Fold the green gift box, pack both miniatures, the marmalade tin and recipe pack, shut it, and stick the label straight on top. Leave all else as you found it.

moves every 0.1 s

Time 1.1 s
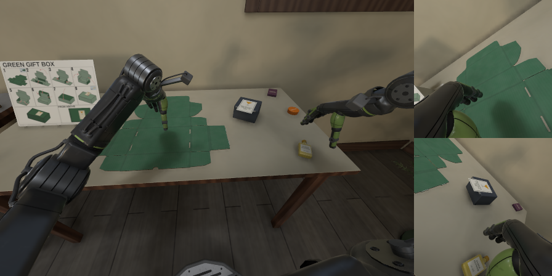C543 R590579346500600501474499597096t515488623i521606624m504606625r487607622l472604602e625525252 L461580367500600500525500403096t515512623i521394624m504394625r487393622l472396602e421570294 E485543

R499499499 L499499499
E510501
E535502
E569504
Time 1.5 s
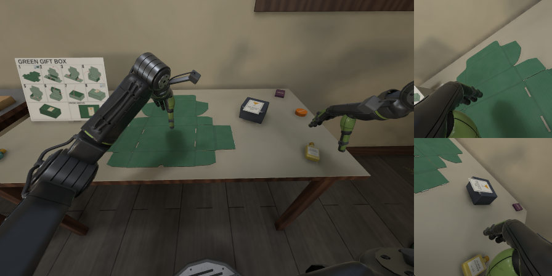C543 R595579342499600501478499598096t515488623i521606624m504606625r487607622l472604602e626525247 L467580369500600500521500402096t515512623i521394624m504394625r487393622l472396602e423570298 E488543

E600506
E616507
R499498499 E614507
E593505
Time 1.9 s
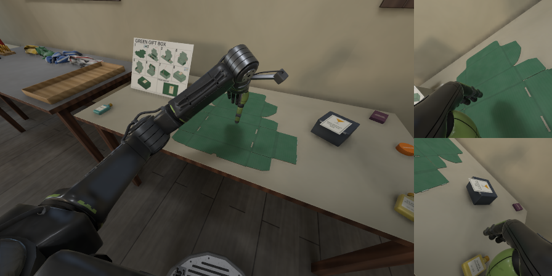C544 R637579283500600501528499596096t515488623i521606624m504606625r487607622l472604602e618525184 L537580368500600500471500404096t515512623i521394624m504394625r487393622l472396602e465570327 E516545

E559503
hold
hold
hold
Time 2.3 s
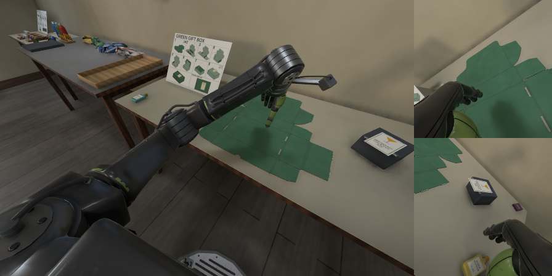C545 R643578263500600501542499591096t515488623i521606624m504606625r487607622l472604602e610525168 L557580361500600500458500409096t515512623i521394624m504394625r487393622l472396602e480569331 E525545

hold
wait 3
R499495499e500497500 L499495499e501496500
R499489499e500491500 L499489499e501490500
R499483500e500484500 L499483500e501484500
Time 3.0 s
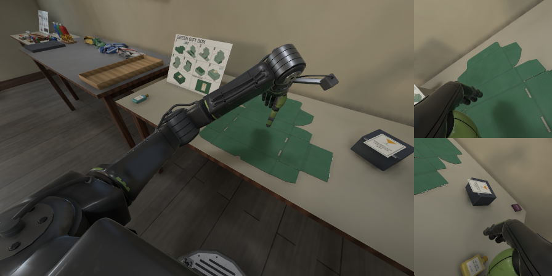C545 R643578262500600501542499591096t515488623i521606624m504606625r487607622l472604602e610525167 L557579361500600500457500410096t515512623i521394624m504394625r487393622l472396602e480569331 E525545

R498478500e500481500 L498478500e501480500
R498474500e500480500 L498474500e502477500
R499474500e500480500 L499474499e502477500
R499478500e500481500 L499478499e501480500
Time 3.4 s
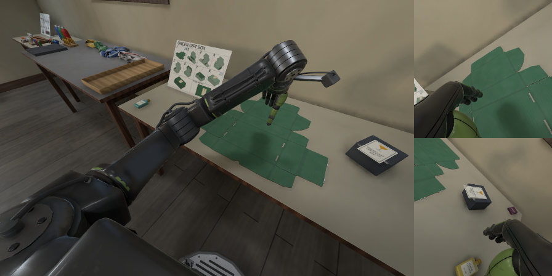C545 R643576262500600501542499591096t515488623i521606624m504606625r487607622l472604602e610525167 L557577361500600500457500410096t515512623i521394624m504394625r487393622l472396602e481569331 E525545

R499482499e500483500 L499482499e501482500
R498482499e501484499 L499482499e501483500
R498480500e501481500 L499480500e501481499
R498478500e501479500 L499478500e500479500
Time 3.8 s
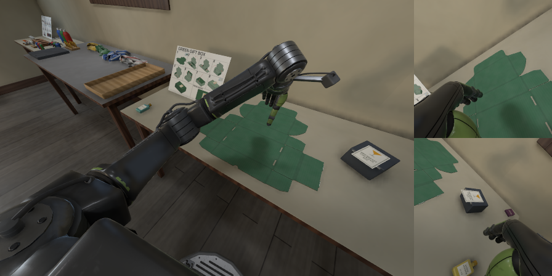C545 R643577262500600501542499591096t515488623i521606624m504606625r487607622l472604602e610526167 L558578361500600500457500410096t515512623i521394624m504394625r487393622l472396602e480570331 E525545

R499476500e500478500 L498477500e500478500
R499477499e500479500 L498478499e500479500
R499478499e500480500 L498478499e501479500
R498479500e500481500 L499479499e501480500
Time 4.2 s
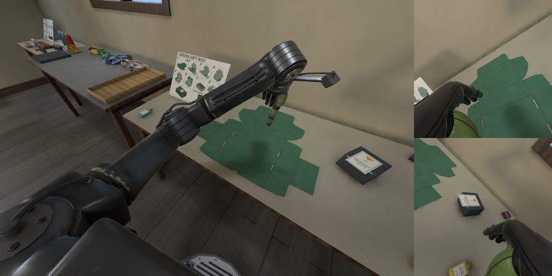C545 R643577262500600501542499591096t515488623i521606624m504606625r487607622l472604602e610525167 L557577361500600500457500410096t515512623i521394624m504394625r487393622l472396602e480569331 E525545

R498481500e501482500 L499481500e501482500
R498481499e501481500 L499481500e501482499
R499483499e501480500 L498483499e499482499
R499488500e501485501 L498489499e499487500
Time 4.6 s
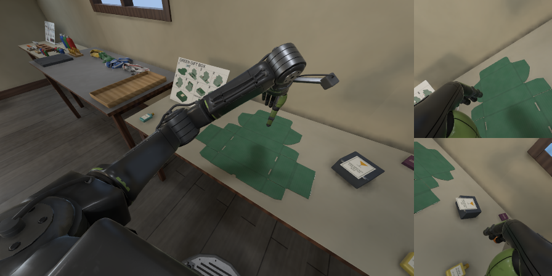C545 R643578262500600501542499591096t515488623i521606624m504606625r487607622l472604602e610526167 L557579361501600500457500410096t515512623i521394624m504394625r487393622l472396602e480570331 E525545

hold
hold
hold
L499497499
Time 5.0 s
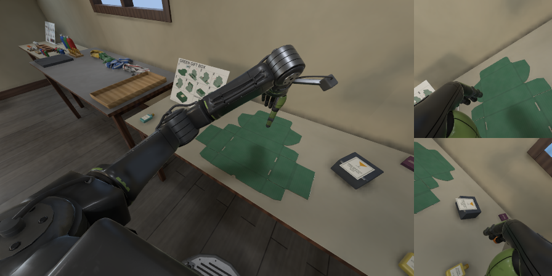C545 R643578262500600501542499591096t515488623i521606624m504606625r487607622l472604602e610524167 L557580361500600500457500410096t515512623i521394624m504394625r487393622l472396602e480569331 E525545

hold
B501501499
B507506495
B517515489
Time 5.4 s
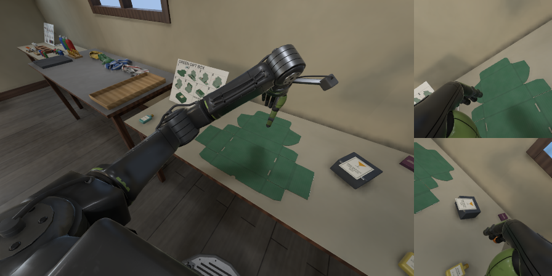C545 R643578262500600501542499591096t515488623i521606624m504606625r487607622l472604602e609525168 L557579361500600500457500410096t515512623i521394624m504394625r487393622l472396602e480569332 E525545

B527524482
B536532476
B542537472
B546540470
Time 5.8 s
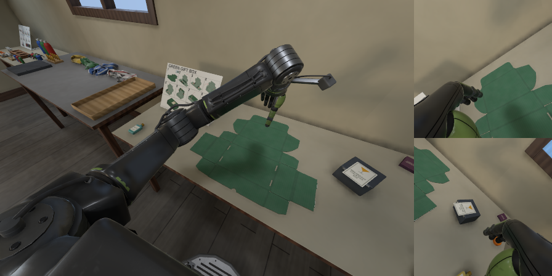C545 R643578262500600501542499591096t515488623i521606624m504606625r487607622l472604602e612524166 L557579361501600500458500409096t515512623i521394624m504394625r487393622l472396602e479569328 E525545

B547541470
B544539470
B539534473
B533528478
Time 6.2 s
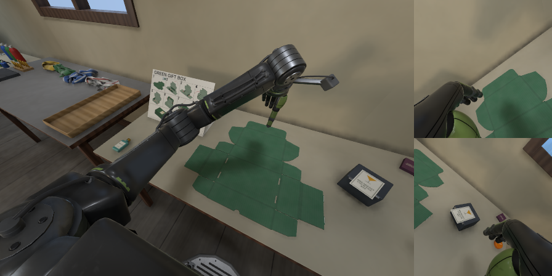C545 R643578261500600501542499591096t515488623i521606624m504606625r487607622l472604602e611524164 L558580360501600500457500410096t515512623i521394624m504394625r487393622l472396602e480569327 E525545

B524521484
B513512491
hold
hold
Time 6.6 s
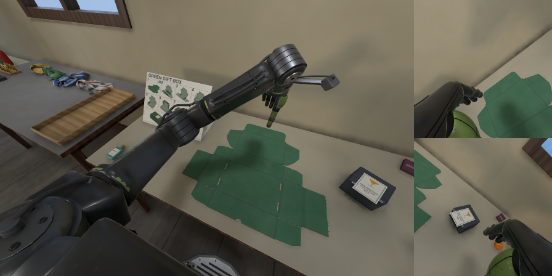C545 R643578261500600500542499591096t515488623i521606624m504606625r487607622l472604602e610524165 L557579360501600500457500410096t515512623i521394624m504394625r487393622l472396602e480569329 E525545

hold
hold
hold
hold
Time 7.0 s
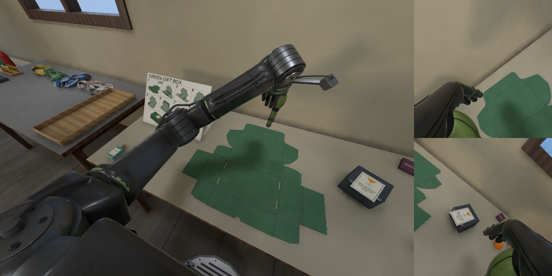C545 R643578262500600501542499591096t515488623i521606624m504606625r487607622l472604602e610525167 L557579361500600500457500410096t515512623i521394624m504394625r487393622l472396602e480569331 E525545

hold
hold
hold
hold
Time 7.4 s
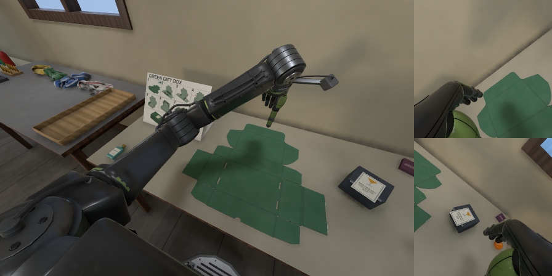C545 R643578262500600501542499591096t515488623i521606624m504606625r487607622l472604602e610524167 L557579361500600500457500410096t515512623i521394624m504394625r487393622l472396602e480569331 E525545

E493502
E470506
E440512
E417517
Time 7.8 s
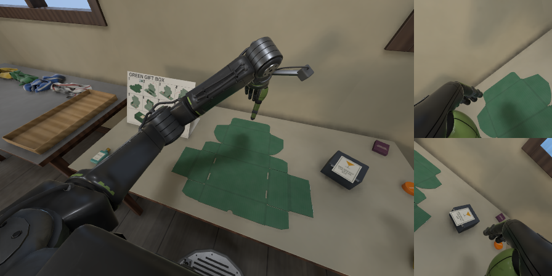C546 R639578277500600501533499594096t515488623i521606624m504606625r487607622l472604602e616524179 L544579366500600500467500406096t515512623i521394624m504394625r487393622l472396602e470569328 E519546

E413518
E431514
hold
hold
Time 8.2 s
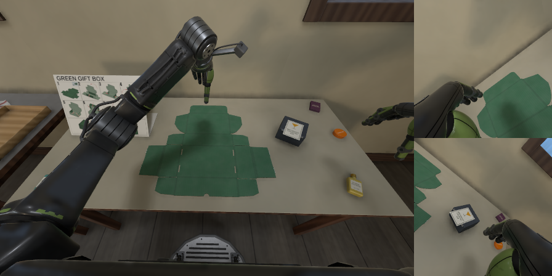C550 R617577319500600501501499600096t515488623i521606624m504606625r487607622l472604602e626523219 L499578374500600500499500400096t515512623i521394624m504394625r487393622l472396602e440568315 E501550

hold
hold
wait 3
Lm500501500
Li498500500m500515500r500508501l500501501
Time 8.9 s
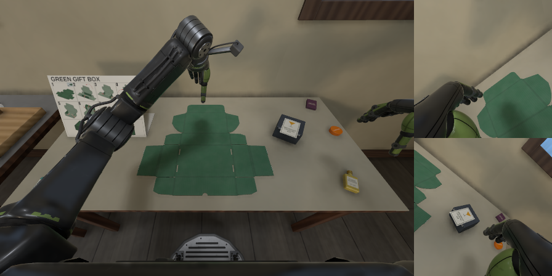C550 R616577321500600501500499600096t515488623i521606624m504606625r487607622l472604602e626523221 L497578374500600500500500400096t515512623i521394624m504395625r487393622l472396602e439567314 E500550

Li496500500m500547485r500538496l502520507
Li495500500m501555465r502563471l505552498
Lm502542453r502554450l507563471
Li498500500m502518464r502527451l505542452
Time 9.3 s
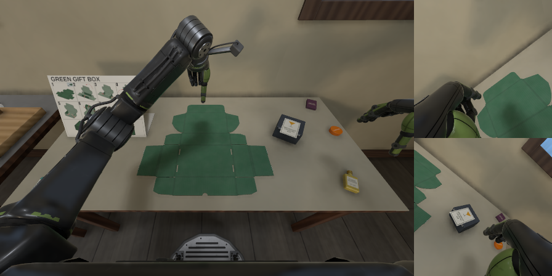C550 R616577321500600501500499600096t515488623i521606624m504606625r487607622l472604602e626523221 L497578374500600500500500400074t515512623i516395624m505451592r489455595l477448600e439568314 E500550

Lr501505473l502513461
Ll500500482
Lr501500498
Rm500499500 Lr500500498l501500498
Ri498500500m500485500r500492501l500499501
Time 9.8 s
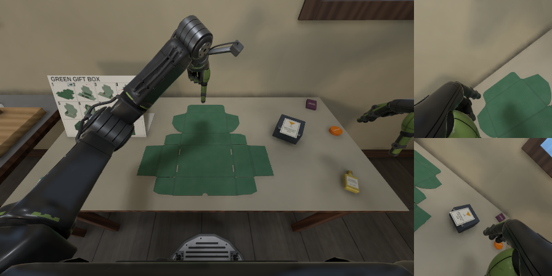C550 R616577321500600501500499600096t515488623i521606624m504606625r487607622l472604602e626523221 L497578374500600500500500400072t515512623i516395624m506457575r490460567l479462560e439567314 E500550

Ri496500500m500453485r500462496l502480507
Ri495500500m501445465r502437471l505448498
Rm502458453r502446450l507437471
Ri498500500m502482464r502473451l505458452
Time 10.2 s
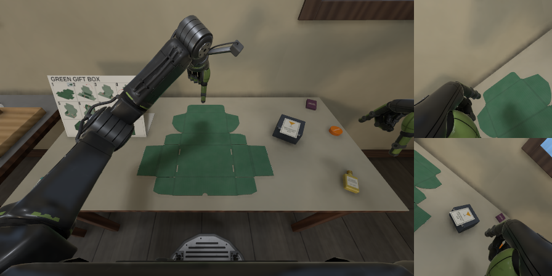C550 R616577321500600501500499600077t515488623i517605624m505554601r488553606l475566607e626523221 L497578374500600500500500400072t515512623i516395624m506457575r490460566l479461560e439567314 E500550

Rr501495473l502486464
Rl500500482
Rr500501497l500501495
R491504506501497500500t500511501i500489501m500500499l501501496 L491505500501504499500t500489501i500511501e488502499
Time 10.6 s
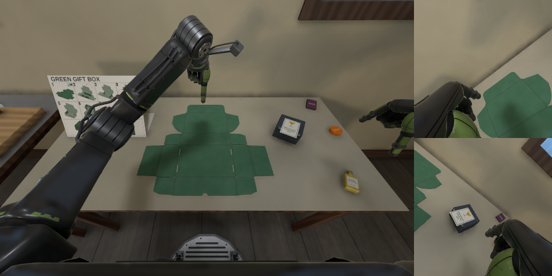C550 R616577321500600501500499600072t515488623i516605624m506544575r490540567l478538561e626523221 L497578374500600500500500400072t515512623i516395624m506457575r490460566l479461560e439567314 E500550

R478513518501490501500r500500499 L479517501502512499500t500488501e469514493
R467520527502486501500t500513501i500487500 L469526502502518498500t500487501i500513500e460523488
R464522530502485501500t500510497i499487489 L466529503503519498500t500490497i499513489e460525484
R464522529503485501500t500512490i500486484 L467528502503519498500t500489490i500514484e462522482
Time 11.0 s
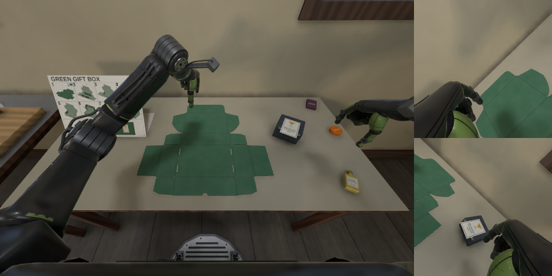C550 R607583329498600502485497599052t515501624i516591625m506544574r490540566l479539560e632535233 L488586375502600503481503402051t515499624i516409625m506457575r490460566l479461560e424575309 E500550

R466522528503484501500t501513483i501489484 L468527501503519498500t501487483i501511484
R466522527503484501500i501497492e497579544 L468527500503520498500i501503493
R466522528503485502500i500498498e488569543 L467528500503520498500t500496492i501502498
R464521528503485501500t499501499i500498499 L466528501503519498500t499499500m500500499
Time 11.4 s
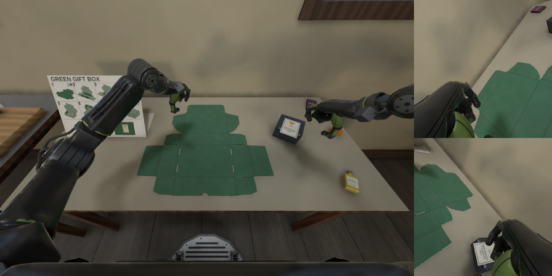C550 R591594344495600506460493592030t516515608i516578608m506544574r490540566l479539560e631565251 L473600376506600507451509413030t516484608i516422608m506457575r490460566l479461560e410583300 E500550

R463522528503484501500t500505499i501494498m500500498r500501498l500500498 L466528500503519498500t499495501i500506498m500500497r500499498l500499498
R464522528503484501500t500502499i501498499m500500499r500500499l500500499 L466528500502519498500t500497499i500502499m500500499r500499500l500499500
R465523527503485501500t500505498i500496499m500500498r500500498l500500499 L466529499502519498500t500494497i500504498m500500498r500499498l500500498
R466523527503485501500t500499499i499503501m500500501r500500501l500500501 L468532499503519498500t501501498i500497501m500500502r500500501l500501501
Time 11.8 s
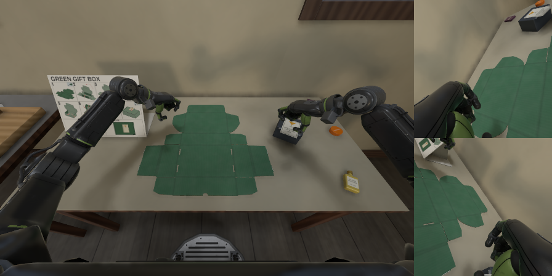C550 R576605356492599507440489579025t516519607i517574606m506544573r490540565l479539558e622581267 L459612376511599508429513431024t516480607i516426607m506457573r490459565l479460559e402587293 E500550

R466522528503485501500 L469537500503519498500
R466522528503485502500m500500502 L473543502503516499500t500503500l500500501
R466523527503484502500 L481549504502511499500
R469527526503485501500 L490552505501506500500
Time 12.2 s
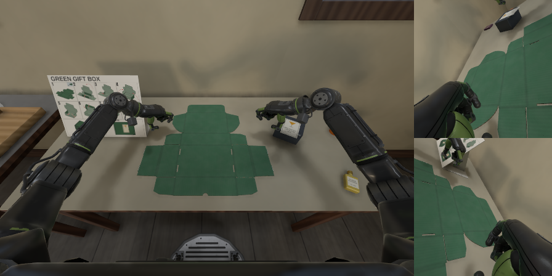C550 R561615368487599508424485563027t516518606i516576607m506544574r490540566l479539559e609589282 L448631378515598509416518449027t516482607i516423608m506457575r490460566l478461559e404592291 E500550

R473532524503487501500 L497553505
R480538520502491501500 L500540504
R488543515502494500500 L501518501
R494546510 L500502499
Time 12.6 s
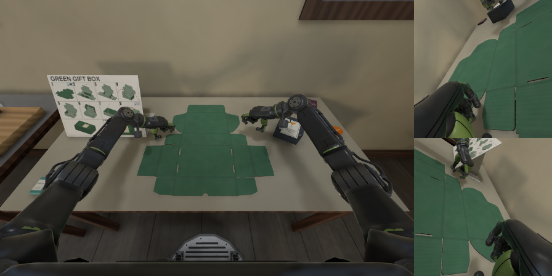C550 R552629377485599508416483551027t516518606i516576607m506544574r490540566l479539559e595593290 L447648380515598508415517450027t516482607i516423608m506457575r490460566l478461559e411595292 E500550

R498548507
R500537505
R501517502
hold
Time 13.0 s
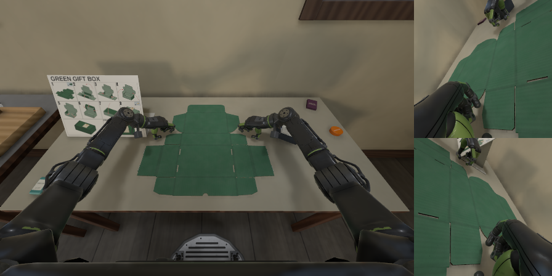C550 R551647380485598508415483549027t516518606i516576607m506544574r490540566l479539559e588597292 L447648380515599509415517450027t516482607i516423608m506457575r490460566l478461559e411596292 E500550

hold
hold
R500499499
hold
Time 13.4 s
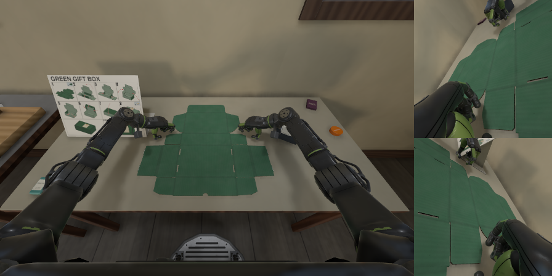C550 R551647380485599509415483550027t516518606i516576607m506544574r490540566l479539559e588597292 L447648380515599509415517450027t516482607i516423608m506457575r490460566l478461559e411596292 E500550

L500497499
hold
hold
hold
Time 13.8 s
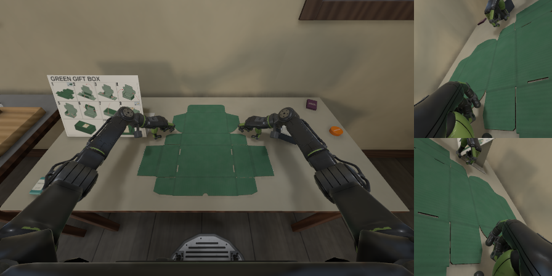C550 R551647380485598509415483550027t516518606i516576607m506544574r490540566l479539559e588597292 L447647380515599509415517450027t516482607i516423608m506457575r490460566l478461559e411595292 E500550

R499505499 L500505498
R498511499500499500500 L499511499
R497514498 L499514499500501499500
R497513499 L500512499
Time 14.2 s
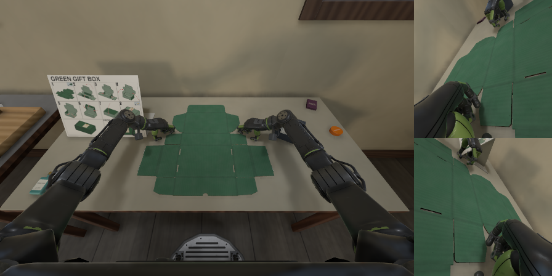C550 R550651380485598508414483549027t516518606i516576607m506544574r490540566l479539559e586598293 L447651380516598508415518451027t516482607i516423608m506457575r490460566l478461559e413596293 E500550

R494508499 L505507499
R490503498 L510502499
R487503498 L512503499
R488503498 L511502499
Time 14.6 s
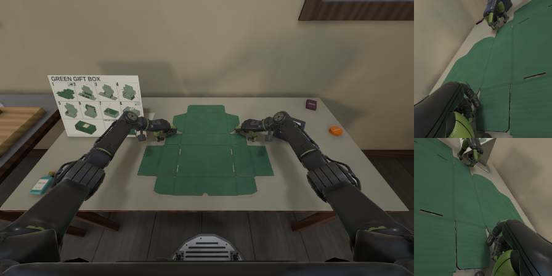C550 R547653381485599509414483549027t515518606i516576607m506544574r490540566l479539559e584598294 L450653381516598509415518451027t515482606i516423608m506457575r490460566l478461559e415597294 E500550

R489503498 L510502498500500500500t501501500
R490503498t502499500 L510502498
L509503498t503499500
Rt504501500
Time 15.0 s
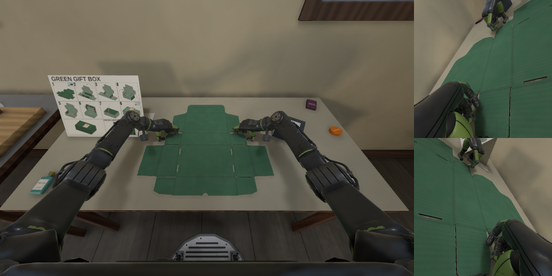C550 R545652381486599509414484549030t514516607i516576607m506544574r490540566l479539559e583599295 L451653381515599509415517451030t513485607i516423608m506457575r490460566l478461559e415597294 E500550

R492504498 Lt505498499
Rt505503499 Lt506497499
L508503498
R492502498t506504499 L509501498t506496499
R491500498 L509500498t507496498
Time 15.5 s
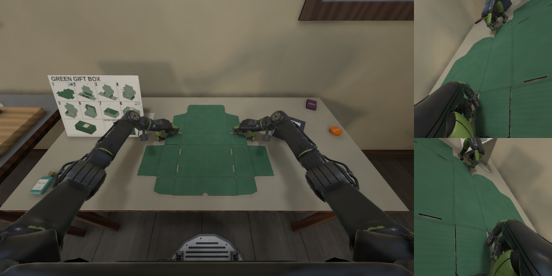C550 R545652381486599509414484549030t514515607i516576607m506544574r490540566l479539559e583598295 L451653381514599509414517451030t514485607i516423608m506457575r490460566l478461559e415597294 E500550

R491498498t506504498 L509498498t507495498
R491496497t506505498 L509495498
R491494497 L510493498t507495497
R490491498t506506497 L510491498t506494497
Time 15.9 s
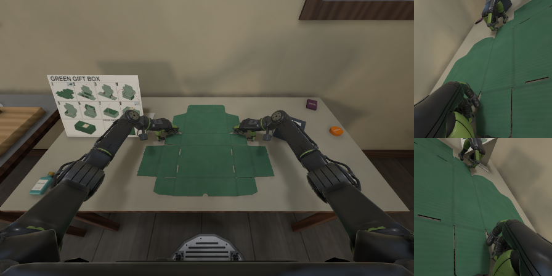C550 R545652380486599508414484549030t515515608i516576607m506544574r490540566l479539559e584599293 L451652380514599509414517451030t515485608i516423608m506457575r490460566l478461559e415597293 E500550

R490489498t506507496 L511489497t506494496
R489488498t507507496 L512488498t506494496
R487487498t507507495 L514487498
R484485498500500502500e501496502 L517484499t506494496
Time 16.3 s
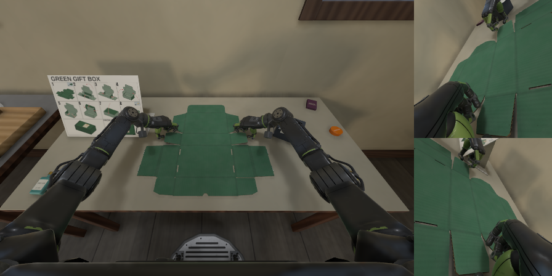C550 R545646381487599509414484549028t515517607i516576607m506544574r490540566l479539559e586598293 L452646380514599509414517451028t515483607i516423608m506457575r490460566l478461559e413596293 E500550

R478482498 L522481499
R472479499 L528479499
R462481499 L538482499e505498505
R455487499 L544488499t504499498
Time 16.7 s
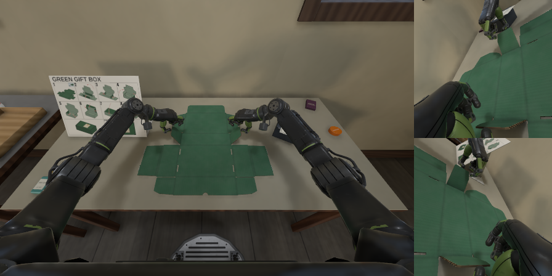C550 R535635382485598509414482548021t519524603i516576607m506544574r490540566l479539559e586595297 L462635382516598509414518452021t519476603i516423608m506457575r490460566l478461559e413594297 E500550

R454500499500500502500t503498500 L545501499500499499500t502502500
R457510499501500503500t501496501 L543511499502499497500t501505501
R461519497504501507500t501494502 L538520497505500492500t501506502
R464517497508501513500t500494502 L535516498508500487500t500506502
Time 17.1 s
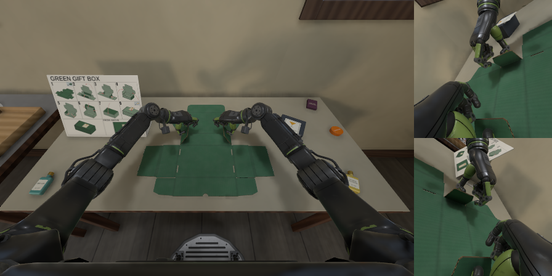C550 R517639380477597512416474548024t522521605i516576607m506544574r490540566l479539559e578599295 L480640380523596513416527452024t521479605i516423608m506457575r490460566l478461559e420597295 E500550

R472522495509500514500t499494502 L528521496508500486500t499506501
R478526496508500513500t498494501 L522525496508500488500t498505501
R488519498505501508500t497496500 L512518497505499493500t497503500
Rt496498500 Lt496502500
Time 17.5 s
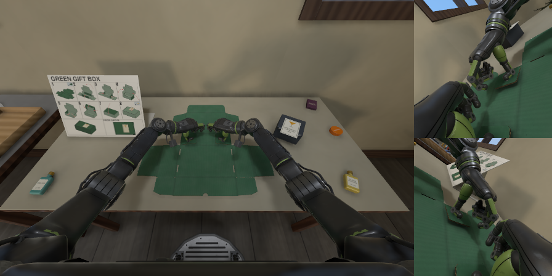C550 R509647381463591521422458545029t520516607i516576607m506544574r490540566l479539559e571607291 L488647380536591521421542455029t519484607i516423608m506457575r490460566l478461559e426606291 E500550

R499501499t496498499 L501500500500500499500t496501499
Rt496499499
Rt497499499 Lt497501499
R502499500500500499500 L498498500500500501500t497506503i498494506
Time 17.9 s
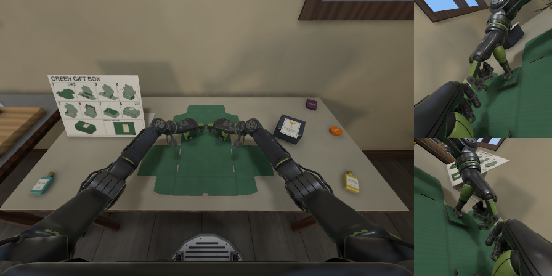C550 R508647381464591521421458545029t516516607i516576607m506544574r490540566l479539559e571607291 L488647380537591521422542455029t515484607i516423608m506457575r490460566l478461559e427606291 E500550

R510487500498499496500t498499499 L490486500498500505500t498514514i498486517
R519473500495499492500t499500499 L481472500495500509500t498524516i499476515
R525466500494500489500 L475466500494500510500t499524510
R527468499494500489500t501500500 L473468499494500510500t502514503i501491501
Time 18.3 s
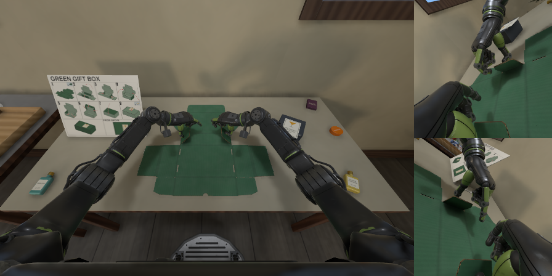C550 R516639380473595516417469547028t515517606i516576607m506544574r490540566l479539559e578602293 L481639380527595516418531452063t513506623i515399625m506457575r490460566l478461559e420600293 E500550

R520465499494500490500t501500500 L480465499494500510500t502502501
R509463497494501492500e510476513 L491463497495501509500
R497475484496508495500 L501476483495504509500t500498501e491483507
R491492468498515497500 L508493466495506509500
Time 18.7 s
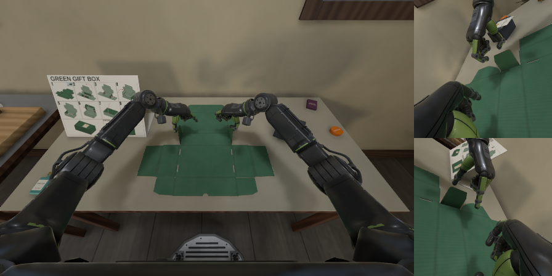C550 R520626376486599509419484556028t515517607i516576607m506544574r490540566l479539559e584594296 L476627375512599506412513454067t515509624i515398625m506457575r490460566l478461559e415592297 E500550

R487501459499518499500 L511502458496507509500
R486500459499519500500 L512507459496508509500
R485501459499519500500 L513517467496505506500
R485503459499519500500 L514528475497502504500
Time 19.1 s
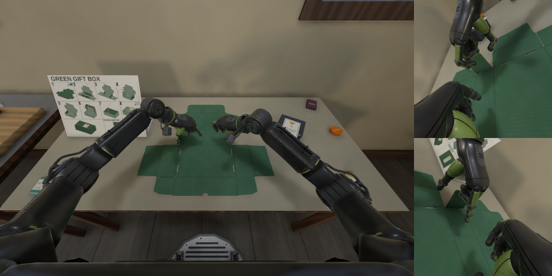C550 R515627359490599512438484577028t515517607i516576607m506544574r490540566l479539559e590602287 L481632360501600500408501461066t515509624i515398625m506457575r490460566l478461559e411594294 E500550

R484506458499519500500 L515534481499500502500
R482509456500519500500 L514534485500498500500
R481513454501519500500 L508522491
R480516453502519500500
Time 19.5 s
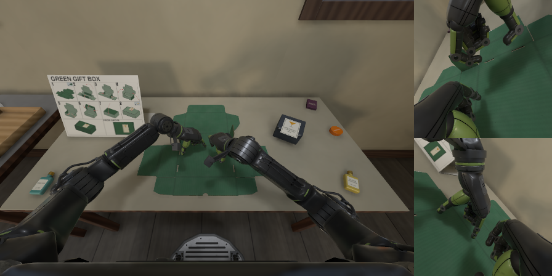C550 R509631343493599515459484590028t515517607i516576607m506544574r490540566l479539559e585613277 L485644354500600500409500459066t515509624i515398625m506457575r490460566l478461559e413600290 E500550

R479519453503519500500 L500499499
R478521453503518500500
R478521452503518500500
R479521452503518500500e467519465
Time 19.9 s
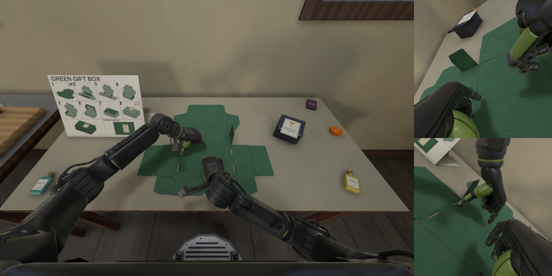C550 R499641321498598521489478597028t515517607i516576607m506544574r490540566l479539559e573625262 L486644355500600500409500459066t515509624i515398625m506457575r490460566l478461559e413600290 E500550

R479520452502518500500e468515466
R481519456502517500500e469511468
R488511472502510500500
R496504490501503499500
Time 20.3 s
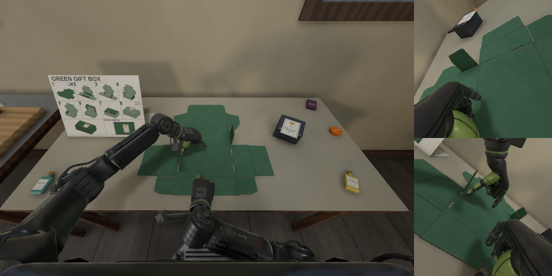C550 R493647307501597524507476597028t516517607i516576607m506544574r490540566l479539559e562630249 L486644355501600500409501459066t515509624i515398625m506457575r490460566l478461559e414600291 E500550

hold
hold
hold
hold
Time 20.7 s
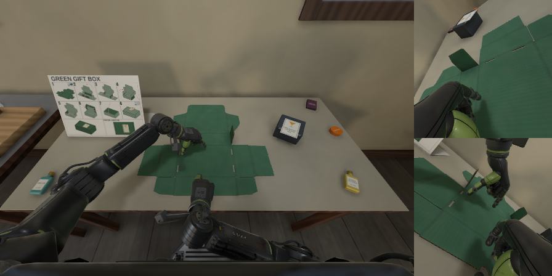C550 R493647306502597524507476597028t516517607i516576607m506544574r490540566l479539559e561630249 L486644355501600500409501459066t515509624i515398625m506457575r490460566l478461559e414600290 E500550

R501498498
R501498498
hold
hold
R501505500500501500500 L502508501
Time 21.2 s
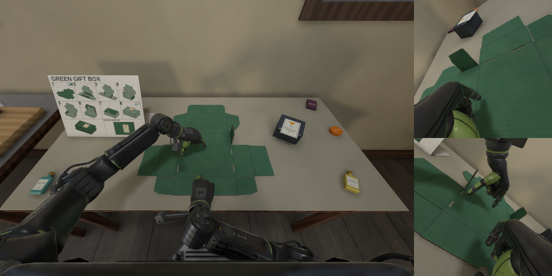C550 R493647306502597524507476597028t516517607i516576607m506544574r490540566l479539559e561630249 L486644355501600500409500459066t515509624i515398625m506457575r490460566l478461559e414600290 E500550

R502511501 L504518502500500501500
R502514501500501501500 L504519500
R503513502 L502515499
R502508506 L500514499
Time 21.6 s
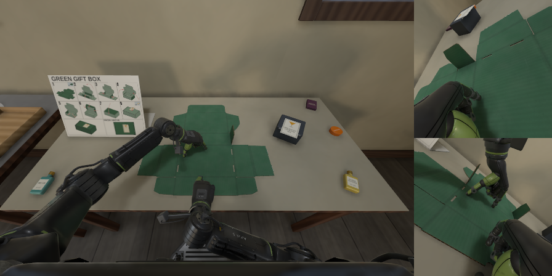C550 R494652307502597524509476597028t515517606i516576607m506544574r490540566l479539559e562630248 L487650356501600501409501459067t515510624i515398625m506457575r490460566l478461559e416602290 E500550

R501504511t501500500 L500519498
R501504515 L499520497t500498501
R502504515 L498520496
R502504514 L498520494t501496501
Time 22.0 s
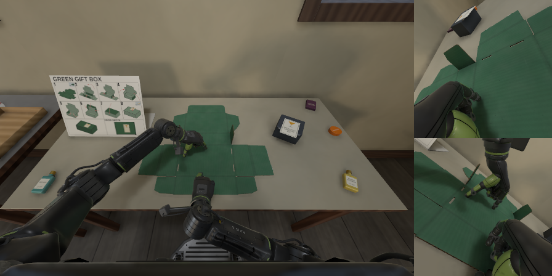C550 R494653312502597524509476597028t516518606i516576607m506544574r490540566l479539559e562630252 L487650357502600502409502459068t514511623i514400625m506457575r490460566l478461559e416603292 E500550

R502503512 L498519493t502496501i502497499
R502504509 L498519492t503495502
Rt502501500 L498519492i504498500
R502504507 Lt506496502
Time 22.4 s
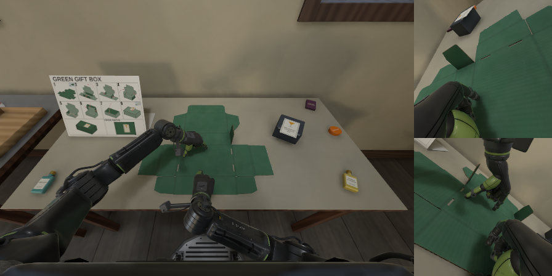C550 R493652314501597523509477597030t515515607i516576607m506544574r490540566l479539559e561630253 L487650356501600502409501459068t510509623i512396624m506457575r490460566l478461559e416603291 E500550

Rt502503499 Lt508496502i505501501
Lt509496502i505501501
Lt506495502i503505502m500500499
Rt502504499 Lt505492503i502509503m500500497r500500497l501500498
R502503508 Lt505494502i502507502
R502501509 Lt505492503i503509503m500500497r500500497l501500497
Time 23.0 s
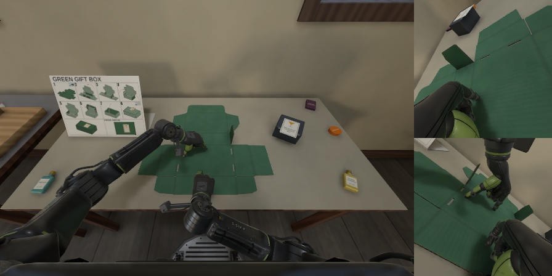C550 R493652314501597523508477597030t516516607i516576607m506544574r490540566l479539559e561630253 L487650356500600502409501459067t510510623i512397624m506456572r490460564l479461558e416603291 E500550

R502499509t501505498 Lm500500497r500500497
R501497509 Li503506502m500500497l500500498
R501495509t501506498 L497519494497501501500t505494502i503505502m500500497r500500497l500499498
R501493509t500507497 Lt506495502i503503501r500499498
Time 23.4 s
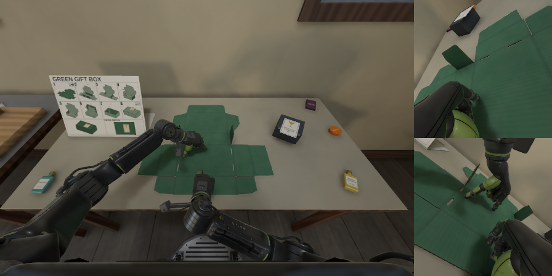C550 R494652314502597523508477597030t517515608i516576607m506544574r490540566l479539559e561630253 L487650356500600502409501459067t510510623i512398625m506456569r490460561l479461555e416603291 E500550

R501491510e499499508 Lt505496502r500499500l500499500
R500490510t500508496e498498509 Lt505493502i503505502
R500489510 Lt505492502i503506502r500499500l500500499
R500489506t499500499 Lt506494503i503504502l500500499
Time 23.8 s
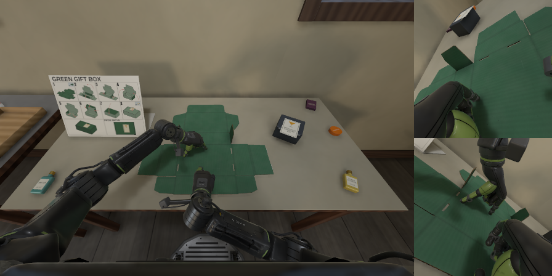C550 R494648316502597524509476597023t517522605i516576607m506544574r490540566l479539559e561629255 L487650355501600502409502459067t509509623i512398624m506456568r490459561l478460555e415603290 E500550

R500487505t499496501 Lt505495502i503504501
R500486507t499496502 Lt505497502i503503501m500500501r500500501l501500501
R500484511499497500500t500497501 Lm500500502r500501501l501500502
R499483516498493500500 Lr500501502
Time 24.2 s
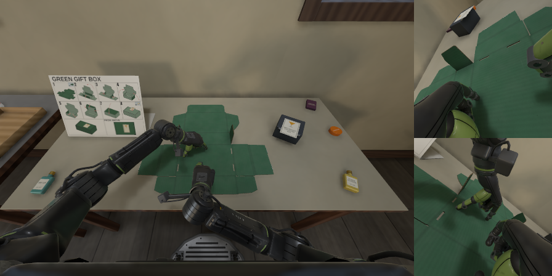C550 R493642319501597524507476597027t516518606i516576607m506544574r490540566l479539559e559628258 L487650356501600502409502459068t509510623i512397624m506457569r490459561l479460555e415603290 E500550

R498483524497490500500 Lt506497502i503503502m500500502r500501502l500501502
R499484532497488500500 Lt506497501m500500502
R502492538497487500500 Lm500500502r500500502l500501502
R508502541497486500500e520487526 Lt506498501
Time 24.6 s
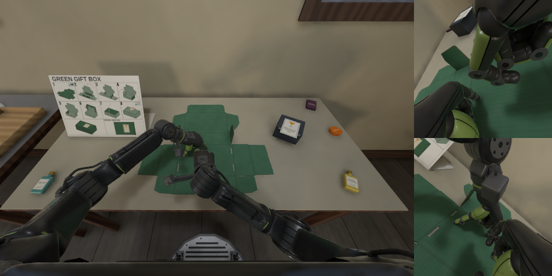C550 R493636331498598519490481598028t516518606i516576607m506544574r490540566l479539559e561625268 L487650355501600502409502459067t509509623i512397624m506457571r490460563l479461557e416603290 E500550

R522509535501487501500 Li503502501m500500501
R535512527506489502500 Lm500500501
R538514520509491503500
R533513516509492503500
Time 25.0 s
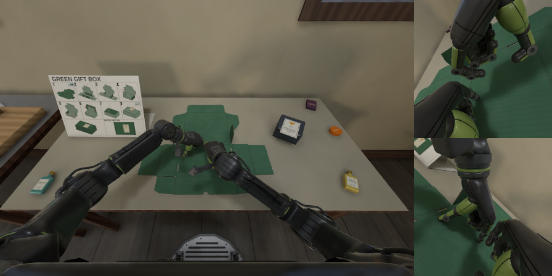C550 R504641344493597525474474593028t516518606i516576607m506544574r490540566l479539559e578621269 L487650355501600502409502459068t510509623i512397624m506457572r490459564l479461558e415603290 E500550

R520508510506495502500 Lr500500501
R507503504
hold
hold
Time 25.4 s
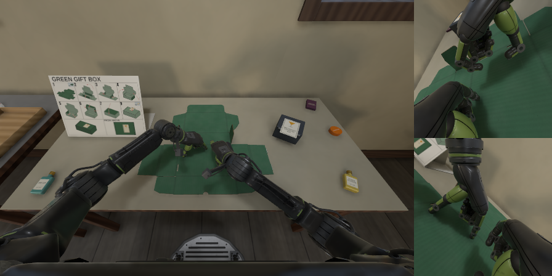C550 R509643346490595530471469590028t516518606i516576607m506544574r490540566l479539559e584619267 L487650355500600502409501459069t509511623i512397624m506457572r490459565l479461558e415603290 E500550

Lm500500501
hold
R499501501
R499502502
R499501502
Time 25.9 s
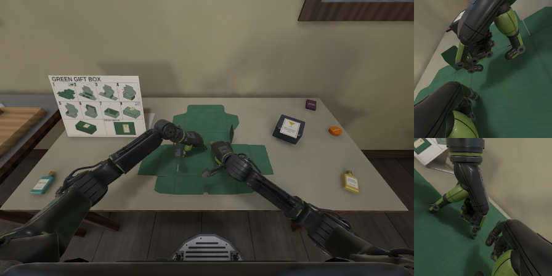C550 R509643347490595529471469590028t516518606i516576607m506544574r490540566l479539559e584620267 L487650355500600502409501459069t509511623i512397624m506457573r490459565l479461558e415603290 E500550

hold
R500500501
hold
R502497496498501499500 L498516494
R506489485492502498500 L497510497
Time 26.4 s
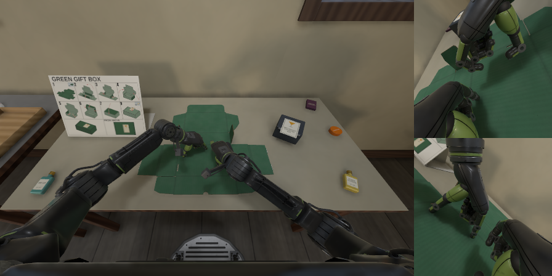C550 R510642345491596527472472592028t516518606i516576607m506544574r490540566l479539559e584620267 L487650355500600502409501459069t510510623i512396624m506457573r490459565l479461558e415603290 E500550

R508484474488503496500 L498503499
R509488468487504496500 L499495501
R503497464490507497500e495504496 L499489502l500500501
R487506462498511498500 L499483504
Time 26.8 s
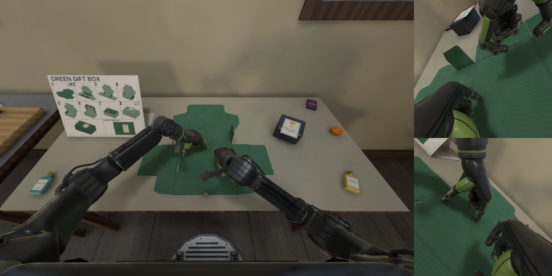C550 R512639330497599513479487597028t516518606i516576607m506544574r490540566l479539559e584620266 L486647356500600500409500460065t515508624i515398625m506457573r490459565l479461559e415601290 E500550

R473511461506514499500 L498483503t500501500m500500501r500500501l500500501
R467513460509515500500 L498490501
R467513461509514501500 L499496500
R468513462509514501500e464513471
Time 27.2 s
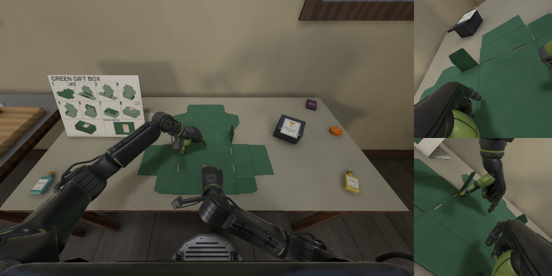C550 R500644316500597524497476597028t516518606i516576607m506544574r490540566l479539559e570628253 L486644357500600500409500460066t515509624i515398625m506457574r490459566l479461559e415600292 E500550

R473510468508512501500e469508477
R486505482505507500500
hold
R501500500
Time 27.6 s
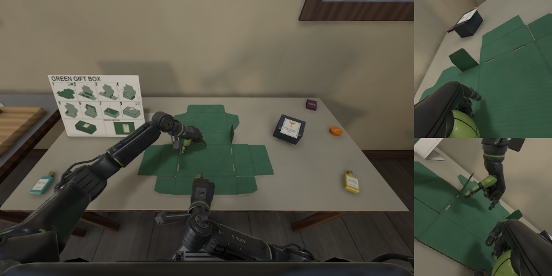C550 R493647308503595531509469595028t516518606i516576607m506544574r490540566l479539559e561630247 L486644357500600500409500460066t515509624i515398625m506457574r490459566l479461559e416600292 E500550

Li500499500
hold
hold
R501498497
hold
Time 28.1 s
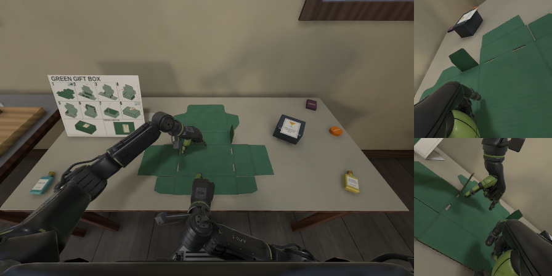C550 R493647308503595531508469595028t516518606i516576607m506544574r490540566l479539559e561630247 L486644357500600500409500460067t515509624i515397625m506457574r490459566l479461559e415600292 E500550

hold
hold
R502505499 L501509498500499500500
R502511499 L502518497
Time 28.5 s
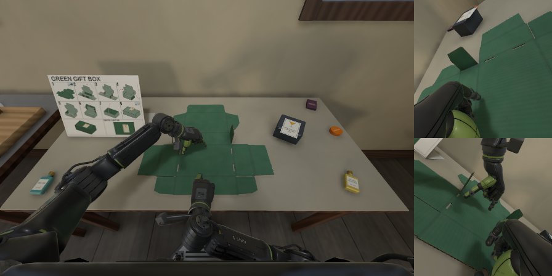C550 R494649308503595531508469595028t516518606i516576607m506544574r490540566l479539559e562630247 L486647356500600500409500459067t515509624i515397625m506457574r490459566l479461559e416600291 E500550

R502514500500499501500 L502519498
R502512501 L501515499
R502508505 L500514499i500501500
R501504510 L499519498
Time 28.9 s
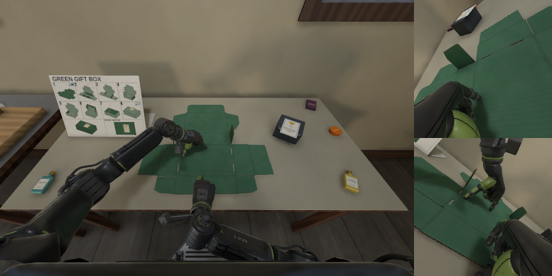C550 R494652310502595531508469595028t516517606i516576607m506544574r490540566l479539559e563630248 L487650358501600502409502459069t514511623i514398625m506457574r490459566l479461559e417602292 E500550

R501504514 L499519497t501497501
R501504515 L499519495t501496501i501500500
R502504514 L498519494
R502504512 L498519493t503495502
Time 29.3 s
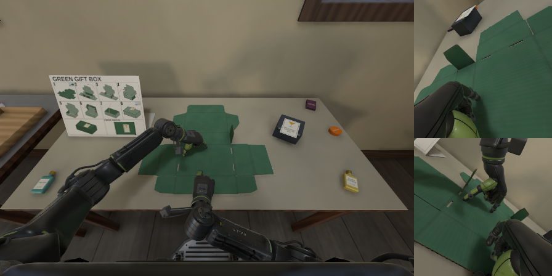C550 R494652314501595530508470595029t516517607i516576607m506544574r490540566l479539559e562630250 L487650358501600502409502458069t512511623i513398624m506457574r490459566l479461559e417603292 E500550

R502504510 L498519492i503500501
L498519492498500501500t505494502i504500501
Lt507495502i506501501
Rt501503499 Lt509495502i506502501
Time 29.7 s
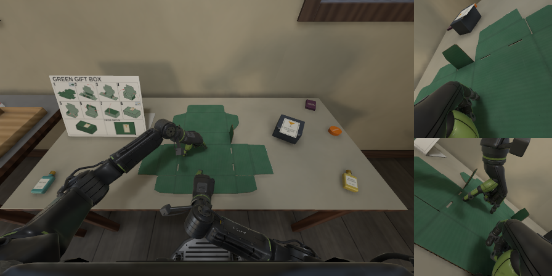C550 R493652315501596529508471595030t515515607i516576607m506544574r490540566l479539559e562630251 L487650357500600503409501458068t510509623i512396624m506457574r490459566l479461559e416603291 E500550

Lt510495502i506502501
R500501502500500500500t501504499 L500501502500500500500t510495502i506503501
Lt511495502i506504502
R500500503 Lt509496502i504505502
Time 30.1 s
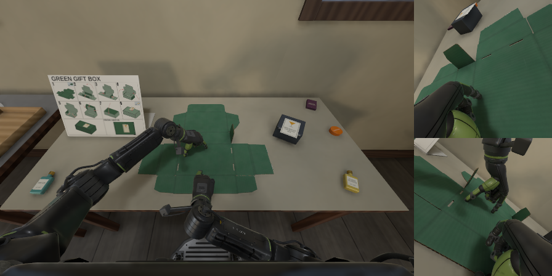C550 R493652313501596528507472596028t516517606i516576607m506544574r490540566l479539559e562630249 L487649357500600503409501458065t517507625i518397625m506457574r490459566l479461559e416602290 E500550

Rt501502499 Li502505502
Li501506502
R501500503 L500509494498500500500t504498501i501507502
R502502506503501499500 L499519489497501500500t503499500
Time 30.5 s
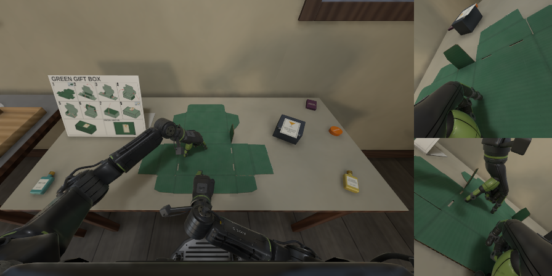C550 R493652314501596529507471595027t516518606i516576607m506544574r490540566l479539559e562630249 L487649357500600503409502458064t516507625i518399626m506457574r490459566l479461559e416603290 E500550

R502503508504501499500 L498524487496501500500i500507501
L497524488i500507501
Lt508499501
Lt510499501i502508502
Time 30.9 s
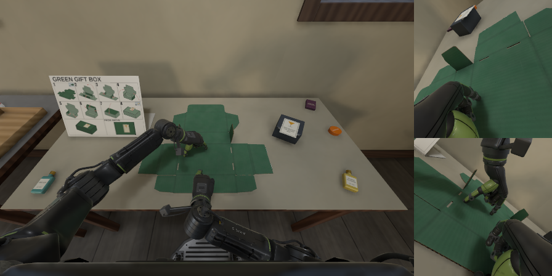C550 R493652315502595531507469595028t516517606i516576607m506544574r490540566l479539559e562630251 L487650357501600502409502458065t510508624i514399625m506457574r490459566l479461559e416603291 E500550

Lt512499501i503510503
R502503508 Lt513499501i503511503
R502502509 Lt514499501i504512503
R502501510 Li504512503
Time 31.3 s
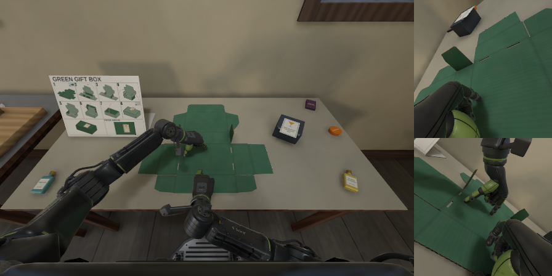C550 R493652315502595530507470595029t516516607i516576607m506544574r490540566l479539559e562630251 L487650357501600502409502459065t511508624i514400625m506457574r490459566l479461559e416603291 E500550

R502500511 Lt515499501i504513503
R502498510 L495524492t516499501
R502497510t500504499
R501495510t500505498 Lt516499501
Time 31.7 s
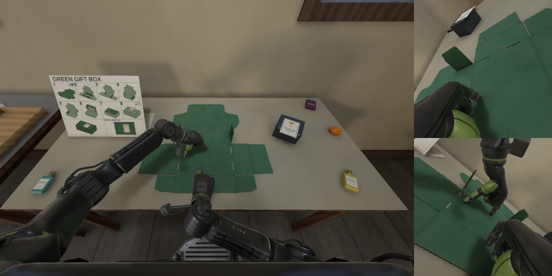C550 R493651316502595530507470595031t517514608i516576607m506544574r490540566l479539559e562630251 L487650357501600503409502459065t512508624i515400625m506457574r490459566l479461559e416603291 E500550

R501493509t499506498
R501493509t499507497 Lt517499500
R501495509t499508497
Rt499508496 Lt517499500
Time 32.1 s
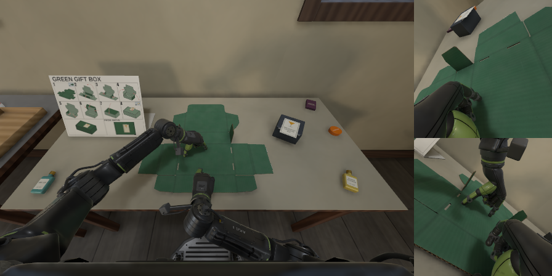C550 R493650316502595531507469595031t517514608i516576607m506544574r490540566l479539559e561630251 L487650357501600503409502459066t513509624i515400625m506457574r490459566l479461559e416603291 E500550

Rt499509496 Lt517498500
Rt499509495 Lt517497500
R502496510
R502493511t499509495 Li504513503
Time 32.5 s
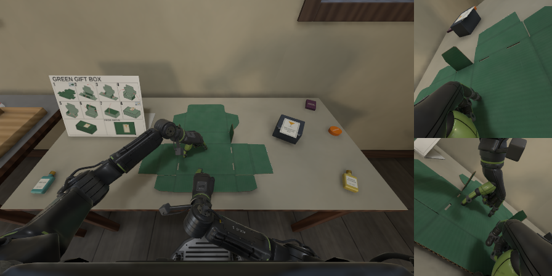C550 R493649315502595531507469595029t517516607i516576607m506544574r490540566l479539559e561630251 L487650357501600502409502459068t517511623i515400625m506457574r490459566l479461559e416603291 E500550

R502491512 Lt514495501
R501491513t498508495
R501492513 Lt513495501
Lt513494501
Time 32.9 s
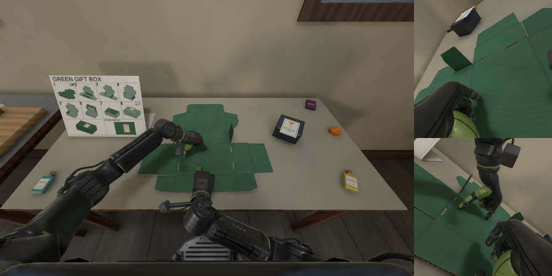C550 R494646318502595532508468594022t515523604i516576607m506544574r490540566l479539559e561630252 L487650357501600502409502459067t519511623i515400625m506457574r490459566l479461559e416603291 E500550

Rt500502498 Lt511495501
Rt501495502 Lt510495500
Rt501493503 Lt509494500
R500496501 Lt508494501i502512502
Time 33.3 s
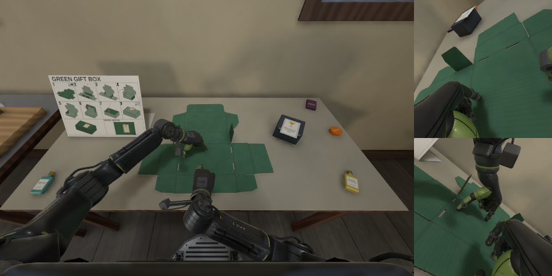C550 R494646318502595532508468594026t516519606i516576607m506544574r490540566l479539559e560630252 L487650356501600502409502459068t519511623i516400626m506457574r490459566l479461559e416603290 E500550

R500491505 Lt507494501
R500486509499499500500 Lt506495501
R499484513497496500500e499496516
R498483519495492500500t500499500e501494523
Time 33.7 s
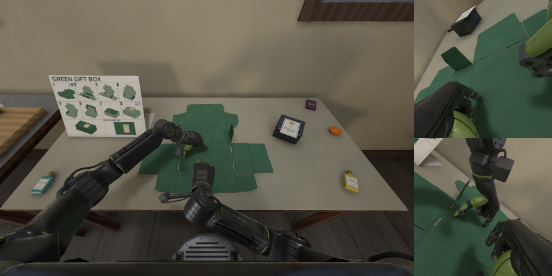C550 R493641321501595530505470595027t516518606i516576607m506544574r490540566l479539559e559629256 L487650356501600502409502458068t518511623i515399625m506457574r490459566l479461559e416603290 E500550

R498483528494489499500e501492529
R500488536493487499500 Lt506494501
R503497542493486499500
R513505539496486500500 Lt505494501
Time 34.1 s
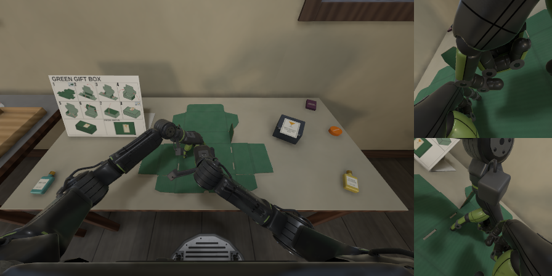C550 R494637337498598520485480597028t516518606i516576607m506544574r490540566l479539559e561625269 L487650356501600502409502458068t518510623i515399625m506457574r490459566l479461559e416603290 E500550

R528511531502488502500 Lt504495501
R538514524507490503500
R538514519509491503500 Lt503495501
R527511513508493503500 Lt503494501
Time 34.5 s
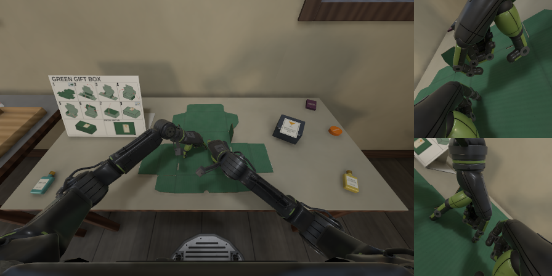C550 R508642347491596528471470591028t516517606i516576607m506544574r490540566l479539559e578621268 L487650356501600502409502458068t517511623i515399625m506457574r490459566l479461559e415603290 E500550

R513506507 Lt502494501
hold
Lt501494501
hold
Lt501494501
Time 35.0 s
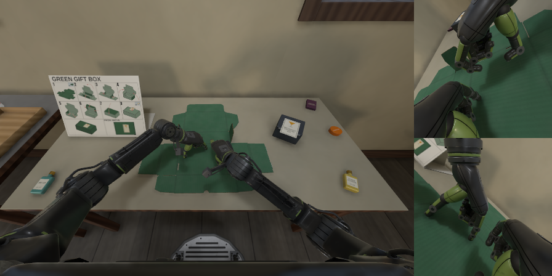C550 R509643348490595530470468590028t516517606i516576607m506544574r490540566l479539559e583620267 L487650356501600501409502458067t517510623i515399625m506457574r490459566l479461559e416603290 E500550

Lt500494501
R499502502
R499502503 Lt500494501
hold
Lt499494501
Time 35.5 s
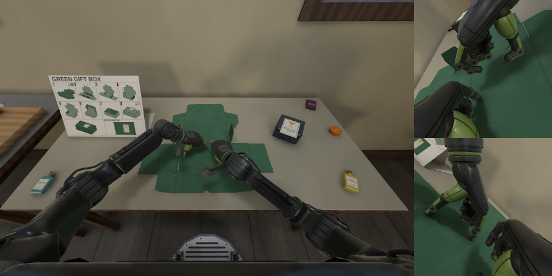C550 R509643348490595530470468590028t516517606i516576607m506544574r490540566l479539559e582620267 L487650356501600501410502457067t516510623i515399625m506457574r490459566l479461559e416603290 E500550

hold
Li504513503
Lt498494501
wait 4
Lt497494501
R501498497498501499500 L496521494
R505490485493502497500e504496505 L496515496
R508485474488503496500 L496508498
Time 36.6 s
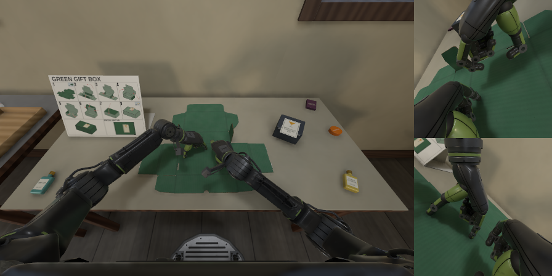C550 R510642346491596528471470591028t516517606i516576607m506544574r490540566l479539559e583620267 L487650356502600501410502457067t516510623i515399625m506457574r490459566l479461559e416603290 E500550

R510489469486504496500 L496501501i504513503
R503497466490507497500 L497494503t497495500
R487506463498511498500 L497487504t498497500
R473511462506513499500 L498485505t501502501i501506501
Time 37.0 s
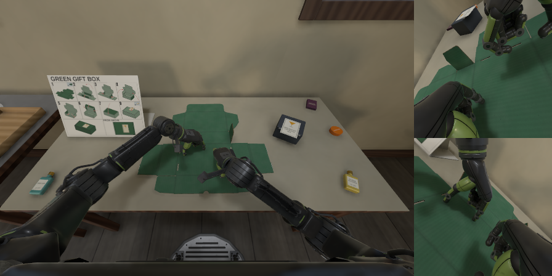C550 R510640330497599515480485597028t516517606i516576607m506544574r490540566l479539559e580622263 L486647356500600499409500458055t513504624i519411628m506457574r490459566l479461559e415601290 E500550

R468512462509514500500e466519470 L499489503t502504501i498492499
R468512462509515501500e465516469 Li496488497
R469513462509515501500e464512469 L500499499t501501500i496489497
R474511468508512501500 Li498494498
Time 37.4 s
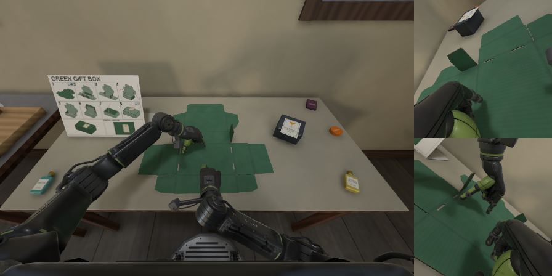C550 R497646314501596528502472596028t516517606i516576607m506544574r490540566l479539559e565629249 L486645357500600499409500459063t515508624i516403626m506457574r490459566l479461559e416600292 E500550

R486505483505506500500
R497501495
R501500500500500500500
hold
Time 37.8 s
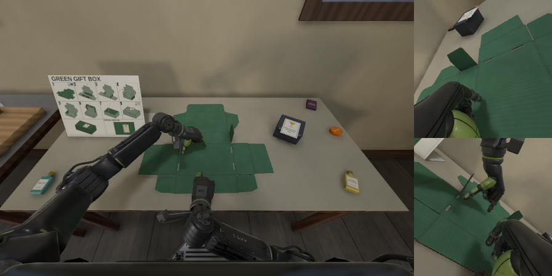C550 R494647310503595532507468594028t516517606i516576607m506544574r490540566l479539559e561630246 L486645357500600499409500459065t515508624i515401626m506457574r490459566l479461559e416600292 E500550

hold
hold
R501498498
R502498497 L501499499
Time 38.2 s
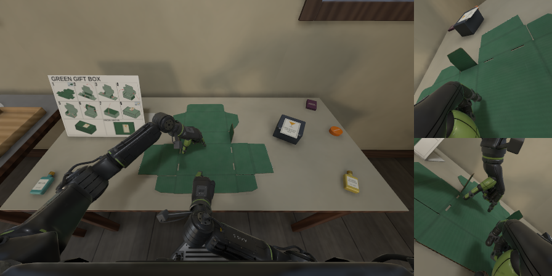C550 R494647310502595532507468595028t516517606i516576607m506544574r490540566l479539559e561630246 L486645357500600499409500459065t515508624i515400626m506457574r490459566l479461559e416600292 E500550

hold
hold
hold
R501505499 L501508500
R502511499 L502516500501499500500
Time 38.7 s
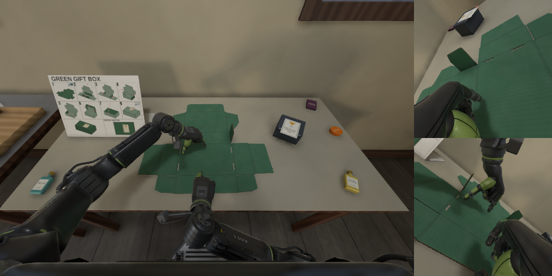C550 R494648310502595532507468595028t516517606i516576607m506544574r490540566l479539559e562630245 L486646358500600499409500459065t515508624i515400626m506457574r490459566l479461559e417601292 E500550

R503513499499500500500 L502517499
R502512499 L501513499
R501508504 L500515498i500497499
R501504510 L500519498
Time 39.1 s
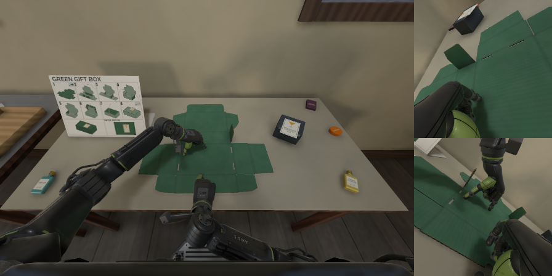C550 R494652311502595531507469595028t515517606i516576607m506544574r490540566l479539559e563630246 L487650359502600502409502458066t514510624i515401626m506457574r490459566l479461559e418603292 E500550

R501504514t501500500 L499520497i500495499
R501504515 L498520495t502497501
R501504514 L498520494t502496501i501494498
R502504513 L498520493i502494498
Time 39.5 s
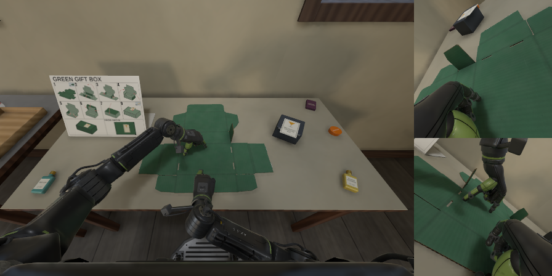C550 R494652315502595530507470595028t515517606i516576607m506544574r490540566l479539559e562630249 L487650359502600502410502458067t513510623i513400625m506457574r490459566l479461559e418603292 E500550

L499520492t504496502
Rt502501500 L498520492
Lt508496502i504498500
R502504508t502503499 Lt510496502i505500501
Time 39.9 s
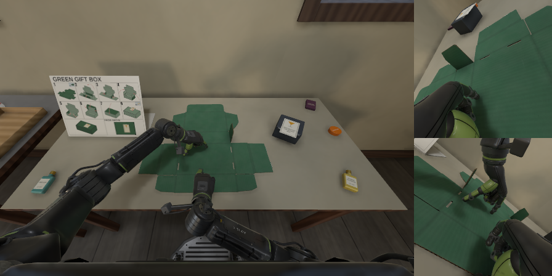C550 R494652316502596529507470595030t516515607i516576607m506544574r490540566l479539559e561630250 L487650358500600502410501457068t509509623i513394623m506457574r490459566l479461559e417603292 E500550

Re504499505 Lt511496502i505501501
Lt512496502i505502501
Rt502504499 Lt513496502i505503502
Lt514496502i505504502
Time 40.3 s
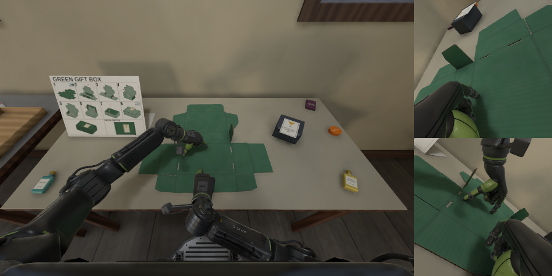C550 R494652316502596529507470595030t516515607i516576607m506544574r490540566l479539559e562630251 L487650358500600502410501457069t510509623i514394623m506457574r490459566l479461559e417603292 E500550

R502503509 Lt514496502i505505502
R502502510t502505498 Lt514496502i504505502
R502500510 L499519493t515495502i504507502
R502498510 Lt516495502i504508503
R501497510t501506498 Li504510503
R501495510 Lt516494502i504511504
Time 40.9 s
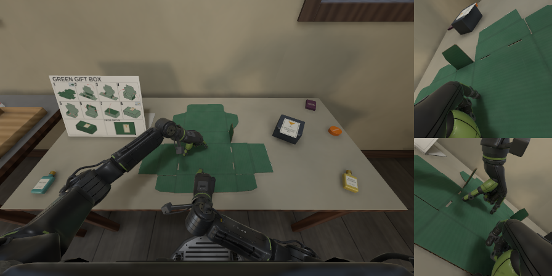C550 R494652316502596529507471595030t517515607i516576607m506544574r490540566l479539559e562630250 L487650358500600503409501458069t512510623i515395624m506457574r490459566l479461559e417603292 E500550

R501493510t501507497 Lt516494502i503513504
R501492510t501508496 Lt517494502i504513504
Rt500508496 Lt517493502i503513503
Rt500509495
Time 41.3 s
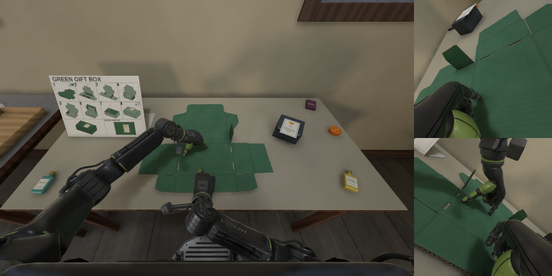C550 R494650316502596530506470595030t517515608i516576607m506544574r490540566l479539559e562630250 L487650358500600503409502458068t513510623i516397625m506457574r490459566l479461559e417603292 E500550

Lt518492502
Li503513503
Li503514503
R501497511t500508495 Lt518491501i502515503
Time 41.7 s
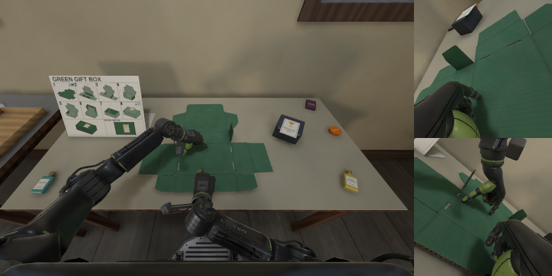C550 R494650316502596530506470595028t516517607i516576607m506544574r490540566l479539559e562630250 L487650359500600503409502458068t513510623i516397624m506457574r490459566l479461559e417603292 E500550

R501494511
R501491512 Lt518490502
R500493507t500500499 Li503514503
R500493502t500494503 Lt514489502
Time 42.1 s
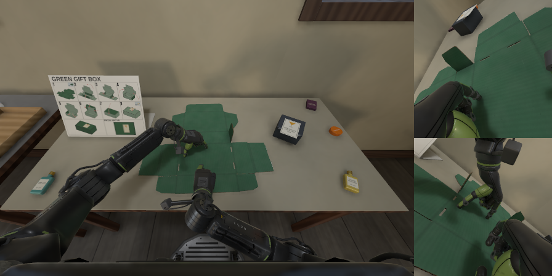C550 R495647318502595531507469595021t516524604i516576607m506544574r490540566l479539559e561630251 L487650358501600502409502459069t518511623i516398625m506457574r490459566l479461559e417603290 E500550

Rt500493503 Lt513488502
R500498500t500495502 Lt512488503
Lt511487503
hold
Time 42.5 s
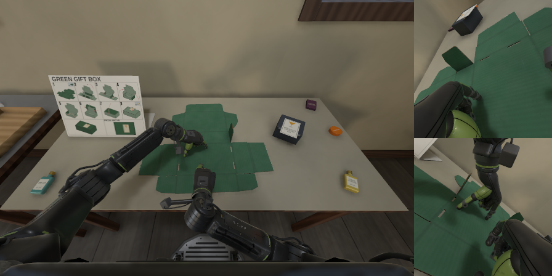C550 R494646318502595531507469595028t516518606i516576607m506544574r490540566l479539559e561630251 L487650358501600502409502458068t518510624i516398625m506457574r490459566l479461559e417603291 E500550

Lt510487503i501514503
Lt510487503
R500500501 Lt509486503
R500500502
Lt509486503
Lt509486503
Lt508486503
hold
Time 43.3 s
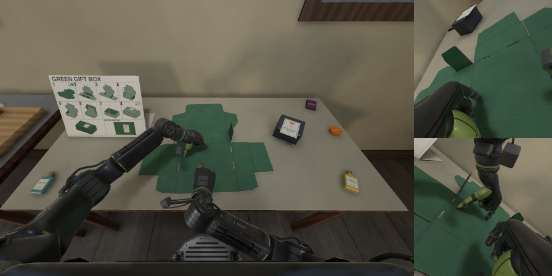C550 R494646319502595531507469595028t516518606i516576607m506544574r490540566l479539559e561630252 L487650358501600502409502458068t517510624i515398625m506457574r490459566l479461559e417603291 E500550

R500497502 Lt508485503
R500491505 Lt508485503
R500486509499498500500
R500484512497495500500 Lt507484503
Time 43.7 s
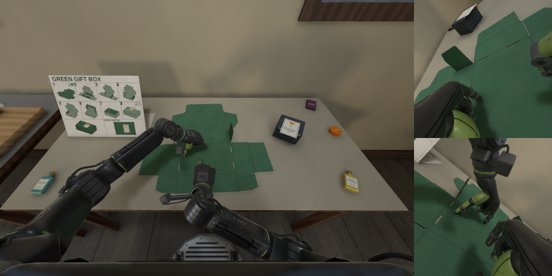C550 R494642321502595530505470595028t516518606i516576607m506544574r490540566l479539559e560629254 L487650358501600502409502458068t516510624i515398625m506457574r490459566l479461559e417603291 E500550

R499484519495492500500
R498483528494490500500
R499487537493487500500e504489535
R502496542493485499500e510486536 Li503515503
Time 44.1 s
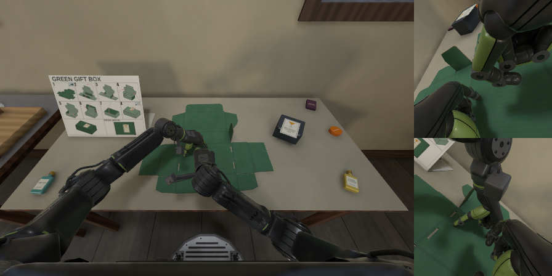C550 R493636333498598521489479597028t516518606i516576607m506544574r490540566l479539559e560626265 L487650358501600502409501458068t516510624i515398625m506457574r490459566l479461559e417603291 E500550

R513505540496486500500e522488525 Lt507484503
R528511532502489501500e538492507 Lt506484503
R538514525507490502500 Lt505485503
R538515520509491503500
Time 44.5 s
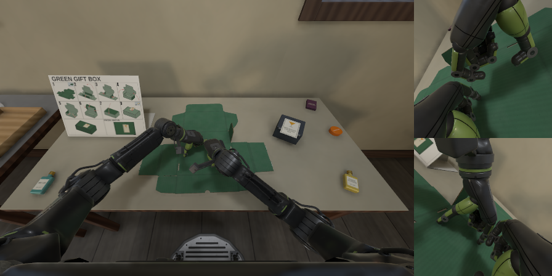C550 R505641346493597524472475593028t516518606i516576607m506544574r490540566l479539559e573622270 L487650357501600502409502458068t516510624i515398625m506457574r490459566l479461559e417603291 E500550

R528511514508494503500 Lt504486503
R513506506504497502500 Lt504487503
Lt504488503
hold
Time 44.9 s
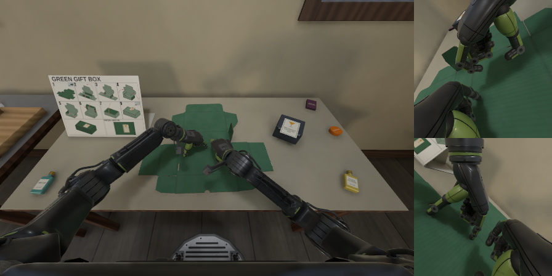C550 R509643349490595529469469590028t516518606i516576607m506544574r490540566l479539559e582620267 L487650357501600502410502457068t516511623i515398625m506457574r490459566l479461559e417603291 E500550

Lt504489502
hold
Lt503490502
R499501501 Lt503490502
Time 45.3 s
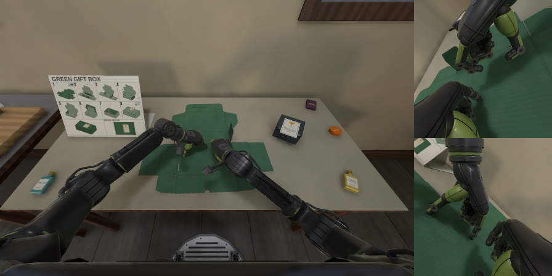C550 R509643349490595529469469590028t516518606i516576607m506544574r490540566l479539559e582620267 L487650357501600502410502457069t516512623i515399625m506457574r490459566l479461559e417603290 E500550

Lt503491502
hold
Lt502491502
hold
Lt502492502
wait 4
Li504513503
Lt502492501
hold
Lt501492502
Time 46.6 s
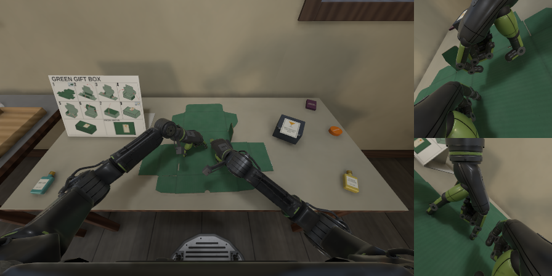C550 R509643349490595529469469590028t516518606i516576607m506544574r490540566l479539559e582620267 L487650357501600502410502457069t515511623i515398625m506457574r490459566l479461559e417603290 E500550

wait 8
Li503513503
Lt500492502
hold
R507498490 L497518488
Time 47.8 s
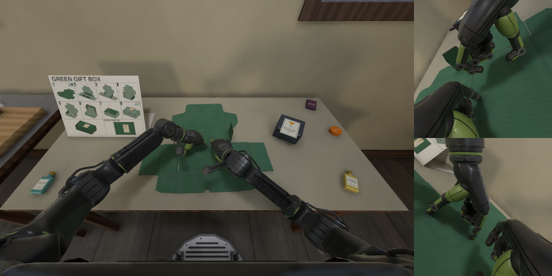C550 R509643349490595529469469590028t516518606i516576607m506544574r490540566l479539559e582620267 L487650357502600502410503457069t515512623i515399625m506457574r490459566l479461559e417603290 E500550

R519495473 L497514481
R522495459501498501500 L497512474
R515497452503496502500 L498512469t507495502
R508500449503495502500e526495460 L498513467t508497501
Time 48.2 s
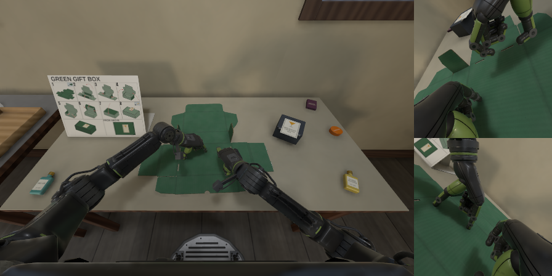C550 R517642334488594531467467589028t516518606i516576607m506544574r490540566l479539559e592620254 L487649350501600502410502457063t509507623i515402626m506457574r490459566l479461559e413605286 E500550

R503502448503494501500e523493461 L498513467t509497501
R501503449504494502500e521491459 L498513468t510498501
R501503449504494502500e519488457 L499513468t510498501
R501503448503494502500 L499513468t510498501
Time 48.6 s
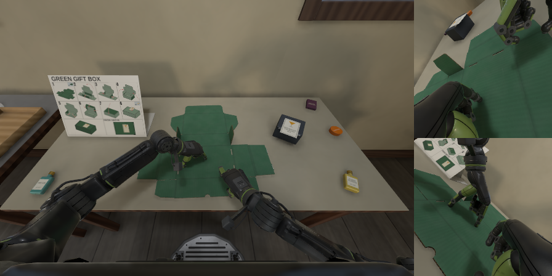C550 R518643312483592535461461583028t516518606i516576607m506544574r490540566l479539559e602616236 L488649340502600502409502458063t512507623i515403626m506457574r490459566l479461559e408606281 E500550

R501503448503494502500 L499513467t510498501
R501504449504494502500 L498513474t510498501
R501504450504494502500 L498513484
R500502463502495501500 Lt509497501i503509502
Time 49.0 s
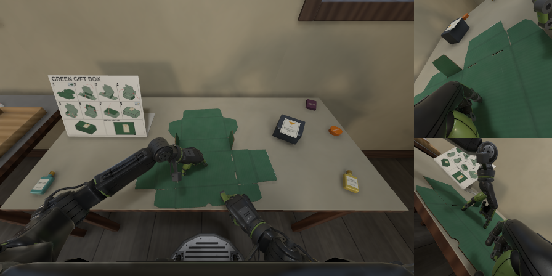C550 R518645290477589538455455577028t516518606i516576607m506544574r490540566l479539559e607607216 L488649332502600502409502458063t514508624i516403626m506457574r490459566l479461559e405608277 E500550

R500501483e505490489
Li503508501
Lt508497500
L497513494498500502500i502507501
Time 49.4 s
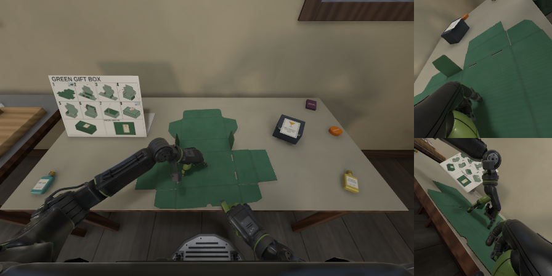C550 R518645286476589538453455576028t516518606i516576607m506544574r490540566l479539559e609604213 L488649332502600502409502458063t516508624i516403626m506457574r490459566l479461559e405608277 E500550

Li502508502
hold
Lt507498501i501510502
L499513494
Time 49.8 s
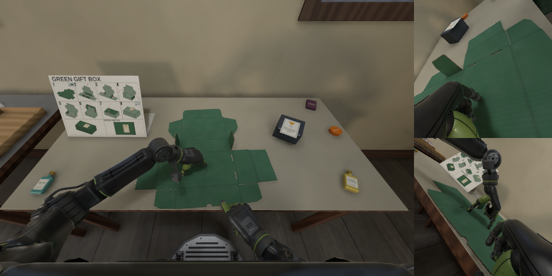C550 R518645286476589538453455576028t516518606i516576607m506544574r490540566l479539559e609605213 L488649332501600502409502458063t516507623i516402626m506457574r490459566l479461559e405608277 E500550

hold
Lt506497501
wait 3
L498514487498501502500
L498514480498503502500
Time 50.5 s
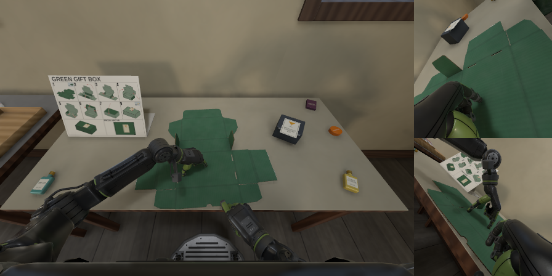C550 R518645286476589538453455576028t516518606i516576607m506544574r490540566l479539559e609605213 L488649331501600503409502458062t515508624i515404626m506457574r490459566l479461559e405608276 E500550

L499514475497503502500
L498514475497503502500t506497501
L498514476497504502500
L499515476497504502500
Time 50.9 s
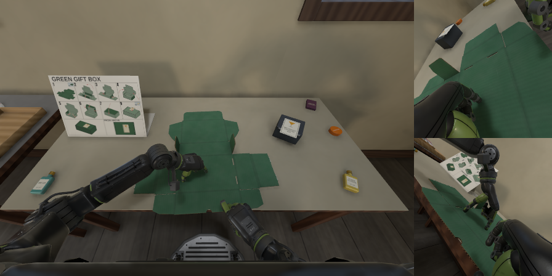C550 R518645286476589538453455576028t516518606i516576607m506544574r490540566l479539559e609605213 L488649324501600503407502462062t516507624i514403626m506457574r490459566l479461559e403608274 E500550

L499515475497504501500i504509502
L499515475497504502500i505509502
L499515475497504502500
L498515476497504502500
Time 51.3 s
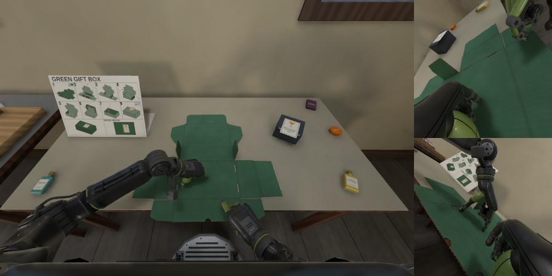C550 R518645286476589538453455576028t516518606i516576607m506544574r490540566l479539559e609605213 L489649317501600503406502467062t515508624i513404626m506457574r490459566l479461559e401608271 E500550

L498515482i506508502
hold
L497515492t506497500
Li506509502
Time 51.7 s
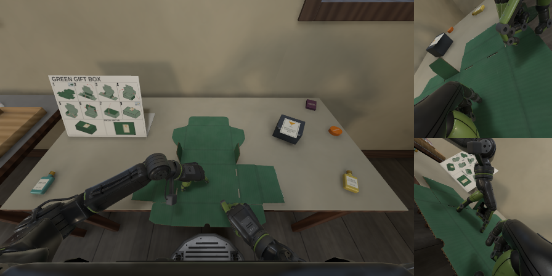C550 R518645286476589538453455576028t516518606i516576607m506544574r490540566l479539559e609605213 L489649314501600503405502468062t515508624i514403626m506457574r490459566l479461559e400608270 E500550

R501500499500499501500
R508504490500492501500 Li506509502
R514510481500486500500
R512518484500488500500 Lt505498501
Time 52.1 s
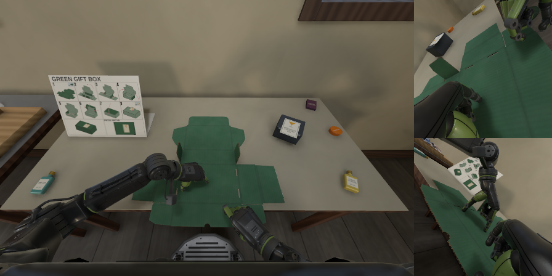C550 R521647282472589536445455570028t516518606i516576607m506544574r490540566l479539559e615598213 L489649314501600502405502468062t516507623i515403626m506457574r490459566l479461559e400608270 E500550

R506525493500494500500
R502519507
R500509516
R500499519500500500500
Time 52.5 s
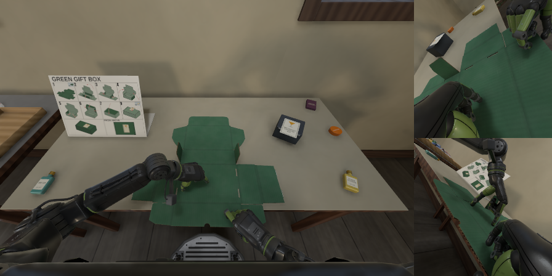C550 R523655282470589534442454567028t516518606i516576607m506544574r490540566l479539559e614599215 L489649314502600503405502468062t515508624i515403626m506457574r490459566l479461559e400608270 E500550

R500491516
R500481511499500499500
R500476508497500498500 L497515494
R500482513498502498500 L497515501
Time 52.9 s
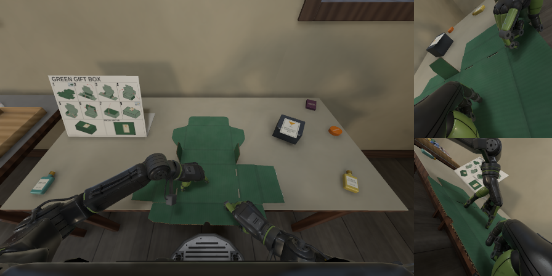C550 R523650287471590533441456568029t518516607i516576607m506544574r490540566l479539559e618597224 L489649314502600503405502468062t515508624i515403626m506457574r490459566l479461559e400608270 E500550

R501490518499505498500t498502499 L498515510
R501495521499506499500t497502499 L497515516
R500497523499506500500 L497516520t499496500
R500498523500506500500t498503498e494510511 L497516522t495495501i502506501
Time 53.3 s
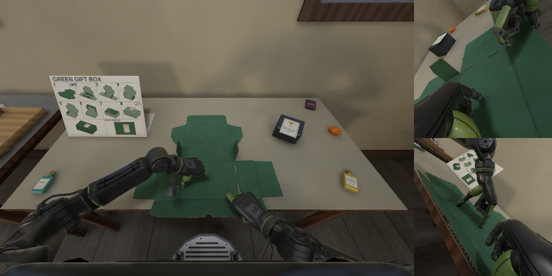C550 R524647296475591533446458573029t516516607i516576607m506544574r490540566l479539559e617600229 L490649321503600502405504469063t524510623i520406627m506457574r490459566l479461559e402608274 E500550

R500497523500506500500 L496516523t493495501i500505501
R500497522499507499500t499503498 L496516522t493495501
R500496522499507499500t499503498 L496516522t491495501i497504500
R499496521500506500500 L496516522t490495501i497503500
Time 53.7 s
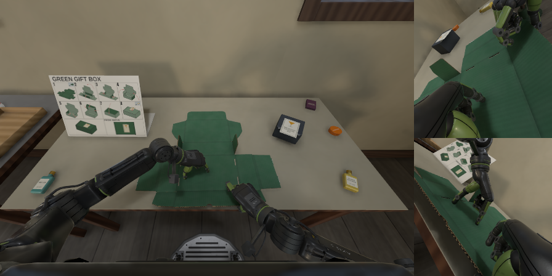C550 R525646304479591535454459578028t515518607i516576607m506544574r490540566l479539559e614604233 L490649330504600501405504469062t521509623i522407627m506457574r490459566l479461559e406607279 E500550

R500496521500506500500t500502498 L495516522t490495501i496503500
R501497520499507499500t501501499 L495516522t491495500i496502500
R501497520499507499500 L495516523499500504500t491495500i495503500
R501497520499507499500 L495516523t491495500i495503500
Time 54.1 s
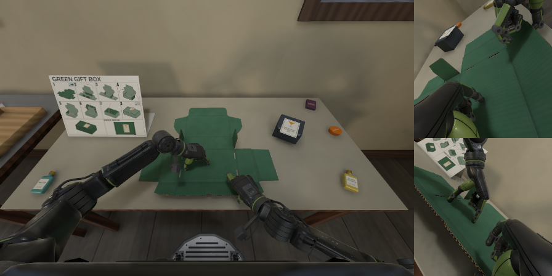C550 R525645312482591537461459583027t515518606i516576607m506544574r490540566l479539559e610609236 L490649339503600500405503469062t516508623i519405627m506457574r490459566l479461559e410606284 E500550

R501498520499507499500 L495516522i495503500
R501498520499506499500 L495516514i495503500
R501498519499506499500t501500499 Li495504500
R500498513 Li496504500
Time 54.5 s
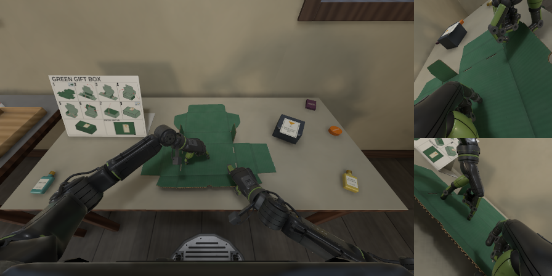C550 R526645320486592537469460586027t516518606i516576607m506544574r490540566l479539559e605613239 L490649345503600501405503469061t513507623i514405626m506457574r490459566l479461559e412605287 E500550

hold
Rt500500499 L495515500t497496500
hold
Lt499497500i501505501
Rt499500499 Lt500497500i502506501
Lt500497501i502507502
Lt500497501
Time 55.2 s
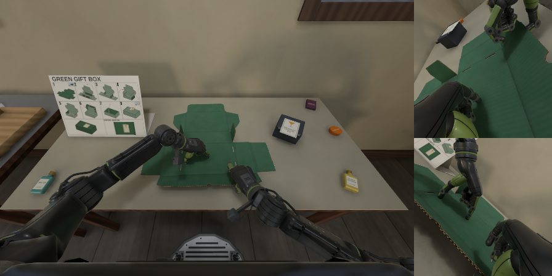C550 R526645321487592538470460587028t516517606i516576607m506544574r490540566l479539559e605613240 L490649345502600501405502469061t513507623i513404626m506457574r490459566l479461559e412604287 E500550

Lt501497501i502508502
hold
Lt501497500i502506501
hold
L496513498t501497501i502505501
L498503498
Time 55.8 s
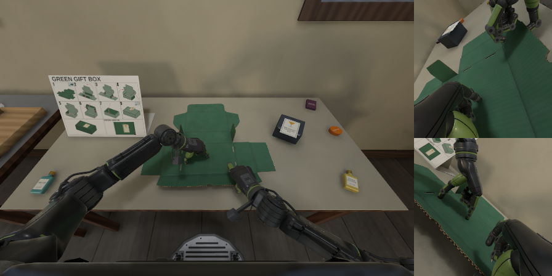C550 R526645321487592537470460587028t516517606i516576607m506544574r490540566l479539559e605613240 L490649345502600501405502469061t514506623i515404626m506457574r490459566l479461559e412604287 E500550

L499495502499499502500t501498500
L498493516499495502500t502500500
L497498528499491501500t501503501
L496503530500491501500t500504501i500501500
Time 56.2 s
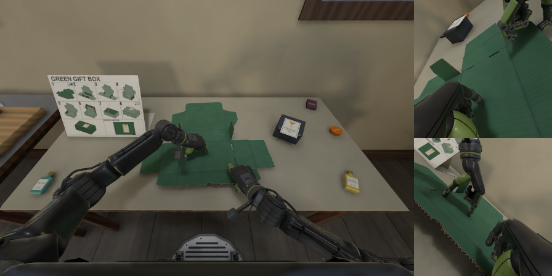C550 R526644320487592537470460587027t516518606i516576607m506544574r490540566l479539559e605613239 L490647349500600500407500464057t515505624i517408627m506457574r490459566l479461559e415603289 E500550

R500498501498500500500 L497507524500493501500i500497499
R497492513494501498500t500499500 L498512513i499491498
R492486525489501496500e488502547 L498519503500498501500i498490498
R486484535487502495500e477504558 L497520499i497488497
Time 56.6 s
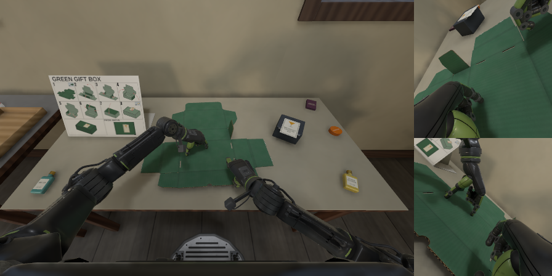C550 R524641326490595530470469590027t516518606i516576607m506544574r490540566l479539559e602614251 L489649359502600501410503457062t515508624i517406627m506457574r490459566l479461559e418603292 E500550

R482487541488503496500e468505556 Li497489496
R480495542493502498500e467505545 Li498493497
R479503540500500499500e473503530 L496516498
R480511534506497502500 Li498493497
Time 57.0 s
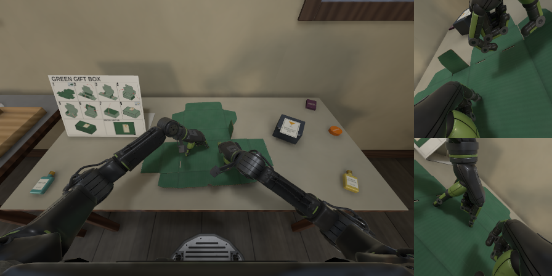C550 R517638340494598519471480594028t516518606i516576607m506544574r490540566l479539559e589616269 L489650358501600501410502456067t515511623i516400626m506457574r490459566l479461559e419603292 E500550

R484514527510496504500 Lt501497501
R492511516508497503500 Li498493497
Lt501497501
Lt501496501i498492497
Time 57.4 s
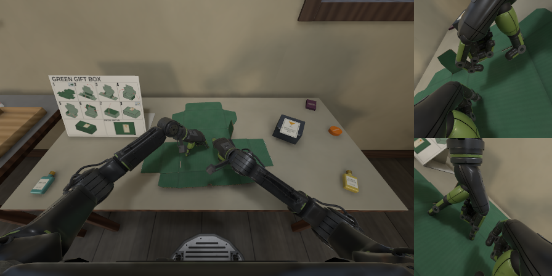C550 R512643350489595528468470590028t516518606i516576607m506544574r490540566l479539559e586617270 L489650358501600501410501457067t515510624i515399625m506457574r490459566l479461559e419603292 E500550

hold
hold
hold
R500500502 Lt500495501
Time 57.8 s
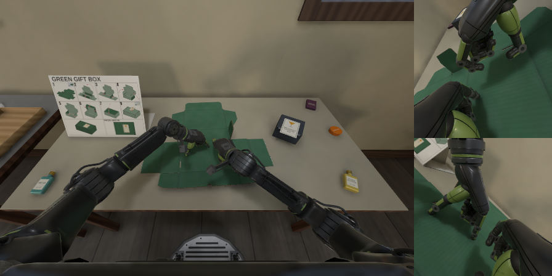C550 R512643350489595529468469590028t516518606i516576607m506544574r490540566l479539559e587617269 L489650358500600500410500456070t516510624i514394623m506457574r490459566l479461559e419603292 E500550

Li499498499
Lt500494501i500499500
Li499500500
Lt500493501i500501500
Lt499494501
R498500488499503500500 L495515494500501500500i500503501
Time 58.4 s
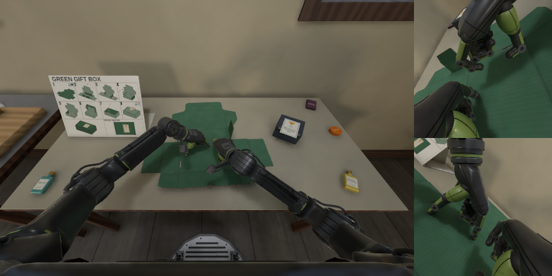C550 R512643350489595529468469590028t516518606i516576607m506544574r490540566l479539559e587617270 L489650359500600500410500456070t516510623i514393623m506457574r490459566l479461559e419603292 E500550

R494499468499508499500 L494514489500502500500
R491497454499510499500 L492514485499503500500i501505502
R490496450499511500500e486516470 L491514482499504499500i502506502
R490497449498512499500e484515470 L490513481499504499500i503507502
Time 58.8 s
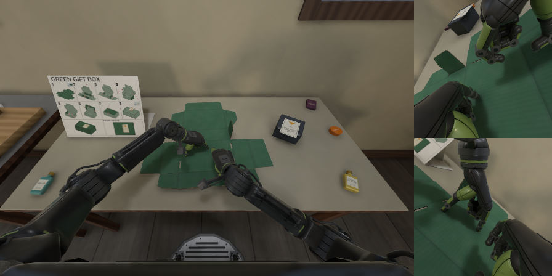C550 R509642333493596529480471594028t516518606i516576607m506544574r490540566l479539559e582623258 L488650355499600501409499460063t510503624i513394623m506457574r490459566l479461559e416603290 E500550

R490498449498512499500e480514468 L489513480499504499500t506501500i502507502
R488504452499511499500e478513466 L491508484499503498500t509502500
R485514456499511499500e477511466 L495499490t511503501i502508503
R487514469499508500500 L498490497t511502501i502509503
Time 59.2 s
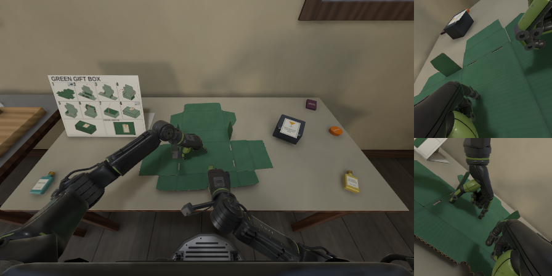C550 R505645312499596527496472596028t516518606i516576607m506544574r490540566l479539559e574629244 L486649350499600500407499463062t515504624i515397624m506457574r490459566l479461559e413603288 E500550

R494506485500504500500 L501482501t504502501i502510503
R499501496 L502483501t498503500i500501500
L502491500t496503500i499495499
L500497505500497500500i499493498
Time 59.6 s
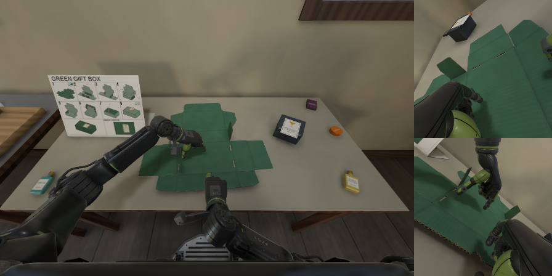C550 R503646309500596528500472596028t516518606i516576607m506544574r490540566l479539559e571629240 L486644351500600500407500463062t518508625i516405627m506457574r490459566l479461559e413601289 E500550

L498498514501491500500i499495499
L497498514501490500500
L498499507
hold
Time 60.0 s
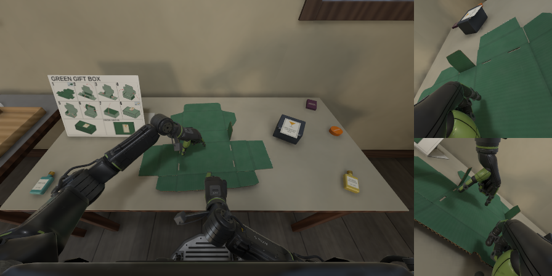C550 R503646309500596527500473596028t516518606i516576607m506544574r490540566l479539559e571629240 L485644355500600500411500454066t515508624i515398625m506457574r490459566l479461559e414601290 E500550

hold
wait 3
R501499498
R501499497
hold
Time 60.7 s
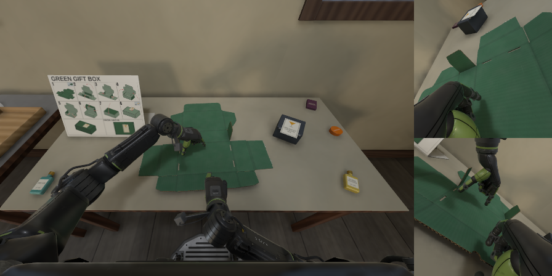C550 R504646308500596527500473596028t516518606i516576607m506544574r490540566l479539559e572629240 L485644355500600500411500454066t515508624i515398625m506457574r490459566l479461559e414601290 E500550

hold
hold
R511505505500498500500 L502509505
R520511511500495500500 L503519510499500500500
R519513515500495500500 L503524507
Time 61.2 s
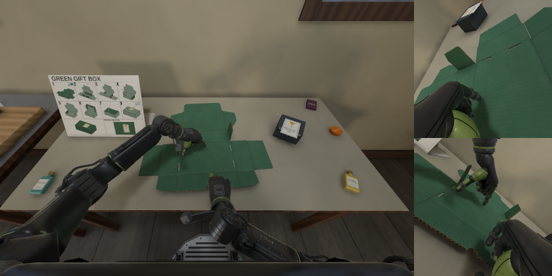C550 R508649311499596527496473596028t516518606i516576607m506544574r490540566l479539559e578628241 L486648358500600500411500454066t515508624i515398625m506457574r490459566l479461559e417602291 E500550

R512511516 L502521503
R504506517500499500500 L499517498t499499500
R500501519 Lt499497501
R498495520500499500500 Li501498499
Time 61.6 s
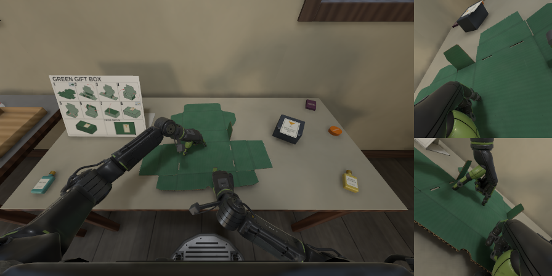C550 R510652319498596528494472596028t516518606i516576607m506544574r490540566l479539559e580627246 L487650360502600501411502454068t515511623i514399625m506457574r490459566l479461559e418603292 E500550

R499489520499499500500e498498519 Lt500496501
R499482521498497500500 Lt500495501i501497499
R498478523496494499500
R498478531494492499500 Lt499494502
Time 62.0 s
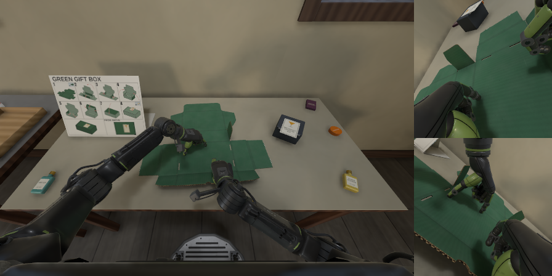C550 R509646326498597524489476596029t516516607i516576607m506544574r490540566l479539559e579625255 L486650360501600501412502453069t515511623i514397624m506457574r490459566l479461559e418603292 E500550

R497480540493490499500 Lt499494502
R498487545497489500500t500502499 Lt500493502
R500496545502488501500t500503499 Li502501501
R504506540507488503500 Lt500493502
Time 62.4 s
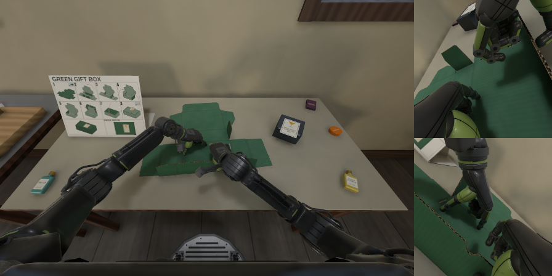C550 R508640342494598520473480594029t518516607i516576607m506544574r490540566l479539559e580620269 L487650360501600501412501453069t515510624i514396624m506457574r490459566l479461559e418603292 E500550

R506510533510490504500 Lt500493502i503503501
R505508519508494503500 Li503504501
Rt497502499 Lt500492502
R502504505 Li503506502
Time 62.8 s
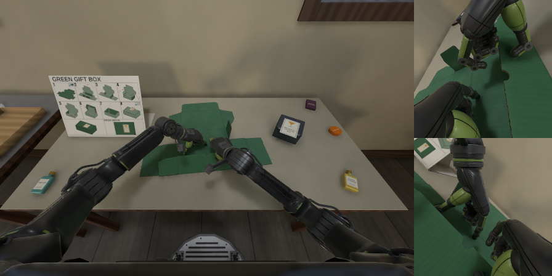C550 R509642350488595528465469589028t518517606i516576607m506544574r490540566l479539559e583619270 L486650361501600501412501453069t515510624i514395623m506457574r490459566l479461559e418603292 E500550

Li503508503
Rt496502499 Li504510503
R503503503499500499500t495497504i499505506 L497514496i504512503
R507495493495501497500t494490515i499514517 L497504496t501492502i504513503
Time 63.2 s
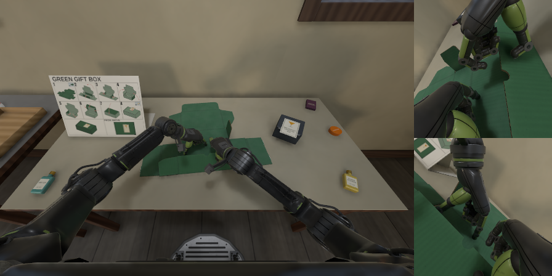C550 R509642350488595528465469589028t518518606i516577608m506544574r490540566l479539559e584619270 L487650361500600501412501453069t514510624i514396624m506457574r490459566l479461559e418603292 E500550

R511488481490503495500t492480518i499522517e508494506 L497490496t501491502i504514504e492494502
R512490471487504495500t492477511 L498470497i503514504
R511492467488505495500t496485502 L500452498500500500500t500501500i500503501
R507482476492503497500t502494500i500503499 L500446498t500506499i498492498
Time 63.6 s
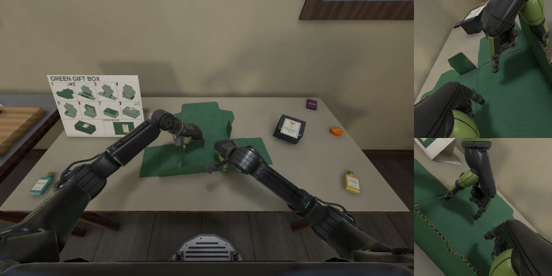C550 R514638338496599513469487594063t509494623i515599626m506544574r490540566l479539559e586617269 L486639358500600500412500453054t515502626i518410628m506457574r490459566l479461559e415598292 E500550

R503469490t505498501i500503499 L498449495500499501500t500506498i497489497
R500463498t505499501 L490462483499495502500t500504499
R499465499499499499500 L480477469497492503500i499496499
R498479495497494498500t502500500 L474490460496490503500
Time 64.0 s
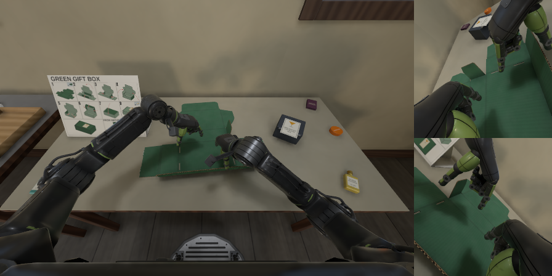C550 R514624336497599510469490595065t514491624i515600626m506544574r490540566l479539559e584614276 L481623351497600498415497448066t515509624i515399625m506457574r490459566l479461559e407593292 E500550

R498494491494488497500 L473497457496489503500
R498503490492486496500 L473500456496488504500
R498506490493486496500 L473500457496488504500
R497513491493486497500 L473501457496488504500
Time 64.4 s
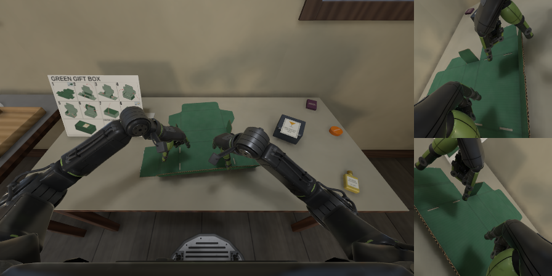C550 R513624332501600500451501587065t515491624i515600626m506544574r490540566l479539559e585611280 L470622333493599492425490434066t515509624i515398625m506457574r490459566l479461559e394593281 E500550

R497522493494487497500 L473501456496488504500
R498532495496492498500 L474501456496488504500
R500539498 L474501456496488504500
R501540500 L473501457496488504500
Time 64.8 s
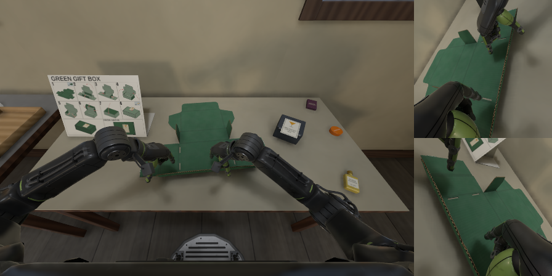C550 R513637330505600494441508580065t515491624i515600626m506544574r490540566l479539559e587613277 L458623314490598485439482423066t515509624i515398625m506457574r490459566l479461559e383589267 E500550

R501537501 L474505459496488504500
R501530500 L481519469498488502500
R501523499 L489535481500488501500
R501513500 L496546492502488499500
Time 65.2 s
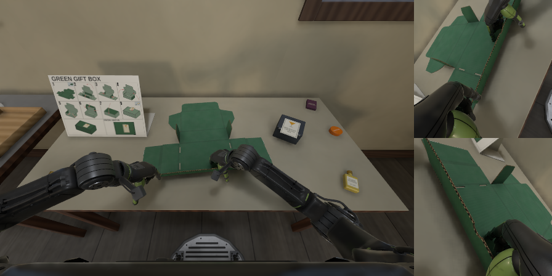C550 R512649332504600496441506580065t515491624i514599626m506544574r490540566l479539559e587616273 L449631301490598481455479413066t515509624i515398625m506457574r490459566l479461559e375584255 E500550

Ri501504499 L501546500504490498500
Ri502504499 L502530503503495499500
Ri502505499 L501511503
R502511500496501498500
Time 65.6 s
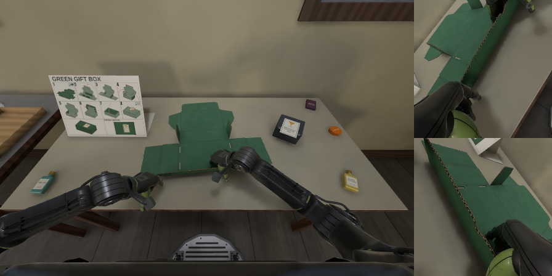C550 R512649332502600498441503580066t515491624i514599626m506544574r490540566l479539559e587616272 L450644301494598484463483409066t515509624i515398625m506457574r490459566l479461559e376589250 E500550

Ri502506498
hold
hold
Ri502506499
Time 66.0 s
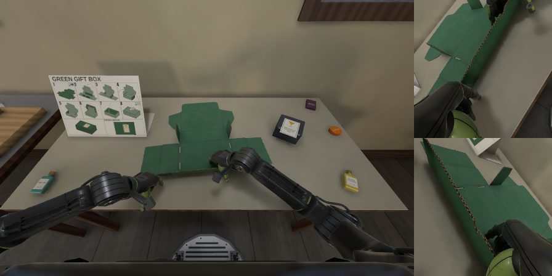C550 R512649332501600498441502581066t515491624i515601625m506544574r490540566l479539559e588616271 L450644302493598484463483409066t515509624i515398625m506457574r490459566l479461559e376589250 E500550

L500500503
L500501504
Ri502499500 L500501504
hold
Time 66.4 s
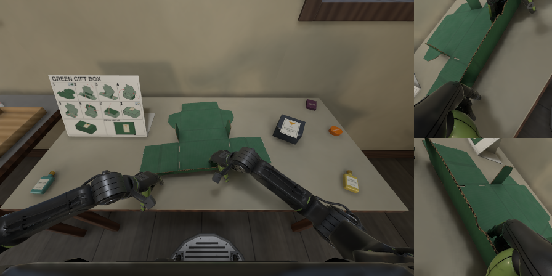C550 R512649332501600498441503581068t515491624i515605624m506544574r490540566l479539559e588616271 L450644302494598484463483409066t515509624i515398625m506457574r490459566l479461559e377589250 E500550

Ri502499501
Ri502499501
Ri502498501
L499499515
Ri502496501 L496498535
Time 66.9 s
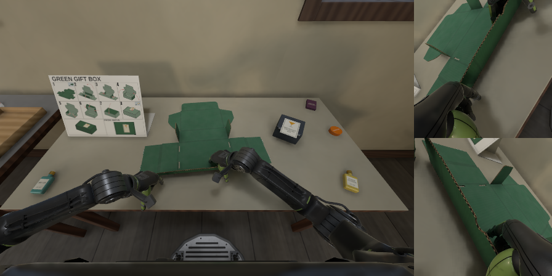C550 R512649332502600498441503581068t515491624i515606624m506544574r490540566l479539559e588616271 L449644304494598484463483409066t515509624i515398625m506457574r490459566l479461559e377590251 E500550

Ri502495502 L494497542499505500500
L494496536500513500500
Ri502494502 L496495531500517500500
Ri501494502 L499495530500519500500
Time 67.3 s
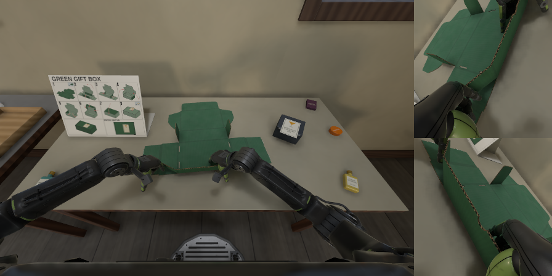C550 R512649332501600498441503581068t515491624i516605624m506544574r490540566l479539559e588616271 L447643320491598485449482416066t515509624i515399625m506457574r490459566l479461559e379590259 E500550

Ri501494502 L503496529500519500500
Ri501493502 L507496528500519500500i499499500
Ri501493502 L511497525500519500500
Ri501492502 L514497523500519500500
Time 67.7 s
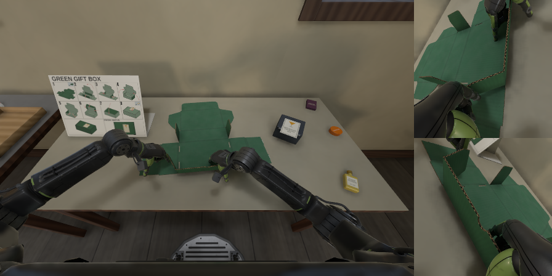C550 R512649332501600498441502581068t515491624i515604624m506544574r490540566l479539559e588616271 L449641332487598488427482434066t515509624i515399625m506457574r490459566l479461559e384591269 E500550

L517498520500519500500
Ri501492503 L520498516500519500500i500497499
Ri501491503 L522499511500519500500
L523500507500519500500i500496499
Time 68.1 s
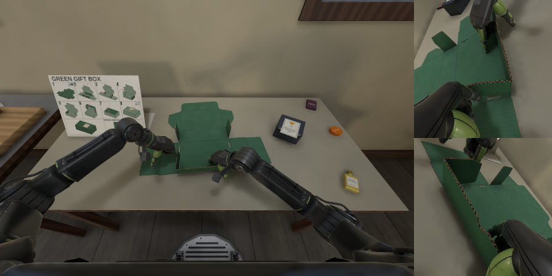C550 R512649332501600498441502581068t515491624i515604624m506544575r490540566l479539559e588616271 L457641339484598492411482457065t515509624i515400625m506457574r490459566l479461559e392593279 E500550

Ri501491503 L522501503500519500500i500496499
L522501500500519500500
Ri501491502 L521502497500519500500i501497499
L520502494500519500500
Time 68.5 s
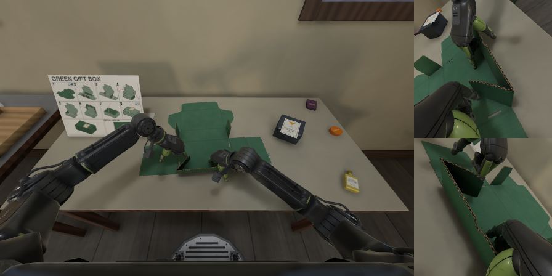C550 R512649332501600498441502581067t515491624i515603625m506544575r490540566l479539559e588616271 L466641339482598497403482484066t515509624i515398625m506457574r490459566l479461559e400594286 E500550

Ri501490503 L517503490500519500500
L514504487500518500500
L509503490499513500500
L504500495
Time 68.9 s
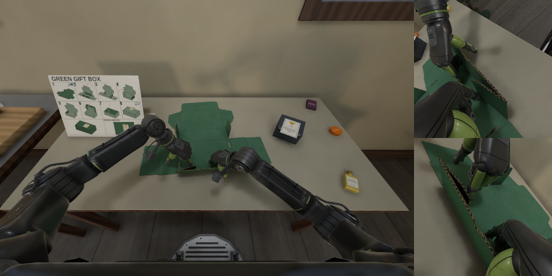C550 R512649332501600498441502581067t515491624i515603625m506544575r490540566l479539559e587616271 L472643335482598502402482507066t515509624i515398625m506457574r490459566l479461559e403595288 E500550

Ri501490503
hold
Ri501490503
hold
Ri501489503
L501499498
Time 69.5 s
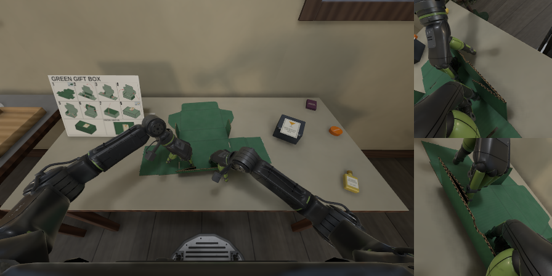C550 R512649332501600498441502581067t515491624i515602625m506544575r490540566l479539559e587616271 L472643335482598501402482509066t515509624i515398625m506457574r490459566l479461559e404595288 E500550

R503509496 L501499497
hold
Li500498499
hold
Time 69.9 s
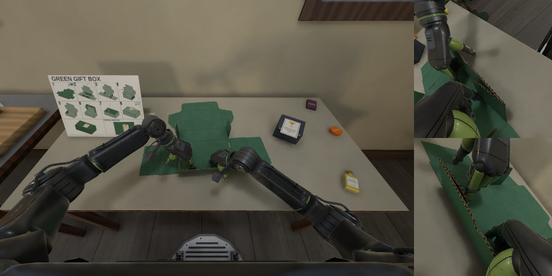C550 R512649332501600498441502581067t515491624i515602625m506544575r490540566l479539559e587616271 L472643334482598501402482509066t515509624i515399625m506457574r490459566l479461559e403595288 E500550

L500499500e498497501
Rt500501499 L495498504500494500500
L490497510501487500500i500495498
Rt500502500i500489503 L487496511501483500500
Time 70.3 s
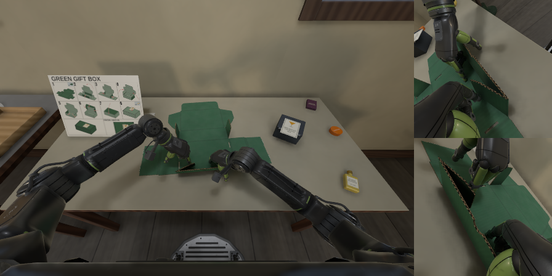C550 R512649332501600498441502581066t515493623i515602625m506544575r490540566l479539559e587616271 L469642337482598499402482497065t515509624i515400625m506457574r490459566l479461559e402594288 E500550

R503507496t500500501 L486496509500483500500
R503490496t500499501 L484496507500483500500i500496499
R503470497 L483497504500483500500i500498499
R501453499498500498500i501496501 L482497501501483500500i500499500
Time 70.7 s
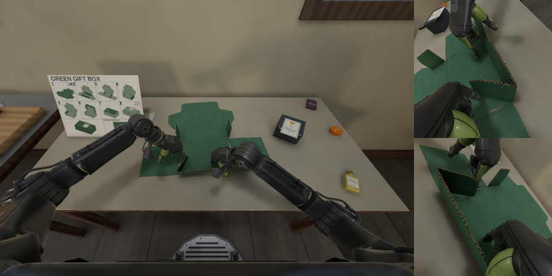C550 R513644331503600495441506581062t515491624i515593627m506544575r490540566l479539559e587615273 L463641339483598495405482475066t515509624i515398625m506457574r490459566l479461559e397593283 E500550

R501448499i500507498 L481496496501483500500
R508453496499499499500i500509498 L480492492500482500500
R517460493498499498500i499509498 L481486488500483500500
R530475488497498497500 L484478485500484501500
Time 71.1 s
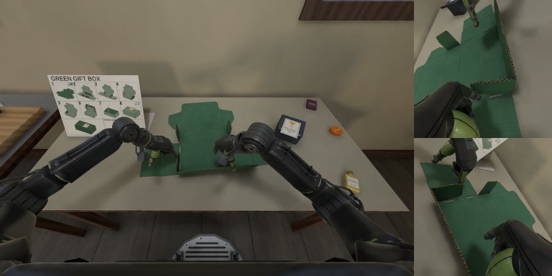C550 R516624330505600494441508580065t515492624i515599626m506544575r490540566l479539559e589609280 L455638336485599491414483451066t515509624i515398625m506457574r490459566l479461559e389591276 E500550

R541490485496497497500i500503499 L487471484500486501500
R547500482495497497500 L490465483500488500500
R547501482496497497500 L495463483500490500500
R546501482496497497500 L514475488501488500500
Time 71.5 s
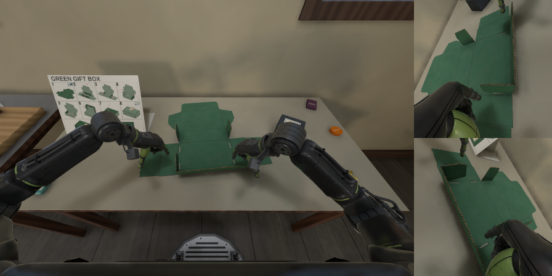C550 R537622322510599488437516576066t515492624i515602625m506544575r490540566l479539559e603604273 L451623329487599489427483434066t515509624i515398625m506457574r490459566l479461559e382585271 E500550

R546501483496497497500 L536492495502486499500
R546502483496497497500 L549502499502485498500
R544505484496498497500 L552503500503485498500
R533519488498502499500 L552502500504485498500
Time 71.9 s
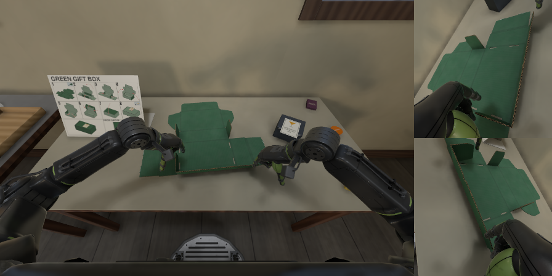C550 R556624315515598484436522573066t515492624i515602625m506544575r490540566l479539559e618594259 L471623328492599490443487419066t515509624i515398625m506457574r490459566l479461559e393592280 E500550

R520534492500505501500 L550502499504485498500
R508544497502508502500 L546508499503486498500
R500544500504509502500 L540515500503487498500e537518511
R497529501503506501500 L525528500502492498500
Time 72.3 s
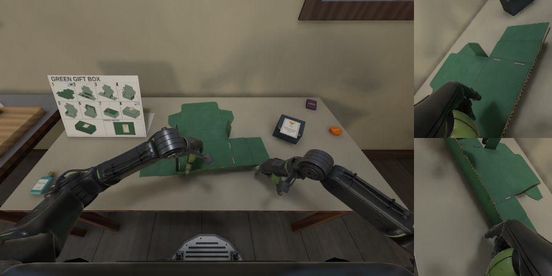C550 R559643314510598485444518581066t515492624i515602625m506544575r490540566l479539559e620595248 L490628329497600493460492409066t515509624i515398625m506457574r490459566l479461559e410601288 E500550

R497511500 L509539500
L499544500
L497542500
L498534500
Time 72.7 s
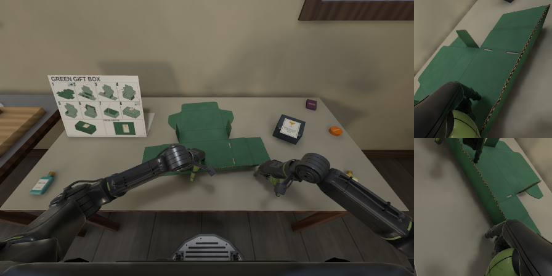C550 R559644315510598485444518581066t515492624i515602625m506544575r490540566l479539559e619597247 L491646329497600493460492409067t515509624i515398625m506457574r490459566l479461559e412608282 E500550

L499525500
L499514500
L498511498
Li502499500
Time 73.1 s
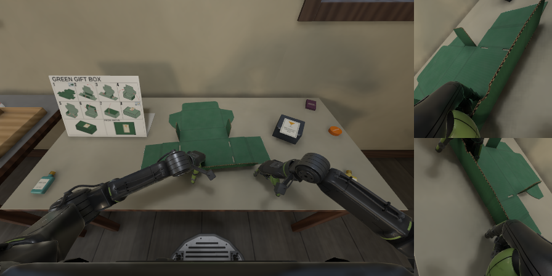C550 R559644315510598486444518581066t515492624i515602625m506544575r490540566l479539559e619597248 L492649331499600497460497408066t515509624i513398625m506457574r490459566l479461559e412610280 E500550

hold
hold
Li503499500
R499499502
R499499503 Li504499500
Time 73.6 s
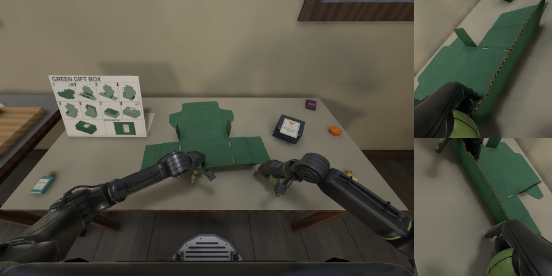C550 R559644315510598486444518581066t515492624i515602625m506544575r490540566l479539559e619597248 L492649331499600497460497408066t515509624i514399625m506457574r490459566l479461559e411610280 E500550

hold
Li504498500
L498509499
hold
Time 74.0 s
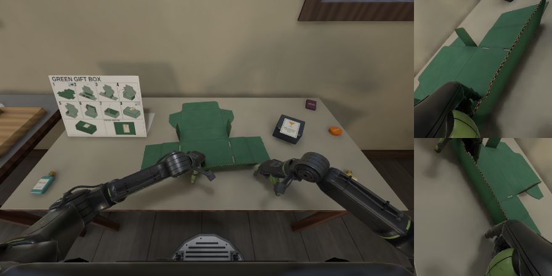C550 R559644316510598486444518581066t515492624i515602625m506544575r490540566l479539559e619597248 L491649331499600497460497408066t515509624i515398625m506457574r490459566l479461559e411610280 E500550

R499500508
R498500526
R498500540500498501500
R500498540500490501500
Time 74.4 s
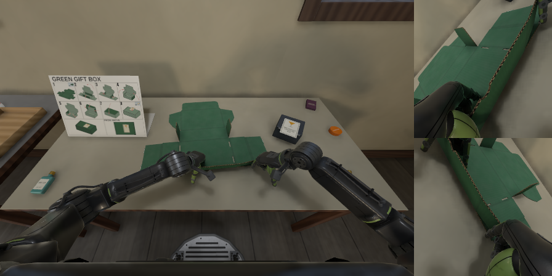C550 R558644327510599486442517579066t515492624i515602625m506544575r490540566l479539559e615600255 L491650331499600497461497408068t515509624i515396624m506457574r490459566l479461559e411610280 E500550

R500496534500484500500
R497495530501482500500
R493496528501481500500 Li503502501
R489496527500481500500 Li502502501
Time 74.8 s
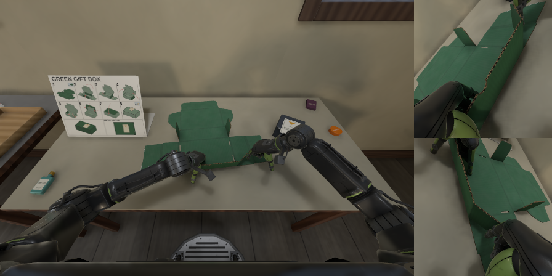C550 R556642339513599489422517560066t515492624i515602625m506544575r490540566l479539559e610600267 L491650331499600497460497408068t515509624i516395624m506456574r490459566l479461559e411610280 E500550

R486496525500481500500i499501500 Li502503501
R483496521500481500500
R480497518500481500500 Li502504501
R478498514501482500500 Li502504502
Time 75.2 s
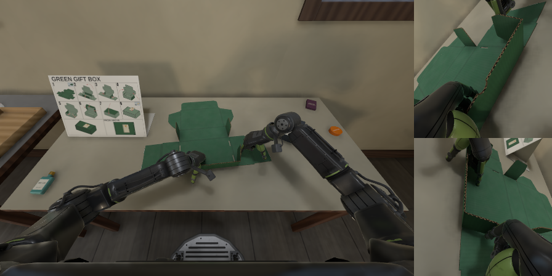C550 R550641347515599493409517539066t515492624i515601625m506544575r490540566l479539559e602600280 L491650331499600497460497408068t515509624i516395624m506456574r490459566l479461559e411610279 E500550

R477499509501482500500 Li502505502
R477500504500481500500
R477501500500481500500i500503499 Li501505502
R478501496500481500500i500504499 Li501506502
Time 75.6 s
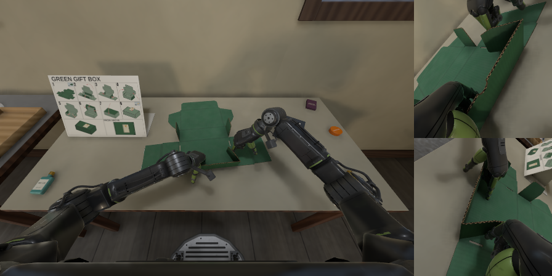C550 R539641349517599498402517509065t515492624i514600625m506544575r490540566l479539559e594599287 L492650330500600497460497408067t515509624i516396624m506456574r490459566l479461559e411610279 E500550

R479501494500481500500
R481502491500481500500i501504499
R484502488500481500500i501503499 Li501506502
R487503484500481500500
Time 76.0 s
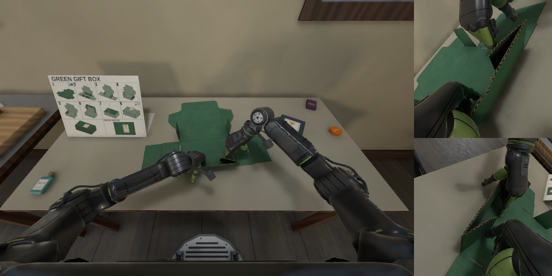C550 R532642346517598503403517484067t515492624i515603624m506544575r490540566l479539559e589599291 L492650330500600497460497408067t515509624i515397625m506456574r490459566l479461559e412610279 E500550

R491503485500484500500 Li501506502
R495502491500491500500
R499500496499497500500 Li501507502
Ri503505499
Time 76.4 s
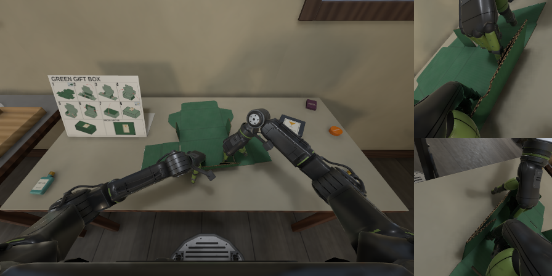C550 R530643343516598506406517470065t515492624i513600625m506544575r490540566l479539559e588600291 L492650330500600497460497408067t515509624i515397625m506456574r490459566l479461559e412610279 E500550

hold
Rt500508500i503496500 L497506496t500499500i500511501
Rt500512500i503491500 L497498496i500514500
R500501496t500511498i503488497 L497492496i500516498
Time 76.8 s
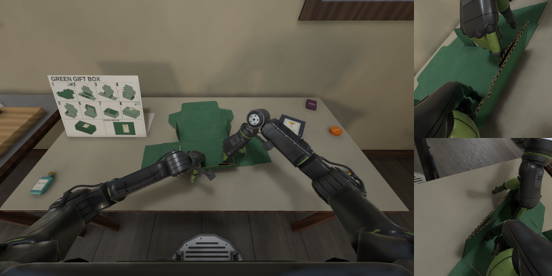C550 R530643342516599505406517469052t515501625i515593625m506544575r490540566l479539559e588600291 L491649329499600496460495408062t515508624i515406625m506456574r490459566l479461559e411609279 E500550

R499499490500502500500t500509494i501489491 L497493492497502502500i500515491
R498499483500504500500t500510487i501487483 L496495489498504501500i501513483e493494502
R497499478500505500500t501510484i501490485 L495498485499505501500t500497501i501510489
R496498477500506500500t500504491i500497493 L495499485499506500500t500479502i501509502m500500498r500500498l500500499
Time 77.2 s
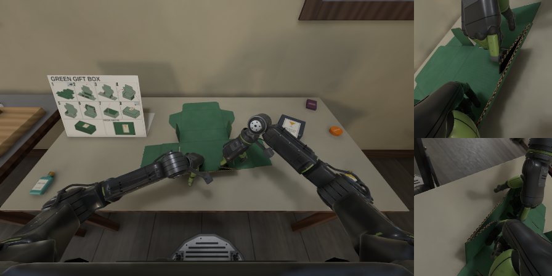C550 R529643334517599504405517475031t516514610i516577608m506544575r490540566l479539559e591602287 L489647324497600494455493411052t515506625i516423610m506456574r490459566l479461559e409608279 E500550

R496498479500506500500t500503495 L495499486500506500500t500492500i500501498m499500500r500501500l500500501
R499499486500506500500t500505498i501497499m500500499r500500499l500500499 L496499489500504500500t500493497i500500495m500500501
R505498500500510500500t500510497i501491497m500500497r500500497l500500497 Lt500507498i500497493m500500501l500500501
R510496511500515500500t501513497i502487495l501500497 Lt500498500i500499500
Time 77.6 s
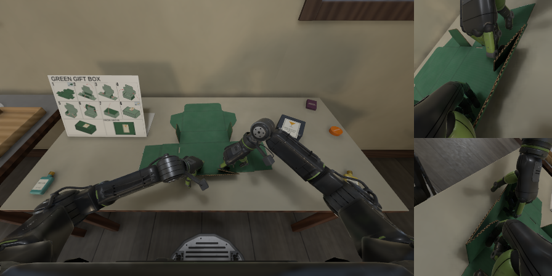C550 R529642331517598503403517485025t516519607i516574607m506544573r490540565l478539558e594603283 L488647321497600494451493413042t515497624i516424608m506457574r490460566l478461560e406607277 E500550

R513496514500517500500t500498499i500502500m500499500r500500499l501500500 L500499499t501477494i501511497m500500497r500499498l501499498
R515496512500517500500t500494500i499507502m500500502r500500502l500500502 L499492498t500492493i500501500m501500500r500499500l501500500
R516497508500517500500l500500502 L498473495t501492484m500500501
R517497505500517500500r500500502l500500502 L497456493t500497490i499498500m500500501
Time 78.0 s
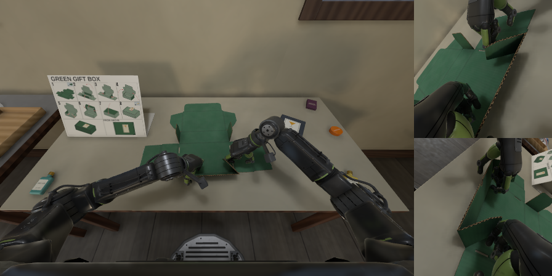C550 R535641336517599498402517510027t516518606i516576608m506544574r490540565l478539559e597603280 L488643320497600493451493413028t516485616i516426607m507457574r491460565l479461560e405606278 E500550

R519497501500517500500 L495450493500501500500t500489501i501509497m500500497r499500498l500500498
R520495498500517500500 L488456497501503500500t499506505i500498500m499500500r499500500l499500500
R520491494501516499500 L472474505502507498500t500503496i499495501m500500501r500500501
R519484490501516499500 L458491513503510497500l500500501
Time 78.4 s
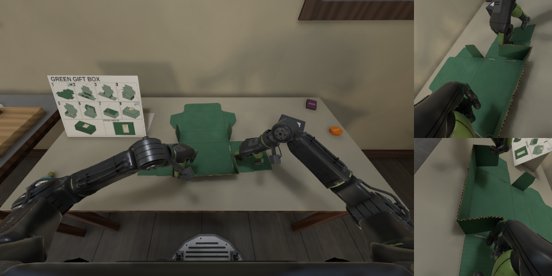C550 R544639336516599494408517534028t516517606i516577608m506544574r490540566l479539560e604602274 L481626320497600496446495416027t516484615i516426607m506457574r490460565l478461559e399599280 E500550

R516475486500515500500 L451500517504511497500
R513468484499513500500 L450504518504511497500t500500496
R511464484499511499500 L451505518504512496500t500500498
R512469491501508501500 L453506520504512496500
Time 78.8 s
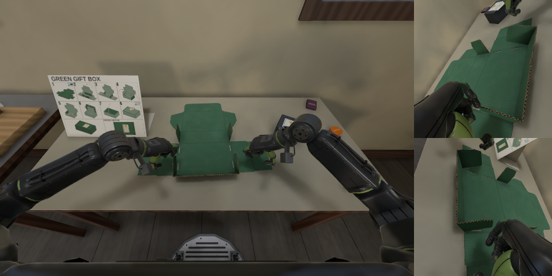C550 R551625329514599491417517554028t516517606i516577608m506544574r490540566l479539560e612597269 L459627329503600502431503428028t516483607i516423608m506456574r490460566l479461560e381587267 E500550

R519490512504502508500 L455507523504512495500
R525511531507496513500 L457509526504512495500
R529520540509494515500 L459510529505512494500
R529522540509494515500 L462512529505513494500
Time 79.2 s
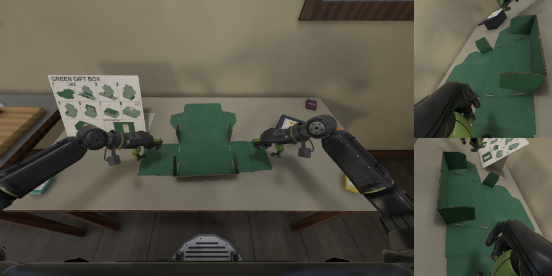C550 R559628340498600499414499551028t516517606i516577608m506544574r490540566l479539560e615596265 L443631340510599507422512439028t516483606i516423608m506456574r490460566l479461560e376580262 E500550

R529525537509495513500 L462517527504512495500
R528529530508496511500 L465524521503510496500
R525538518505497507500 L471534512502506497500
R520539507 L480536504501503499500
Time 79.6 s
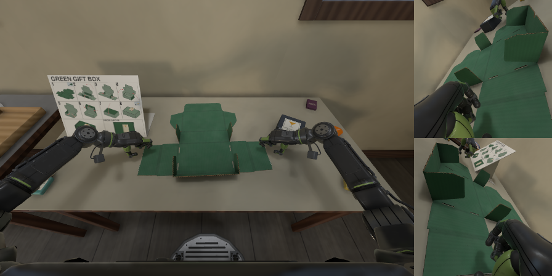C550 R571644353481598508413479544028t516517606i516577608m506544574r490540566l479539560e609601267 L427644349519598509415521451028t516483606i516423608m506456574r490460566l479461560e380586264 E500550

R511523500 L490522499
L497505499
hold
R500499499
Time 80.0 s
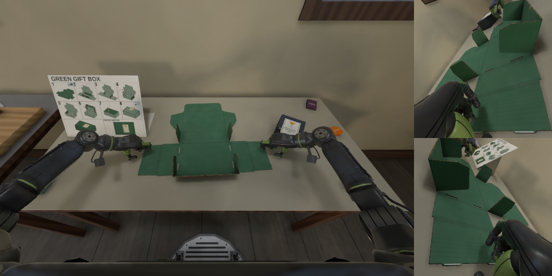C550 R573647354481598509413479544028t516517606i516577608m506544574r490540566l479539560e608603267 L425647350518598509415520452028t516483606i516423608m506456574r490460566l479461560e381589264 E500550

R499501501 L500501500
R498506504500499499500 L499506500500499501500
R496511507500498498500 L499511500500498502500
R496514508500498497500 L499513500500498502500
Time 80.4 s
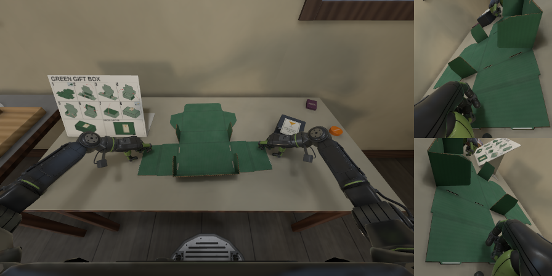C550 R572651356483598508411481542028t516517606i516577608m506544574r490540566l479539560e606603270 L425651350516598510415519450028t516483606i516423608m506456574r490460566l479461560e382590265 E500550

R495512507 L500512500499499502500
R492506504500500499500 L505506500e502500504
R489503500 L510501499
R488503498 L512501500
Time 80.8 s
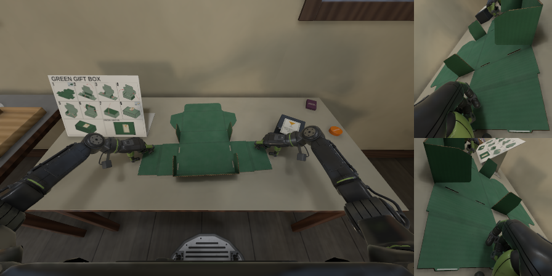C550 R568653358485598508411483542028t515517606i516577608m506544574r490540566l479539560e603604273 L427653351514599509415517449028t516483606i516423608m506456574r490460566l479461560e383590266 E500550

R489503498 L512501500
R490503498 L511501500
R490503498 L510501499
Rt502501500 Lt502499500
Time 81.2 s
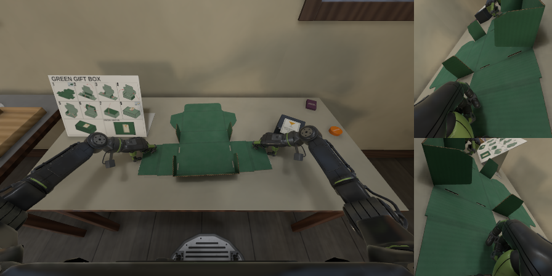C550 R567653358486599508411484542030t513515607i516577608m506544574r490540566l479539560e603604273 L429653351514599509415516449030t514485607i516423608m506456574r490460566l479461560e383591267 E500550

R492504498 L508502499t503498499
Rt504503499 Lt504497499
Rt505504499 Lt504496499
R493504498499499503500 L508502499500500497500t505496499
R493502498499500508500t506505498 L508501499501500490500t505495498
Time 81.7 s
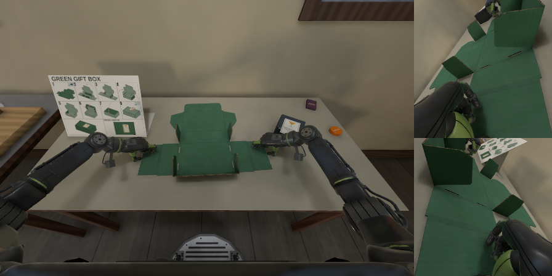C550 R566652358485599508411483542030t514515607i516577608m506544574r490540566l479539560e602604273 L429653351514599509415517450030t514485607i516423608m506456574r490460566l479461560e383591267 E500550

R493501499499500513500 L508500499501500485500
R492500498499500515500t506506498 L508499499501500484500t505494498
R491500499499500515500t507506498 L509499499500500485500t506494498
R491500498499500515500 L510499499500500486500
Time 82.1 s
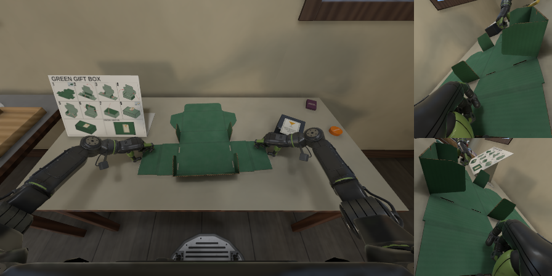C550 R567651358469595507415469542030t514516607i516577608m506544574r490540566l479539560e601605274 L428651351532594510420533450029t514484607i516423608m506456574r490460566l479461560e385595265 E500550

R491499498500500513500 L510498499500500488500
R490498498500500509500t507506497 L511498498500500492500t506494497
R489498498499500506500t507507497 L512497498t507493497
R489496498 L512495498500500496500
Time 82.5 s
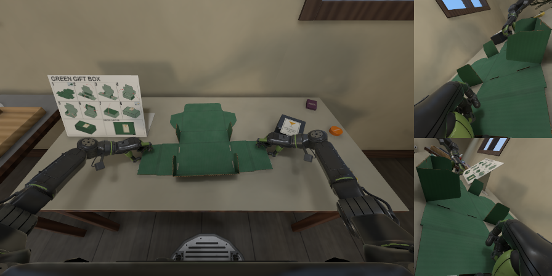C550 R567650358459591506418460542029t515516607i516577608m506544574r490540566l479539560e600605275 L428650351540591510423539450028t514484607i516423608m506456574r490460566l479461560e386596265 E500550

R488494498t507507497 L513493499
R487493498 L514492499t507494497
R486492498500501502500t508506497 L515490499500500499500t507494497
R484491498500501500500 L517490499500500500500
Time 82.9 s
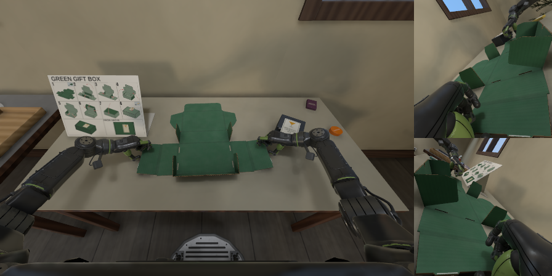C550 R567646358459591506419460542027t516518606i516577608m506544574r490540566l479539560e601605274 L428647351540591511423540450026t516481606i516423608m506456574r490460566l479461560e385595264 E500550

R482491498500500498500 L519490499500500502500t507496498
R479490498500500494500 L523489499499500507500
R475489497500500490500t506502499 L526488500499500511500t506498499e493485505
R471491496500500487500t504500500 L530489500499500512500t505500500e495485508
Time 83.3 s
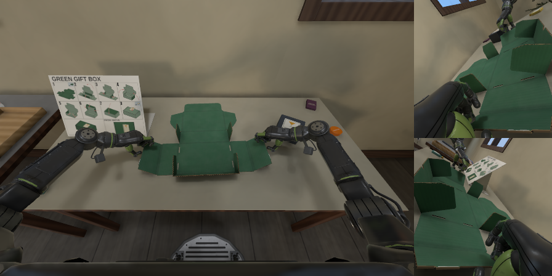C550 R563639359469595507415469542023t519523604i516577608m506544574r490540566l479539560e603603274 L432640352530595510419530450023t519478604i516423608m506456574r490460566l479461560e382589266 E500550

R473495497500500488500t503498501 L527493499499500511500e498489509
R482501497t502496502 L519500498500500506500t502503502e500496505
Rt502495502 Lt501505502
Rt501494502 Lt501506502
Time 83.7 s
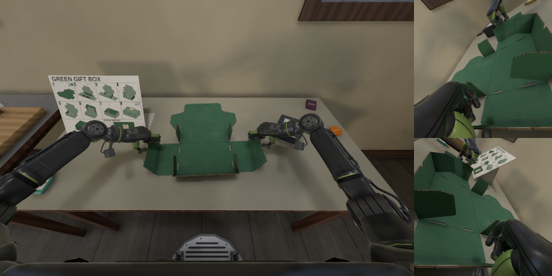C550 R557636358479598508412478541024t519522604i516577608m506544574r490540566l479539560e604602275 L438636352519598510416522450023t519478604i516423608m506456574r490460566l479461560e381585269 E500550

Rt501494502 Lt500506502
Rt501494502 Lt501505502
Rt501495502 Lt501505502
Rt501496501 Lt501504501
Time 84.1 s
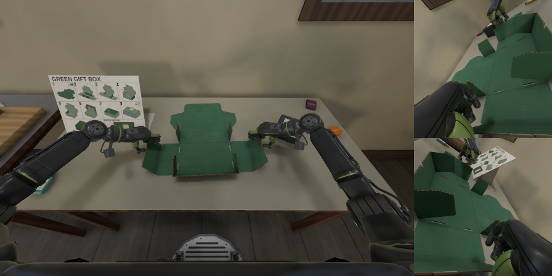C550 R558635359480598508412478541028t517517606i516577608m506544574r490540566l479539560e604602275 L438636352519598510416522450027t517482606i516423608m506456574r490460566l479461560e381585269 E500550

hold
hold
Rt503500500 Lt503500500
R496508497 L504507498
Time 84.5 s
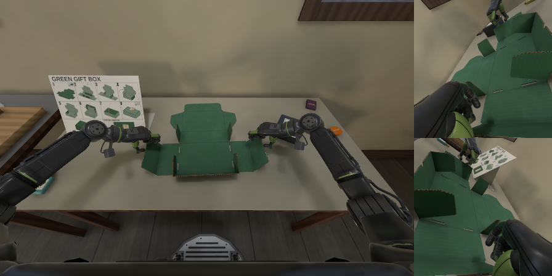C550 R558636358480598508412479541030t515515607i516577608m506544574r490540566l479539560e604602275 L438636352519598510416521450030t515485607i516423608m506456574r490460566l479461560e381585269 E500550

R500506498500500499500t503501500 L496502498499500502500t503499500
R505502499500500498500 L489496498499499504500
R510498499500501498500t503501500 L507494501499500505500t503499499
R515494499501501497500t499501500 L534495503499501505500t499499499
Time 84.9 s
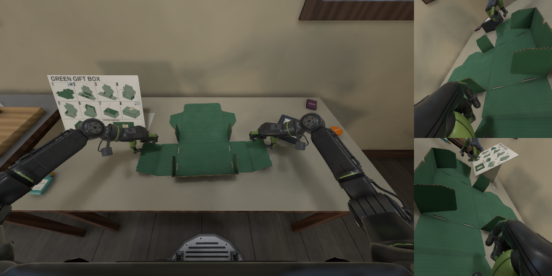C550 R560636358483598507411481542029t518516607i516577608m506544574r490540566l479539560e605601274 L437635351514599508415516449029t518484607i516423608m506456574r490460566l479461560e381584268 E500550

R520508499 L552497503498502505500
R524525501 L555498504498502506500t498499500
R520535500t499501499 L554498506498502506500
R512533500 L553499506497503505500t499500500
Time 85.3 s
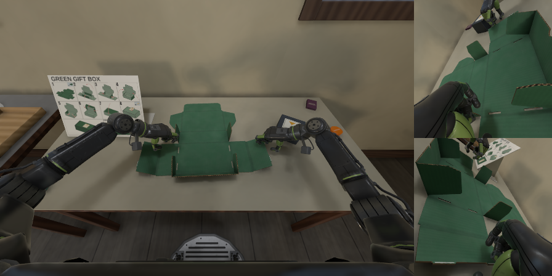C550 R568645358484598508411483542029t517517607i516577608m506544574r490540566l479539560e605602273 L459635353506600504413507452028t517483607i516423608m506456574r490460566l479461560e390587281 E500550

R501524499 L549506505497502505500e533506530
R491514498 L545516503498502504500e533507525
R484506497 L529531501
R483501498 L512542500500501501500
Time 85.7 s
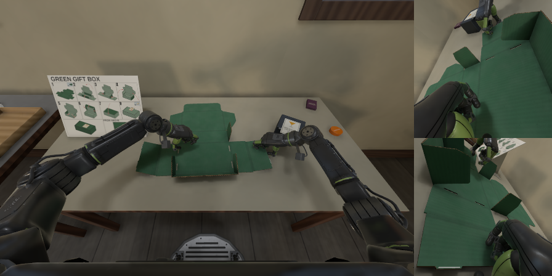C550 R567652358484598508411482542028t516518606i516576608m506544574r490540566l479539560e602604272 L476640355500600500411500455028t516483607i516423608m506456574r490460566l479461560e403591291 E500550

R488499499 L501539499
R494497499 L499527499
R497490499 L499514499
R496482499
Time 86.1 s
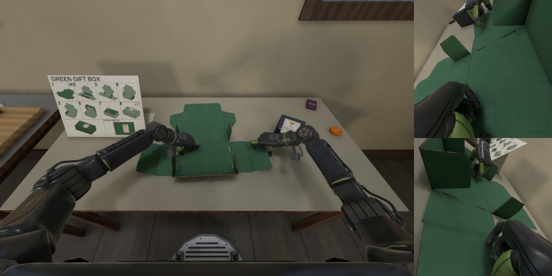C550 R563652358485598508411483542028t516518606i516577608m506544574r490540566l479539560e602605272 L478654356500600500411500455027t516483606i516424607m506456574r490460566l479461560e407596290 E500550

R494477500
R492474500
R489471499
R485470499
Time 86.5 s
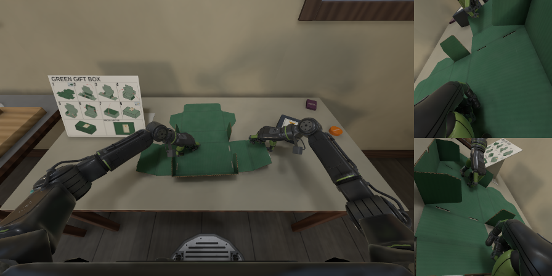C550 R560640358485598508411483542028t516518606i516577608m506544574r490540566l479539560e604603274 L478654356500600501411500455027t516483606i516424607m506456574r490460566l479461560e407596290 E500550

R478468499 Li499498502
R472467499
R465469498
R460472498
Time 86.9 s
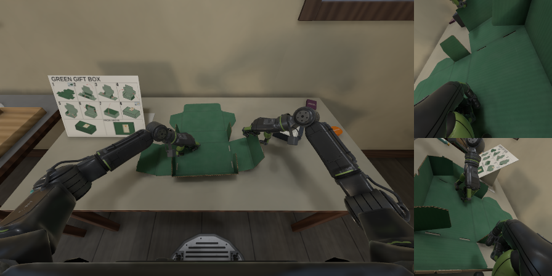C550 R548627358485599508411483542028t516517606i516577608m506544574r490540566l479539560e602601278 L478654356500600501411500455027t516483606i516425607m506456574r490460566l479461560e407596290 E500550

R457476497t499500500
R454480497
R454487497 Li499497502
R457491498
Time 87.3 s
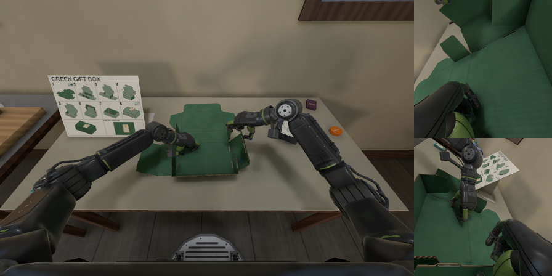C550 R529619356485599508411483542028t515517606i516577608m506544574r490540566l479539560e595601284 L478654356500600501411501455027t516483606i516425607m506456574r490460566l479461560e407596290 E500550

R470480498t501500500
R485466499 Li499496503
R496473499
R500489499
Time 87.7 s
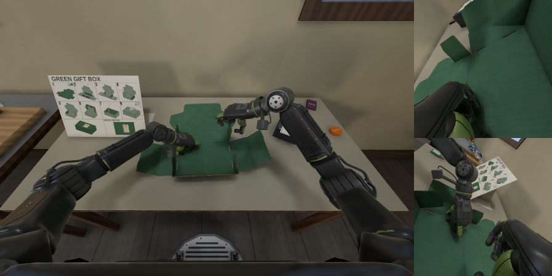C550 R521609356485599508411483542028t516517606i516577608m506544574r490540566l479539560e591598290 L478654356500600501411501455027t516483606i516424607m506456574r490460566l479461560e407596290 E500550

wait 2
Li499495503
hold
Lt500499500
R501499499
hold
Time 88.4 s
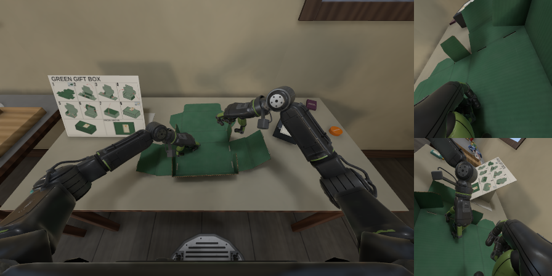C550 R521609356485599508411483542028t516517607i516577608m506544574r490540566l479539560e592598290 L478654356501600501411501455027t516482606i516424607m506456574r490460566l479461560e407596290 E500550

Li499494503
R500500499
Lt500501500
R493507497499499498500 L498498497
R479522494497497493500 L495480497
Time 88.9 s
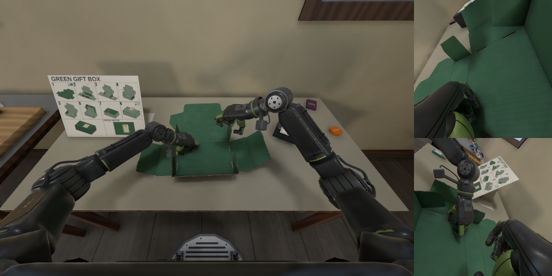C550 R520610355486599507410484542028t516517607i516577608m506544574r490540566l479539560e591598290 L477653356501600501411501455028t516482606i516423608m506456574r490460566l479461560e406596290 E500550

R469535492496496490500 L485468497500500500500i499495502
R470542491496496490500 L468470497502499498500i500502499
R478546491497497493500 L454481496502499496500i501504498
R488549494499499496500 L448489496502498495500i501505498
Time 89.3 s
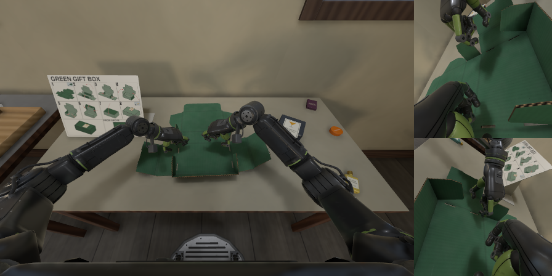C550 R509630351499600500407499537028t516517607i516577608m506544574r490540566l479539560e582602291 L463642354504600503411505454029t516483606i516422609m506456574r490460566l479461560e396591284 E500550

R496552497 L446493496502498494500
R500553499500500500500 L446494496503498495500
R501546499 L447495497503498495500e477490476
R501534499 L447498496502498495500e481490478
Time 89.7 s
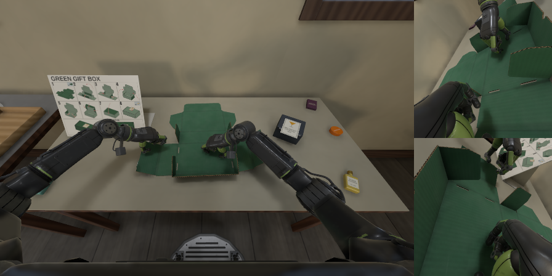C550 R508652351500600500407500537028t516517607i516577608m506544574r490540566l479539560e579608287 L440640353512599508414514451028t516483606i516424608m506456574r490460566l479461560e385587273 E500550

R501520499501500500500 L450506494502498496500
R501508499 L459520491501499498500
L475529491
L495527496
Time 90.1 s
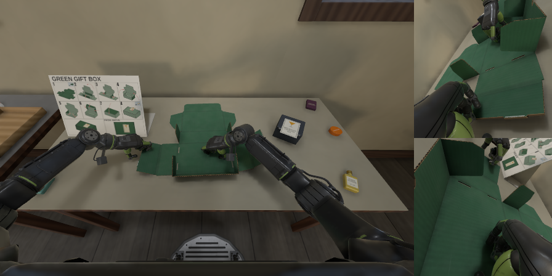C550 R508653353500600501407500537028t516517606i516576607m506544574r490540566l479539560e578610287 L425647351515598509415518450028t516483606i516424608m506456574r490460566l479461560e381587267 E500550

L511518500
L519508501
R502508498 L518497500
L512487501
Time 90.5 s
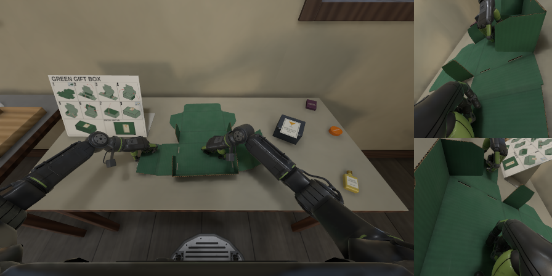C550 R508653352500600501407500537028t516517606i516576607m506544574r490540566l479539560e578609287 L431652351515599509415517450027t516483606i516424608m506456574r490460566l479461560e383590268 E500550

Rt499500500 L508479501
Ri499500502 L508474501
L510472500
L513470501
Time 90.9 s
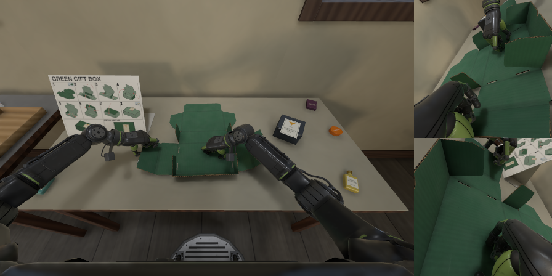C550 R508653352500600501407500537027t516517606i516576607m506544574r490540566l479539560e578610287 L435640351515599509415517450028t516483607i516424608m506456574r490460566l479461560e381586268 E500550

L518469501
Ri499501502 L524468501e498489508
L532468502e501490512
Rt499499501 L538469502
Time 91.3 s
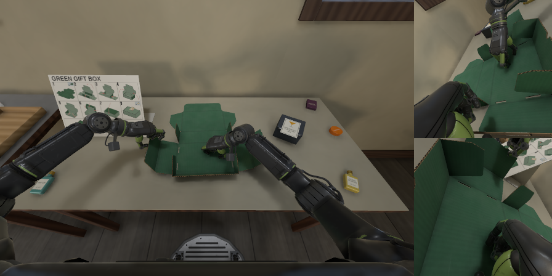C550 R508653352500600501407499537027t516517606i516576607m506544574r490540566l479539560e578610287 L446627352515599509415517450028t516483607i516424608m506456574r490460566l479461560e381582272 E500550

Ri499502502 L543473502t500499500
L545479502
L547484502
L547490502501499500500
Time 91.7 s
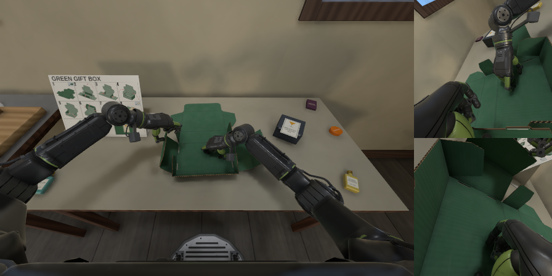C550 R508653352500600501407499537027t516517607i516576607m506544574r490540566l479539560e578610287 L465618353515599509415517450027t516483607i516424608m506456574r490460566l479461560e387582281 E500550

L539489502
Ri499503502 L523480501
L511470501
L506467500
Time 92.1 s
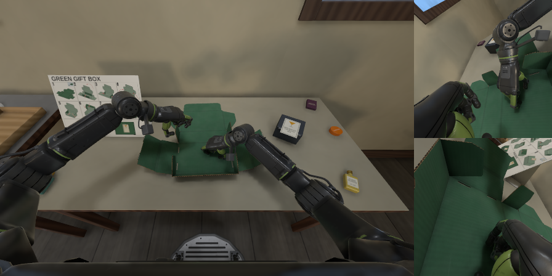C550 R508653352500600501407499537027t516517607i516576607m506544574r490540566l479539560e578609287 L474609353514598510415517450027t516482607i516424608m506456574r490460566l479461560e392582287 E500550

L505473500
Rt499499500 L503486500
hold
Ri499504502
hold
Lt500501500i500499501
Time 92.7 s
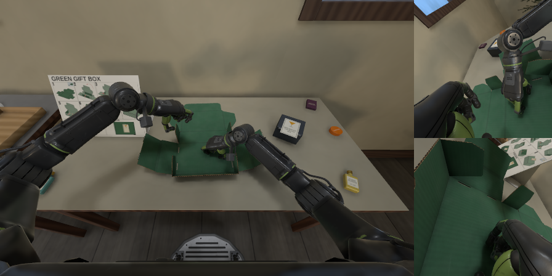C550 R508653352500600501407499537027t516517606i516576607m506544574r490540566l479539560e578610287 L475604353515598510415517450027t516482607i516424608m506456574r490460566l479461560e393579289 E500550

Lt501504507i500494509m499500510r500501504
Lt503514515i501483516m499492530r499500521l502504510
Lt500522516i502479514m498464546r497477548l500493535
Lt498524509i504479506m499441539r496449551l495462547
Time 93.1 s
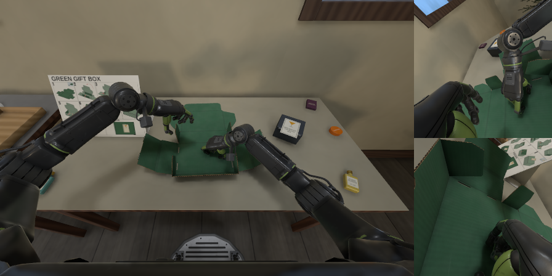C550 R508653352500600501407499537027t516517606i516576607m506544574r490540566l479539560e578610287 L475604353515598510415517450053t518495621i517406623m505448605r489459591l480465573e393579289 E500550

Ri499505502 Lt498515502i503491502m499447520r498437532l491434531
Lt499507500i503497501m499472504r500454508l493447510
Ri499505503 Lt499503499i502498500m500489499r501482498l498472495
Lr500492498l500490495
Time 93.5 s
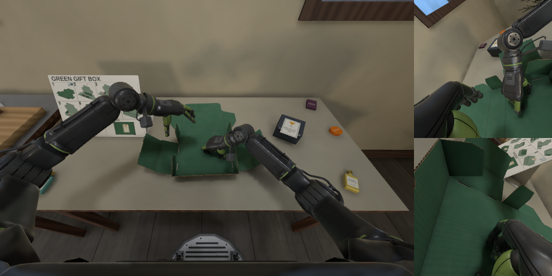C550 R508653352500600501407499537027t516518606i516576607m506544574r490540566l479539560e578610287 L475604353515598509415517450096t515511623i521396625m504396625r488397622l472401605e393579289 E500550

hold
L499502503500502501500t500488501i500509501m500509500r500507500l500506503
L495510515502508504500t500483501i500515501m500512500r500512500l500507504
Ri499505503 L490518525504514506500t500484501i500514500m500512500r500512500
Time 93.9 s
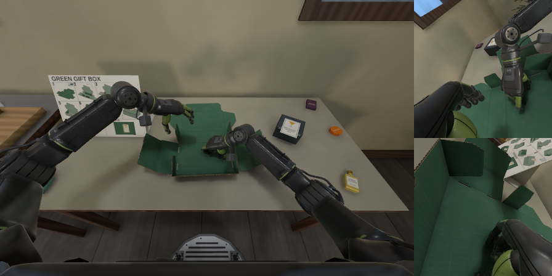C550 R508653352499600501407499537027t516518606i516576607m506544574r490540566l479539560e578610287 L473607357512599510411515457078t515498624i521407626m504404625r487404622l472404606e394579291 E500550

L489522530505517507500t500486500i500511500m500512500r500511500l501510503
Ri499506503 L488522531505517508500t500486500i500512500m500512500r500512500l501511502
L488522530505517508500t500493500i500513500m500512500r500512500l500512501
Rt500498501 L488522529506517508500t500495500i500505500m500511500r500511500l500509500
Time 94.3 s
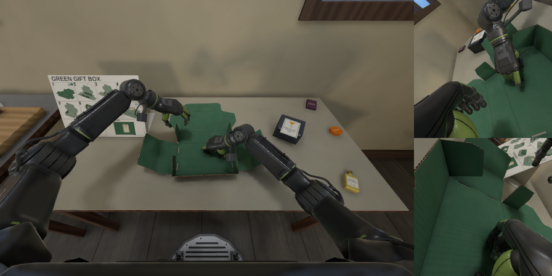C550 R508653352499600501407499537027t516518606i516576607m506544574r490540566l479539560e578610286 L467617371504599515402507482051t515485624i521421625m504418625r487418622l473418609e403580297 E500550

L488522530506517508500t500497500i500504500m500505500r500505500l499503500
L489519526505514507500t500501500i500501500m499500500r500504500l500502500
L494510514503508504500t500493499i500506499m500501499
Ri498506503 L498503504t500499500i500501500m500501500
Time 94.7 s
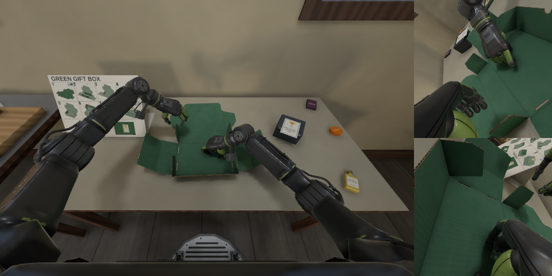C550 R508653352499600501407499537027t516518607i516576607m506544574r490540566l479539560e578609286 L463624380500598521400500499043t515482624i521425625m504422625r487423622l473421609e412579303 E500550

Lt500492499i500504500m500504500
Lt500502501i500498501m500502501
R502510498t499498500 L500501500t500497500i500504500m500505500r500505500l500505500
R502513498 L501509500t500497501i500505500m500505500
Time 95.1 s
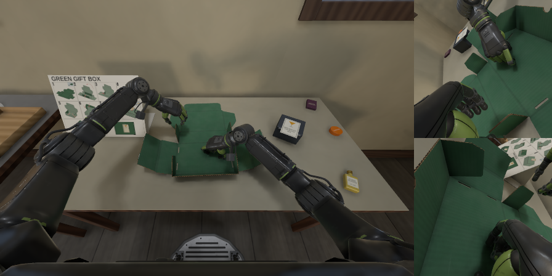C550 R508653352499600501407499537027t516517606i516576607m506544574r490540566l479539560e578610287 L463624380499598521400500498038t515480624i521426625m504426625r487426622l473424609e413579304 E500550

R502515498 L501516500t500496500m500505500r500505500l500505500
Ri498507503 L500519501500500501500t500496500i500505500m500505500r500506500l500505500
L500518501t500496500i500505500m500505500r500505500l500505500
L500518501t500496500i500505500m500505500r500506500l500505500
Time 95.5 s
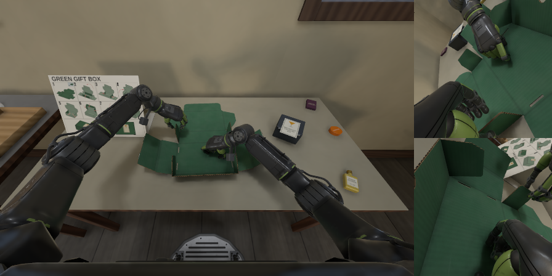C550 R508653353499600502407499537027t516517606i516576607m506544574r490540566l479539560e578610287 L464632380498598521400499498026t515475624i521433625m504432625r487432622l472430609e415582304 E500550

L500517501t500496500i500505500m500505500r500506500l500505500e503503500
Ri498508503 L500510501t500496500i500505500m500505500r500506500l500505500
Lt500496500i500505500m500505500r500506500l500505500
Lt500496500i500505500m500505500r500506500l500505500
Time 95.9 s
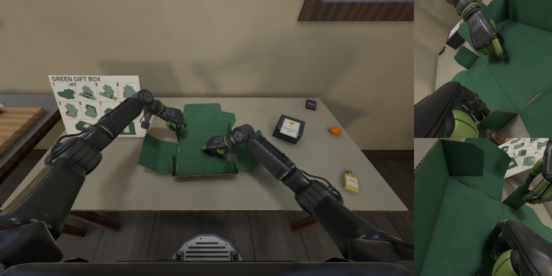C550 R508653353499600502407499537027t516517606i516576607m506544574r490540566l479539560e578610287 L463636380498598521400499498017t515471624i521439625m504438625r487439622l472435609e415583304 E500550

Lt500496500i500505500m500505500r500506500l500505500
Lt500495500i500505500m500505500r500506500l500505500
Lt499495500i500506500m500505500r500506500l500505500
Lt499495500i500506500m500505500r500505500l500505500
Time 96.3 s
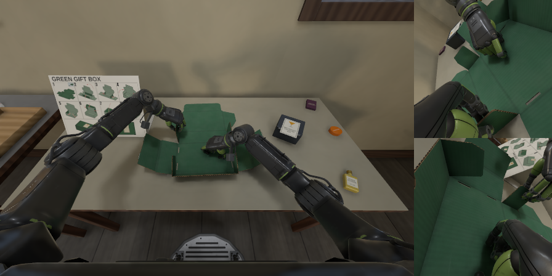C550 R508653353499600502407499537027t516518606i516576607m506544574r490540566l479539560e578610287 L463636380498598521400499498004t515465625i521446626m504445626r487447622l472442609e415583304 E500550

Lt500495500i500505500m500505500l500505500
Ri498509503 Lt500495500m500504500l501504500
Rt500497501 Lt501490496i499506497m500502498r500504499l501506500
Lt503476489i499514493m500505496
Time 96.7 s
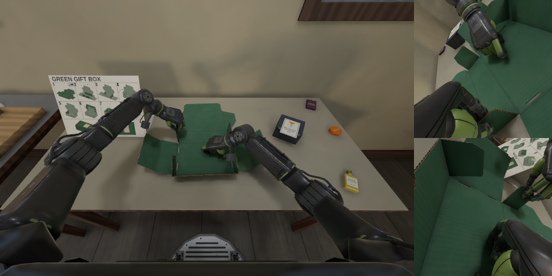C550 R508653353499600502407499537028t516518606i516576607m506544574r490540566l479539560e578610287 L463636380498598521400499498000t515462625i521448626m504448625r487450622l472448610e415583304 E500550

Lt505465481i498520490m501508495r501506497
R502515498 Lt505465481i498520490r502506497
Lm501508496l500501500
Li498521490
hold
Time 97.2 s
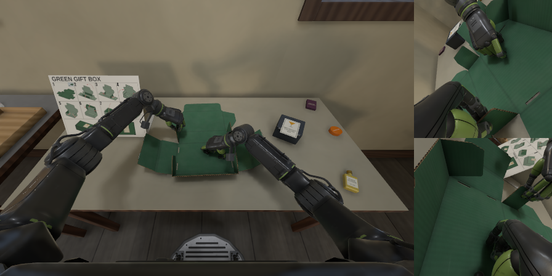C550 R508653353500600502407499537028t516517606i516577607m506544574r490540566l479539560e578610287 L463636380498598521400499499000t515461624i520449625m505449624r488450622l473451609e415583304 E500550

Rt499498501
hold
Ri498507503 L500499502
hold
L500500502500499500500
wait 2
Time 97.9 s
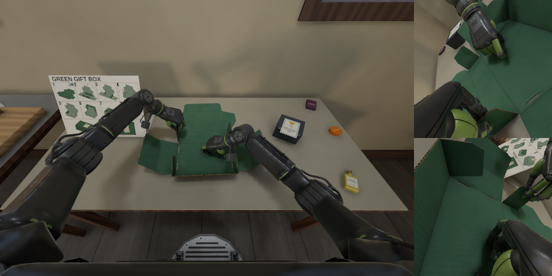C550 R508653353500600502407499537028t516517607i516577607m506544574r490540566l479539560e578610287 L464636381499598521400499498000t515461624i520449626m505449624r488450622l473451609e416583304 E500550

L500495491502499500500
L501492481504499500500
Ri498506504 L501493474504500500500
L502497471504500500500
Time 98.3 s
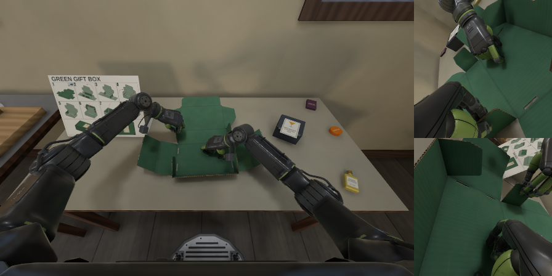C550 R507653352500600501407499537029t517517607i516578607m506544574r490540566l479539560e578610287 L464634374498597526400499498000t515461624i520449626m505449624r488450622l473451609e407585298 E500550

Rt498498501 L503501471503500500500
L503506471503500500500i499521489m500506497r500504498
Rt497499500 L503513472502500500500
Rt498501500i499504502 L503520471501500501500
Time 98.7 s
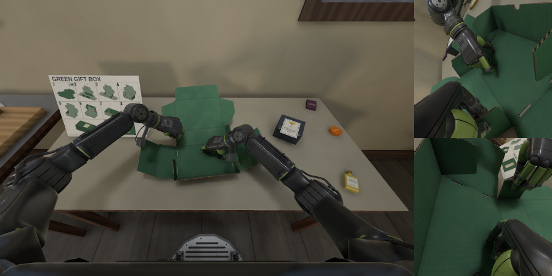C550 R507653353499600501407499537030t517516607i516578608m506544574r490540566l479539560e578610287 L464634365498594534400499497000t513460623i521448626m504449624r488451621l473451609e398587290 E500550

Rt499504499i500498500m500500499r500500499l500500499 L502527472500501501500m500508496
Rt500506499i501495499m500500497r500500497l501500497 L500532476500501501500
Rt500506499i501493499 L498533482499500501500
Rt500504500i501494500m500500497r500500497 L497531489499500501500
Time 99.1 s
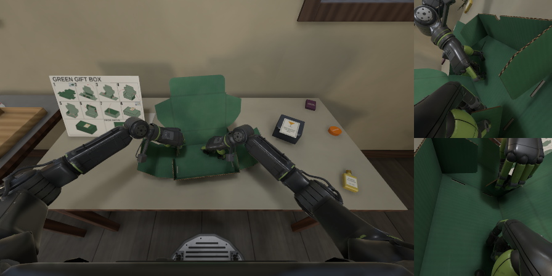C550 R507654353499600502407499537026t517520606i516577606m506544572r490540564l479539558e577610288 L466639357499592539400499498000t516457622i521445627m503448624r487451621l473451609e393591284 E500550

Rt499502500m500500497r500500497l501500498 L496524496
Rt499500501i500500501m500500497l500500498
Rm500500497r500500497l500500498
Rt499499501i500501501r500501498l500501499
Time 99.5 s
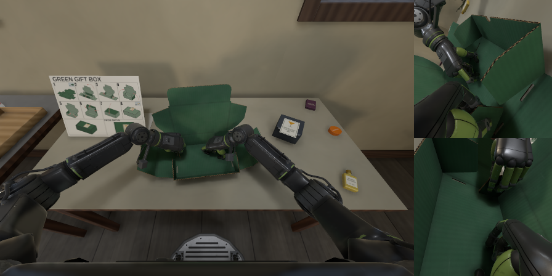C550 R508654353500600501407500537024t517520605i517574606m506544568r490540561l479539555e577610288 L466643354499592539400500498000t519456622i521444627m503449624r488452620l473451609e393592283 E500550

R502512500t499498501m500500501r500501500l500501500
R502503499499499501500m500500502r500501502l500500501
R502492498498499503500i499502502m500500503l500500502
R504483495497497509500m500500503r500500502l500499502
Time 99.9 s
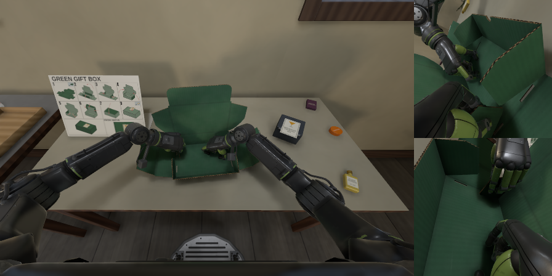C550 R508653352499600500407499536025t517519606i517575607m506544569r490541562l479540556e579609287 L466643354499592539400500498000t519456622i521444627m503449624r488452620l473451609e393592281 E500550

R505477491497496514500t499498500m500500505r500500502
R506478489497495516500i500501500l500500502
R505478489497495517500r500500502l500500502
R505478489496495516500r500500502
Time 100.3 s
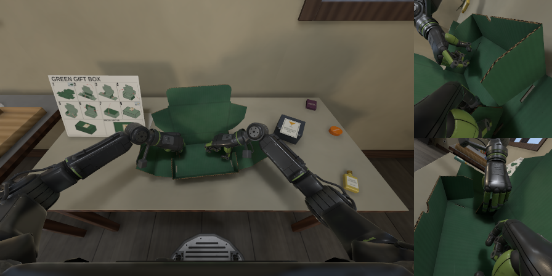C550 R510642347474596494407477530028t516517606i516576608m506544574r490541564l478539558e584610283 L466643354499592539400500498000t519456622i521444627m503449624r488452620l473451609e393592281 E500550

R505477489496495516500l500500501
R506477489496495516500r500499502l501500501
R505479490497495515500
R503487493498497509500
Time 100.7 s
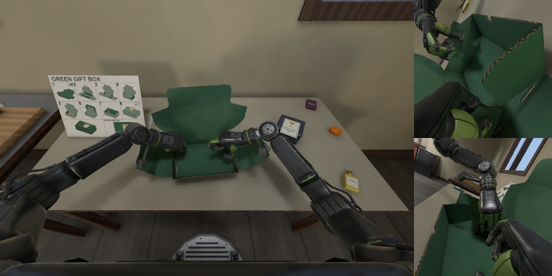C550 R511633342456589488412460525028t516517606i516576608m506544574r490540566l479539559e587611279 L466643354499592539400500498000t519456622i521444627m503449624r488452620l473451609e393592281 E500550

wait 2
R500500500
Rt501500500
Rt513507503i500507502m500500505r500500501
Rt538524502i501529508m498510532r499498514l500498505
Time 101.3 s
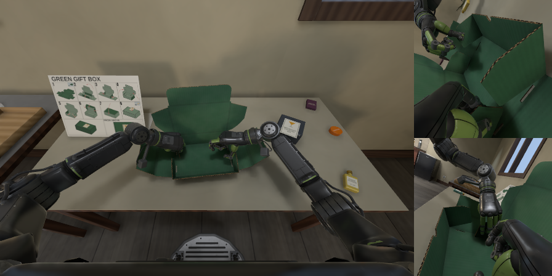C550 R511632341454588487413458524027t519518607i516578608m506544575r491540567l479539559e587612278 L466643354499592539400500498000t519456622i521444627m503449624r488452620l473451609e393592281 E500550

Rt550545491i503554498m497554551r496524546l496506528
Rt540560476i506555487m498597529r492575548l488540544
Rt510562467i508534485m500598494r493605513l476574526
Rt489546472i508515489l481573499
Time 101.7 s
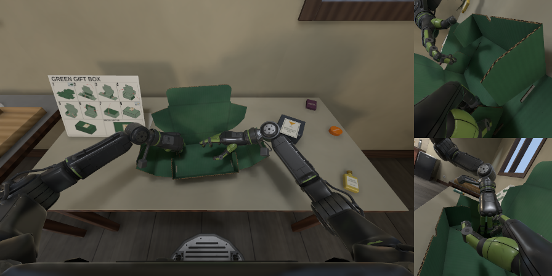C550 R511632342454588487413458524041t574579588i521638602m503632619r483607620l463574605e587612278 L466643354499592539400500498000t519456622i521444627m503449624r488452620l473451609e393592281 E500550

Rt484524486i505505495l496544485
Rt489507498m500505495r500508492
R502501499t494503500r500502497l502507494
R515505494500500501500l501505495
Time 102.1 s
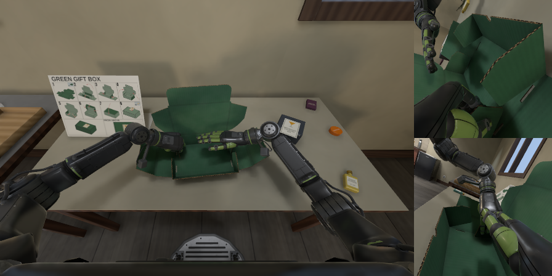C550 R512632341454588487413458524031t557603575i526643597m504654602r483644599l459619589e587612278 L466643354499592539400500498000t519456622i521444627m503449624r488452620l473451609e393592281 E500550

R527511488r500501499
R526516488
R517519493
R508518500499500500500
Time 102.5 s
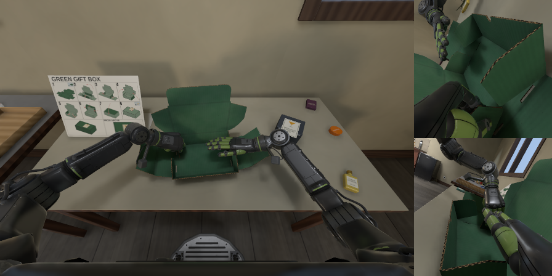C550 R521639337453587487413457524029t556604574i526643597m504654602r482645597l460623585e592613272 L465643354499592539400500498000t518456622i521444627m503449624r488452620l473451609e393592281 E500550

R501514506
R498509511
R498507512
R498506513
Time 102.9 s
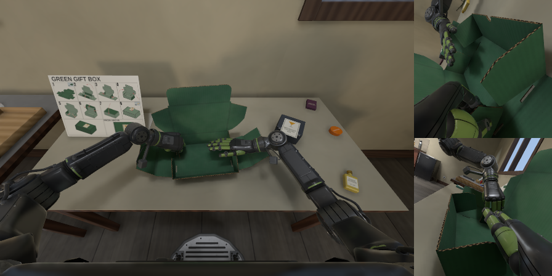C550 R522644341452587486413457525029t556604574i526643597m504654602r482645597l460623585e589613274 L466643354499592539400500498000t519456622i521444627m503449624r488452620l473451609e393592281 E500550

R498507512
R498508512
R499509511
R499510510
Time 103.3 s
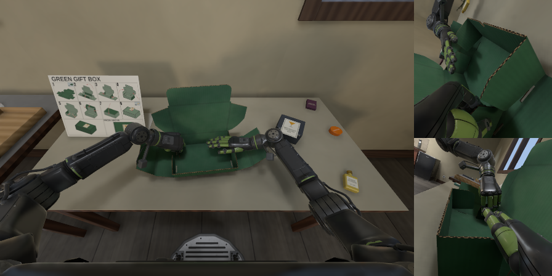C550 R521647347453587486413457525029t556604574i526643597m504654602r482645597l460623585e585612279 L466643354499592539400500498000t519456622i521444627m503449624r488452620l473451609e393592281 E500550

R498511509t500499501
R499512505t501499501
R500513500
R501512498500501499500
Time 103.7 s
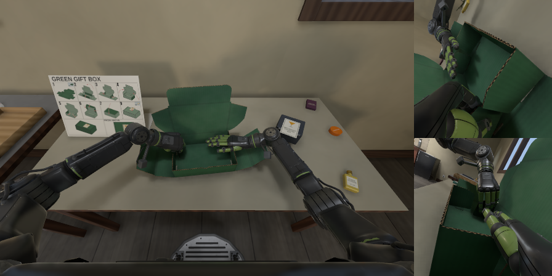C550 R521649350453587487413456524029t555604575i526643597m504654602r482645597l460623585e583611282 L466643354499592539400500498000t518456622i521444627m503448624r488452620l473451609e393592282 E500550

hold
hold
L498508499t501477489i498520492m501506497
Rt502499500 L497507499t500492497i499507498m501502499r500501500
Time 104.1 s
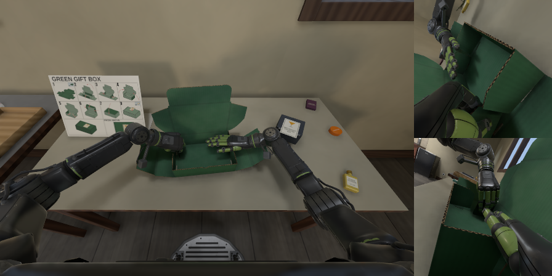C550 R521649350454588488413457524029t555604575i526643597m504654602r482645597l460623585e583611282 L466643354499592539400500498000t518456622i520444627m503448624r488452620l473451609e393592282 E500550

L497505500t500501500i501499500m500499500r500499500l500499500
Rt502499499 L497503500t501504500i504497500m500497500r500497500l500496500
L498502500t500505500i501493500m499496500r500496500l499495500
L499500500t498520501i500484499m499484501r498476502l498478501e499496502
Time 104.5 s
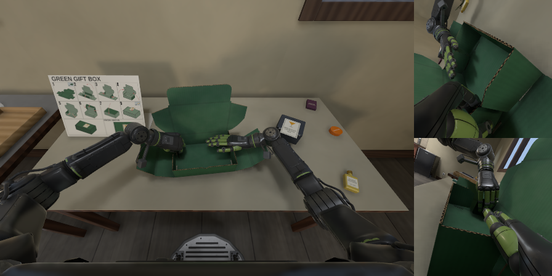C550 R521649350454588488413457524029t554604574i526643597m504654602r482645597l460623585e583611281 L465644353498593538400499498002t518460622i521440627m503445624r487449621l472448609e393591281 E500550

Rt504499500 L501497500t497529502i500482499m501480501r500470501l499474501
Rt505498500 L501492499t498522501i500484498m501485500r501476500
L502477495t499511501i500492499m502488500r501490499l501490499
Rt501499500 L501461493r500497499l501493499
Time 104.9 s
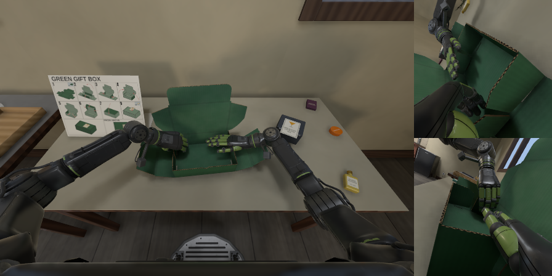C550 R521649350454588489413457524030t557604574i526643597m504654602r482645597l460623585e583611281 L465640352498593537400499498047t516485624i521421625m503425625r488421622l471423610e392589282 E500550

Rl499499500 L501453492r500499500
Rt504498501 L500455491500499500500t499500500
Rt504498501 L492470491497493498500
L481488492494486495500
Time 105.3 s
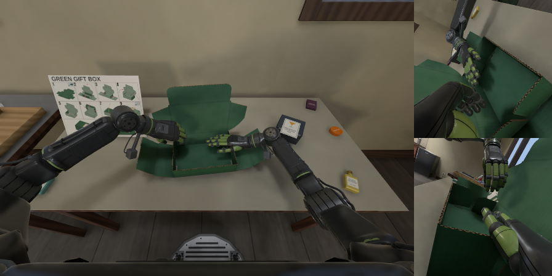C550 R521649350454588488413457524031t558603574i526643597m504654602r482645597l460622585e583611281 L464622349498593536400500494049t515485624i521421625m504421625r487420622l472418610e387583281 E500550

Rt501500500l500501499 L476497492492483493500
Rt500501500 L476497491492483493500
L476497491493484494500
Rt498501500 L477496492493484494500
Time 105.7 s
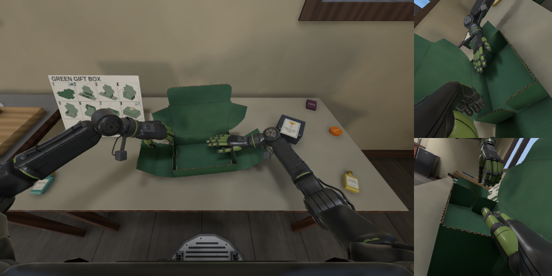C550 R521649350454588489413457524030t556604574i526643597m504654602r482645597l460623584e583611281 L453621345500597525405508469049t515485624i521421625m504421625r487420622l472418610e380580272 E500550

Rt499501500 L477496492493483493500
L478496491493483493500
L478496491492483494500
L478496492492483494500
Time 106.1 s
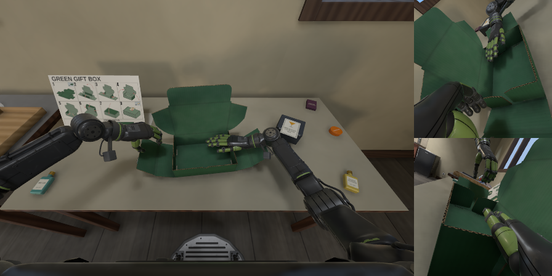C550 R521649350454588489413457524029t554605574i526643597m504654602r482645597l460623584e583612281 L445620341504599516415512448049t515485624i521421625m504421625r487420622l472418610e375575263 E500550

L479495492493484494500
Rt502499500 L479496492493484493500
L478497492493484493500
Rt503499501l500500501 L478499493494484492500
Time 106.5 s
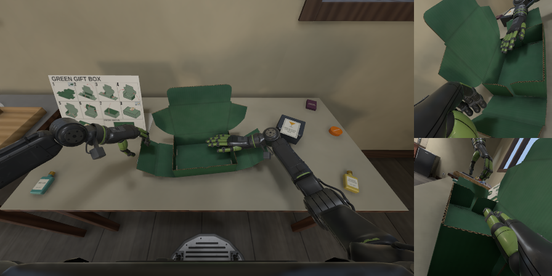C550 R521649350454588489413457524029t554605574i526643597m504654602r482645597l460623584e583612281 L435619338511599507432513428049t515485624i521421625m504421625r487420622l472418610e370569255 E500550

L478506493495486489500
Rt503499501l500499502 L479513494498488486500
L480520497501491485500
Rl500498502 L482523499502493484500
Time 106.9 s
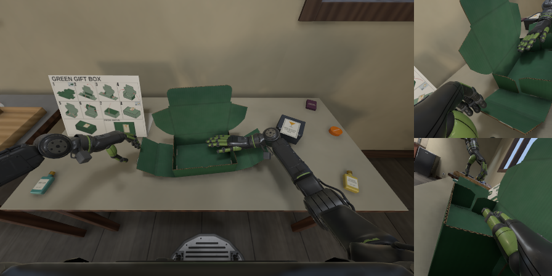C550 R521649350454588489413457524030t556604575i526643597m504654602r482645597l460623585e583612281 L425624335531595506452521415049t515485624i521421625m504421625r487420622l472418610e368563247 E500550

Rt501500500l500498502 L483525499503494484500
Rt503499500 L483525499504494484500
L488519500503495489500
Rl499500500 L495508500502497495500
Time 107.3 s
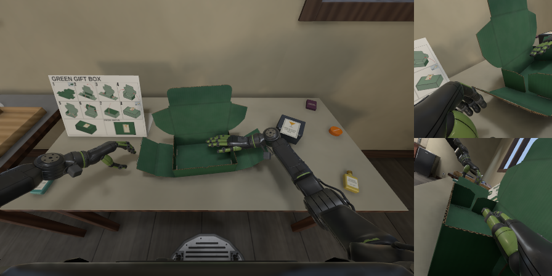C550 R521649350454588489413457524030t556604575i526643597m504654602r482645597l460622586e584612281 L419634335549586514466533412049t515485624i521421625m504421625r487420622l472418610e369569243 E500550

Rt503499500l500500499
Rl500501499
hold
Rt500500499
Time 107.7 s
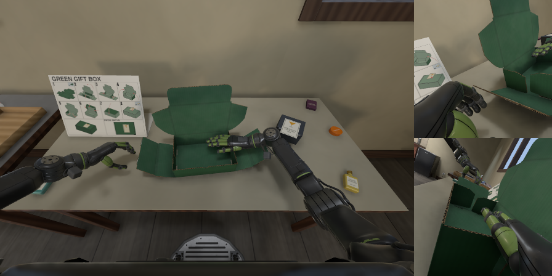C550 R521649350454588489413457524030t557603575i526643597m504654602r482645597l460623585e584611281 L418634335550585515467535412049t515485624i521421625m504421625r487420622l472418610e369569243 E500550

Rt501499500
Rt501500500 L502498500
Rt501499500
hold
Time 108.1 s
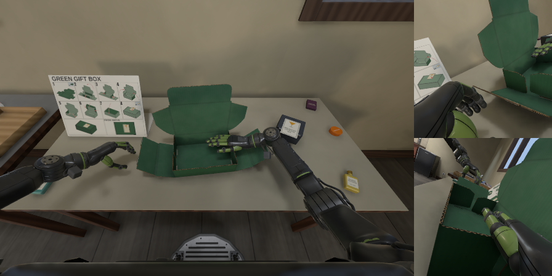C550 R521649350454588489413457524030t556604574i526643597m504654602r482645597l460623585e584611282 L419634335550585515467534412049t515485624i521421625m504421625r487420622l472418610e369569243 E500550

hold
Rt501500500
R501512495498500501500t503499500 L505502500501500499500
R501513495500500501500l499499500 L523510501505500497500e507528495
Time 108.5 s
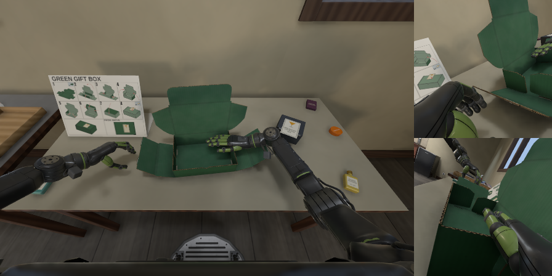C550 R521649351454588489413457524029t554604574i526643597m504654602r482645597l460623585e583611282 L419634335550585515467535412049t515485624i521421625m504421625r487420622l472418610e369570243 E500550

R502514496501500501500t501500500 L539515503509500496500e515549490
R502515496501500501500 L541506503513501495500e520553486
R502516496502500502500l500499501 L535492505517502496500
R501517495502500502500t504498500 L532485505518503497500
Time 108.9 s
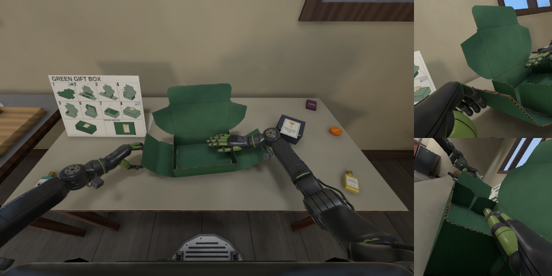C550 R521650352453588493413455522028t553605574i526643597m504654602r482645597l460622585e583612281 L435636338556577529469553421049t515485624i521421625m504421625r487420622l472418610e376590238 E500550

R501517495501500501500 L533483506517504497500
R501517493500500501500t506497500l500499501 L535484506516506497500i501500500
R502517492l500499501 L537486507515509498500
Rt505498501 L538491508514511500500
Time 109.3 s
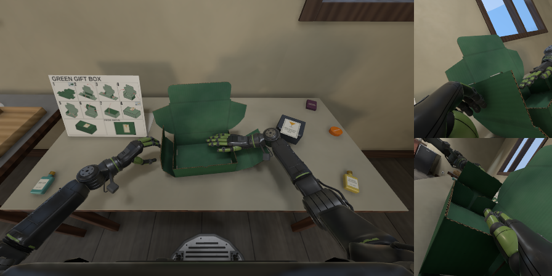C550 R521650353453588495413455521029t553605574i526643597m504654602r482645597l460621586e583612281 L449629341562566542465571439049t515486624i521421625m504421625r487420622l472418610e386604238 E500550

Rl500500501 L536494508512511502500e518519520
Rt504498501 L527497507508512505500e507505525
Rt506497500 L519500507504513509500
Rl500501499 L514502507502513511500i500499500
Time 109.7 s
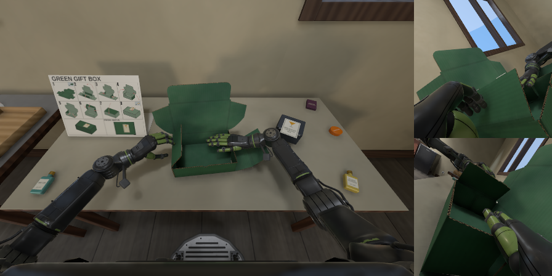C550 R521650353453588495413455520029t553604575i526643597m504654602r482645597l460622586e583612281 L461628344565566539450575457049t515486624i521421625m504421625r487420622l472418610e390607248 E500550

L512502506501513512500
Rt506498500 L510502503501514513500
Rt507498500 L507502501501514513500i500498500
Rt505498500 L506502500501514513500i500499501
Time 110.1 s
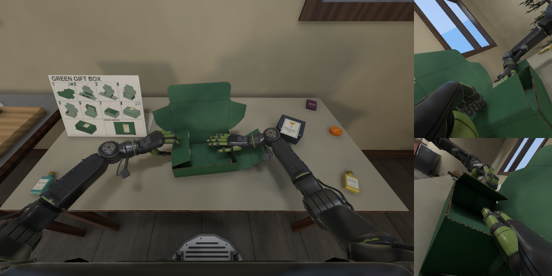C550 R521650353453588495413455520030t557603575i526643597m504654602r482645597l460623585e583612281 L465629345559576528430565470050t515486624i521420625m504421625r487420622l472418610e389602260 E500550

L506502500500513513500
L506502500500513514500
L506503500499511515500
L506505500498507516500i501502499
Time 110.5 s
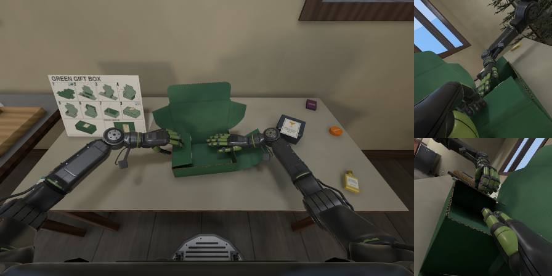C550 R521650353453588495413455520030t556604575i526643597m504654602r482645597l460623585e583612281 L466631345546587518414549485050t515486624i521419626m504421625r487420622l472418610e390597270 E500550

Rt504498500 L506506500498504518500e501484521
L506506501498503518500e502484521
Rt504499499 L506506501497503519500
L506507501497502519500
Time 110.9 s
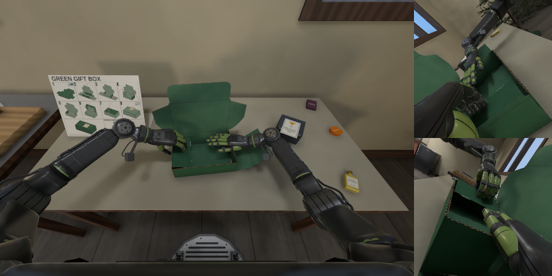C550 R521649353453588495413455520030t556604574i526643597m504654602r482645597l460623585e583612281 L467634345523597512404524489049t515486624i522421625m504421625r487420622l472418610e391591278 E500550

L505507501497502518500
L502508501497502515500
L501511502496502512500i500500501m500500501
L498514503494501506500i499500501
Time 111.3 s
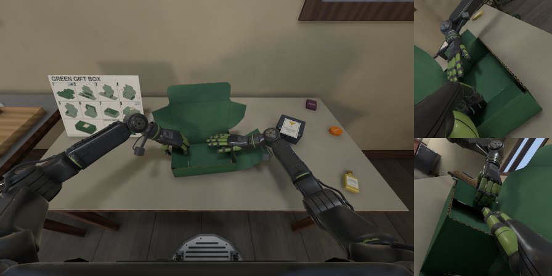C550 R521650352453588496413455520029t556604574i526643597m504654602r482645597l460623585e583612281 L467638346501600507400501491050t515486624i522421625m504420625r487420622l472418610e395588286 E500550

Rt503498501 L496515503493500501500
L497509502495500500500
Rl499499501 L499503501
Lm500500499
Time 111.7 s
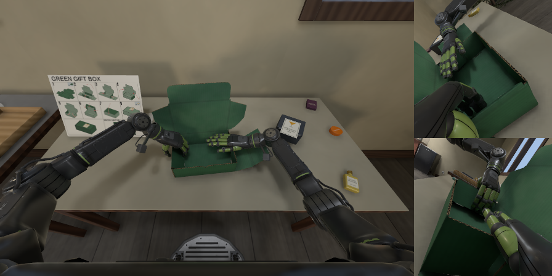C550 R521650352453588496413455520029t555604575i526643597m504654602r482645597l460623585e583612281 L466642346500600499400500491050t515486624i521420626m504420626r487420622l472418610e398590288 E500550

hold
Lt500495500m500501499r500505500l500503500
L500499502m500501500
L499499504t500495500m499500500r500505500l500503500
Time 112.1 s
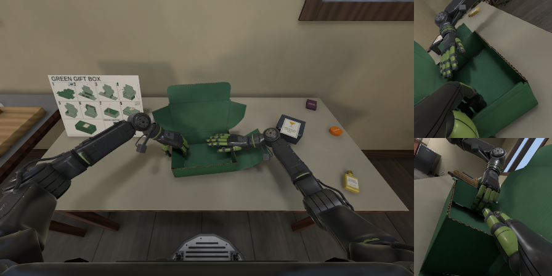C550 R521650352453588495413455520029t555604575i526643597m504654602r482645597l460623585e583612281 L466642347500600499400500492047t515482624i521420626m504420625r488423622l472420610e398590288 E500550

L499499505t500496500i500501499m500500501r500505500l500503500
Rt505498500 L499500505t500496500m500499500r500500499l501504500
L499500504m501500500r500499500
Rt505498500l501500500 L499499504t500497500r500499500l500504500
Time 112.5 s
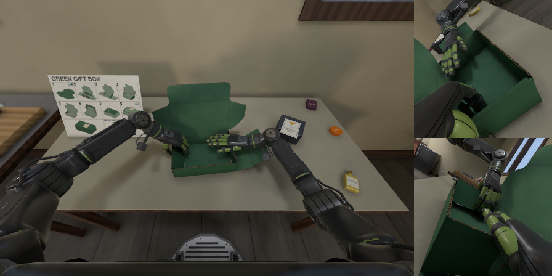C550 R521650352453588496413455520030t556604575i526643597m504654602r482645597l460623585e583612281 L465642349500600500400500492043t515478624i521420625m504420625r488424621l473424610e399589289 E500550

L499499502t500497500i500500501
Rt505498500 L499500501t500497500m499500500l500504500
Rt503498500 L498501500t500497500l500504500
Lt500497500l500504500
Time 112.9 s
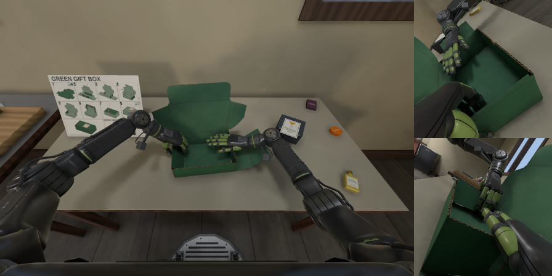C550 R521650352453588496413455520030t558603574i526643597m504654602r482645597l461623585e583612281 L465642350500600500400500492040t515475624i521419626m504419625r488423622l472429610e399589289 E500550

Rt502499500l499500500 L498500499t500497500i500500499l500505500
Rt497501500 Lt500497500l500505500
Rt499501499 L499500499t500497500l500501500
Rt505498499l499499501 L498500499t500497500
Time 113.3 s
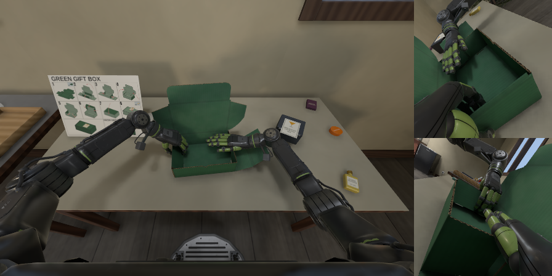C550 R521650352453588496413454520028t552605574i526643597m504654602r482645597l460623584e583612281 L464643349500600500400500492037t515471624i521419625m504419625r488423622l472432610e399589289 E500550

Rt507497500 L497500499500500500500t500497500
R501514492498500501500t508496500 Lr500501500
R501502491495500501500e505500497 L498502499t500498500r500501500
R500489490493501501500t507497501 Lt499498500
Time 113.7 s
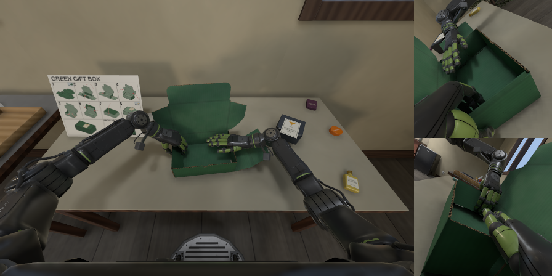C550 R521649351454588493413456521031t557603574i526643597m504654602r482645597l460623585e584611281 L464643349500600500400500492034t516468624i521419625m504419625r488422622l472430610e399589288 E500550

R495476492494501501500t509496501 L499502499t500502500l500494500
R488466495496501501500t499501500l501500500 L500502499t500495498i500504500m501503499l500492500
R480463496497500501500t494503500 L500503499t500494498r500501500
R474462496t492504500
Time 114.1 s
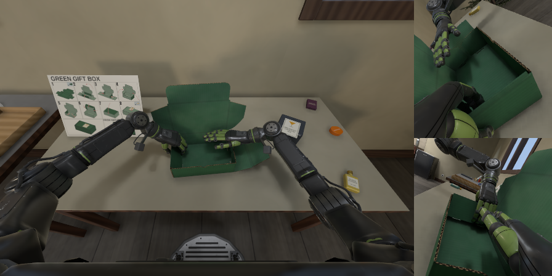C550 R516637348453587487413457526032t560602574i526643597m504654602r482645597l460622585e586610281 L463644349500600500400500492031t515467624i521420625m504420625r488423622l472423610e398590288 E500550

R471462496 L500502498i500503500m500502500r500502499
R474466496 Lt501494498i500504500l500498500
R484479498 Lt501493498
Lt501492498i500505500m500502500
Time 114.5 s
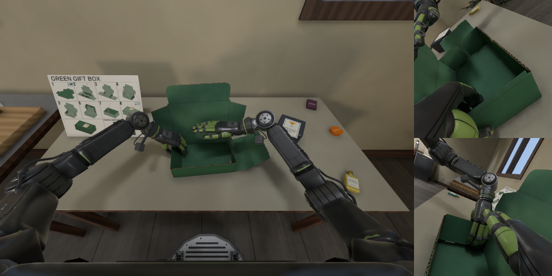C550 R506624347453587487413457525030t556604575i526643597m504654602r482645597l460623585e584608285 L463644349500600500400500492030t515466623i521421625m504421625r488423621l472422610e399590288 E500550

R500499499 Lt501492498m500503500r500502500l500499500
Lt501491497i500506499l500499500
Lt501490497
Lt501488496i500507499m500503499r500502500l500499500
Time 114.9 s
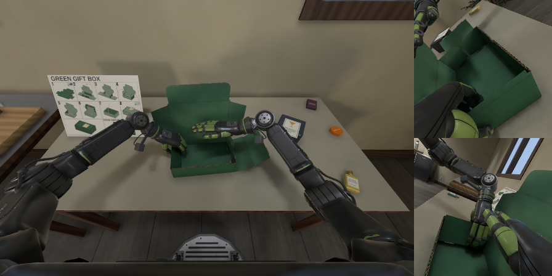C550 R506624347453587486413457526030t556604575i526643597m504654602r482645597l460623585e584608285 L463644349500600500400500492028t515465623i521422625m504422625r488424621l472420610e399590288 E500550

Lt501488496r500503500
Lt501494498i500503500m500502500r500501500
Lt500501500i500499500m500500501r500499500l500501500
Lt500502500i500498500m500498500r500498500l500499500
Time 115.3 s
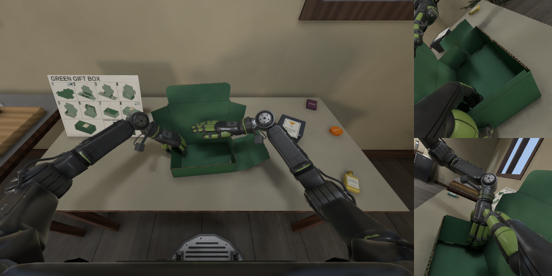C550 R506624347453587487413457525030t556604575i526643597m504654602r482645597l460623585e584608285 L463644349500600500400500492029t515466623i521422625m504422625r487424621l472420610e399590288 E500550

Lm500498500r500498500l500502500
Ll500505500
Ll500506500
L500500499
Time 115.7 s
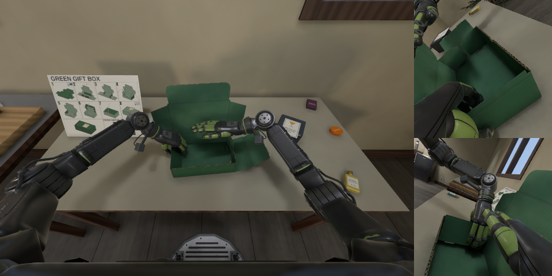C550 R506624347453587486413457526030t556604575i526643597m504654602r482645597l460623585e584608285 L463644349500600500400500492033t515468623i521420625m504420625r487422621l472424610e399590288 E500550

Lt501493498i500507500m500503500r500503500l500499499
Lt502480493i499514499m500508499
Lt504470486i499520497m500511498
Lr500502500l500499500
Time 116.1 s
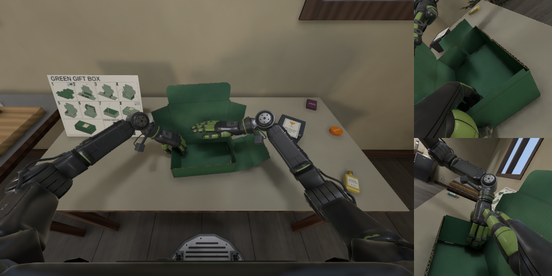C550 R506624347453587486413457526030t556604575i526643597m504654602r482645597l460623585e584608285 L463644349500600499400500492023t515462622i521423625m504423625r487424622l473424609e399590287 E500550

Lt504474487i500520495m500510497r500504500l500502500
Lt503481491i500521495m500511497
Lt502484493i499522494m500512496r500506499l500503500
Lm501511497r500506499
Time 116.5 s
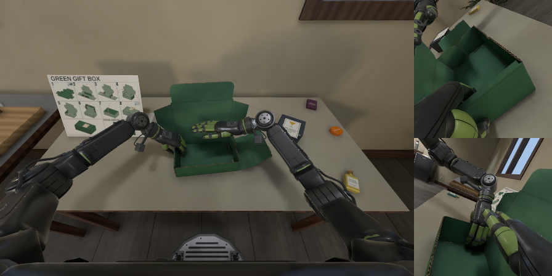C550 R506624347453587487413457525030t556604575i526643597m504654602r482645597l460623585e584608285 L463644349500600500400500492012t516454619i521427625m504427624r487427622l473425609e399590288 E500550

Lt502483493l500502500
Lt503482492
hold
Lt503480490i500520494m500509497r501504499l500502500
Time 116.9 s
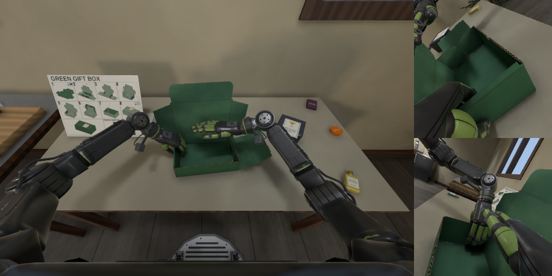C550 R506624347453587487413457525030t556604575i526643597m504654602r482645597l460623585e584608285 L463644349499600499400499492012t516455620i520428625m504428624r487429621l473427609e399590288 E500550

hold
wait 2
Lt502481491m500509497r500504499
L500498498
hold
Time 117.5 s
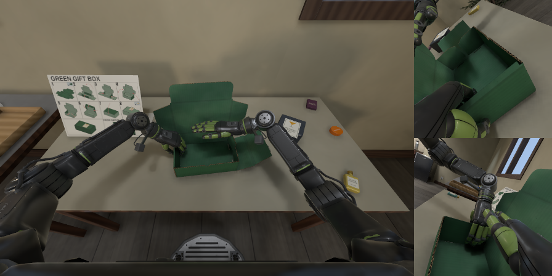C550 R506624347453587487413457526030t556604575i526643597m504654602r482645597l460623585e584608285 L463644349499600500400499492011t516455620i521428625m504429624r488430621l473429609e399590287 E500550

hold
L500499499
hold
Lt501486494i500515496m500507498r500503499
Lt500495498i500505499m500502499r500501500
Lt500501500i500499500m500499500r500499500l500499500
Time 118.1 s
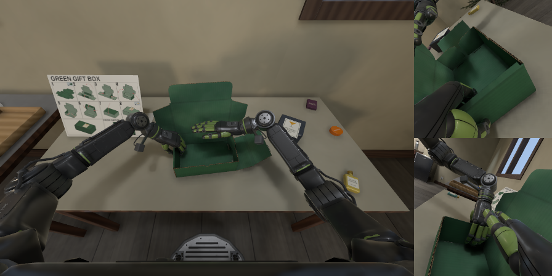C550 R506624347453587487413457525030t556604575i526643597m504654602r482645597l460623585e584608285 L463644349499600500400499492012t516456621i521428625m504429624r488430621l473429609e399590287 E500550

Lt500501500i500498500m500498500r500498500
hold
hold
Lt500498499
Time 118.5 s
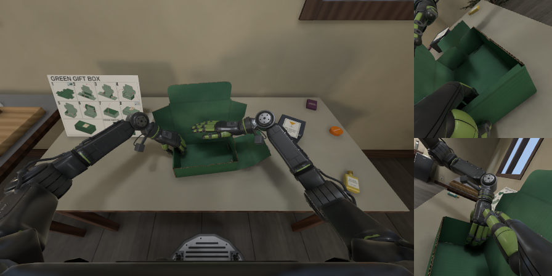C550 R506624347453587487413457525030t556604575i526643597m504654602r482645597l460623585e584608285 L463644349500600500400500492019t516459621i521425625m504426625r487427621l473428609e399590287 E500550

Li500502500
Lt500497499m500502500
Lt500504502i500503500m500501500r500503500
Lt501491497i499510498m500504499
Lt503478489i499516496m500508498
Lt504471485i499517496m500509498r500500501
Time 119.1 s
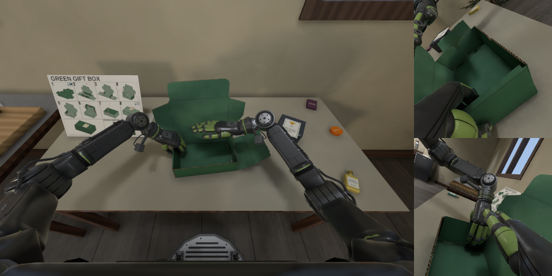C550 R506624347453587487413457525030t556604575i526643597m504654602r482645597l460623585e584608285 L463644349500600500400500492014t516458621i521428625m504428624r487429621l473428609e398590287 E500550

Li500517496m501509498r500505499l500501500
Lt503479489i500517496m501509498l500502500
Li500518495m501509497r500506498
Li499518495m500509497l500502500
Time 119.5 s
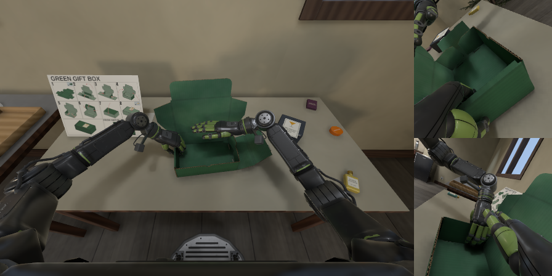C550 R506624347453587487413457525030t556604575i526643597m504654602r482645597l460623585e584608285 L463644349500600500400500492007t516453620i521430625m504431624r487432621l473429609e398590287 E500550

Lt503479489m500509497l500502500
hold
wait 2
Rt503498501i500499502
Rt518481511i498491510m500494505r500498502
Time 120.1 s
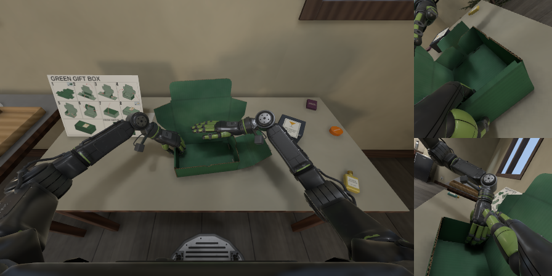C550 R506624347453587487413457525031t557603575i526643598m504653602r482645598l460623585e584608285 L463644348500600499400500492006t516452620i520431625m504431624r487432621l473431609e399590287 E500550

Rt521452530i497482517m500479516r502490510l502497504
Rt500424543i495468523m500465519r503482516l505492509
Rt457410540i497475516m500466515r504471519l509484515 Li500518494m500509497r501503500l499501500
Rt445428522i498481510m500476508r503479513l510484513
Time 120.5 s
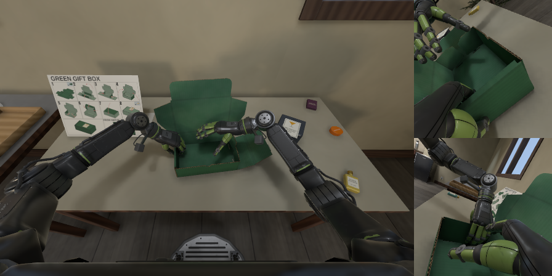C550 R506624347453587487413457525082t550517624i522612622m504616623r486621617l467612597e584608285 L463644349500600499400500492005t516452620i521431625m504432624r488432621l472432609e399590287 E500550

Rt458458505i499491504m500486504r502484508l506490508
Rt482480497r501490503l503496503 Lr500504499
Rt489493498m500497500
R492498492501502497500t493511500i500488501m500487499r500484500l501492505
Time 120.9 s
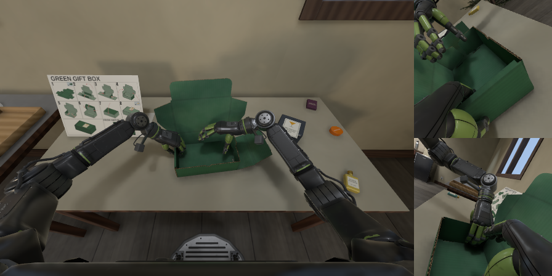C550 R506624347453587487413458526096t518489623i521605624m504606626r487607621l471604602e584608285 L463644349500600500400500492005t516452620i521432625m504432624r487433621l472432609e399590287 E500550

R476498481502505492500t495511501r500487500
R464498472503507488500t499514500i500487500m500488500r500488500l501492504
R460498469503508487500t500508500i500493500m500493501r500494500l501494502
R460498470503508487500t500510501i500495501r500493500l501493503
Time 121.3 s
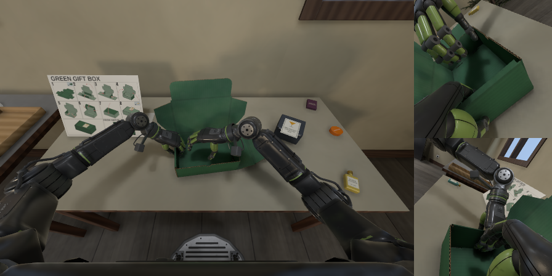C550 R493624338466594494410470533073t515504624i521590625m504592625r487593621l472595607e582609284 L463644349500600500400500492004t516451620i521432625m504432624r487433621l472432609e398590287 E500550

R460499470502508487500t500505500i500495500m500496500l500499501
R460499471502508488500m500495500r500495500l500496501 Lt502481490m500509497
R461498472503509488500
R470498478503507490500t500511499i500495500m500496499
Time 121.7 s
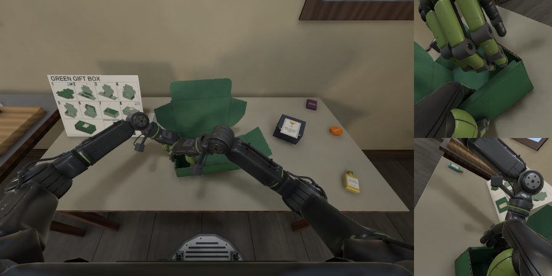C550 R475624324486599501411487544062t516509624i521585625m504586626r487587621l473586610e570611287 L463644349500600500400500492004t516452620i521432625m504432624r487433621l472432609e399590287 E500550

R486498488t500499500i500499500m500499500l499500500
Ri500501500l500499500
hold
R502499500
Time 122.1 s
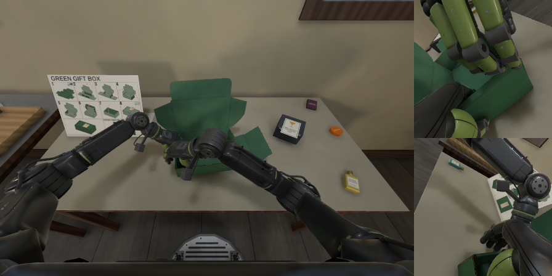C550 R473624323489599502412489546062t515509624i521585625m504586626r487586621l474581611e565611288 L463644349500600500400500492004t516451620i521432625m504433624r487433621l472432609e399590288 E500550

Rl499507498
R501500499l498507498 Lt501483492i499516496m501507498l500501500
R507507499500498500500 Lt500491496i500512497m501505498
R513513500500497499500 Lt500496499i500509498m500504499r500502500
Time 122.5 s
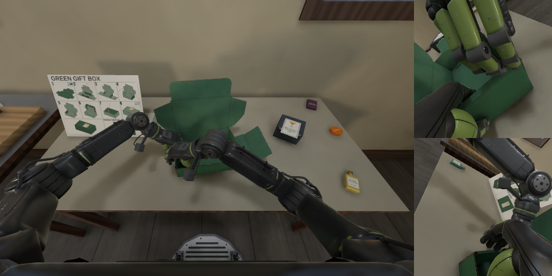C550 R475626323489599501411489544062t515508624i521585625m504586626r487586621l473584611e567611288 L463644349500600500400500492005t516452620i521432625m504432625r487433621l472433609e399590288 E500550

R512513500 Lt499499500i500507498r500501500
R506510500500499500500 Lt499500500i500506499m500503499
R504510499l500500499 Lt499500500i500504499m500501499r500502500
R504512499m499497500l499504499 Lm500501500r500501500l500501500
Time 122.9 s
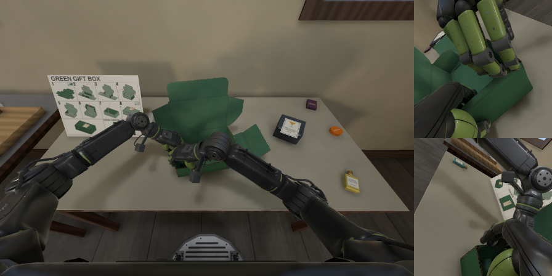C550 R477629324487599502410487542065t515508624i521585625m505590625r487586621l474582611e570612286 L463644349500600500400500492009t515456622i521432625m504433624r487435622l472433609e399590288 E500550

R505513499m499495500 Lt499499500i500503499
R506514500m499493501 Lt499499500m500501500r500501500
R506515500m499492501l500501499
R507517500m498490502l500501499 Lt500499500
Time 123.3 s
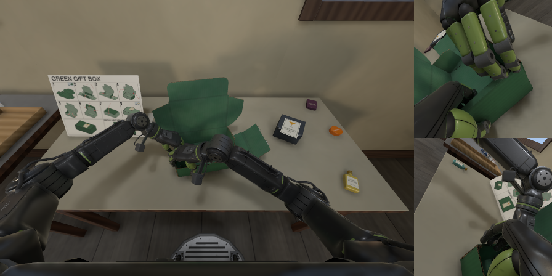C550 R477631324486599504410485541066t515508624i521586625m505591624r487586621l473584611e571613285 L464644349500600500400500492010t515456623i521431625m504432625r487435622l472434609e399590288 E500550

R507518500m498489502l500500499 Li500503500
R508518500m498488502l499504499
Rm498487502 Ll500501500
Rm497485503 Li500504499
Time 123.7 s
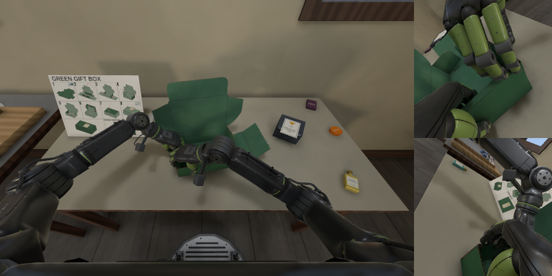C550 R477631325484599505410483541066t515508624i521586625m505592624r487586621l473586610e572613284 L464644349500600500400500492010t515457623i521431626m504432625r487435622l472434609e399590289 E500550

Rm497484503l500501499
Rm497483502 Lt501499499
Rm498482502
Rm498481501l499505498
R507517501m498480501
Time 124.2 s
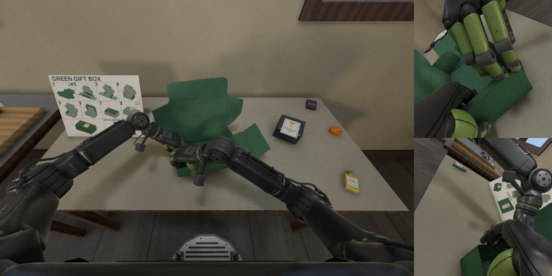C550 R477630325483598505410483540065t515508624i521586625m504590625r487586621l474583611e572614284 L464644349500600500400500492010t515457622i521431625m504432625r487435622l472435609e399590289 E500550

R507511502495500493500m498479501l499505498
R506504503495499493500m498479500l500500499
R505498504496499494500m499478499
R504494503497499496500m499482498l499504499 Li499505499r500502499
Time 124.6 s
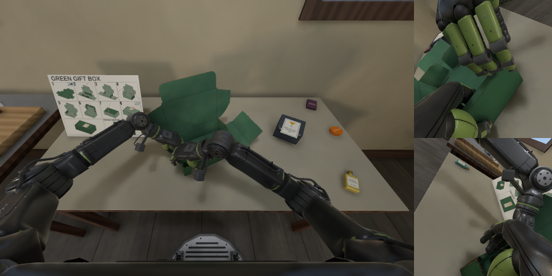C550 R478629325487599503409487539058t515508624i521586625m502576626r487586621l474581611e572612286 L464644349500600499400500492010t517457622i521430625m504433625r487435622l472435609e399590288 E500550

R501496499498498498500m500493498 Lt499498500
R501502499m500499499 Li500505499
R503506499m500503499l500500499 Lt498497499
R504507500m500506500l500500499
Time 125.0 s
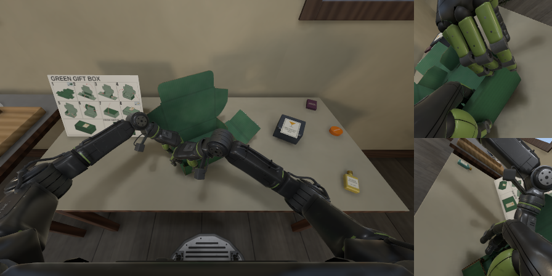C550 R478629325488599501408488537056t515508624i521586625m503572624r487586621l474583611e571611287 L463644349500600500400500491010t516457623i521430625m504433624r487437621l472435609e399590288 E500550

R505509500m500506501
R505511500m500510502l499506498
R506513500499501498500m500512503
R507515501m501513503
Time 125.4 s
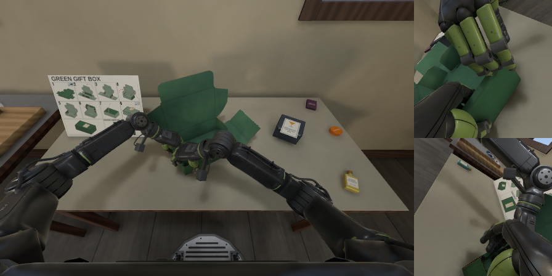C550 R479630326487599503408487537057t515508624i521586625m504575622r488588621l474584611e572611287 L463644349500600500400500491010t516457623i521430625m504433624r487437621l472435609e399590288 E500550

R507518501m500513504r500497501
R507520501m500516505r499496501
Rm500517505r499495501l499500500
Rm499518506r498493501
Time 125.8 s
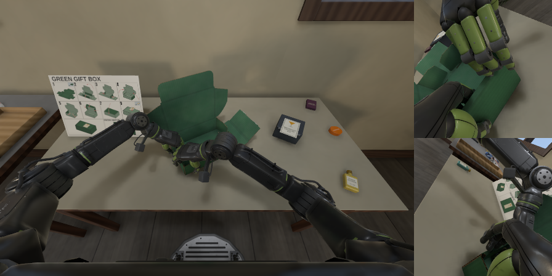C550 R479631326485599504408484536059t515508624i521586625m505578621r489591621l474584611e574612286 L463644350499600500400499491010t515457623i521430625m504433624r487437621l472435609e399590289 E500550

R504519502m499519506r498492501
Rm499520506r498491500l499505498
Rm499522506r498490500
Rm499523506r498489500
R504518502m499524506r498488500 Lt500495498i500506499m500501500
R503514501r497487500 Lt500488495i500510498m501503499r500501500
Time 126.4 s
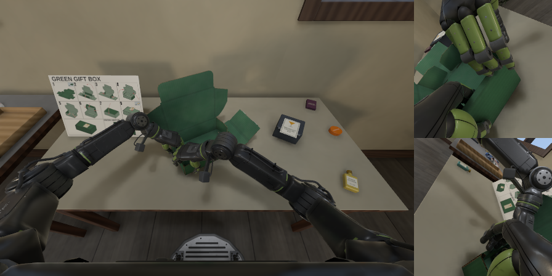C550 R479630326485599504408484536059t515508624i521586625m504579623r488590622l473584611e574612286 L463644350499600500400499491010t515457622i521430625m504434624r487437621l472435609e398590289 E500550

R502509501m499524505r498486500 Lt502480491i500514497m501505499r500502500
R501504500m500506500r498486500l500500499 Li500514496
R502498499m500490499r498487500l499504499 L501499500500501500500t501483492i500514496r500502500
R506486499m500486498 L502499501500503500500i500515496m500503499r500502500
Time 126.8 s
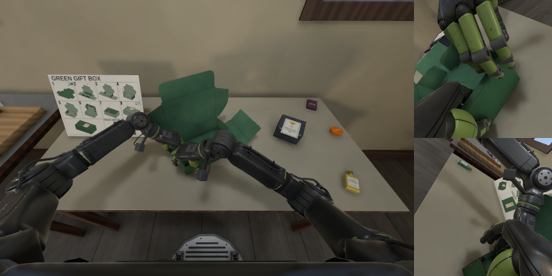C550 R480629325488599502408488537067t515508624i521586625m504593627r486583621l473584611e573611286 L464644349500600500400500492005t516453621i521430625m505436624r487439621l472435609e399590288 E500550

R509476499 L503498502500505500500t500485493i500516496
R506480498m500495499r500501501l500502499 L504498503500506500500
R501491498r501508501l500502499 L504499503500506500500r500499500l500501500
Rr501508501 L502499502500506501500
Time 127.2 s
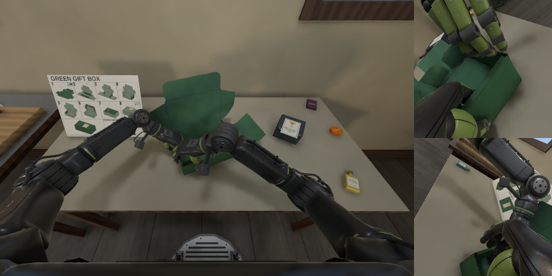C550 R481623324489599501408490538063t515508624i521586625m504586625r486581622l473584611e573609289 L464644350500600499400500500004t515454622i521432625m504436624r487440621l472435609e402590290 E500550

Rr501506500l499504499 L502499502500506501500
R501499499 Lt501484492i499513496m500505498r501502500
hold
Rl499504499
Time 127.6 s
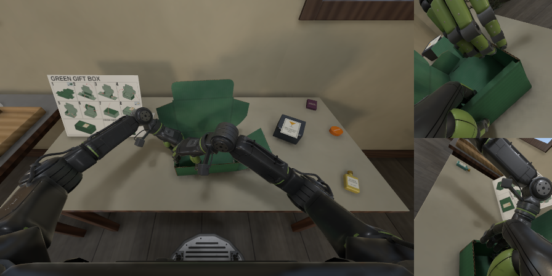C550 R481623324489599501408490538063t515508624i521586625m504586625r487585622l472587610e573609289 L464644351499600499400499505004t514454622i521434625m504436624r488438622l472436609e403590292 E500550

Lt503483492i499511497r500504499
Rl500504499
Rl500502499
hold
hold
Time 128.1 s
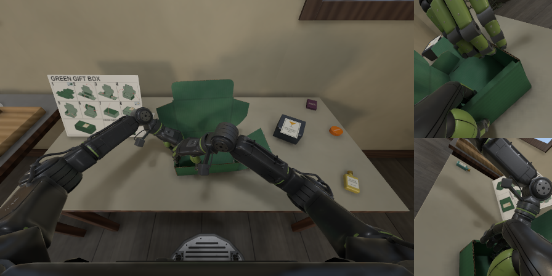C550 R481623324489599501408490538063t515508624i521586625m504586625r487585622l473588609e573609289 L465644351499600500400499505004t514454622i521434625m504436624r487438622l472436609e403589292 E500550

Ri500501500m500499500l500501500 Lt504483492r500503499
Rt500495501i499506501m500487496r501494498
Rt500488500i497513500m501467479r501472488l502484500
Rt500483499i495516499m502462461r502460469l506457487
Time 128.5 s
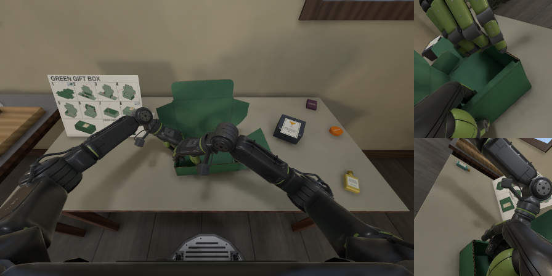C550 R481623324489599501408490538063t515500625i519595626m504561613r488567615l474578611e573609289 L464644351499600499400499505004t514454622i521434625m504436624r487438622l472436609e403589292 E500550

Rt500485498i496513498m502474457r502465454l506452463
Ri497507498m502490471r502482458l503472454
Rl501492467
Rm500499495l500501485 Lt505483492
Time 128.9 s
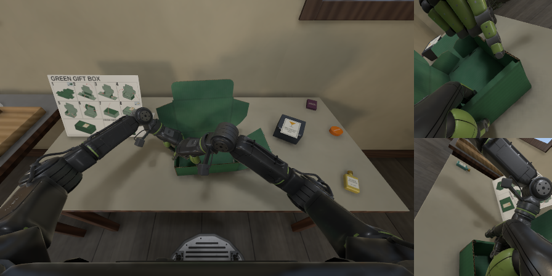C550 R481623324489599501408490538071t515488623i515604624m506544576r490540568l478538564e573609289 L464644351499600499400499505004t514454622i521434625m504436624r487438622l472436609e403589292 E500550

Rl501500497
R500499500501499501500t500511501i500489501m500500499r500500499l501501496
R499499501502498502500i500488501
R498499502503498502500t500513500i500488499
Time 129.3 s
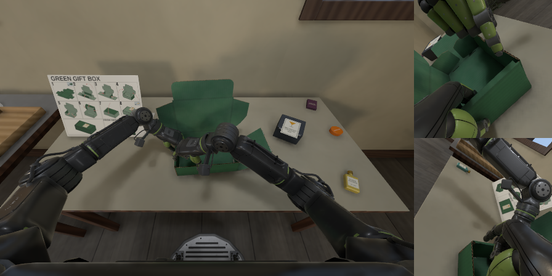C550 R481623325488599502407488536055t515498624i515592626m506544574r490540566l479539560e573609289 L464644351499600499400499505004t514454622i521434625m504436624r487438622l472436609e403589292 E500550

R497499503504497502500t500510496i500490490
R497499502504497503500t500511490i501488483
R497499502504497503500t501512483i501489484
R497499502504497503500t501510486i501490491
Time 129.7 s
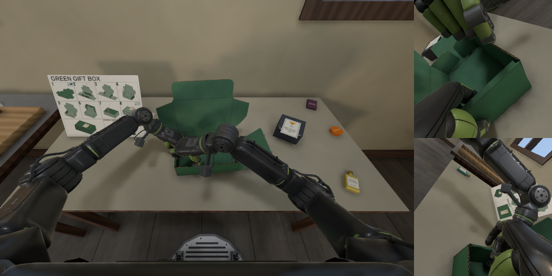C550 R479623327484598508407482531033t517513612i516577608m506544574r490540566l479539560e573609288 L464644351499600499400499505004t514454622i521434625m504436624r487438622l472436609e403589292 E500550

R497499502504497503500t501511492i501490498
R497499503504498503500t500511497i501489500
R498500503504498503500t501511499i501495500
R498500502504497503500t500504500i500499500 Lt506483492r501504498
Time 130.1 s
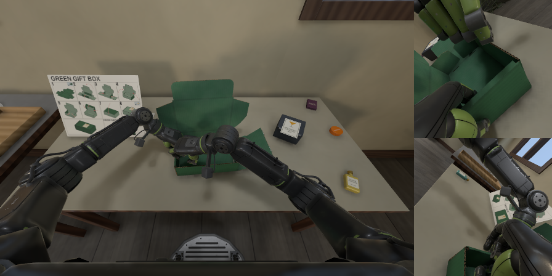C550 R477623329479597512406477526015t517526606i517567608m506544574r490540566l479539560e574610288 L464644351499600499400499505004t514454622i521434625m504436624r487438622l472436609e403589292 E500550

R498499502504497503500t500499499i501497498m500500499r500501499l500500499
R497499503504497503500t500497500i500498500m499500500r500501500l500499500
R497499503504497503500t500502500l500500501
R497499502504497503500l500500501
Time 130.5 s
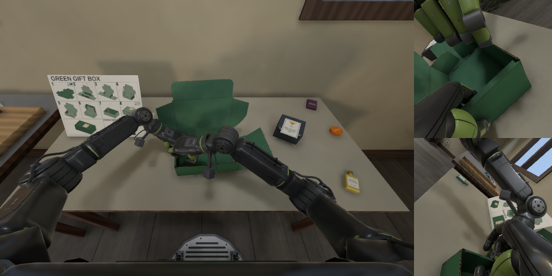C550 R476623330475595517406471520014t517525607i518566608m506544574r490541566l479539560e574610287 L464644351499600499400499505004t515454622i521434625m504436624r488439621l472436609e403589292 E500550

R498499502504497502500t500502499i500498499m501500500
R498499502504497502500t500506497i501493497m501500498r500500497l500500498
R498499503504497503500t500501499i500498499m501500500r500499500l500500499
R497499503504498503500t500500501i499502501m500500501
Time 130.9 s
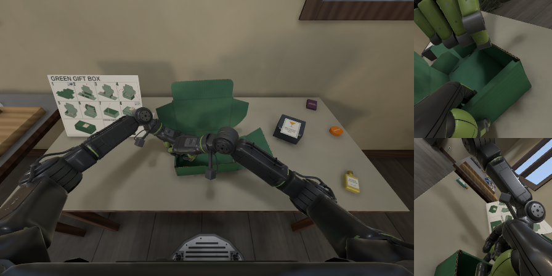C550 R474623332470593521407467514008t517530605i518562606m507543573r490540565l478539559e575610287 L464644351499600499400499505004t515454622i521434625m504436624r488439621l472436609e404589292 E500550

R497499502504498503500i499504502r500500501
R497499502504497503500
R498500503504497503500
R497500502504497503500
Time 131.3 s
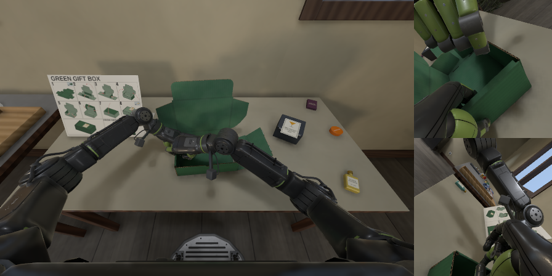C550 R472623334466590525408463508011t517528606i517565608m506543574r490540566l478539559e575610286 L464644351499600499400499505004t515454622i521434625m504436624r488439621l472436609e404589292 E500550

R497500501504497503500
R495500501503498502500
R493501499
R491501498
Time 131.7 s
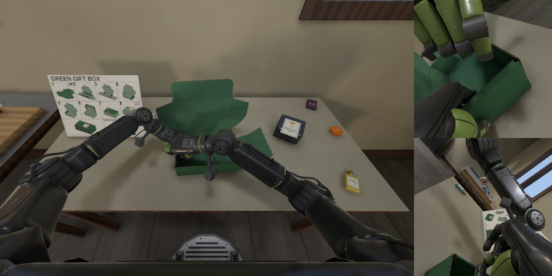C550 R470624334463589527408460505011t517528606i517565608m506543574r490540566l478539559e574611286 L464644351499600499400499505004t515454622i521434625m504436624r488439621l472436609e403589292 E500550

R491502498
R492502498
R492503498
R492503498
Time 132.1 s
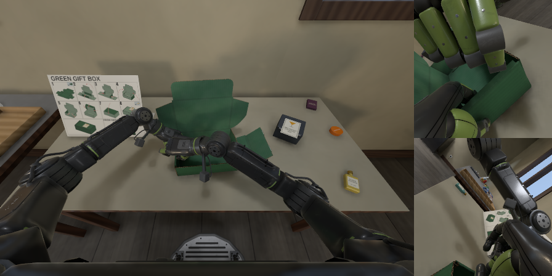C550 R466625334463589527408461505011t517528606i517565608m506543574r490540566l478539559e570611287 L464644351499600499400499505004t515454622i521434625m504436624r488439621l472436609e404589292 E500550

R491502498
R492502498
R492502498
R493501498 Lt506482491r500503499
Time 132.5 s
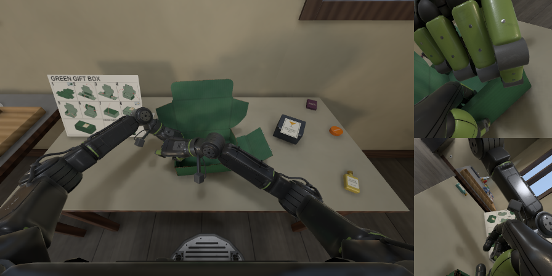C550 R462626333463589527408460505011t517528606i517565608m506543574r490540566l478539559e567612287 L464644351499600499400499505004t515454622i521434625m504436624r488439621l472436609e404589292 E500550

hold
hold
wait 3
R502498499
hold
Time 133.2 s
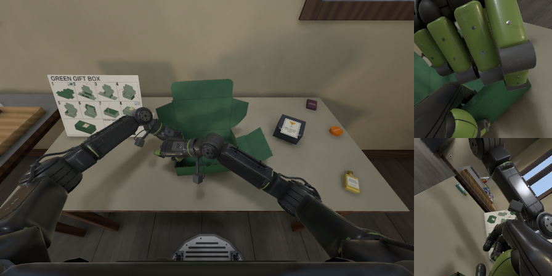C550 R461627333463589527408460505011t517528606i517565608m506543574r490540566l478539559e566612287 L465644351499600499400499505004t515454622i521434625m504436624r487439621l472436609e404589292 E500550

hold
hold
R500503498 Lt506487494i500508498m500504498
R500508498500499500500 Lt506491496i500506499m500503499r500502499
R501510498 Lt505493497i500504499m500502499
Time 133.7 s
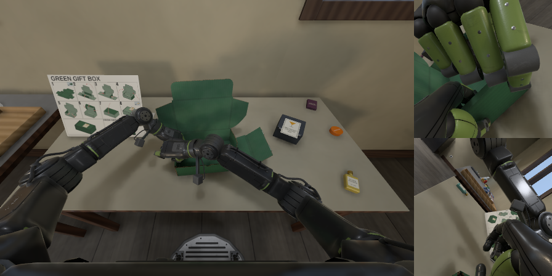C550 R461628333463589527408460504011t517528606i517565608m506543574r490540566l478539559e566613286 L464644351499600499400499505005t516454622i522434625m504436624r487439621l472436609e404589292 E500550

R502508499 Lt504495498i499504499
R502507498 Lt503496499i499503499m500501500r500501500
R502510498500499500500t501499501 Lt503496499i499502500
R502512499 Lt502497499
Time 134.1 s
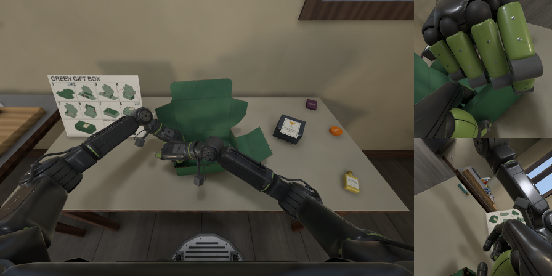C550 R461630333463589527408460504009t516530605i517565608m506543574r490540566l478539559e567613286 L464644351499600499400499505006t517456623i521434625m504436624r487439621l472436609e403590292 E500550

R502514499500500500500 Li500501500
R503516499t503495504 Ll500501500
R503518499t503492505 Lt500496499
Rt504490506 L501499500
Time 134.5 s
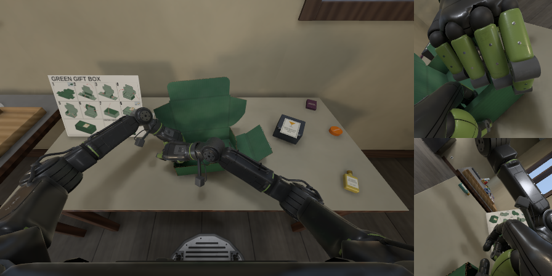C550 R462631333462588528409460503003t516536601i517565608m506543574r490540566l478539559e567613286 L464644352499600500400499505007t517456623i521434626m504436624r487439621l472436609e403590293 E500550

Rt504487508 Lt500496499
Rt504485509 Lt499496498i500502499m500499500
Rt504484509
Rt505483509
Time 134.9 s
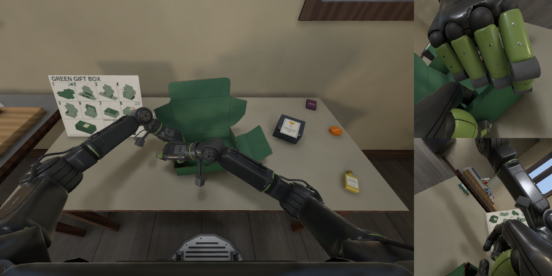C550 R462631333462588528408460503006t516534602i517565608m506543574r490540566l478539559e567613286 L464644352499600499400499505007t516457623i521434625m504435624r487439621l472437609e404590293 E500550

R501517498t505483509 Lt500496499
Rt506483508
Rt506483508
Rt507483507 L499500501
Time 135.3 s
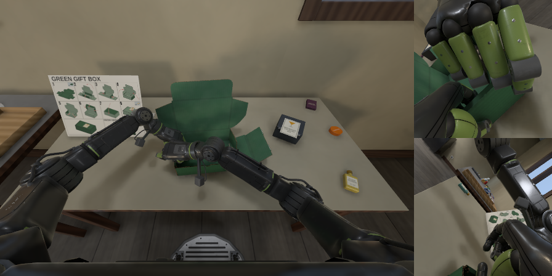C550 R462630333462588528408460503009t516530605i517565608m506543574r490540566l478539559e567613287 L464644352499600500400499505007t516456623i521434625m504435624r487439621l472437609e404590293 E500550

Rt507484506
Rt507484505 Li500502500
Rt507483505
Rt508484504 Lt499497499
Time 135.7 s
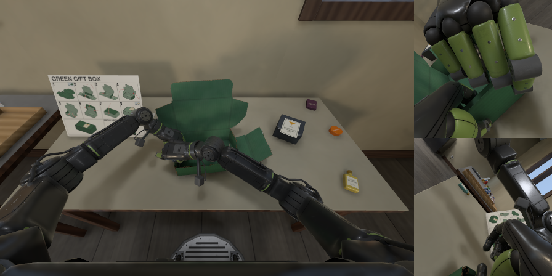C550 R462630334463588528408460503011t516528605i517565608m506543574r490540566l478539559e567613287 L464644352499600500400499505007t517456623i521433625m504435624r487439621l472437609e404590293 E500550

Rt508485504
Rt508485503 L500500501m500501500
Rt508488502
hold
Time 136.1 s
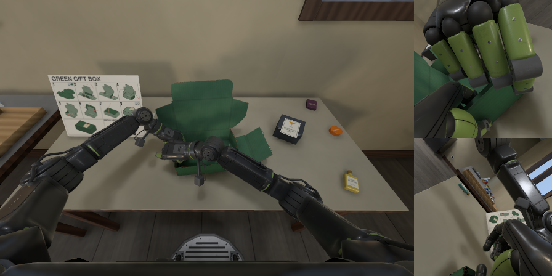C550 R461630334463588528408460503012t517528605i517565608m506543574r490540566l478539559e567613287 L464644352499600499400499505006t516455623i521433626m504435624r487438621l472437609e404590293 E500550

Rt508490500
Rt508489501
Rt507490501
Rt507490502
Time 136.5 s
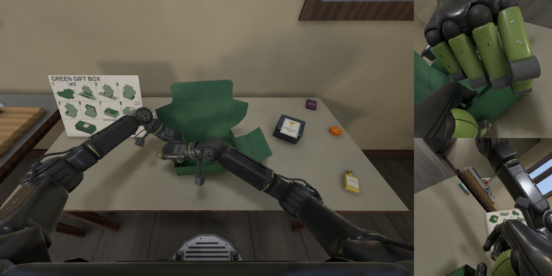C550 R462631334463588528408460503011t517529603i517565608m506543574r490540566l478539559e567613287 L464644352499600499400499505006t517455623i521433626m504435624r487438621l472437609e404590293 E500550

Lt498497499
Rt507490502
hold
Rt506490502
hold
R501514496 Lt499498499i500502499r500501500
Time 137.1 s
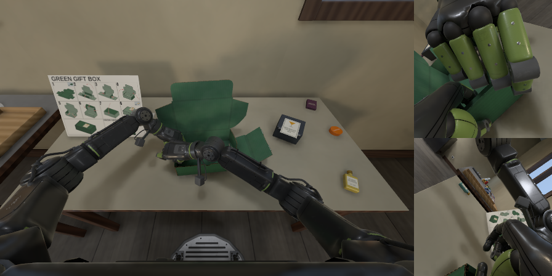C550 R462631334463588528408460503010t517529603i517565608m506543574r490540566l478539559e567613287 L464644352499600499400499505006t516455623i521433626m504435624r487438621l472437609e404590293 E500550

R499505496t506490502 Lt500499500i500501500m500501500r500501500
R501494497499499501500t505490502 Lt500502500i500498500m500498500r500498500l500498500
R507483498t504492503 Lt500504500i500496500m500496500r500496500l500496500
R518476501499501501500t500497501 Lt499513500i500492500m500491500r500492500l500492500
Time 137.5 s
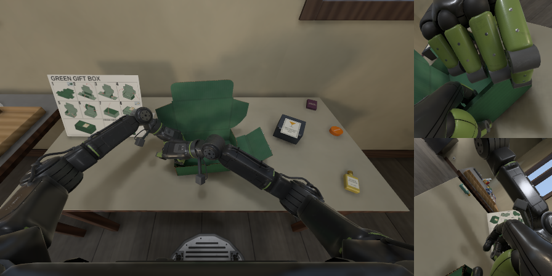C550 R463628333463589527408461502019t522520605i517565608m506543574r490540566l478539559e568612287 L464644352499600499400499505010t516457623i521431626m504433624r487437621l473435609e404589292 E500550

R533477503498503500500t497506500 Lt499522501i500488500m500488501r500489500l500489500
R543482506496505499500t496507500 Li500494500m500493501
R543488508493509497500t497508499 Lt499513501i500501500m500499501
R539492510490513495500t498504500 Lm500502500l500498500
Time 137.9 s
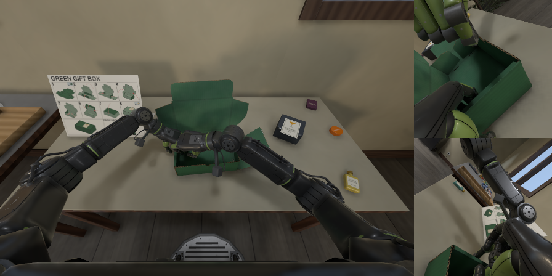C550 R479620335467591524408463512013t518526606i517565608m506543574r490540566l478539559e579608287 L464644351499600499400499505040t515478624i521423626m504424625r487426621l473424609e404589292 E500550

R536494510489514494500
R535494510490514494500t500501501e513493499
R535494510490513494500t500500501e512493500
R536494510490513494500
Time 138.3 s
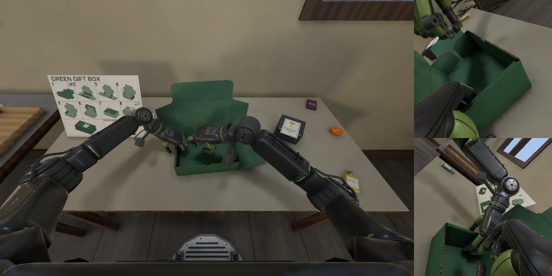C550 R493619339477596516410473534011t517529606i517565608m506543574r490540566l478539559e586605286 L464645351499600499400499505040t515480625i521426626m504425625r487426621l473423609e404590292 E500550

R537494510490514494500
R537494510490514494500
R536494510489514494500
R530495508491512495500
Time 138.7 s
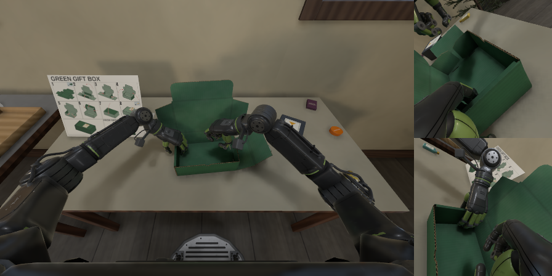C550 R511616344489599503419489557011t517528606i517565608m506543574r490540566l478539559e592601287 L464645351499600499400499505040t515480625i521426626m504425625r487426621l473423609e404590292 E500550

R517496505
R505498501499501499500
R500499499
hold
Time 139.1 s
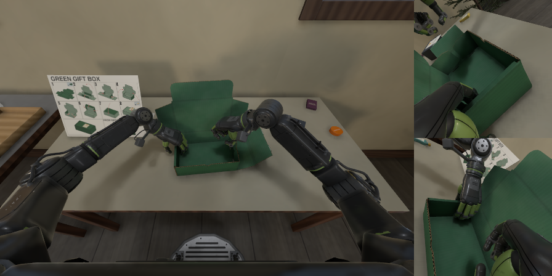C550 R515616345491600499422493562011t517528606i517565608m506543574r490540566l478539559e593599287 L464645351499600499400499505040t515480625i521426626m504425625r487426621l473423609e403590292 E500550

R500500499500500500500
R500499499
R500499499 L500498498
hold
hold
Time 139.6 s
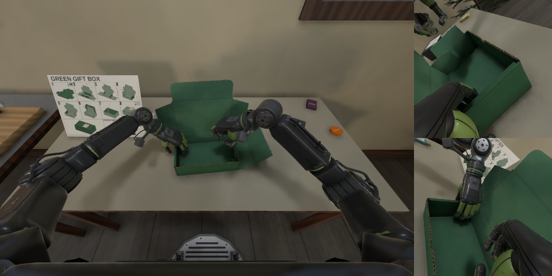C550 R515616345491600499422493562011t517528606i517565608m506543574r490540566l478539559e593599287 L464644351499600499400499505040t515480625i521426626m504425625r487426621l473423609e403589292 E500550

L501499499
hold
R502499499 L501498499
R518498503500502501500 L500482499
R538497508499504502500 L500462499
R550497510499505503500 L503451499501499500500e492480506
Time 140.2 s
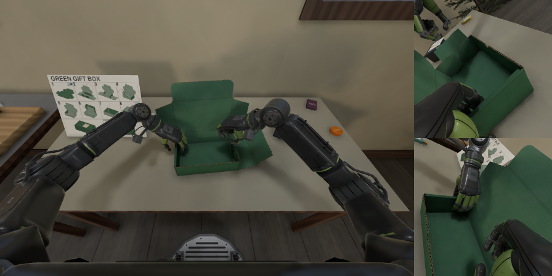C550 R523615347490599499424493564011t517528606i517565608m506543574r490540566l478539559e598598285 L464637351499600500400499505040t515480625i521426626m504425625r487426621l473423609e402587292 E500550

R551497511499504503500 L508451499501498500500e495480507
R535497507500503502500 L522466498500494500500e503489508
R513498502 L539485498500489499500e512499510
L549497497500486499500
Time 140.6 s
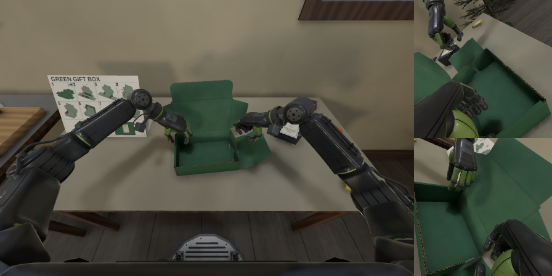C550 R537615350486599499427490567011t517528606i517565608m506543574r490540566l478539559e605595279 L473623351500600500400500495040t515480625i521426626m504425625r487426621l473423609e402582295 E500550

L549499497501486499500
L533499497501490500500
L513499498
hold
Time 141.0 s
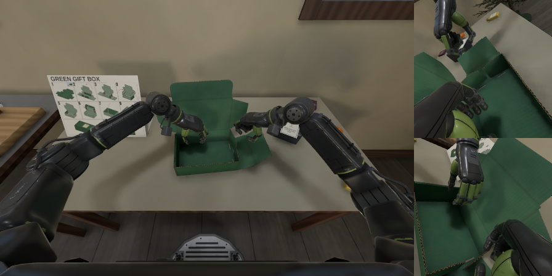C550 R537615350486599499427491567011t517528606i517565608m506543574r490540566l478539559e605595279 L488623350499600500402499481040t515480625i521426626m504425625r487426621l473423609e408583298 E500550

hold
L499499499500500499500
hold
hold
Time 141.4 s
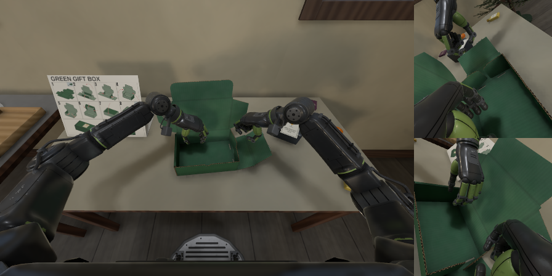C550 R537615350487599499427491567011t517528606i517565608m506543574r490540566l478539559e605595279 L488623350500600500402500481040t515480625i521426626m504425625r487426621l473423609e408584298 E500550

R498499499
hold
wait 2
R500499499i500501501
Rt501495507i499507509m499500507r500500503l501500501
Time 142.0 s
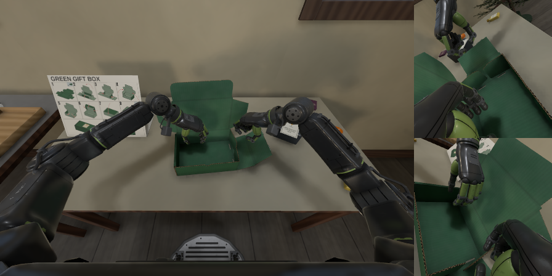C550 R536615350487599499427491567011t517528606i517565608m506543574r490540566l478539559e605595280 L488623350500600500402500481040t515480625i521426626m504425625r487426621l473423609e408584298 E500550

Rt501486515i498520516m498506526r500499520l502496509
Rt500472517i501533515m498532546r498520547l500505534
Rt499469510i504528507m497553541r496554552l495535547
Rt498476502m498549523r495562534l490563534
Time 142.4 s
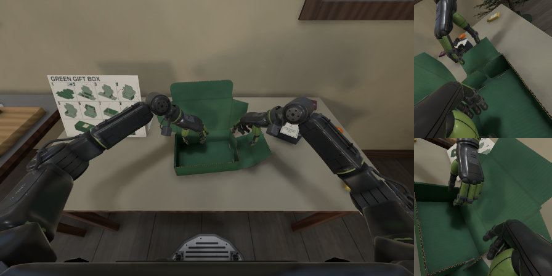C550 R536615350487599499427491567054t518508624i516594626m502559613r489546602l480537582e605595279 L488623350500600500402500481040t515480625i521426626m504425625r487426621l473423609e408584298 E500550

Rt498487499i504508498m502529505r500543509l492555512
Rt498494499i502505499m501516500r501517499l498530496
Rt499497499r502509498l501512495
Rm500506500l501507496
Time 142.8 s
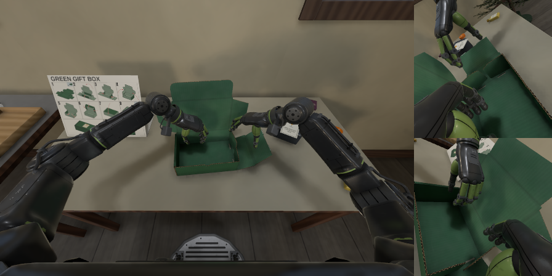C550 R536615350487599499427491567096t515489623i521606624m504604625r487602622l472599605e605595279 L488623350500600500402500481040t515480625i521426626m504425625r487426621l473423609e408584298 E500550

hold
Rt500499500r500502500 Lt500505501i499494501m500507497r500502499
Lt500515501i497483501m500519485r501516491l501509499
Lt500525500i495475500m501529466r502529474l504526489
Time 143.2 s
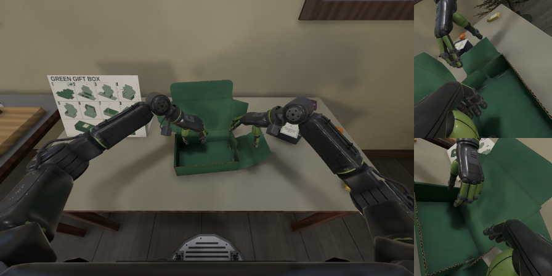C550 R536615350487599499427491567096t515488623i521606624m504606626r488607621l473601604e605595279 L488623350500600500402500481042t515483625i521422626m504429623r487427621l473423609e408584298 E500550

Lt500526498i495476497m502523459r502530456l506536468
Lt500518497m502511467r503517456l505527459
Lm501502482l502511464
Lr500500490l500502484
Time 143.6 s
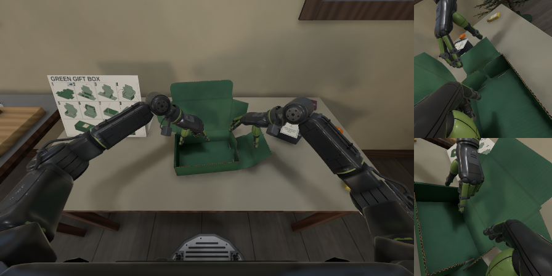C550 R536615350487599499427491567096t515488623i521606624m504606626r488607622l473601604e605595279 L488623350500600500402500481069t515511623i516397625m506456579r490460572l479461572e408584298 E500550

Lr500500498l501500496
Lr500500498l501500498
Rt500505501i500495501m500494499r500494500l500494503
Rt500512501i500488501m500488499r500488500l500489505 L499503499r500500499
Rt500513501i500486501m500488500r500488500l500489505 L499507499l500500499
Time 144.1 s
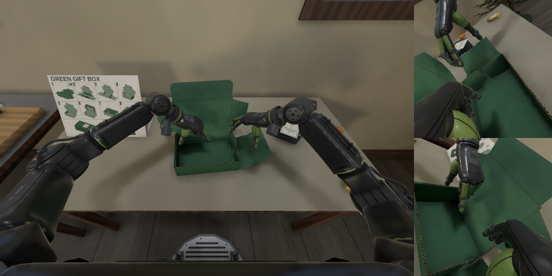C550 R536615350487599499427491567092t515493624i521600625m504600625r488601622l473596607e605595279 L488623350500600500402500481071t515512623i515396624m506456575r490460566l479462561e408584298 E500550

Rt500513500i500488500m500487500r500488500l500489502 L499509499
Rt500512500i500488500m500487501r500488500l500490501 L500509499
Rt500512500i500488500m500488500r500488500l500496500 L500509499l500499499
Rt500506500i500498500m500499500r500493500 L500509499
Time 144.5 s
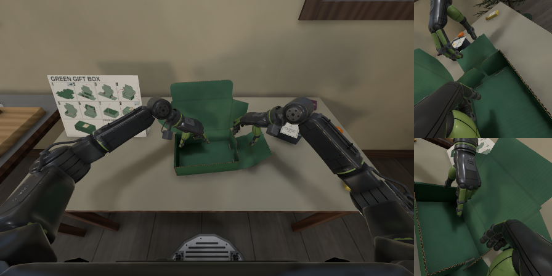C550 R536615350487599499427491567059t515509624i521583626m504584625r488585622l473583609e605595279 L488628350500600500402500481071t515512623i515396624m506456575r490460566l479461560e408586297 E500550

Rt501518498i500493499m500497499r500495500l500499500 L500508499
Rt500502500i500498500m500499500 L499508500
Rt500513498i500490499m500493499 L499509500
R503499499t499494501i500500501m500497501 L499509499
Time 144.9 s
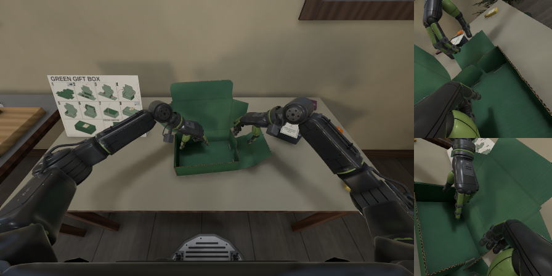C550 R536615350487599499427491567045t516519624i521578625m504581625r488581622l473582609e605595279 L488632350500600500402500481071t515512623i515396624m506456575r490460566l479461560e409587297 E500550

R519501500500501501500i500502500 L500508499
R538504502 L500508499
R548505502499501502500 L500509499
R549505502499502502500 L500509499
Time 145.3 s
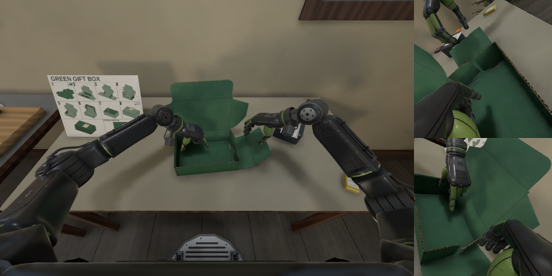C550 R547616351485599499427490568050t515515625i521579625m504579626r488580622l473582609e611593274 L488635350500600500402500481071t515512623i515396624m506456575r490460566l479461560e410589296 E500550

R547506502500502503500 L499508499
R545509503500503504500 L499508499
R538515503500504508500 L499509500
R530521502500505513500 L499509500
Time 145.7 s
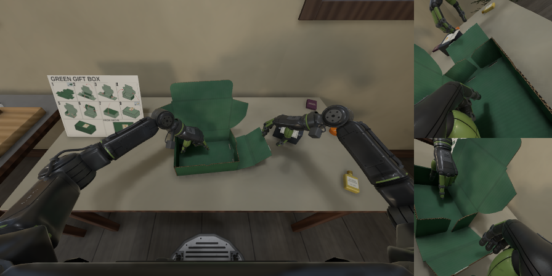C550 R569621353477597499432484571050t515514625i521580625m504579626r488580622l473582609e617592266 L487640351500600500402500481071t515512623i515396624m506456575r490460566l479461560e410591296 E500550

R523524502500506515500 L499508499
R518524502500507515500 L499508499
R516524502500506515500 L499509499
R515522501500506515500 L499509499
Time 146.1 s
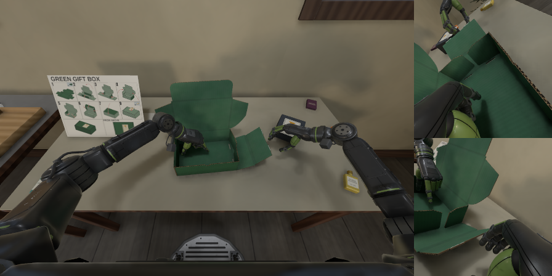C550 R576630354458591502442472576050t515514625i521580625m504579626r488580622l473582609e614598261 L487644351500600500402500481071t515512623i515396624m506456575r490460566l479461560e411593295 E500550

R508514501500504509500 L499508500
L499508500
R499498499500500500500 L499509499
L499509499
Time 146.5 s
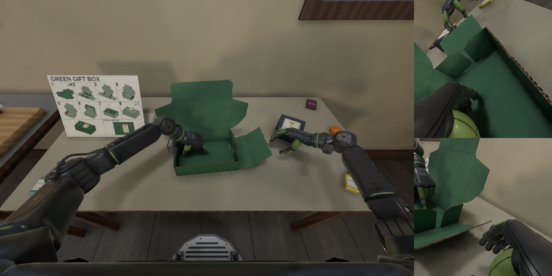C550 R579635354447585504449465579050t515514625i521580625m504579626r488580622l473582609e612601261 L487648351500600500402500481071t515512623i515396624m506456575r490460566l479461560e412594294 E500550

L499510499
L499512499i500498499
L499518499
L498523499i500497499
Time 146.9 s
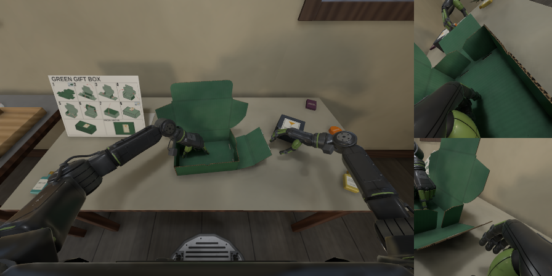C550 R579635355448585504449465579050t515514625i521580625m504579626r488580622l473582609e612601262 L488650353502600502402502481073t515515622i516398625m506456575r490460566l479461560e413596295 E500550

L497524498t500496501i499495498
Lt500494502i499494498
Li499494497
L496524498t500492503i499493498
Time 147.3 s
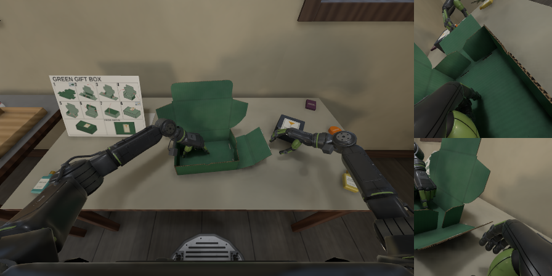C550 R579635355448585504449465579050t515514625i521580625m504579626r488580622l473582609e612601263 L488650353503600502402503481074t515516621i516397625m506456575r490460566l479461560e413596296 E500550

Li499493497
Lt500491503i499493497
R500501504 Lt500491503i499493497
R500502505 Lt500490503
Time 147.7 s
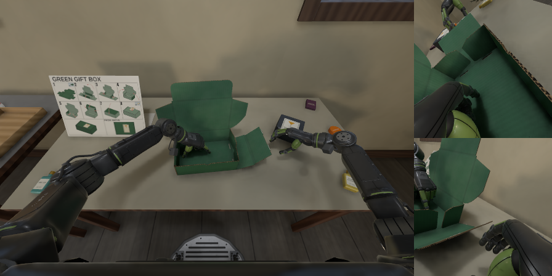C550 R579635356448585504449465579050t515514625i521580625m504579626r488580622l473582609e612601263 L488650353501600502402502481078t515517621i515392622m506456575r490460566l479461560e414596296 E500550

Lt500488504
R499501503 Lt500487504i500499500
Lt500487504
Lt500486504i500501500
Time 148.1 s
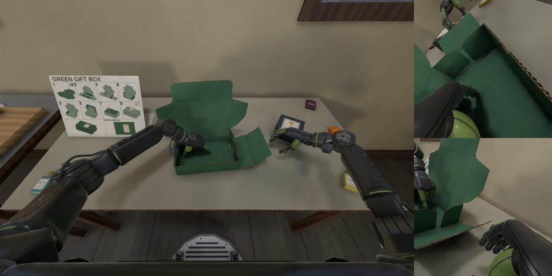C550 R579635356448585504449465579050t515514625i521580625m504579626r488580622l473582609e611601264 L488651353501600502402501481077t516516622i515391622m506456575r490460566l479461560e414596296 E500550

R498501502 Li500502500
R484505500503500502500 L496520497t499485505i500503501
R465511498506501505500 L496517497t499484505
R457507497510500507500 Lt500483505i501505502
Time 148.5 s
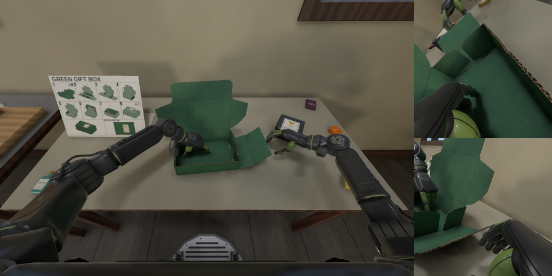C550 R572638355445583508451460577050t515514625i521580625m504579626r488580622l473582609e609605261 L488650353500600502402501481076t515515622i514390622m506456575r490460566l479461560e413595296 E500550

R461496498513499507500 L496516498t500484505i501507503e500502498
R465487498515497507500 Li501509503
R466483499516496507500 Lt499483505i501511504
R465484500516494507500 Lt499483504i501513504
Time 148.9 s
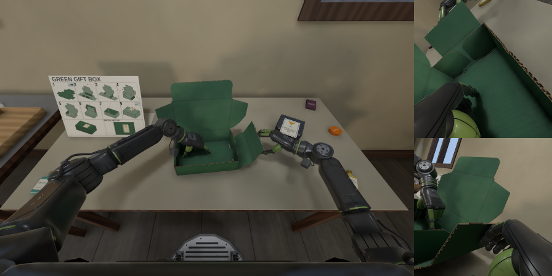C550 R556633354436573523454439565050t515514625i521579625m504579626r488580622l473582609e601613256 L488651353500600502402501481076t515514622i515390622m506456575r490460566l479461560e413595296 E500550

R464485501515493506500 Lt499482504i501514504
R463489502514491504500 Li501516504
R462492502513489502500 Li501517505
R468496503510488499500 L497516497t498486504i501518505
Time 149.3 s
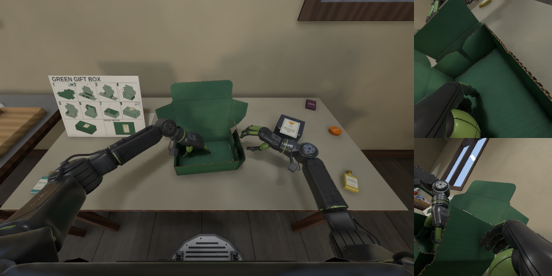C550 R541628355428563529451425543050t515514625i521579625m504579626r488580622l473582609e592619259 L488651353501600502402502481074t516513621i515391622m506456575r490460566l479461560e413595296 E500550

R476500504507487494500 Lt498489504
R481502504505486490500i500501501 Lt497492503
R484503504504486489500 Lt497495503
R488503503504487488500 Lt497497502
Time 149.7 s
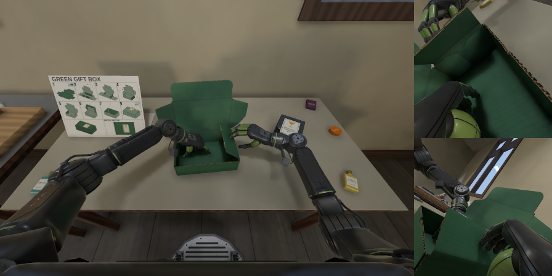C550 R533628355430568521437427527050t515514625i521579626m504579626r488580622l473582609e589616269 L488651353502600502402502481075t515515620i515392623m506456575r490460566l479461560e413595295 E500550

R491503502503487487500 Lt497499501
R493503501503486487500 Lt497499500i502515504
R494503500503486488500
R494504500503487487500e501485521
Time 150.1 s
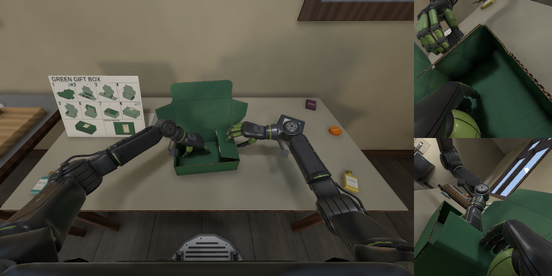C550 R529630355441580512420440507051t515514625i520581626m504579626r488580622l473582609e589610279 L489651353503600502402504481078t515518619i515395623m506456575r490460566l479461560e413595295 E500550

R494504500503487486500 Lt497497501
R494505500502490485500i501498499
R494506500501495483500m501500500
R494507500501497481500
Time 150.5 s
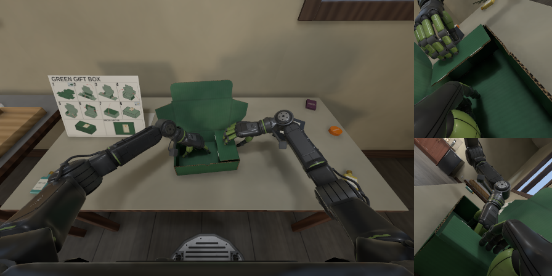C550 R528632355459591507409460493050t515514625i521579625m504579626r488580622l473582609e589604286 L489650353504600502402504481078t515518619i515395624m506456575r490460566l479461560e413595295 E500550

R494507500501497481500
R494507500501497481500
R494508500501498482500 Li502514504
R496509501501498483500m500500499
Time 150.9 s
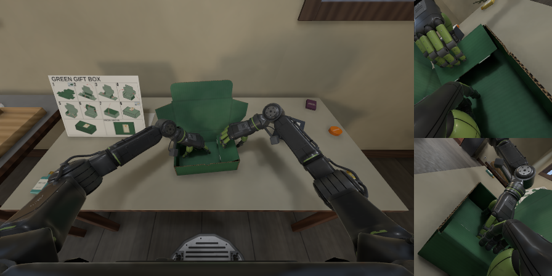C550 R527635355486599507402486489050t515514625i521578625m505580626r488580622l473582609e588601291 L489650353504600502402504480077t515518619i515395624m506456575r490460566l479461560e413595295 E500550

R498511502499498486500i500501500
R500513504496499491500
R503516506494499496500m499500501 Li503514503
R503513505495499498500
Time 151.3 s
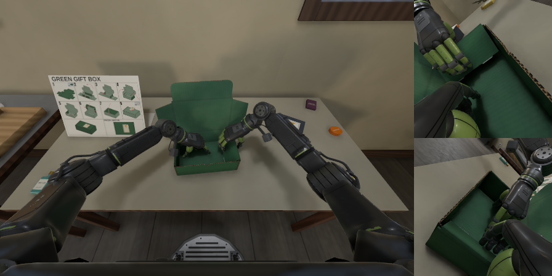C550 R528641356500600502401500487051t515514625i522580625m504580625r488580622l473582609e583598295 L489650353503600502402504480077t515518619i515395624m506456575r490460566l479461560e413595295 E500550

R501506502497500499500 Lt496497501
Ri499499501m500499500 Li502514504
Lt496497501
hold
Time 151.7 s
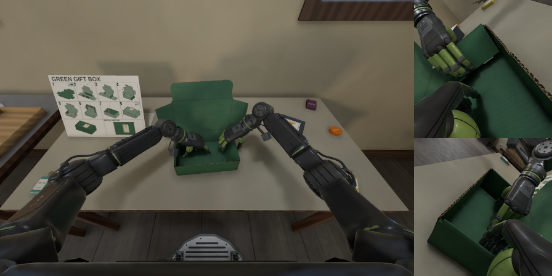C550 R528642356500600500401500487051t515514625i521580626m504580626r488580622l473582609e582598296 L489650353504600502402504480077t515518619i515395624m506456575r490460566l479461560e413595295 E500550

hold
Ri500499500
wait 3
Rm501499500
hold
R500500501t500503500r500498500l500498500
R500500502t500505500r500495500l500496500
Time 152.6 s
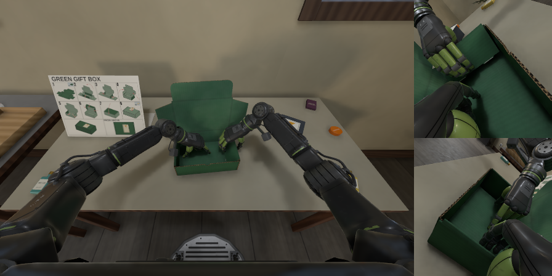C550 R528642356500600500401500487051t515514625i521580626m504580626r488580622l473582609e582598296 L489650353504600502402504480077t515518619i515395624m506456575r490460566l479461560e413595295 E500550

R500500504l500496500 Lt496497501
R500500506t500505500m499500500r500495500l500496500 Lt495497501
R501500506t500505500r500495500l500496500
R501499506r499500500l500496500
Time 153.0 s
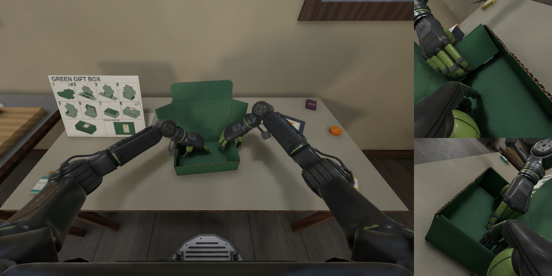C550 R528642358500600500401500487044t515521625i521580626m504580626r488575622l472576609e581597297 L489650353504600502402504480077t515518619i515395624m506456575r490460566l479461560e413595295 E500550

R501499506t500505500l500496500
R501500504t500505500r500501500l500496500
R501501502500500500500t500505500l500495500
R502501501t500505500l500495500
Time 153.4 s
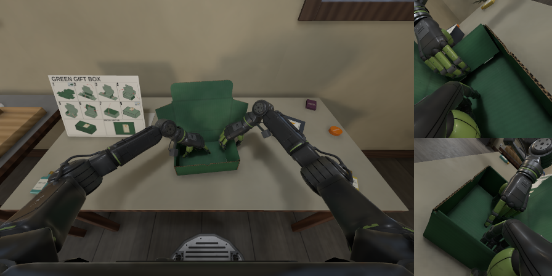C550 R529642360500600500401500486040t515526625i521580626m504580626r487577622l472572609e580596298 L489650353504600502402504480077t514518619i515395624m506456575r490460566l479461560e413595295 E500550

R502501501t500505500l500495500
R502501501t500505500l500499500
R503501501t500504500
Rt500504500
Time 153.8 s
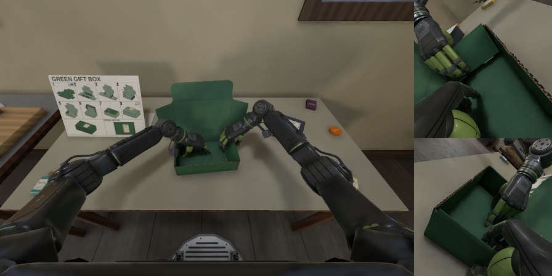C550 R529642360500600500401500486034t515532625i521581626m504580626r488577622l472569610e580596298 L489650353503600502402504480077t514518619i515394624m506456575r490460566l479461560e413595295 E500550

R504501501t500504500i500499500
R504501502t500504500i500500499
R504501502t500505500
Rt500505500r500499499l500499500 L496510498
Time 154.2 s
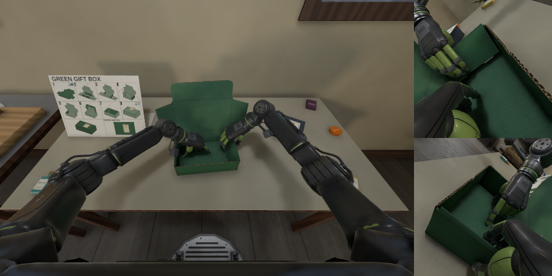C550 R530643360500600500401500486031t515536625i521582625m504581626r488578622l472570610e580596298 L489650353503600502402504480077t514518619i515394624m506456575r490460566l479461560e413595295 E500550

R503502501t500508497i500495500m500496499r500498499l500507500 L500501499
R503503501t502521490i500487499m500492498r500496499 L501486499t496498501
R502503501t504532482i499479497m500487497r500494499l500504500 L501469498t500498502
Rt504531483i499479496r500494499l500499500 L502456495t504498503i499500500
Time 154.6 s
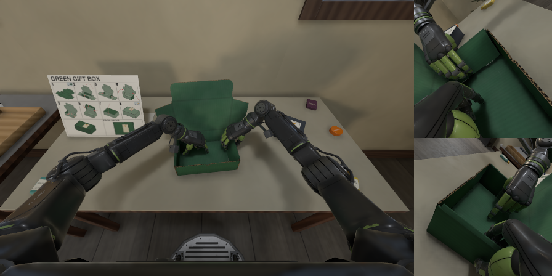C550 R531644360500600499401500486020t515543622i521578625m504579625r488577621l473577610e581596297 L489644351501600500402501481068t510515621i517408627m506456575r490460566l479461560e412592295 E500550

R499501497t504527485m501489497r500493499l500499500 L503453492t504498502i498489497
R499500498t504520489i500482496m501490497r500493499 L504454490t503498501i498488497
Rt503515492i500482496r500493499 L506455488i499491497
R499500499m500491498 L504469491i500496499
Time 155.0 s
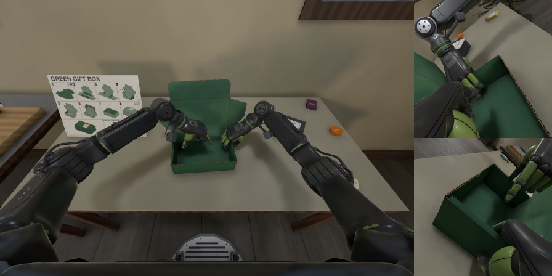C550 R531644360500600499401500486008t516552619i521575625m504574624r488573621l473576610e581596297 L491625348500600501402501481071t514512623i515396624m506456575r490460566l479461560e409586298 E500550

Ri499482496r500494499 L502487496
Rm500491498r500494499
L500499499
hold
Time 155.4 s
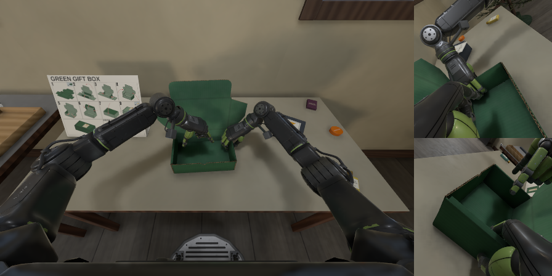C550 R531645360500600499401500486007t516551619i521574625m504573625r488572621l473576610e580596297 L492622347500600500402500481071t515512623i515395624m506456575r490460566l479461560e409584298 E500550

Rt503517492i500482495m500491497r500494499
hold
R500498497
R500497496i499481495m500491497r501493498
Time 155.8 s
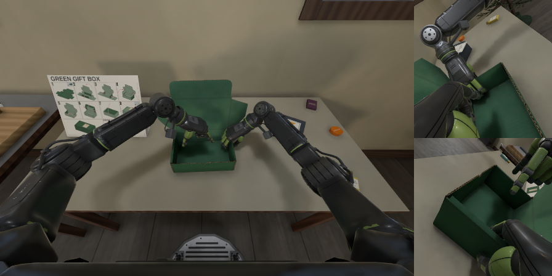C550 R530644359500600500401500486007t516551620i521574625m504573625r487571621l473576610e581597297 L492622347500600500402500481071t515512623i515395624m506456575r490460566l479461560e409584298 E500550

hold
hold
hold
hold
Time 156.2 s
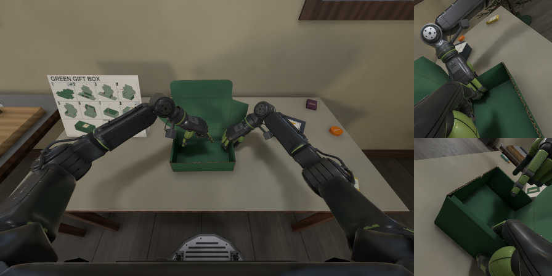C550 R531644359500600499401500486007t516550620i521573625m503572625r488569621l473576610e581597296 L492622347500600500402500481071t515512623i515395624m506456575r490460566l479461560e409584298 E500550

R500498499
hold
Rt501517492i500481495m501491497
hold
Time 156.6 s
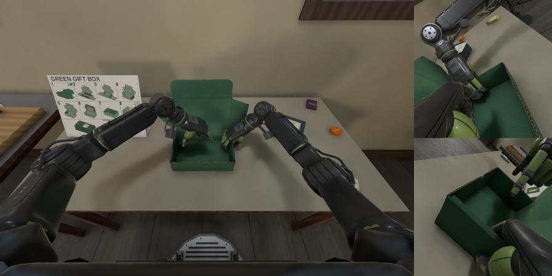C550 R531644359500600499401500486007t516550621i521573625m504571625r488569621l473576610e581597296 L492622347500600500402500481071t515512623i515395624m506456575r490460566l479461560e409584298 E500550

hold
hold
hold
Rt501518491i499480494m500491496
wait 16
L501499499t501498501i500501501
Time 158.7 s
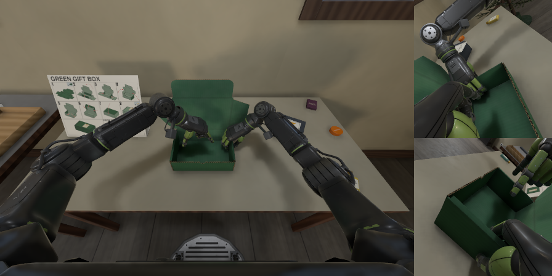C550 R531644359500600499401500486007t516550621i520572625m504570624r488568621l473576610e581597296 L492622347500600500402500481071t515512623i515395624m506456575r490460566l479461560e409584298 E500550

L506499498502500498500t501485501i500512501
L512499496504500496500t500483499e501502499
L516499495505500495500t500487498i500514495
L516499495505500495500t500492493i500513487
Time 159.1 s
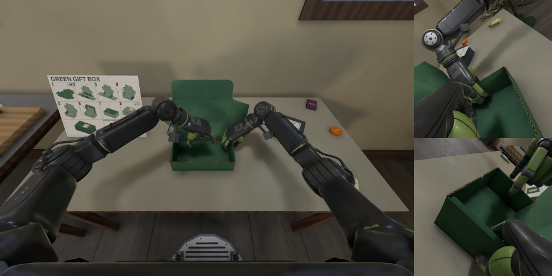C550 R531644359500600500401500486007t516550621i520572625m504570624r488568621l473576610e581597296 L496622346505600505402506481048t515496623i515409624m506456575r490460566l479461560e409586298 E500550

L516499494505500494500t501490486i501514483
Rt500519491i500480494m501491497r500495499 L515499495505500494500t501490486i501511488
L515499495505500495500t501489489i501510494
L515499495505499495500t501489495i501510499
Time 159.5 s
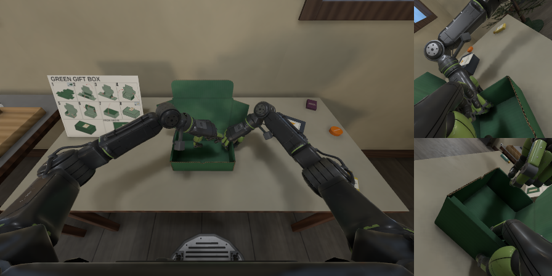C550 R531644359500600499401500486006t516550622i521572625m504570624r488568621l473576610e581597296 L503622345513598512403515482028t516484608i517426608m506456575r490460566l479461560e411589297 E500550

L516499495505499495500t500492498i500505500
L515500495505500495500t501492499i501505500
L515499494505500494500t499502499i500502499m500500499
L515499494504500494500t500496498i501508497m500500497r500500498l500500498
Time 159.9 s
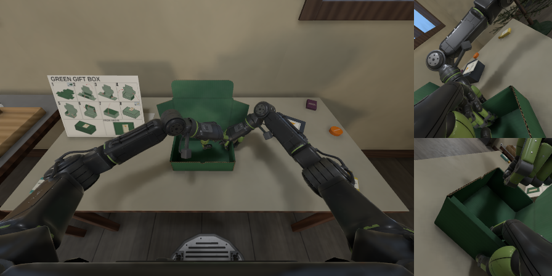C550 R531644359500600499401500486006t516550622i521572625m504570624r488568621l473576610e581597296 L510622343520596519404524483015t517475606i517433607m506456574r490460566l479461560e412593295 E500550

L515499495505500495500t500499500i500502500m499500500r499500500l500501500
L515499495505500495500i500500501m500500501
L515500494505500495500i500499501r500500501l500500501
L515499495505500494500t501494498i501507497m500500498r500500498l500499499
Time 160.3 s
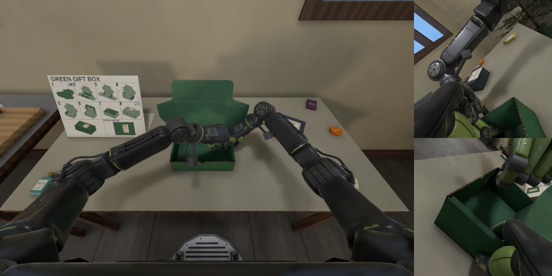C550 R531644359500600500401500486006t516550622i521572625m504570624r488568621l473576610e581597296 L517622341527593526406532485013t517473606i518435607m506457574r490460566l478461560e415597294 E500550

Rt500520490i500479493r500494498 L515499495505500494500t501498500i500500501m500500501r501500500l500499500
L515499495504500495500t500499501i499498501m500500501
L514501496503500497500i499496502r500500501
L512503498
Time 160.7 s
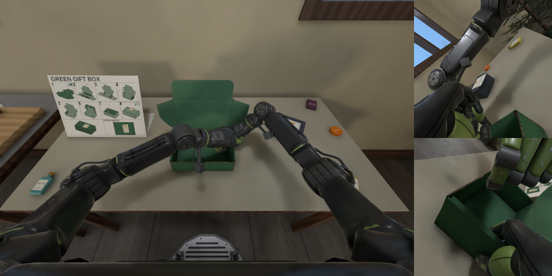C550 R531644359500600500401500486006t516550622i521572625m504570624r487567621l473576610e581597296 L524622340534589531409539487010t517471606i517435608m506457575r490460566l478460559e418601292 E500550

L511504498t500501500
L511505499
L511504499
L510504499
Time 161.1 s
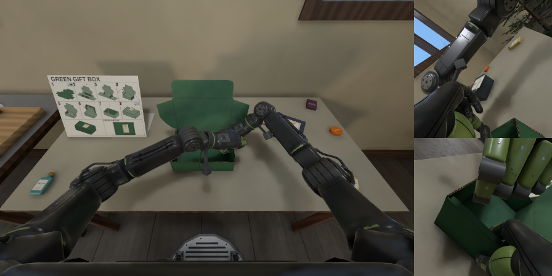C550 R530644359500600500401500487006t516550622i521571625m504570624r487567621l473576610e581597296 L529624340534589531409539487011t517472606i517435608m506457575r490460566l478460560e422602292 E500550

L510504499
L510504499
L511503498
L510503498
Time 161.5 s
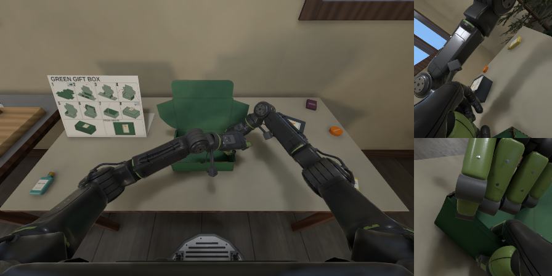C550 R530644359500600500401500487006t516550622i521571625m504570624r487567621l473576610e581597296 L533626340534589531409539487011t517472606i517435608m506457575r490460566l478460560e427604293 E500550

L506501499
hold
hold
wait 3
L499499499
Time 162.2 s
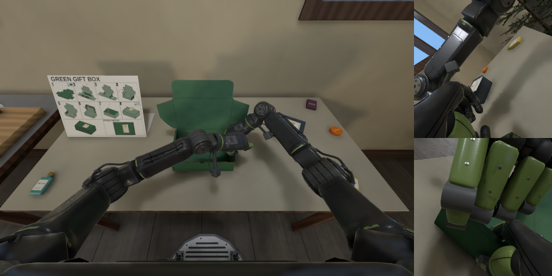C550 R530644359500600500401500487006t516550622i521571625m504570624r487567621l473576610e581597296 L535627340534589531409539487011t517472606i517435608m506457575r490460566l478460560e428604293 E500550

L498499499
hold
hold
hold
Rt499514493i500484495m500494498r501495499 L500503497
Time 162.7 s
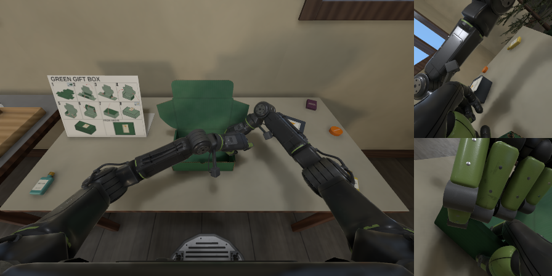C550 R530644359500600500401500487006t516550622i521571625m504570624r487567621l473576610e581597296 L535627340534589531409539487011t517472606i517435608m506457575r490460566l478460560e428604293 E500550

Rt499509496i500489497m500496499r501496499 L500507496
Rt499506498i500492498m500497499r501497499 L500509496
Rt499504498i499494498m500498499l500501500 L499508497
Rt499503499i499495499m500499499r500498499 L499507497
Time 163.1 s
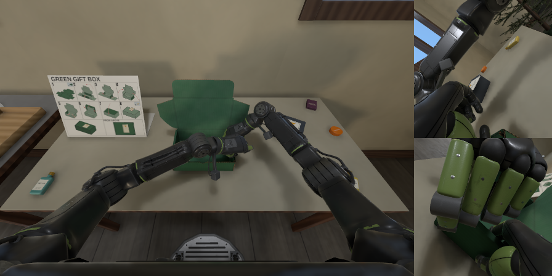C550 R530644359500600500401500487008t516548623i521572625m504570624r488567621l473576610e581597296 L535630339534589531409540487010t517471605i517435608m506457575r490460566l478460560e428606292 E500550

Rt499503499r500499500 L498510498499500500500
Rt499502499i500496500m500499500l500501500 L498512498
L498514498t502504503
Ri500497499 L498516498t503506504
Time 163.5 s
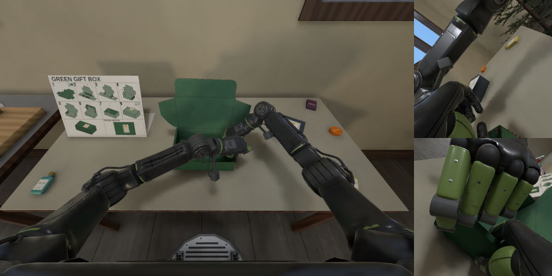C550 R531644359500600500401500487010t516546623i521571625m504570624r488567621l473577610e581597297 L535631339535588531409540487005t515466602i517435608m506457575r490460566l478460560e428606292 E500550

Ri500497499l500502500 L497517498t503508505
Rm500501500r499501500 L497517498t504510506
Rt500503500i500499500m500501501 Lt504512508
Rl500502500 Lt505514509
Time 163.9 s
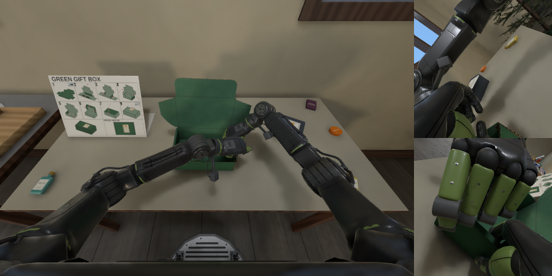C550 R531644359500600500401500487009t515546623i521570625m504570624r487567621l473579610e581597297 L534632340535588531409540487004t515465601i517435608m506457575r490460566l478460560e428606292 E500550

L499515498t505516509
Lt506517509
Rl500502500 Lt506517508
Rt500504498i500497499 L500516498t507516508
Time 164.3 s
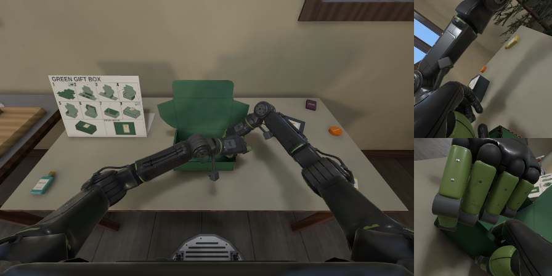C550 R531644360500600500401500487009t515547624i521571625m504570625r487568621l473581610e581597298 L535631340534588532409540487008t516469604i517435608m506457575r490460566l478460560e428606292 E500550

Rt500509496i500494499m500498499r500499500 L501510498t508516508
Rt501511495i500493499m500497499l500501500 L503503499499500500500t508516507
L502503499t508514505
Rl500501500 Lt507510502
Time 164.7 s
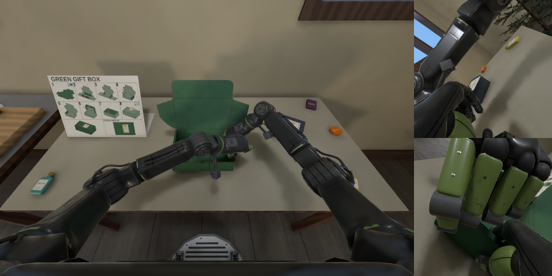C550 R530644359500600499401500486006t516549623i521571625m504569625r487567621l472582610e581597297 L535629340534589531409539487016t518477608i517435608m506457575r490460566l478460560e429605293 E500550

Rt500509496i500493498l500501500
Lt505506500
Rr500499500l500501500 L498510496t504504499
Rt500508497 L497514496t503503499
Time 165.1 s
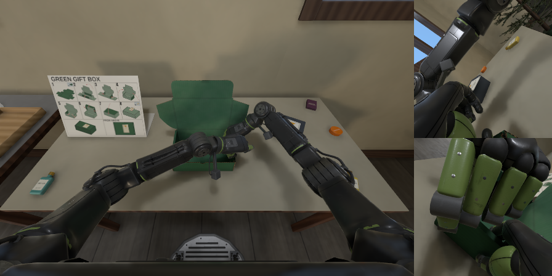C550 R531644359500600500401500487005t516549622i521570624m504569624r487567621l472584610e581597297 L535630340534589531409540487016t519477606i517435608m506457575r490460566l478460560e429605292 E500550

Rl500501500 L497516496t503503500
L497519496t504504500
Rr500499500 L497521496t504506501
Rl500501500 L497522496
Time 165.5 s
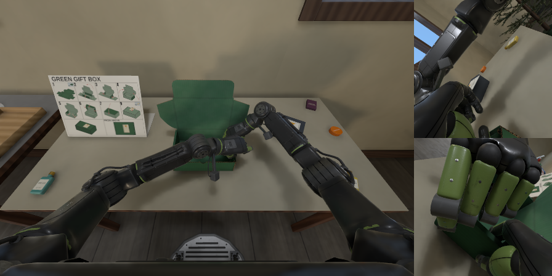C550 R531644359500600500401500487006t515549623i521570624m504569624r487566621l472585610e581597297 L535631340535588532409540487011t516472603i517435608m506457575r490460566l478460560e428606292 E500550

L498521497t506508502
L498521497t507509502
hold
Rl501501500 Lt507511504
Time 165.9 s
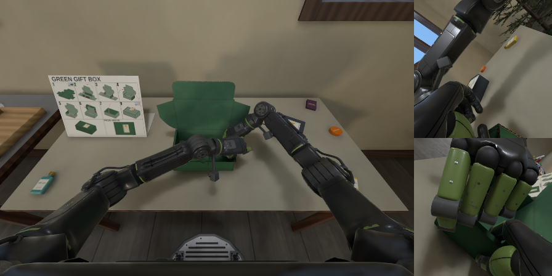C550 R531644359500600500401500487006t515548623i521570624m504569624r487566621l472586610e581597297 L535632340534588532409540487009t516470602i517435608m506457575r490460566l478460560e428606292 E500550

Rm500498499
Lt506511505
Lt506511504
Rt500506497i500495499 L499517497t506519505i499491500
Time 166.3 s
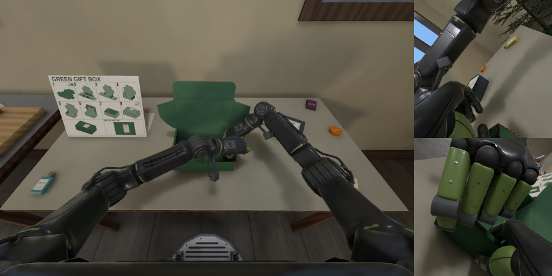C550 R531644360500600500401500487006t515548623i521570624m504568624r487566621l473587610e581597297 L535632340534588532409540487009t516470602i517435608m506457575r490460566l478460560e428606292 E500550

Rt500502499i500499500m500499500 L501508498t504527506i498486501
Rt500499500i500501500m500501500r500501500l500501500 L502497499t504528506
Rt500497500i500503500m500504500r500504500l500502500 L494488499t504526504
Rt500495501i500505500m500506500r500506500l500504499 L481481499500499499500
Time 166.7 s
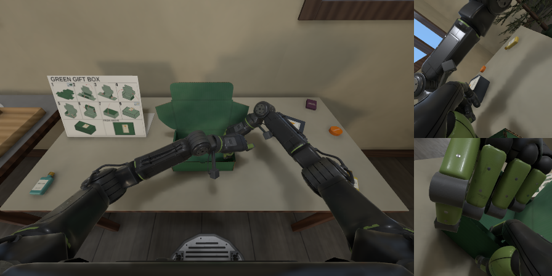C550 R530644359500600500401500486010t516546623i521572625m504571624r487569621l472589609e580597296 L533628339533589530409538486043t520497610i516421609m506457575r490460566l478460560e427605292 E500550

Rt500472501i500518500m500517500r500516500l500513495 L467477498500498499500t499502500
Rt499470502i500516501m500513501r500512500l500511496 L455479497498498501500t496491499
Ri500508501m500506501r500506500l500506498 L450486496496496502500t496488499
R500497499i500497500m500496500l500498501 L449491495494494504500t497490499
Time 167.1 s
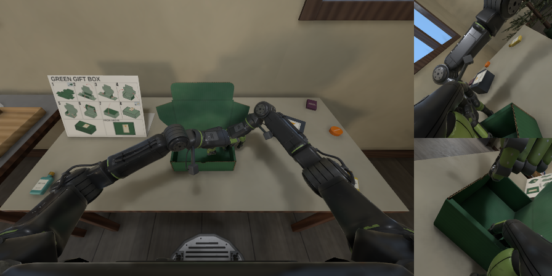C550 R531644359500600500401500486053t515517625i521587626m504583625r487581621l472599605e581597296 L514620338530591528409536480036t516490609i516421609m506456575r490460566l478460560e413600290 E500550

R499484499t500496499i500492500m500495500l500494503 L449495494493493505500
R498469499i500493500l500493503 L449494494493493505500
R497463499l500493502 L449494493493493506500
R498463498t500499500l500492501 L449495494492492506500
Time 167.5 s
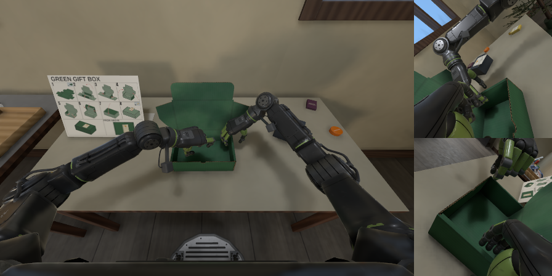C550 R530632359500600500401500487049t515515624i521579626m504579625r487580621l473589609e583594298 L492619335520596522409526467032t515486609i516421609m506456575r490460566l478460560e397594283 E500550

R502467492500505500500l500491500 L448495495492492505500
R508473485500511500500l500494500 L448495494493493505500
R513482479500514500500e529504481 L449494493493493506500
R516488476500516500500 L450494494492493506500e474475480
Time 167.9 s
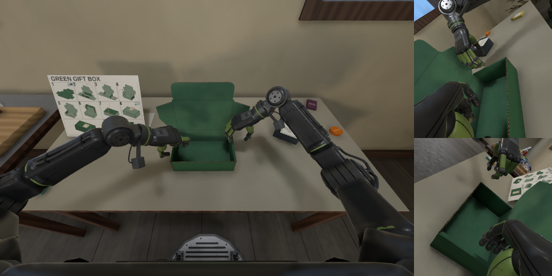C550 R534621352501600500400501503050t515514624i521579626m504579625r487580621l473582609e592593293 L469617332510599513412515455032t515486609i516421609m506456575r490460566l478460560e384584274 E500550

R517492475499517500500 L450495495492493506500e476474479
R516492475499518501500 L449495495493493506500
R516492475500517501500 L449495494493493505500
R516492475500517500500 L453495494493493505500
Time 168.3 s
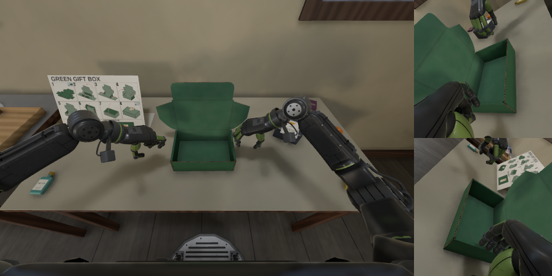C550 R541618342500600500404500529050t515514624i521579626m504579625r487580621l473582609e604595281 L447615330502600503417503445032t515486609i516421609m506457575r490460566l478460560e374574264 E500550

R516491475499517500500 L471497496
R517492476499517500500 L490498499
R517492476500517500500 L499499500499500501500
R515492477500516500500
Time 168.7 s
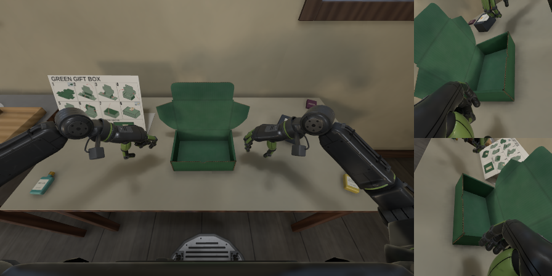C550 R548615332500600500415500553050t515514624i521579626m504579625r487580621l473582609e615593269 L442615330500600500418500443032t515486609i516421609m506456575r490460566l478460560e372571261 E500550

R509495485500510500500
R503498494
hold
hold
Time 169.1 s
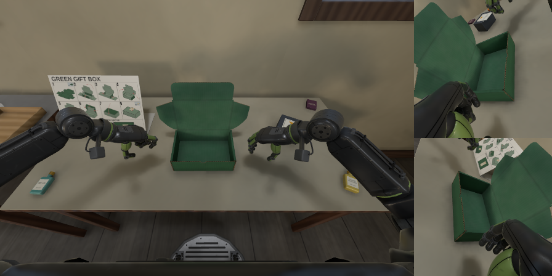C550 R549614330500600500418500558050t515514624i521579626m504579625r487580621l473582609e618591265 L442615330500600500418500443032t515486609i516421609m506456575r490460566l478460560e372571261 E500550

hold
L501499498
R501499499 L502499498
hold
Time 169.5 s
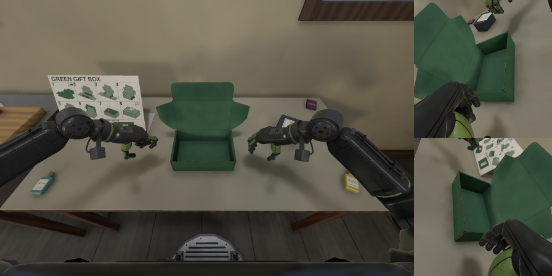C550 R549615330500600500418500557050t515514624i521579626m504579625r487580621l473582609e618591265 L442615330500600500418500443032t515486609i516421609m506456575r490460566l478460560e372571261 E500550

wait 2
Lt500500501i500499502
Lt501504507i500493509m499499511r500501505l501501501
Lt502512513i502483515m498486534r499498527l502505513
Lt499521514i503481513m498463547r497472551l499491538
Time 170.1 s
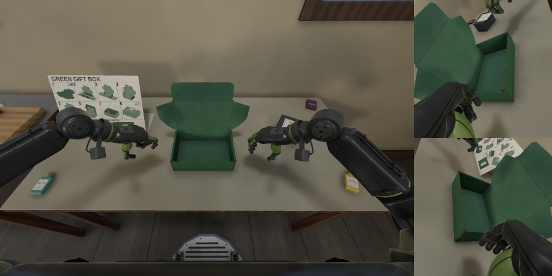C550 R549615330500600500418500557050t515514624i521579626m504579625r487580621l473582609e618591265 L442615330500600500418500443042t516490616i515412619m505455589r490462574l479463563e372571261 E500550

Lt498521507i505485506m499443537r497446550l494457547
Lt501513501i504494501m500457517r498437527l491436529
Lt500506499i503495499m500475502r500458505l494449506
Lm500488499r501481498l499476494
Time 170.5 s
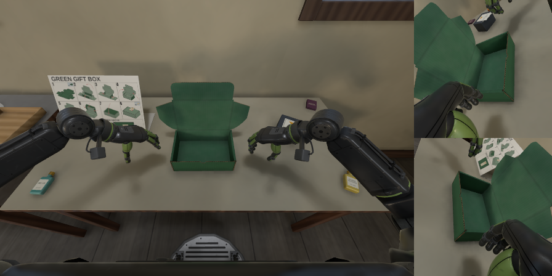C550 R549615330500600500418500557050t515514624i521579626m504579625r487580621l473582609e618591265 L442615330500600500418500443096t516511623i521397625m504402626r487399623l472407607e372571261 E500550

Lr500494499l500490496
Ll500495498
Ll500497499 B500498501
Ll500498499 B501493504
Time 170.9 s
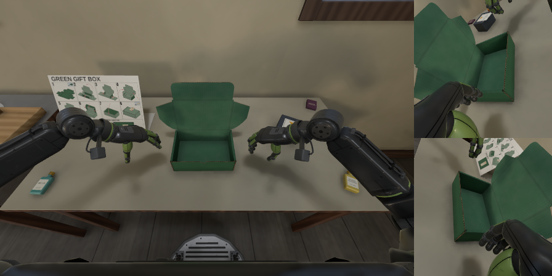C550 R550615330500600500418500557050t515514624i521579626m504579625r487580621l473582609e618591265 L442615330500600500418500443096t515512623i521394624m504394625r487394622l472397603e373571261 E500550

R501500499 B502484510
B503474516
B504465521
B505458525
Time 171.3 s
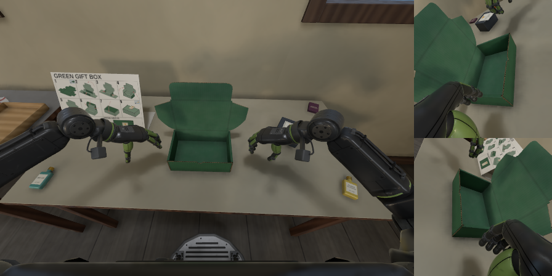C550 R550615330501600500418500557050t515514624i521579626m504579625r487580621l473582609e621591266 L443615330500600500418500443096t515512623i521394624m504394625r487394622l472396602e376571261 E500550

B506451529
B507446532
B508441535
B508438538
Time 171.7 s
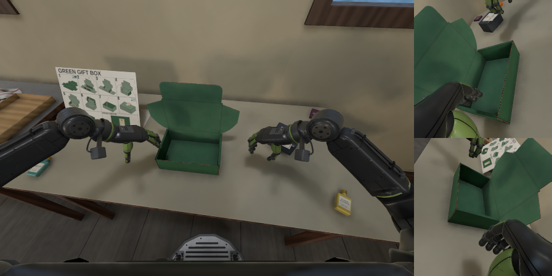C550 R550615330500600500418500557050t515514624i521579626m504579625r487580621l473582609e621591267 L443615330500600500418500443096t515512623i521394624m504394625r487394622l472396602e376571260 E500550

B508436539
B509435539
B509435539
L500500500 B509438538
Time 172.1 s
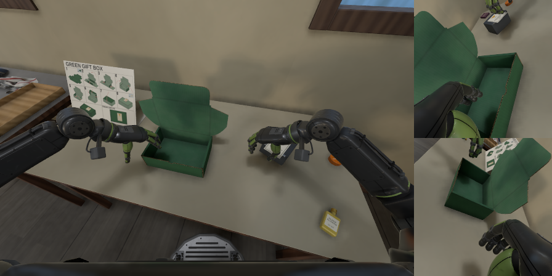C550 R549615330500600500418500557050t515514624i521579626m504579625r487580621l473582609e618591265 L442615330500600500418500443096t515512623i521394624m504394625r487394622l472396602e372571261 E500550

B508441535
B507445533
B506452529
B505459525
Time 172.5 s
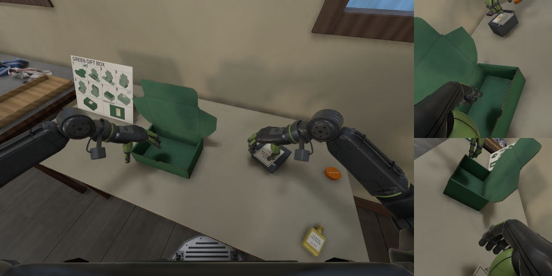C550 R549615330500600500418500557050t515514624i521579626m504579625r487580621l473582609e617591265 L442615330499600500418499443096t515512623i521394624m504394625r487394622l472396602e371571261 E500550

B504466520
B503474516
B502483511
B501492505
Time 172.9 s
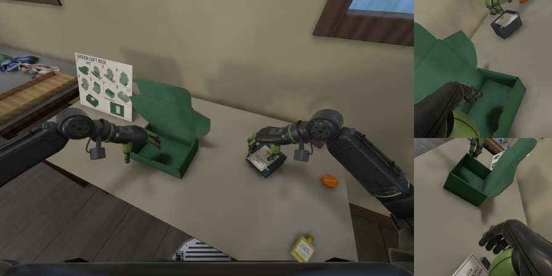C550 R549615330500600500418500557050t515514624i521579626m504579625r487580621l473582609e616591265 L442615330499600500418499443096t515512623i521394624m504394625r487394622l472396602e371571261 E500550

hold
hold
hold
hold
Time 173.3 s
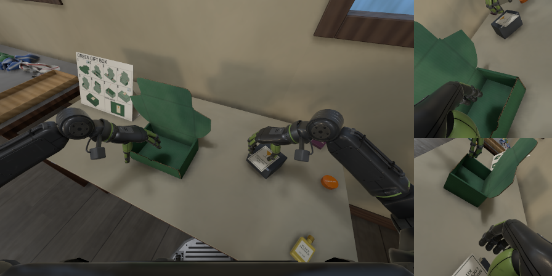C550 R550615330500600500418500557050t515514624i521579626m504579625r487580621l473582609e618591265 L442615330500600500418500443096t515512623i521394624m504394625r487394622l472396602e373571261 E500550

hold
Re502496501
Re508486501
Re512478501
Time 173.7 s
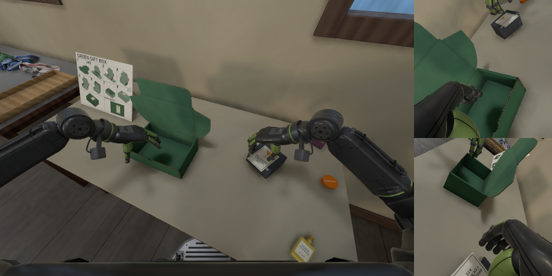C550 R549615330500600500418500557050t515514624i521579626m504579625r487580621l473582609e619589265 L442615330500600500418499443096t515512623i521394624m504394625r487394622l472396602e372571261 E500550

Re512476502
Re511476502
Re509477502
R501499499e507479501
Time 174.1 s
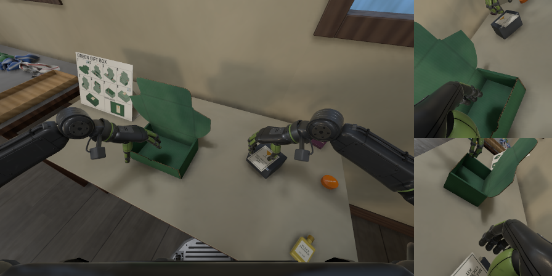C550 R549615330501600500418500557050t515514624i521579626m504579625r487580621l473582609e624578266 L442615330500600500418500443096t515512623i521394624m504394625r487394622l472396602e372571261 E500550

Re505484501
hold
hold
hold
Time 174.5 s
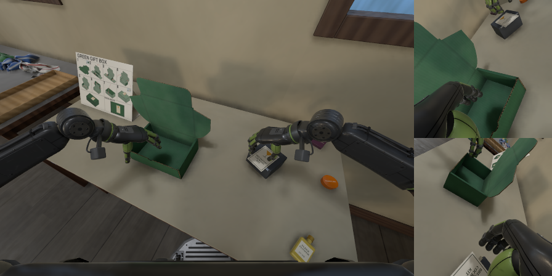C550 R549615330500600500418500557050t515514624i521579626m504579625r487580621l473582609e625574266 L442615330500600500418500443096t515512623i521394624m504394625r487394622l472396602e372571261 E500550

R522504495t500494500i500506500m500506500r500506500l500506500
R544509492500499500500t500482500i500518500m500518500r500518500l500512498
R554510491t501476499i500524499m500524500r500523500l500517495
R553510491500498501500
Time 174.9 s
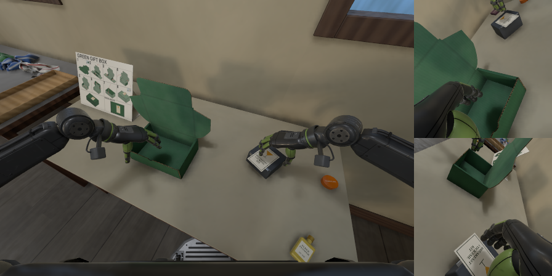C550 R564618328500600500417500556082t515499625i521596626m504595626r487596622l472593607e630568256 L442615330500600500418500443096t515512623i521394624m504394625r487394622l472396602e372571261 E500550

R553511491r500509500
R553512491500498500500t500497500l500503499
R552511491
R552511491500498499500l500502499
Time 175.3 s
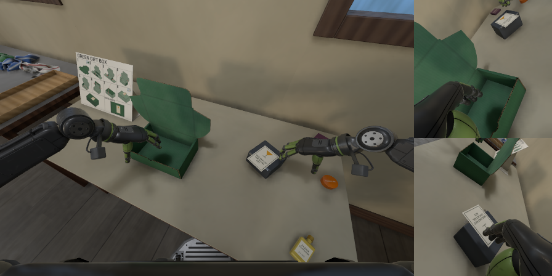C550 R584623325499600500416499554096t515489623i521604625m504604625r487605622l472601604e634557245 L442615330500600500418500443096t515512623i521394624m504394625r487394622l472396602e372571261 E500550

R552511491l500502499
R552511491500498499500
R552511491
R552511490500498500500
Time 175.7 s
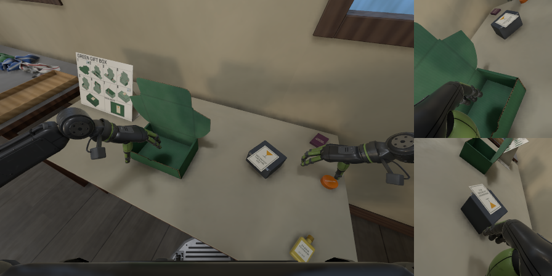C550 R607628321500600500415500552096t515490624i521604625m504604625r487605622l472603603e634553242 L442615330500600500418500443096t515512623i521394624m504394625r487394622l472396602e372571261 E500550

R552511490500498500500
R548510491500498499500
R530506494
hold
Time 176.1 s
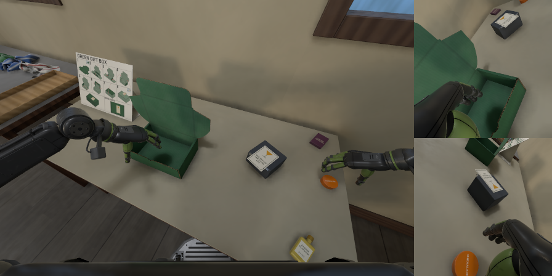C550 R628633318499600500413499550096t515490624i521604625m504604625r487605622l472603603e634555243 L442615330500600500418499443096t515512623i521394624m504394625r487394622l472396602e372571261 E500550

hold
hold
hold
hold
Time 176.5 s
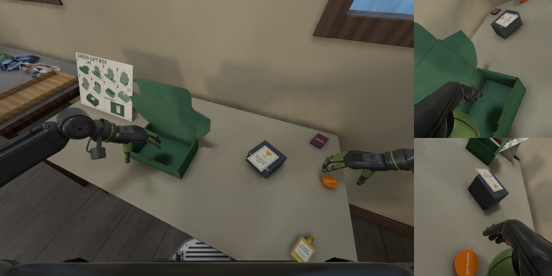C550 R628633318500600500413500550096t515490624i521604625m504604625r487605622l472603603e634555243 L442615330500600500418499443096t515512623i521394624m504394625r487394622l472396602e372571261 E500550

R499498500
R498498500
R498498500
hold
hold
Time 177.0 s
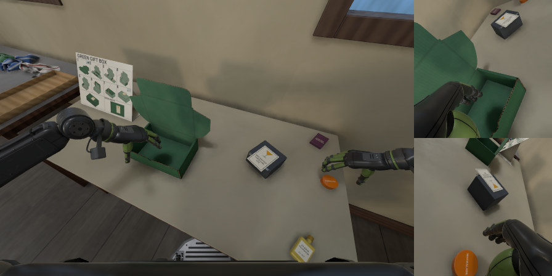C550 R628633318500600500413500550096t515490624i521604625m504604625r487605622l472603603e634555243 L442615330500600500418499443096t515512623i521394624m504394625r487394622l472396602e372571261 E500550

R498516499t500508501i500493501m500494500r500495500l500496502
R497532498t500514501i500486501m500488500r500489500l500491504
R497532498t500513500i500487500m500488500r500489500l500492504
R499522499t500510499i500490499m500488500r500489500
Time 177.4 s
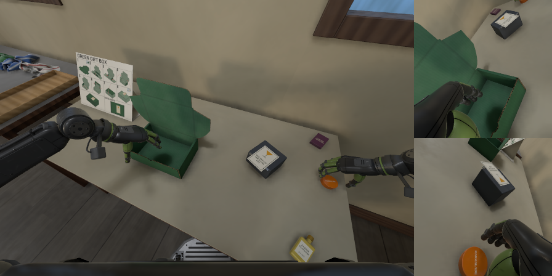C550 R627643318500600500413500550076t515502625i521591626m504594625r487595622l472596606e633560245 L442615330500600500418499443096t515512623i521394624m504394625r487394622l472396602e372571261 E500550

R499517499t500511500i500489500m500488500r500489500l500488503
R499513499t500515500i500487500m500488500r500489500l500490502
R500507499t500513500i500487500m500488500r500489500l500488501
Rt500501500i499500500m500501500r500492500l500494500
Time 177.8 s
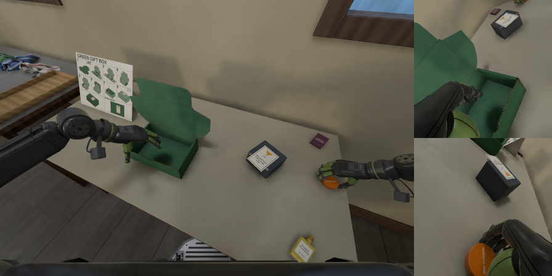C550 R627649318500600500413500550052t515513624i521580626m504581625r487582622l472584609e633564246 L442615330500600500418499443096t515512623i521394624m504394625r487394622l472396602e372571261 E500550

Rt500506500i499499500m500501500
Rt500512498i499496499m500500499
Rt501514498i500494499m500497499
Rt501514498i500491499m500494499r500499500l500498500
Ri500490499m500493499r500497500l500497500
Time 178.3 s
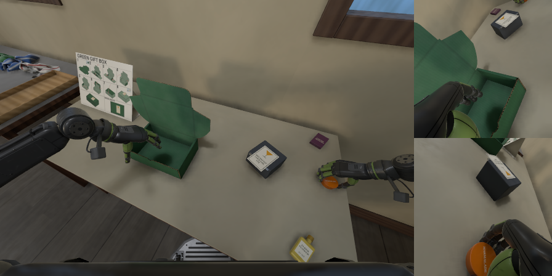C550 R628649318500600500413500550051t515515624i521581625m504582625r487577622l472578609e633564246 L442615330500600500418499443096t515512623i521394624m504394625r487394622l472396602e372571261 E500550

hold
hold
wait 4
R499480499
R499461500
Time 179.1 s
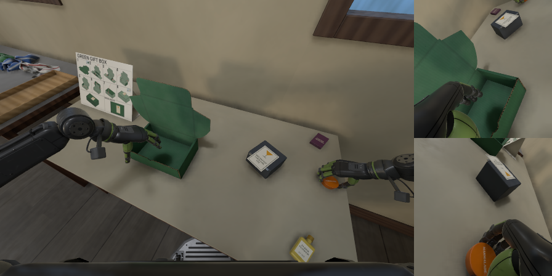C550 R627646318500600500413500550051t515515624i521580625m504582625r487575622l472577609e633562245 L442615330500600500418499443096t515512623i521394624m504394625r487394622l472396602e372571261 E500550

R499453500500500500500
R498454499
R499454499
R500457500
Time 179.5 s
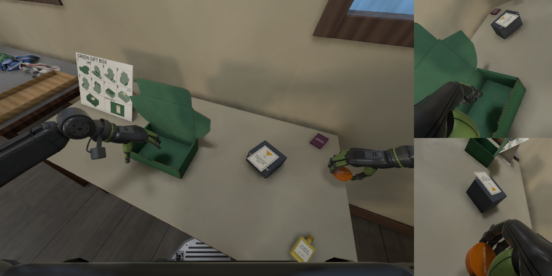C550 R627629318500600500413500550051t515515624i521580625m504582625r487575622l472577609e634552241 L442615330500600500418499443096t515512623i521394624m504394625r487394622l472396602e372571261 E500550

R500472500
hold
hold
hold
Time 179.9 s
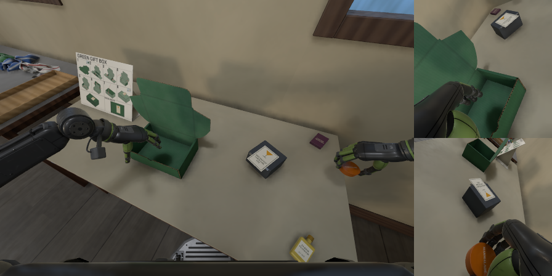C550 R628620318500600500413500550051t515515624i521580625m504582625r487575622l472577609e634549240 L442615330500600500418499443096t515512623i521394624m504394625r487394622l472396602e372571261 E500550

R499499499
R495499499 L496499500500501500500
R477499502500501500500 L480499508500504500500
R458499505500502500500 L462499517500508500500
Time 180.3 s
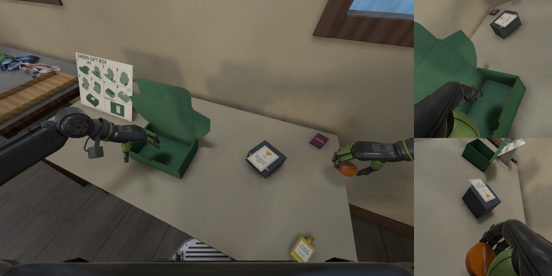C550 R624620318500600500413500550051t515515624i521580625m504582625r487575622l472577609e634549240 L439615331499600500416499445096t515512623i521394624m504394625r487394622l472396602e372571261 E500550

R448498507500502500500 L453499521500510499500
R446498508500502500500t499513498 L452500522500511499500
R447499508500503500500 L453500522500511500500
R447499507501503501500 L454499522500511501500
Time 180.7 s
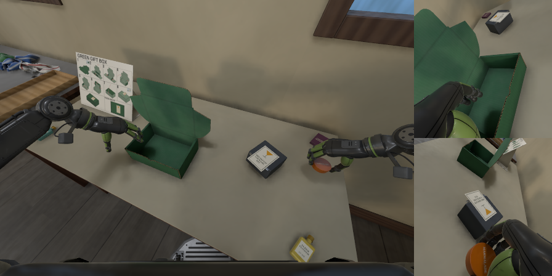C550 R602620322501600499415501553051t514515624i521580625m504582625r487575622l472577609e634551241 L419615341500600500409500458096t515512623i521394624m504394625r487394622l472396602e373571263 E500550

R448499507501502501500 L454499521500511501500
R448499507500502500500 L454499521500511500500
R449499506500503500500e496524519 L455499521500510500500
R449499506e495523521 L458499520500510501500
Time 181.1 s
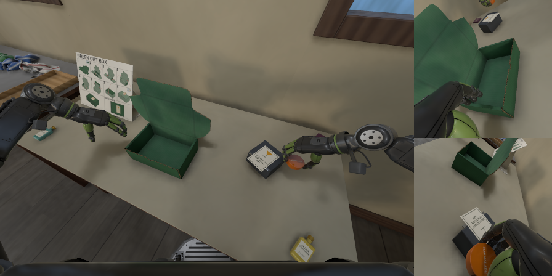C550 R582621325500600499417501556051t514515624i521580625m504582625r487575622l472577609e633560247 L402615350501600500404501472096t515512623i521394624m504394625r487394622l472396602e379572274 E500550

R449499506501502501500 L473499512501506501500
R449500506500503501500t502514498 L490499503
R449499506500503500500
R448499506500502500500 L500499498500500501500
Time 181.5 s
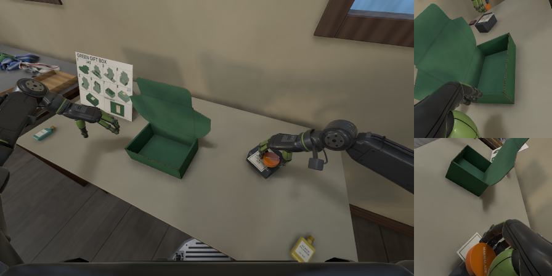C550 R557621328500600500420500559051t515515624i521580625m504581625r487575622l472577609e628572259 L392615354500600501402501479096t515512623i521394624m504394625r487394622l472396602e382571280 E500550

R448499507500502500500
R448500507500503500500
R449500507501503500500
R449500506501502500500
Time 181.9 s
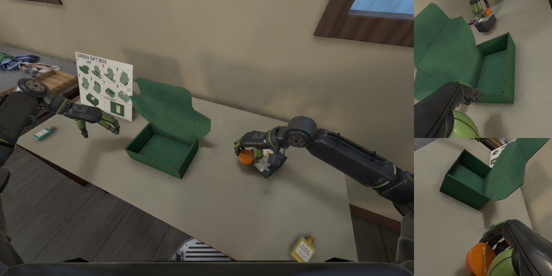C550 R535621331500600500422501562051t515515624i521580625m504581625r487575622l472577609e616585275 L392615354500600500402500479096t515512623i521394624m504394625r487394622l472396602e382571280 E500550

R449499506501502500500
R449499506501502501500
R449499507500502501500
R449499507500503500500
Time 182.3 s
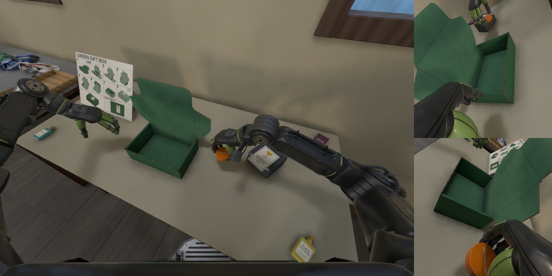C550 R515621334500600500424500565051t515515624i521580625m504581625r487575622l472577609e599593289 L392615354500600500402500479096t515512623i521394624m504394625r487394622l472396602e382571280 E500550

R449499507501503500500 L501498499
R450499506501502500500
R450499506501502500500
R449499507501503500500e452499518
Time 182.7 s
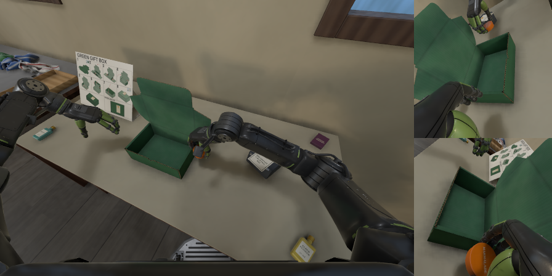C550 R490621338500600500427501568051t515515624i521580625m504581625r487575622l472577609e578596299 L392615354500600500402500479096t515512623i521394624m504394625r487394622l472396602e382571279 E500550

R450500507
R450499507501502501500
R450499507501503501500
R449499507501503501500
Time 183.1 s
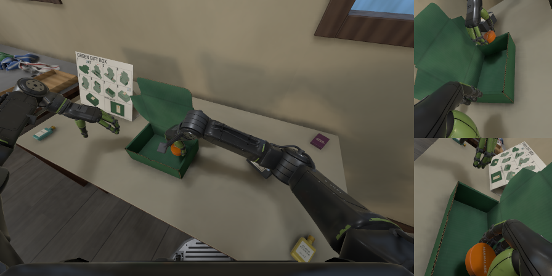C550 R468621341500600500429500571051t515515624i521580625m504581625r487575622l472577609e557594304 L393615354500600500402500479096t515512623i521394624m504394625r487394622l472396602e383571279 E500550

R449500506500503501500e452479509
R452499506e458469511
R471498505501502500500e473476507
R490499501e489489503
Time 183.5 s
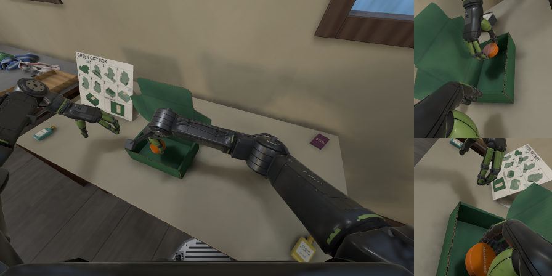C550 R449622343501600500432501573051t515515624i521580625m504581625r487575622l472577609e540585307 L393615354500600500402500479096t515512623i521394624m504394625r487394622l472396602e383571279 E500550

R501499500e499498501
hold
hold
hold
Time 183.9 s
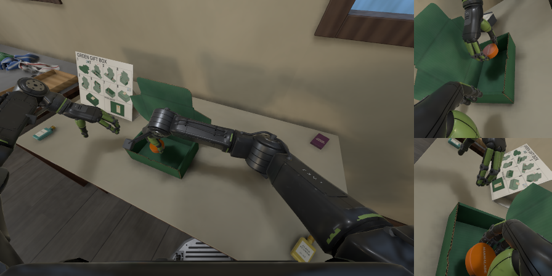C550 R448622344500600500432500573051t515515624i521580625m504581625r487575622l472577609e540584307 L393615354500600500402500479096t515512623i521394624m504394625r487394622l472396602e382571279 E500550

R501499499
R502499498
hold
R502499499
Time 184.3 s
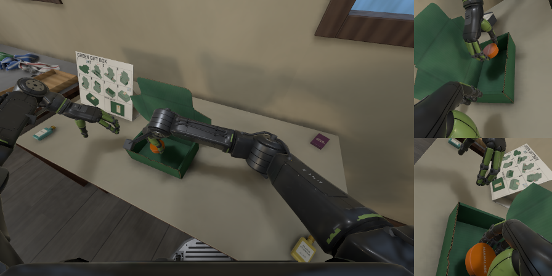C550 R449622343500600500432500573051t515515624i521580625m504581625r487575622l472577609e540584307 L393615354500600500402500479096t515512623i521394624m504394625r487394622l472396602e383571279 E500550

hold
hold
R500515499t500514498e499499500
R499532499e499498500
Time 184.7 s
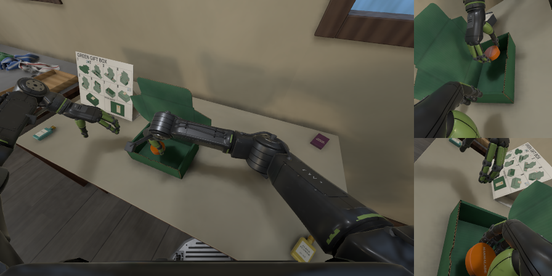C550 R448627344501600500432500573051t515515624i521580625m504581625r487575622l472577609e540584307 L393615354500600500402500479096t515512623i521394624m504394625r487394622l472396602e383571279 E500550

R500541499e499502498
R501539499e497509495
R501534498e496513493
R501525498500499501500
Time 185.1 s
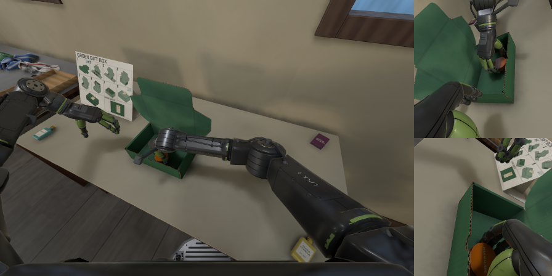C550 R448643343500600500432500573051t515515624i521580625m504581625r487575622l472577609e540587306 L393615354500600500402500479096t515512623i521394624m504394625r487394622l472396602e383571279 E500550

R501518499
R501513500
R501507499
hold
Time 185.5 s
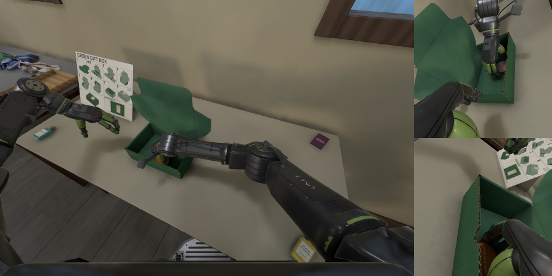C550 R448648344500600500431500573051t515515624i521580625m503581625r487575622l472577609e539590304 L393615354500600500402500479096t515512623i521394624m504394625r487394622l472396602e383571279 E500550

hold
Rt500510499i500494500m501496500
Rt500503500i500498500m500499500
Rt500499500i500501500m500501500r500501500l500501500
Rt500497500i500503500m500503500r500504500l500504500
Rt500495500i500505500m500505500r500506500l500506500
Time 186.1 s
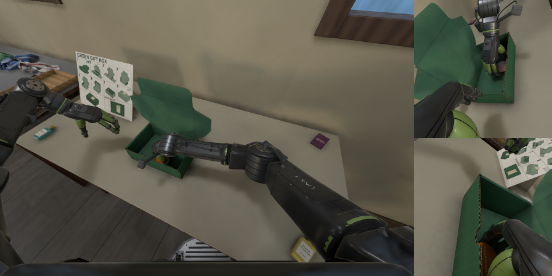C550 R448648344500600500431500573055t514513624i521582625m504583625r487577622l472580609e539590304 L393615354500600500402500479096t515512623i521394624m504394625r487394622l472396602e383571279 E500550

Rt500487500i500512500m500512500r500515500l501512499
Rt500490500i500512500m500513500r500513500
Rt501494500i500506500m500511500
Ri500499500m501507500
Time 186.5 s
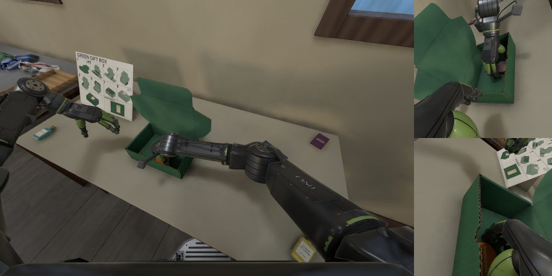C550 R448648344500600500431500573077t515502624i521593625m504596625r487591622l473590608e539590304 L393615354500600500402500479096t515512623i521394624m504394625r487394622l472396602e383571279 E500550

hold
Rm501501500
Rm500499500
Rm500498500
Rm500497500
Rm500496500
R501495499
R501478499m499497501
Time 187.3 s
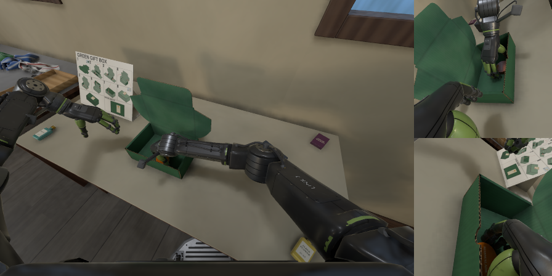C550 R448648344500600500431500573076t515502624i521591625m504595625r487591622l473590608e539590304 L393615354500600500402500479096t515512623i521394624m504394625r487394622l472396602e383571279 E500550

R501458499m500496500e503479511
R502448499m500497500e505467516
R504449497500501500500e505466515
R516459488500502499500
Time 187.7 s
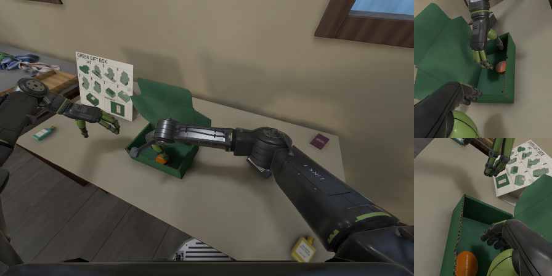C550 R449629343500600500432499573074t515502624i521591625m504591625r487591622l473590608e542579310 L393615354500600500402500479096t515512623i521394624m504394625r487394622l472396602e383571279 E500550

R528470479499504499500
R537481472499505500500
R541488470500505500500
R543493469499505500500
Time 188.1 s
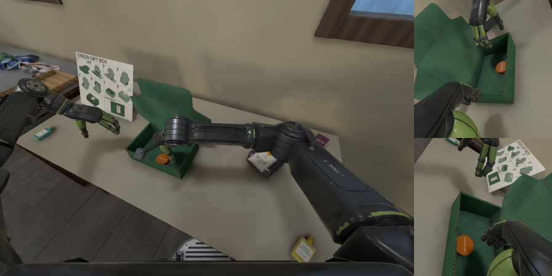C550 R463619333500600501437499577074t515502624i521591625m504591625r487591622l473590608e557577312 L393615354500600500402500479096t515512623i521394624m504394625r487394622l472396602e383571279 E500550

R542493468499505499500e534501498
R542493468499505499500e532504495
R541493468499505499500e531508492
R542493469499505500500e531506490
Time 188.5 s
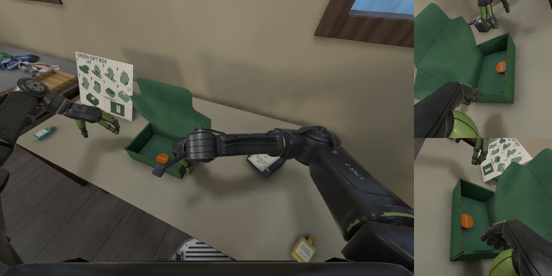C550 R480616320500600500443500582074t515502624i521591625m504591625r487591622l473590608e571579309 L393615354500600500402500479096t515512623i521394624m504394625r487394622l472396602e383571279 E500550

R539494471500505500500e528502491
R525496481
R509499492499501499500
R501500499
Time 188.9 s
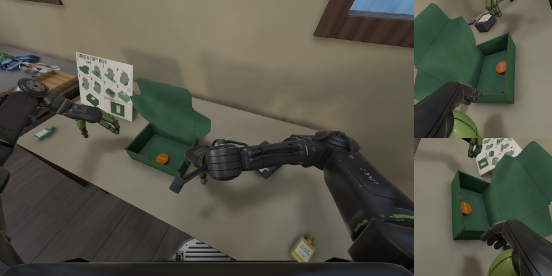C550 R491615312499600500447499585074t515502624i521591625m504591625r487591622l473590608e579580307 L392615354500600500402500479096t515512623i521394624m504394625r487394622l472396602e382571280 E500550

hold
R504499500t500495500i500506500m500506500r500506500l500505498
R521499506501499499500t500488500i500512500m500512500r500513500l500510496
R540499514502499497500r500511499
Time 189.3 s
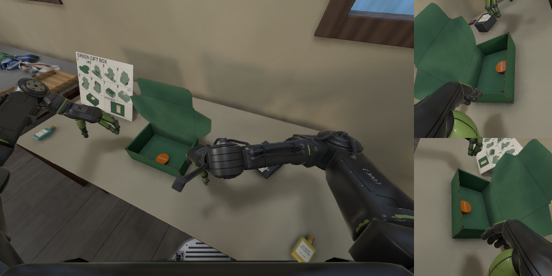C550 R495615314501600500446500584085t515497624i521597626m504597625r487597622l473595607e584579306 L393615354500600500402500479096t515512623i521394624m504394625r487394622l472396602e383571280 E500550

R549499518503499497500i500506499m500507500l499506497
R549499517503499497500l499503498
R549499517502498496500r500501500
R548499518502498496500l500501500e540483473
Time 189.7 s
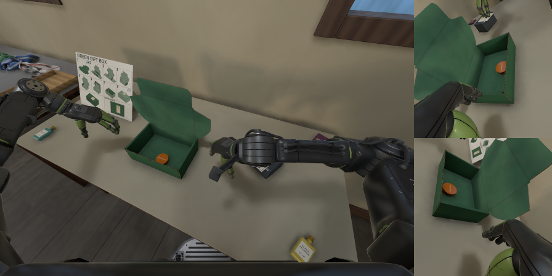C550 R515615322506600504445500583096t515490624i521600626m504603625r487603621l472602603e603574296 L392615354500600500402500479096t515512623i521394624m504394625r487394622l472396602e382571280 E500550

R548499518503499497500l500499501e538483470
R548499517503499497500l500499501e535485468
R549499517503499497500l500501500e530486467
R549500518503499496500
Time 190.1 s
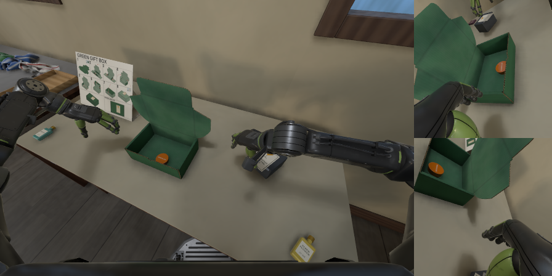C550 R536614330511599509443499582096t515490624i521599626m504603625r487604621l472602604e618567282 L392615354500600500402500479096t515512623i521394624m504394625r487394622l472396602e382571280 E500550

R549500518503499496500
R549499518502499497500
R548499518503499497500
R548499518503499497500
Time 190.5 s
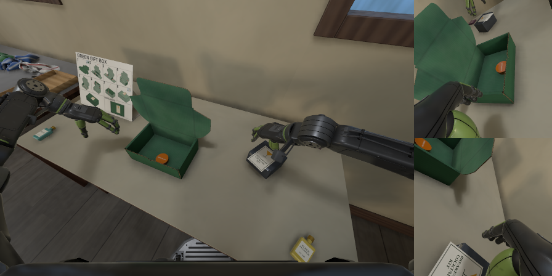C550 R557614339516598513442499581096t515490624i521599626m504603625r487604621l472601604e627562269 L392615354500600500402500479096t515512623i521394624m504394625r487394622l472396602e382571280 E500550

R548499517503499496500
R549499517503499496500
R549499518503499496500
R548500518503499497500
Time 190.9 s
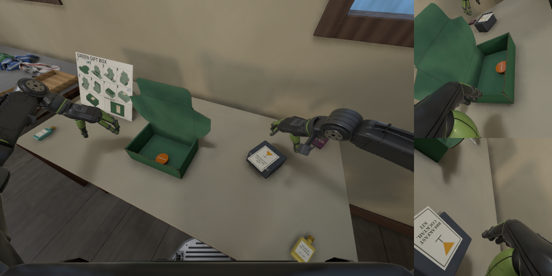C550 R578614347521596517440499580096t515490624i521599626m504603625r487604621l472601604e630559261 L392615354500600500402500479096t515512623i521394624m504394625r487394622l472396602e382571280 E500550

R548500517503499497500
R548499517503498496500
R548498518503498496500
R548499518503499496500
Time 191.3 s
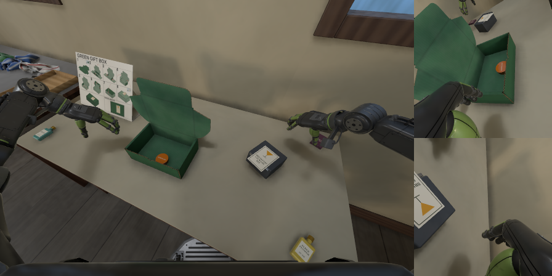C550 R599614355525594521438499578096t515490624i521599626m504603625r487604621l472601604e631558258 L392615354500600500402500479096t515512623i521394624m504394625r487394622l472396602e382571280 E500550

R548499518503499496500e499498504
R548499518503499496500e498499507
R548499517503499496500e498500507
R548500517503499496500
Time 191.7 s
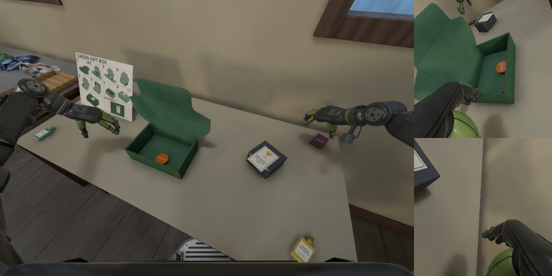C550 R619615363530592525437500578096t515490624i521599626m504603625r487604621l472601604e631558260 L392615354500600500402500479096t515512623i521394624m504394625r487394622l472396602e382571280 E500550

R548499517504498495500
R547503517503498495500
R543515515502499496500
R535527512502499497500
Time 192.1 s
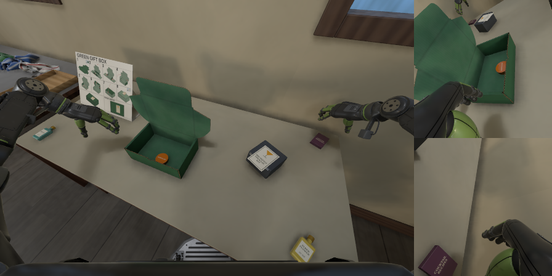C550 R639617371534590529435500576096t515490624i521599626m504603625r487604621l472601604e627561267 L392614354500600500402500479096t515512623i521394624m504394625r487394622l472396602e382571280 E500550

R521539507
R507543501501500498500
R501528498
R500509498
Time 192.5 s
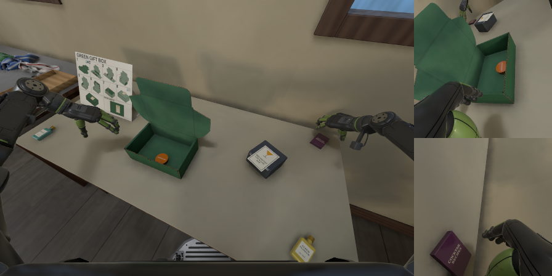C550 R645633373535589530435500576096t515490624i521599626m504603625r487604621l472601604e623569272 L392614354500600500402500479096t515512623i521394624m504394625r487394622l472396602e382571279 E500550

hold
hold
hold
hold
R499498500
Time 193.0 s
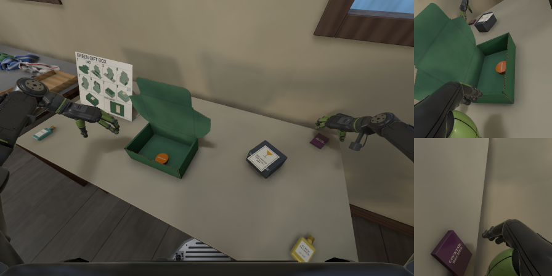C550 R645633373536588530435500576096t515490624i521599626m504603625r487604621l472601604e623570273 L392614354500600500402500479096t515512623i521394624m504394625r487394622l472396602e382571280 E500550

R498498500
hold
hold
hold
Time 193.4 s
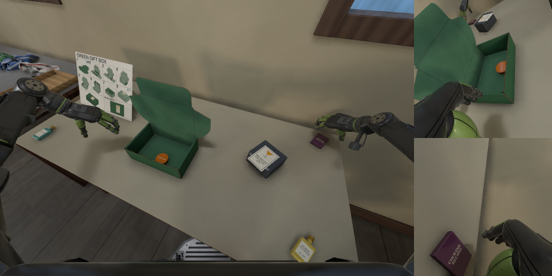C550 R644633373536588530435500576096t515490624i521599626m504603625r487604621l472601604e623569273 L392614354500600500402500479096t515512623i521394624m504394625r487394622l472396602e382571280 E500550

R498515499t500514501i500493499m500488500r500488500l500490505
R497530499
R497532500500499500500t500512500i500492499m500488500r500488500l500489504
R499523500t500509499i500491499m500488500r500488500l500487501
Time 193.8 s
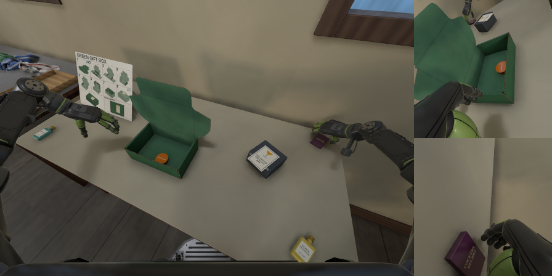C550 R644644374535588531434500575071t515505625i521591625m504590625r487591621l473587610e620575275 L392614354500600500402500479096t515512623i521394624m504394625r487394622l472396602e382571280 E500550

R499517499t500510500i500488500m500488500r500488500l500490500
R499512498t500512500i500488500m500488500r500488500l500493499
R500506499t500511500i500488500m500489500r500489500
Rt500498500i500495500m499500500r500495500l500496500
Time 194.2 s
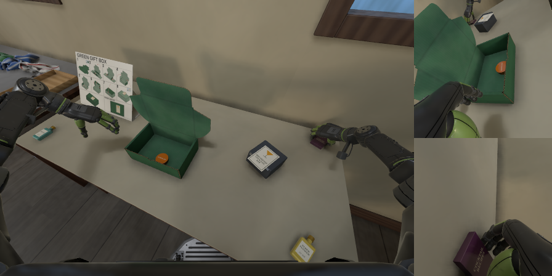C550 R644648374535588531434500575052t515512625i521580626m504579626r487576622l473578609e618579278 L392614354500600501402500479096t515512623i521394624m504394625r487394622l472396602e382571280 E500550

R500502498t500502500i500499500m500499500l500499500
Rt500509499i500498500m500499499
Rt501516498i500495499m500497499
Rm500496499
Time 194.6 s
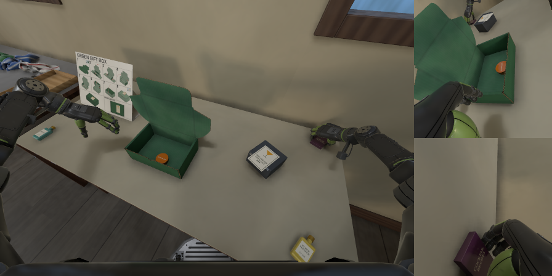C550 R644648374535588531434500575052t515514624i520581625m504580625r487575622l473577609e618579278 L392614354500600500402500479096t515512623i521394624m504394625r487394622l472396602e382571280 E500550

Rt501515498i500491499m500493499r500497500l500498500
Ri501490499l500497500
hold
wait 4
R500479499e508484496
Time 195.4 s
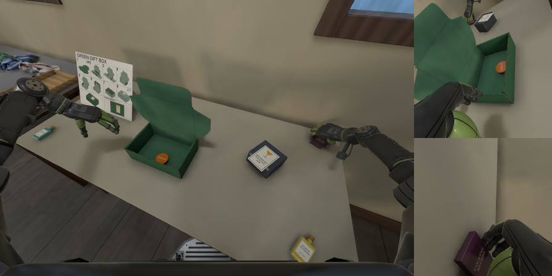C550 R644648374535588531434499575051t515514624i521580625m504580625r487573622l473574609e618579278 L392614354500600500402500479096t515512623i521394624m504394625r487394622l472396602e382571280 E500550

R500456499
R501443499
R498444497
R492446493
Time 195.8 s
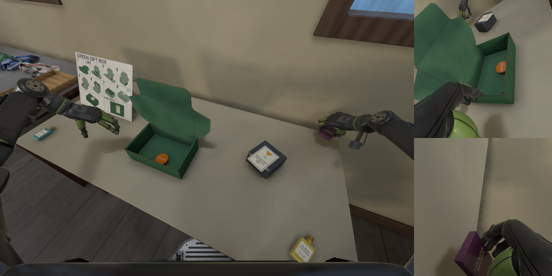C550 R643631374536588531434500575051t515514624i521580625m504580626r487573622l473574609e624567271 L392615354500600500402500479096t515512623i521394624m504394625r487394622l472396602e382571279 E500550

R485452488
R474468478500499501500
R463483470500498501500
R458493465500498501500
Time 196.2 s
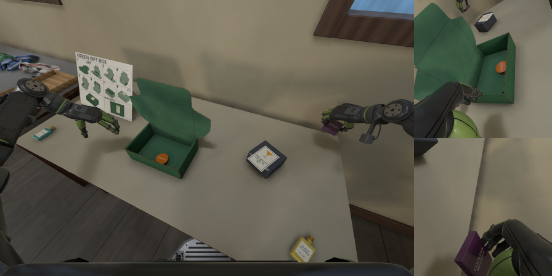C550 R633614365535588531433500575051t515514624i521580625m504580626r487573622l473574609e631559259 L392615354500600500402500479096t515512623i521394624m504394625r487394622l472396602e382571280 E500550

R457497464500498501500
R457498465500498501500
R456498465499497501500
R456497465
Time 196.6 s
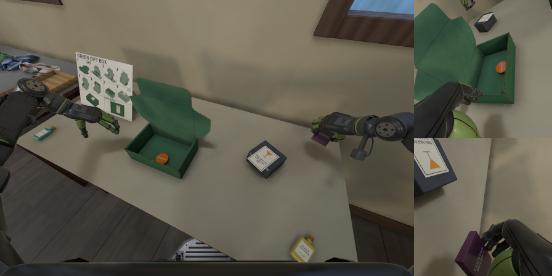C550 R615613350534588533431500572051t515514624i522580625m504579626r487573622l473574609e634555247 L392615354500600500402500479096t515512623i521394624m504394625r487394622l472396602e382571280 E500550

R457497465500498500500
R458497465500498501500
R460498467499498501500
R475498479
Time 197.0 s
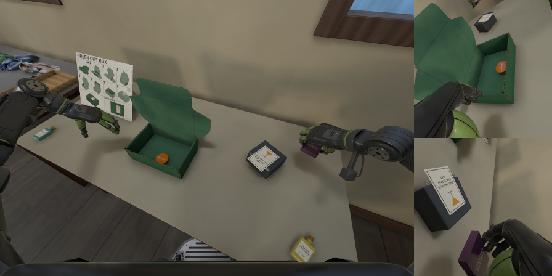C550 R597612336533588534429500571049t515515624i522580625m503577625r487573622l473574609e634551239 L392615354500600500402500479096t515512623i521394624m504394625r487394622l472396602e382571280 E500550

Ri498490499m501497499
hold
hold
R500499499
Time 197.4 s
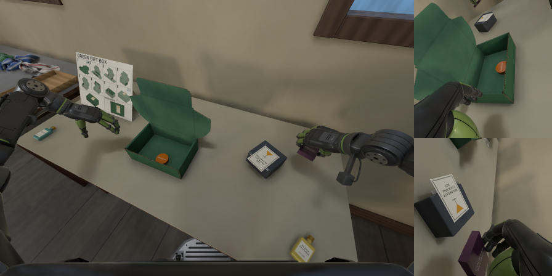C550 R595612334533588533429500570048t515515624i521580625m504577625r487573622l473574609e634551239 L392615354500600500402500479096t515512623i521394624m504394625r487394622l472396602e382571280 E500550

hold
R505499494499503502500
R515498487497508506500
R522498481496511509500e500493477
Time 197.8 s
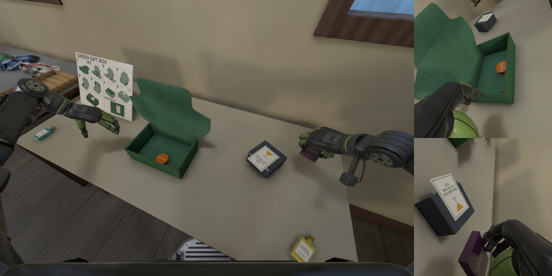C550 R597612333532590531431499573048t515515624i521580625m504577625r487573622l473574609e634550235 L392615354500600500402500479096t515512623i521394624m504394625r487394622l472396602e382571280 E500550

R525498479495513510500
R525498480495513510500
R524499480494513509500
R524498480494513509500t501514498i499488499m501495500r500498500l500498500
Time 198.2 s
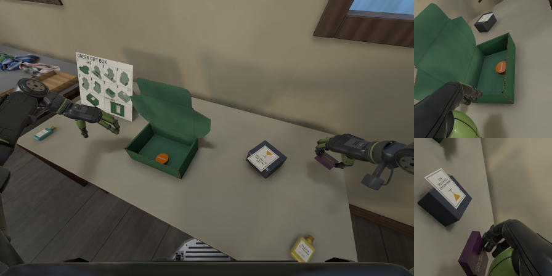C550 R608612323522596517448496586047t515516624i521580625m504576625r487573622l473574609e633546225 L392615354500600500402500479096t515512623i521394624m504394625r487394622l472396602e382571280 E500550

R524498479495513509500
R525498479495513509500
R525499479495513510500
R525499479495513510500
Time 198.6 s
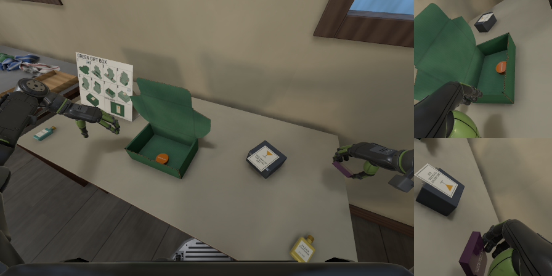C550 R618612314510599506466497594046t515516624i521579626m504575625r487571621l473573609e631543217 L392615354500600500402500479096t515512623i521394624m504394625r487394622l472396602e382571280 E500550

R525499479495513509500e495499484
R519498484496510507500
R509498492
R501499498499501501500
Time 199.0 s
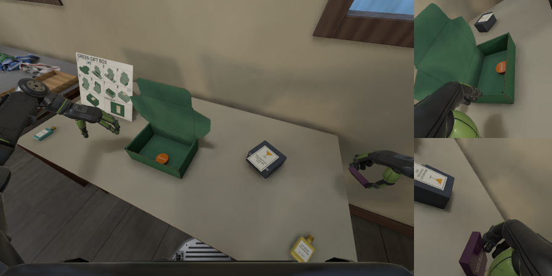C550 R626612308500600501480499598046t515516624i521578626m504575625r487571621l473573609e629542212 L392615354500600500402500479096t515512623i521394624m504394625r487394622l472396602e382571281 E500550

R499499499
hold
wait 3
R500500499
hold
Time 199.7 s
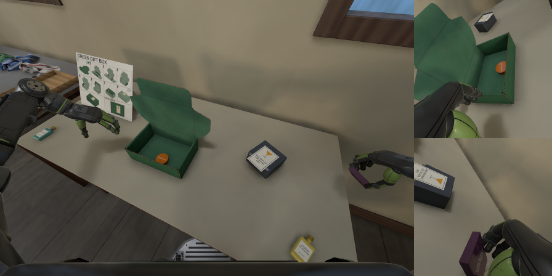C550 R626612307500600500480500598046t515516624i521578626m504575625r487571621l473573609e630542212 L392615354500600500402500479096t515512623i521394624m504394625r487394622l472396602e382571280 E500550

hold
hold
B500502500
B501506499
B502513497
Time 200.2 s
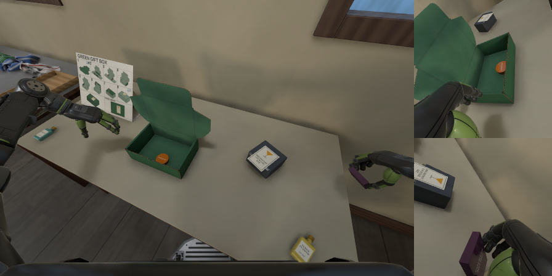C550 R625613307499600500480500598046t515516624i521578626m504575625r487571621l473573609e629542212 L392615354500600500402500479096t515512623i521394624m504394625r487394622l472396602e381571281 E500550

B504520495
B505527494
B506534493
B507540491
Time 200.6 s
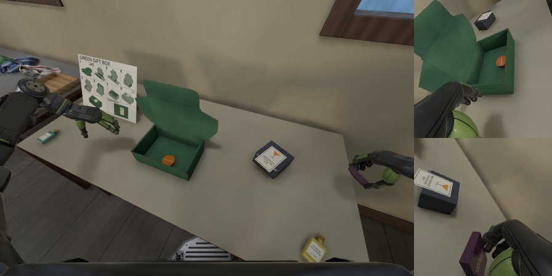C550 R625613307500600500480500598046t515516624i521578626m504575625r487571621l473573609e629542212 L391615354500600500402500479096t515512623i521394624m504394625r487394622l472396602e381571280 E500550

B508545490
B509549489
B510554488
B511558487
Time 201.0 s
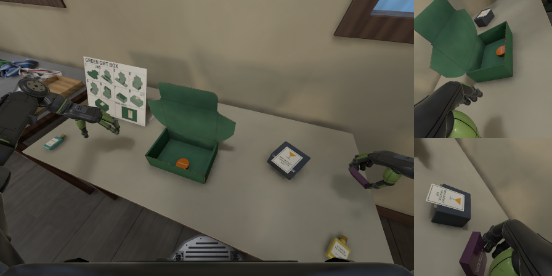C550 R625612307500600500480500598046t515516624i521578626m504575625r487571621l473573609e626542212 L392615354500600501402500479096t515512623i521394624m504394625r487394622l472396602e379571282 E500550

B512562486
B512565485
B512566485
B512567485
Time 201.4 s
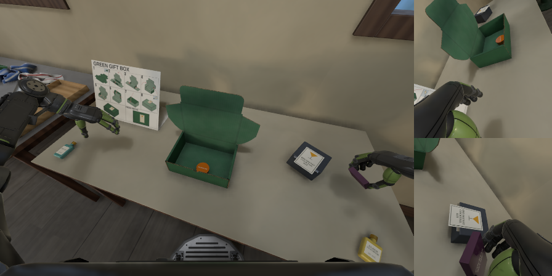C550 R626612307500600500480500598046t515516624i521578626m504575625r487571621l473573609e630542212 L392615354500600500402500479096t515512623i521394624m504394625r487394622l472396602e382571280 E500550

B513568485
Rt502514498m500497499 B513568485
B513567485
B512565485
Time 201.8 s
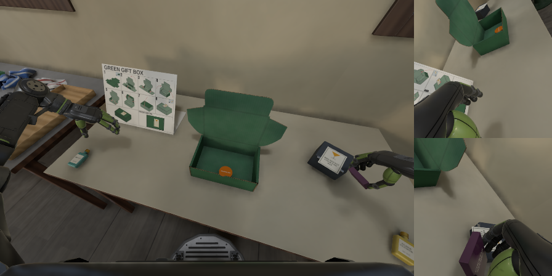C550 R626612307500600500480500598046t515516624i520578626m504575625r487571621l473573609e626542212 L392615354500600500402500479096t515512623i521394624m504394625r487394622l472396602e379571282 E500550

B512563486
B511560487
B510556488
B509552488
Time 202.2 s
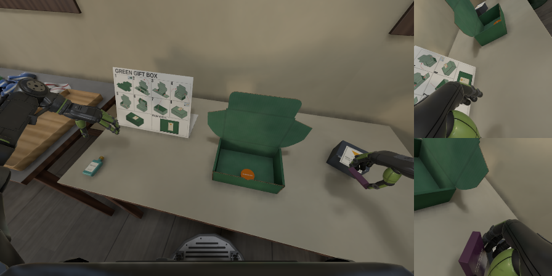C550 R626612307500600500480500598046t516516624i520578626m504575625r487571621l473573609e630542212 L392615354500600500402500479096t515512623i521394624m504394625r487394622l472396602e383571280 E500550

B509547489
B508541491
R502500499 B506535492
B505530493
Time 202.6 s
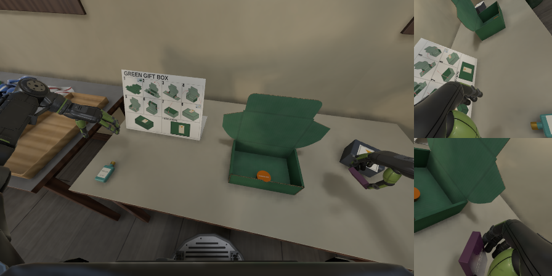C550 R626612307500600500480500598046t516516624i520578626m504575625r487571621l473573609e629542211 L393615354500600500402500479096t515512623i521394624m504394625r487394622l472396602e381571281 E500550

B504523495
B503516497
B502509498
hold
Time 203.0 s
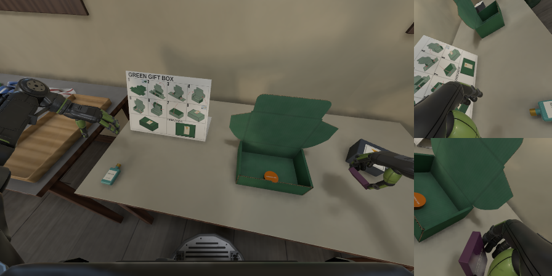C550 R626612307500600500480500598046t516516624i520578626m504575625r487571621l473573609e631542212 L393615354500600500402500479096t515512623i521394624m504394625r487394622l472396602e383571280 E500550

hold
hold
hold
hold
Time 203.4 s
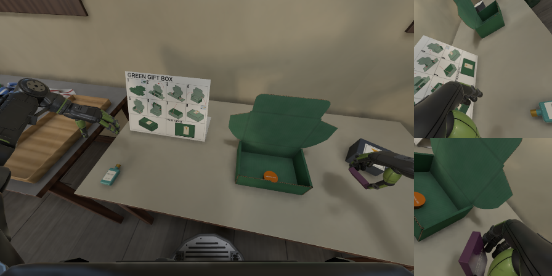C550 R626613307500600500480500598046t516516624i520578626m504575625r487571621l473573609e629542212 L392615354500600500402500479096t515512623i521394624m504394625r487394622l472396602e382571280 E500550

Rt500514498i500489498
hold
hold
L503510479500508500500t500497501i500505501m500504500r500503500l500502501
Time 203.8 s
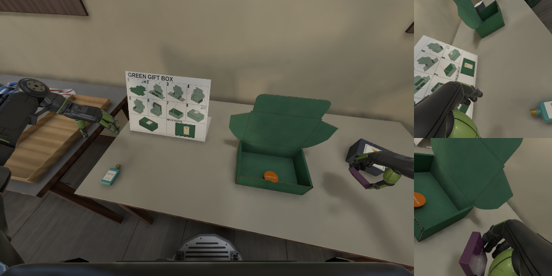C550 R626612307500600500480500598046t515516624i521578625m504575625r487571621l473573609e630542212 L392615354500600500402500479096t515512623i521394624m504394625r487394622l472396602e382571280 E500550

L505522459500516500500t500496501i500507501m500506500r500505500l500503502
L505527451500520500500t500496501
L506526451500520499500t500497500i500502500m500501500r500504499l500502501
L506527451500520499500t500494501i500503501m500501500l500502501
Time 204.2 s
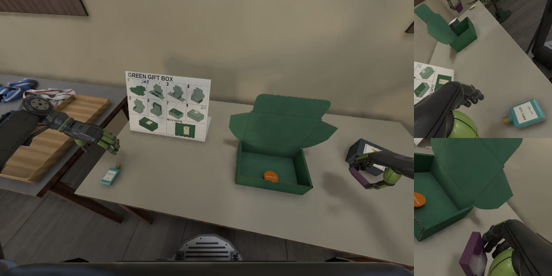C550 R626612307500600500480500598046t515516624i521578625m504575625r487571621l473573609e630542212 L395626336500600501400500505092t515507624i521401625m504399625r487399622l472399604e376575267 E500550

L506525454499519500500t500498500i500500501m500501500
L504516471499512500500i500499500
hold
L500500499500501499500
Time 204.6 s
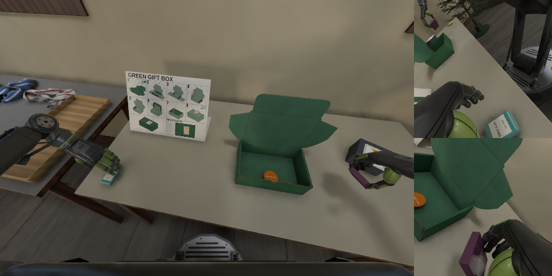C550 R626612307500600500480500598046t515516624i521578625m504575625r487571621l473573609e630542212 L396633324499600500403499522089t516505624i521401626m504400625r487401621l472400605e373574260 E500550

hold
hold
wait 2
Rt503514499 L499500500
hold
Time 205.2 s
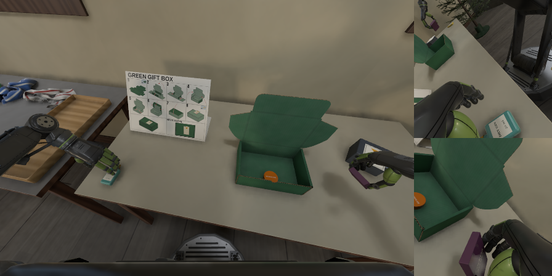C550 R626612307500600500480500598046t515516624i521578625m504575625r487571621l473573609e630542212 L396633324500600500403500523090t515505624i521400625m504400625r487401621l472400605e373575260 E500550

hold
hold
Rt500515498i500490499 L499516499500501500500t500488500i500512500m500512500r500513500l501506503
L499532499500502500500e505510505
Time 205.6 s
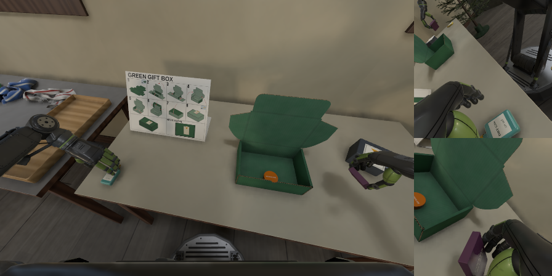C550 R626612307500600500480500598047t516515625i521578625m504575625r487571621l473573609e630542212 L396635324500600500403500524085t515503625i521403626m504403625r487403621l472401605e373576261 E500550

L500533499500502500500t500489500i500512500m500512500r500513500l501508503
L500523500t499489500i500512500m500512500r500512500l500510502
L500517499t499488500i500512500m500512500r500512500l500510502
L500514499t500489500i500512500m500512500r500512500l500514501
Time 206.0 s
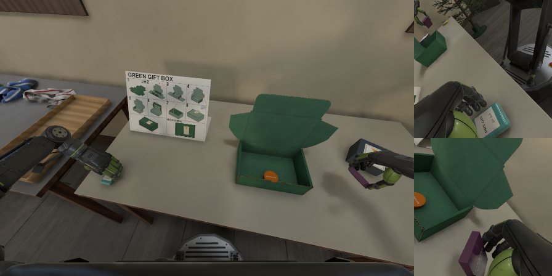C550 R626612307500600500480500598048t515515625i521579626m504576625r487571621l473573609e630542212 L396647323500600500403500525052t515487625i521420626m504420625r487421621l473414609e376580262 E500550

L500508499t500491500i500508500m500512500r500510500l500512500
Lt500501500i500501500m500499500r501500500
Lt500494499i500502500m500498500r500501500
Lt501487498i500504499m500499499
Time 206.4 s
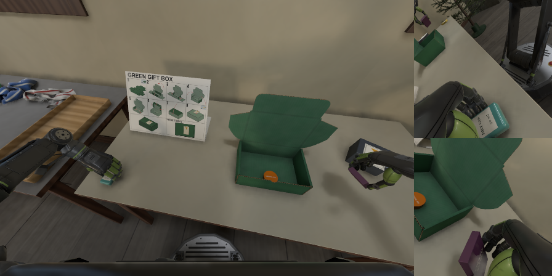C550 R626612307500600500480500598049t515514625i521580626m504577625r487571621l473573609e629542212 L396649323500600501403500525046t515485625i521424626m504425626r488426622l473426609e376581263 E500550

Lt501486498i500506499m500502499
Lt501485498i500509499m500506499l500501500
Ll500503500
hold
Lm500504499
hold
Rt502516497
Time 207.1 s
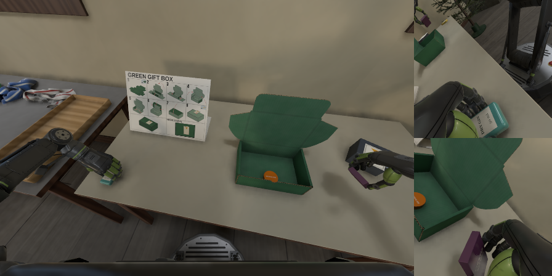C550 R626612307500600500480500598049t515514625i521580626m504577625r487571621l473573609e629542212 L396649323500600501403500525043t515483624i521425626m504425625r487425622l472429609e376581263 E500550

hold
hold
L499481500
L499463500
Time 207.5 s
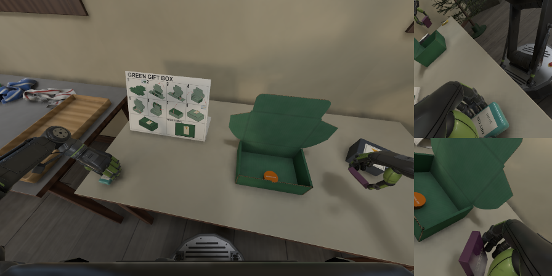C550 R626612307500600500480500598049t516514624i521580626m504576625r487571621l473573609e630542212 L396644323500600500403500525043t515483625i521425626m504425625r487425622l472429609e375579262 E500550

L500453500
L501454499
L500454500
L500457500
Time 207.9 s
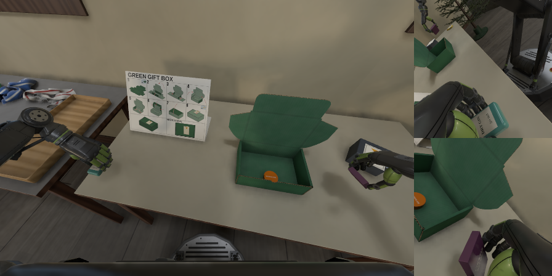C550 R626612307500600500480500598049t516514624i521580626m504576625r487571621l473573609e630542212 L396625323500600501403500525043t515483625i521425626m504425625r487425622l472429609e372572260 E500550

L500473500
L500490500
hold
hold
B500497498
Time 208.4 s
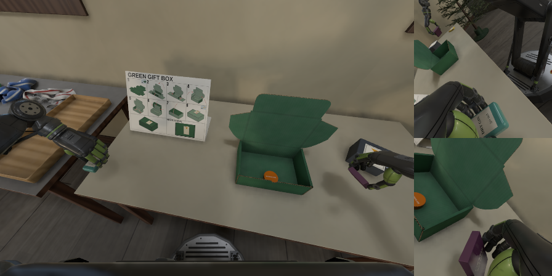C550 R626612307500600500480500598049t516514624i521580626m504576625r487571621l473573609e630542212 L396620323500600500403500525043t515483625i521425626m504425625r487425622l472429609e372570260 E500550

B500488493
B500475486
B500462479
B500452473
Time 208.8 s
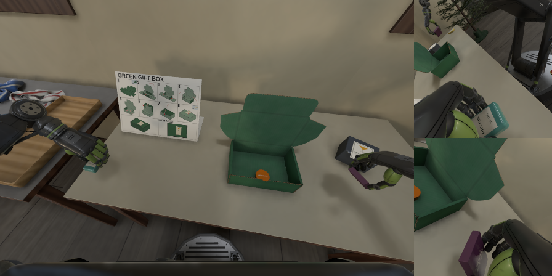C550 R627612307500600500480500598049t516514624i521580626m504576625r487571621l473573609e632542212 L398621323501600500403501525043t515483625i521425626m504425625r487425622l472429609e374570260 E500550

B500446469
Lt500485497i499509498r501503499 B500444468
B499446469
B499451472
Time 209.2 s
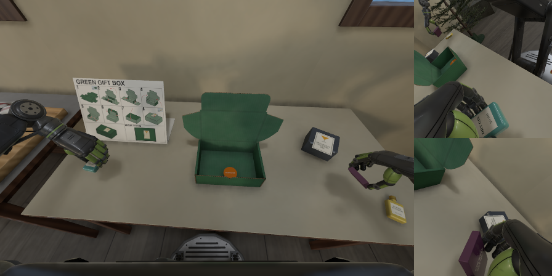C550 R625613307500600500480500598049t516514624i521580626m504576625r487571621l473573609e629542211 L396620323500600500403500525043t515483624i521425625m504425625r488426621l472429609e371570259 E500550

B500459476
B500470482
B500483490
hold
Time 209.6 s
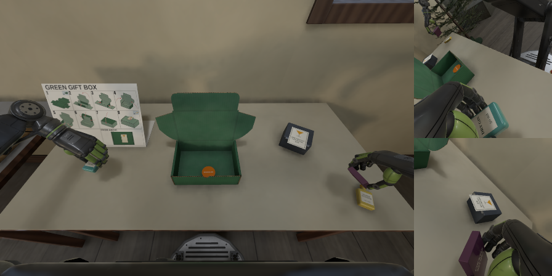C550 R625613307499600500480500598049t516514624i521580626m504576625r487571621l473573609e628542212 L395620323500600500403500525043t515483624i521425625m504425625r488426621l472429609e370571260 E500550

hold
hold
hold
hold
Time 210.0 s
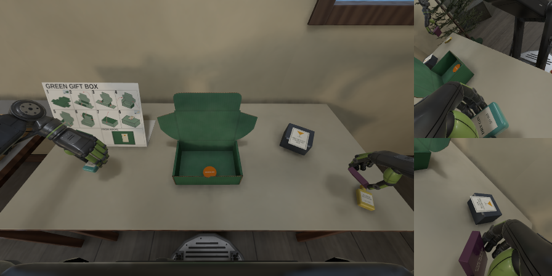C550 R626612307500600500480500598049t516514624i521580626m504576625r487571621l473573609e631542212 L397621323500600500403500525043t515483624i521425625m504425625r488426621l472429609e373570260 E500550

hold
hold
hold
hold
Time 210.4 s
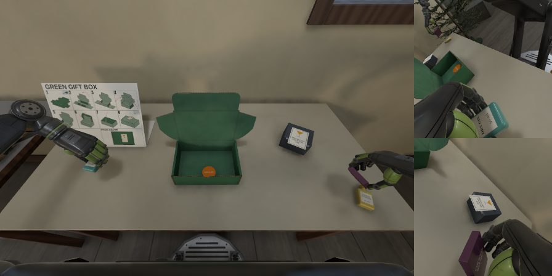C550 R626612307500600500480500598049t516514624i521580626m504576625r487571621l473573609e629542212 L396620323500600500403500525043t515483624i521425625m504425625r488426621l472429609e371570260 E500550

R478499507502495498500 L515498497500492500500
R457500514504489495500 L532496493500484500500t499485498r500501500
R447500517504487494500 L539495491500480500500
R448500517504487494500 L539494492501480500500
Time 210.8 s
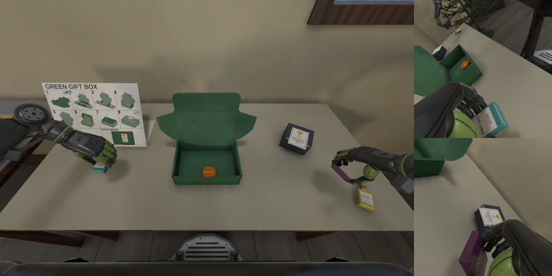C550 R611613312505600504468498595049t516514624i521580626m504576625r487571621l473573609e631542217 L407619321500600500400500507043t514483624i521425625m504425625r488425621l472429609e370568254 E500550

R448500517505487495500 L538494492501480500500
R448501517505487495500t502516498i499488498m500497500 L538495492500480500500
R448501517505488495500 L539495492500480499500
R449500517505488494500 L539495492501480499500
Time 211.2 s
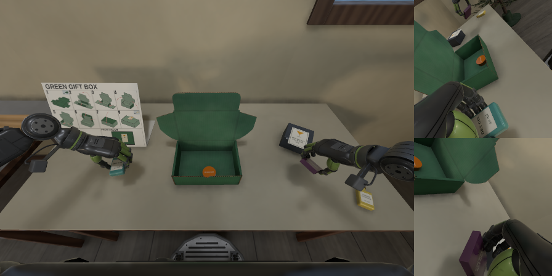C550 R592613319511599512452495588049t516514624i521580626m504576625r487571621l473573609e634548231 L422618318499600500402499481043t514483624i521425625m504425625r488425621l472429609e368563249 E500550

R449500517504487494500 L539495492501480500500
R449501516504487494500 L539495492501481500500
R449503516505488495500 L539494492501481499500
R449504515505488495500e489519552 L536495492500481499500
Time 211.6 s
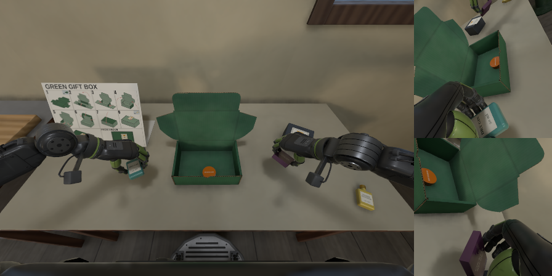C550 R570614327517596521437495577049t516514624i521580626m504576626r487571621l473573609e633557251 L438616315499600500411499454043t514483624i521425625m504425625r488425621l472429609e368564249 E500550

R449505513504488495500 L523496495500488499500
R449506513504489495500 L508497498
R448508512504489495500
R448508512504489495500
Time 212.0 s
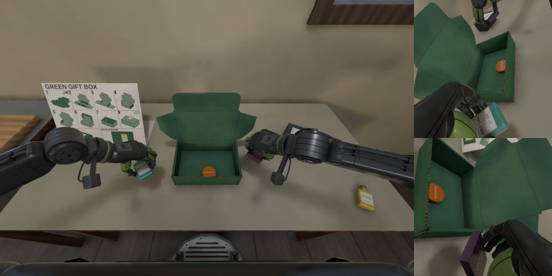C550 R545617334520593530423496564049t516514624i521580626m504576626r487571621l473573609e624566274 L446615313500600500419500442043t514483624i521425625m504425625r488425622l472429609e369567251 E500550

R449508512504490495500
R449508512504490496500e463514543 Lt501485498i500508499m500503500
R449508512504489496500t500516498
R453507511504490496500
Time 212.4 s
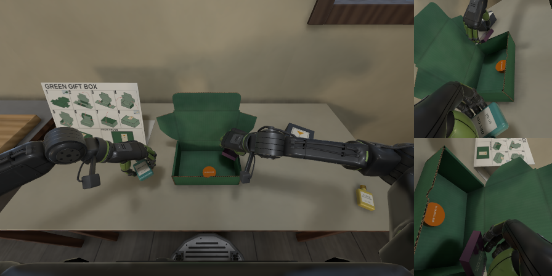C550 R526620339522590538415498553049t516514624i521580626m504576626r487571621l473573609e608572292 L446615313500600500419500442043t514483624i521425625m504425626r488425622l472429609e369566251 E500550

R471504506503494497500
R491500501
hold
hold
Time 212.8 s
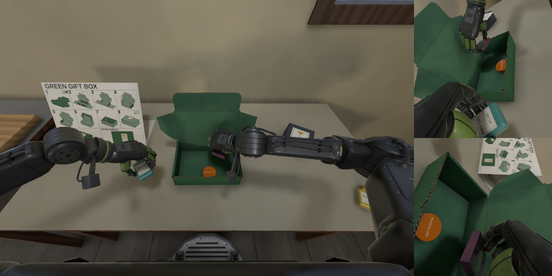C550 R515622342522588542411501546049t515514624i521580626m504576626r487571621l473573609e602574297 L447615313500600500419500442043t514483625i521425626m504424626r488425622l472429609e369566251 E500550

hold
hold
L501499499
R501499500
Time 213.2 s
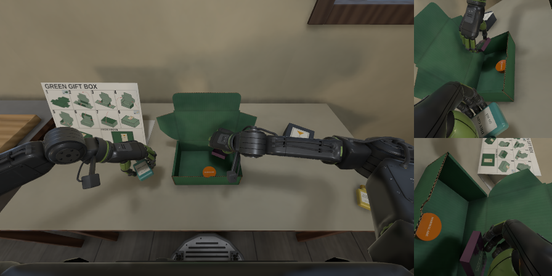C550 R515622342522588542411500546049t515514624i521580626m504576626r487571621l473573609e602574297 L446615313500600500419500442043t514483625i521425626m504424626r488425622l472429609e369566251 E500550

hold
R502499499
hold
hold
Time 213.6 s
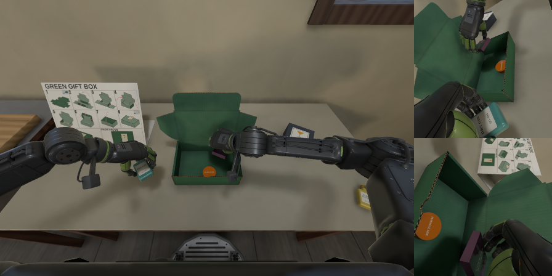C550 R516622342522588542411500546049t515514624i521580626m504576626r487571621l473573609e602574297 L447615313500600500418500442043t514483625i521425626m504424626r488425622l472429609e369566251 E500550

R500516499 Lt502485498m500504499r499502499
R500533499
R500542498
R501540499e496518494
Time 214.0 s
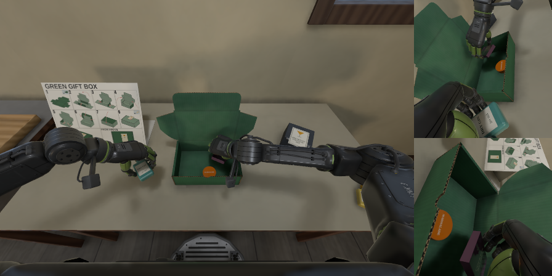C550 R515634342522588542411500546049t515514624i521580626m504576626r487571621l473573609e601581295 L447615313500600500418500442043t515483625i521425626m504425626r487425621l472429609e369566251 E500550

R501534498
R501526499
R500519498
R501514498
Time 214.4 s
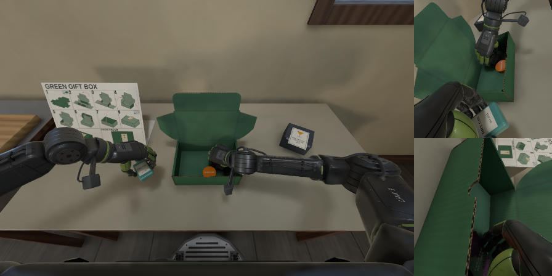C550 R515645342522588542411500546049t515514624i521580626m504576625r487571621l473573609e599587293 L447615313500600500418500442043t516483625i521425626m504425626r487425621l472429609e369566251 E500550

R502508499 Lt500486497
hold
hold
hold
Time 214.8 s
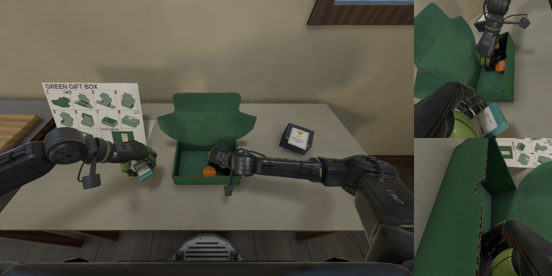C550 R515647343521588543411499546049t515513624i521579625m503576624r487571621l473573609e599588293 L447615313500600500418500442043t515483624i521425626m504425626r487425621l472429609e369567252 E500550

Rt501509499i500495499m500499500
R502505499t500501500i500501500m500500501
Rt500498500i500502500m500502500r500502500l500502500
Rt500496500i500504500m500505501r500505500l500505500
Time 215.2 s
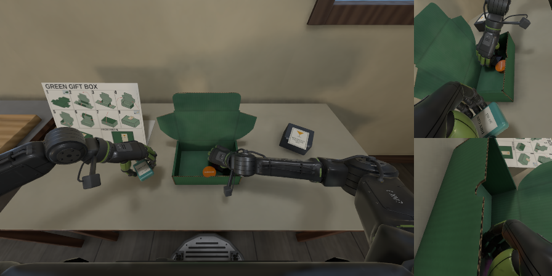C550 R515647343521588543411499546053t515510625i521580625m503575623r487572622l473573609e599588293 L447615313500600500418500442043t515483624i521425626m504425626r487425621l472429609e369567251 E500550

Rt500491500i500510500m501514501r500517500l500514500 Lt499486498r501501500
Rt500491500m501517502r500518500l500517499
Rt500495499i501510500m501511500
Rt500499500i501509500m500503500
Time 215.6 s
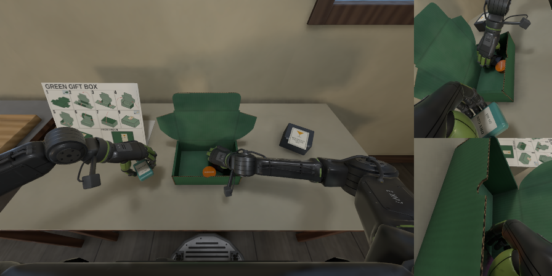C550 R515648342521588543411499546071t515503624i520586625m504592625r487590622l472591609e599588293 L447615313500600500418500442043t514483624i521425626m504425626r487425621l472429609e369567251 E500550

Rt500501500i502509500m500499500
Ri502508500
Rt500501500i502507500
hold
Ri503505499
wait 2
R501478499 L518502507
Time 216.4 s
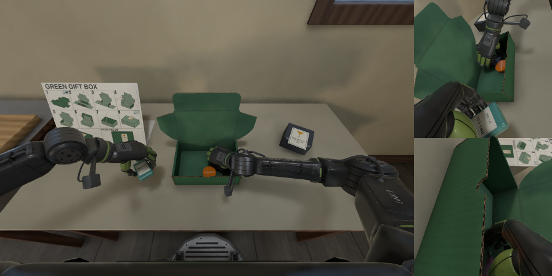C550 R515648342522588543411499546072t515504624i521591625m504590625r487590622l472592608e599588293 L447615313500600500418500442043t514483624i521425626m504425626r487425621l472429609e369567251 E500550

R501455499i502503500 L535506514500501500500e519534537
R502443500499500500500i499498501 L543507517500502500500e526537543
R507446497497501501500i498496501 L543507517
R521458486494502504500i499496500 L543507516501502500500
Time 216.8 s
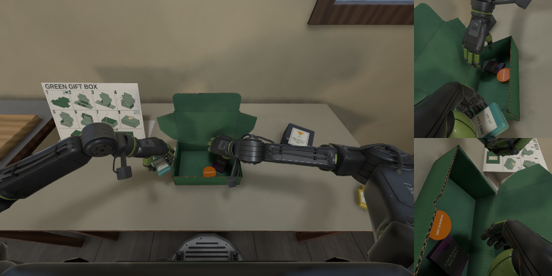C550 R516628341521589540412500547073t515504624i522592625m504590625r487590622l472592608e603577295 L463619320500600499417500444043t514483624i521425626m504425626r487425621l472429609e379582267 E500550

R534471476490503506500 L542506516
R543481471487504508500i500499500 L542506516501502500500
R545486470486504509500 L539506514
R546490470485504509500 L524503509500501500500t502485498
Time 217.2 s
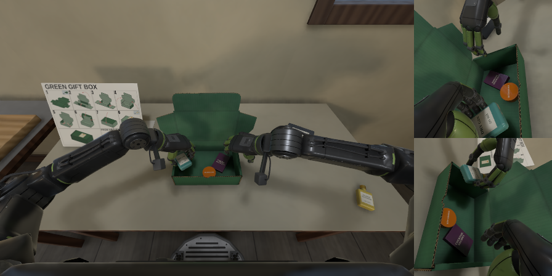C550 R532619330513596524414499551072t515504624i521590625m504590625r487590622l472592608e619568281 L480622327500600500416500446043t514483624i521425626m504425626r487425621l472429609e393591281 E500550

R546490470485504508500 L508500503
R545490469486505508500
R541490471487505508500
R526494482491503505500
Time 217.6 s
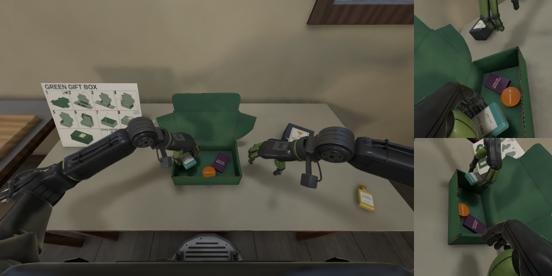C550 R551615317502600503417500556072t515504624i521590625m504590625r487590622l472592608e631558257 L482622328500600500416500446043t515483624i521425626m504425626r487425621l472429609e395592283 E500550

hold
hold
hold
R500499499500500500500
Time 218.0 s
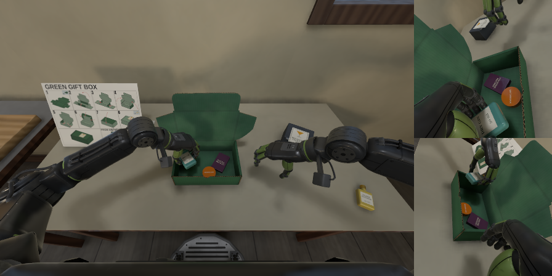C550 R553615315500600500418500557072t515504624i521590625m504590625r487590622l472592608e632557255 L482622328500600500416500446043t515483624i521425626m504425626r487425621l472429609e395592283 E500550

R500498498
L499498497
hold
hold
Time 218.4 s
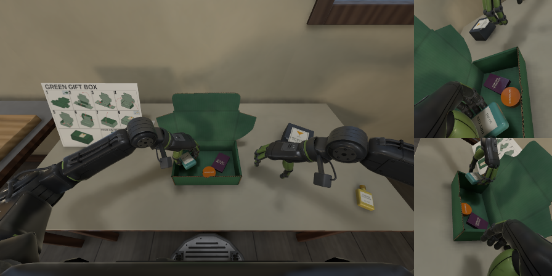C550 R553615315500600500418500557072t515504624i521590625m504590625r487590622l472592608e632557255 L482622328500600500416500446043t515483624i521425626m504425626r487425621l472429609e395592283 E500550

Lt500486498m501505499r499502500
hold
hold
L499515498
L500533498
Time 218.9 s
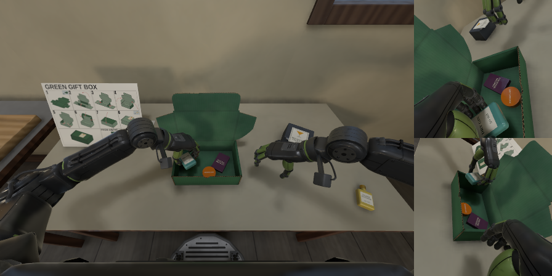C550 R553615315500600500418500557072t515504624i521590625m504590625r487590622l472592608e632557255 L482625328500600500416500446043t515483624i521425626m505425626r487425621l472429609e395593282 E500550

L500542498
L500540498
L499533498
L499526498
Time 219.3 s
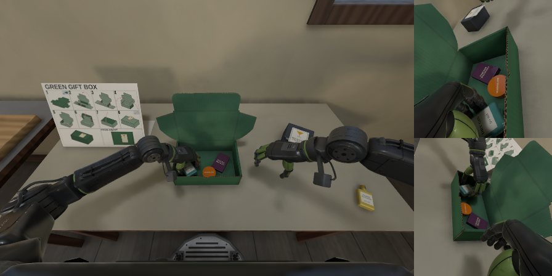C550 R554615315500600500418500557072t515504624i521590625m504590625r487590622l472592608e632557255 L482642328500600500416500446043t515483624i521425626m505425626r486425621l472429609e396599277 E500550

L499519499
L500513499
L499506500
L499502499
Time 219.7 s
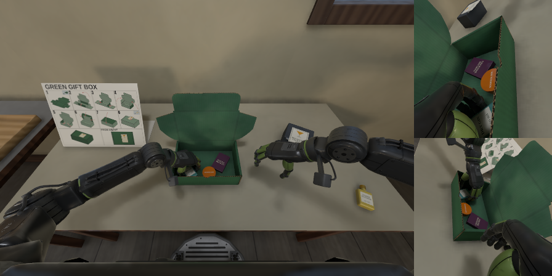C550 R554615315500600500418500557072t515504624i521590625m504590625r487590622l472592608e632557255 L482648328500600500416500446043t515483624i521425626m505425626r487425621l472429609e397601275 E500550

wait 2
Lt500492499i500504499m500502499
Lt500499500i500501500m500501500r500501500
Lt500502500i500498500m500498500r500498500l500498500
Lt500504500i500496500m500496500r500495500l500495500
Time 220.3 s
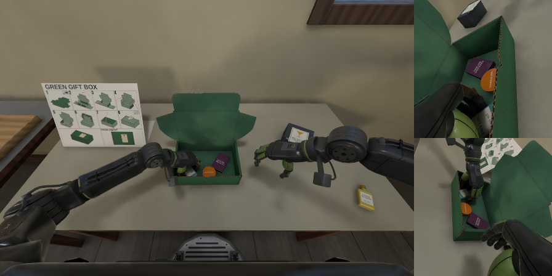C550 R553615315500600500418500557072t515504624i521590625m504590625r487590622l472592608e632557255 L482648328500600500416500446046t515485625i521424626m505424626r487425621l472429609e397601275 E500550

Lt500510500i500489500m500489500r500491500l500485500
Lt500508500r501490500l500485500
Lt500505500i500494500
Lt500500499
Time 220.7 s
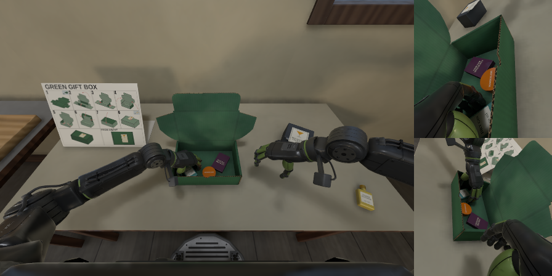C550 R553615315500600500418500557072t515504624i521590625m504590625r487590622l472592608e632557255 L482649328500600500416500446064t515493624i521414626m505414625r487414621l472412609e397601275 E500550

Lt500499500m499500500
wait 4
L500499500
L500499501
hold
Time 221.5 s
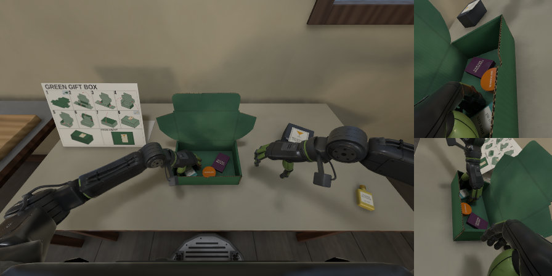C550 R554615315500600500418500557072t515504624i521590625m504590625r487590622l472592608e632557255 L482648328500600500416500446063t515492625i521414626m504414625r487414621l472412609e397601275 E500550

hold
hold
L499479499
L499458499
L499449500
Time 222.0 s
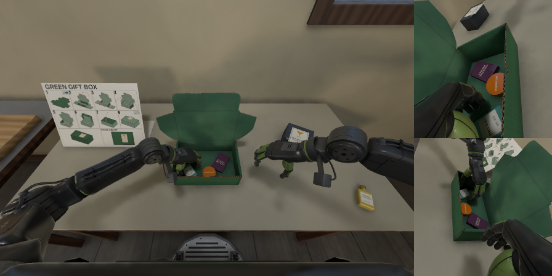C550 R553615315500600500418500557072t515504624i521590625m504590625r487590622l472592608e632557255 L482640328500600500416500446063t515492625i521414626m504414625r487414621l472412609e396598277 E500550

L497452498
L487458494500499500500
L474466488
L463477483500499500500
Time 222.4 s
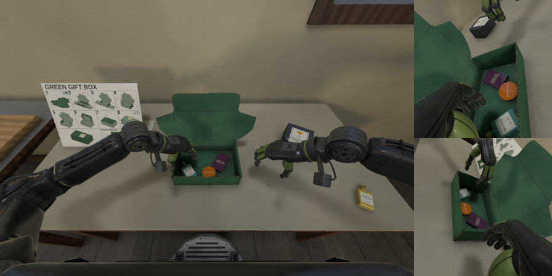C550 R553615315500600500418500557072t515504624i521590625m504590625r487590622l472592608e632557255 L476622325500600500416500445063t515492625i521414626m504414625r487414621l472412609e390591278 E500550

L457486481500498500500
L455491481
L455491481500498500500
L455490481
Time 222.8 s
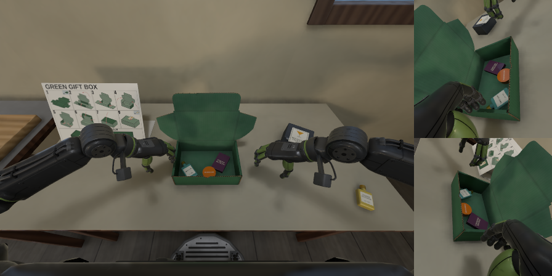C550 R554615315500600500418500557072t515504624i521590625m504590625r487590622l472592608e632557255 L460618319500600501417500444063t515492625i521414626m504414625r487414621l472412609e375579262 E500550

L459491482499498500500
L475494489
L491498495
L499499499
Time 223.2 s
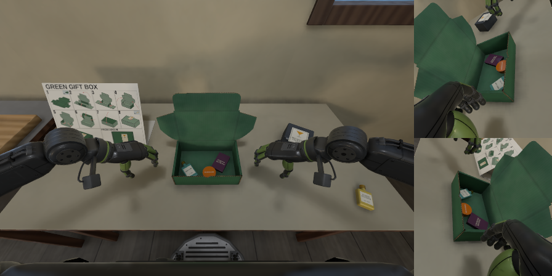C550 R554615315500600500418500557072t515504624i521590625m504590625r487590622l472592608e632557255 L446615313500600500419500441063t515492625i521414626m504414625r487414621l472412609e369567251 E500550

hold
hold
hold
R521503496500499500500t500491500i500509500m500509500r500509500l500508496
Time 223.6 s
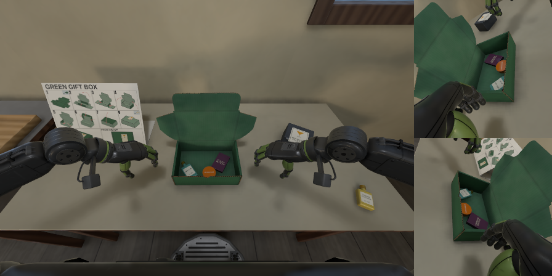C550 R554615315500600500418500557072t515504624i521590625m504590625r487590622l472592608e632557255 L446615313500600500419500442063t515492625i521414626m504414625r487414621l472412609e369567251 E500550

R543507493
R553508491500498500500 L501499499
R552508491l500501500
R552509492500498500500t500499500
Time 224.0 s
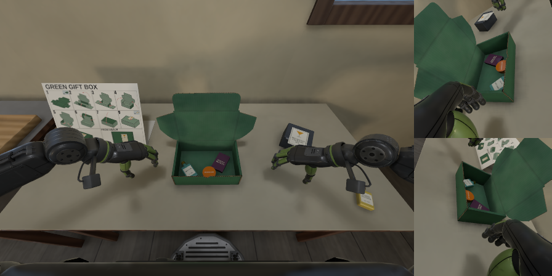C550 R574618312500600500416500555089t515495624i521599625m504599625r487599622l472599605e634552240 L446615313500600500419500442063t515492625i521414626m504414625r487414621l472412609e369567251 E500550

R551509493500498500500l500499501
R551509493500497500500l500501500e500496480
R551509492 Le499498500
R551508492500498499500
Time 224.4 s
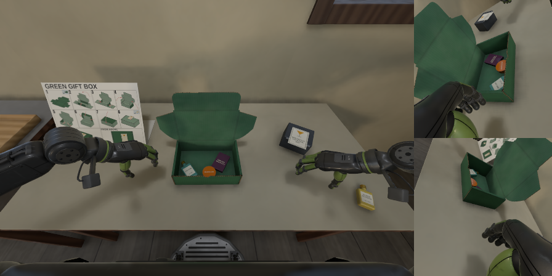C550 R596622309499600500414500552090t515494624i521599625m504599625r487599622l473598605e634549231 L446615313500600500419500442063t515492625i521414626m504414625r487414621l472412609e369566251 E500550

R551508492500497499500
R551509492
R551509493500498500500
R551509492500497499500
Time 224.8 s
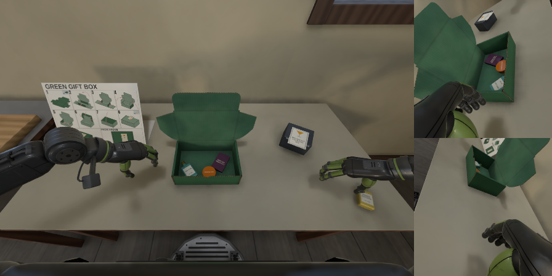C550 R615625307499600500413500549090t515494624i521599625m504599625r487599622l473598606e634548229 L446615313500600500419500441063t515492625i521414626m504414625r487414621l472412609e368566251 E500550

R550508492500497499500
R550508492500498499500
R550509493500498499500
R551508493500498499500
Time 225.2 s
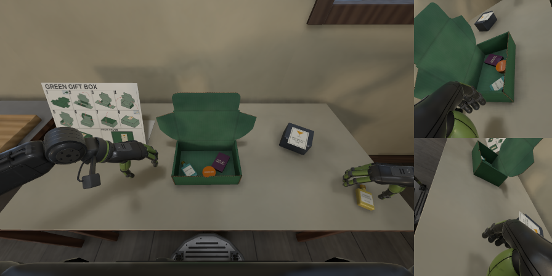C550 R640630303499600500411499546090t515494624i521599625m504599625r487599622l473598606e634551235 L446615313500600500419500442063t515492625i521414626m504414625r487414621l472412609e368566252 E500550

R547507493500498499500
R529504495
R510501498
hold
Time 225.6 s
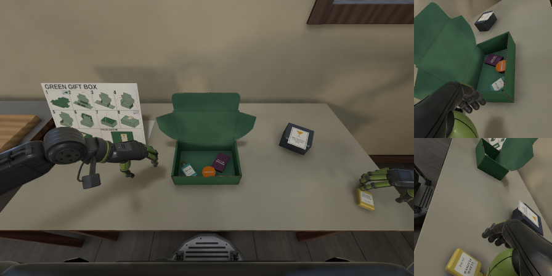C550 R653633301499600500410499544090t515494624i521599625m504599625r487599622l473598606e634554241 L446615313500600500419500442063t515492625i521414626m504414625r487414621l472412609e368566251 E500550

hold
hold
hold
R499516499500498500500t500512500i500488500m500488500r500488500l500490504
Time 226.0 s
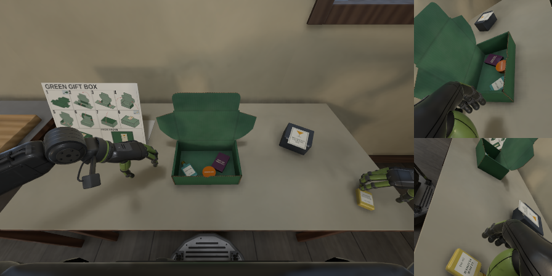C550 R653632301500600500410500544090t515494624i521599625m504599625r487599622l473598606e634554242 L446615313500600500419500441063t515492625i521414626m504414625r487414621l472412609e368566251 E500550

R499532499500497500500l500489504
R499532499499497500500t500511500i500489500m500488500r500488500l500489503
R499523499t500511500i500489500m500488500r500488500l500489500
R499516499t500511500i500489500m500488500r500488500
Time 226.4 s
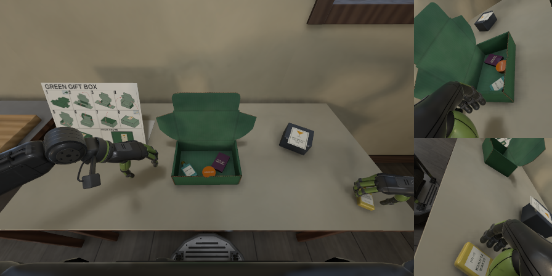C550 R653645301499600500409500541062t515508625i521584626m504584625r487584622l473583611e633560249 L446615313500600500419500442063t515492625i521414626m504414625r487414621l472412609e368566251 E500550

R499513499t500510500i500489500m500488500r500488500
R499507499501500499500t500510500i500488500m500489500r500489500l499493499
Rt500501500i500502500m500498500r500495500l500496500
Rt500504499i500499499r500499500l500495500
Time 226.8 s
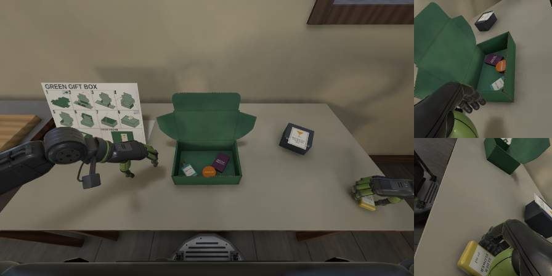C550 R653649301500600501409500541045t515514625i521574626m504574626r487573622l472574609e633561250 L446615313500600500419500442063t515492625i521414626m504414625r487414621l472412609e368566251 E500550

Rt500511498i500497499r501499499
Rt501515498i500492499m500498499
hold
Rt500515498i499490499m500494499r500498500l500498500
hold
Rl500498500
hold
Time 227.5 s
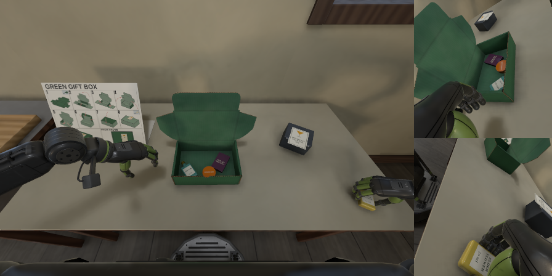C550 R653649301500600500409500541043t515516624i521574626m503574625r487574622l473570609e632561250 L446615313500600500419500442063t515492625i521414626m504414625r487414621l472412609e368566251 E500550

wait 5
R499499500
hold
hold
R498480500
R498462500
R499453500500500500500
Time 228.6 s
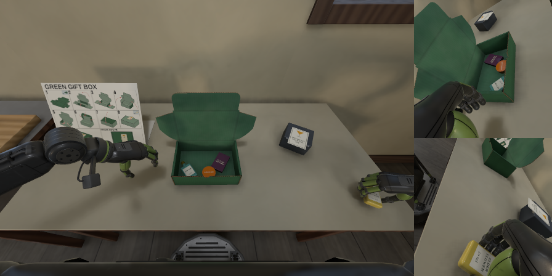C550 R652639301500600500409500541043t515516624i521574626m503574626r487574622l473570609e633557246 L446615313500600500419500442063t515492625i521414626m504414625r487414621l472412609e368566251 E500550

R499453500
R499453500
R499457500
R499473500
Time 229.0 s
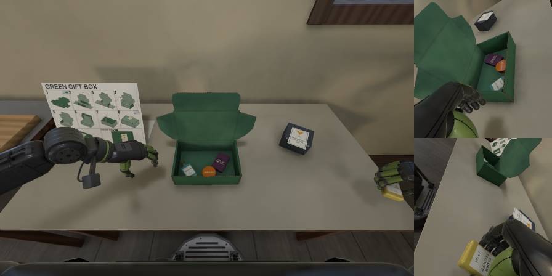C550 R653620301500600500409500541043t515516624i521574626m503574626r487574622l473570609e634552238 L446615313500600500419500441063t515492625i521414626m504414625r487414621l472412609e368566251 E500550

hold
hold
hold
hold
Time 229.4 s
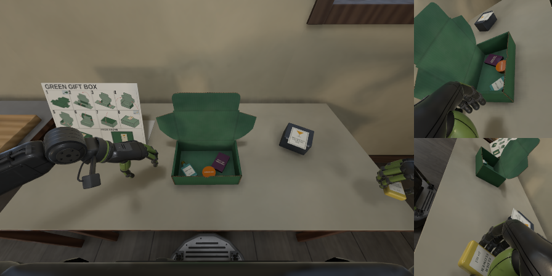C550 R653620301500600500409500541043t515516624i521574626m503574626r487574622l473570609e634551238 L446615313500600500419500442063t515492625i521414626m504414625r487414621l472412609e368566251 E500550

R477499506500504500500
R454499512500507500500
R444498513500509500500
R445498514501509500500
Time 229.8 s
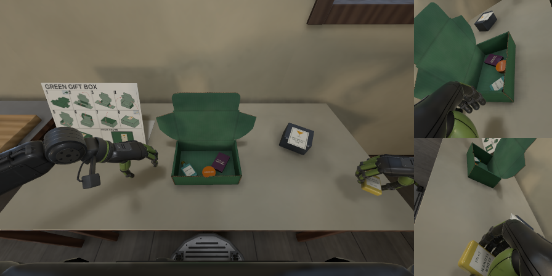C550 R638620305500600499413501548043t515516624i521574626m503574626r487574622l473570609e634548232 L446615313500600500419500442063t515492625i521414626m504414625r487414621l472412609e368566251 E500550

R446498514501509500500
R446499514500509501500
R446499514500509501500
R445499515501509501500
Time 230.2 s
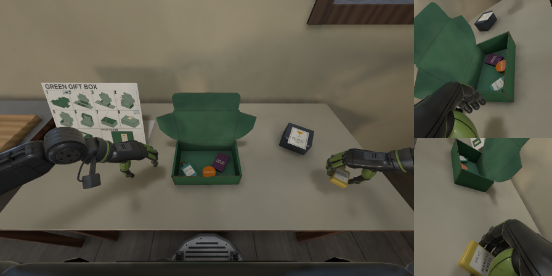C550 R612620312500600499421501561043t515516624i521574626m503574626r487574622l473570609e634547230 L446615313500600500419500442063t515492625i521414626m504414625r487414621l472412609e368566251 E500550

R445499514501509500500
R446498514501509500500
R446498514500509500500
R446499514500509501500
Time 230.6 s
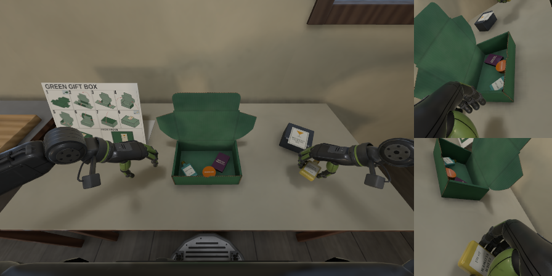C550 R589620318501600500429501571043t515516624i521574626m503574626r487574622l473570609e634549235 L446615313500600500419500442063t515492625i521414626m504414625r487414621l472412609e368566252 E500550

R446499514500509501500
R446499513500509500500
R446500513500509500500
R447499514500509500500e491522544
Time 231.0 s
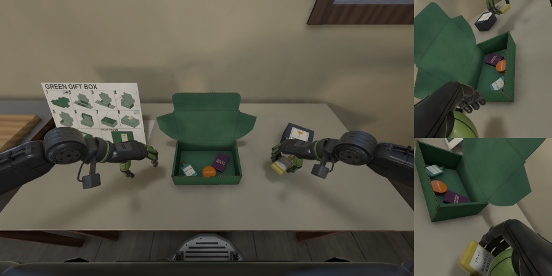C550 R566621324500600500439500580043t515516624i521574626m503574626r487574622l473570609e633557249 L446615313500600500419500442063t515492625i521414626m504414625r487414621l472412609e369566251 E500550

R447499514500509500500e486521549
R447499515501509500500
R447500514501509500500
R447500513500509500500
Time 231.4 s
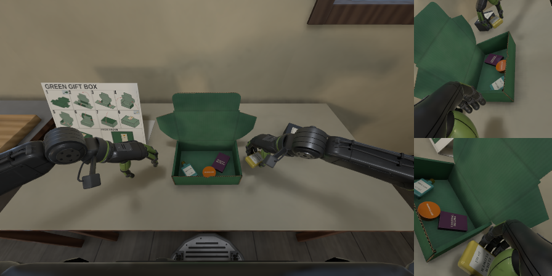C550 R543621331500600500451500587043t515516624i521574626m503574626r487574622l473570609e625568271 L446615313500600500419500442063t515492625i521414626m504414625r487414621l472412609e369566251 E500550

R447500513500509500500
R447499514501509499500
R447499514501509499500e452517546
R447499513500508500500e449513541
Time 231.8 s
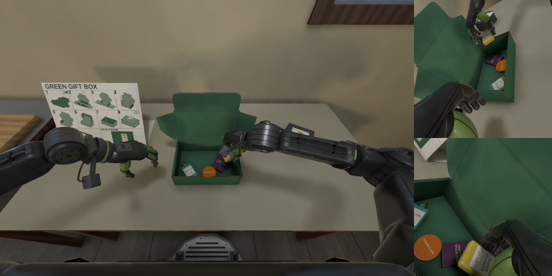C550 R523621336500600500461500592043t515516624i521574626m503574626r487574622l473570609e607577292 L446615313500600500419500442063t515492625i521414626m504414625r487414621l472412609e369566251 E500550

R448500513500508500500e446511536
R448499513501509500500e444510531
R448499513501509500500e442508526
R451499512501508500500e444504520
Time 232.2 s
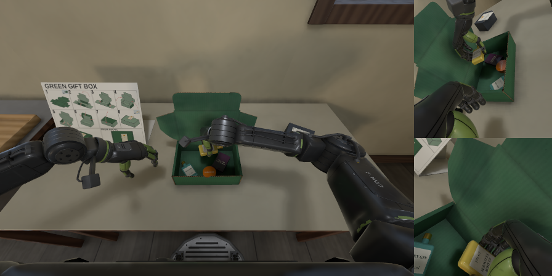C550 R500621342500600500474500597043t515516624i521574626m503574626r487574622l473570609e583581305 L447615313500600500419500442063t515492625i521414626m504414625r487414621l472412609e369566251 E500550

R470499507501505500500
hold
hold
hold
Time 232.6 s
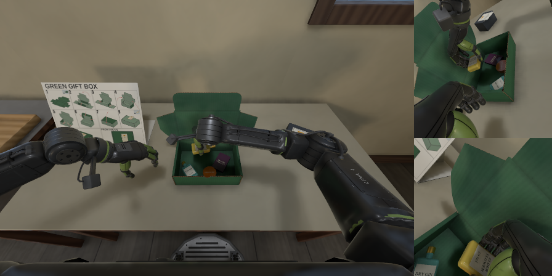C550 R492622344500600500478500598043t515516624i521574626m503574626r487574622l473570609e574582308 L447615313500600500419500442063t515492625i521414626m504414625r487414621l472412609e369566251 E500550

hold
hold
hold
hold
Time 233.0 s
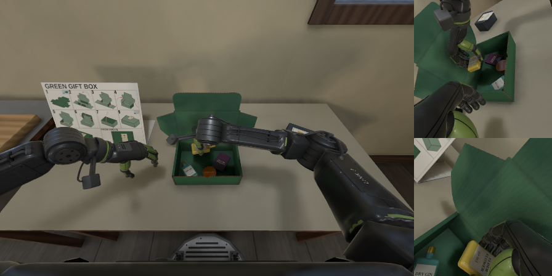C550 R492622344500600500478500598043t515516624i521574626m503574626r487574622l473570609e574582308 L447615313500600500419500442063t515492625i521414626m504414625r487414621l472412609e369566251 E500550

hold
R501516499
R500533498
R500541498
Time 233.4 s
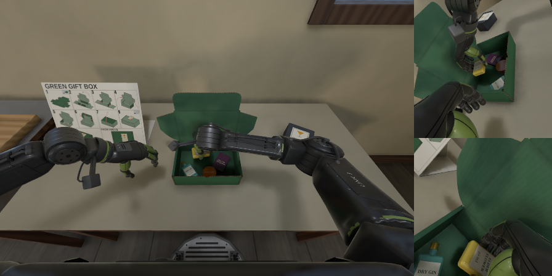C550 R492629344500600500478500598043t515516624i521574626m503574626r487574622l473570609e574586306 L447615313500600500419500442063t515492625i521414626m504414625r487414621l472412609e369566251 E500550

R500539499
R501534499e498513493
R501526498e498509495
R501518499
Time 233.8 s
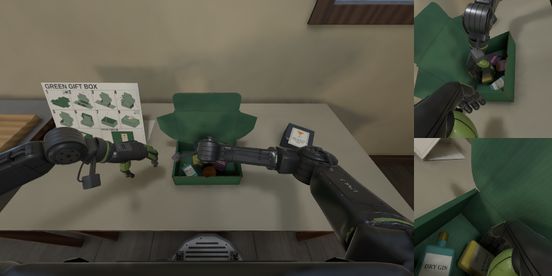C550 R492645344500600500478500598043t515516624i521574626m503574626r487574622l473570609e573592303 L447615313500600500419500442063t515492625i521414626m504414625r487414621l472412609e369566251 E500550

R501513499
R501507499t499515498i501491498m501495499
hold
hold
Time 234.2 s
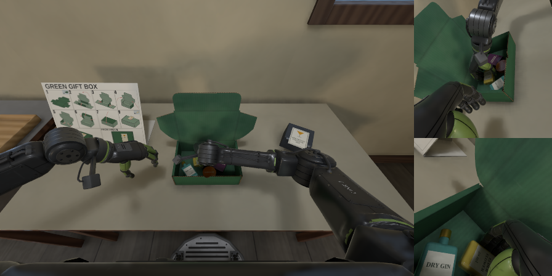C550 R492648344500600501478499598043t515516624i522574625m504574625r487574622l473570609e573594302 L447615313500600500419500442063t515492625i521414626m504414625r487414621l472412609e369566251 E500550

Rt499511499i500494499m500497499r500499500
Rt500504500i500498500m500499500
Rt500499500i500501500m500501500r500501500l500501500
Rt500497500i500503500m500503500r500504500l500504500
Rt500495500i500505500m500505500r500506500l500506500
Rt500490500i499512500m500512500r500512500l501514500
R501499499t500494500i499512500
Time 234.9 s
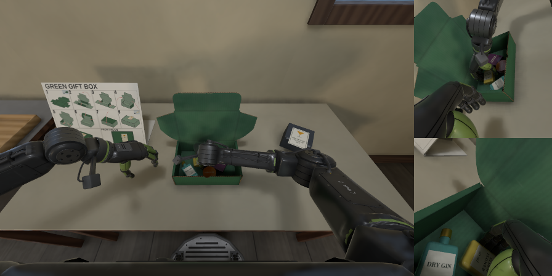C550 R492648344500600500478500598055t515510625i522580626m504579626r487580622l473578609e573594302 L447615313500600500419500442063t515492625i521414626m504414625r487414621l472412609e369566251 E500550

Rt500498500i499510500
Ri500502500m500505500l500502500
Ri500498500l500502500
Rm500504500
Rl499502500
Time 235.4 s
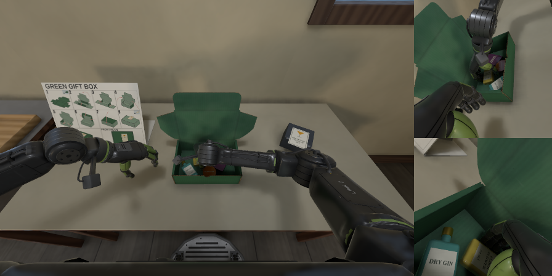C550 R492648344500600500478500598064t515507625i521586626m504586625r487587622l473587609e573594302 L447615313500600500419500442063t515492625i521414626m504414625r487414621l472412609e369566251 E500550

Rl499502500
R501495499
R501477500
R501456500
R502446499e503475513
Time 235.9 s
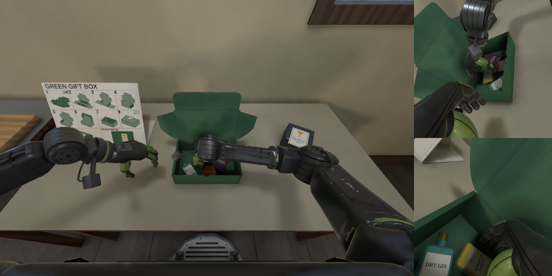C550 R492642344500600501478499598065t515507625i521586626m504588625r487587622l472589609e574591304 L447615313500600500419500442063t515492625i521414626m504414625r487414621l472412609e369566251 E500550

R506447497499499500500m500500499
R520459490499493500500m500498500
R535473482499488500500
R546484478500485500500
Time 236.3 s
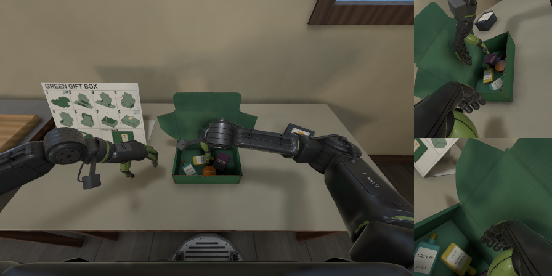C550 R498623341500600500472500596064t515507625i521586626m504587625r487587622l472589609e584582304 L447615313500600500419500442063t515492625i521414626m504414625r487414621l472412609e370566251 E500550

R549491476500483500500m500499500
R549494475499483500500e558483468
R548494476499483501500
R548493476499483501500
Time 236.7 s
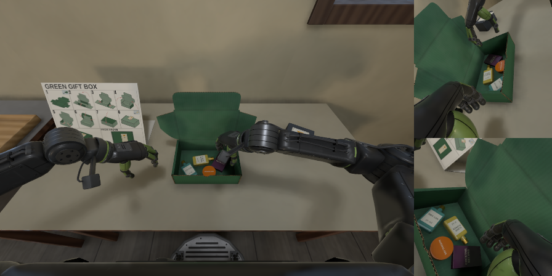C550 R520618330500600500447500585064t515507625i521586626m504586625r487587622l472589609e608575291 L446615313500600500419500442063t515492625i521414626m504414625r487414621l472412609e369566251 E500550

R549493476499483500500
R549494476500483500500
R548494477500483501500
R548494477499484501500
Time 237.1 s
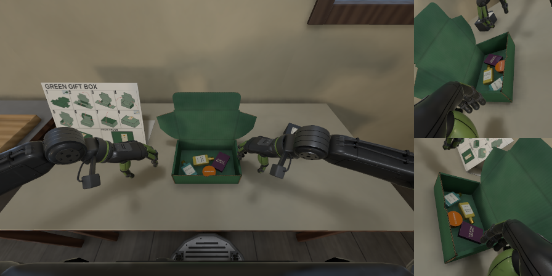C550 R541616321500600501427500568064t515507625i521586626m504586625r487587622l472589609e627565269 L446615313500600500419500442063t515492625i521414626m504414625r487414621l472412609e369566251 E500550

R545494479499485500500
R528496487500490500500
R510498495
hold
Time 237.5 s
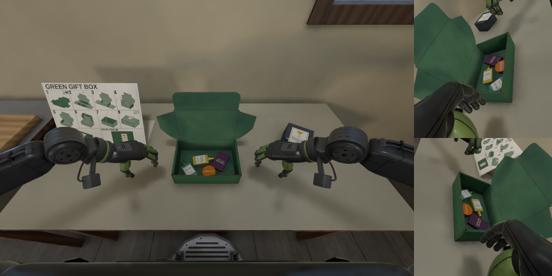C550 R553614315500600501418499557064t515507625i521586626m504586625r487587622l472589609e632558255 L446615313500600500419500442063t515492625i521414626m504414625r487414621l472412609e368566252 E500550

hold
hold
hold
R499495506501492502500t500494500i500506500m500506500r500506500l500505498 L501495506501508499500t500507500i500494500m500494500r500493500l501496499
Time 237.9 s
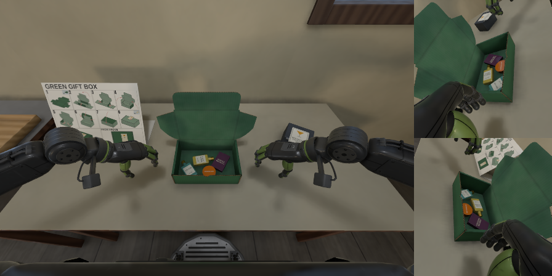C550 R553615315500600500418500557064t515507625i521586626m504586625r487587622l472589609e632558255 L446615313500600500419500442063t515492625i521414626m504414625r487414621l472412609e369566251 E500550

R498491513501484503500 L502491513502516497500
R498490517502481503500 L502490517502520496500r500495500
R498490517502481503500 L502490517501520497500l499497499
R499490516502481503500l500501500 L501490516501519497500l499498499
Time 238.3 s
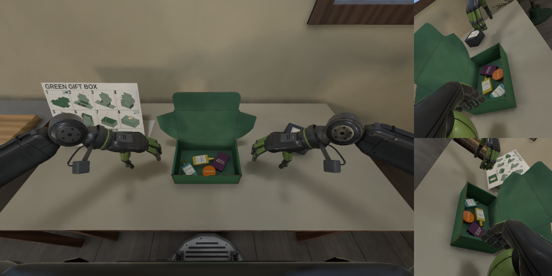C550 R552611321496600502406495534075t515502625i521592626m504592625r487592622l472594607e630560261 L447611320505600502406505465075t515499625i521408626m504408625r487407622l473407608e371571258 E500550

R499490515502481504500 L501489515502519497500
R500490515502481504500l500499500 L500489515502519497500
R500490515502481503500l500499500e490503523 L500490515502519497500
R500490516502481503500 L500491515502519497500l500501501
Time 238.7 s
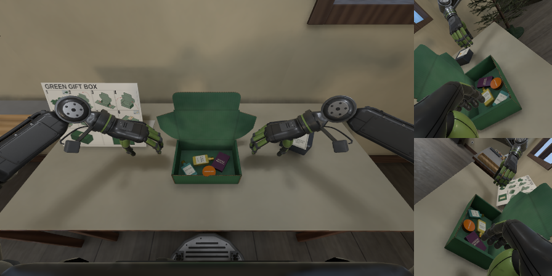C550 R552607328490599502401489505076t515501625i521592626m504592625r487592622l472593608e627562269 L448607327510599503401510493076t515499625i521408626m504408625r487407622l472406607e376576267 E500550

R501490516503481503500l501499501 L499491515502519497500
R501492515503481503500 L499491516503519497500l500501500
R500493515504481502500l501499500 L499492516503519497500l500499500
R500494516504482502500l500501500 L500493516504519498500
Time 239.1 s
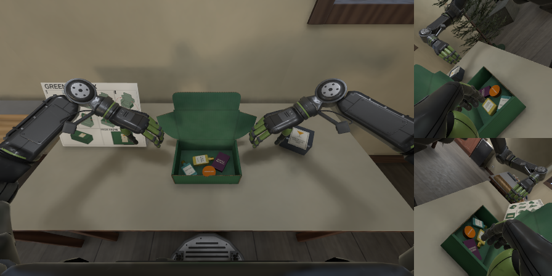C550 R552603334485599502403486480076t515501625i521592626m504592625r487592622l473592608e621564279 L448604333515599503403514518076t515499625i521408626m504408625r487407622l472407608e383578278 E500550

R500494517505482502500l499502499 L500495516505519498500l501500500
R500495517506482502500l500501500 L500496516505519498500l501500500
R499497517506482502500l500501500 L500497516506518498500
R499499517507482503500e481498521 L501498517507517498500
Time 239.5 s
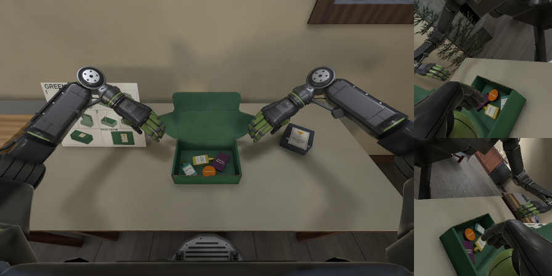C550 R551602343480598506415485450076t515501625i521592626m504592625r487593622l473594607e613566289 L448602341520598506414515549076t515499625i521408626m504408625r487407622l473406607e392578288 E500550

R498500517508482503500 L502499518508517497500
R498500518509483502500 L502500518509518497500e518490520
R498501519509483502500 L502502518509517498500e516485519
R499502519509483502500 L501502519509517498500e517483519
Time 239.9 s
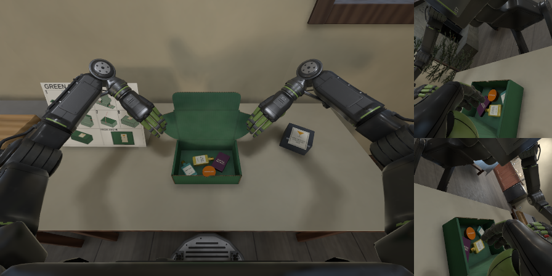C550 R550602351473596511431489428076t515501625i521592626m504592625r487593622l473594607e604565297 L449602350527596512430511571076t515499625i521408626m504408625r487407622l473406607e399574296 E500550

R499502517509484502500 L501502518508516498500e517483517
R499501511506490501500 L501500511506510499500e511488511
hold
hold
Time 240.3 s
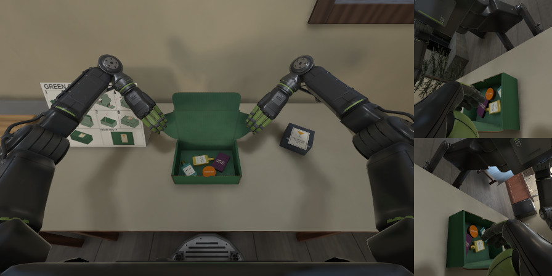C550 R550603356469594514444494418076t515501625i521592626m504592625r487593622l473594607e598564301 L449603355531594515442506582076t515499625i521408626m504408625r487407622l473406607e403570300 E500550

hold
hold
hold
R482501499 L518502501500501500500
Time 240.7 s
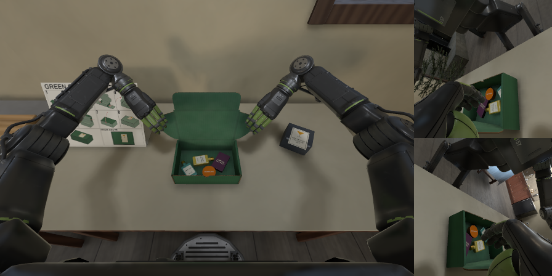C550 R550603356469594515443494418076t515501625i521592626m504592625r487593622l473594607e598564302 L449603355530594515442505581076t515499625i521408626m504408625r487407622l473406607e403570301 E500550

R465503497501501500500 L535504500
R466502491499506501500 L535502494499495499500
R478498486497512502500 L523499488497488498500
R488496487495516503500 L512496487496484497500
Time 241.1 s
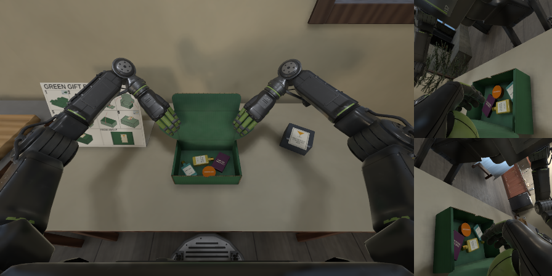C550 R538604353470594516436492423076t515501625i521592626m504592625r487593622l473594607e598567301 L462604353530594515436508577076t515499625i521408626m504408625r487407622l473406607e405573300 E500550

R492496490495518504500 L507496490495483497500
R494496494495519504500e514503489 L505496494495482496500
R495497496494518503500e513501489 L505497496495481496500t500499500l499500500
R495497496494518503500 L505497496495481496500e486504488
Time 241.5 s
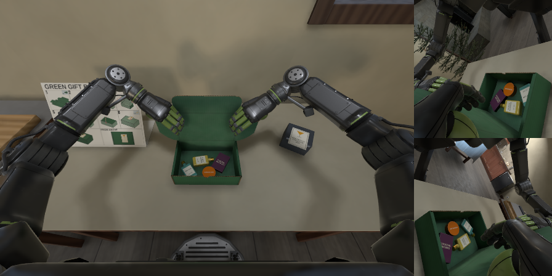C550 R535603351470594516419484444077t515501625i521592626m504592625r487593622l473594607e604568296 L465603351531594516419517556077t514500624i521408626m504408625r487407622l473406607e399577295 E500550

R494497495495518504500t501501500 L506497495494482497500t501498500
R493497495495518504500 L507497495494482497500l500501500
R493497495495518503500t501502500l499500500 L507497496495482496500
R492497495495518503500t501503500 L507497496495482496500
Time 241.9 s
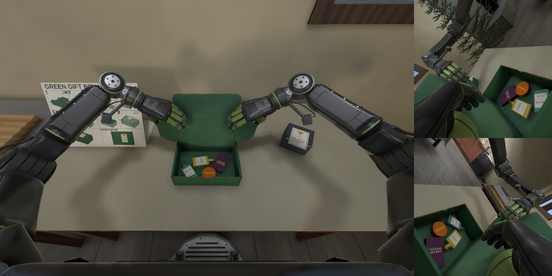C550 R532602350470594517408476469077t515500624i521592626m504592625r487593622l473594607e610570291 L467602350531594517408525531077t514500624i521408626m504408625r487407622l473407607e394578290 E500550

R492497496495518504500 L508497496495482497500t501497500l499498500
R489497495495518504500 L512497495495482497500
R484497494495518503500 L517497494496482496500l498499500
R475498494496517503500t502503501e501494501 L525498494496483496500t502497501l498501500
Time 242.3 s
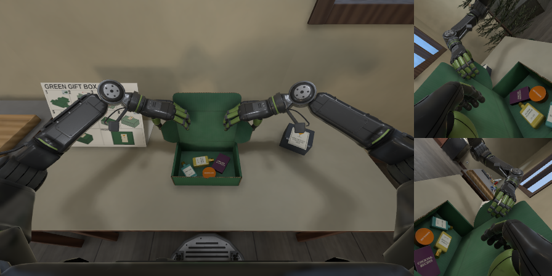C550 R527601348470594518405470497078t514499624i521592626m504592625r487593622l473592608e614570287 L472601348531593518405530504077t514500624i521408626m504408625r487407622l473406607e390580286 E500550

R471496494497514503500t503505501l498503499 L528496494497485497500l498502501e501498502
R489486491498506502500 L511486491498493499500t503495501l499502501
R513474487498499500500t503506501 L488474488498501500500
R526465485496497500500l500501500 L475465484495504500500t502495501l499499499
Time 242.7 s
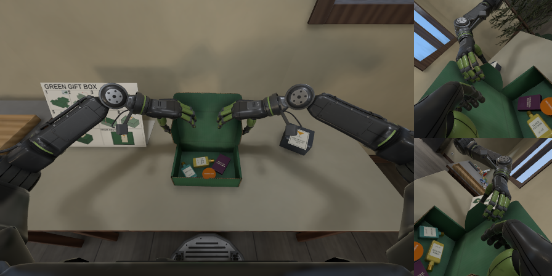C550 R523596345470594517406468508076t516501624i521592626m504592625r487593622l471595607e616566285 L476596345531594517406532492076t516499624i521408626m504408625r487407622l472408608e388577284 E500550

R525465483494497500500t501504500l501499500 L474465483494503500500l500498499
R516478489495498500500 L483478489496502500500
R506492496t499499500 L493492496498501500500t499501500
R501499500t499497500l500499501 Lt499503499
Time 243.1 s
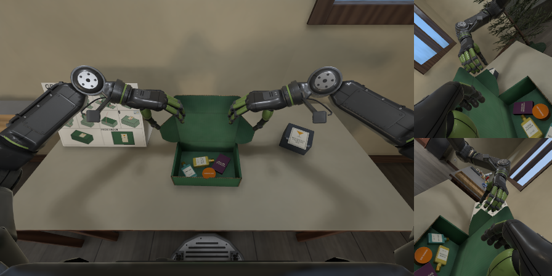C550 R530586341469595511406468508072t517505625i521592626m504592625r487593622l472594607e619562283 L469587340531594511406532493073t516496625i521408626m504408625r487407622l473409609e385573283 E500550

hold
Rt499498500l500499500
Rl500501500 Lt499501500
L500498497
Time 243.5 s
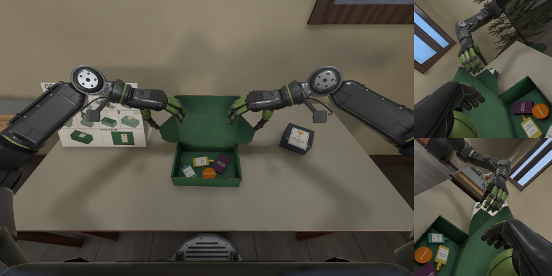C550 R530586340469595510405468508076t515501625i521592626m504592625r487593622l472593608e619562282 L469587340531594511406532493075t516499624i521408626m504408625r487407622l473409609e385573283 E500550

R500499498
hold
hold
hold
R504492497499507498500t500505500i500495500m500494500r500495500l500497501 L481500503495497498500t500494500i500505500m500506500r500506500l500505501
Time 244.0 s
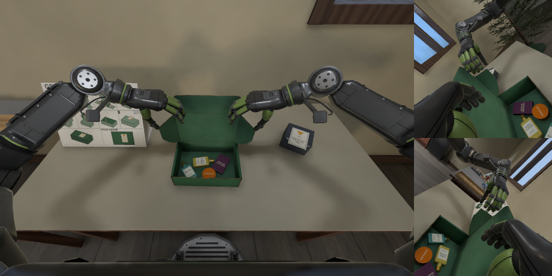C550 R530586340469595510405468508076t515501625i521592626m504592625r487593622l472594607e619562282 L469587340531594511405532493076t515499624i521408626m504408625r487407622l473409609e385573283 E500550

R508485496497515497500t500511500i500489500m500488500r500489500l500491502 L461500508491494496500t500488500i500511500m500512500r500512500l500505501
R509481496496518496500t500511500m500488500r500489500l500488502 L453501511489492495500i500511500r500512500l499504500
R508482496496518496500t500510500i500490500m500488500r500488500l500486501 L457503512490491495500t500498500i500501500m501500500r500505500l499501499
R509482497496518496500t500510500i500489500m500488500r500488500l500488500 L471508514490489495500t500493500i500503500m500502500r500503500l499501498
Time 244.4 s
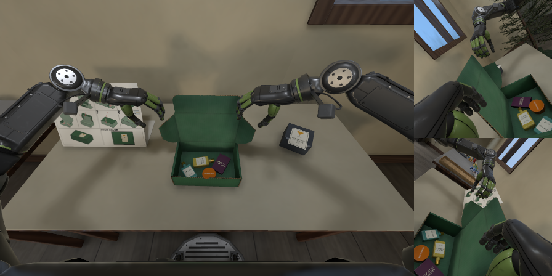C550 R534581339476596512408473529055t515511625i521582626m504580625r487582622l473584609e622557278 L454587344536593502409536480055t515489625i521418626m504419626r487419622l474418611e381573277 E500550

R509483497496518496500t500509500i500488500m500495500r500489500l500490500 L486512515491487495500t500501500i500501500r500501500e498502496
R508484498496519496500t500509500i500494500m500495500r500494500l500496500 L496515515492486496500t500494499i500505499m500505499l499500498e499503497
R505484498496519497500t500500499m500498500l500498500 L500515515493485496500t500501500i500500499m500501500e500504498
R500484500497519498500t500505499i500496499m500495500 L502516516493485495500t500494500i500503500m500501500
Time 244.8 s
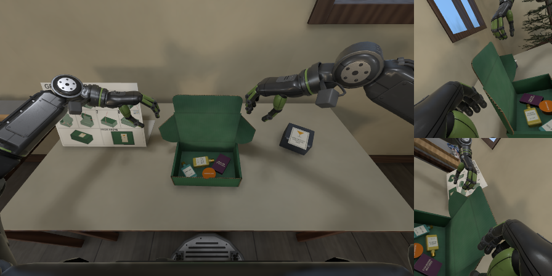C550 R538574339485598512418481555034t515522625i521571626m504572625r487570622l473573609e624551277 L448593351543590497417538458050t515486624i521421625m504421625r487420622l473419609e380574276 E500550

R494486502498519498500t500502500i500497500m500499500e493485510 L502516516493485495500t500501500i500500501
R487489506500518498500t500508499i500495499m500499499 L503516515493485495500
R481490508501519499500t500501500i500501500m500500499 L502514514494486496500t500502500
R474491510501519501500m500501500 L501508509496492497500
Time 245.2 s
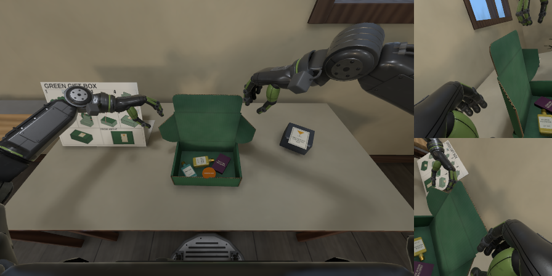C550 R534568341490599513436483575027t515526624i521567625m504569625r487570622l473572609e619545283 L449599358550586498432538437050t515486624i521421626m504421625r487420622l472418609e381577276 E500550

R470493512502519501500m500501501 L501502503499497499500
R468494514503519501500 L501499499
R468494514504519501500
R468494513503519501500
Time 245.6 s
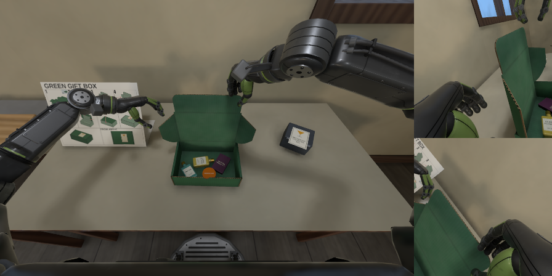C550 R521565347493598519460480590030t515525624i521569625m504570626r487570622l473572609e605540297 L450601359552585498436538433050t515486624i521421626m504421625r487420622l472418609e382577276 E500550

R468494513503519501500
R468494514504519501500
R471495513504517501500
R482496507502511501500
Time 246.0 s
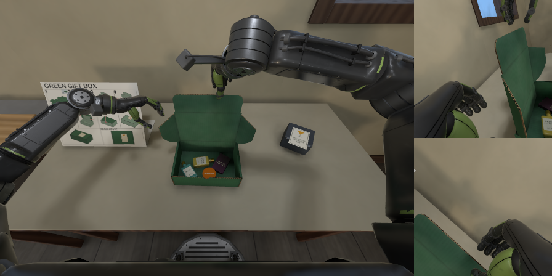C550 R506563354498597525490475596030t515525624i521569625m504570626r487570622l473572609e586535308 L450601359552585499436538433050t515486624i521421626m504421625r487420622l472418609e382577276 E500550

hold
hold
hold
R501499499
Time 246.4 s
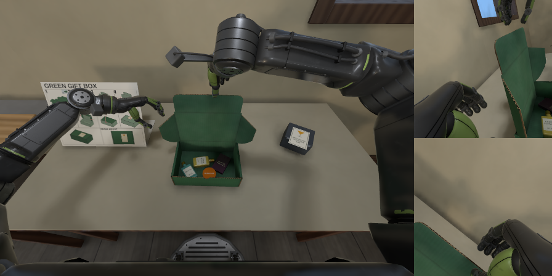C550 R505562355498597526494474596030t515525624i521569625m504570626r487570622l473572609e584535309 L450601359552586499436538433050t515486624i521421626m504421625r487420622l472418609e382577276 E500550

hold
L500499500
hold
hold
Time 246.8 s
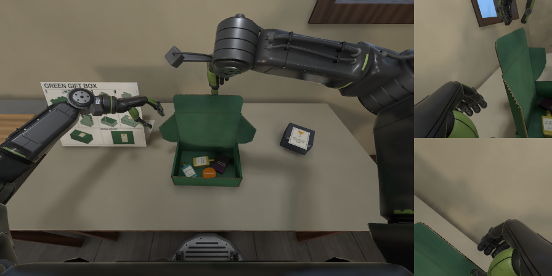C550 R504563355498597526494474596030t515525624i521569625m504570626r487570622l473572609e584535309 L450601360552585499436538433050t515486624i521421626m504421625r487420622l472418609e382577276 E500550

hold
R502505500t500504500i500496500m500494499r500494500l500495500e500499500
R502512500
R502515500i500495500m500495500r500494500l500495500 L501499500
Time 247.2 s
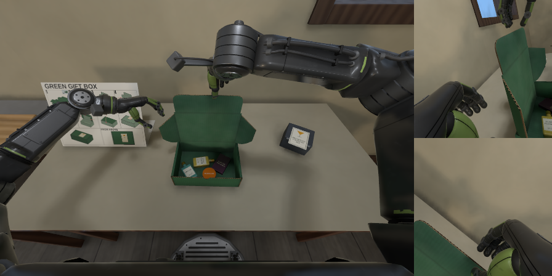C550 R505565355498597526494474596026t515526624i521567625m504567625r487567622l473570609e584535309 L450601360552585499436538433050t515486624i521421626m504421625r487420622l472418609e382577276 E500550

R501515501t500503500i500495500m500496500r500494500l500495500
R501514501t500503500i500495500m500496500r500494500l500495500
R501514500t500503500i500495500m500495500r500494499l500494500
R502508499t500503500i500495500m500496500r500494499l500494500
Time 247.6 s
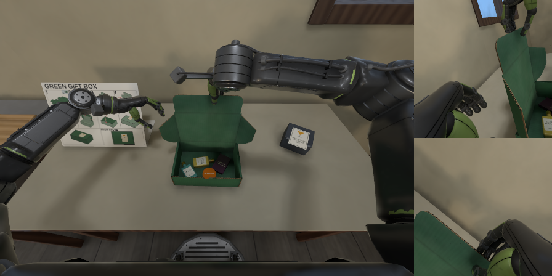C550 R505572356498597526494474596015t515530624i521560625m504561625r487559622l473563609e584539309 L450601360552585499436538433050t515486624i521421626m504421625r487420622l472418609e382577276 E500550

Rt500503500i500495500m500496500r500494500l500494500
R501499499t500504500i500495500m500495500l500494500
Rt499504500i500495500r500496500l500494500
Rt499504500i500494500m500495500
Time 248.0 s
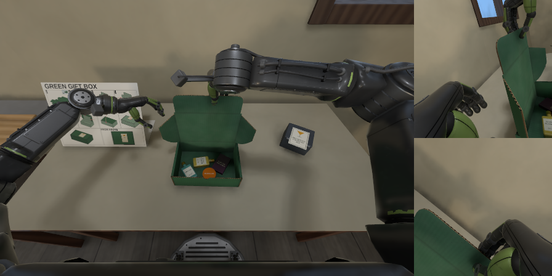C550 R505573356498597526494474596007t516534624i521555626m504556625r487553622l472556610e584540310 L450601360552585499436538433050t515486624i521421626m504421625r487420622l472418609e382577276 E500550

Rt500504500m500495500r500498500
Rt500504500i500498499
Rt500502499i500496498m500500499r500495500l500496500
Rt501507498i500494498m500500499
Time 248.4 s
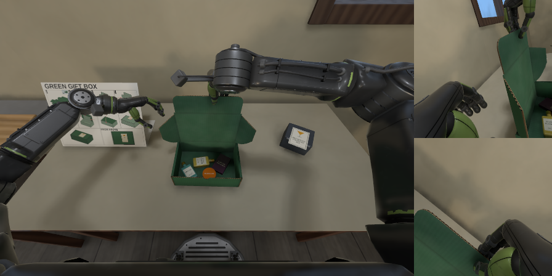C550 R505573356498597526494474596000t515536625i521552626m504551626r487551622l473553610e584540310 L450601360552585499436538433050t515486624i521421626m504421625r487420622l472418609e382577276 E500550

Rt501512495i499492497m500499498
Rt501513495i499492497m500498499r501497499
Rt501514495i499492497m500498499
R502499499t501513496l501499499
R502499500
hold
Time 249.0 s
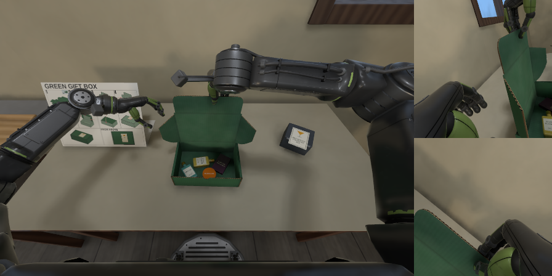C550 R505573356498597526493474596000t515537624i521551626m504551624r487549622l473550609e585540309 L450601360552585499436538433050t515486624i521421626m504421625r487420622l472418609e382577276 E500550

hold
R502499499
hold
R502499496504501500500
R502500491511501500500
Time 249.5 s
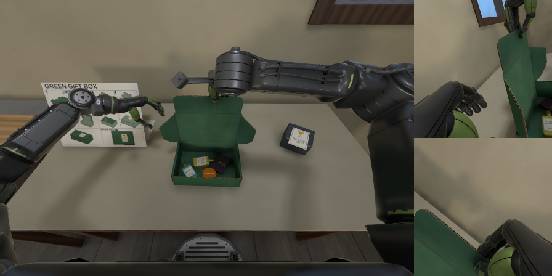C550 R505573355498595530494470595000t515537624i521551626m504551624r487549622l473550609e585540309 L450601360552585499436538433050t515486624i521421626m504421625r487420622l472418609e382577276 E500550

R502501487516500501500
R501502488518500501500
R501503491518500501500e500505501
R501504495518500501500 L501499499
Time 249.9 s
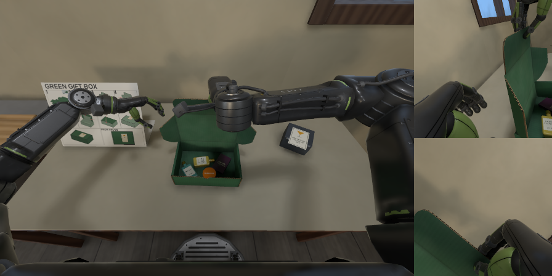C550 R505573353497584554494446584000t515537624i521551626m504551624r487549622l472551609e586542310 L450601360552585499436538433050t515486624i521421626m504421625r487420622l472418609e382577276 E500550

R501506499518500501500
R501508502518501501500
R502510504518500502500
R502514507518500502500m500499500r501496498e495515503
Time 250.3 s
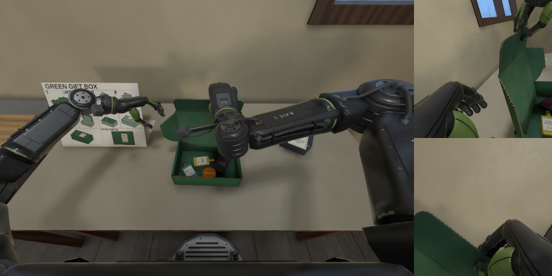C550 R505575354495567574495426567000t515537624i521552626m504551624r487549623l472552610e585548311 L450601360552585499436538433050t515486624i521421626m504421625r487420622l472418609e382578277 E500550

R502517509517501501500
R502519510517501501500
R502523507518500501500
R501525503518500501500
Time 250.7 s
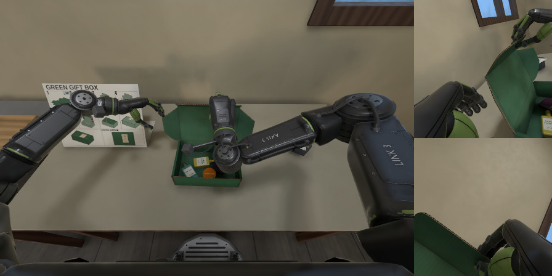C550 R506582358495545589497411545000t515538624i521552626m504552625r487550623l473551609e582556312 L450603360552585499436538433050t515486624i521421626m504421625r487420622l472418609e383578276 E500550

R501527499518500502500e489537500
R501529498518500502500e492542497
R501533499516500501500m500497499r501495497l499500500e493546493
R501536499515500501500e493547489
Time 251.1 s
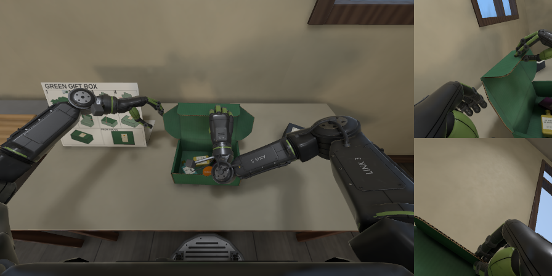C550 R506591358495521598499402521000t514537624i521551626m504551625r487549622l473549609e578571310 L450601360552585499436538433050t515486624i521421626m504421625r487420622l472418609e382577276 E500550

R501525499507500501500e500537488
R500499500495500500500i499493498r501496498e511514491
R501480500485500499500e517494496
R501472500482499499500
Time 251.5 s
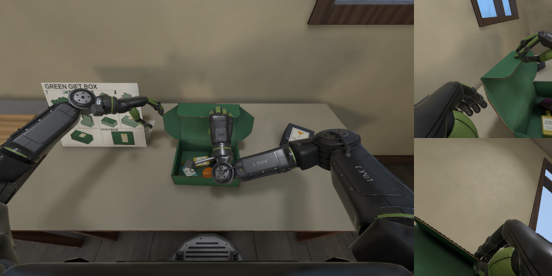C550 R506589358495529596498404529000t515538624i521551626m504551625r487550622l472550609e581578307 L450601360552585499436538433050t515486624i521421626m504421625r487420622l472418609e382577276 E500550

R500477500486499499500
R500488500
hold
hold
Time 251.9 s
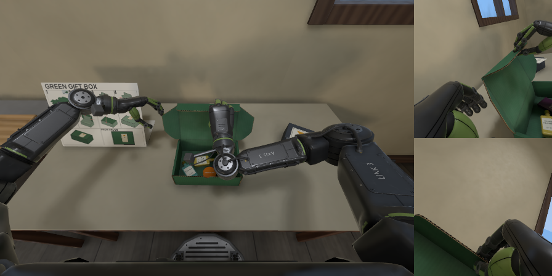C550 R505585358494537593497407537000t515538624i521551626m504551625r487550622l472550609e584574307 L450601360552585499436538433050t515486624i521421626m504421625r487420622l472418609e382577276 E500550

R501497500496501500500t501509497i500494498r501497498 L508498498500500497500
R501494500493501500500t500503499i500498499m500499499r500499499 L514497497500500494500
R501492500492500500500t500499500i500501500m500501500r500501500l500501500 L512497497
R502492498491499500500t500497500i500503500m500504500r500503500l500504500
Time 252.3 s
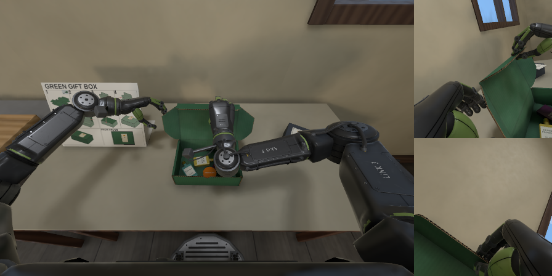C550 R505583358495546588497411546001t514536624i521553626m504552625r487551622l472550609e585572307 L454601359556583498438541433050t515486624i521421626m504421625r487420622l472418609e383579276 E500550

R504488495488498499500t500495500i500506501m500505500r500504500l499505500
R506485491486496498500t500483500i499519500m500513500r500518500l499519500e514478499
R507482487484494498500t501471499i499526499m500522500r500528500l499526501
R508481486483493498500t501471498i500520499
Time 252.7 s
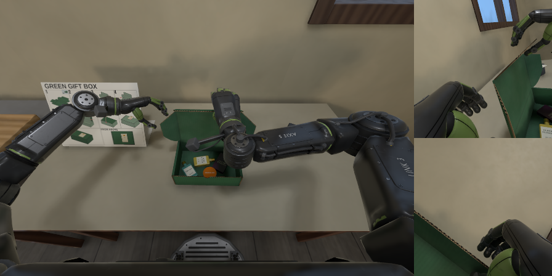C550 R507579354491562578492422562031t515521625i521569626m504565625r487567622l471568610e591564307 L454600359556583498438541433050t515486624i521421626m504421625r487420622l472418609e383579276 E500550

R508482486483493497500t500488499m500514500r501513499l500513500 L501499499500500500500
R510483487483492497500t499503500l502506499
R516487489483491498500t499509501
R523491492484490498500
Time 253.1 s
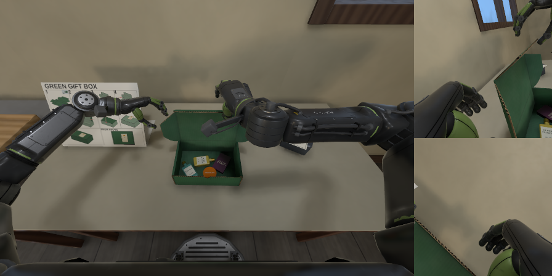C550 R513573348486582556479443579052t514512624i521579626m504579625r488580621l473582609e601554302 L454601359557582498438541433050t515486624i521421626m504421625r487420622l472418609e383579276 E500550

R530497496485488498500
R536502499486486498500
R540504501487486498500e538489456
R540503501488486499500
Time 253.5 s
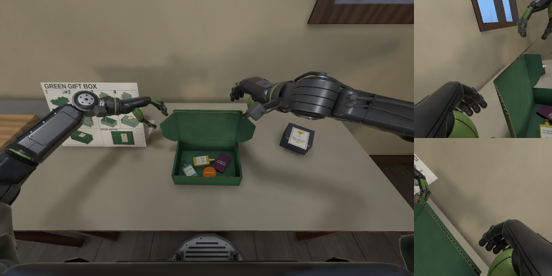C550 R527574348480592535460460583050t514514624i521579626m504579625r488580621l473582609e617549286 L454600359557582498438541433050t515486624i521421626m504421625r487420622l472418609e382579276 E500550

R539503502487486499500
R539504502487486499500
R538504502488485499500
R535506502489486500500
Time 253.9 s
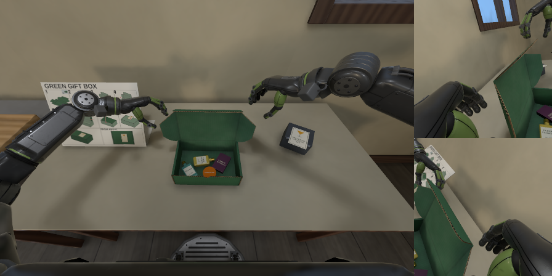C550 R544576348477596513442476578050t514514624i521579626m504579625r488580621l473582609e625547274 L454600359556583498438541433050t515486624i521421626m504421625r487420622l472418609e383579276 E500550

R523517506493489506500
R510530510497492512500
R505536513499495515500
R504536514499496516500
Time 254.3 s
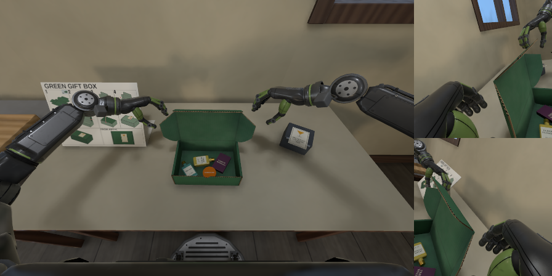C550 R548588353459591504438469572050t514514624i521579626m504579625r488580621l473582609e626554272 L454600359556583498438541433050t515486624i521421626m504421625r487420622l472418609e382579276 E500550

R503537514499496516500
R503535513500496515500e492528508
R501521507500498510500
R500506501
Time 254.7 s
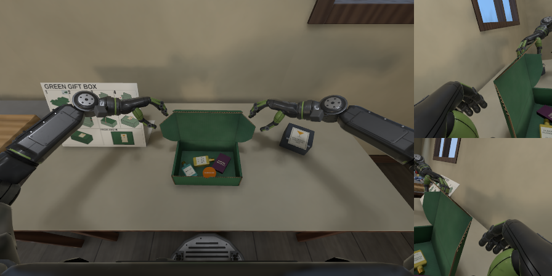C550 R548600357443582501442459570050t514514624i521579626m504579625r488580621l473582609e624565274 L454601359556583498438541433050t515486624i521421626m504421625r487420622l472418609e382579276 E500550

hold
hold
hold
hold
R499499500
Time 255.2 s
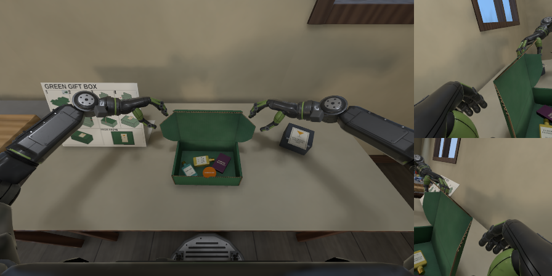C550 R548600357443582501442459570050t514514624i521579626m504579625r488580621l473582609e624565274 L454601359556583498438541433050t515486624i521421626m504421625r487420622l472418609e382579276 E500550

hold
R499499499
hold
hold
R482499500501499508500 L517498498500500492500
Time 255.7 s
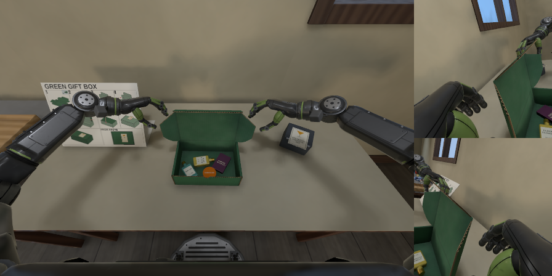C550 R548600358443582501442459570050t514514624i521579626m504579625r488580621l473582609e624565274 L454601359556583498438541433050t515486624i521421626m504421625r487420622l472418609e382579276 E500550

R465499500502499515500 L533499496500499484500
R461500494502499517500 L537501491501500483500
R467500487502500514500e491532496 L531501485502500486500
R473503479503500510500t501500500e494530490 L526503478503500490500
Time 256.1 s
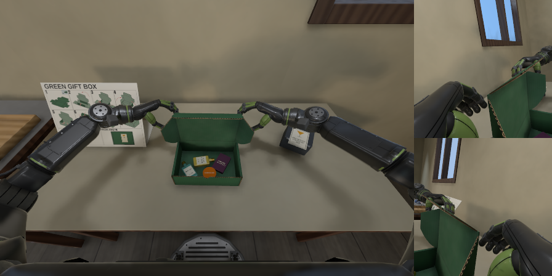C550 R533600355427568502451446568051t513513624i521579626m504579625r488580621l473582609e620576275 L468600356573568499449554433050t514486624i521421626m504421625r487420622l472418609e386588274 E500550

R477506474505500506500e497525486 L522506473504500494500
R485511471506500503500e500522481 L514511471506500497500
R492515469507499501500t504502500e502520477 L506516470507500499500t503498500
R497521471507499500500t504502501e501521474 L502522471507500499500t504498500
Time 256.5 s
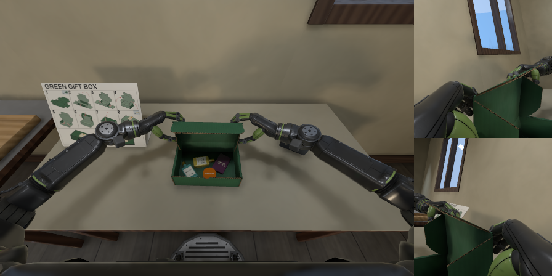C550 R527604345424564508454437563051t513513624i521580626m504579625r488580621l473582609e620585267 L474605345577564505452562438051t513487624i521421626m504421625r487420622l472418609e385594266 E500550

R498525473508500500500t504502500e496526473 L500525473508501499500t504498500
R498528477508500500500t504502500e492528473 L501528477508501500500i500500499
R499529481507499499500t503502500i500499499 L501529481508501501500t503499500i500501499
R500522486506498493500 L499522487506501506500
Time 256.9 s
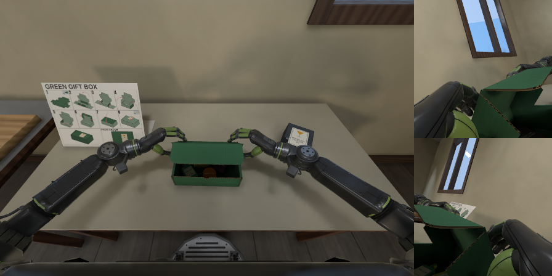C550 R527616336424563515454431556050t515515624i521581626m504579625r488580621l473582609e618596256 L474616336577563512452569446050t515485624i521420625m504421625r487420622l472418609e386601255 E500550

R502513492504497487500t502500501i500498499 L497513492504502513500t503499501e489485503
R504506495502497483500 L495505495503503517500e482471513
R504503496501497481500i499496500 L495503497501504519500
R504500497500495482500t502502500 L496501498500505519500t502498500i500503500
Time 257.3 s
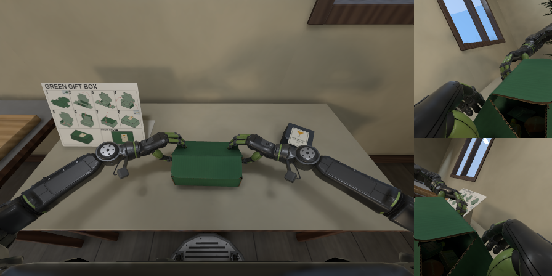C550 R528620334440578515437441550053t516513625i521582625m504579625r488580621l473582609e623586260 L472620334561578512435558451051t517486625i521419625m504421625r487420622l472418609e381592259 E500550

R503499498498492483500t500505499i500497500r500495500l500495500 L497499498499508518500t501498500
R502500499497490483500t498500499r500500501l499500500 L498500499498509517500t498500500
R501500500497490483500i500497500r500501500l500501500 L499500500498510517500i499504501
R500500499497490483500 L500499499498510517500
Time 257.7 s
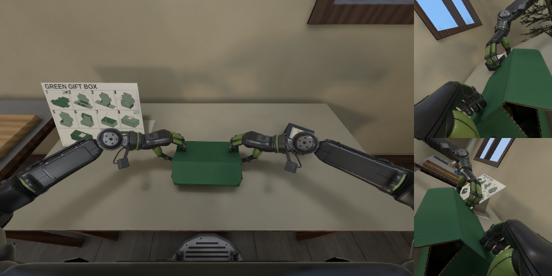C550 R530621333460591506418461543050t515515624i521582625m504579625r488579622l472581609e623577269 L470621334540591504417538460050t516485625i521419625m504421625r487420622l472418609e380585268 E500550

R499499499498490484500i500496500 L500499499498509516500i499504500
R500499499499494490500i500495500 L500499499499506510500
L500499499t499501499
Li501502500
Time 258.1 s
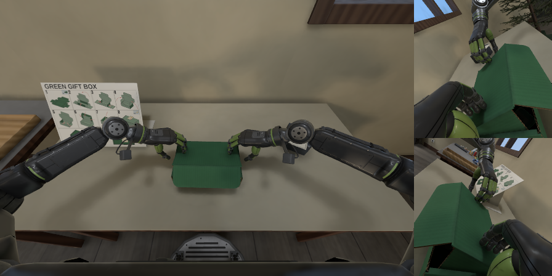C550 R530621333474597501410475536050t515514624i521580625m504579625r488580621l473582609e621575275 L470621333526597499409524467049t516485625i520422626m504421625r487420622l472418609e383583274 E500550

Ri500496500
hold
hold
R506484508499502498500t500488500i501510501m500512500r500512500l500510499 L500493512499496502500t500511501i501488500m500488500r500489500l500492500
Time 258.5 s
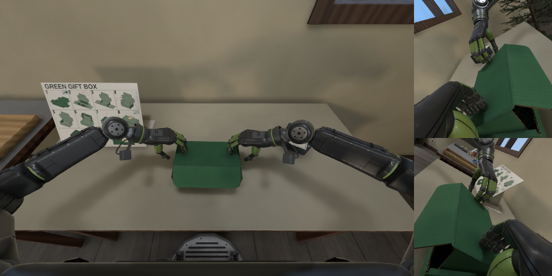C550 R531621333474597500410476536050t515514624i521578625m504579625r488581621l473582609e621575275 L470621334526597499409524467050t515486624i521422626m504421625r487420622l472418609e383583274 E500550

R512467516499505496500t500485500i501517500m500515500r500515500l500513498e501482508 L499486525498493503500t500522500i501473499m500477500r500481500l500482496
R511458517499508495500i500516500 L499482532498491503500t500521500i500474499
R504460509499510494500t500494500i500507499r500505500l500504498 L499485532498491504500i499486498r500488500l500489495
R492463496499512493500 L501499532499492505500i499499500r500494500
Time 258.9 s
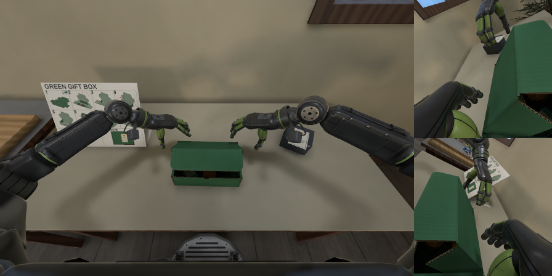C550 R534604339482598502414484548080t515500624i521595625m504594625r488595621l473593608e621567278 L469615347521598499413518455096t515509624i521396625m504398625r487400622l473400605e387581281 E500550

R482467484500514492500l499502499 L503516530500493506500
R478470479500515491500 L504530523500495505500i500501500
R475472480500515492500 L502537513500497503500
R465482485501515496500 L501541504e509513500
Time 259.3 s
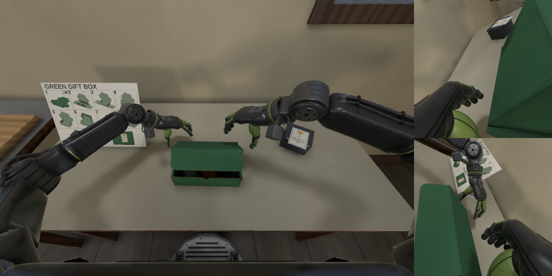C550 R525592331494600505425492566080t515499624i521594625m504594625r488595622l473592608e617561285 L470629356515599499415512449096t515509624i521398625m504398625r487398622l472399604e394584288 E500550

R453493490502515500500 L500539499501500501500
R447499492502515501500 L499524498
R446499492502516502500 L499508498
R447499492503516502500e440500539
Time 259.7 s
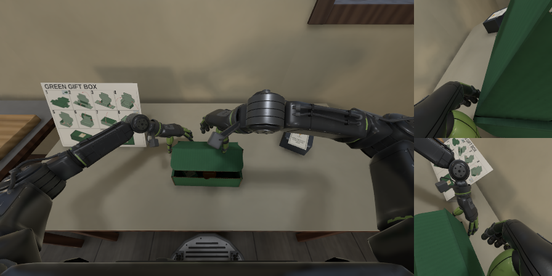C550 R502592328494599509443489581080t515499624i521594625m504594625r488595622l473592608e599562302 L470638356514599499415512449096t515509624i521397625m504398625r487398622l472399604e396588286 E500550

R451499492503514502500
R470499494502509501500
R490499497 L501498499
hold
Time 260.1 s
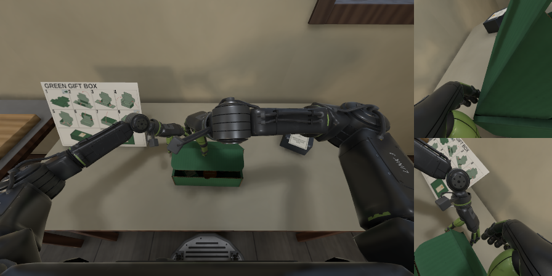C550 R492591326494599512452486587080t515499624i521594625m504594625r488595622l473592608e583561311 L470638356514599499415512449096t515509624i521397625m504398625r487398622l472399604e397588286 E500550

hold
hold
R501513496 L501500496
R501526493500501500500 L502501493
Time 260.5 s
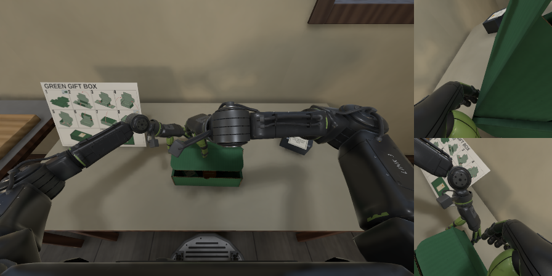C550 R492593326494599512452486587080t515499624i521594625m504594625r488595622l473592608e582563310 L470638355514599499415512449096t515509624i521397625m504398625r487398622l472399604e396588286 E500550

R501532495
R501531499501500501500
R503531504504500503500
R503530506507500505500e512521488 Li501501501
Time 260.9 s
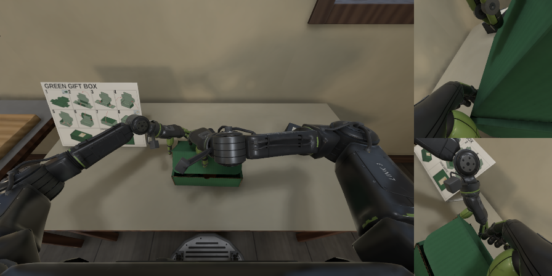C550 R492609327491598516453482586082t516498624i521594625m504594625r488595622l473592608e584572308 L471638354514599499415512449096t515509624i520397625m504398625r487398622l472399604e396588286 E500550

R503527503508500505500e510520488
R503523499507500504500e507519489
R502520495506500503500t498503500e505517491
R501517494506500503500t497504501 L500499498i501502501
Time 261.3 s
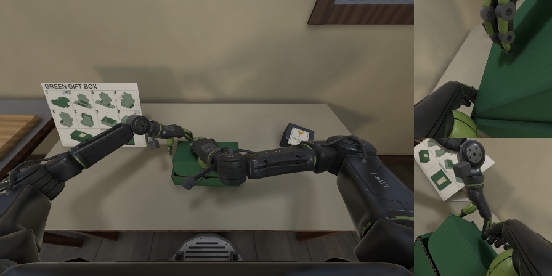C550 R492618327486596525454471584083t517497624i521594625m504594625r488595622l473592608e587580304 L471638355514599499415512449096t515509624i521396625m504398625r487398622l472399604e396588286 E500550

R501516492506500503500t496505501 Li501503501
R502514492505500502500
R502509494503500502500
Rt498504500 Li501503501
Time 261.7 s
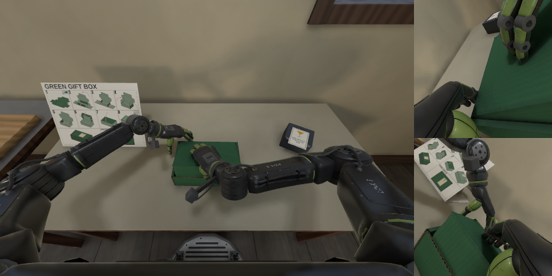C550 R492623324483594530456465583081t515499625i521596625m504594625r488595622l473592608e588586300 L471638354514599499415512449096t515509624i521398625m504398625r487398622l472399604e395588286 E500550

hold
Rt498503500i499498500
R500500500499500499500i499497501
R500502499495500496500
R500504497490499494500
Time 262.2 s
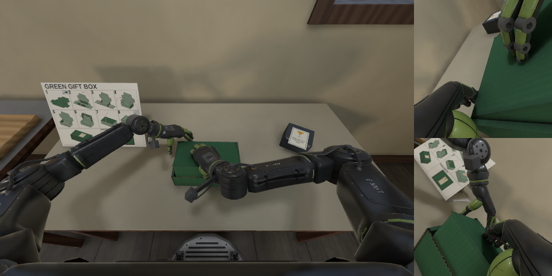C550 R492624324485595528455469584080t515500624i521596625m504594625r488595622l473593608e588586301 L471638355514599499415512449096t515509624i521398625m504398625r487398622l472399604e395588286 E500550

R500506495486499492500i500496500 Li502502501
R500506494485499492500t500499500i500496500
R500504490486499492500t501498500
R501502486487500493500i500497501m501499501e490490509
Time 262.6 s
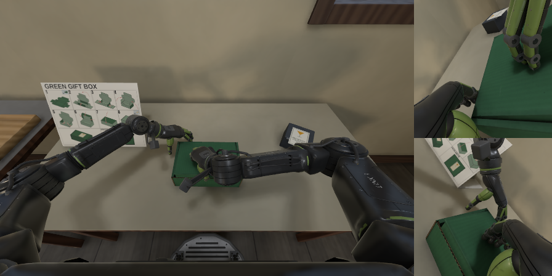C550 R493626321495600508452491587079t514501625i521594625m503596625r488595622l473593608e584582304 L471638354514599499415512449095t515509624i522399626m504398625r487398622l472399604e396588285 E500550

R502503485488500493500t501498500i500498501
R502503486490500494500i500500501m501498501 Li500501500
R502504488493500496500i500502500 Li499500500
R502504490495500498500m500497500
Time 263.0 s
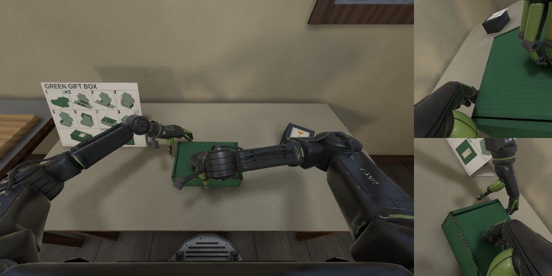C550 R493628315504600494452507587080t514499625i521593626m504596625r488595622l473593608e581580306 L471638354514599499415512449095t515509624i522399626m504398625r487398622l472399604e396588285 E500550

R502503493m500496500
R501504495498500499500
Rm501493501
Rm501493501
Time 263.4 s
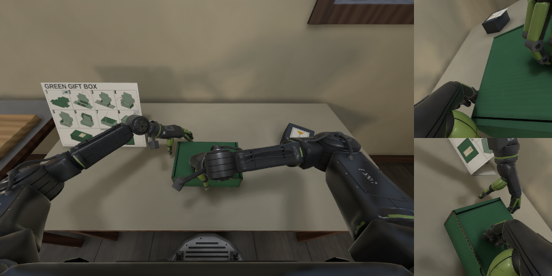C550 R493628314504600493452508587082t514499625i521594626m503598624r488595622l473593608e580580306 L471638354514599499415512449096t515509624i521398625m504398625r487398622l472399604e395588286 E500550

R501501497t501505500i500497500m501491501r500494500l500494501 L501496500t500493500i500498499m500506500r500505500l500505502
R502492497t501511500i500491500m501486501r500488500l500487501 L501480502t500487500m500512500r500511500l500510504
R503479499t500511500i500491500m500487501r500488500l499488501 L499463502501499500500t500488500m500512500r500511500l500511504
R512468502500498501500t500510500i500491500m500488500r500488500l499492499 L491458495501500502500t500489500m500512500r500511500l499513502
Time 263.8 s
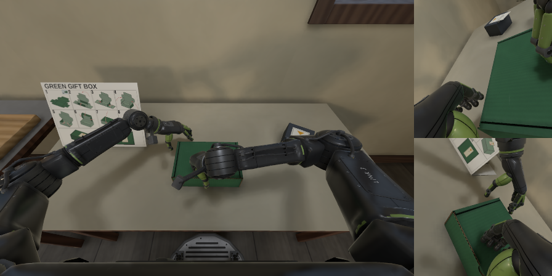C550 R494625313505600491452510587066t515506625i521588626m504587625r488586622l473582610e580578307 L471633355514599500415512449081t515499624i521400626m504407625r487405622l473409608e394585286 E500550

R525467503501495501500t500510500i500491500m500488500r500488500l499491499 L483463484500502504500t500487500m500512500r500511500l499510500
R539475505502492502500t500510500i500490500m500488500r500488500l500496500 L475469474500504506500t500487500m500512500r500511500
R548485507503491502500t500509500i500488500m500495500r500495500l500495500e559480472 L470475467500506507500t500489500m500512500r500511500l500508499
R552490508503491503500t500504500i500493500m500495500r500496500e561483461 L468477465500507507500t500491500m500511500r500512500l500504500
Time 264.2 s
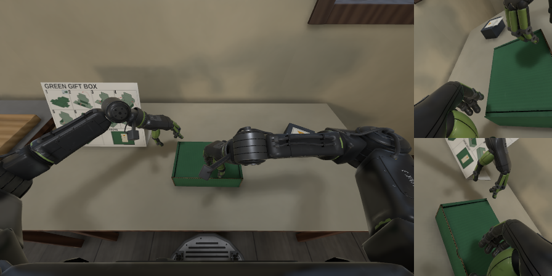C550 R509614316503600495443506582039t515519625i521574626m504572626r488571622l472574609e599570300 L460618345506600500412506454057t515483624i521400626m504423625r487420622l473423609e385577280 E500550

R552490508503490503500t500504500i500495500e557483454 L469479467500506506500t500492500m500505500r500505500l500505500
R552490508503490503500t500501499i500497499m500499499 L480487479500504504500t500498500m500504500r500506500l500503500
R548491507503491502500t500508498i500495498m500498499 Lt500498500
R530495505501495501500t500502500i501500500m500499500 L500499499t500498499i500499499r500491500l500489500
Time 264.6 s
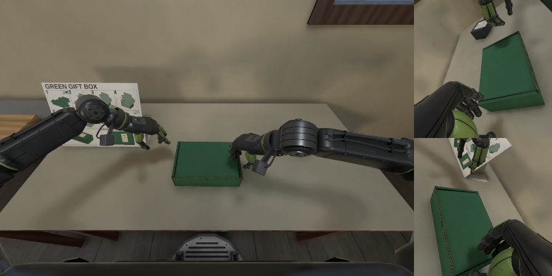C550 R530610320500600500432500573030t515524624i521568625m504570625r488570622l472572609e621563280 L451612337500600501409501459048t515478625i521400626m504430625r487429622l473428609e378572273 E500550

R511498502 Lt501485496i500505501m500504498r500490500l500489500
R501499500500500500500i500502501 Lt500499500i500506499m500501500r500503499l500503500
Li500504498m500499500r500506499
Li500502498m500498501
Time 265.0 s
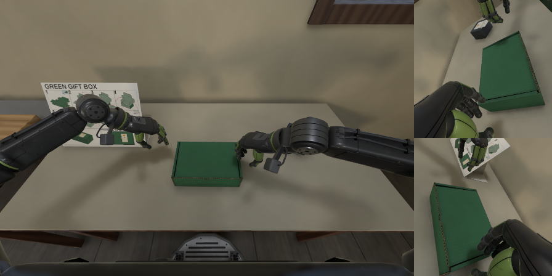C550 R533609321500600500431500572030t515524624i521569626m504569625r488570622l472572609e623562277 L451612337500600500409500459038t515473624i521408626m504432625r487427621l473426610e378572273 E500550

Li500507499r500503500
Rm500501500 Li500511500
R500500498 Li500511500
L500499499i500512500
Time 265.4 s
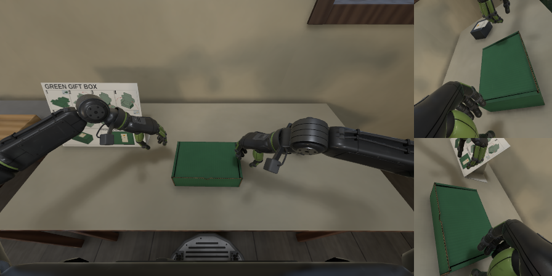C550 R533610321500600500431500572030t515524625i521569626m504569625r488570622l472572609e623562277 L451612337500600500409500459036t515476624i521418625m504431625r487430621l473428610e378572273 E500550

Li500512500
Lt501492498i500503499m500502499
Lt502480494i500506498m500505498
Lt500497500i500503500m500501500 B496499495
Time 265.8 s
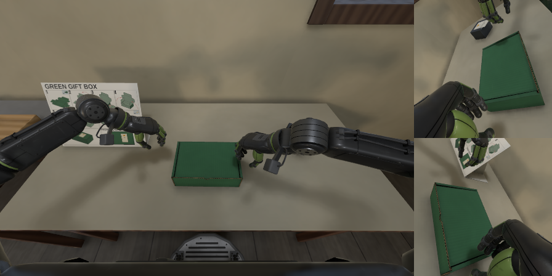C550 R533610320500600500431500572030t515524625i521569626m504570625r488570622l472572609e623562277 L451612337500600500409500459023t516468622i521427625m504433624r487430621l473428610e378572273 E500550

Lt500496499i500508500m500502500 B484496481
Lt499513503i500501501m500497501 B470493464
B461492453
B462492454
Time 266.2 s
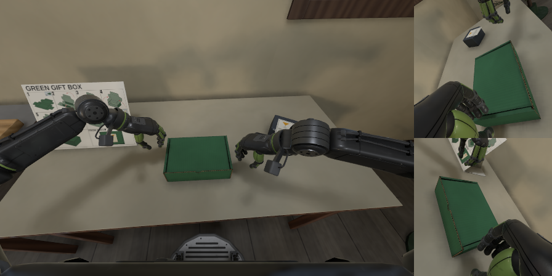C550 R533610319500600500431500572030t515524625i521569626m504570625r488570622l472572609e623562275 L451612335500600500409500459026t515472624i521432625m504432625r487430621l473428610e378571271 E500550

B471494465
B487497484
hold
L496504508
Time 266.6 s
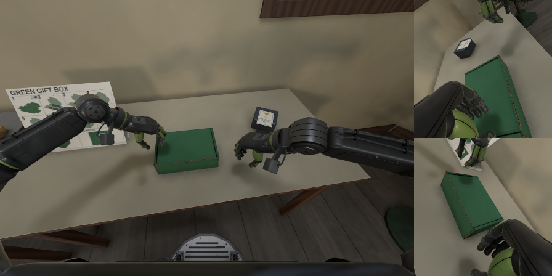C550 R533609322499600500431499572030t515524625i521569626m504570625r488570622l472572609e622562280 L450612338500600501409500459030t515476624i521431625m504431625r487430621l473428610e378572276 E500550

hold
hold
hold
hold
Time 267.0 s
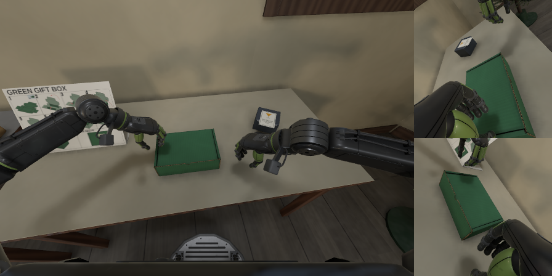C550 R533610320500600500431500572030t515524625i521569626m504570625r488570622l472572609e623562277 L451612336500600500409500459030t515476624i521431625m504431625r487430621l473428610e378572273 E500550

hold
hold
hold
R506501506506505501500t500495500i500506500m500505500r500506500l500505500
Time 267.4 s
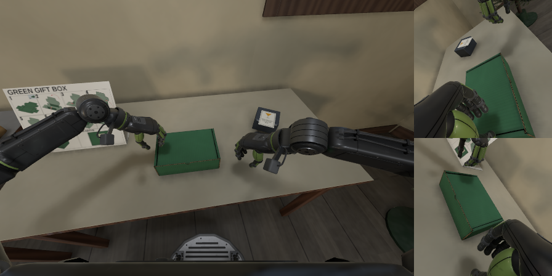C550 R533610321500600500431500572030t515524625i521569626m504570625r488570622l472572609e623562277 L451612337500600500409500459030t515476624i521431625m504431625r487430621l473428610e378572273 E500550

R513503513512510502500t500494500m500506500l500506500
R516504516514512503500
R515504518514512503500m500502500
R515504518514512502500
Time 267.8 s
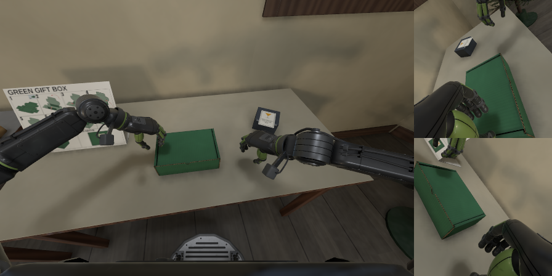C550 R539611329497598519444483581042t515519625i521575626m504576625r488575622l472578609e625565271 L451612337500600500409500459030t515476624i521431625m504431625r487430621l473428610e378572273 E500550

R515505518514512502500
R514505518515512503500
R514505518515512503500
R514504518515512502500
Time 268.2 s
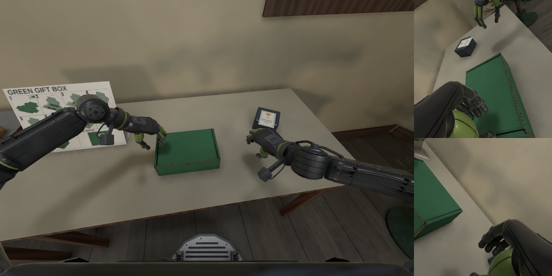C550 R545614337498592539460464584042t515518625i521575626m504576625r488576622l472578609e626570267 L451612337500600500409500459030t515476624i521431625m504431625r487430621l473428610e378572273 E500550

R514505518514512502500
R514505518514512502500
R514505518515512502500
R513505518515512502500
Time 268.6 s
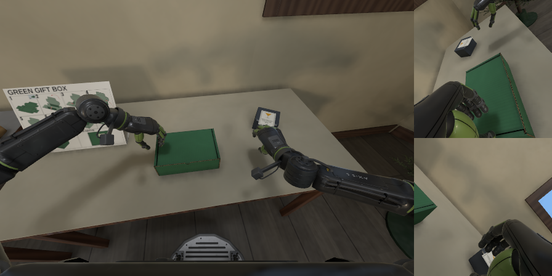C550 R551616346504582557477445580042t515518625i521575626m504576625r488576622l472578609e625577266 L451612337500600500409500459030t515476624i521431625m504431625r487430621l473428610e378572273 E500550

R513505518514513502500e491518505
R514505519514513502500e489518507
R514506519515512502500
R513506519515512502500
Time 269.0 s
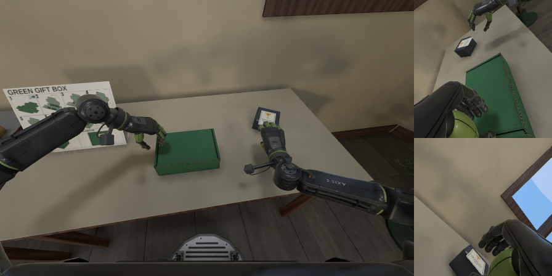C550 R558618355513568572493428569042t515518625i521575626m504576625r488576622l472578609e620585268 L451612337500600500409500459030t515476624i521431625m504431625r487430621l473428610e378572273 E500550

R513505519514512503500
R513505519514512503500
R513506520514512502500
R514510522514512502500e477520513
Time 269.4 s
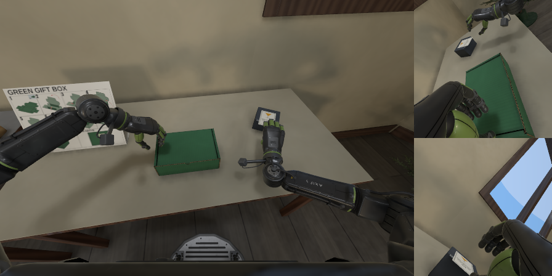C550 R564620364524553581508416553042t515518625i521575626m504576625r488576622l472578609e613595271 L451612337500600500409500459030t515476624i521431625m504431625r487430621l473428610e378572273 E500550

R516515525513512502500e475519515
R515525528509508502500e474518515
R512532527504504501500e475515513
R508522516
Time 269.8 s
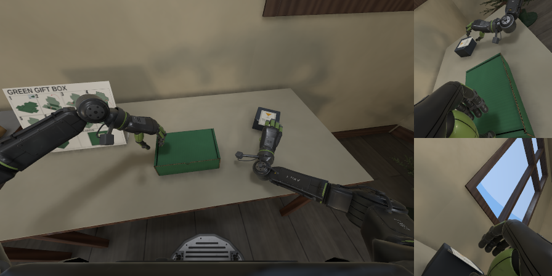C550 R570630376533543584516410540042t515518625i521575626m504576625r488576622l472578609e602602276 L451612336500600500409500459030t515476624i521431625m504431625r487430621l473428610e378572273 E500550

hold
R501499499500500500500
hold
R500499499
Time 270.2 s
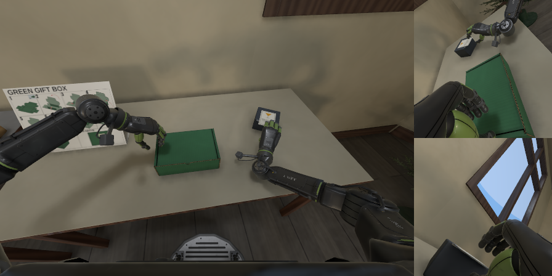C550 R571632378533542584516409539042t515518625i521575626m504576625r488576622l472578609e601603277 L451612336500600500409500459030t515476624i521431625m504431625r487430621l473428610e378572273 E500550

hold
hold
hold
R500499500
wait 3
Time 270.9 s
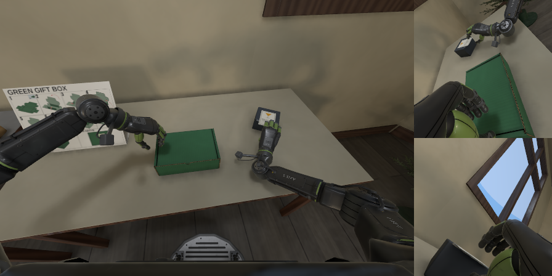C550 R571632378533543584516409539042t515518625i521575626m504576625r488576622l472578609e601603277 L451612336500600500409500459030t515476624i521431625m504431625r487430621l473428610e378572273 E500550

R504498508t500506500i500494500m500495500r500495500l500495500
R508498517
R510498521501500500500t500506500i500494500m500495500r500495500l500495500
R509499520t500505500i500494500m500495500r500495500l500495500
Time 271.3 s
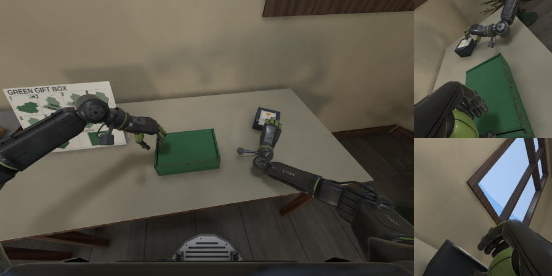C550 R574632384533542584516409539031t515524625i521569626m504571625r488571622l472573609e599602280 L451612336500600500409500459030t515476624i521431625m504431625r487430621l473428610e378572273 E500550

R505499512t500505500i500494500m500495500r500495500l500495500
Rt500504500i500494500m500495500r500495500l500495500
Rt500505500i500493500m500495500r500495500l500495500
R500498497t500505500i500493500m500495500r500495500l500495500
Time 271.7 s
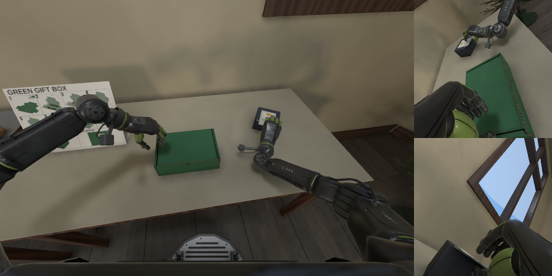C550 R575632387533542585516409539019t515529625i521562626m504565626r488565622l472567609e598602281 L451612336500600500409500459030t515476624i521431625m504431625r487430621l473428610e378572273 E500550

Rt500505500i500493500m500495500r500495500l500495500
R500499498t500505500i500493500m500494500r500495500l500495500
Rt500505500i500493500m500494500r500495500l500495500
Rt500505500m500494500r500495500l500495500
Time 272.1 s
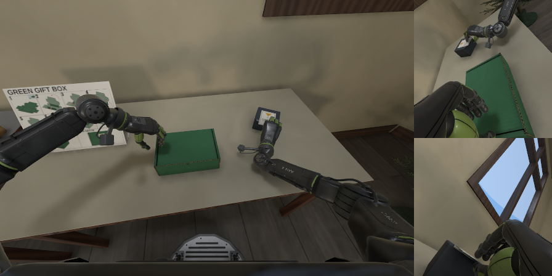C550 R575632387533542585516409539006t515535625i521554626m504558626r488558622l472561609e598602281 L451612336500600500409500459030t515476624i521431625m504431625r487430621l473428610e378572273 E500550

Rt500505500m500494500r500495500l500495500
Rt500501499m500494499r500495500l500495500
Rt501508497i500493497m500499498r500492500l500491500
Rt501515494i499488496m500498498r500493500
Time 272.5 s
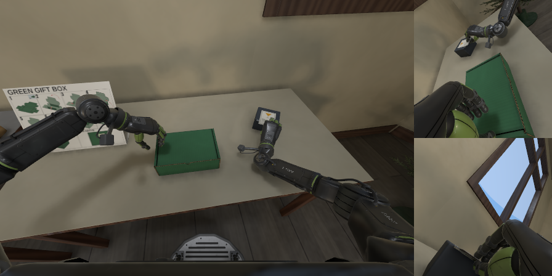C550 R575632387533542585516409539000t515537624i521552626m504552625r488552622l472554610e598602281 L451612336500600500409500459030t515476624i521431625m504431625r487430621l473428610e378572273 E500550

Rt502522491i499486494m500498498
Rr501496498
Ri498486494m500497499r501494497
hold
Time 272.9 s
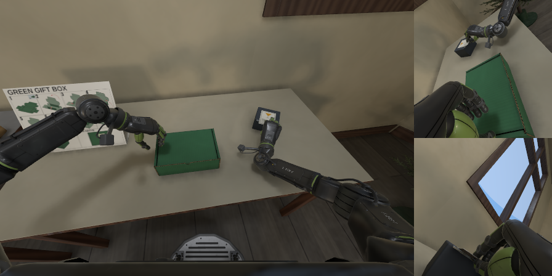C550 R575631387533542585515409539000t516539624i523551626m504552624r488549622l472549609e598602281 L451612336500600500409500459030t515476624i521431625m504431625r487430621l473428610e378572273 E500550

R499499498r501495498
R499492497
R498482494t502519492i498486494
R496468489e516488497
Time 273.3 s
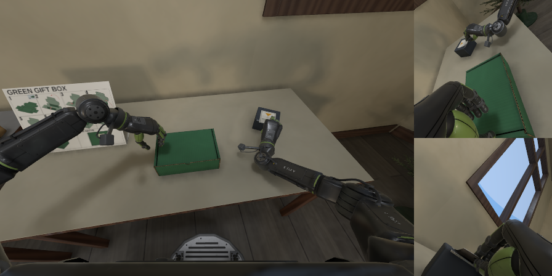C550 R574628386533542584515409539000t516541623i522551626m504552625r488547622l472549609e599601280 L451612336500600500409500459030t515476624i521431625m504431625r487430621l473428610e378572272 E500550

R495457486e519484496
R495452486t501517493m501495497e519483496
R495454487
R497471492
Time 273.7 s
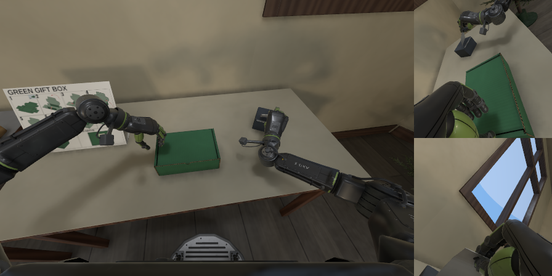C550 R572610380533542584516409539000t516541623i524550625m504554625r488545621l472549609e608594278 L451612336500600500409500459030t515476624i521431625m504431625r487430621l473428610e378572273 E500550

R500488497
hold
hold
R480499492501497499500t502516494i496486494m500494497 L495501518500503500500
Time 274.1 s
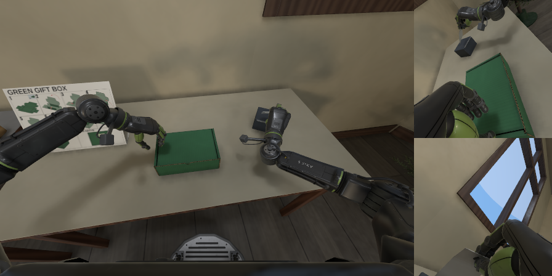C550 R572607380533542584516409539000t516541623i524550625m505554625r488545621l472549609e608593278 L451612336500600500409500459030t515476624i521431625m504431625r487430621l473428610e378572273 E500550

R461499484503494499500 L490504536500506500500
R452500481503492500500e486511505 L489506545500507500500
R453500482503492500500t502518493i493488494e486510506 L490505542500507500500
R453499482503492500500e483512506 L494503525
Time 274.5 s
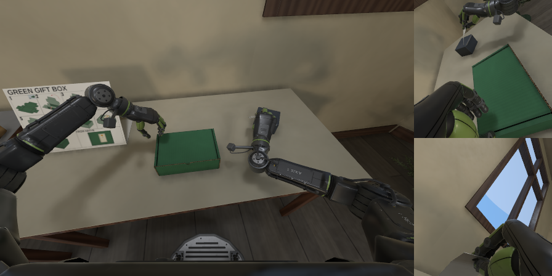C550 R553607373525538589511408537000t516540624i526547625m504554625r488545621l472549609e603598280 L447615354501600500405501468030t515476624i521431625m504431625r487430621l473428610e387575284 E500550

R453499481503492500500e481513506
R453499480504492500500t504518492i494488494e480512506 L499498498501500501500
R454499480504492500500e478512506
R454500482503492500500e477512506
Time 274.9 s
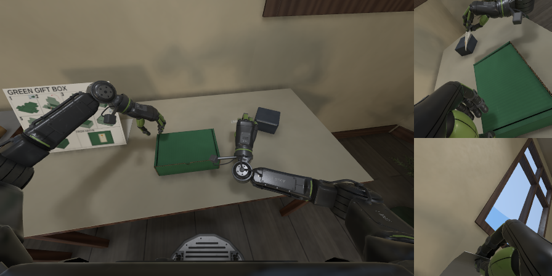C550 R532607365514534593507406533000t513541623i519549625m504554625r488545621l472549609e595603282 L446615356500600500405500469030t515476624i521431625m504431625r487430621l473428610e388575285 E500550

R454500483503492499500t507517493i501489495e476511507
R454500483503492499500e474511506
R454499483503492500500e473511506
R454499482503492500500i499487494e472510506
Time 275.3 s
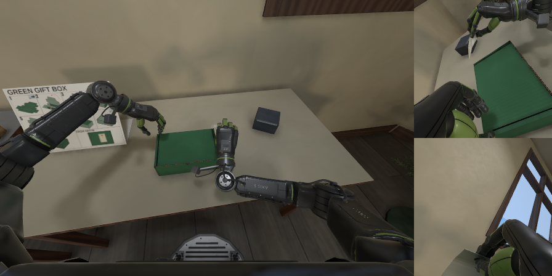C550 R514607359505530595503405530000t514541623i522550625m505553625r488545621l472549609e584608284 L446615356500600500405500469030t515476624i521431625m504431625r487430621l473428610e388575285 E500550

R454500482504492500500e471508505
R454500483504492500500i496485493e470507504
R454500483503492500500i493485493e469506504
R454500483503492500500e469505504
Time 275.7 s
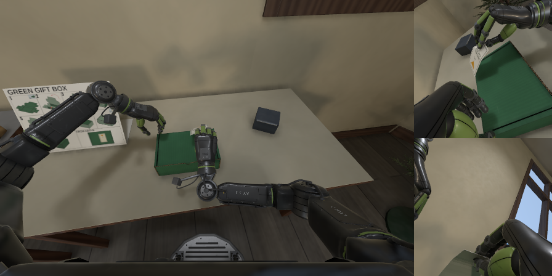C550 R491608351493525597499403525000t516541623i522549625m504554625r488545621l472549609e571612286 L446615356500600500405500469030t515476624i521431625m504431625r487430621l473428610e388575285 E500550

R457499484503492500500i497486494m500493497
R474499490
R492499496
hold
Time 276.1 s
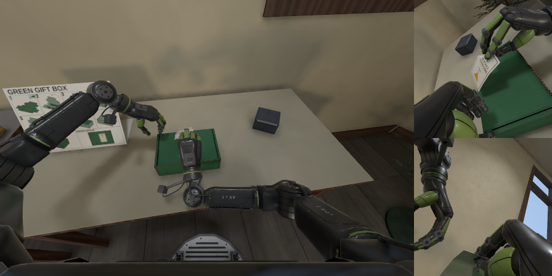C550 R479607347487522597497402522000t516541623i523549625m504554625r488545620l472549609e563613287 L446615356500600500405500469030t515476624i521431625m504431625r487430621l473428610e388575285 E500550

hold
hold
hold
Rt505517493i496485493m501493496
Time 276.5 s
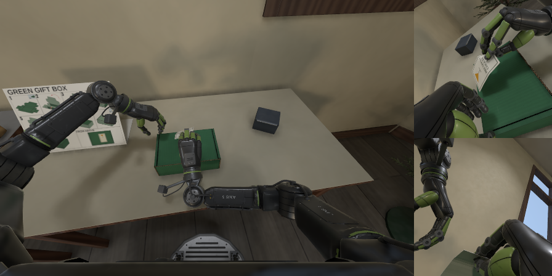C550 R479607347486522597497403522000t516540623i523549625m504554625r488545620l472549609e563613287 L446615356500600500405500469030t515476624i521431625m504431625r487430621l473428610e388575285 E500550

R501498499
hold
Ri498486494m500494497
hold
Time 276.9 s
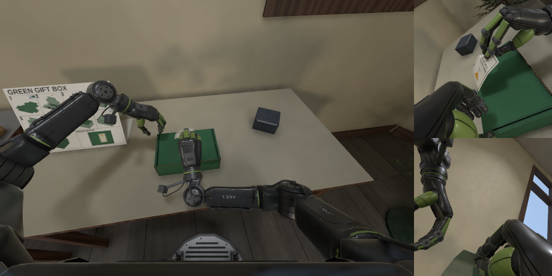C550 R479607347486522597497403522000t515540623i521549625m505553625r488545620l472549609e563613287 L446615356500600500405500469030t515476624i521431625m504431625r487430621l473428610e388575285 E500550

Rt507517493i499487494
R502502500500501502500t508518493i502490496m500496498
R502506502499502507500i500488495
R502508504498503510500i495486493
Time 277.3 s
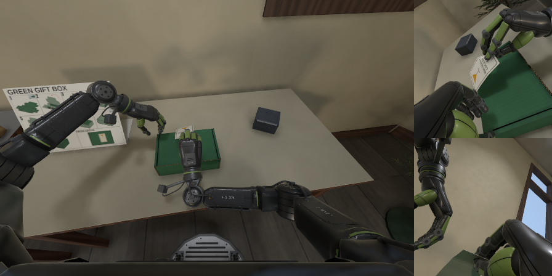C550 R479609347487522597502403523000t516540623i521550625m504552624r488545620l472549609e562614286 L446615356500600500405500469030t515476624i521431625m504431625r487430621l473428610e388575285 E500550

R503509504498504511500i498485493
R503508503498503509500
hold
Ri499486494
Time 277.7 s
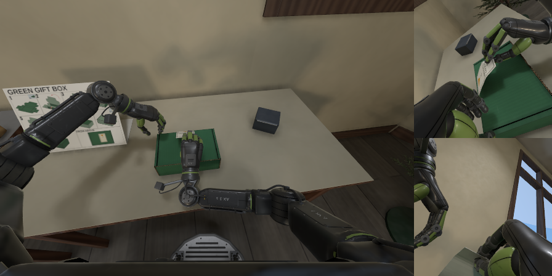C550 R480612349487523596514404525000t516540623i520550625m504552624r488545620l472549609e559616284 L446615356500600500405500469030t515476624i521431625m504431625r487430621l473428610e388575285 E500550

hold
hold
R500503502501500497500 L518501504500503500500
R499508504501500495500 L535504508500506500500
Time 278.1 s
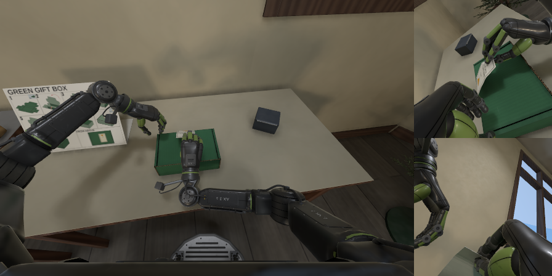C550 R480612349487523596514404525000t516541623i520550626m504552624r488545620l472549609e558616284 L447615356500600500405500469030t515476624i521431625m504431625r487430621l473428610e390575287 E500550

R500509503501500496500 L544505510501507500500
R501508500t505517494 L543504510501506501500
R501504498 L542504509501506501500
L540505509501506500500
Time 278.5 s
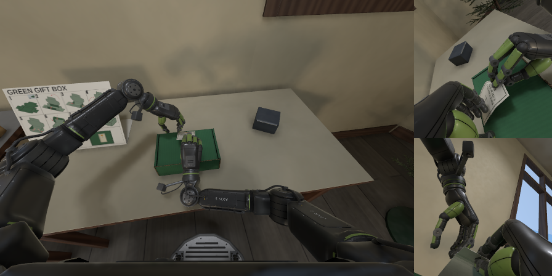C550 R479616350489523597509403524000t516541624i520550626m504552624r488545620l472549609e557616283 L464617361500600501402500479030t515476624i521431625m504431625r487430621l473428610e402578297 E500550

L532510507501505500500
L524515504501504500500
L513518500e510506503
R500499499 L505519498e503506499
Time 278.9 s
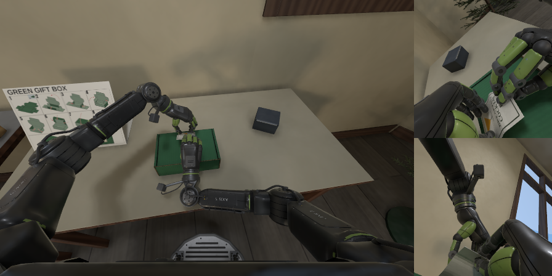C550 R479616350489523597509403524000t516541624i520550626m504552624r488545620l472549609e557616283 L477623364500600501401500486030t515476624i521431625m504431625r487430621l473428610e410580301 E500550

L500517497
L500514496
L500510496
Rt504519492m500498499 Li501500500
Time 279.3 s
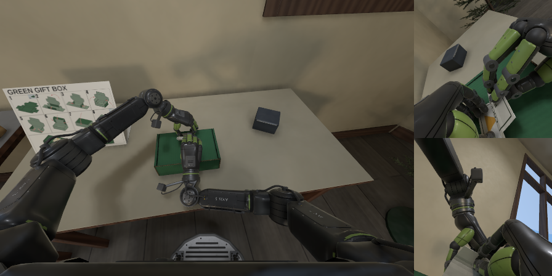C550 R479617351489523597509403524000t516539624i520550625m504551624r488545620l472549609e557616283 L477628363500600502401501485030t515476624i521431625m504431625r487430621l473428610e410582301 E500550

hold
Lm500499501
Rt503515494i500490496 Lt500499500
R501497498t501505499i500497499m500499500 Lt501494499i500502499m500501500
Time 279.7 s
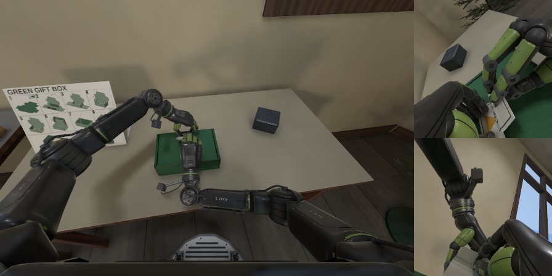C550 R479617351489523597509403524000t516538624i520549625m504551624r488545620l472549609e557616283 L477628363500600502401500485030t515476624i521431625m504431625r487430621l473428610e410582301 E500550

R501498498t500499500i500501500m500501500r500501500l500501500 Lt501491499i499504500
R501499498t500498500i500505501m500504500r500504500l500504500
R501501498t500498499i500506501m500506500r500506500l499505500 Lt501492499i500503500m500501500
R501502498t500490499i499517500m500513501r500519501l500515500 Lt500497500m500501500
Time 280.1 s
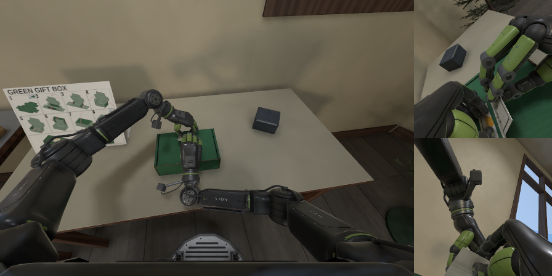C550 R479616350489523597509403524003t516534625i520552626m504553624r489547620l473551609e557616283 L477629363500600502401501485021t516469623i520434625m504432625r487430621l473428610e410582301 E500550

R502503498t500488499i500515500l499514500 Lt500501500i501500500
R502506496t499488499i501510499m500508501r499512501l500510500 Lt499504500i500499500
R502509494t499492499r499506500l500507500 Lt499505501m500499501
R502509492e500501498 Li500498501
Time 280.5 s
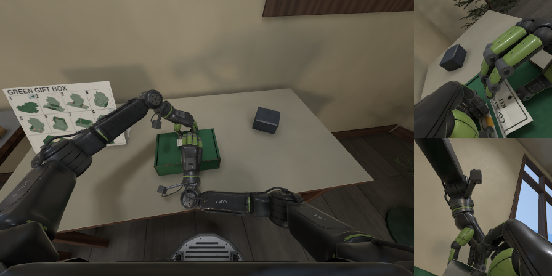C550 R479619349489523597509403524029t516522624i521567625m504566625r488565621l472566609e557617282 L477629363501600502401501485021t516469623i521434624m504433624r487430621l473428610e410582301 E500550

R502508490t499499500r500502500 Lt499504501
R503505484
R504502478499500500500t499502501 Lt500504501
R504501475497498499500t498503501 Li500497501
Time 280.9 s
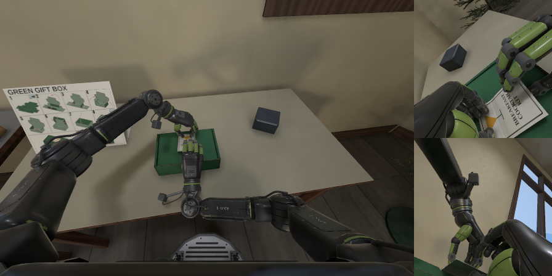C550 R480622342489523597509403524031t515521624i521567625m504566625r488567621l472568609e559618280 L477629363501600502401501485022t515471623i521434625m504432625r487430621l473428610e410582301 E500550

R503502476494497497500t500506501 Lt500504501
R502503478489495495500 Lm500499500
R501504479486494494500
R501505480484493494500e517499497
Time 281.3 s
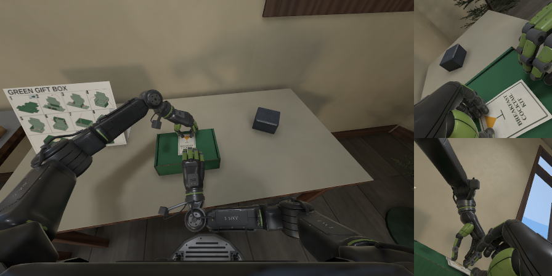C550 R481624333484538591501408539025t515526625i521567625m504566625r488567621l472568609e565620276 L477629364501600502401501485023t515471624i521434625m504432625r487430621l473428610e410582301 E500550

R501504480484493494500e515498499
R501504481484493493500
R501506481485493493500
R501510484486494494500i500499500
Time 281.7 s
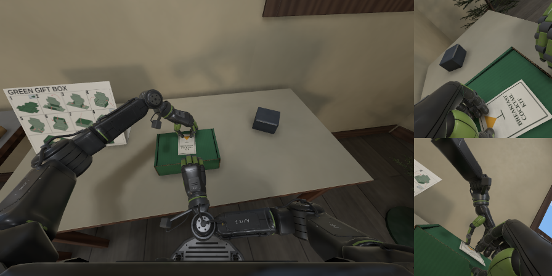C550 R481627324480560577487420559025t515527625i521567625m504566625r488567621l472568609e571619275 L477629364501600502401501485023t515471624i521434625m504432625r487430621l473428610e410582301 E500550

R500516489488495496500
R499522499493497498500
R499523508e499499502
R500515507
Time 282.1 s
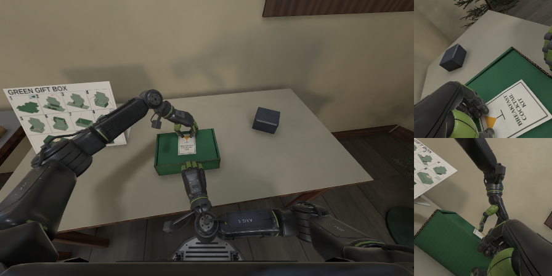C550 R481637323480569569481428567024t515527625i521566625m504566625r488567621l472568609e573619275 L477629364500600502401501485023t515471624i521434625m504432625r487430621l473428610e410582301 E500550

R500504502500500500500
hold
hold
L500505491
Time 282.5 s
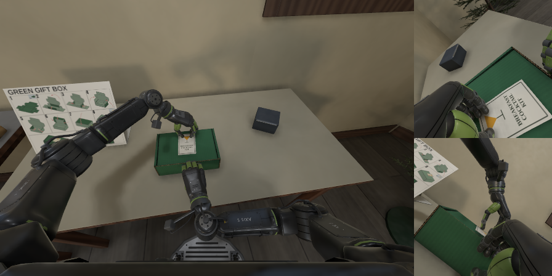C550 R480638324480569569481428567024t515527625i521566625m504566625r488567621l472568609e573619275 L477629364500600502401501485023t515471624i521434625m504432625r487430621l473428610e410582301 E500550

L501505484
L501505479
R500499499 L502505478
L502506478i501498500
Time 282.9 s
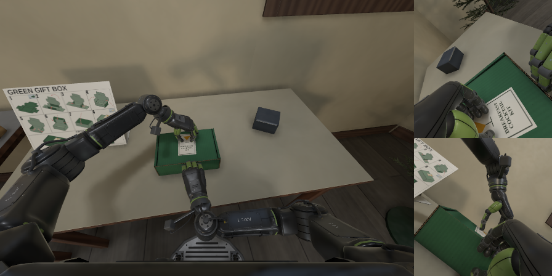C550 R480638324480569569481428567024t515527625i521566625m504566625r488567621l472568609e573619275 L478629356500600503401501485027t514474624i520433625m504431625r487430621l473428610e406583298 E500550

L502505479
L502505479
L503505479
L503505479
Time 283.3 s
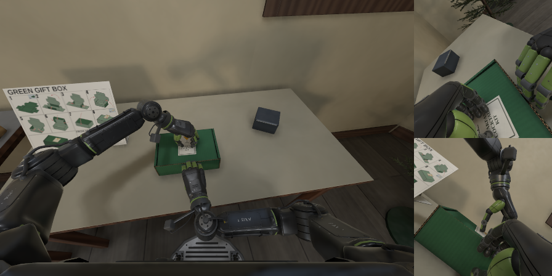C550 R480638324480569569481428567024t515527625i521566625m504566625r488567621l472568609e573619275 L479629348500600503401500485027t513474624i521432625m504432625r487430621l473428610e402584294 E500550

L503505479
L502504479
L502504480
L502505487
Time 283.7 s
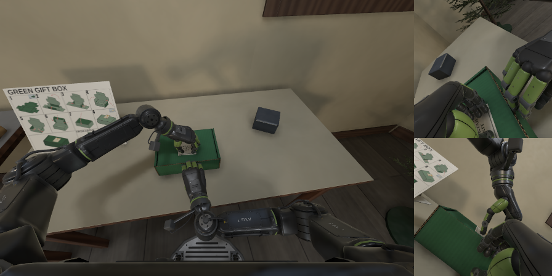C550 R480638324480569569481428567024t515527625i521566625m504566625r488567621l472568609e573619275 L480629342500600502401500486027t513474624i521432625m504431625r487430621l473428610e399585292 E500550

L500504493
L500504496
hold
R502499497t500495500i500506500m500506500r500506500l500506500 L500503497m500499500l500499500
R506497488t500483500i500518500m500516500r500516500l499518500 L500495498t503506501i500494501m500494501r500495501l500495501
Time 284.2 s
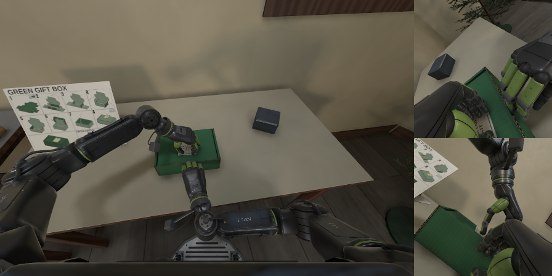C550 R481638323480569569481428567026t515526625i521567625m504567625r488568622l472570609e573619275 L480629341500600502401500486027t512474624i521432625m504431625r487430621l473428610e399585291 E500550

R513493479t500478500i500522500m500522500r500522500l500519500 L499485498t503515501i500486501m500486501r500487501l500489501
R524485486501499500500m500517500l501514499 L495469498500498500500t501520500i500481500m500483500r500486501l500483499e492484502
R534478498502499500500 L489461494500496500500i500485500m500485500r500487499l500488498
R539475506502498501500l501503499e542479505 L476467487500493500500t500509499r500491499
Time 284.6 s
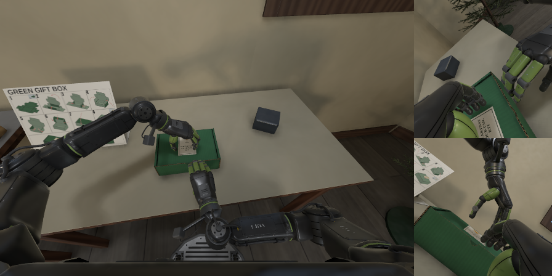C550 R488634318479569570480427566067t515506625i521588625m504588625r488589622l472589609e583617272 L479621340500600502401500484059t515490625i521416626m504416626r487417623l472413610e396580291 E500550

R540475508502498501500e543475504 L464479481500489500500i500497500l500497499
R539474507502498501500e543473500 L457485479499487499500l500499500
R539474506e542471496 L456485478499487499500t500501500
R540474507502499500500e541468494 L457486478499487500500l500499500
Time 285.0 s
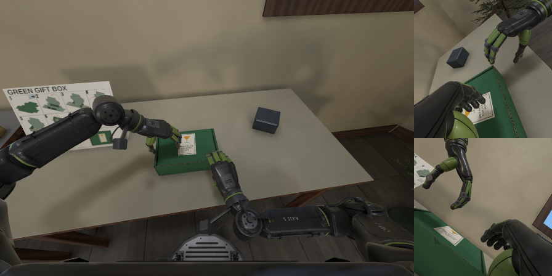C550 R507621322476567571479425563070t515504625i521589625m504589625r488590622l473592608e601606272 L460611331500600501406501466070t515495624i521411626m504411626r487410622l473410609e381573276 E500550

R540475507502498501500e540464491 L457486478499487501500
R540475507502498501500 L458486478499487500500
R537476507 L457485479500487500500
R523485504 L457486479500487500500
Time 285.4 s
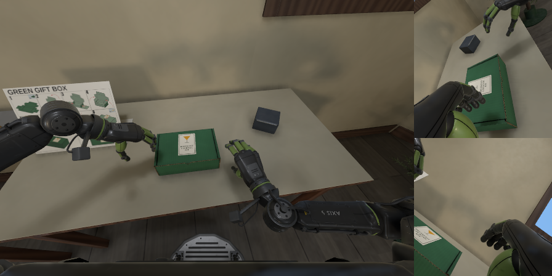C550 R523611325474565572478424561070t515504625i521589625m504589625r488590622l473592608e618590267 L442605322500600501415501448070t515496624i521411626m504411626r487410622l472408608e369562256 E500550

L460487480499488500500
L475492487499492500500
R500500500501500500500
R501500500 L500499500
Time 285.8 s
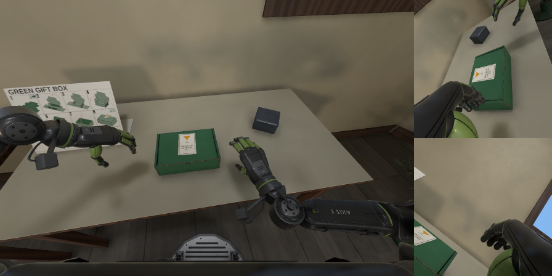C550 R525609326474564572478423560070t515504625i521589625m504589625r488590622l473592608e620588267 L431602317501600501422501438070t515496624i521411626m504411626r487410622l472408608e367553243 E500550

hold
L501499500
hold
hold
L501500500
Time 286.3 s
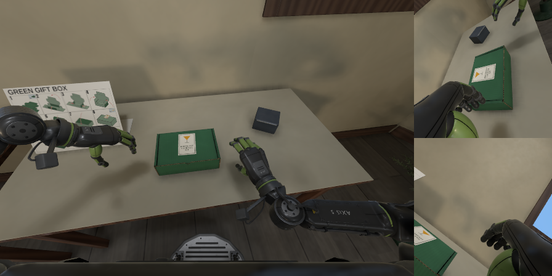C550 R525609326474564572478423560070t515504625i521589625m504589625r488590622l473592608e620588266 L430602317500600500422500438070t515496624i521411626m504411626r487410622l472408608e366553243 E500550

L501500500
hold
hold
hold
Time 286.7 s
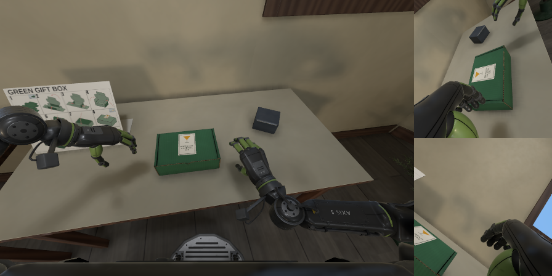C550 R525609326474564572478423560070t515504625i521589625m504589625r488590622l473592608e620588266 L431602317500600500422500438070t515496624i521411626m504411626r487410622l472408608e366553243 E500550

hold
hold
hold
hold
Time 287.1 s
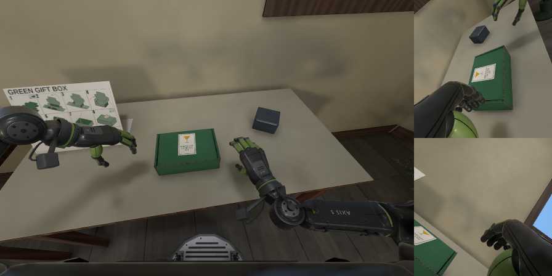C550 R525609326474564572478423560070t515504625i521589625m504589625r488590622l473592608e620588266 L431602317500600500422500438070t515496624i521411626m504411626r487410622l472408608e366553243 E500550

done
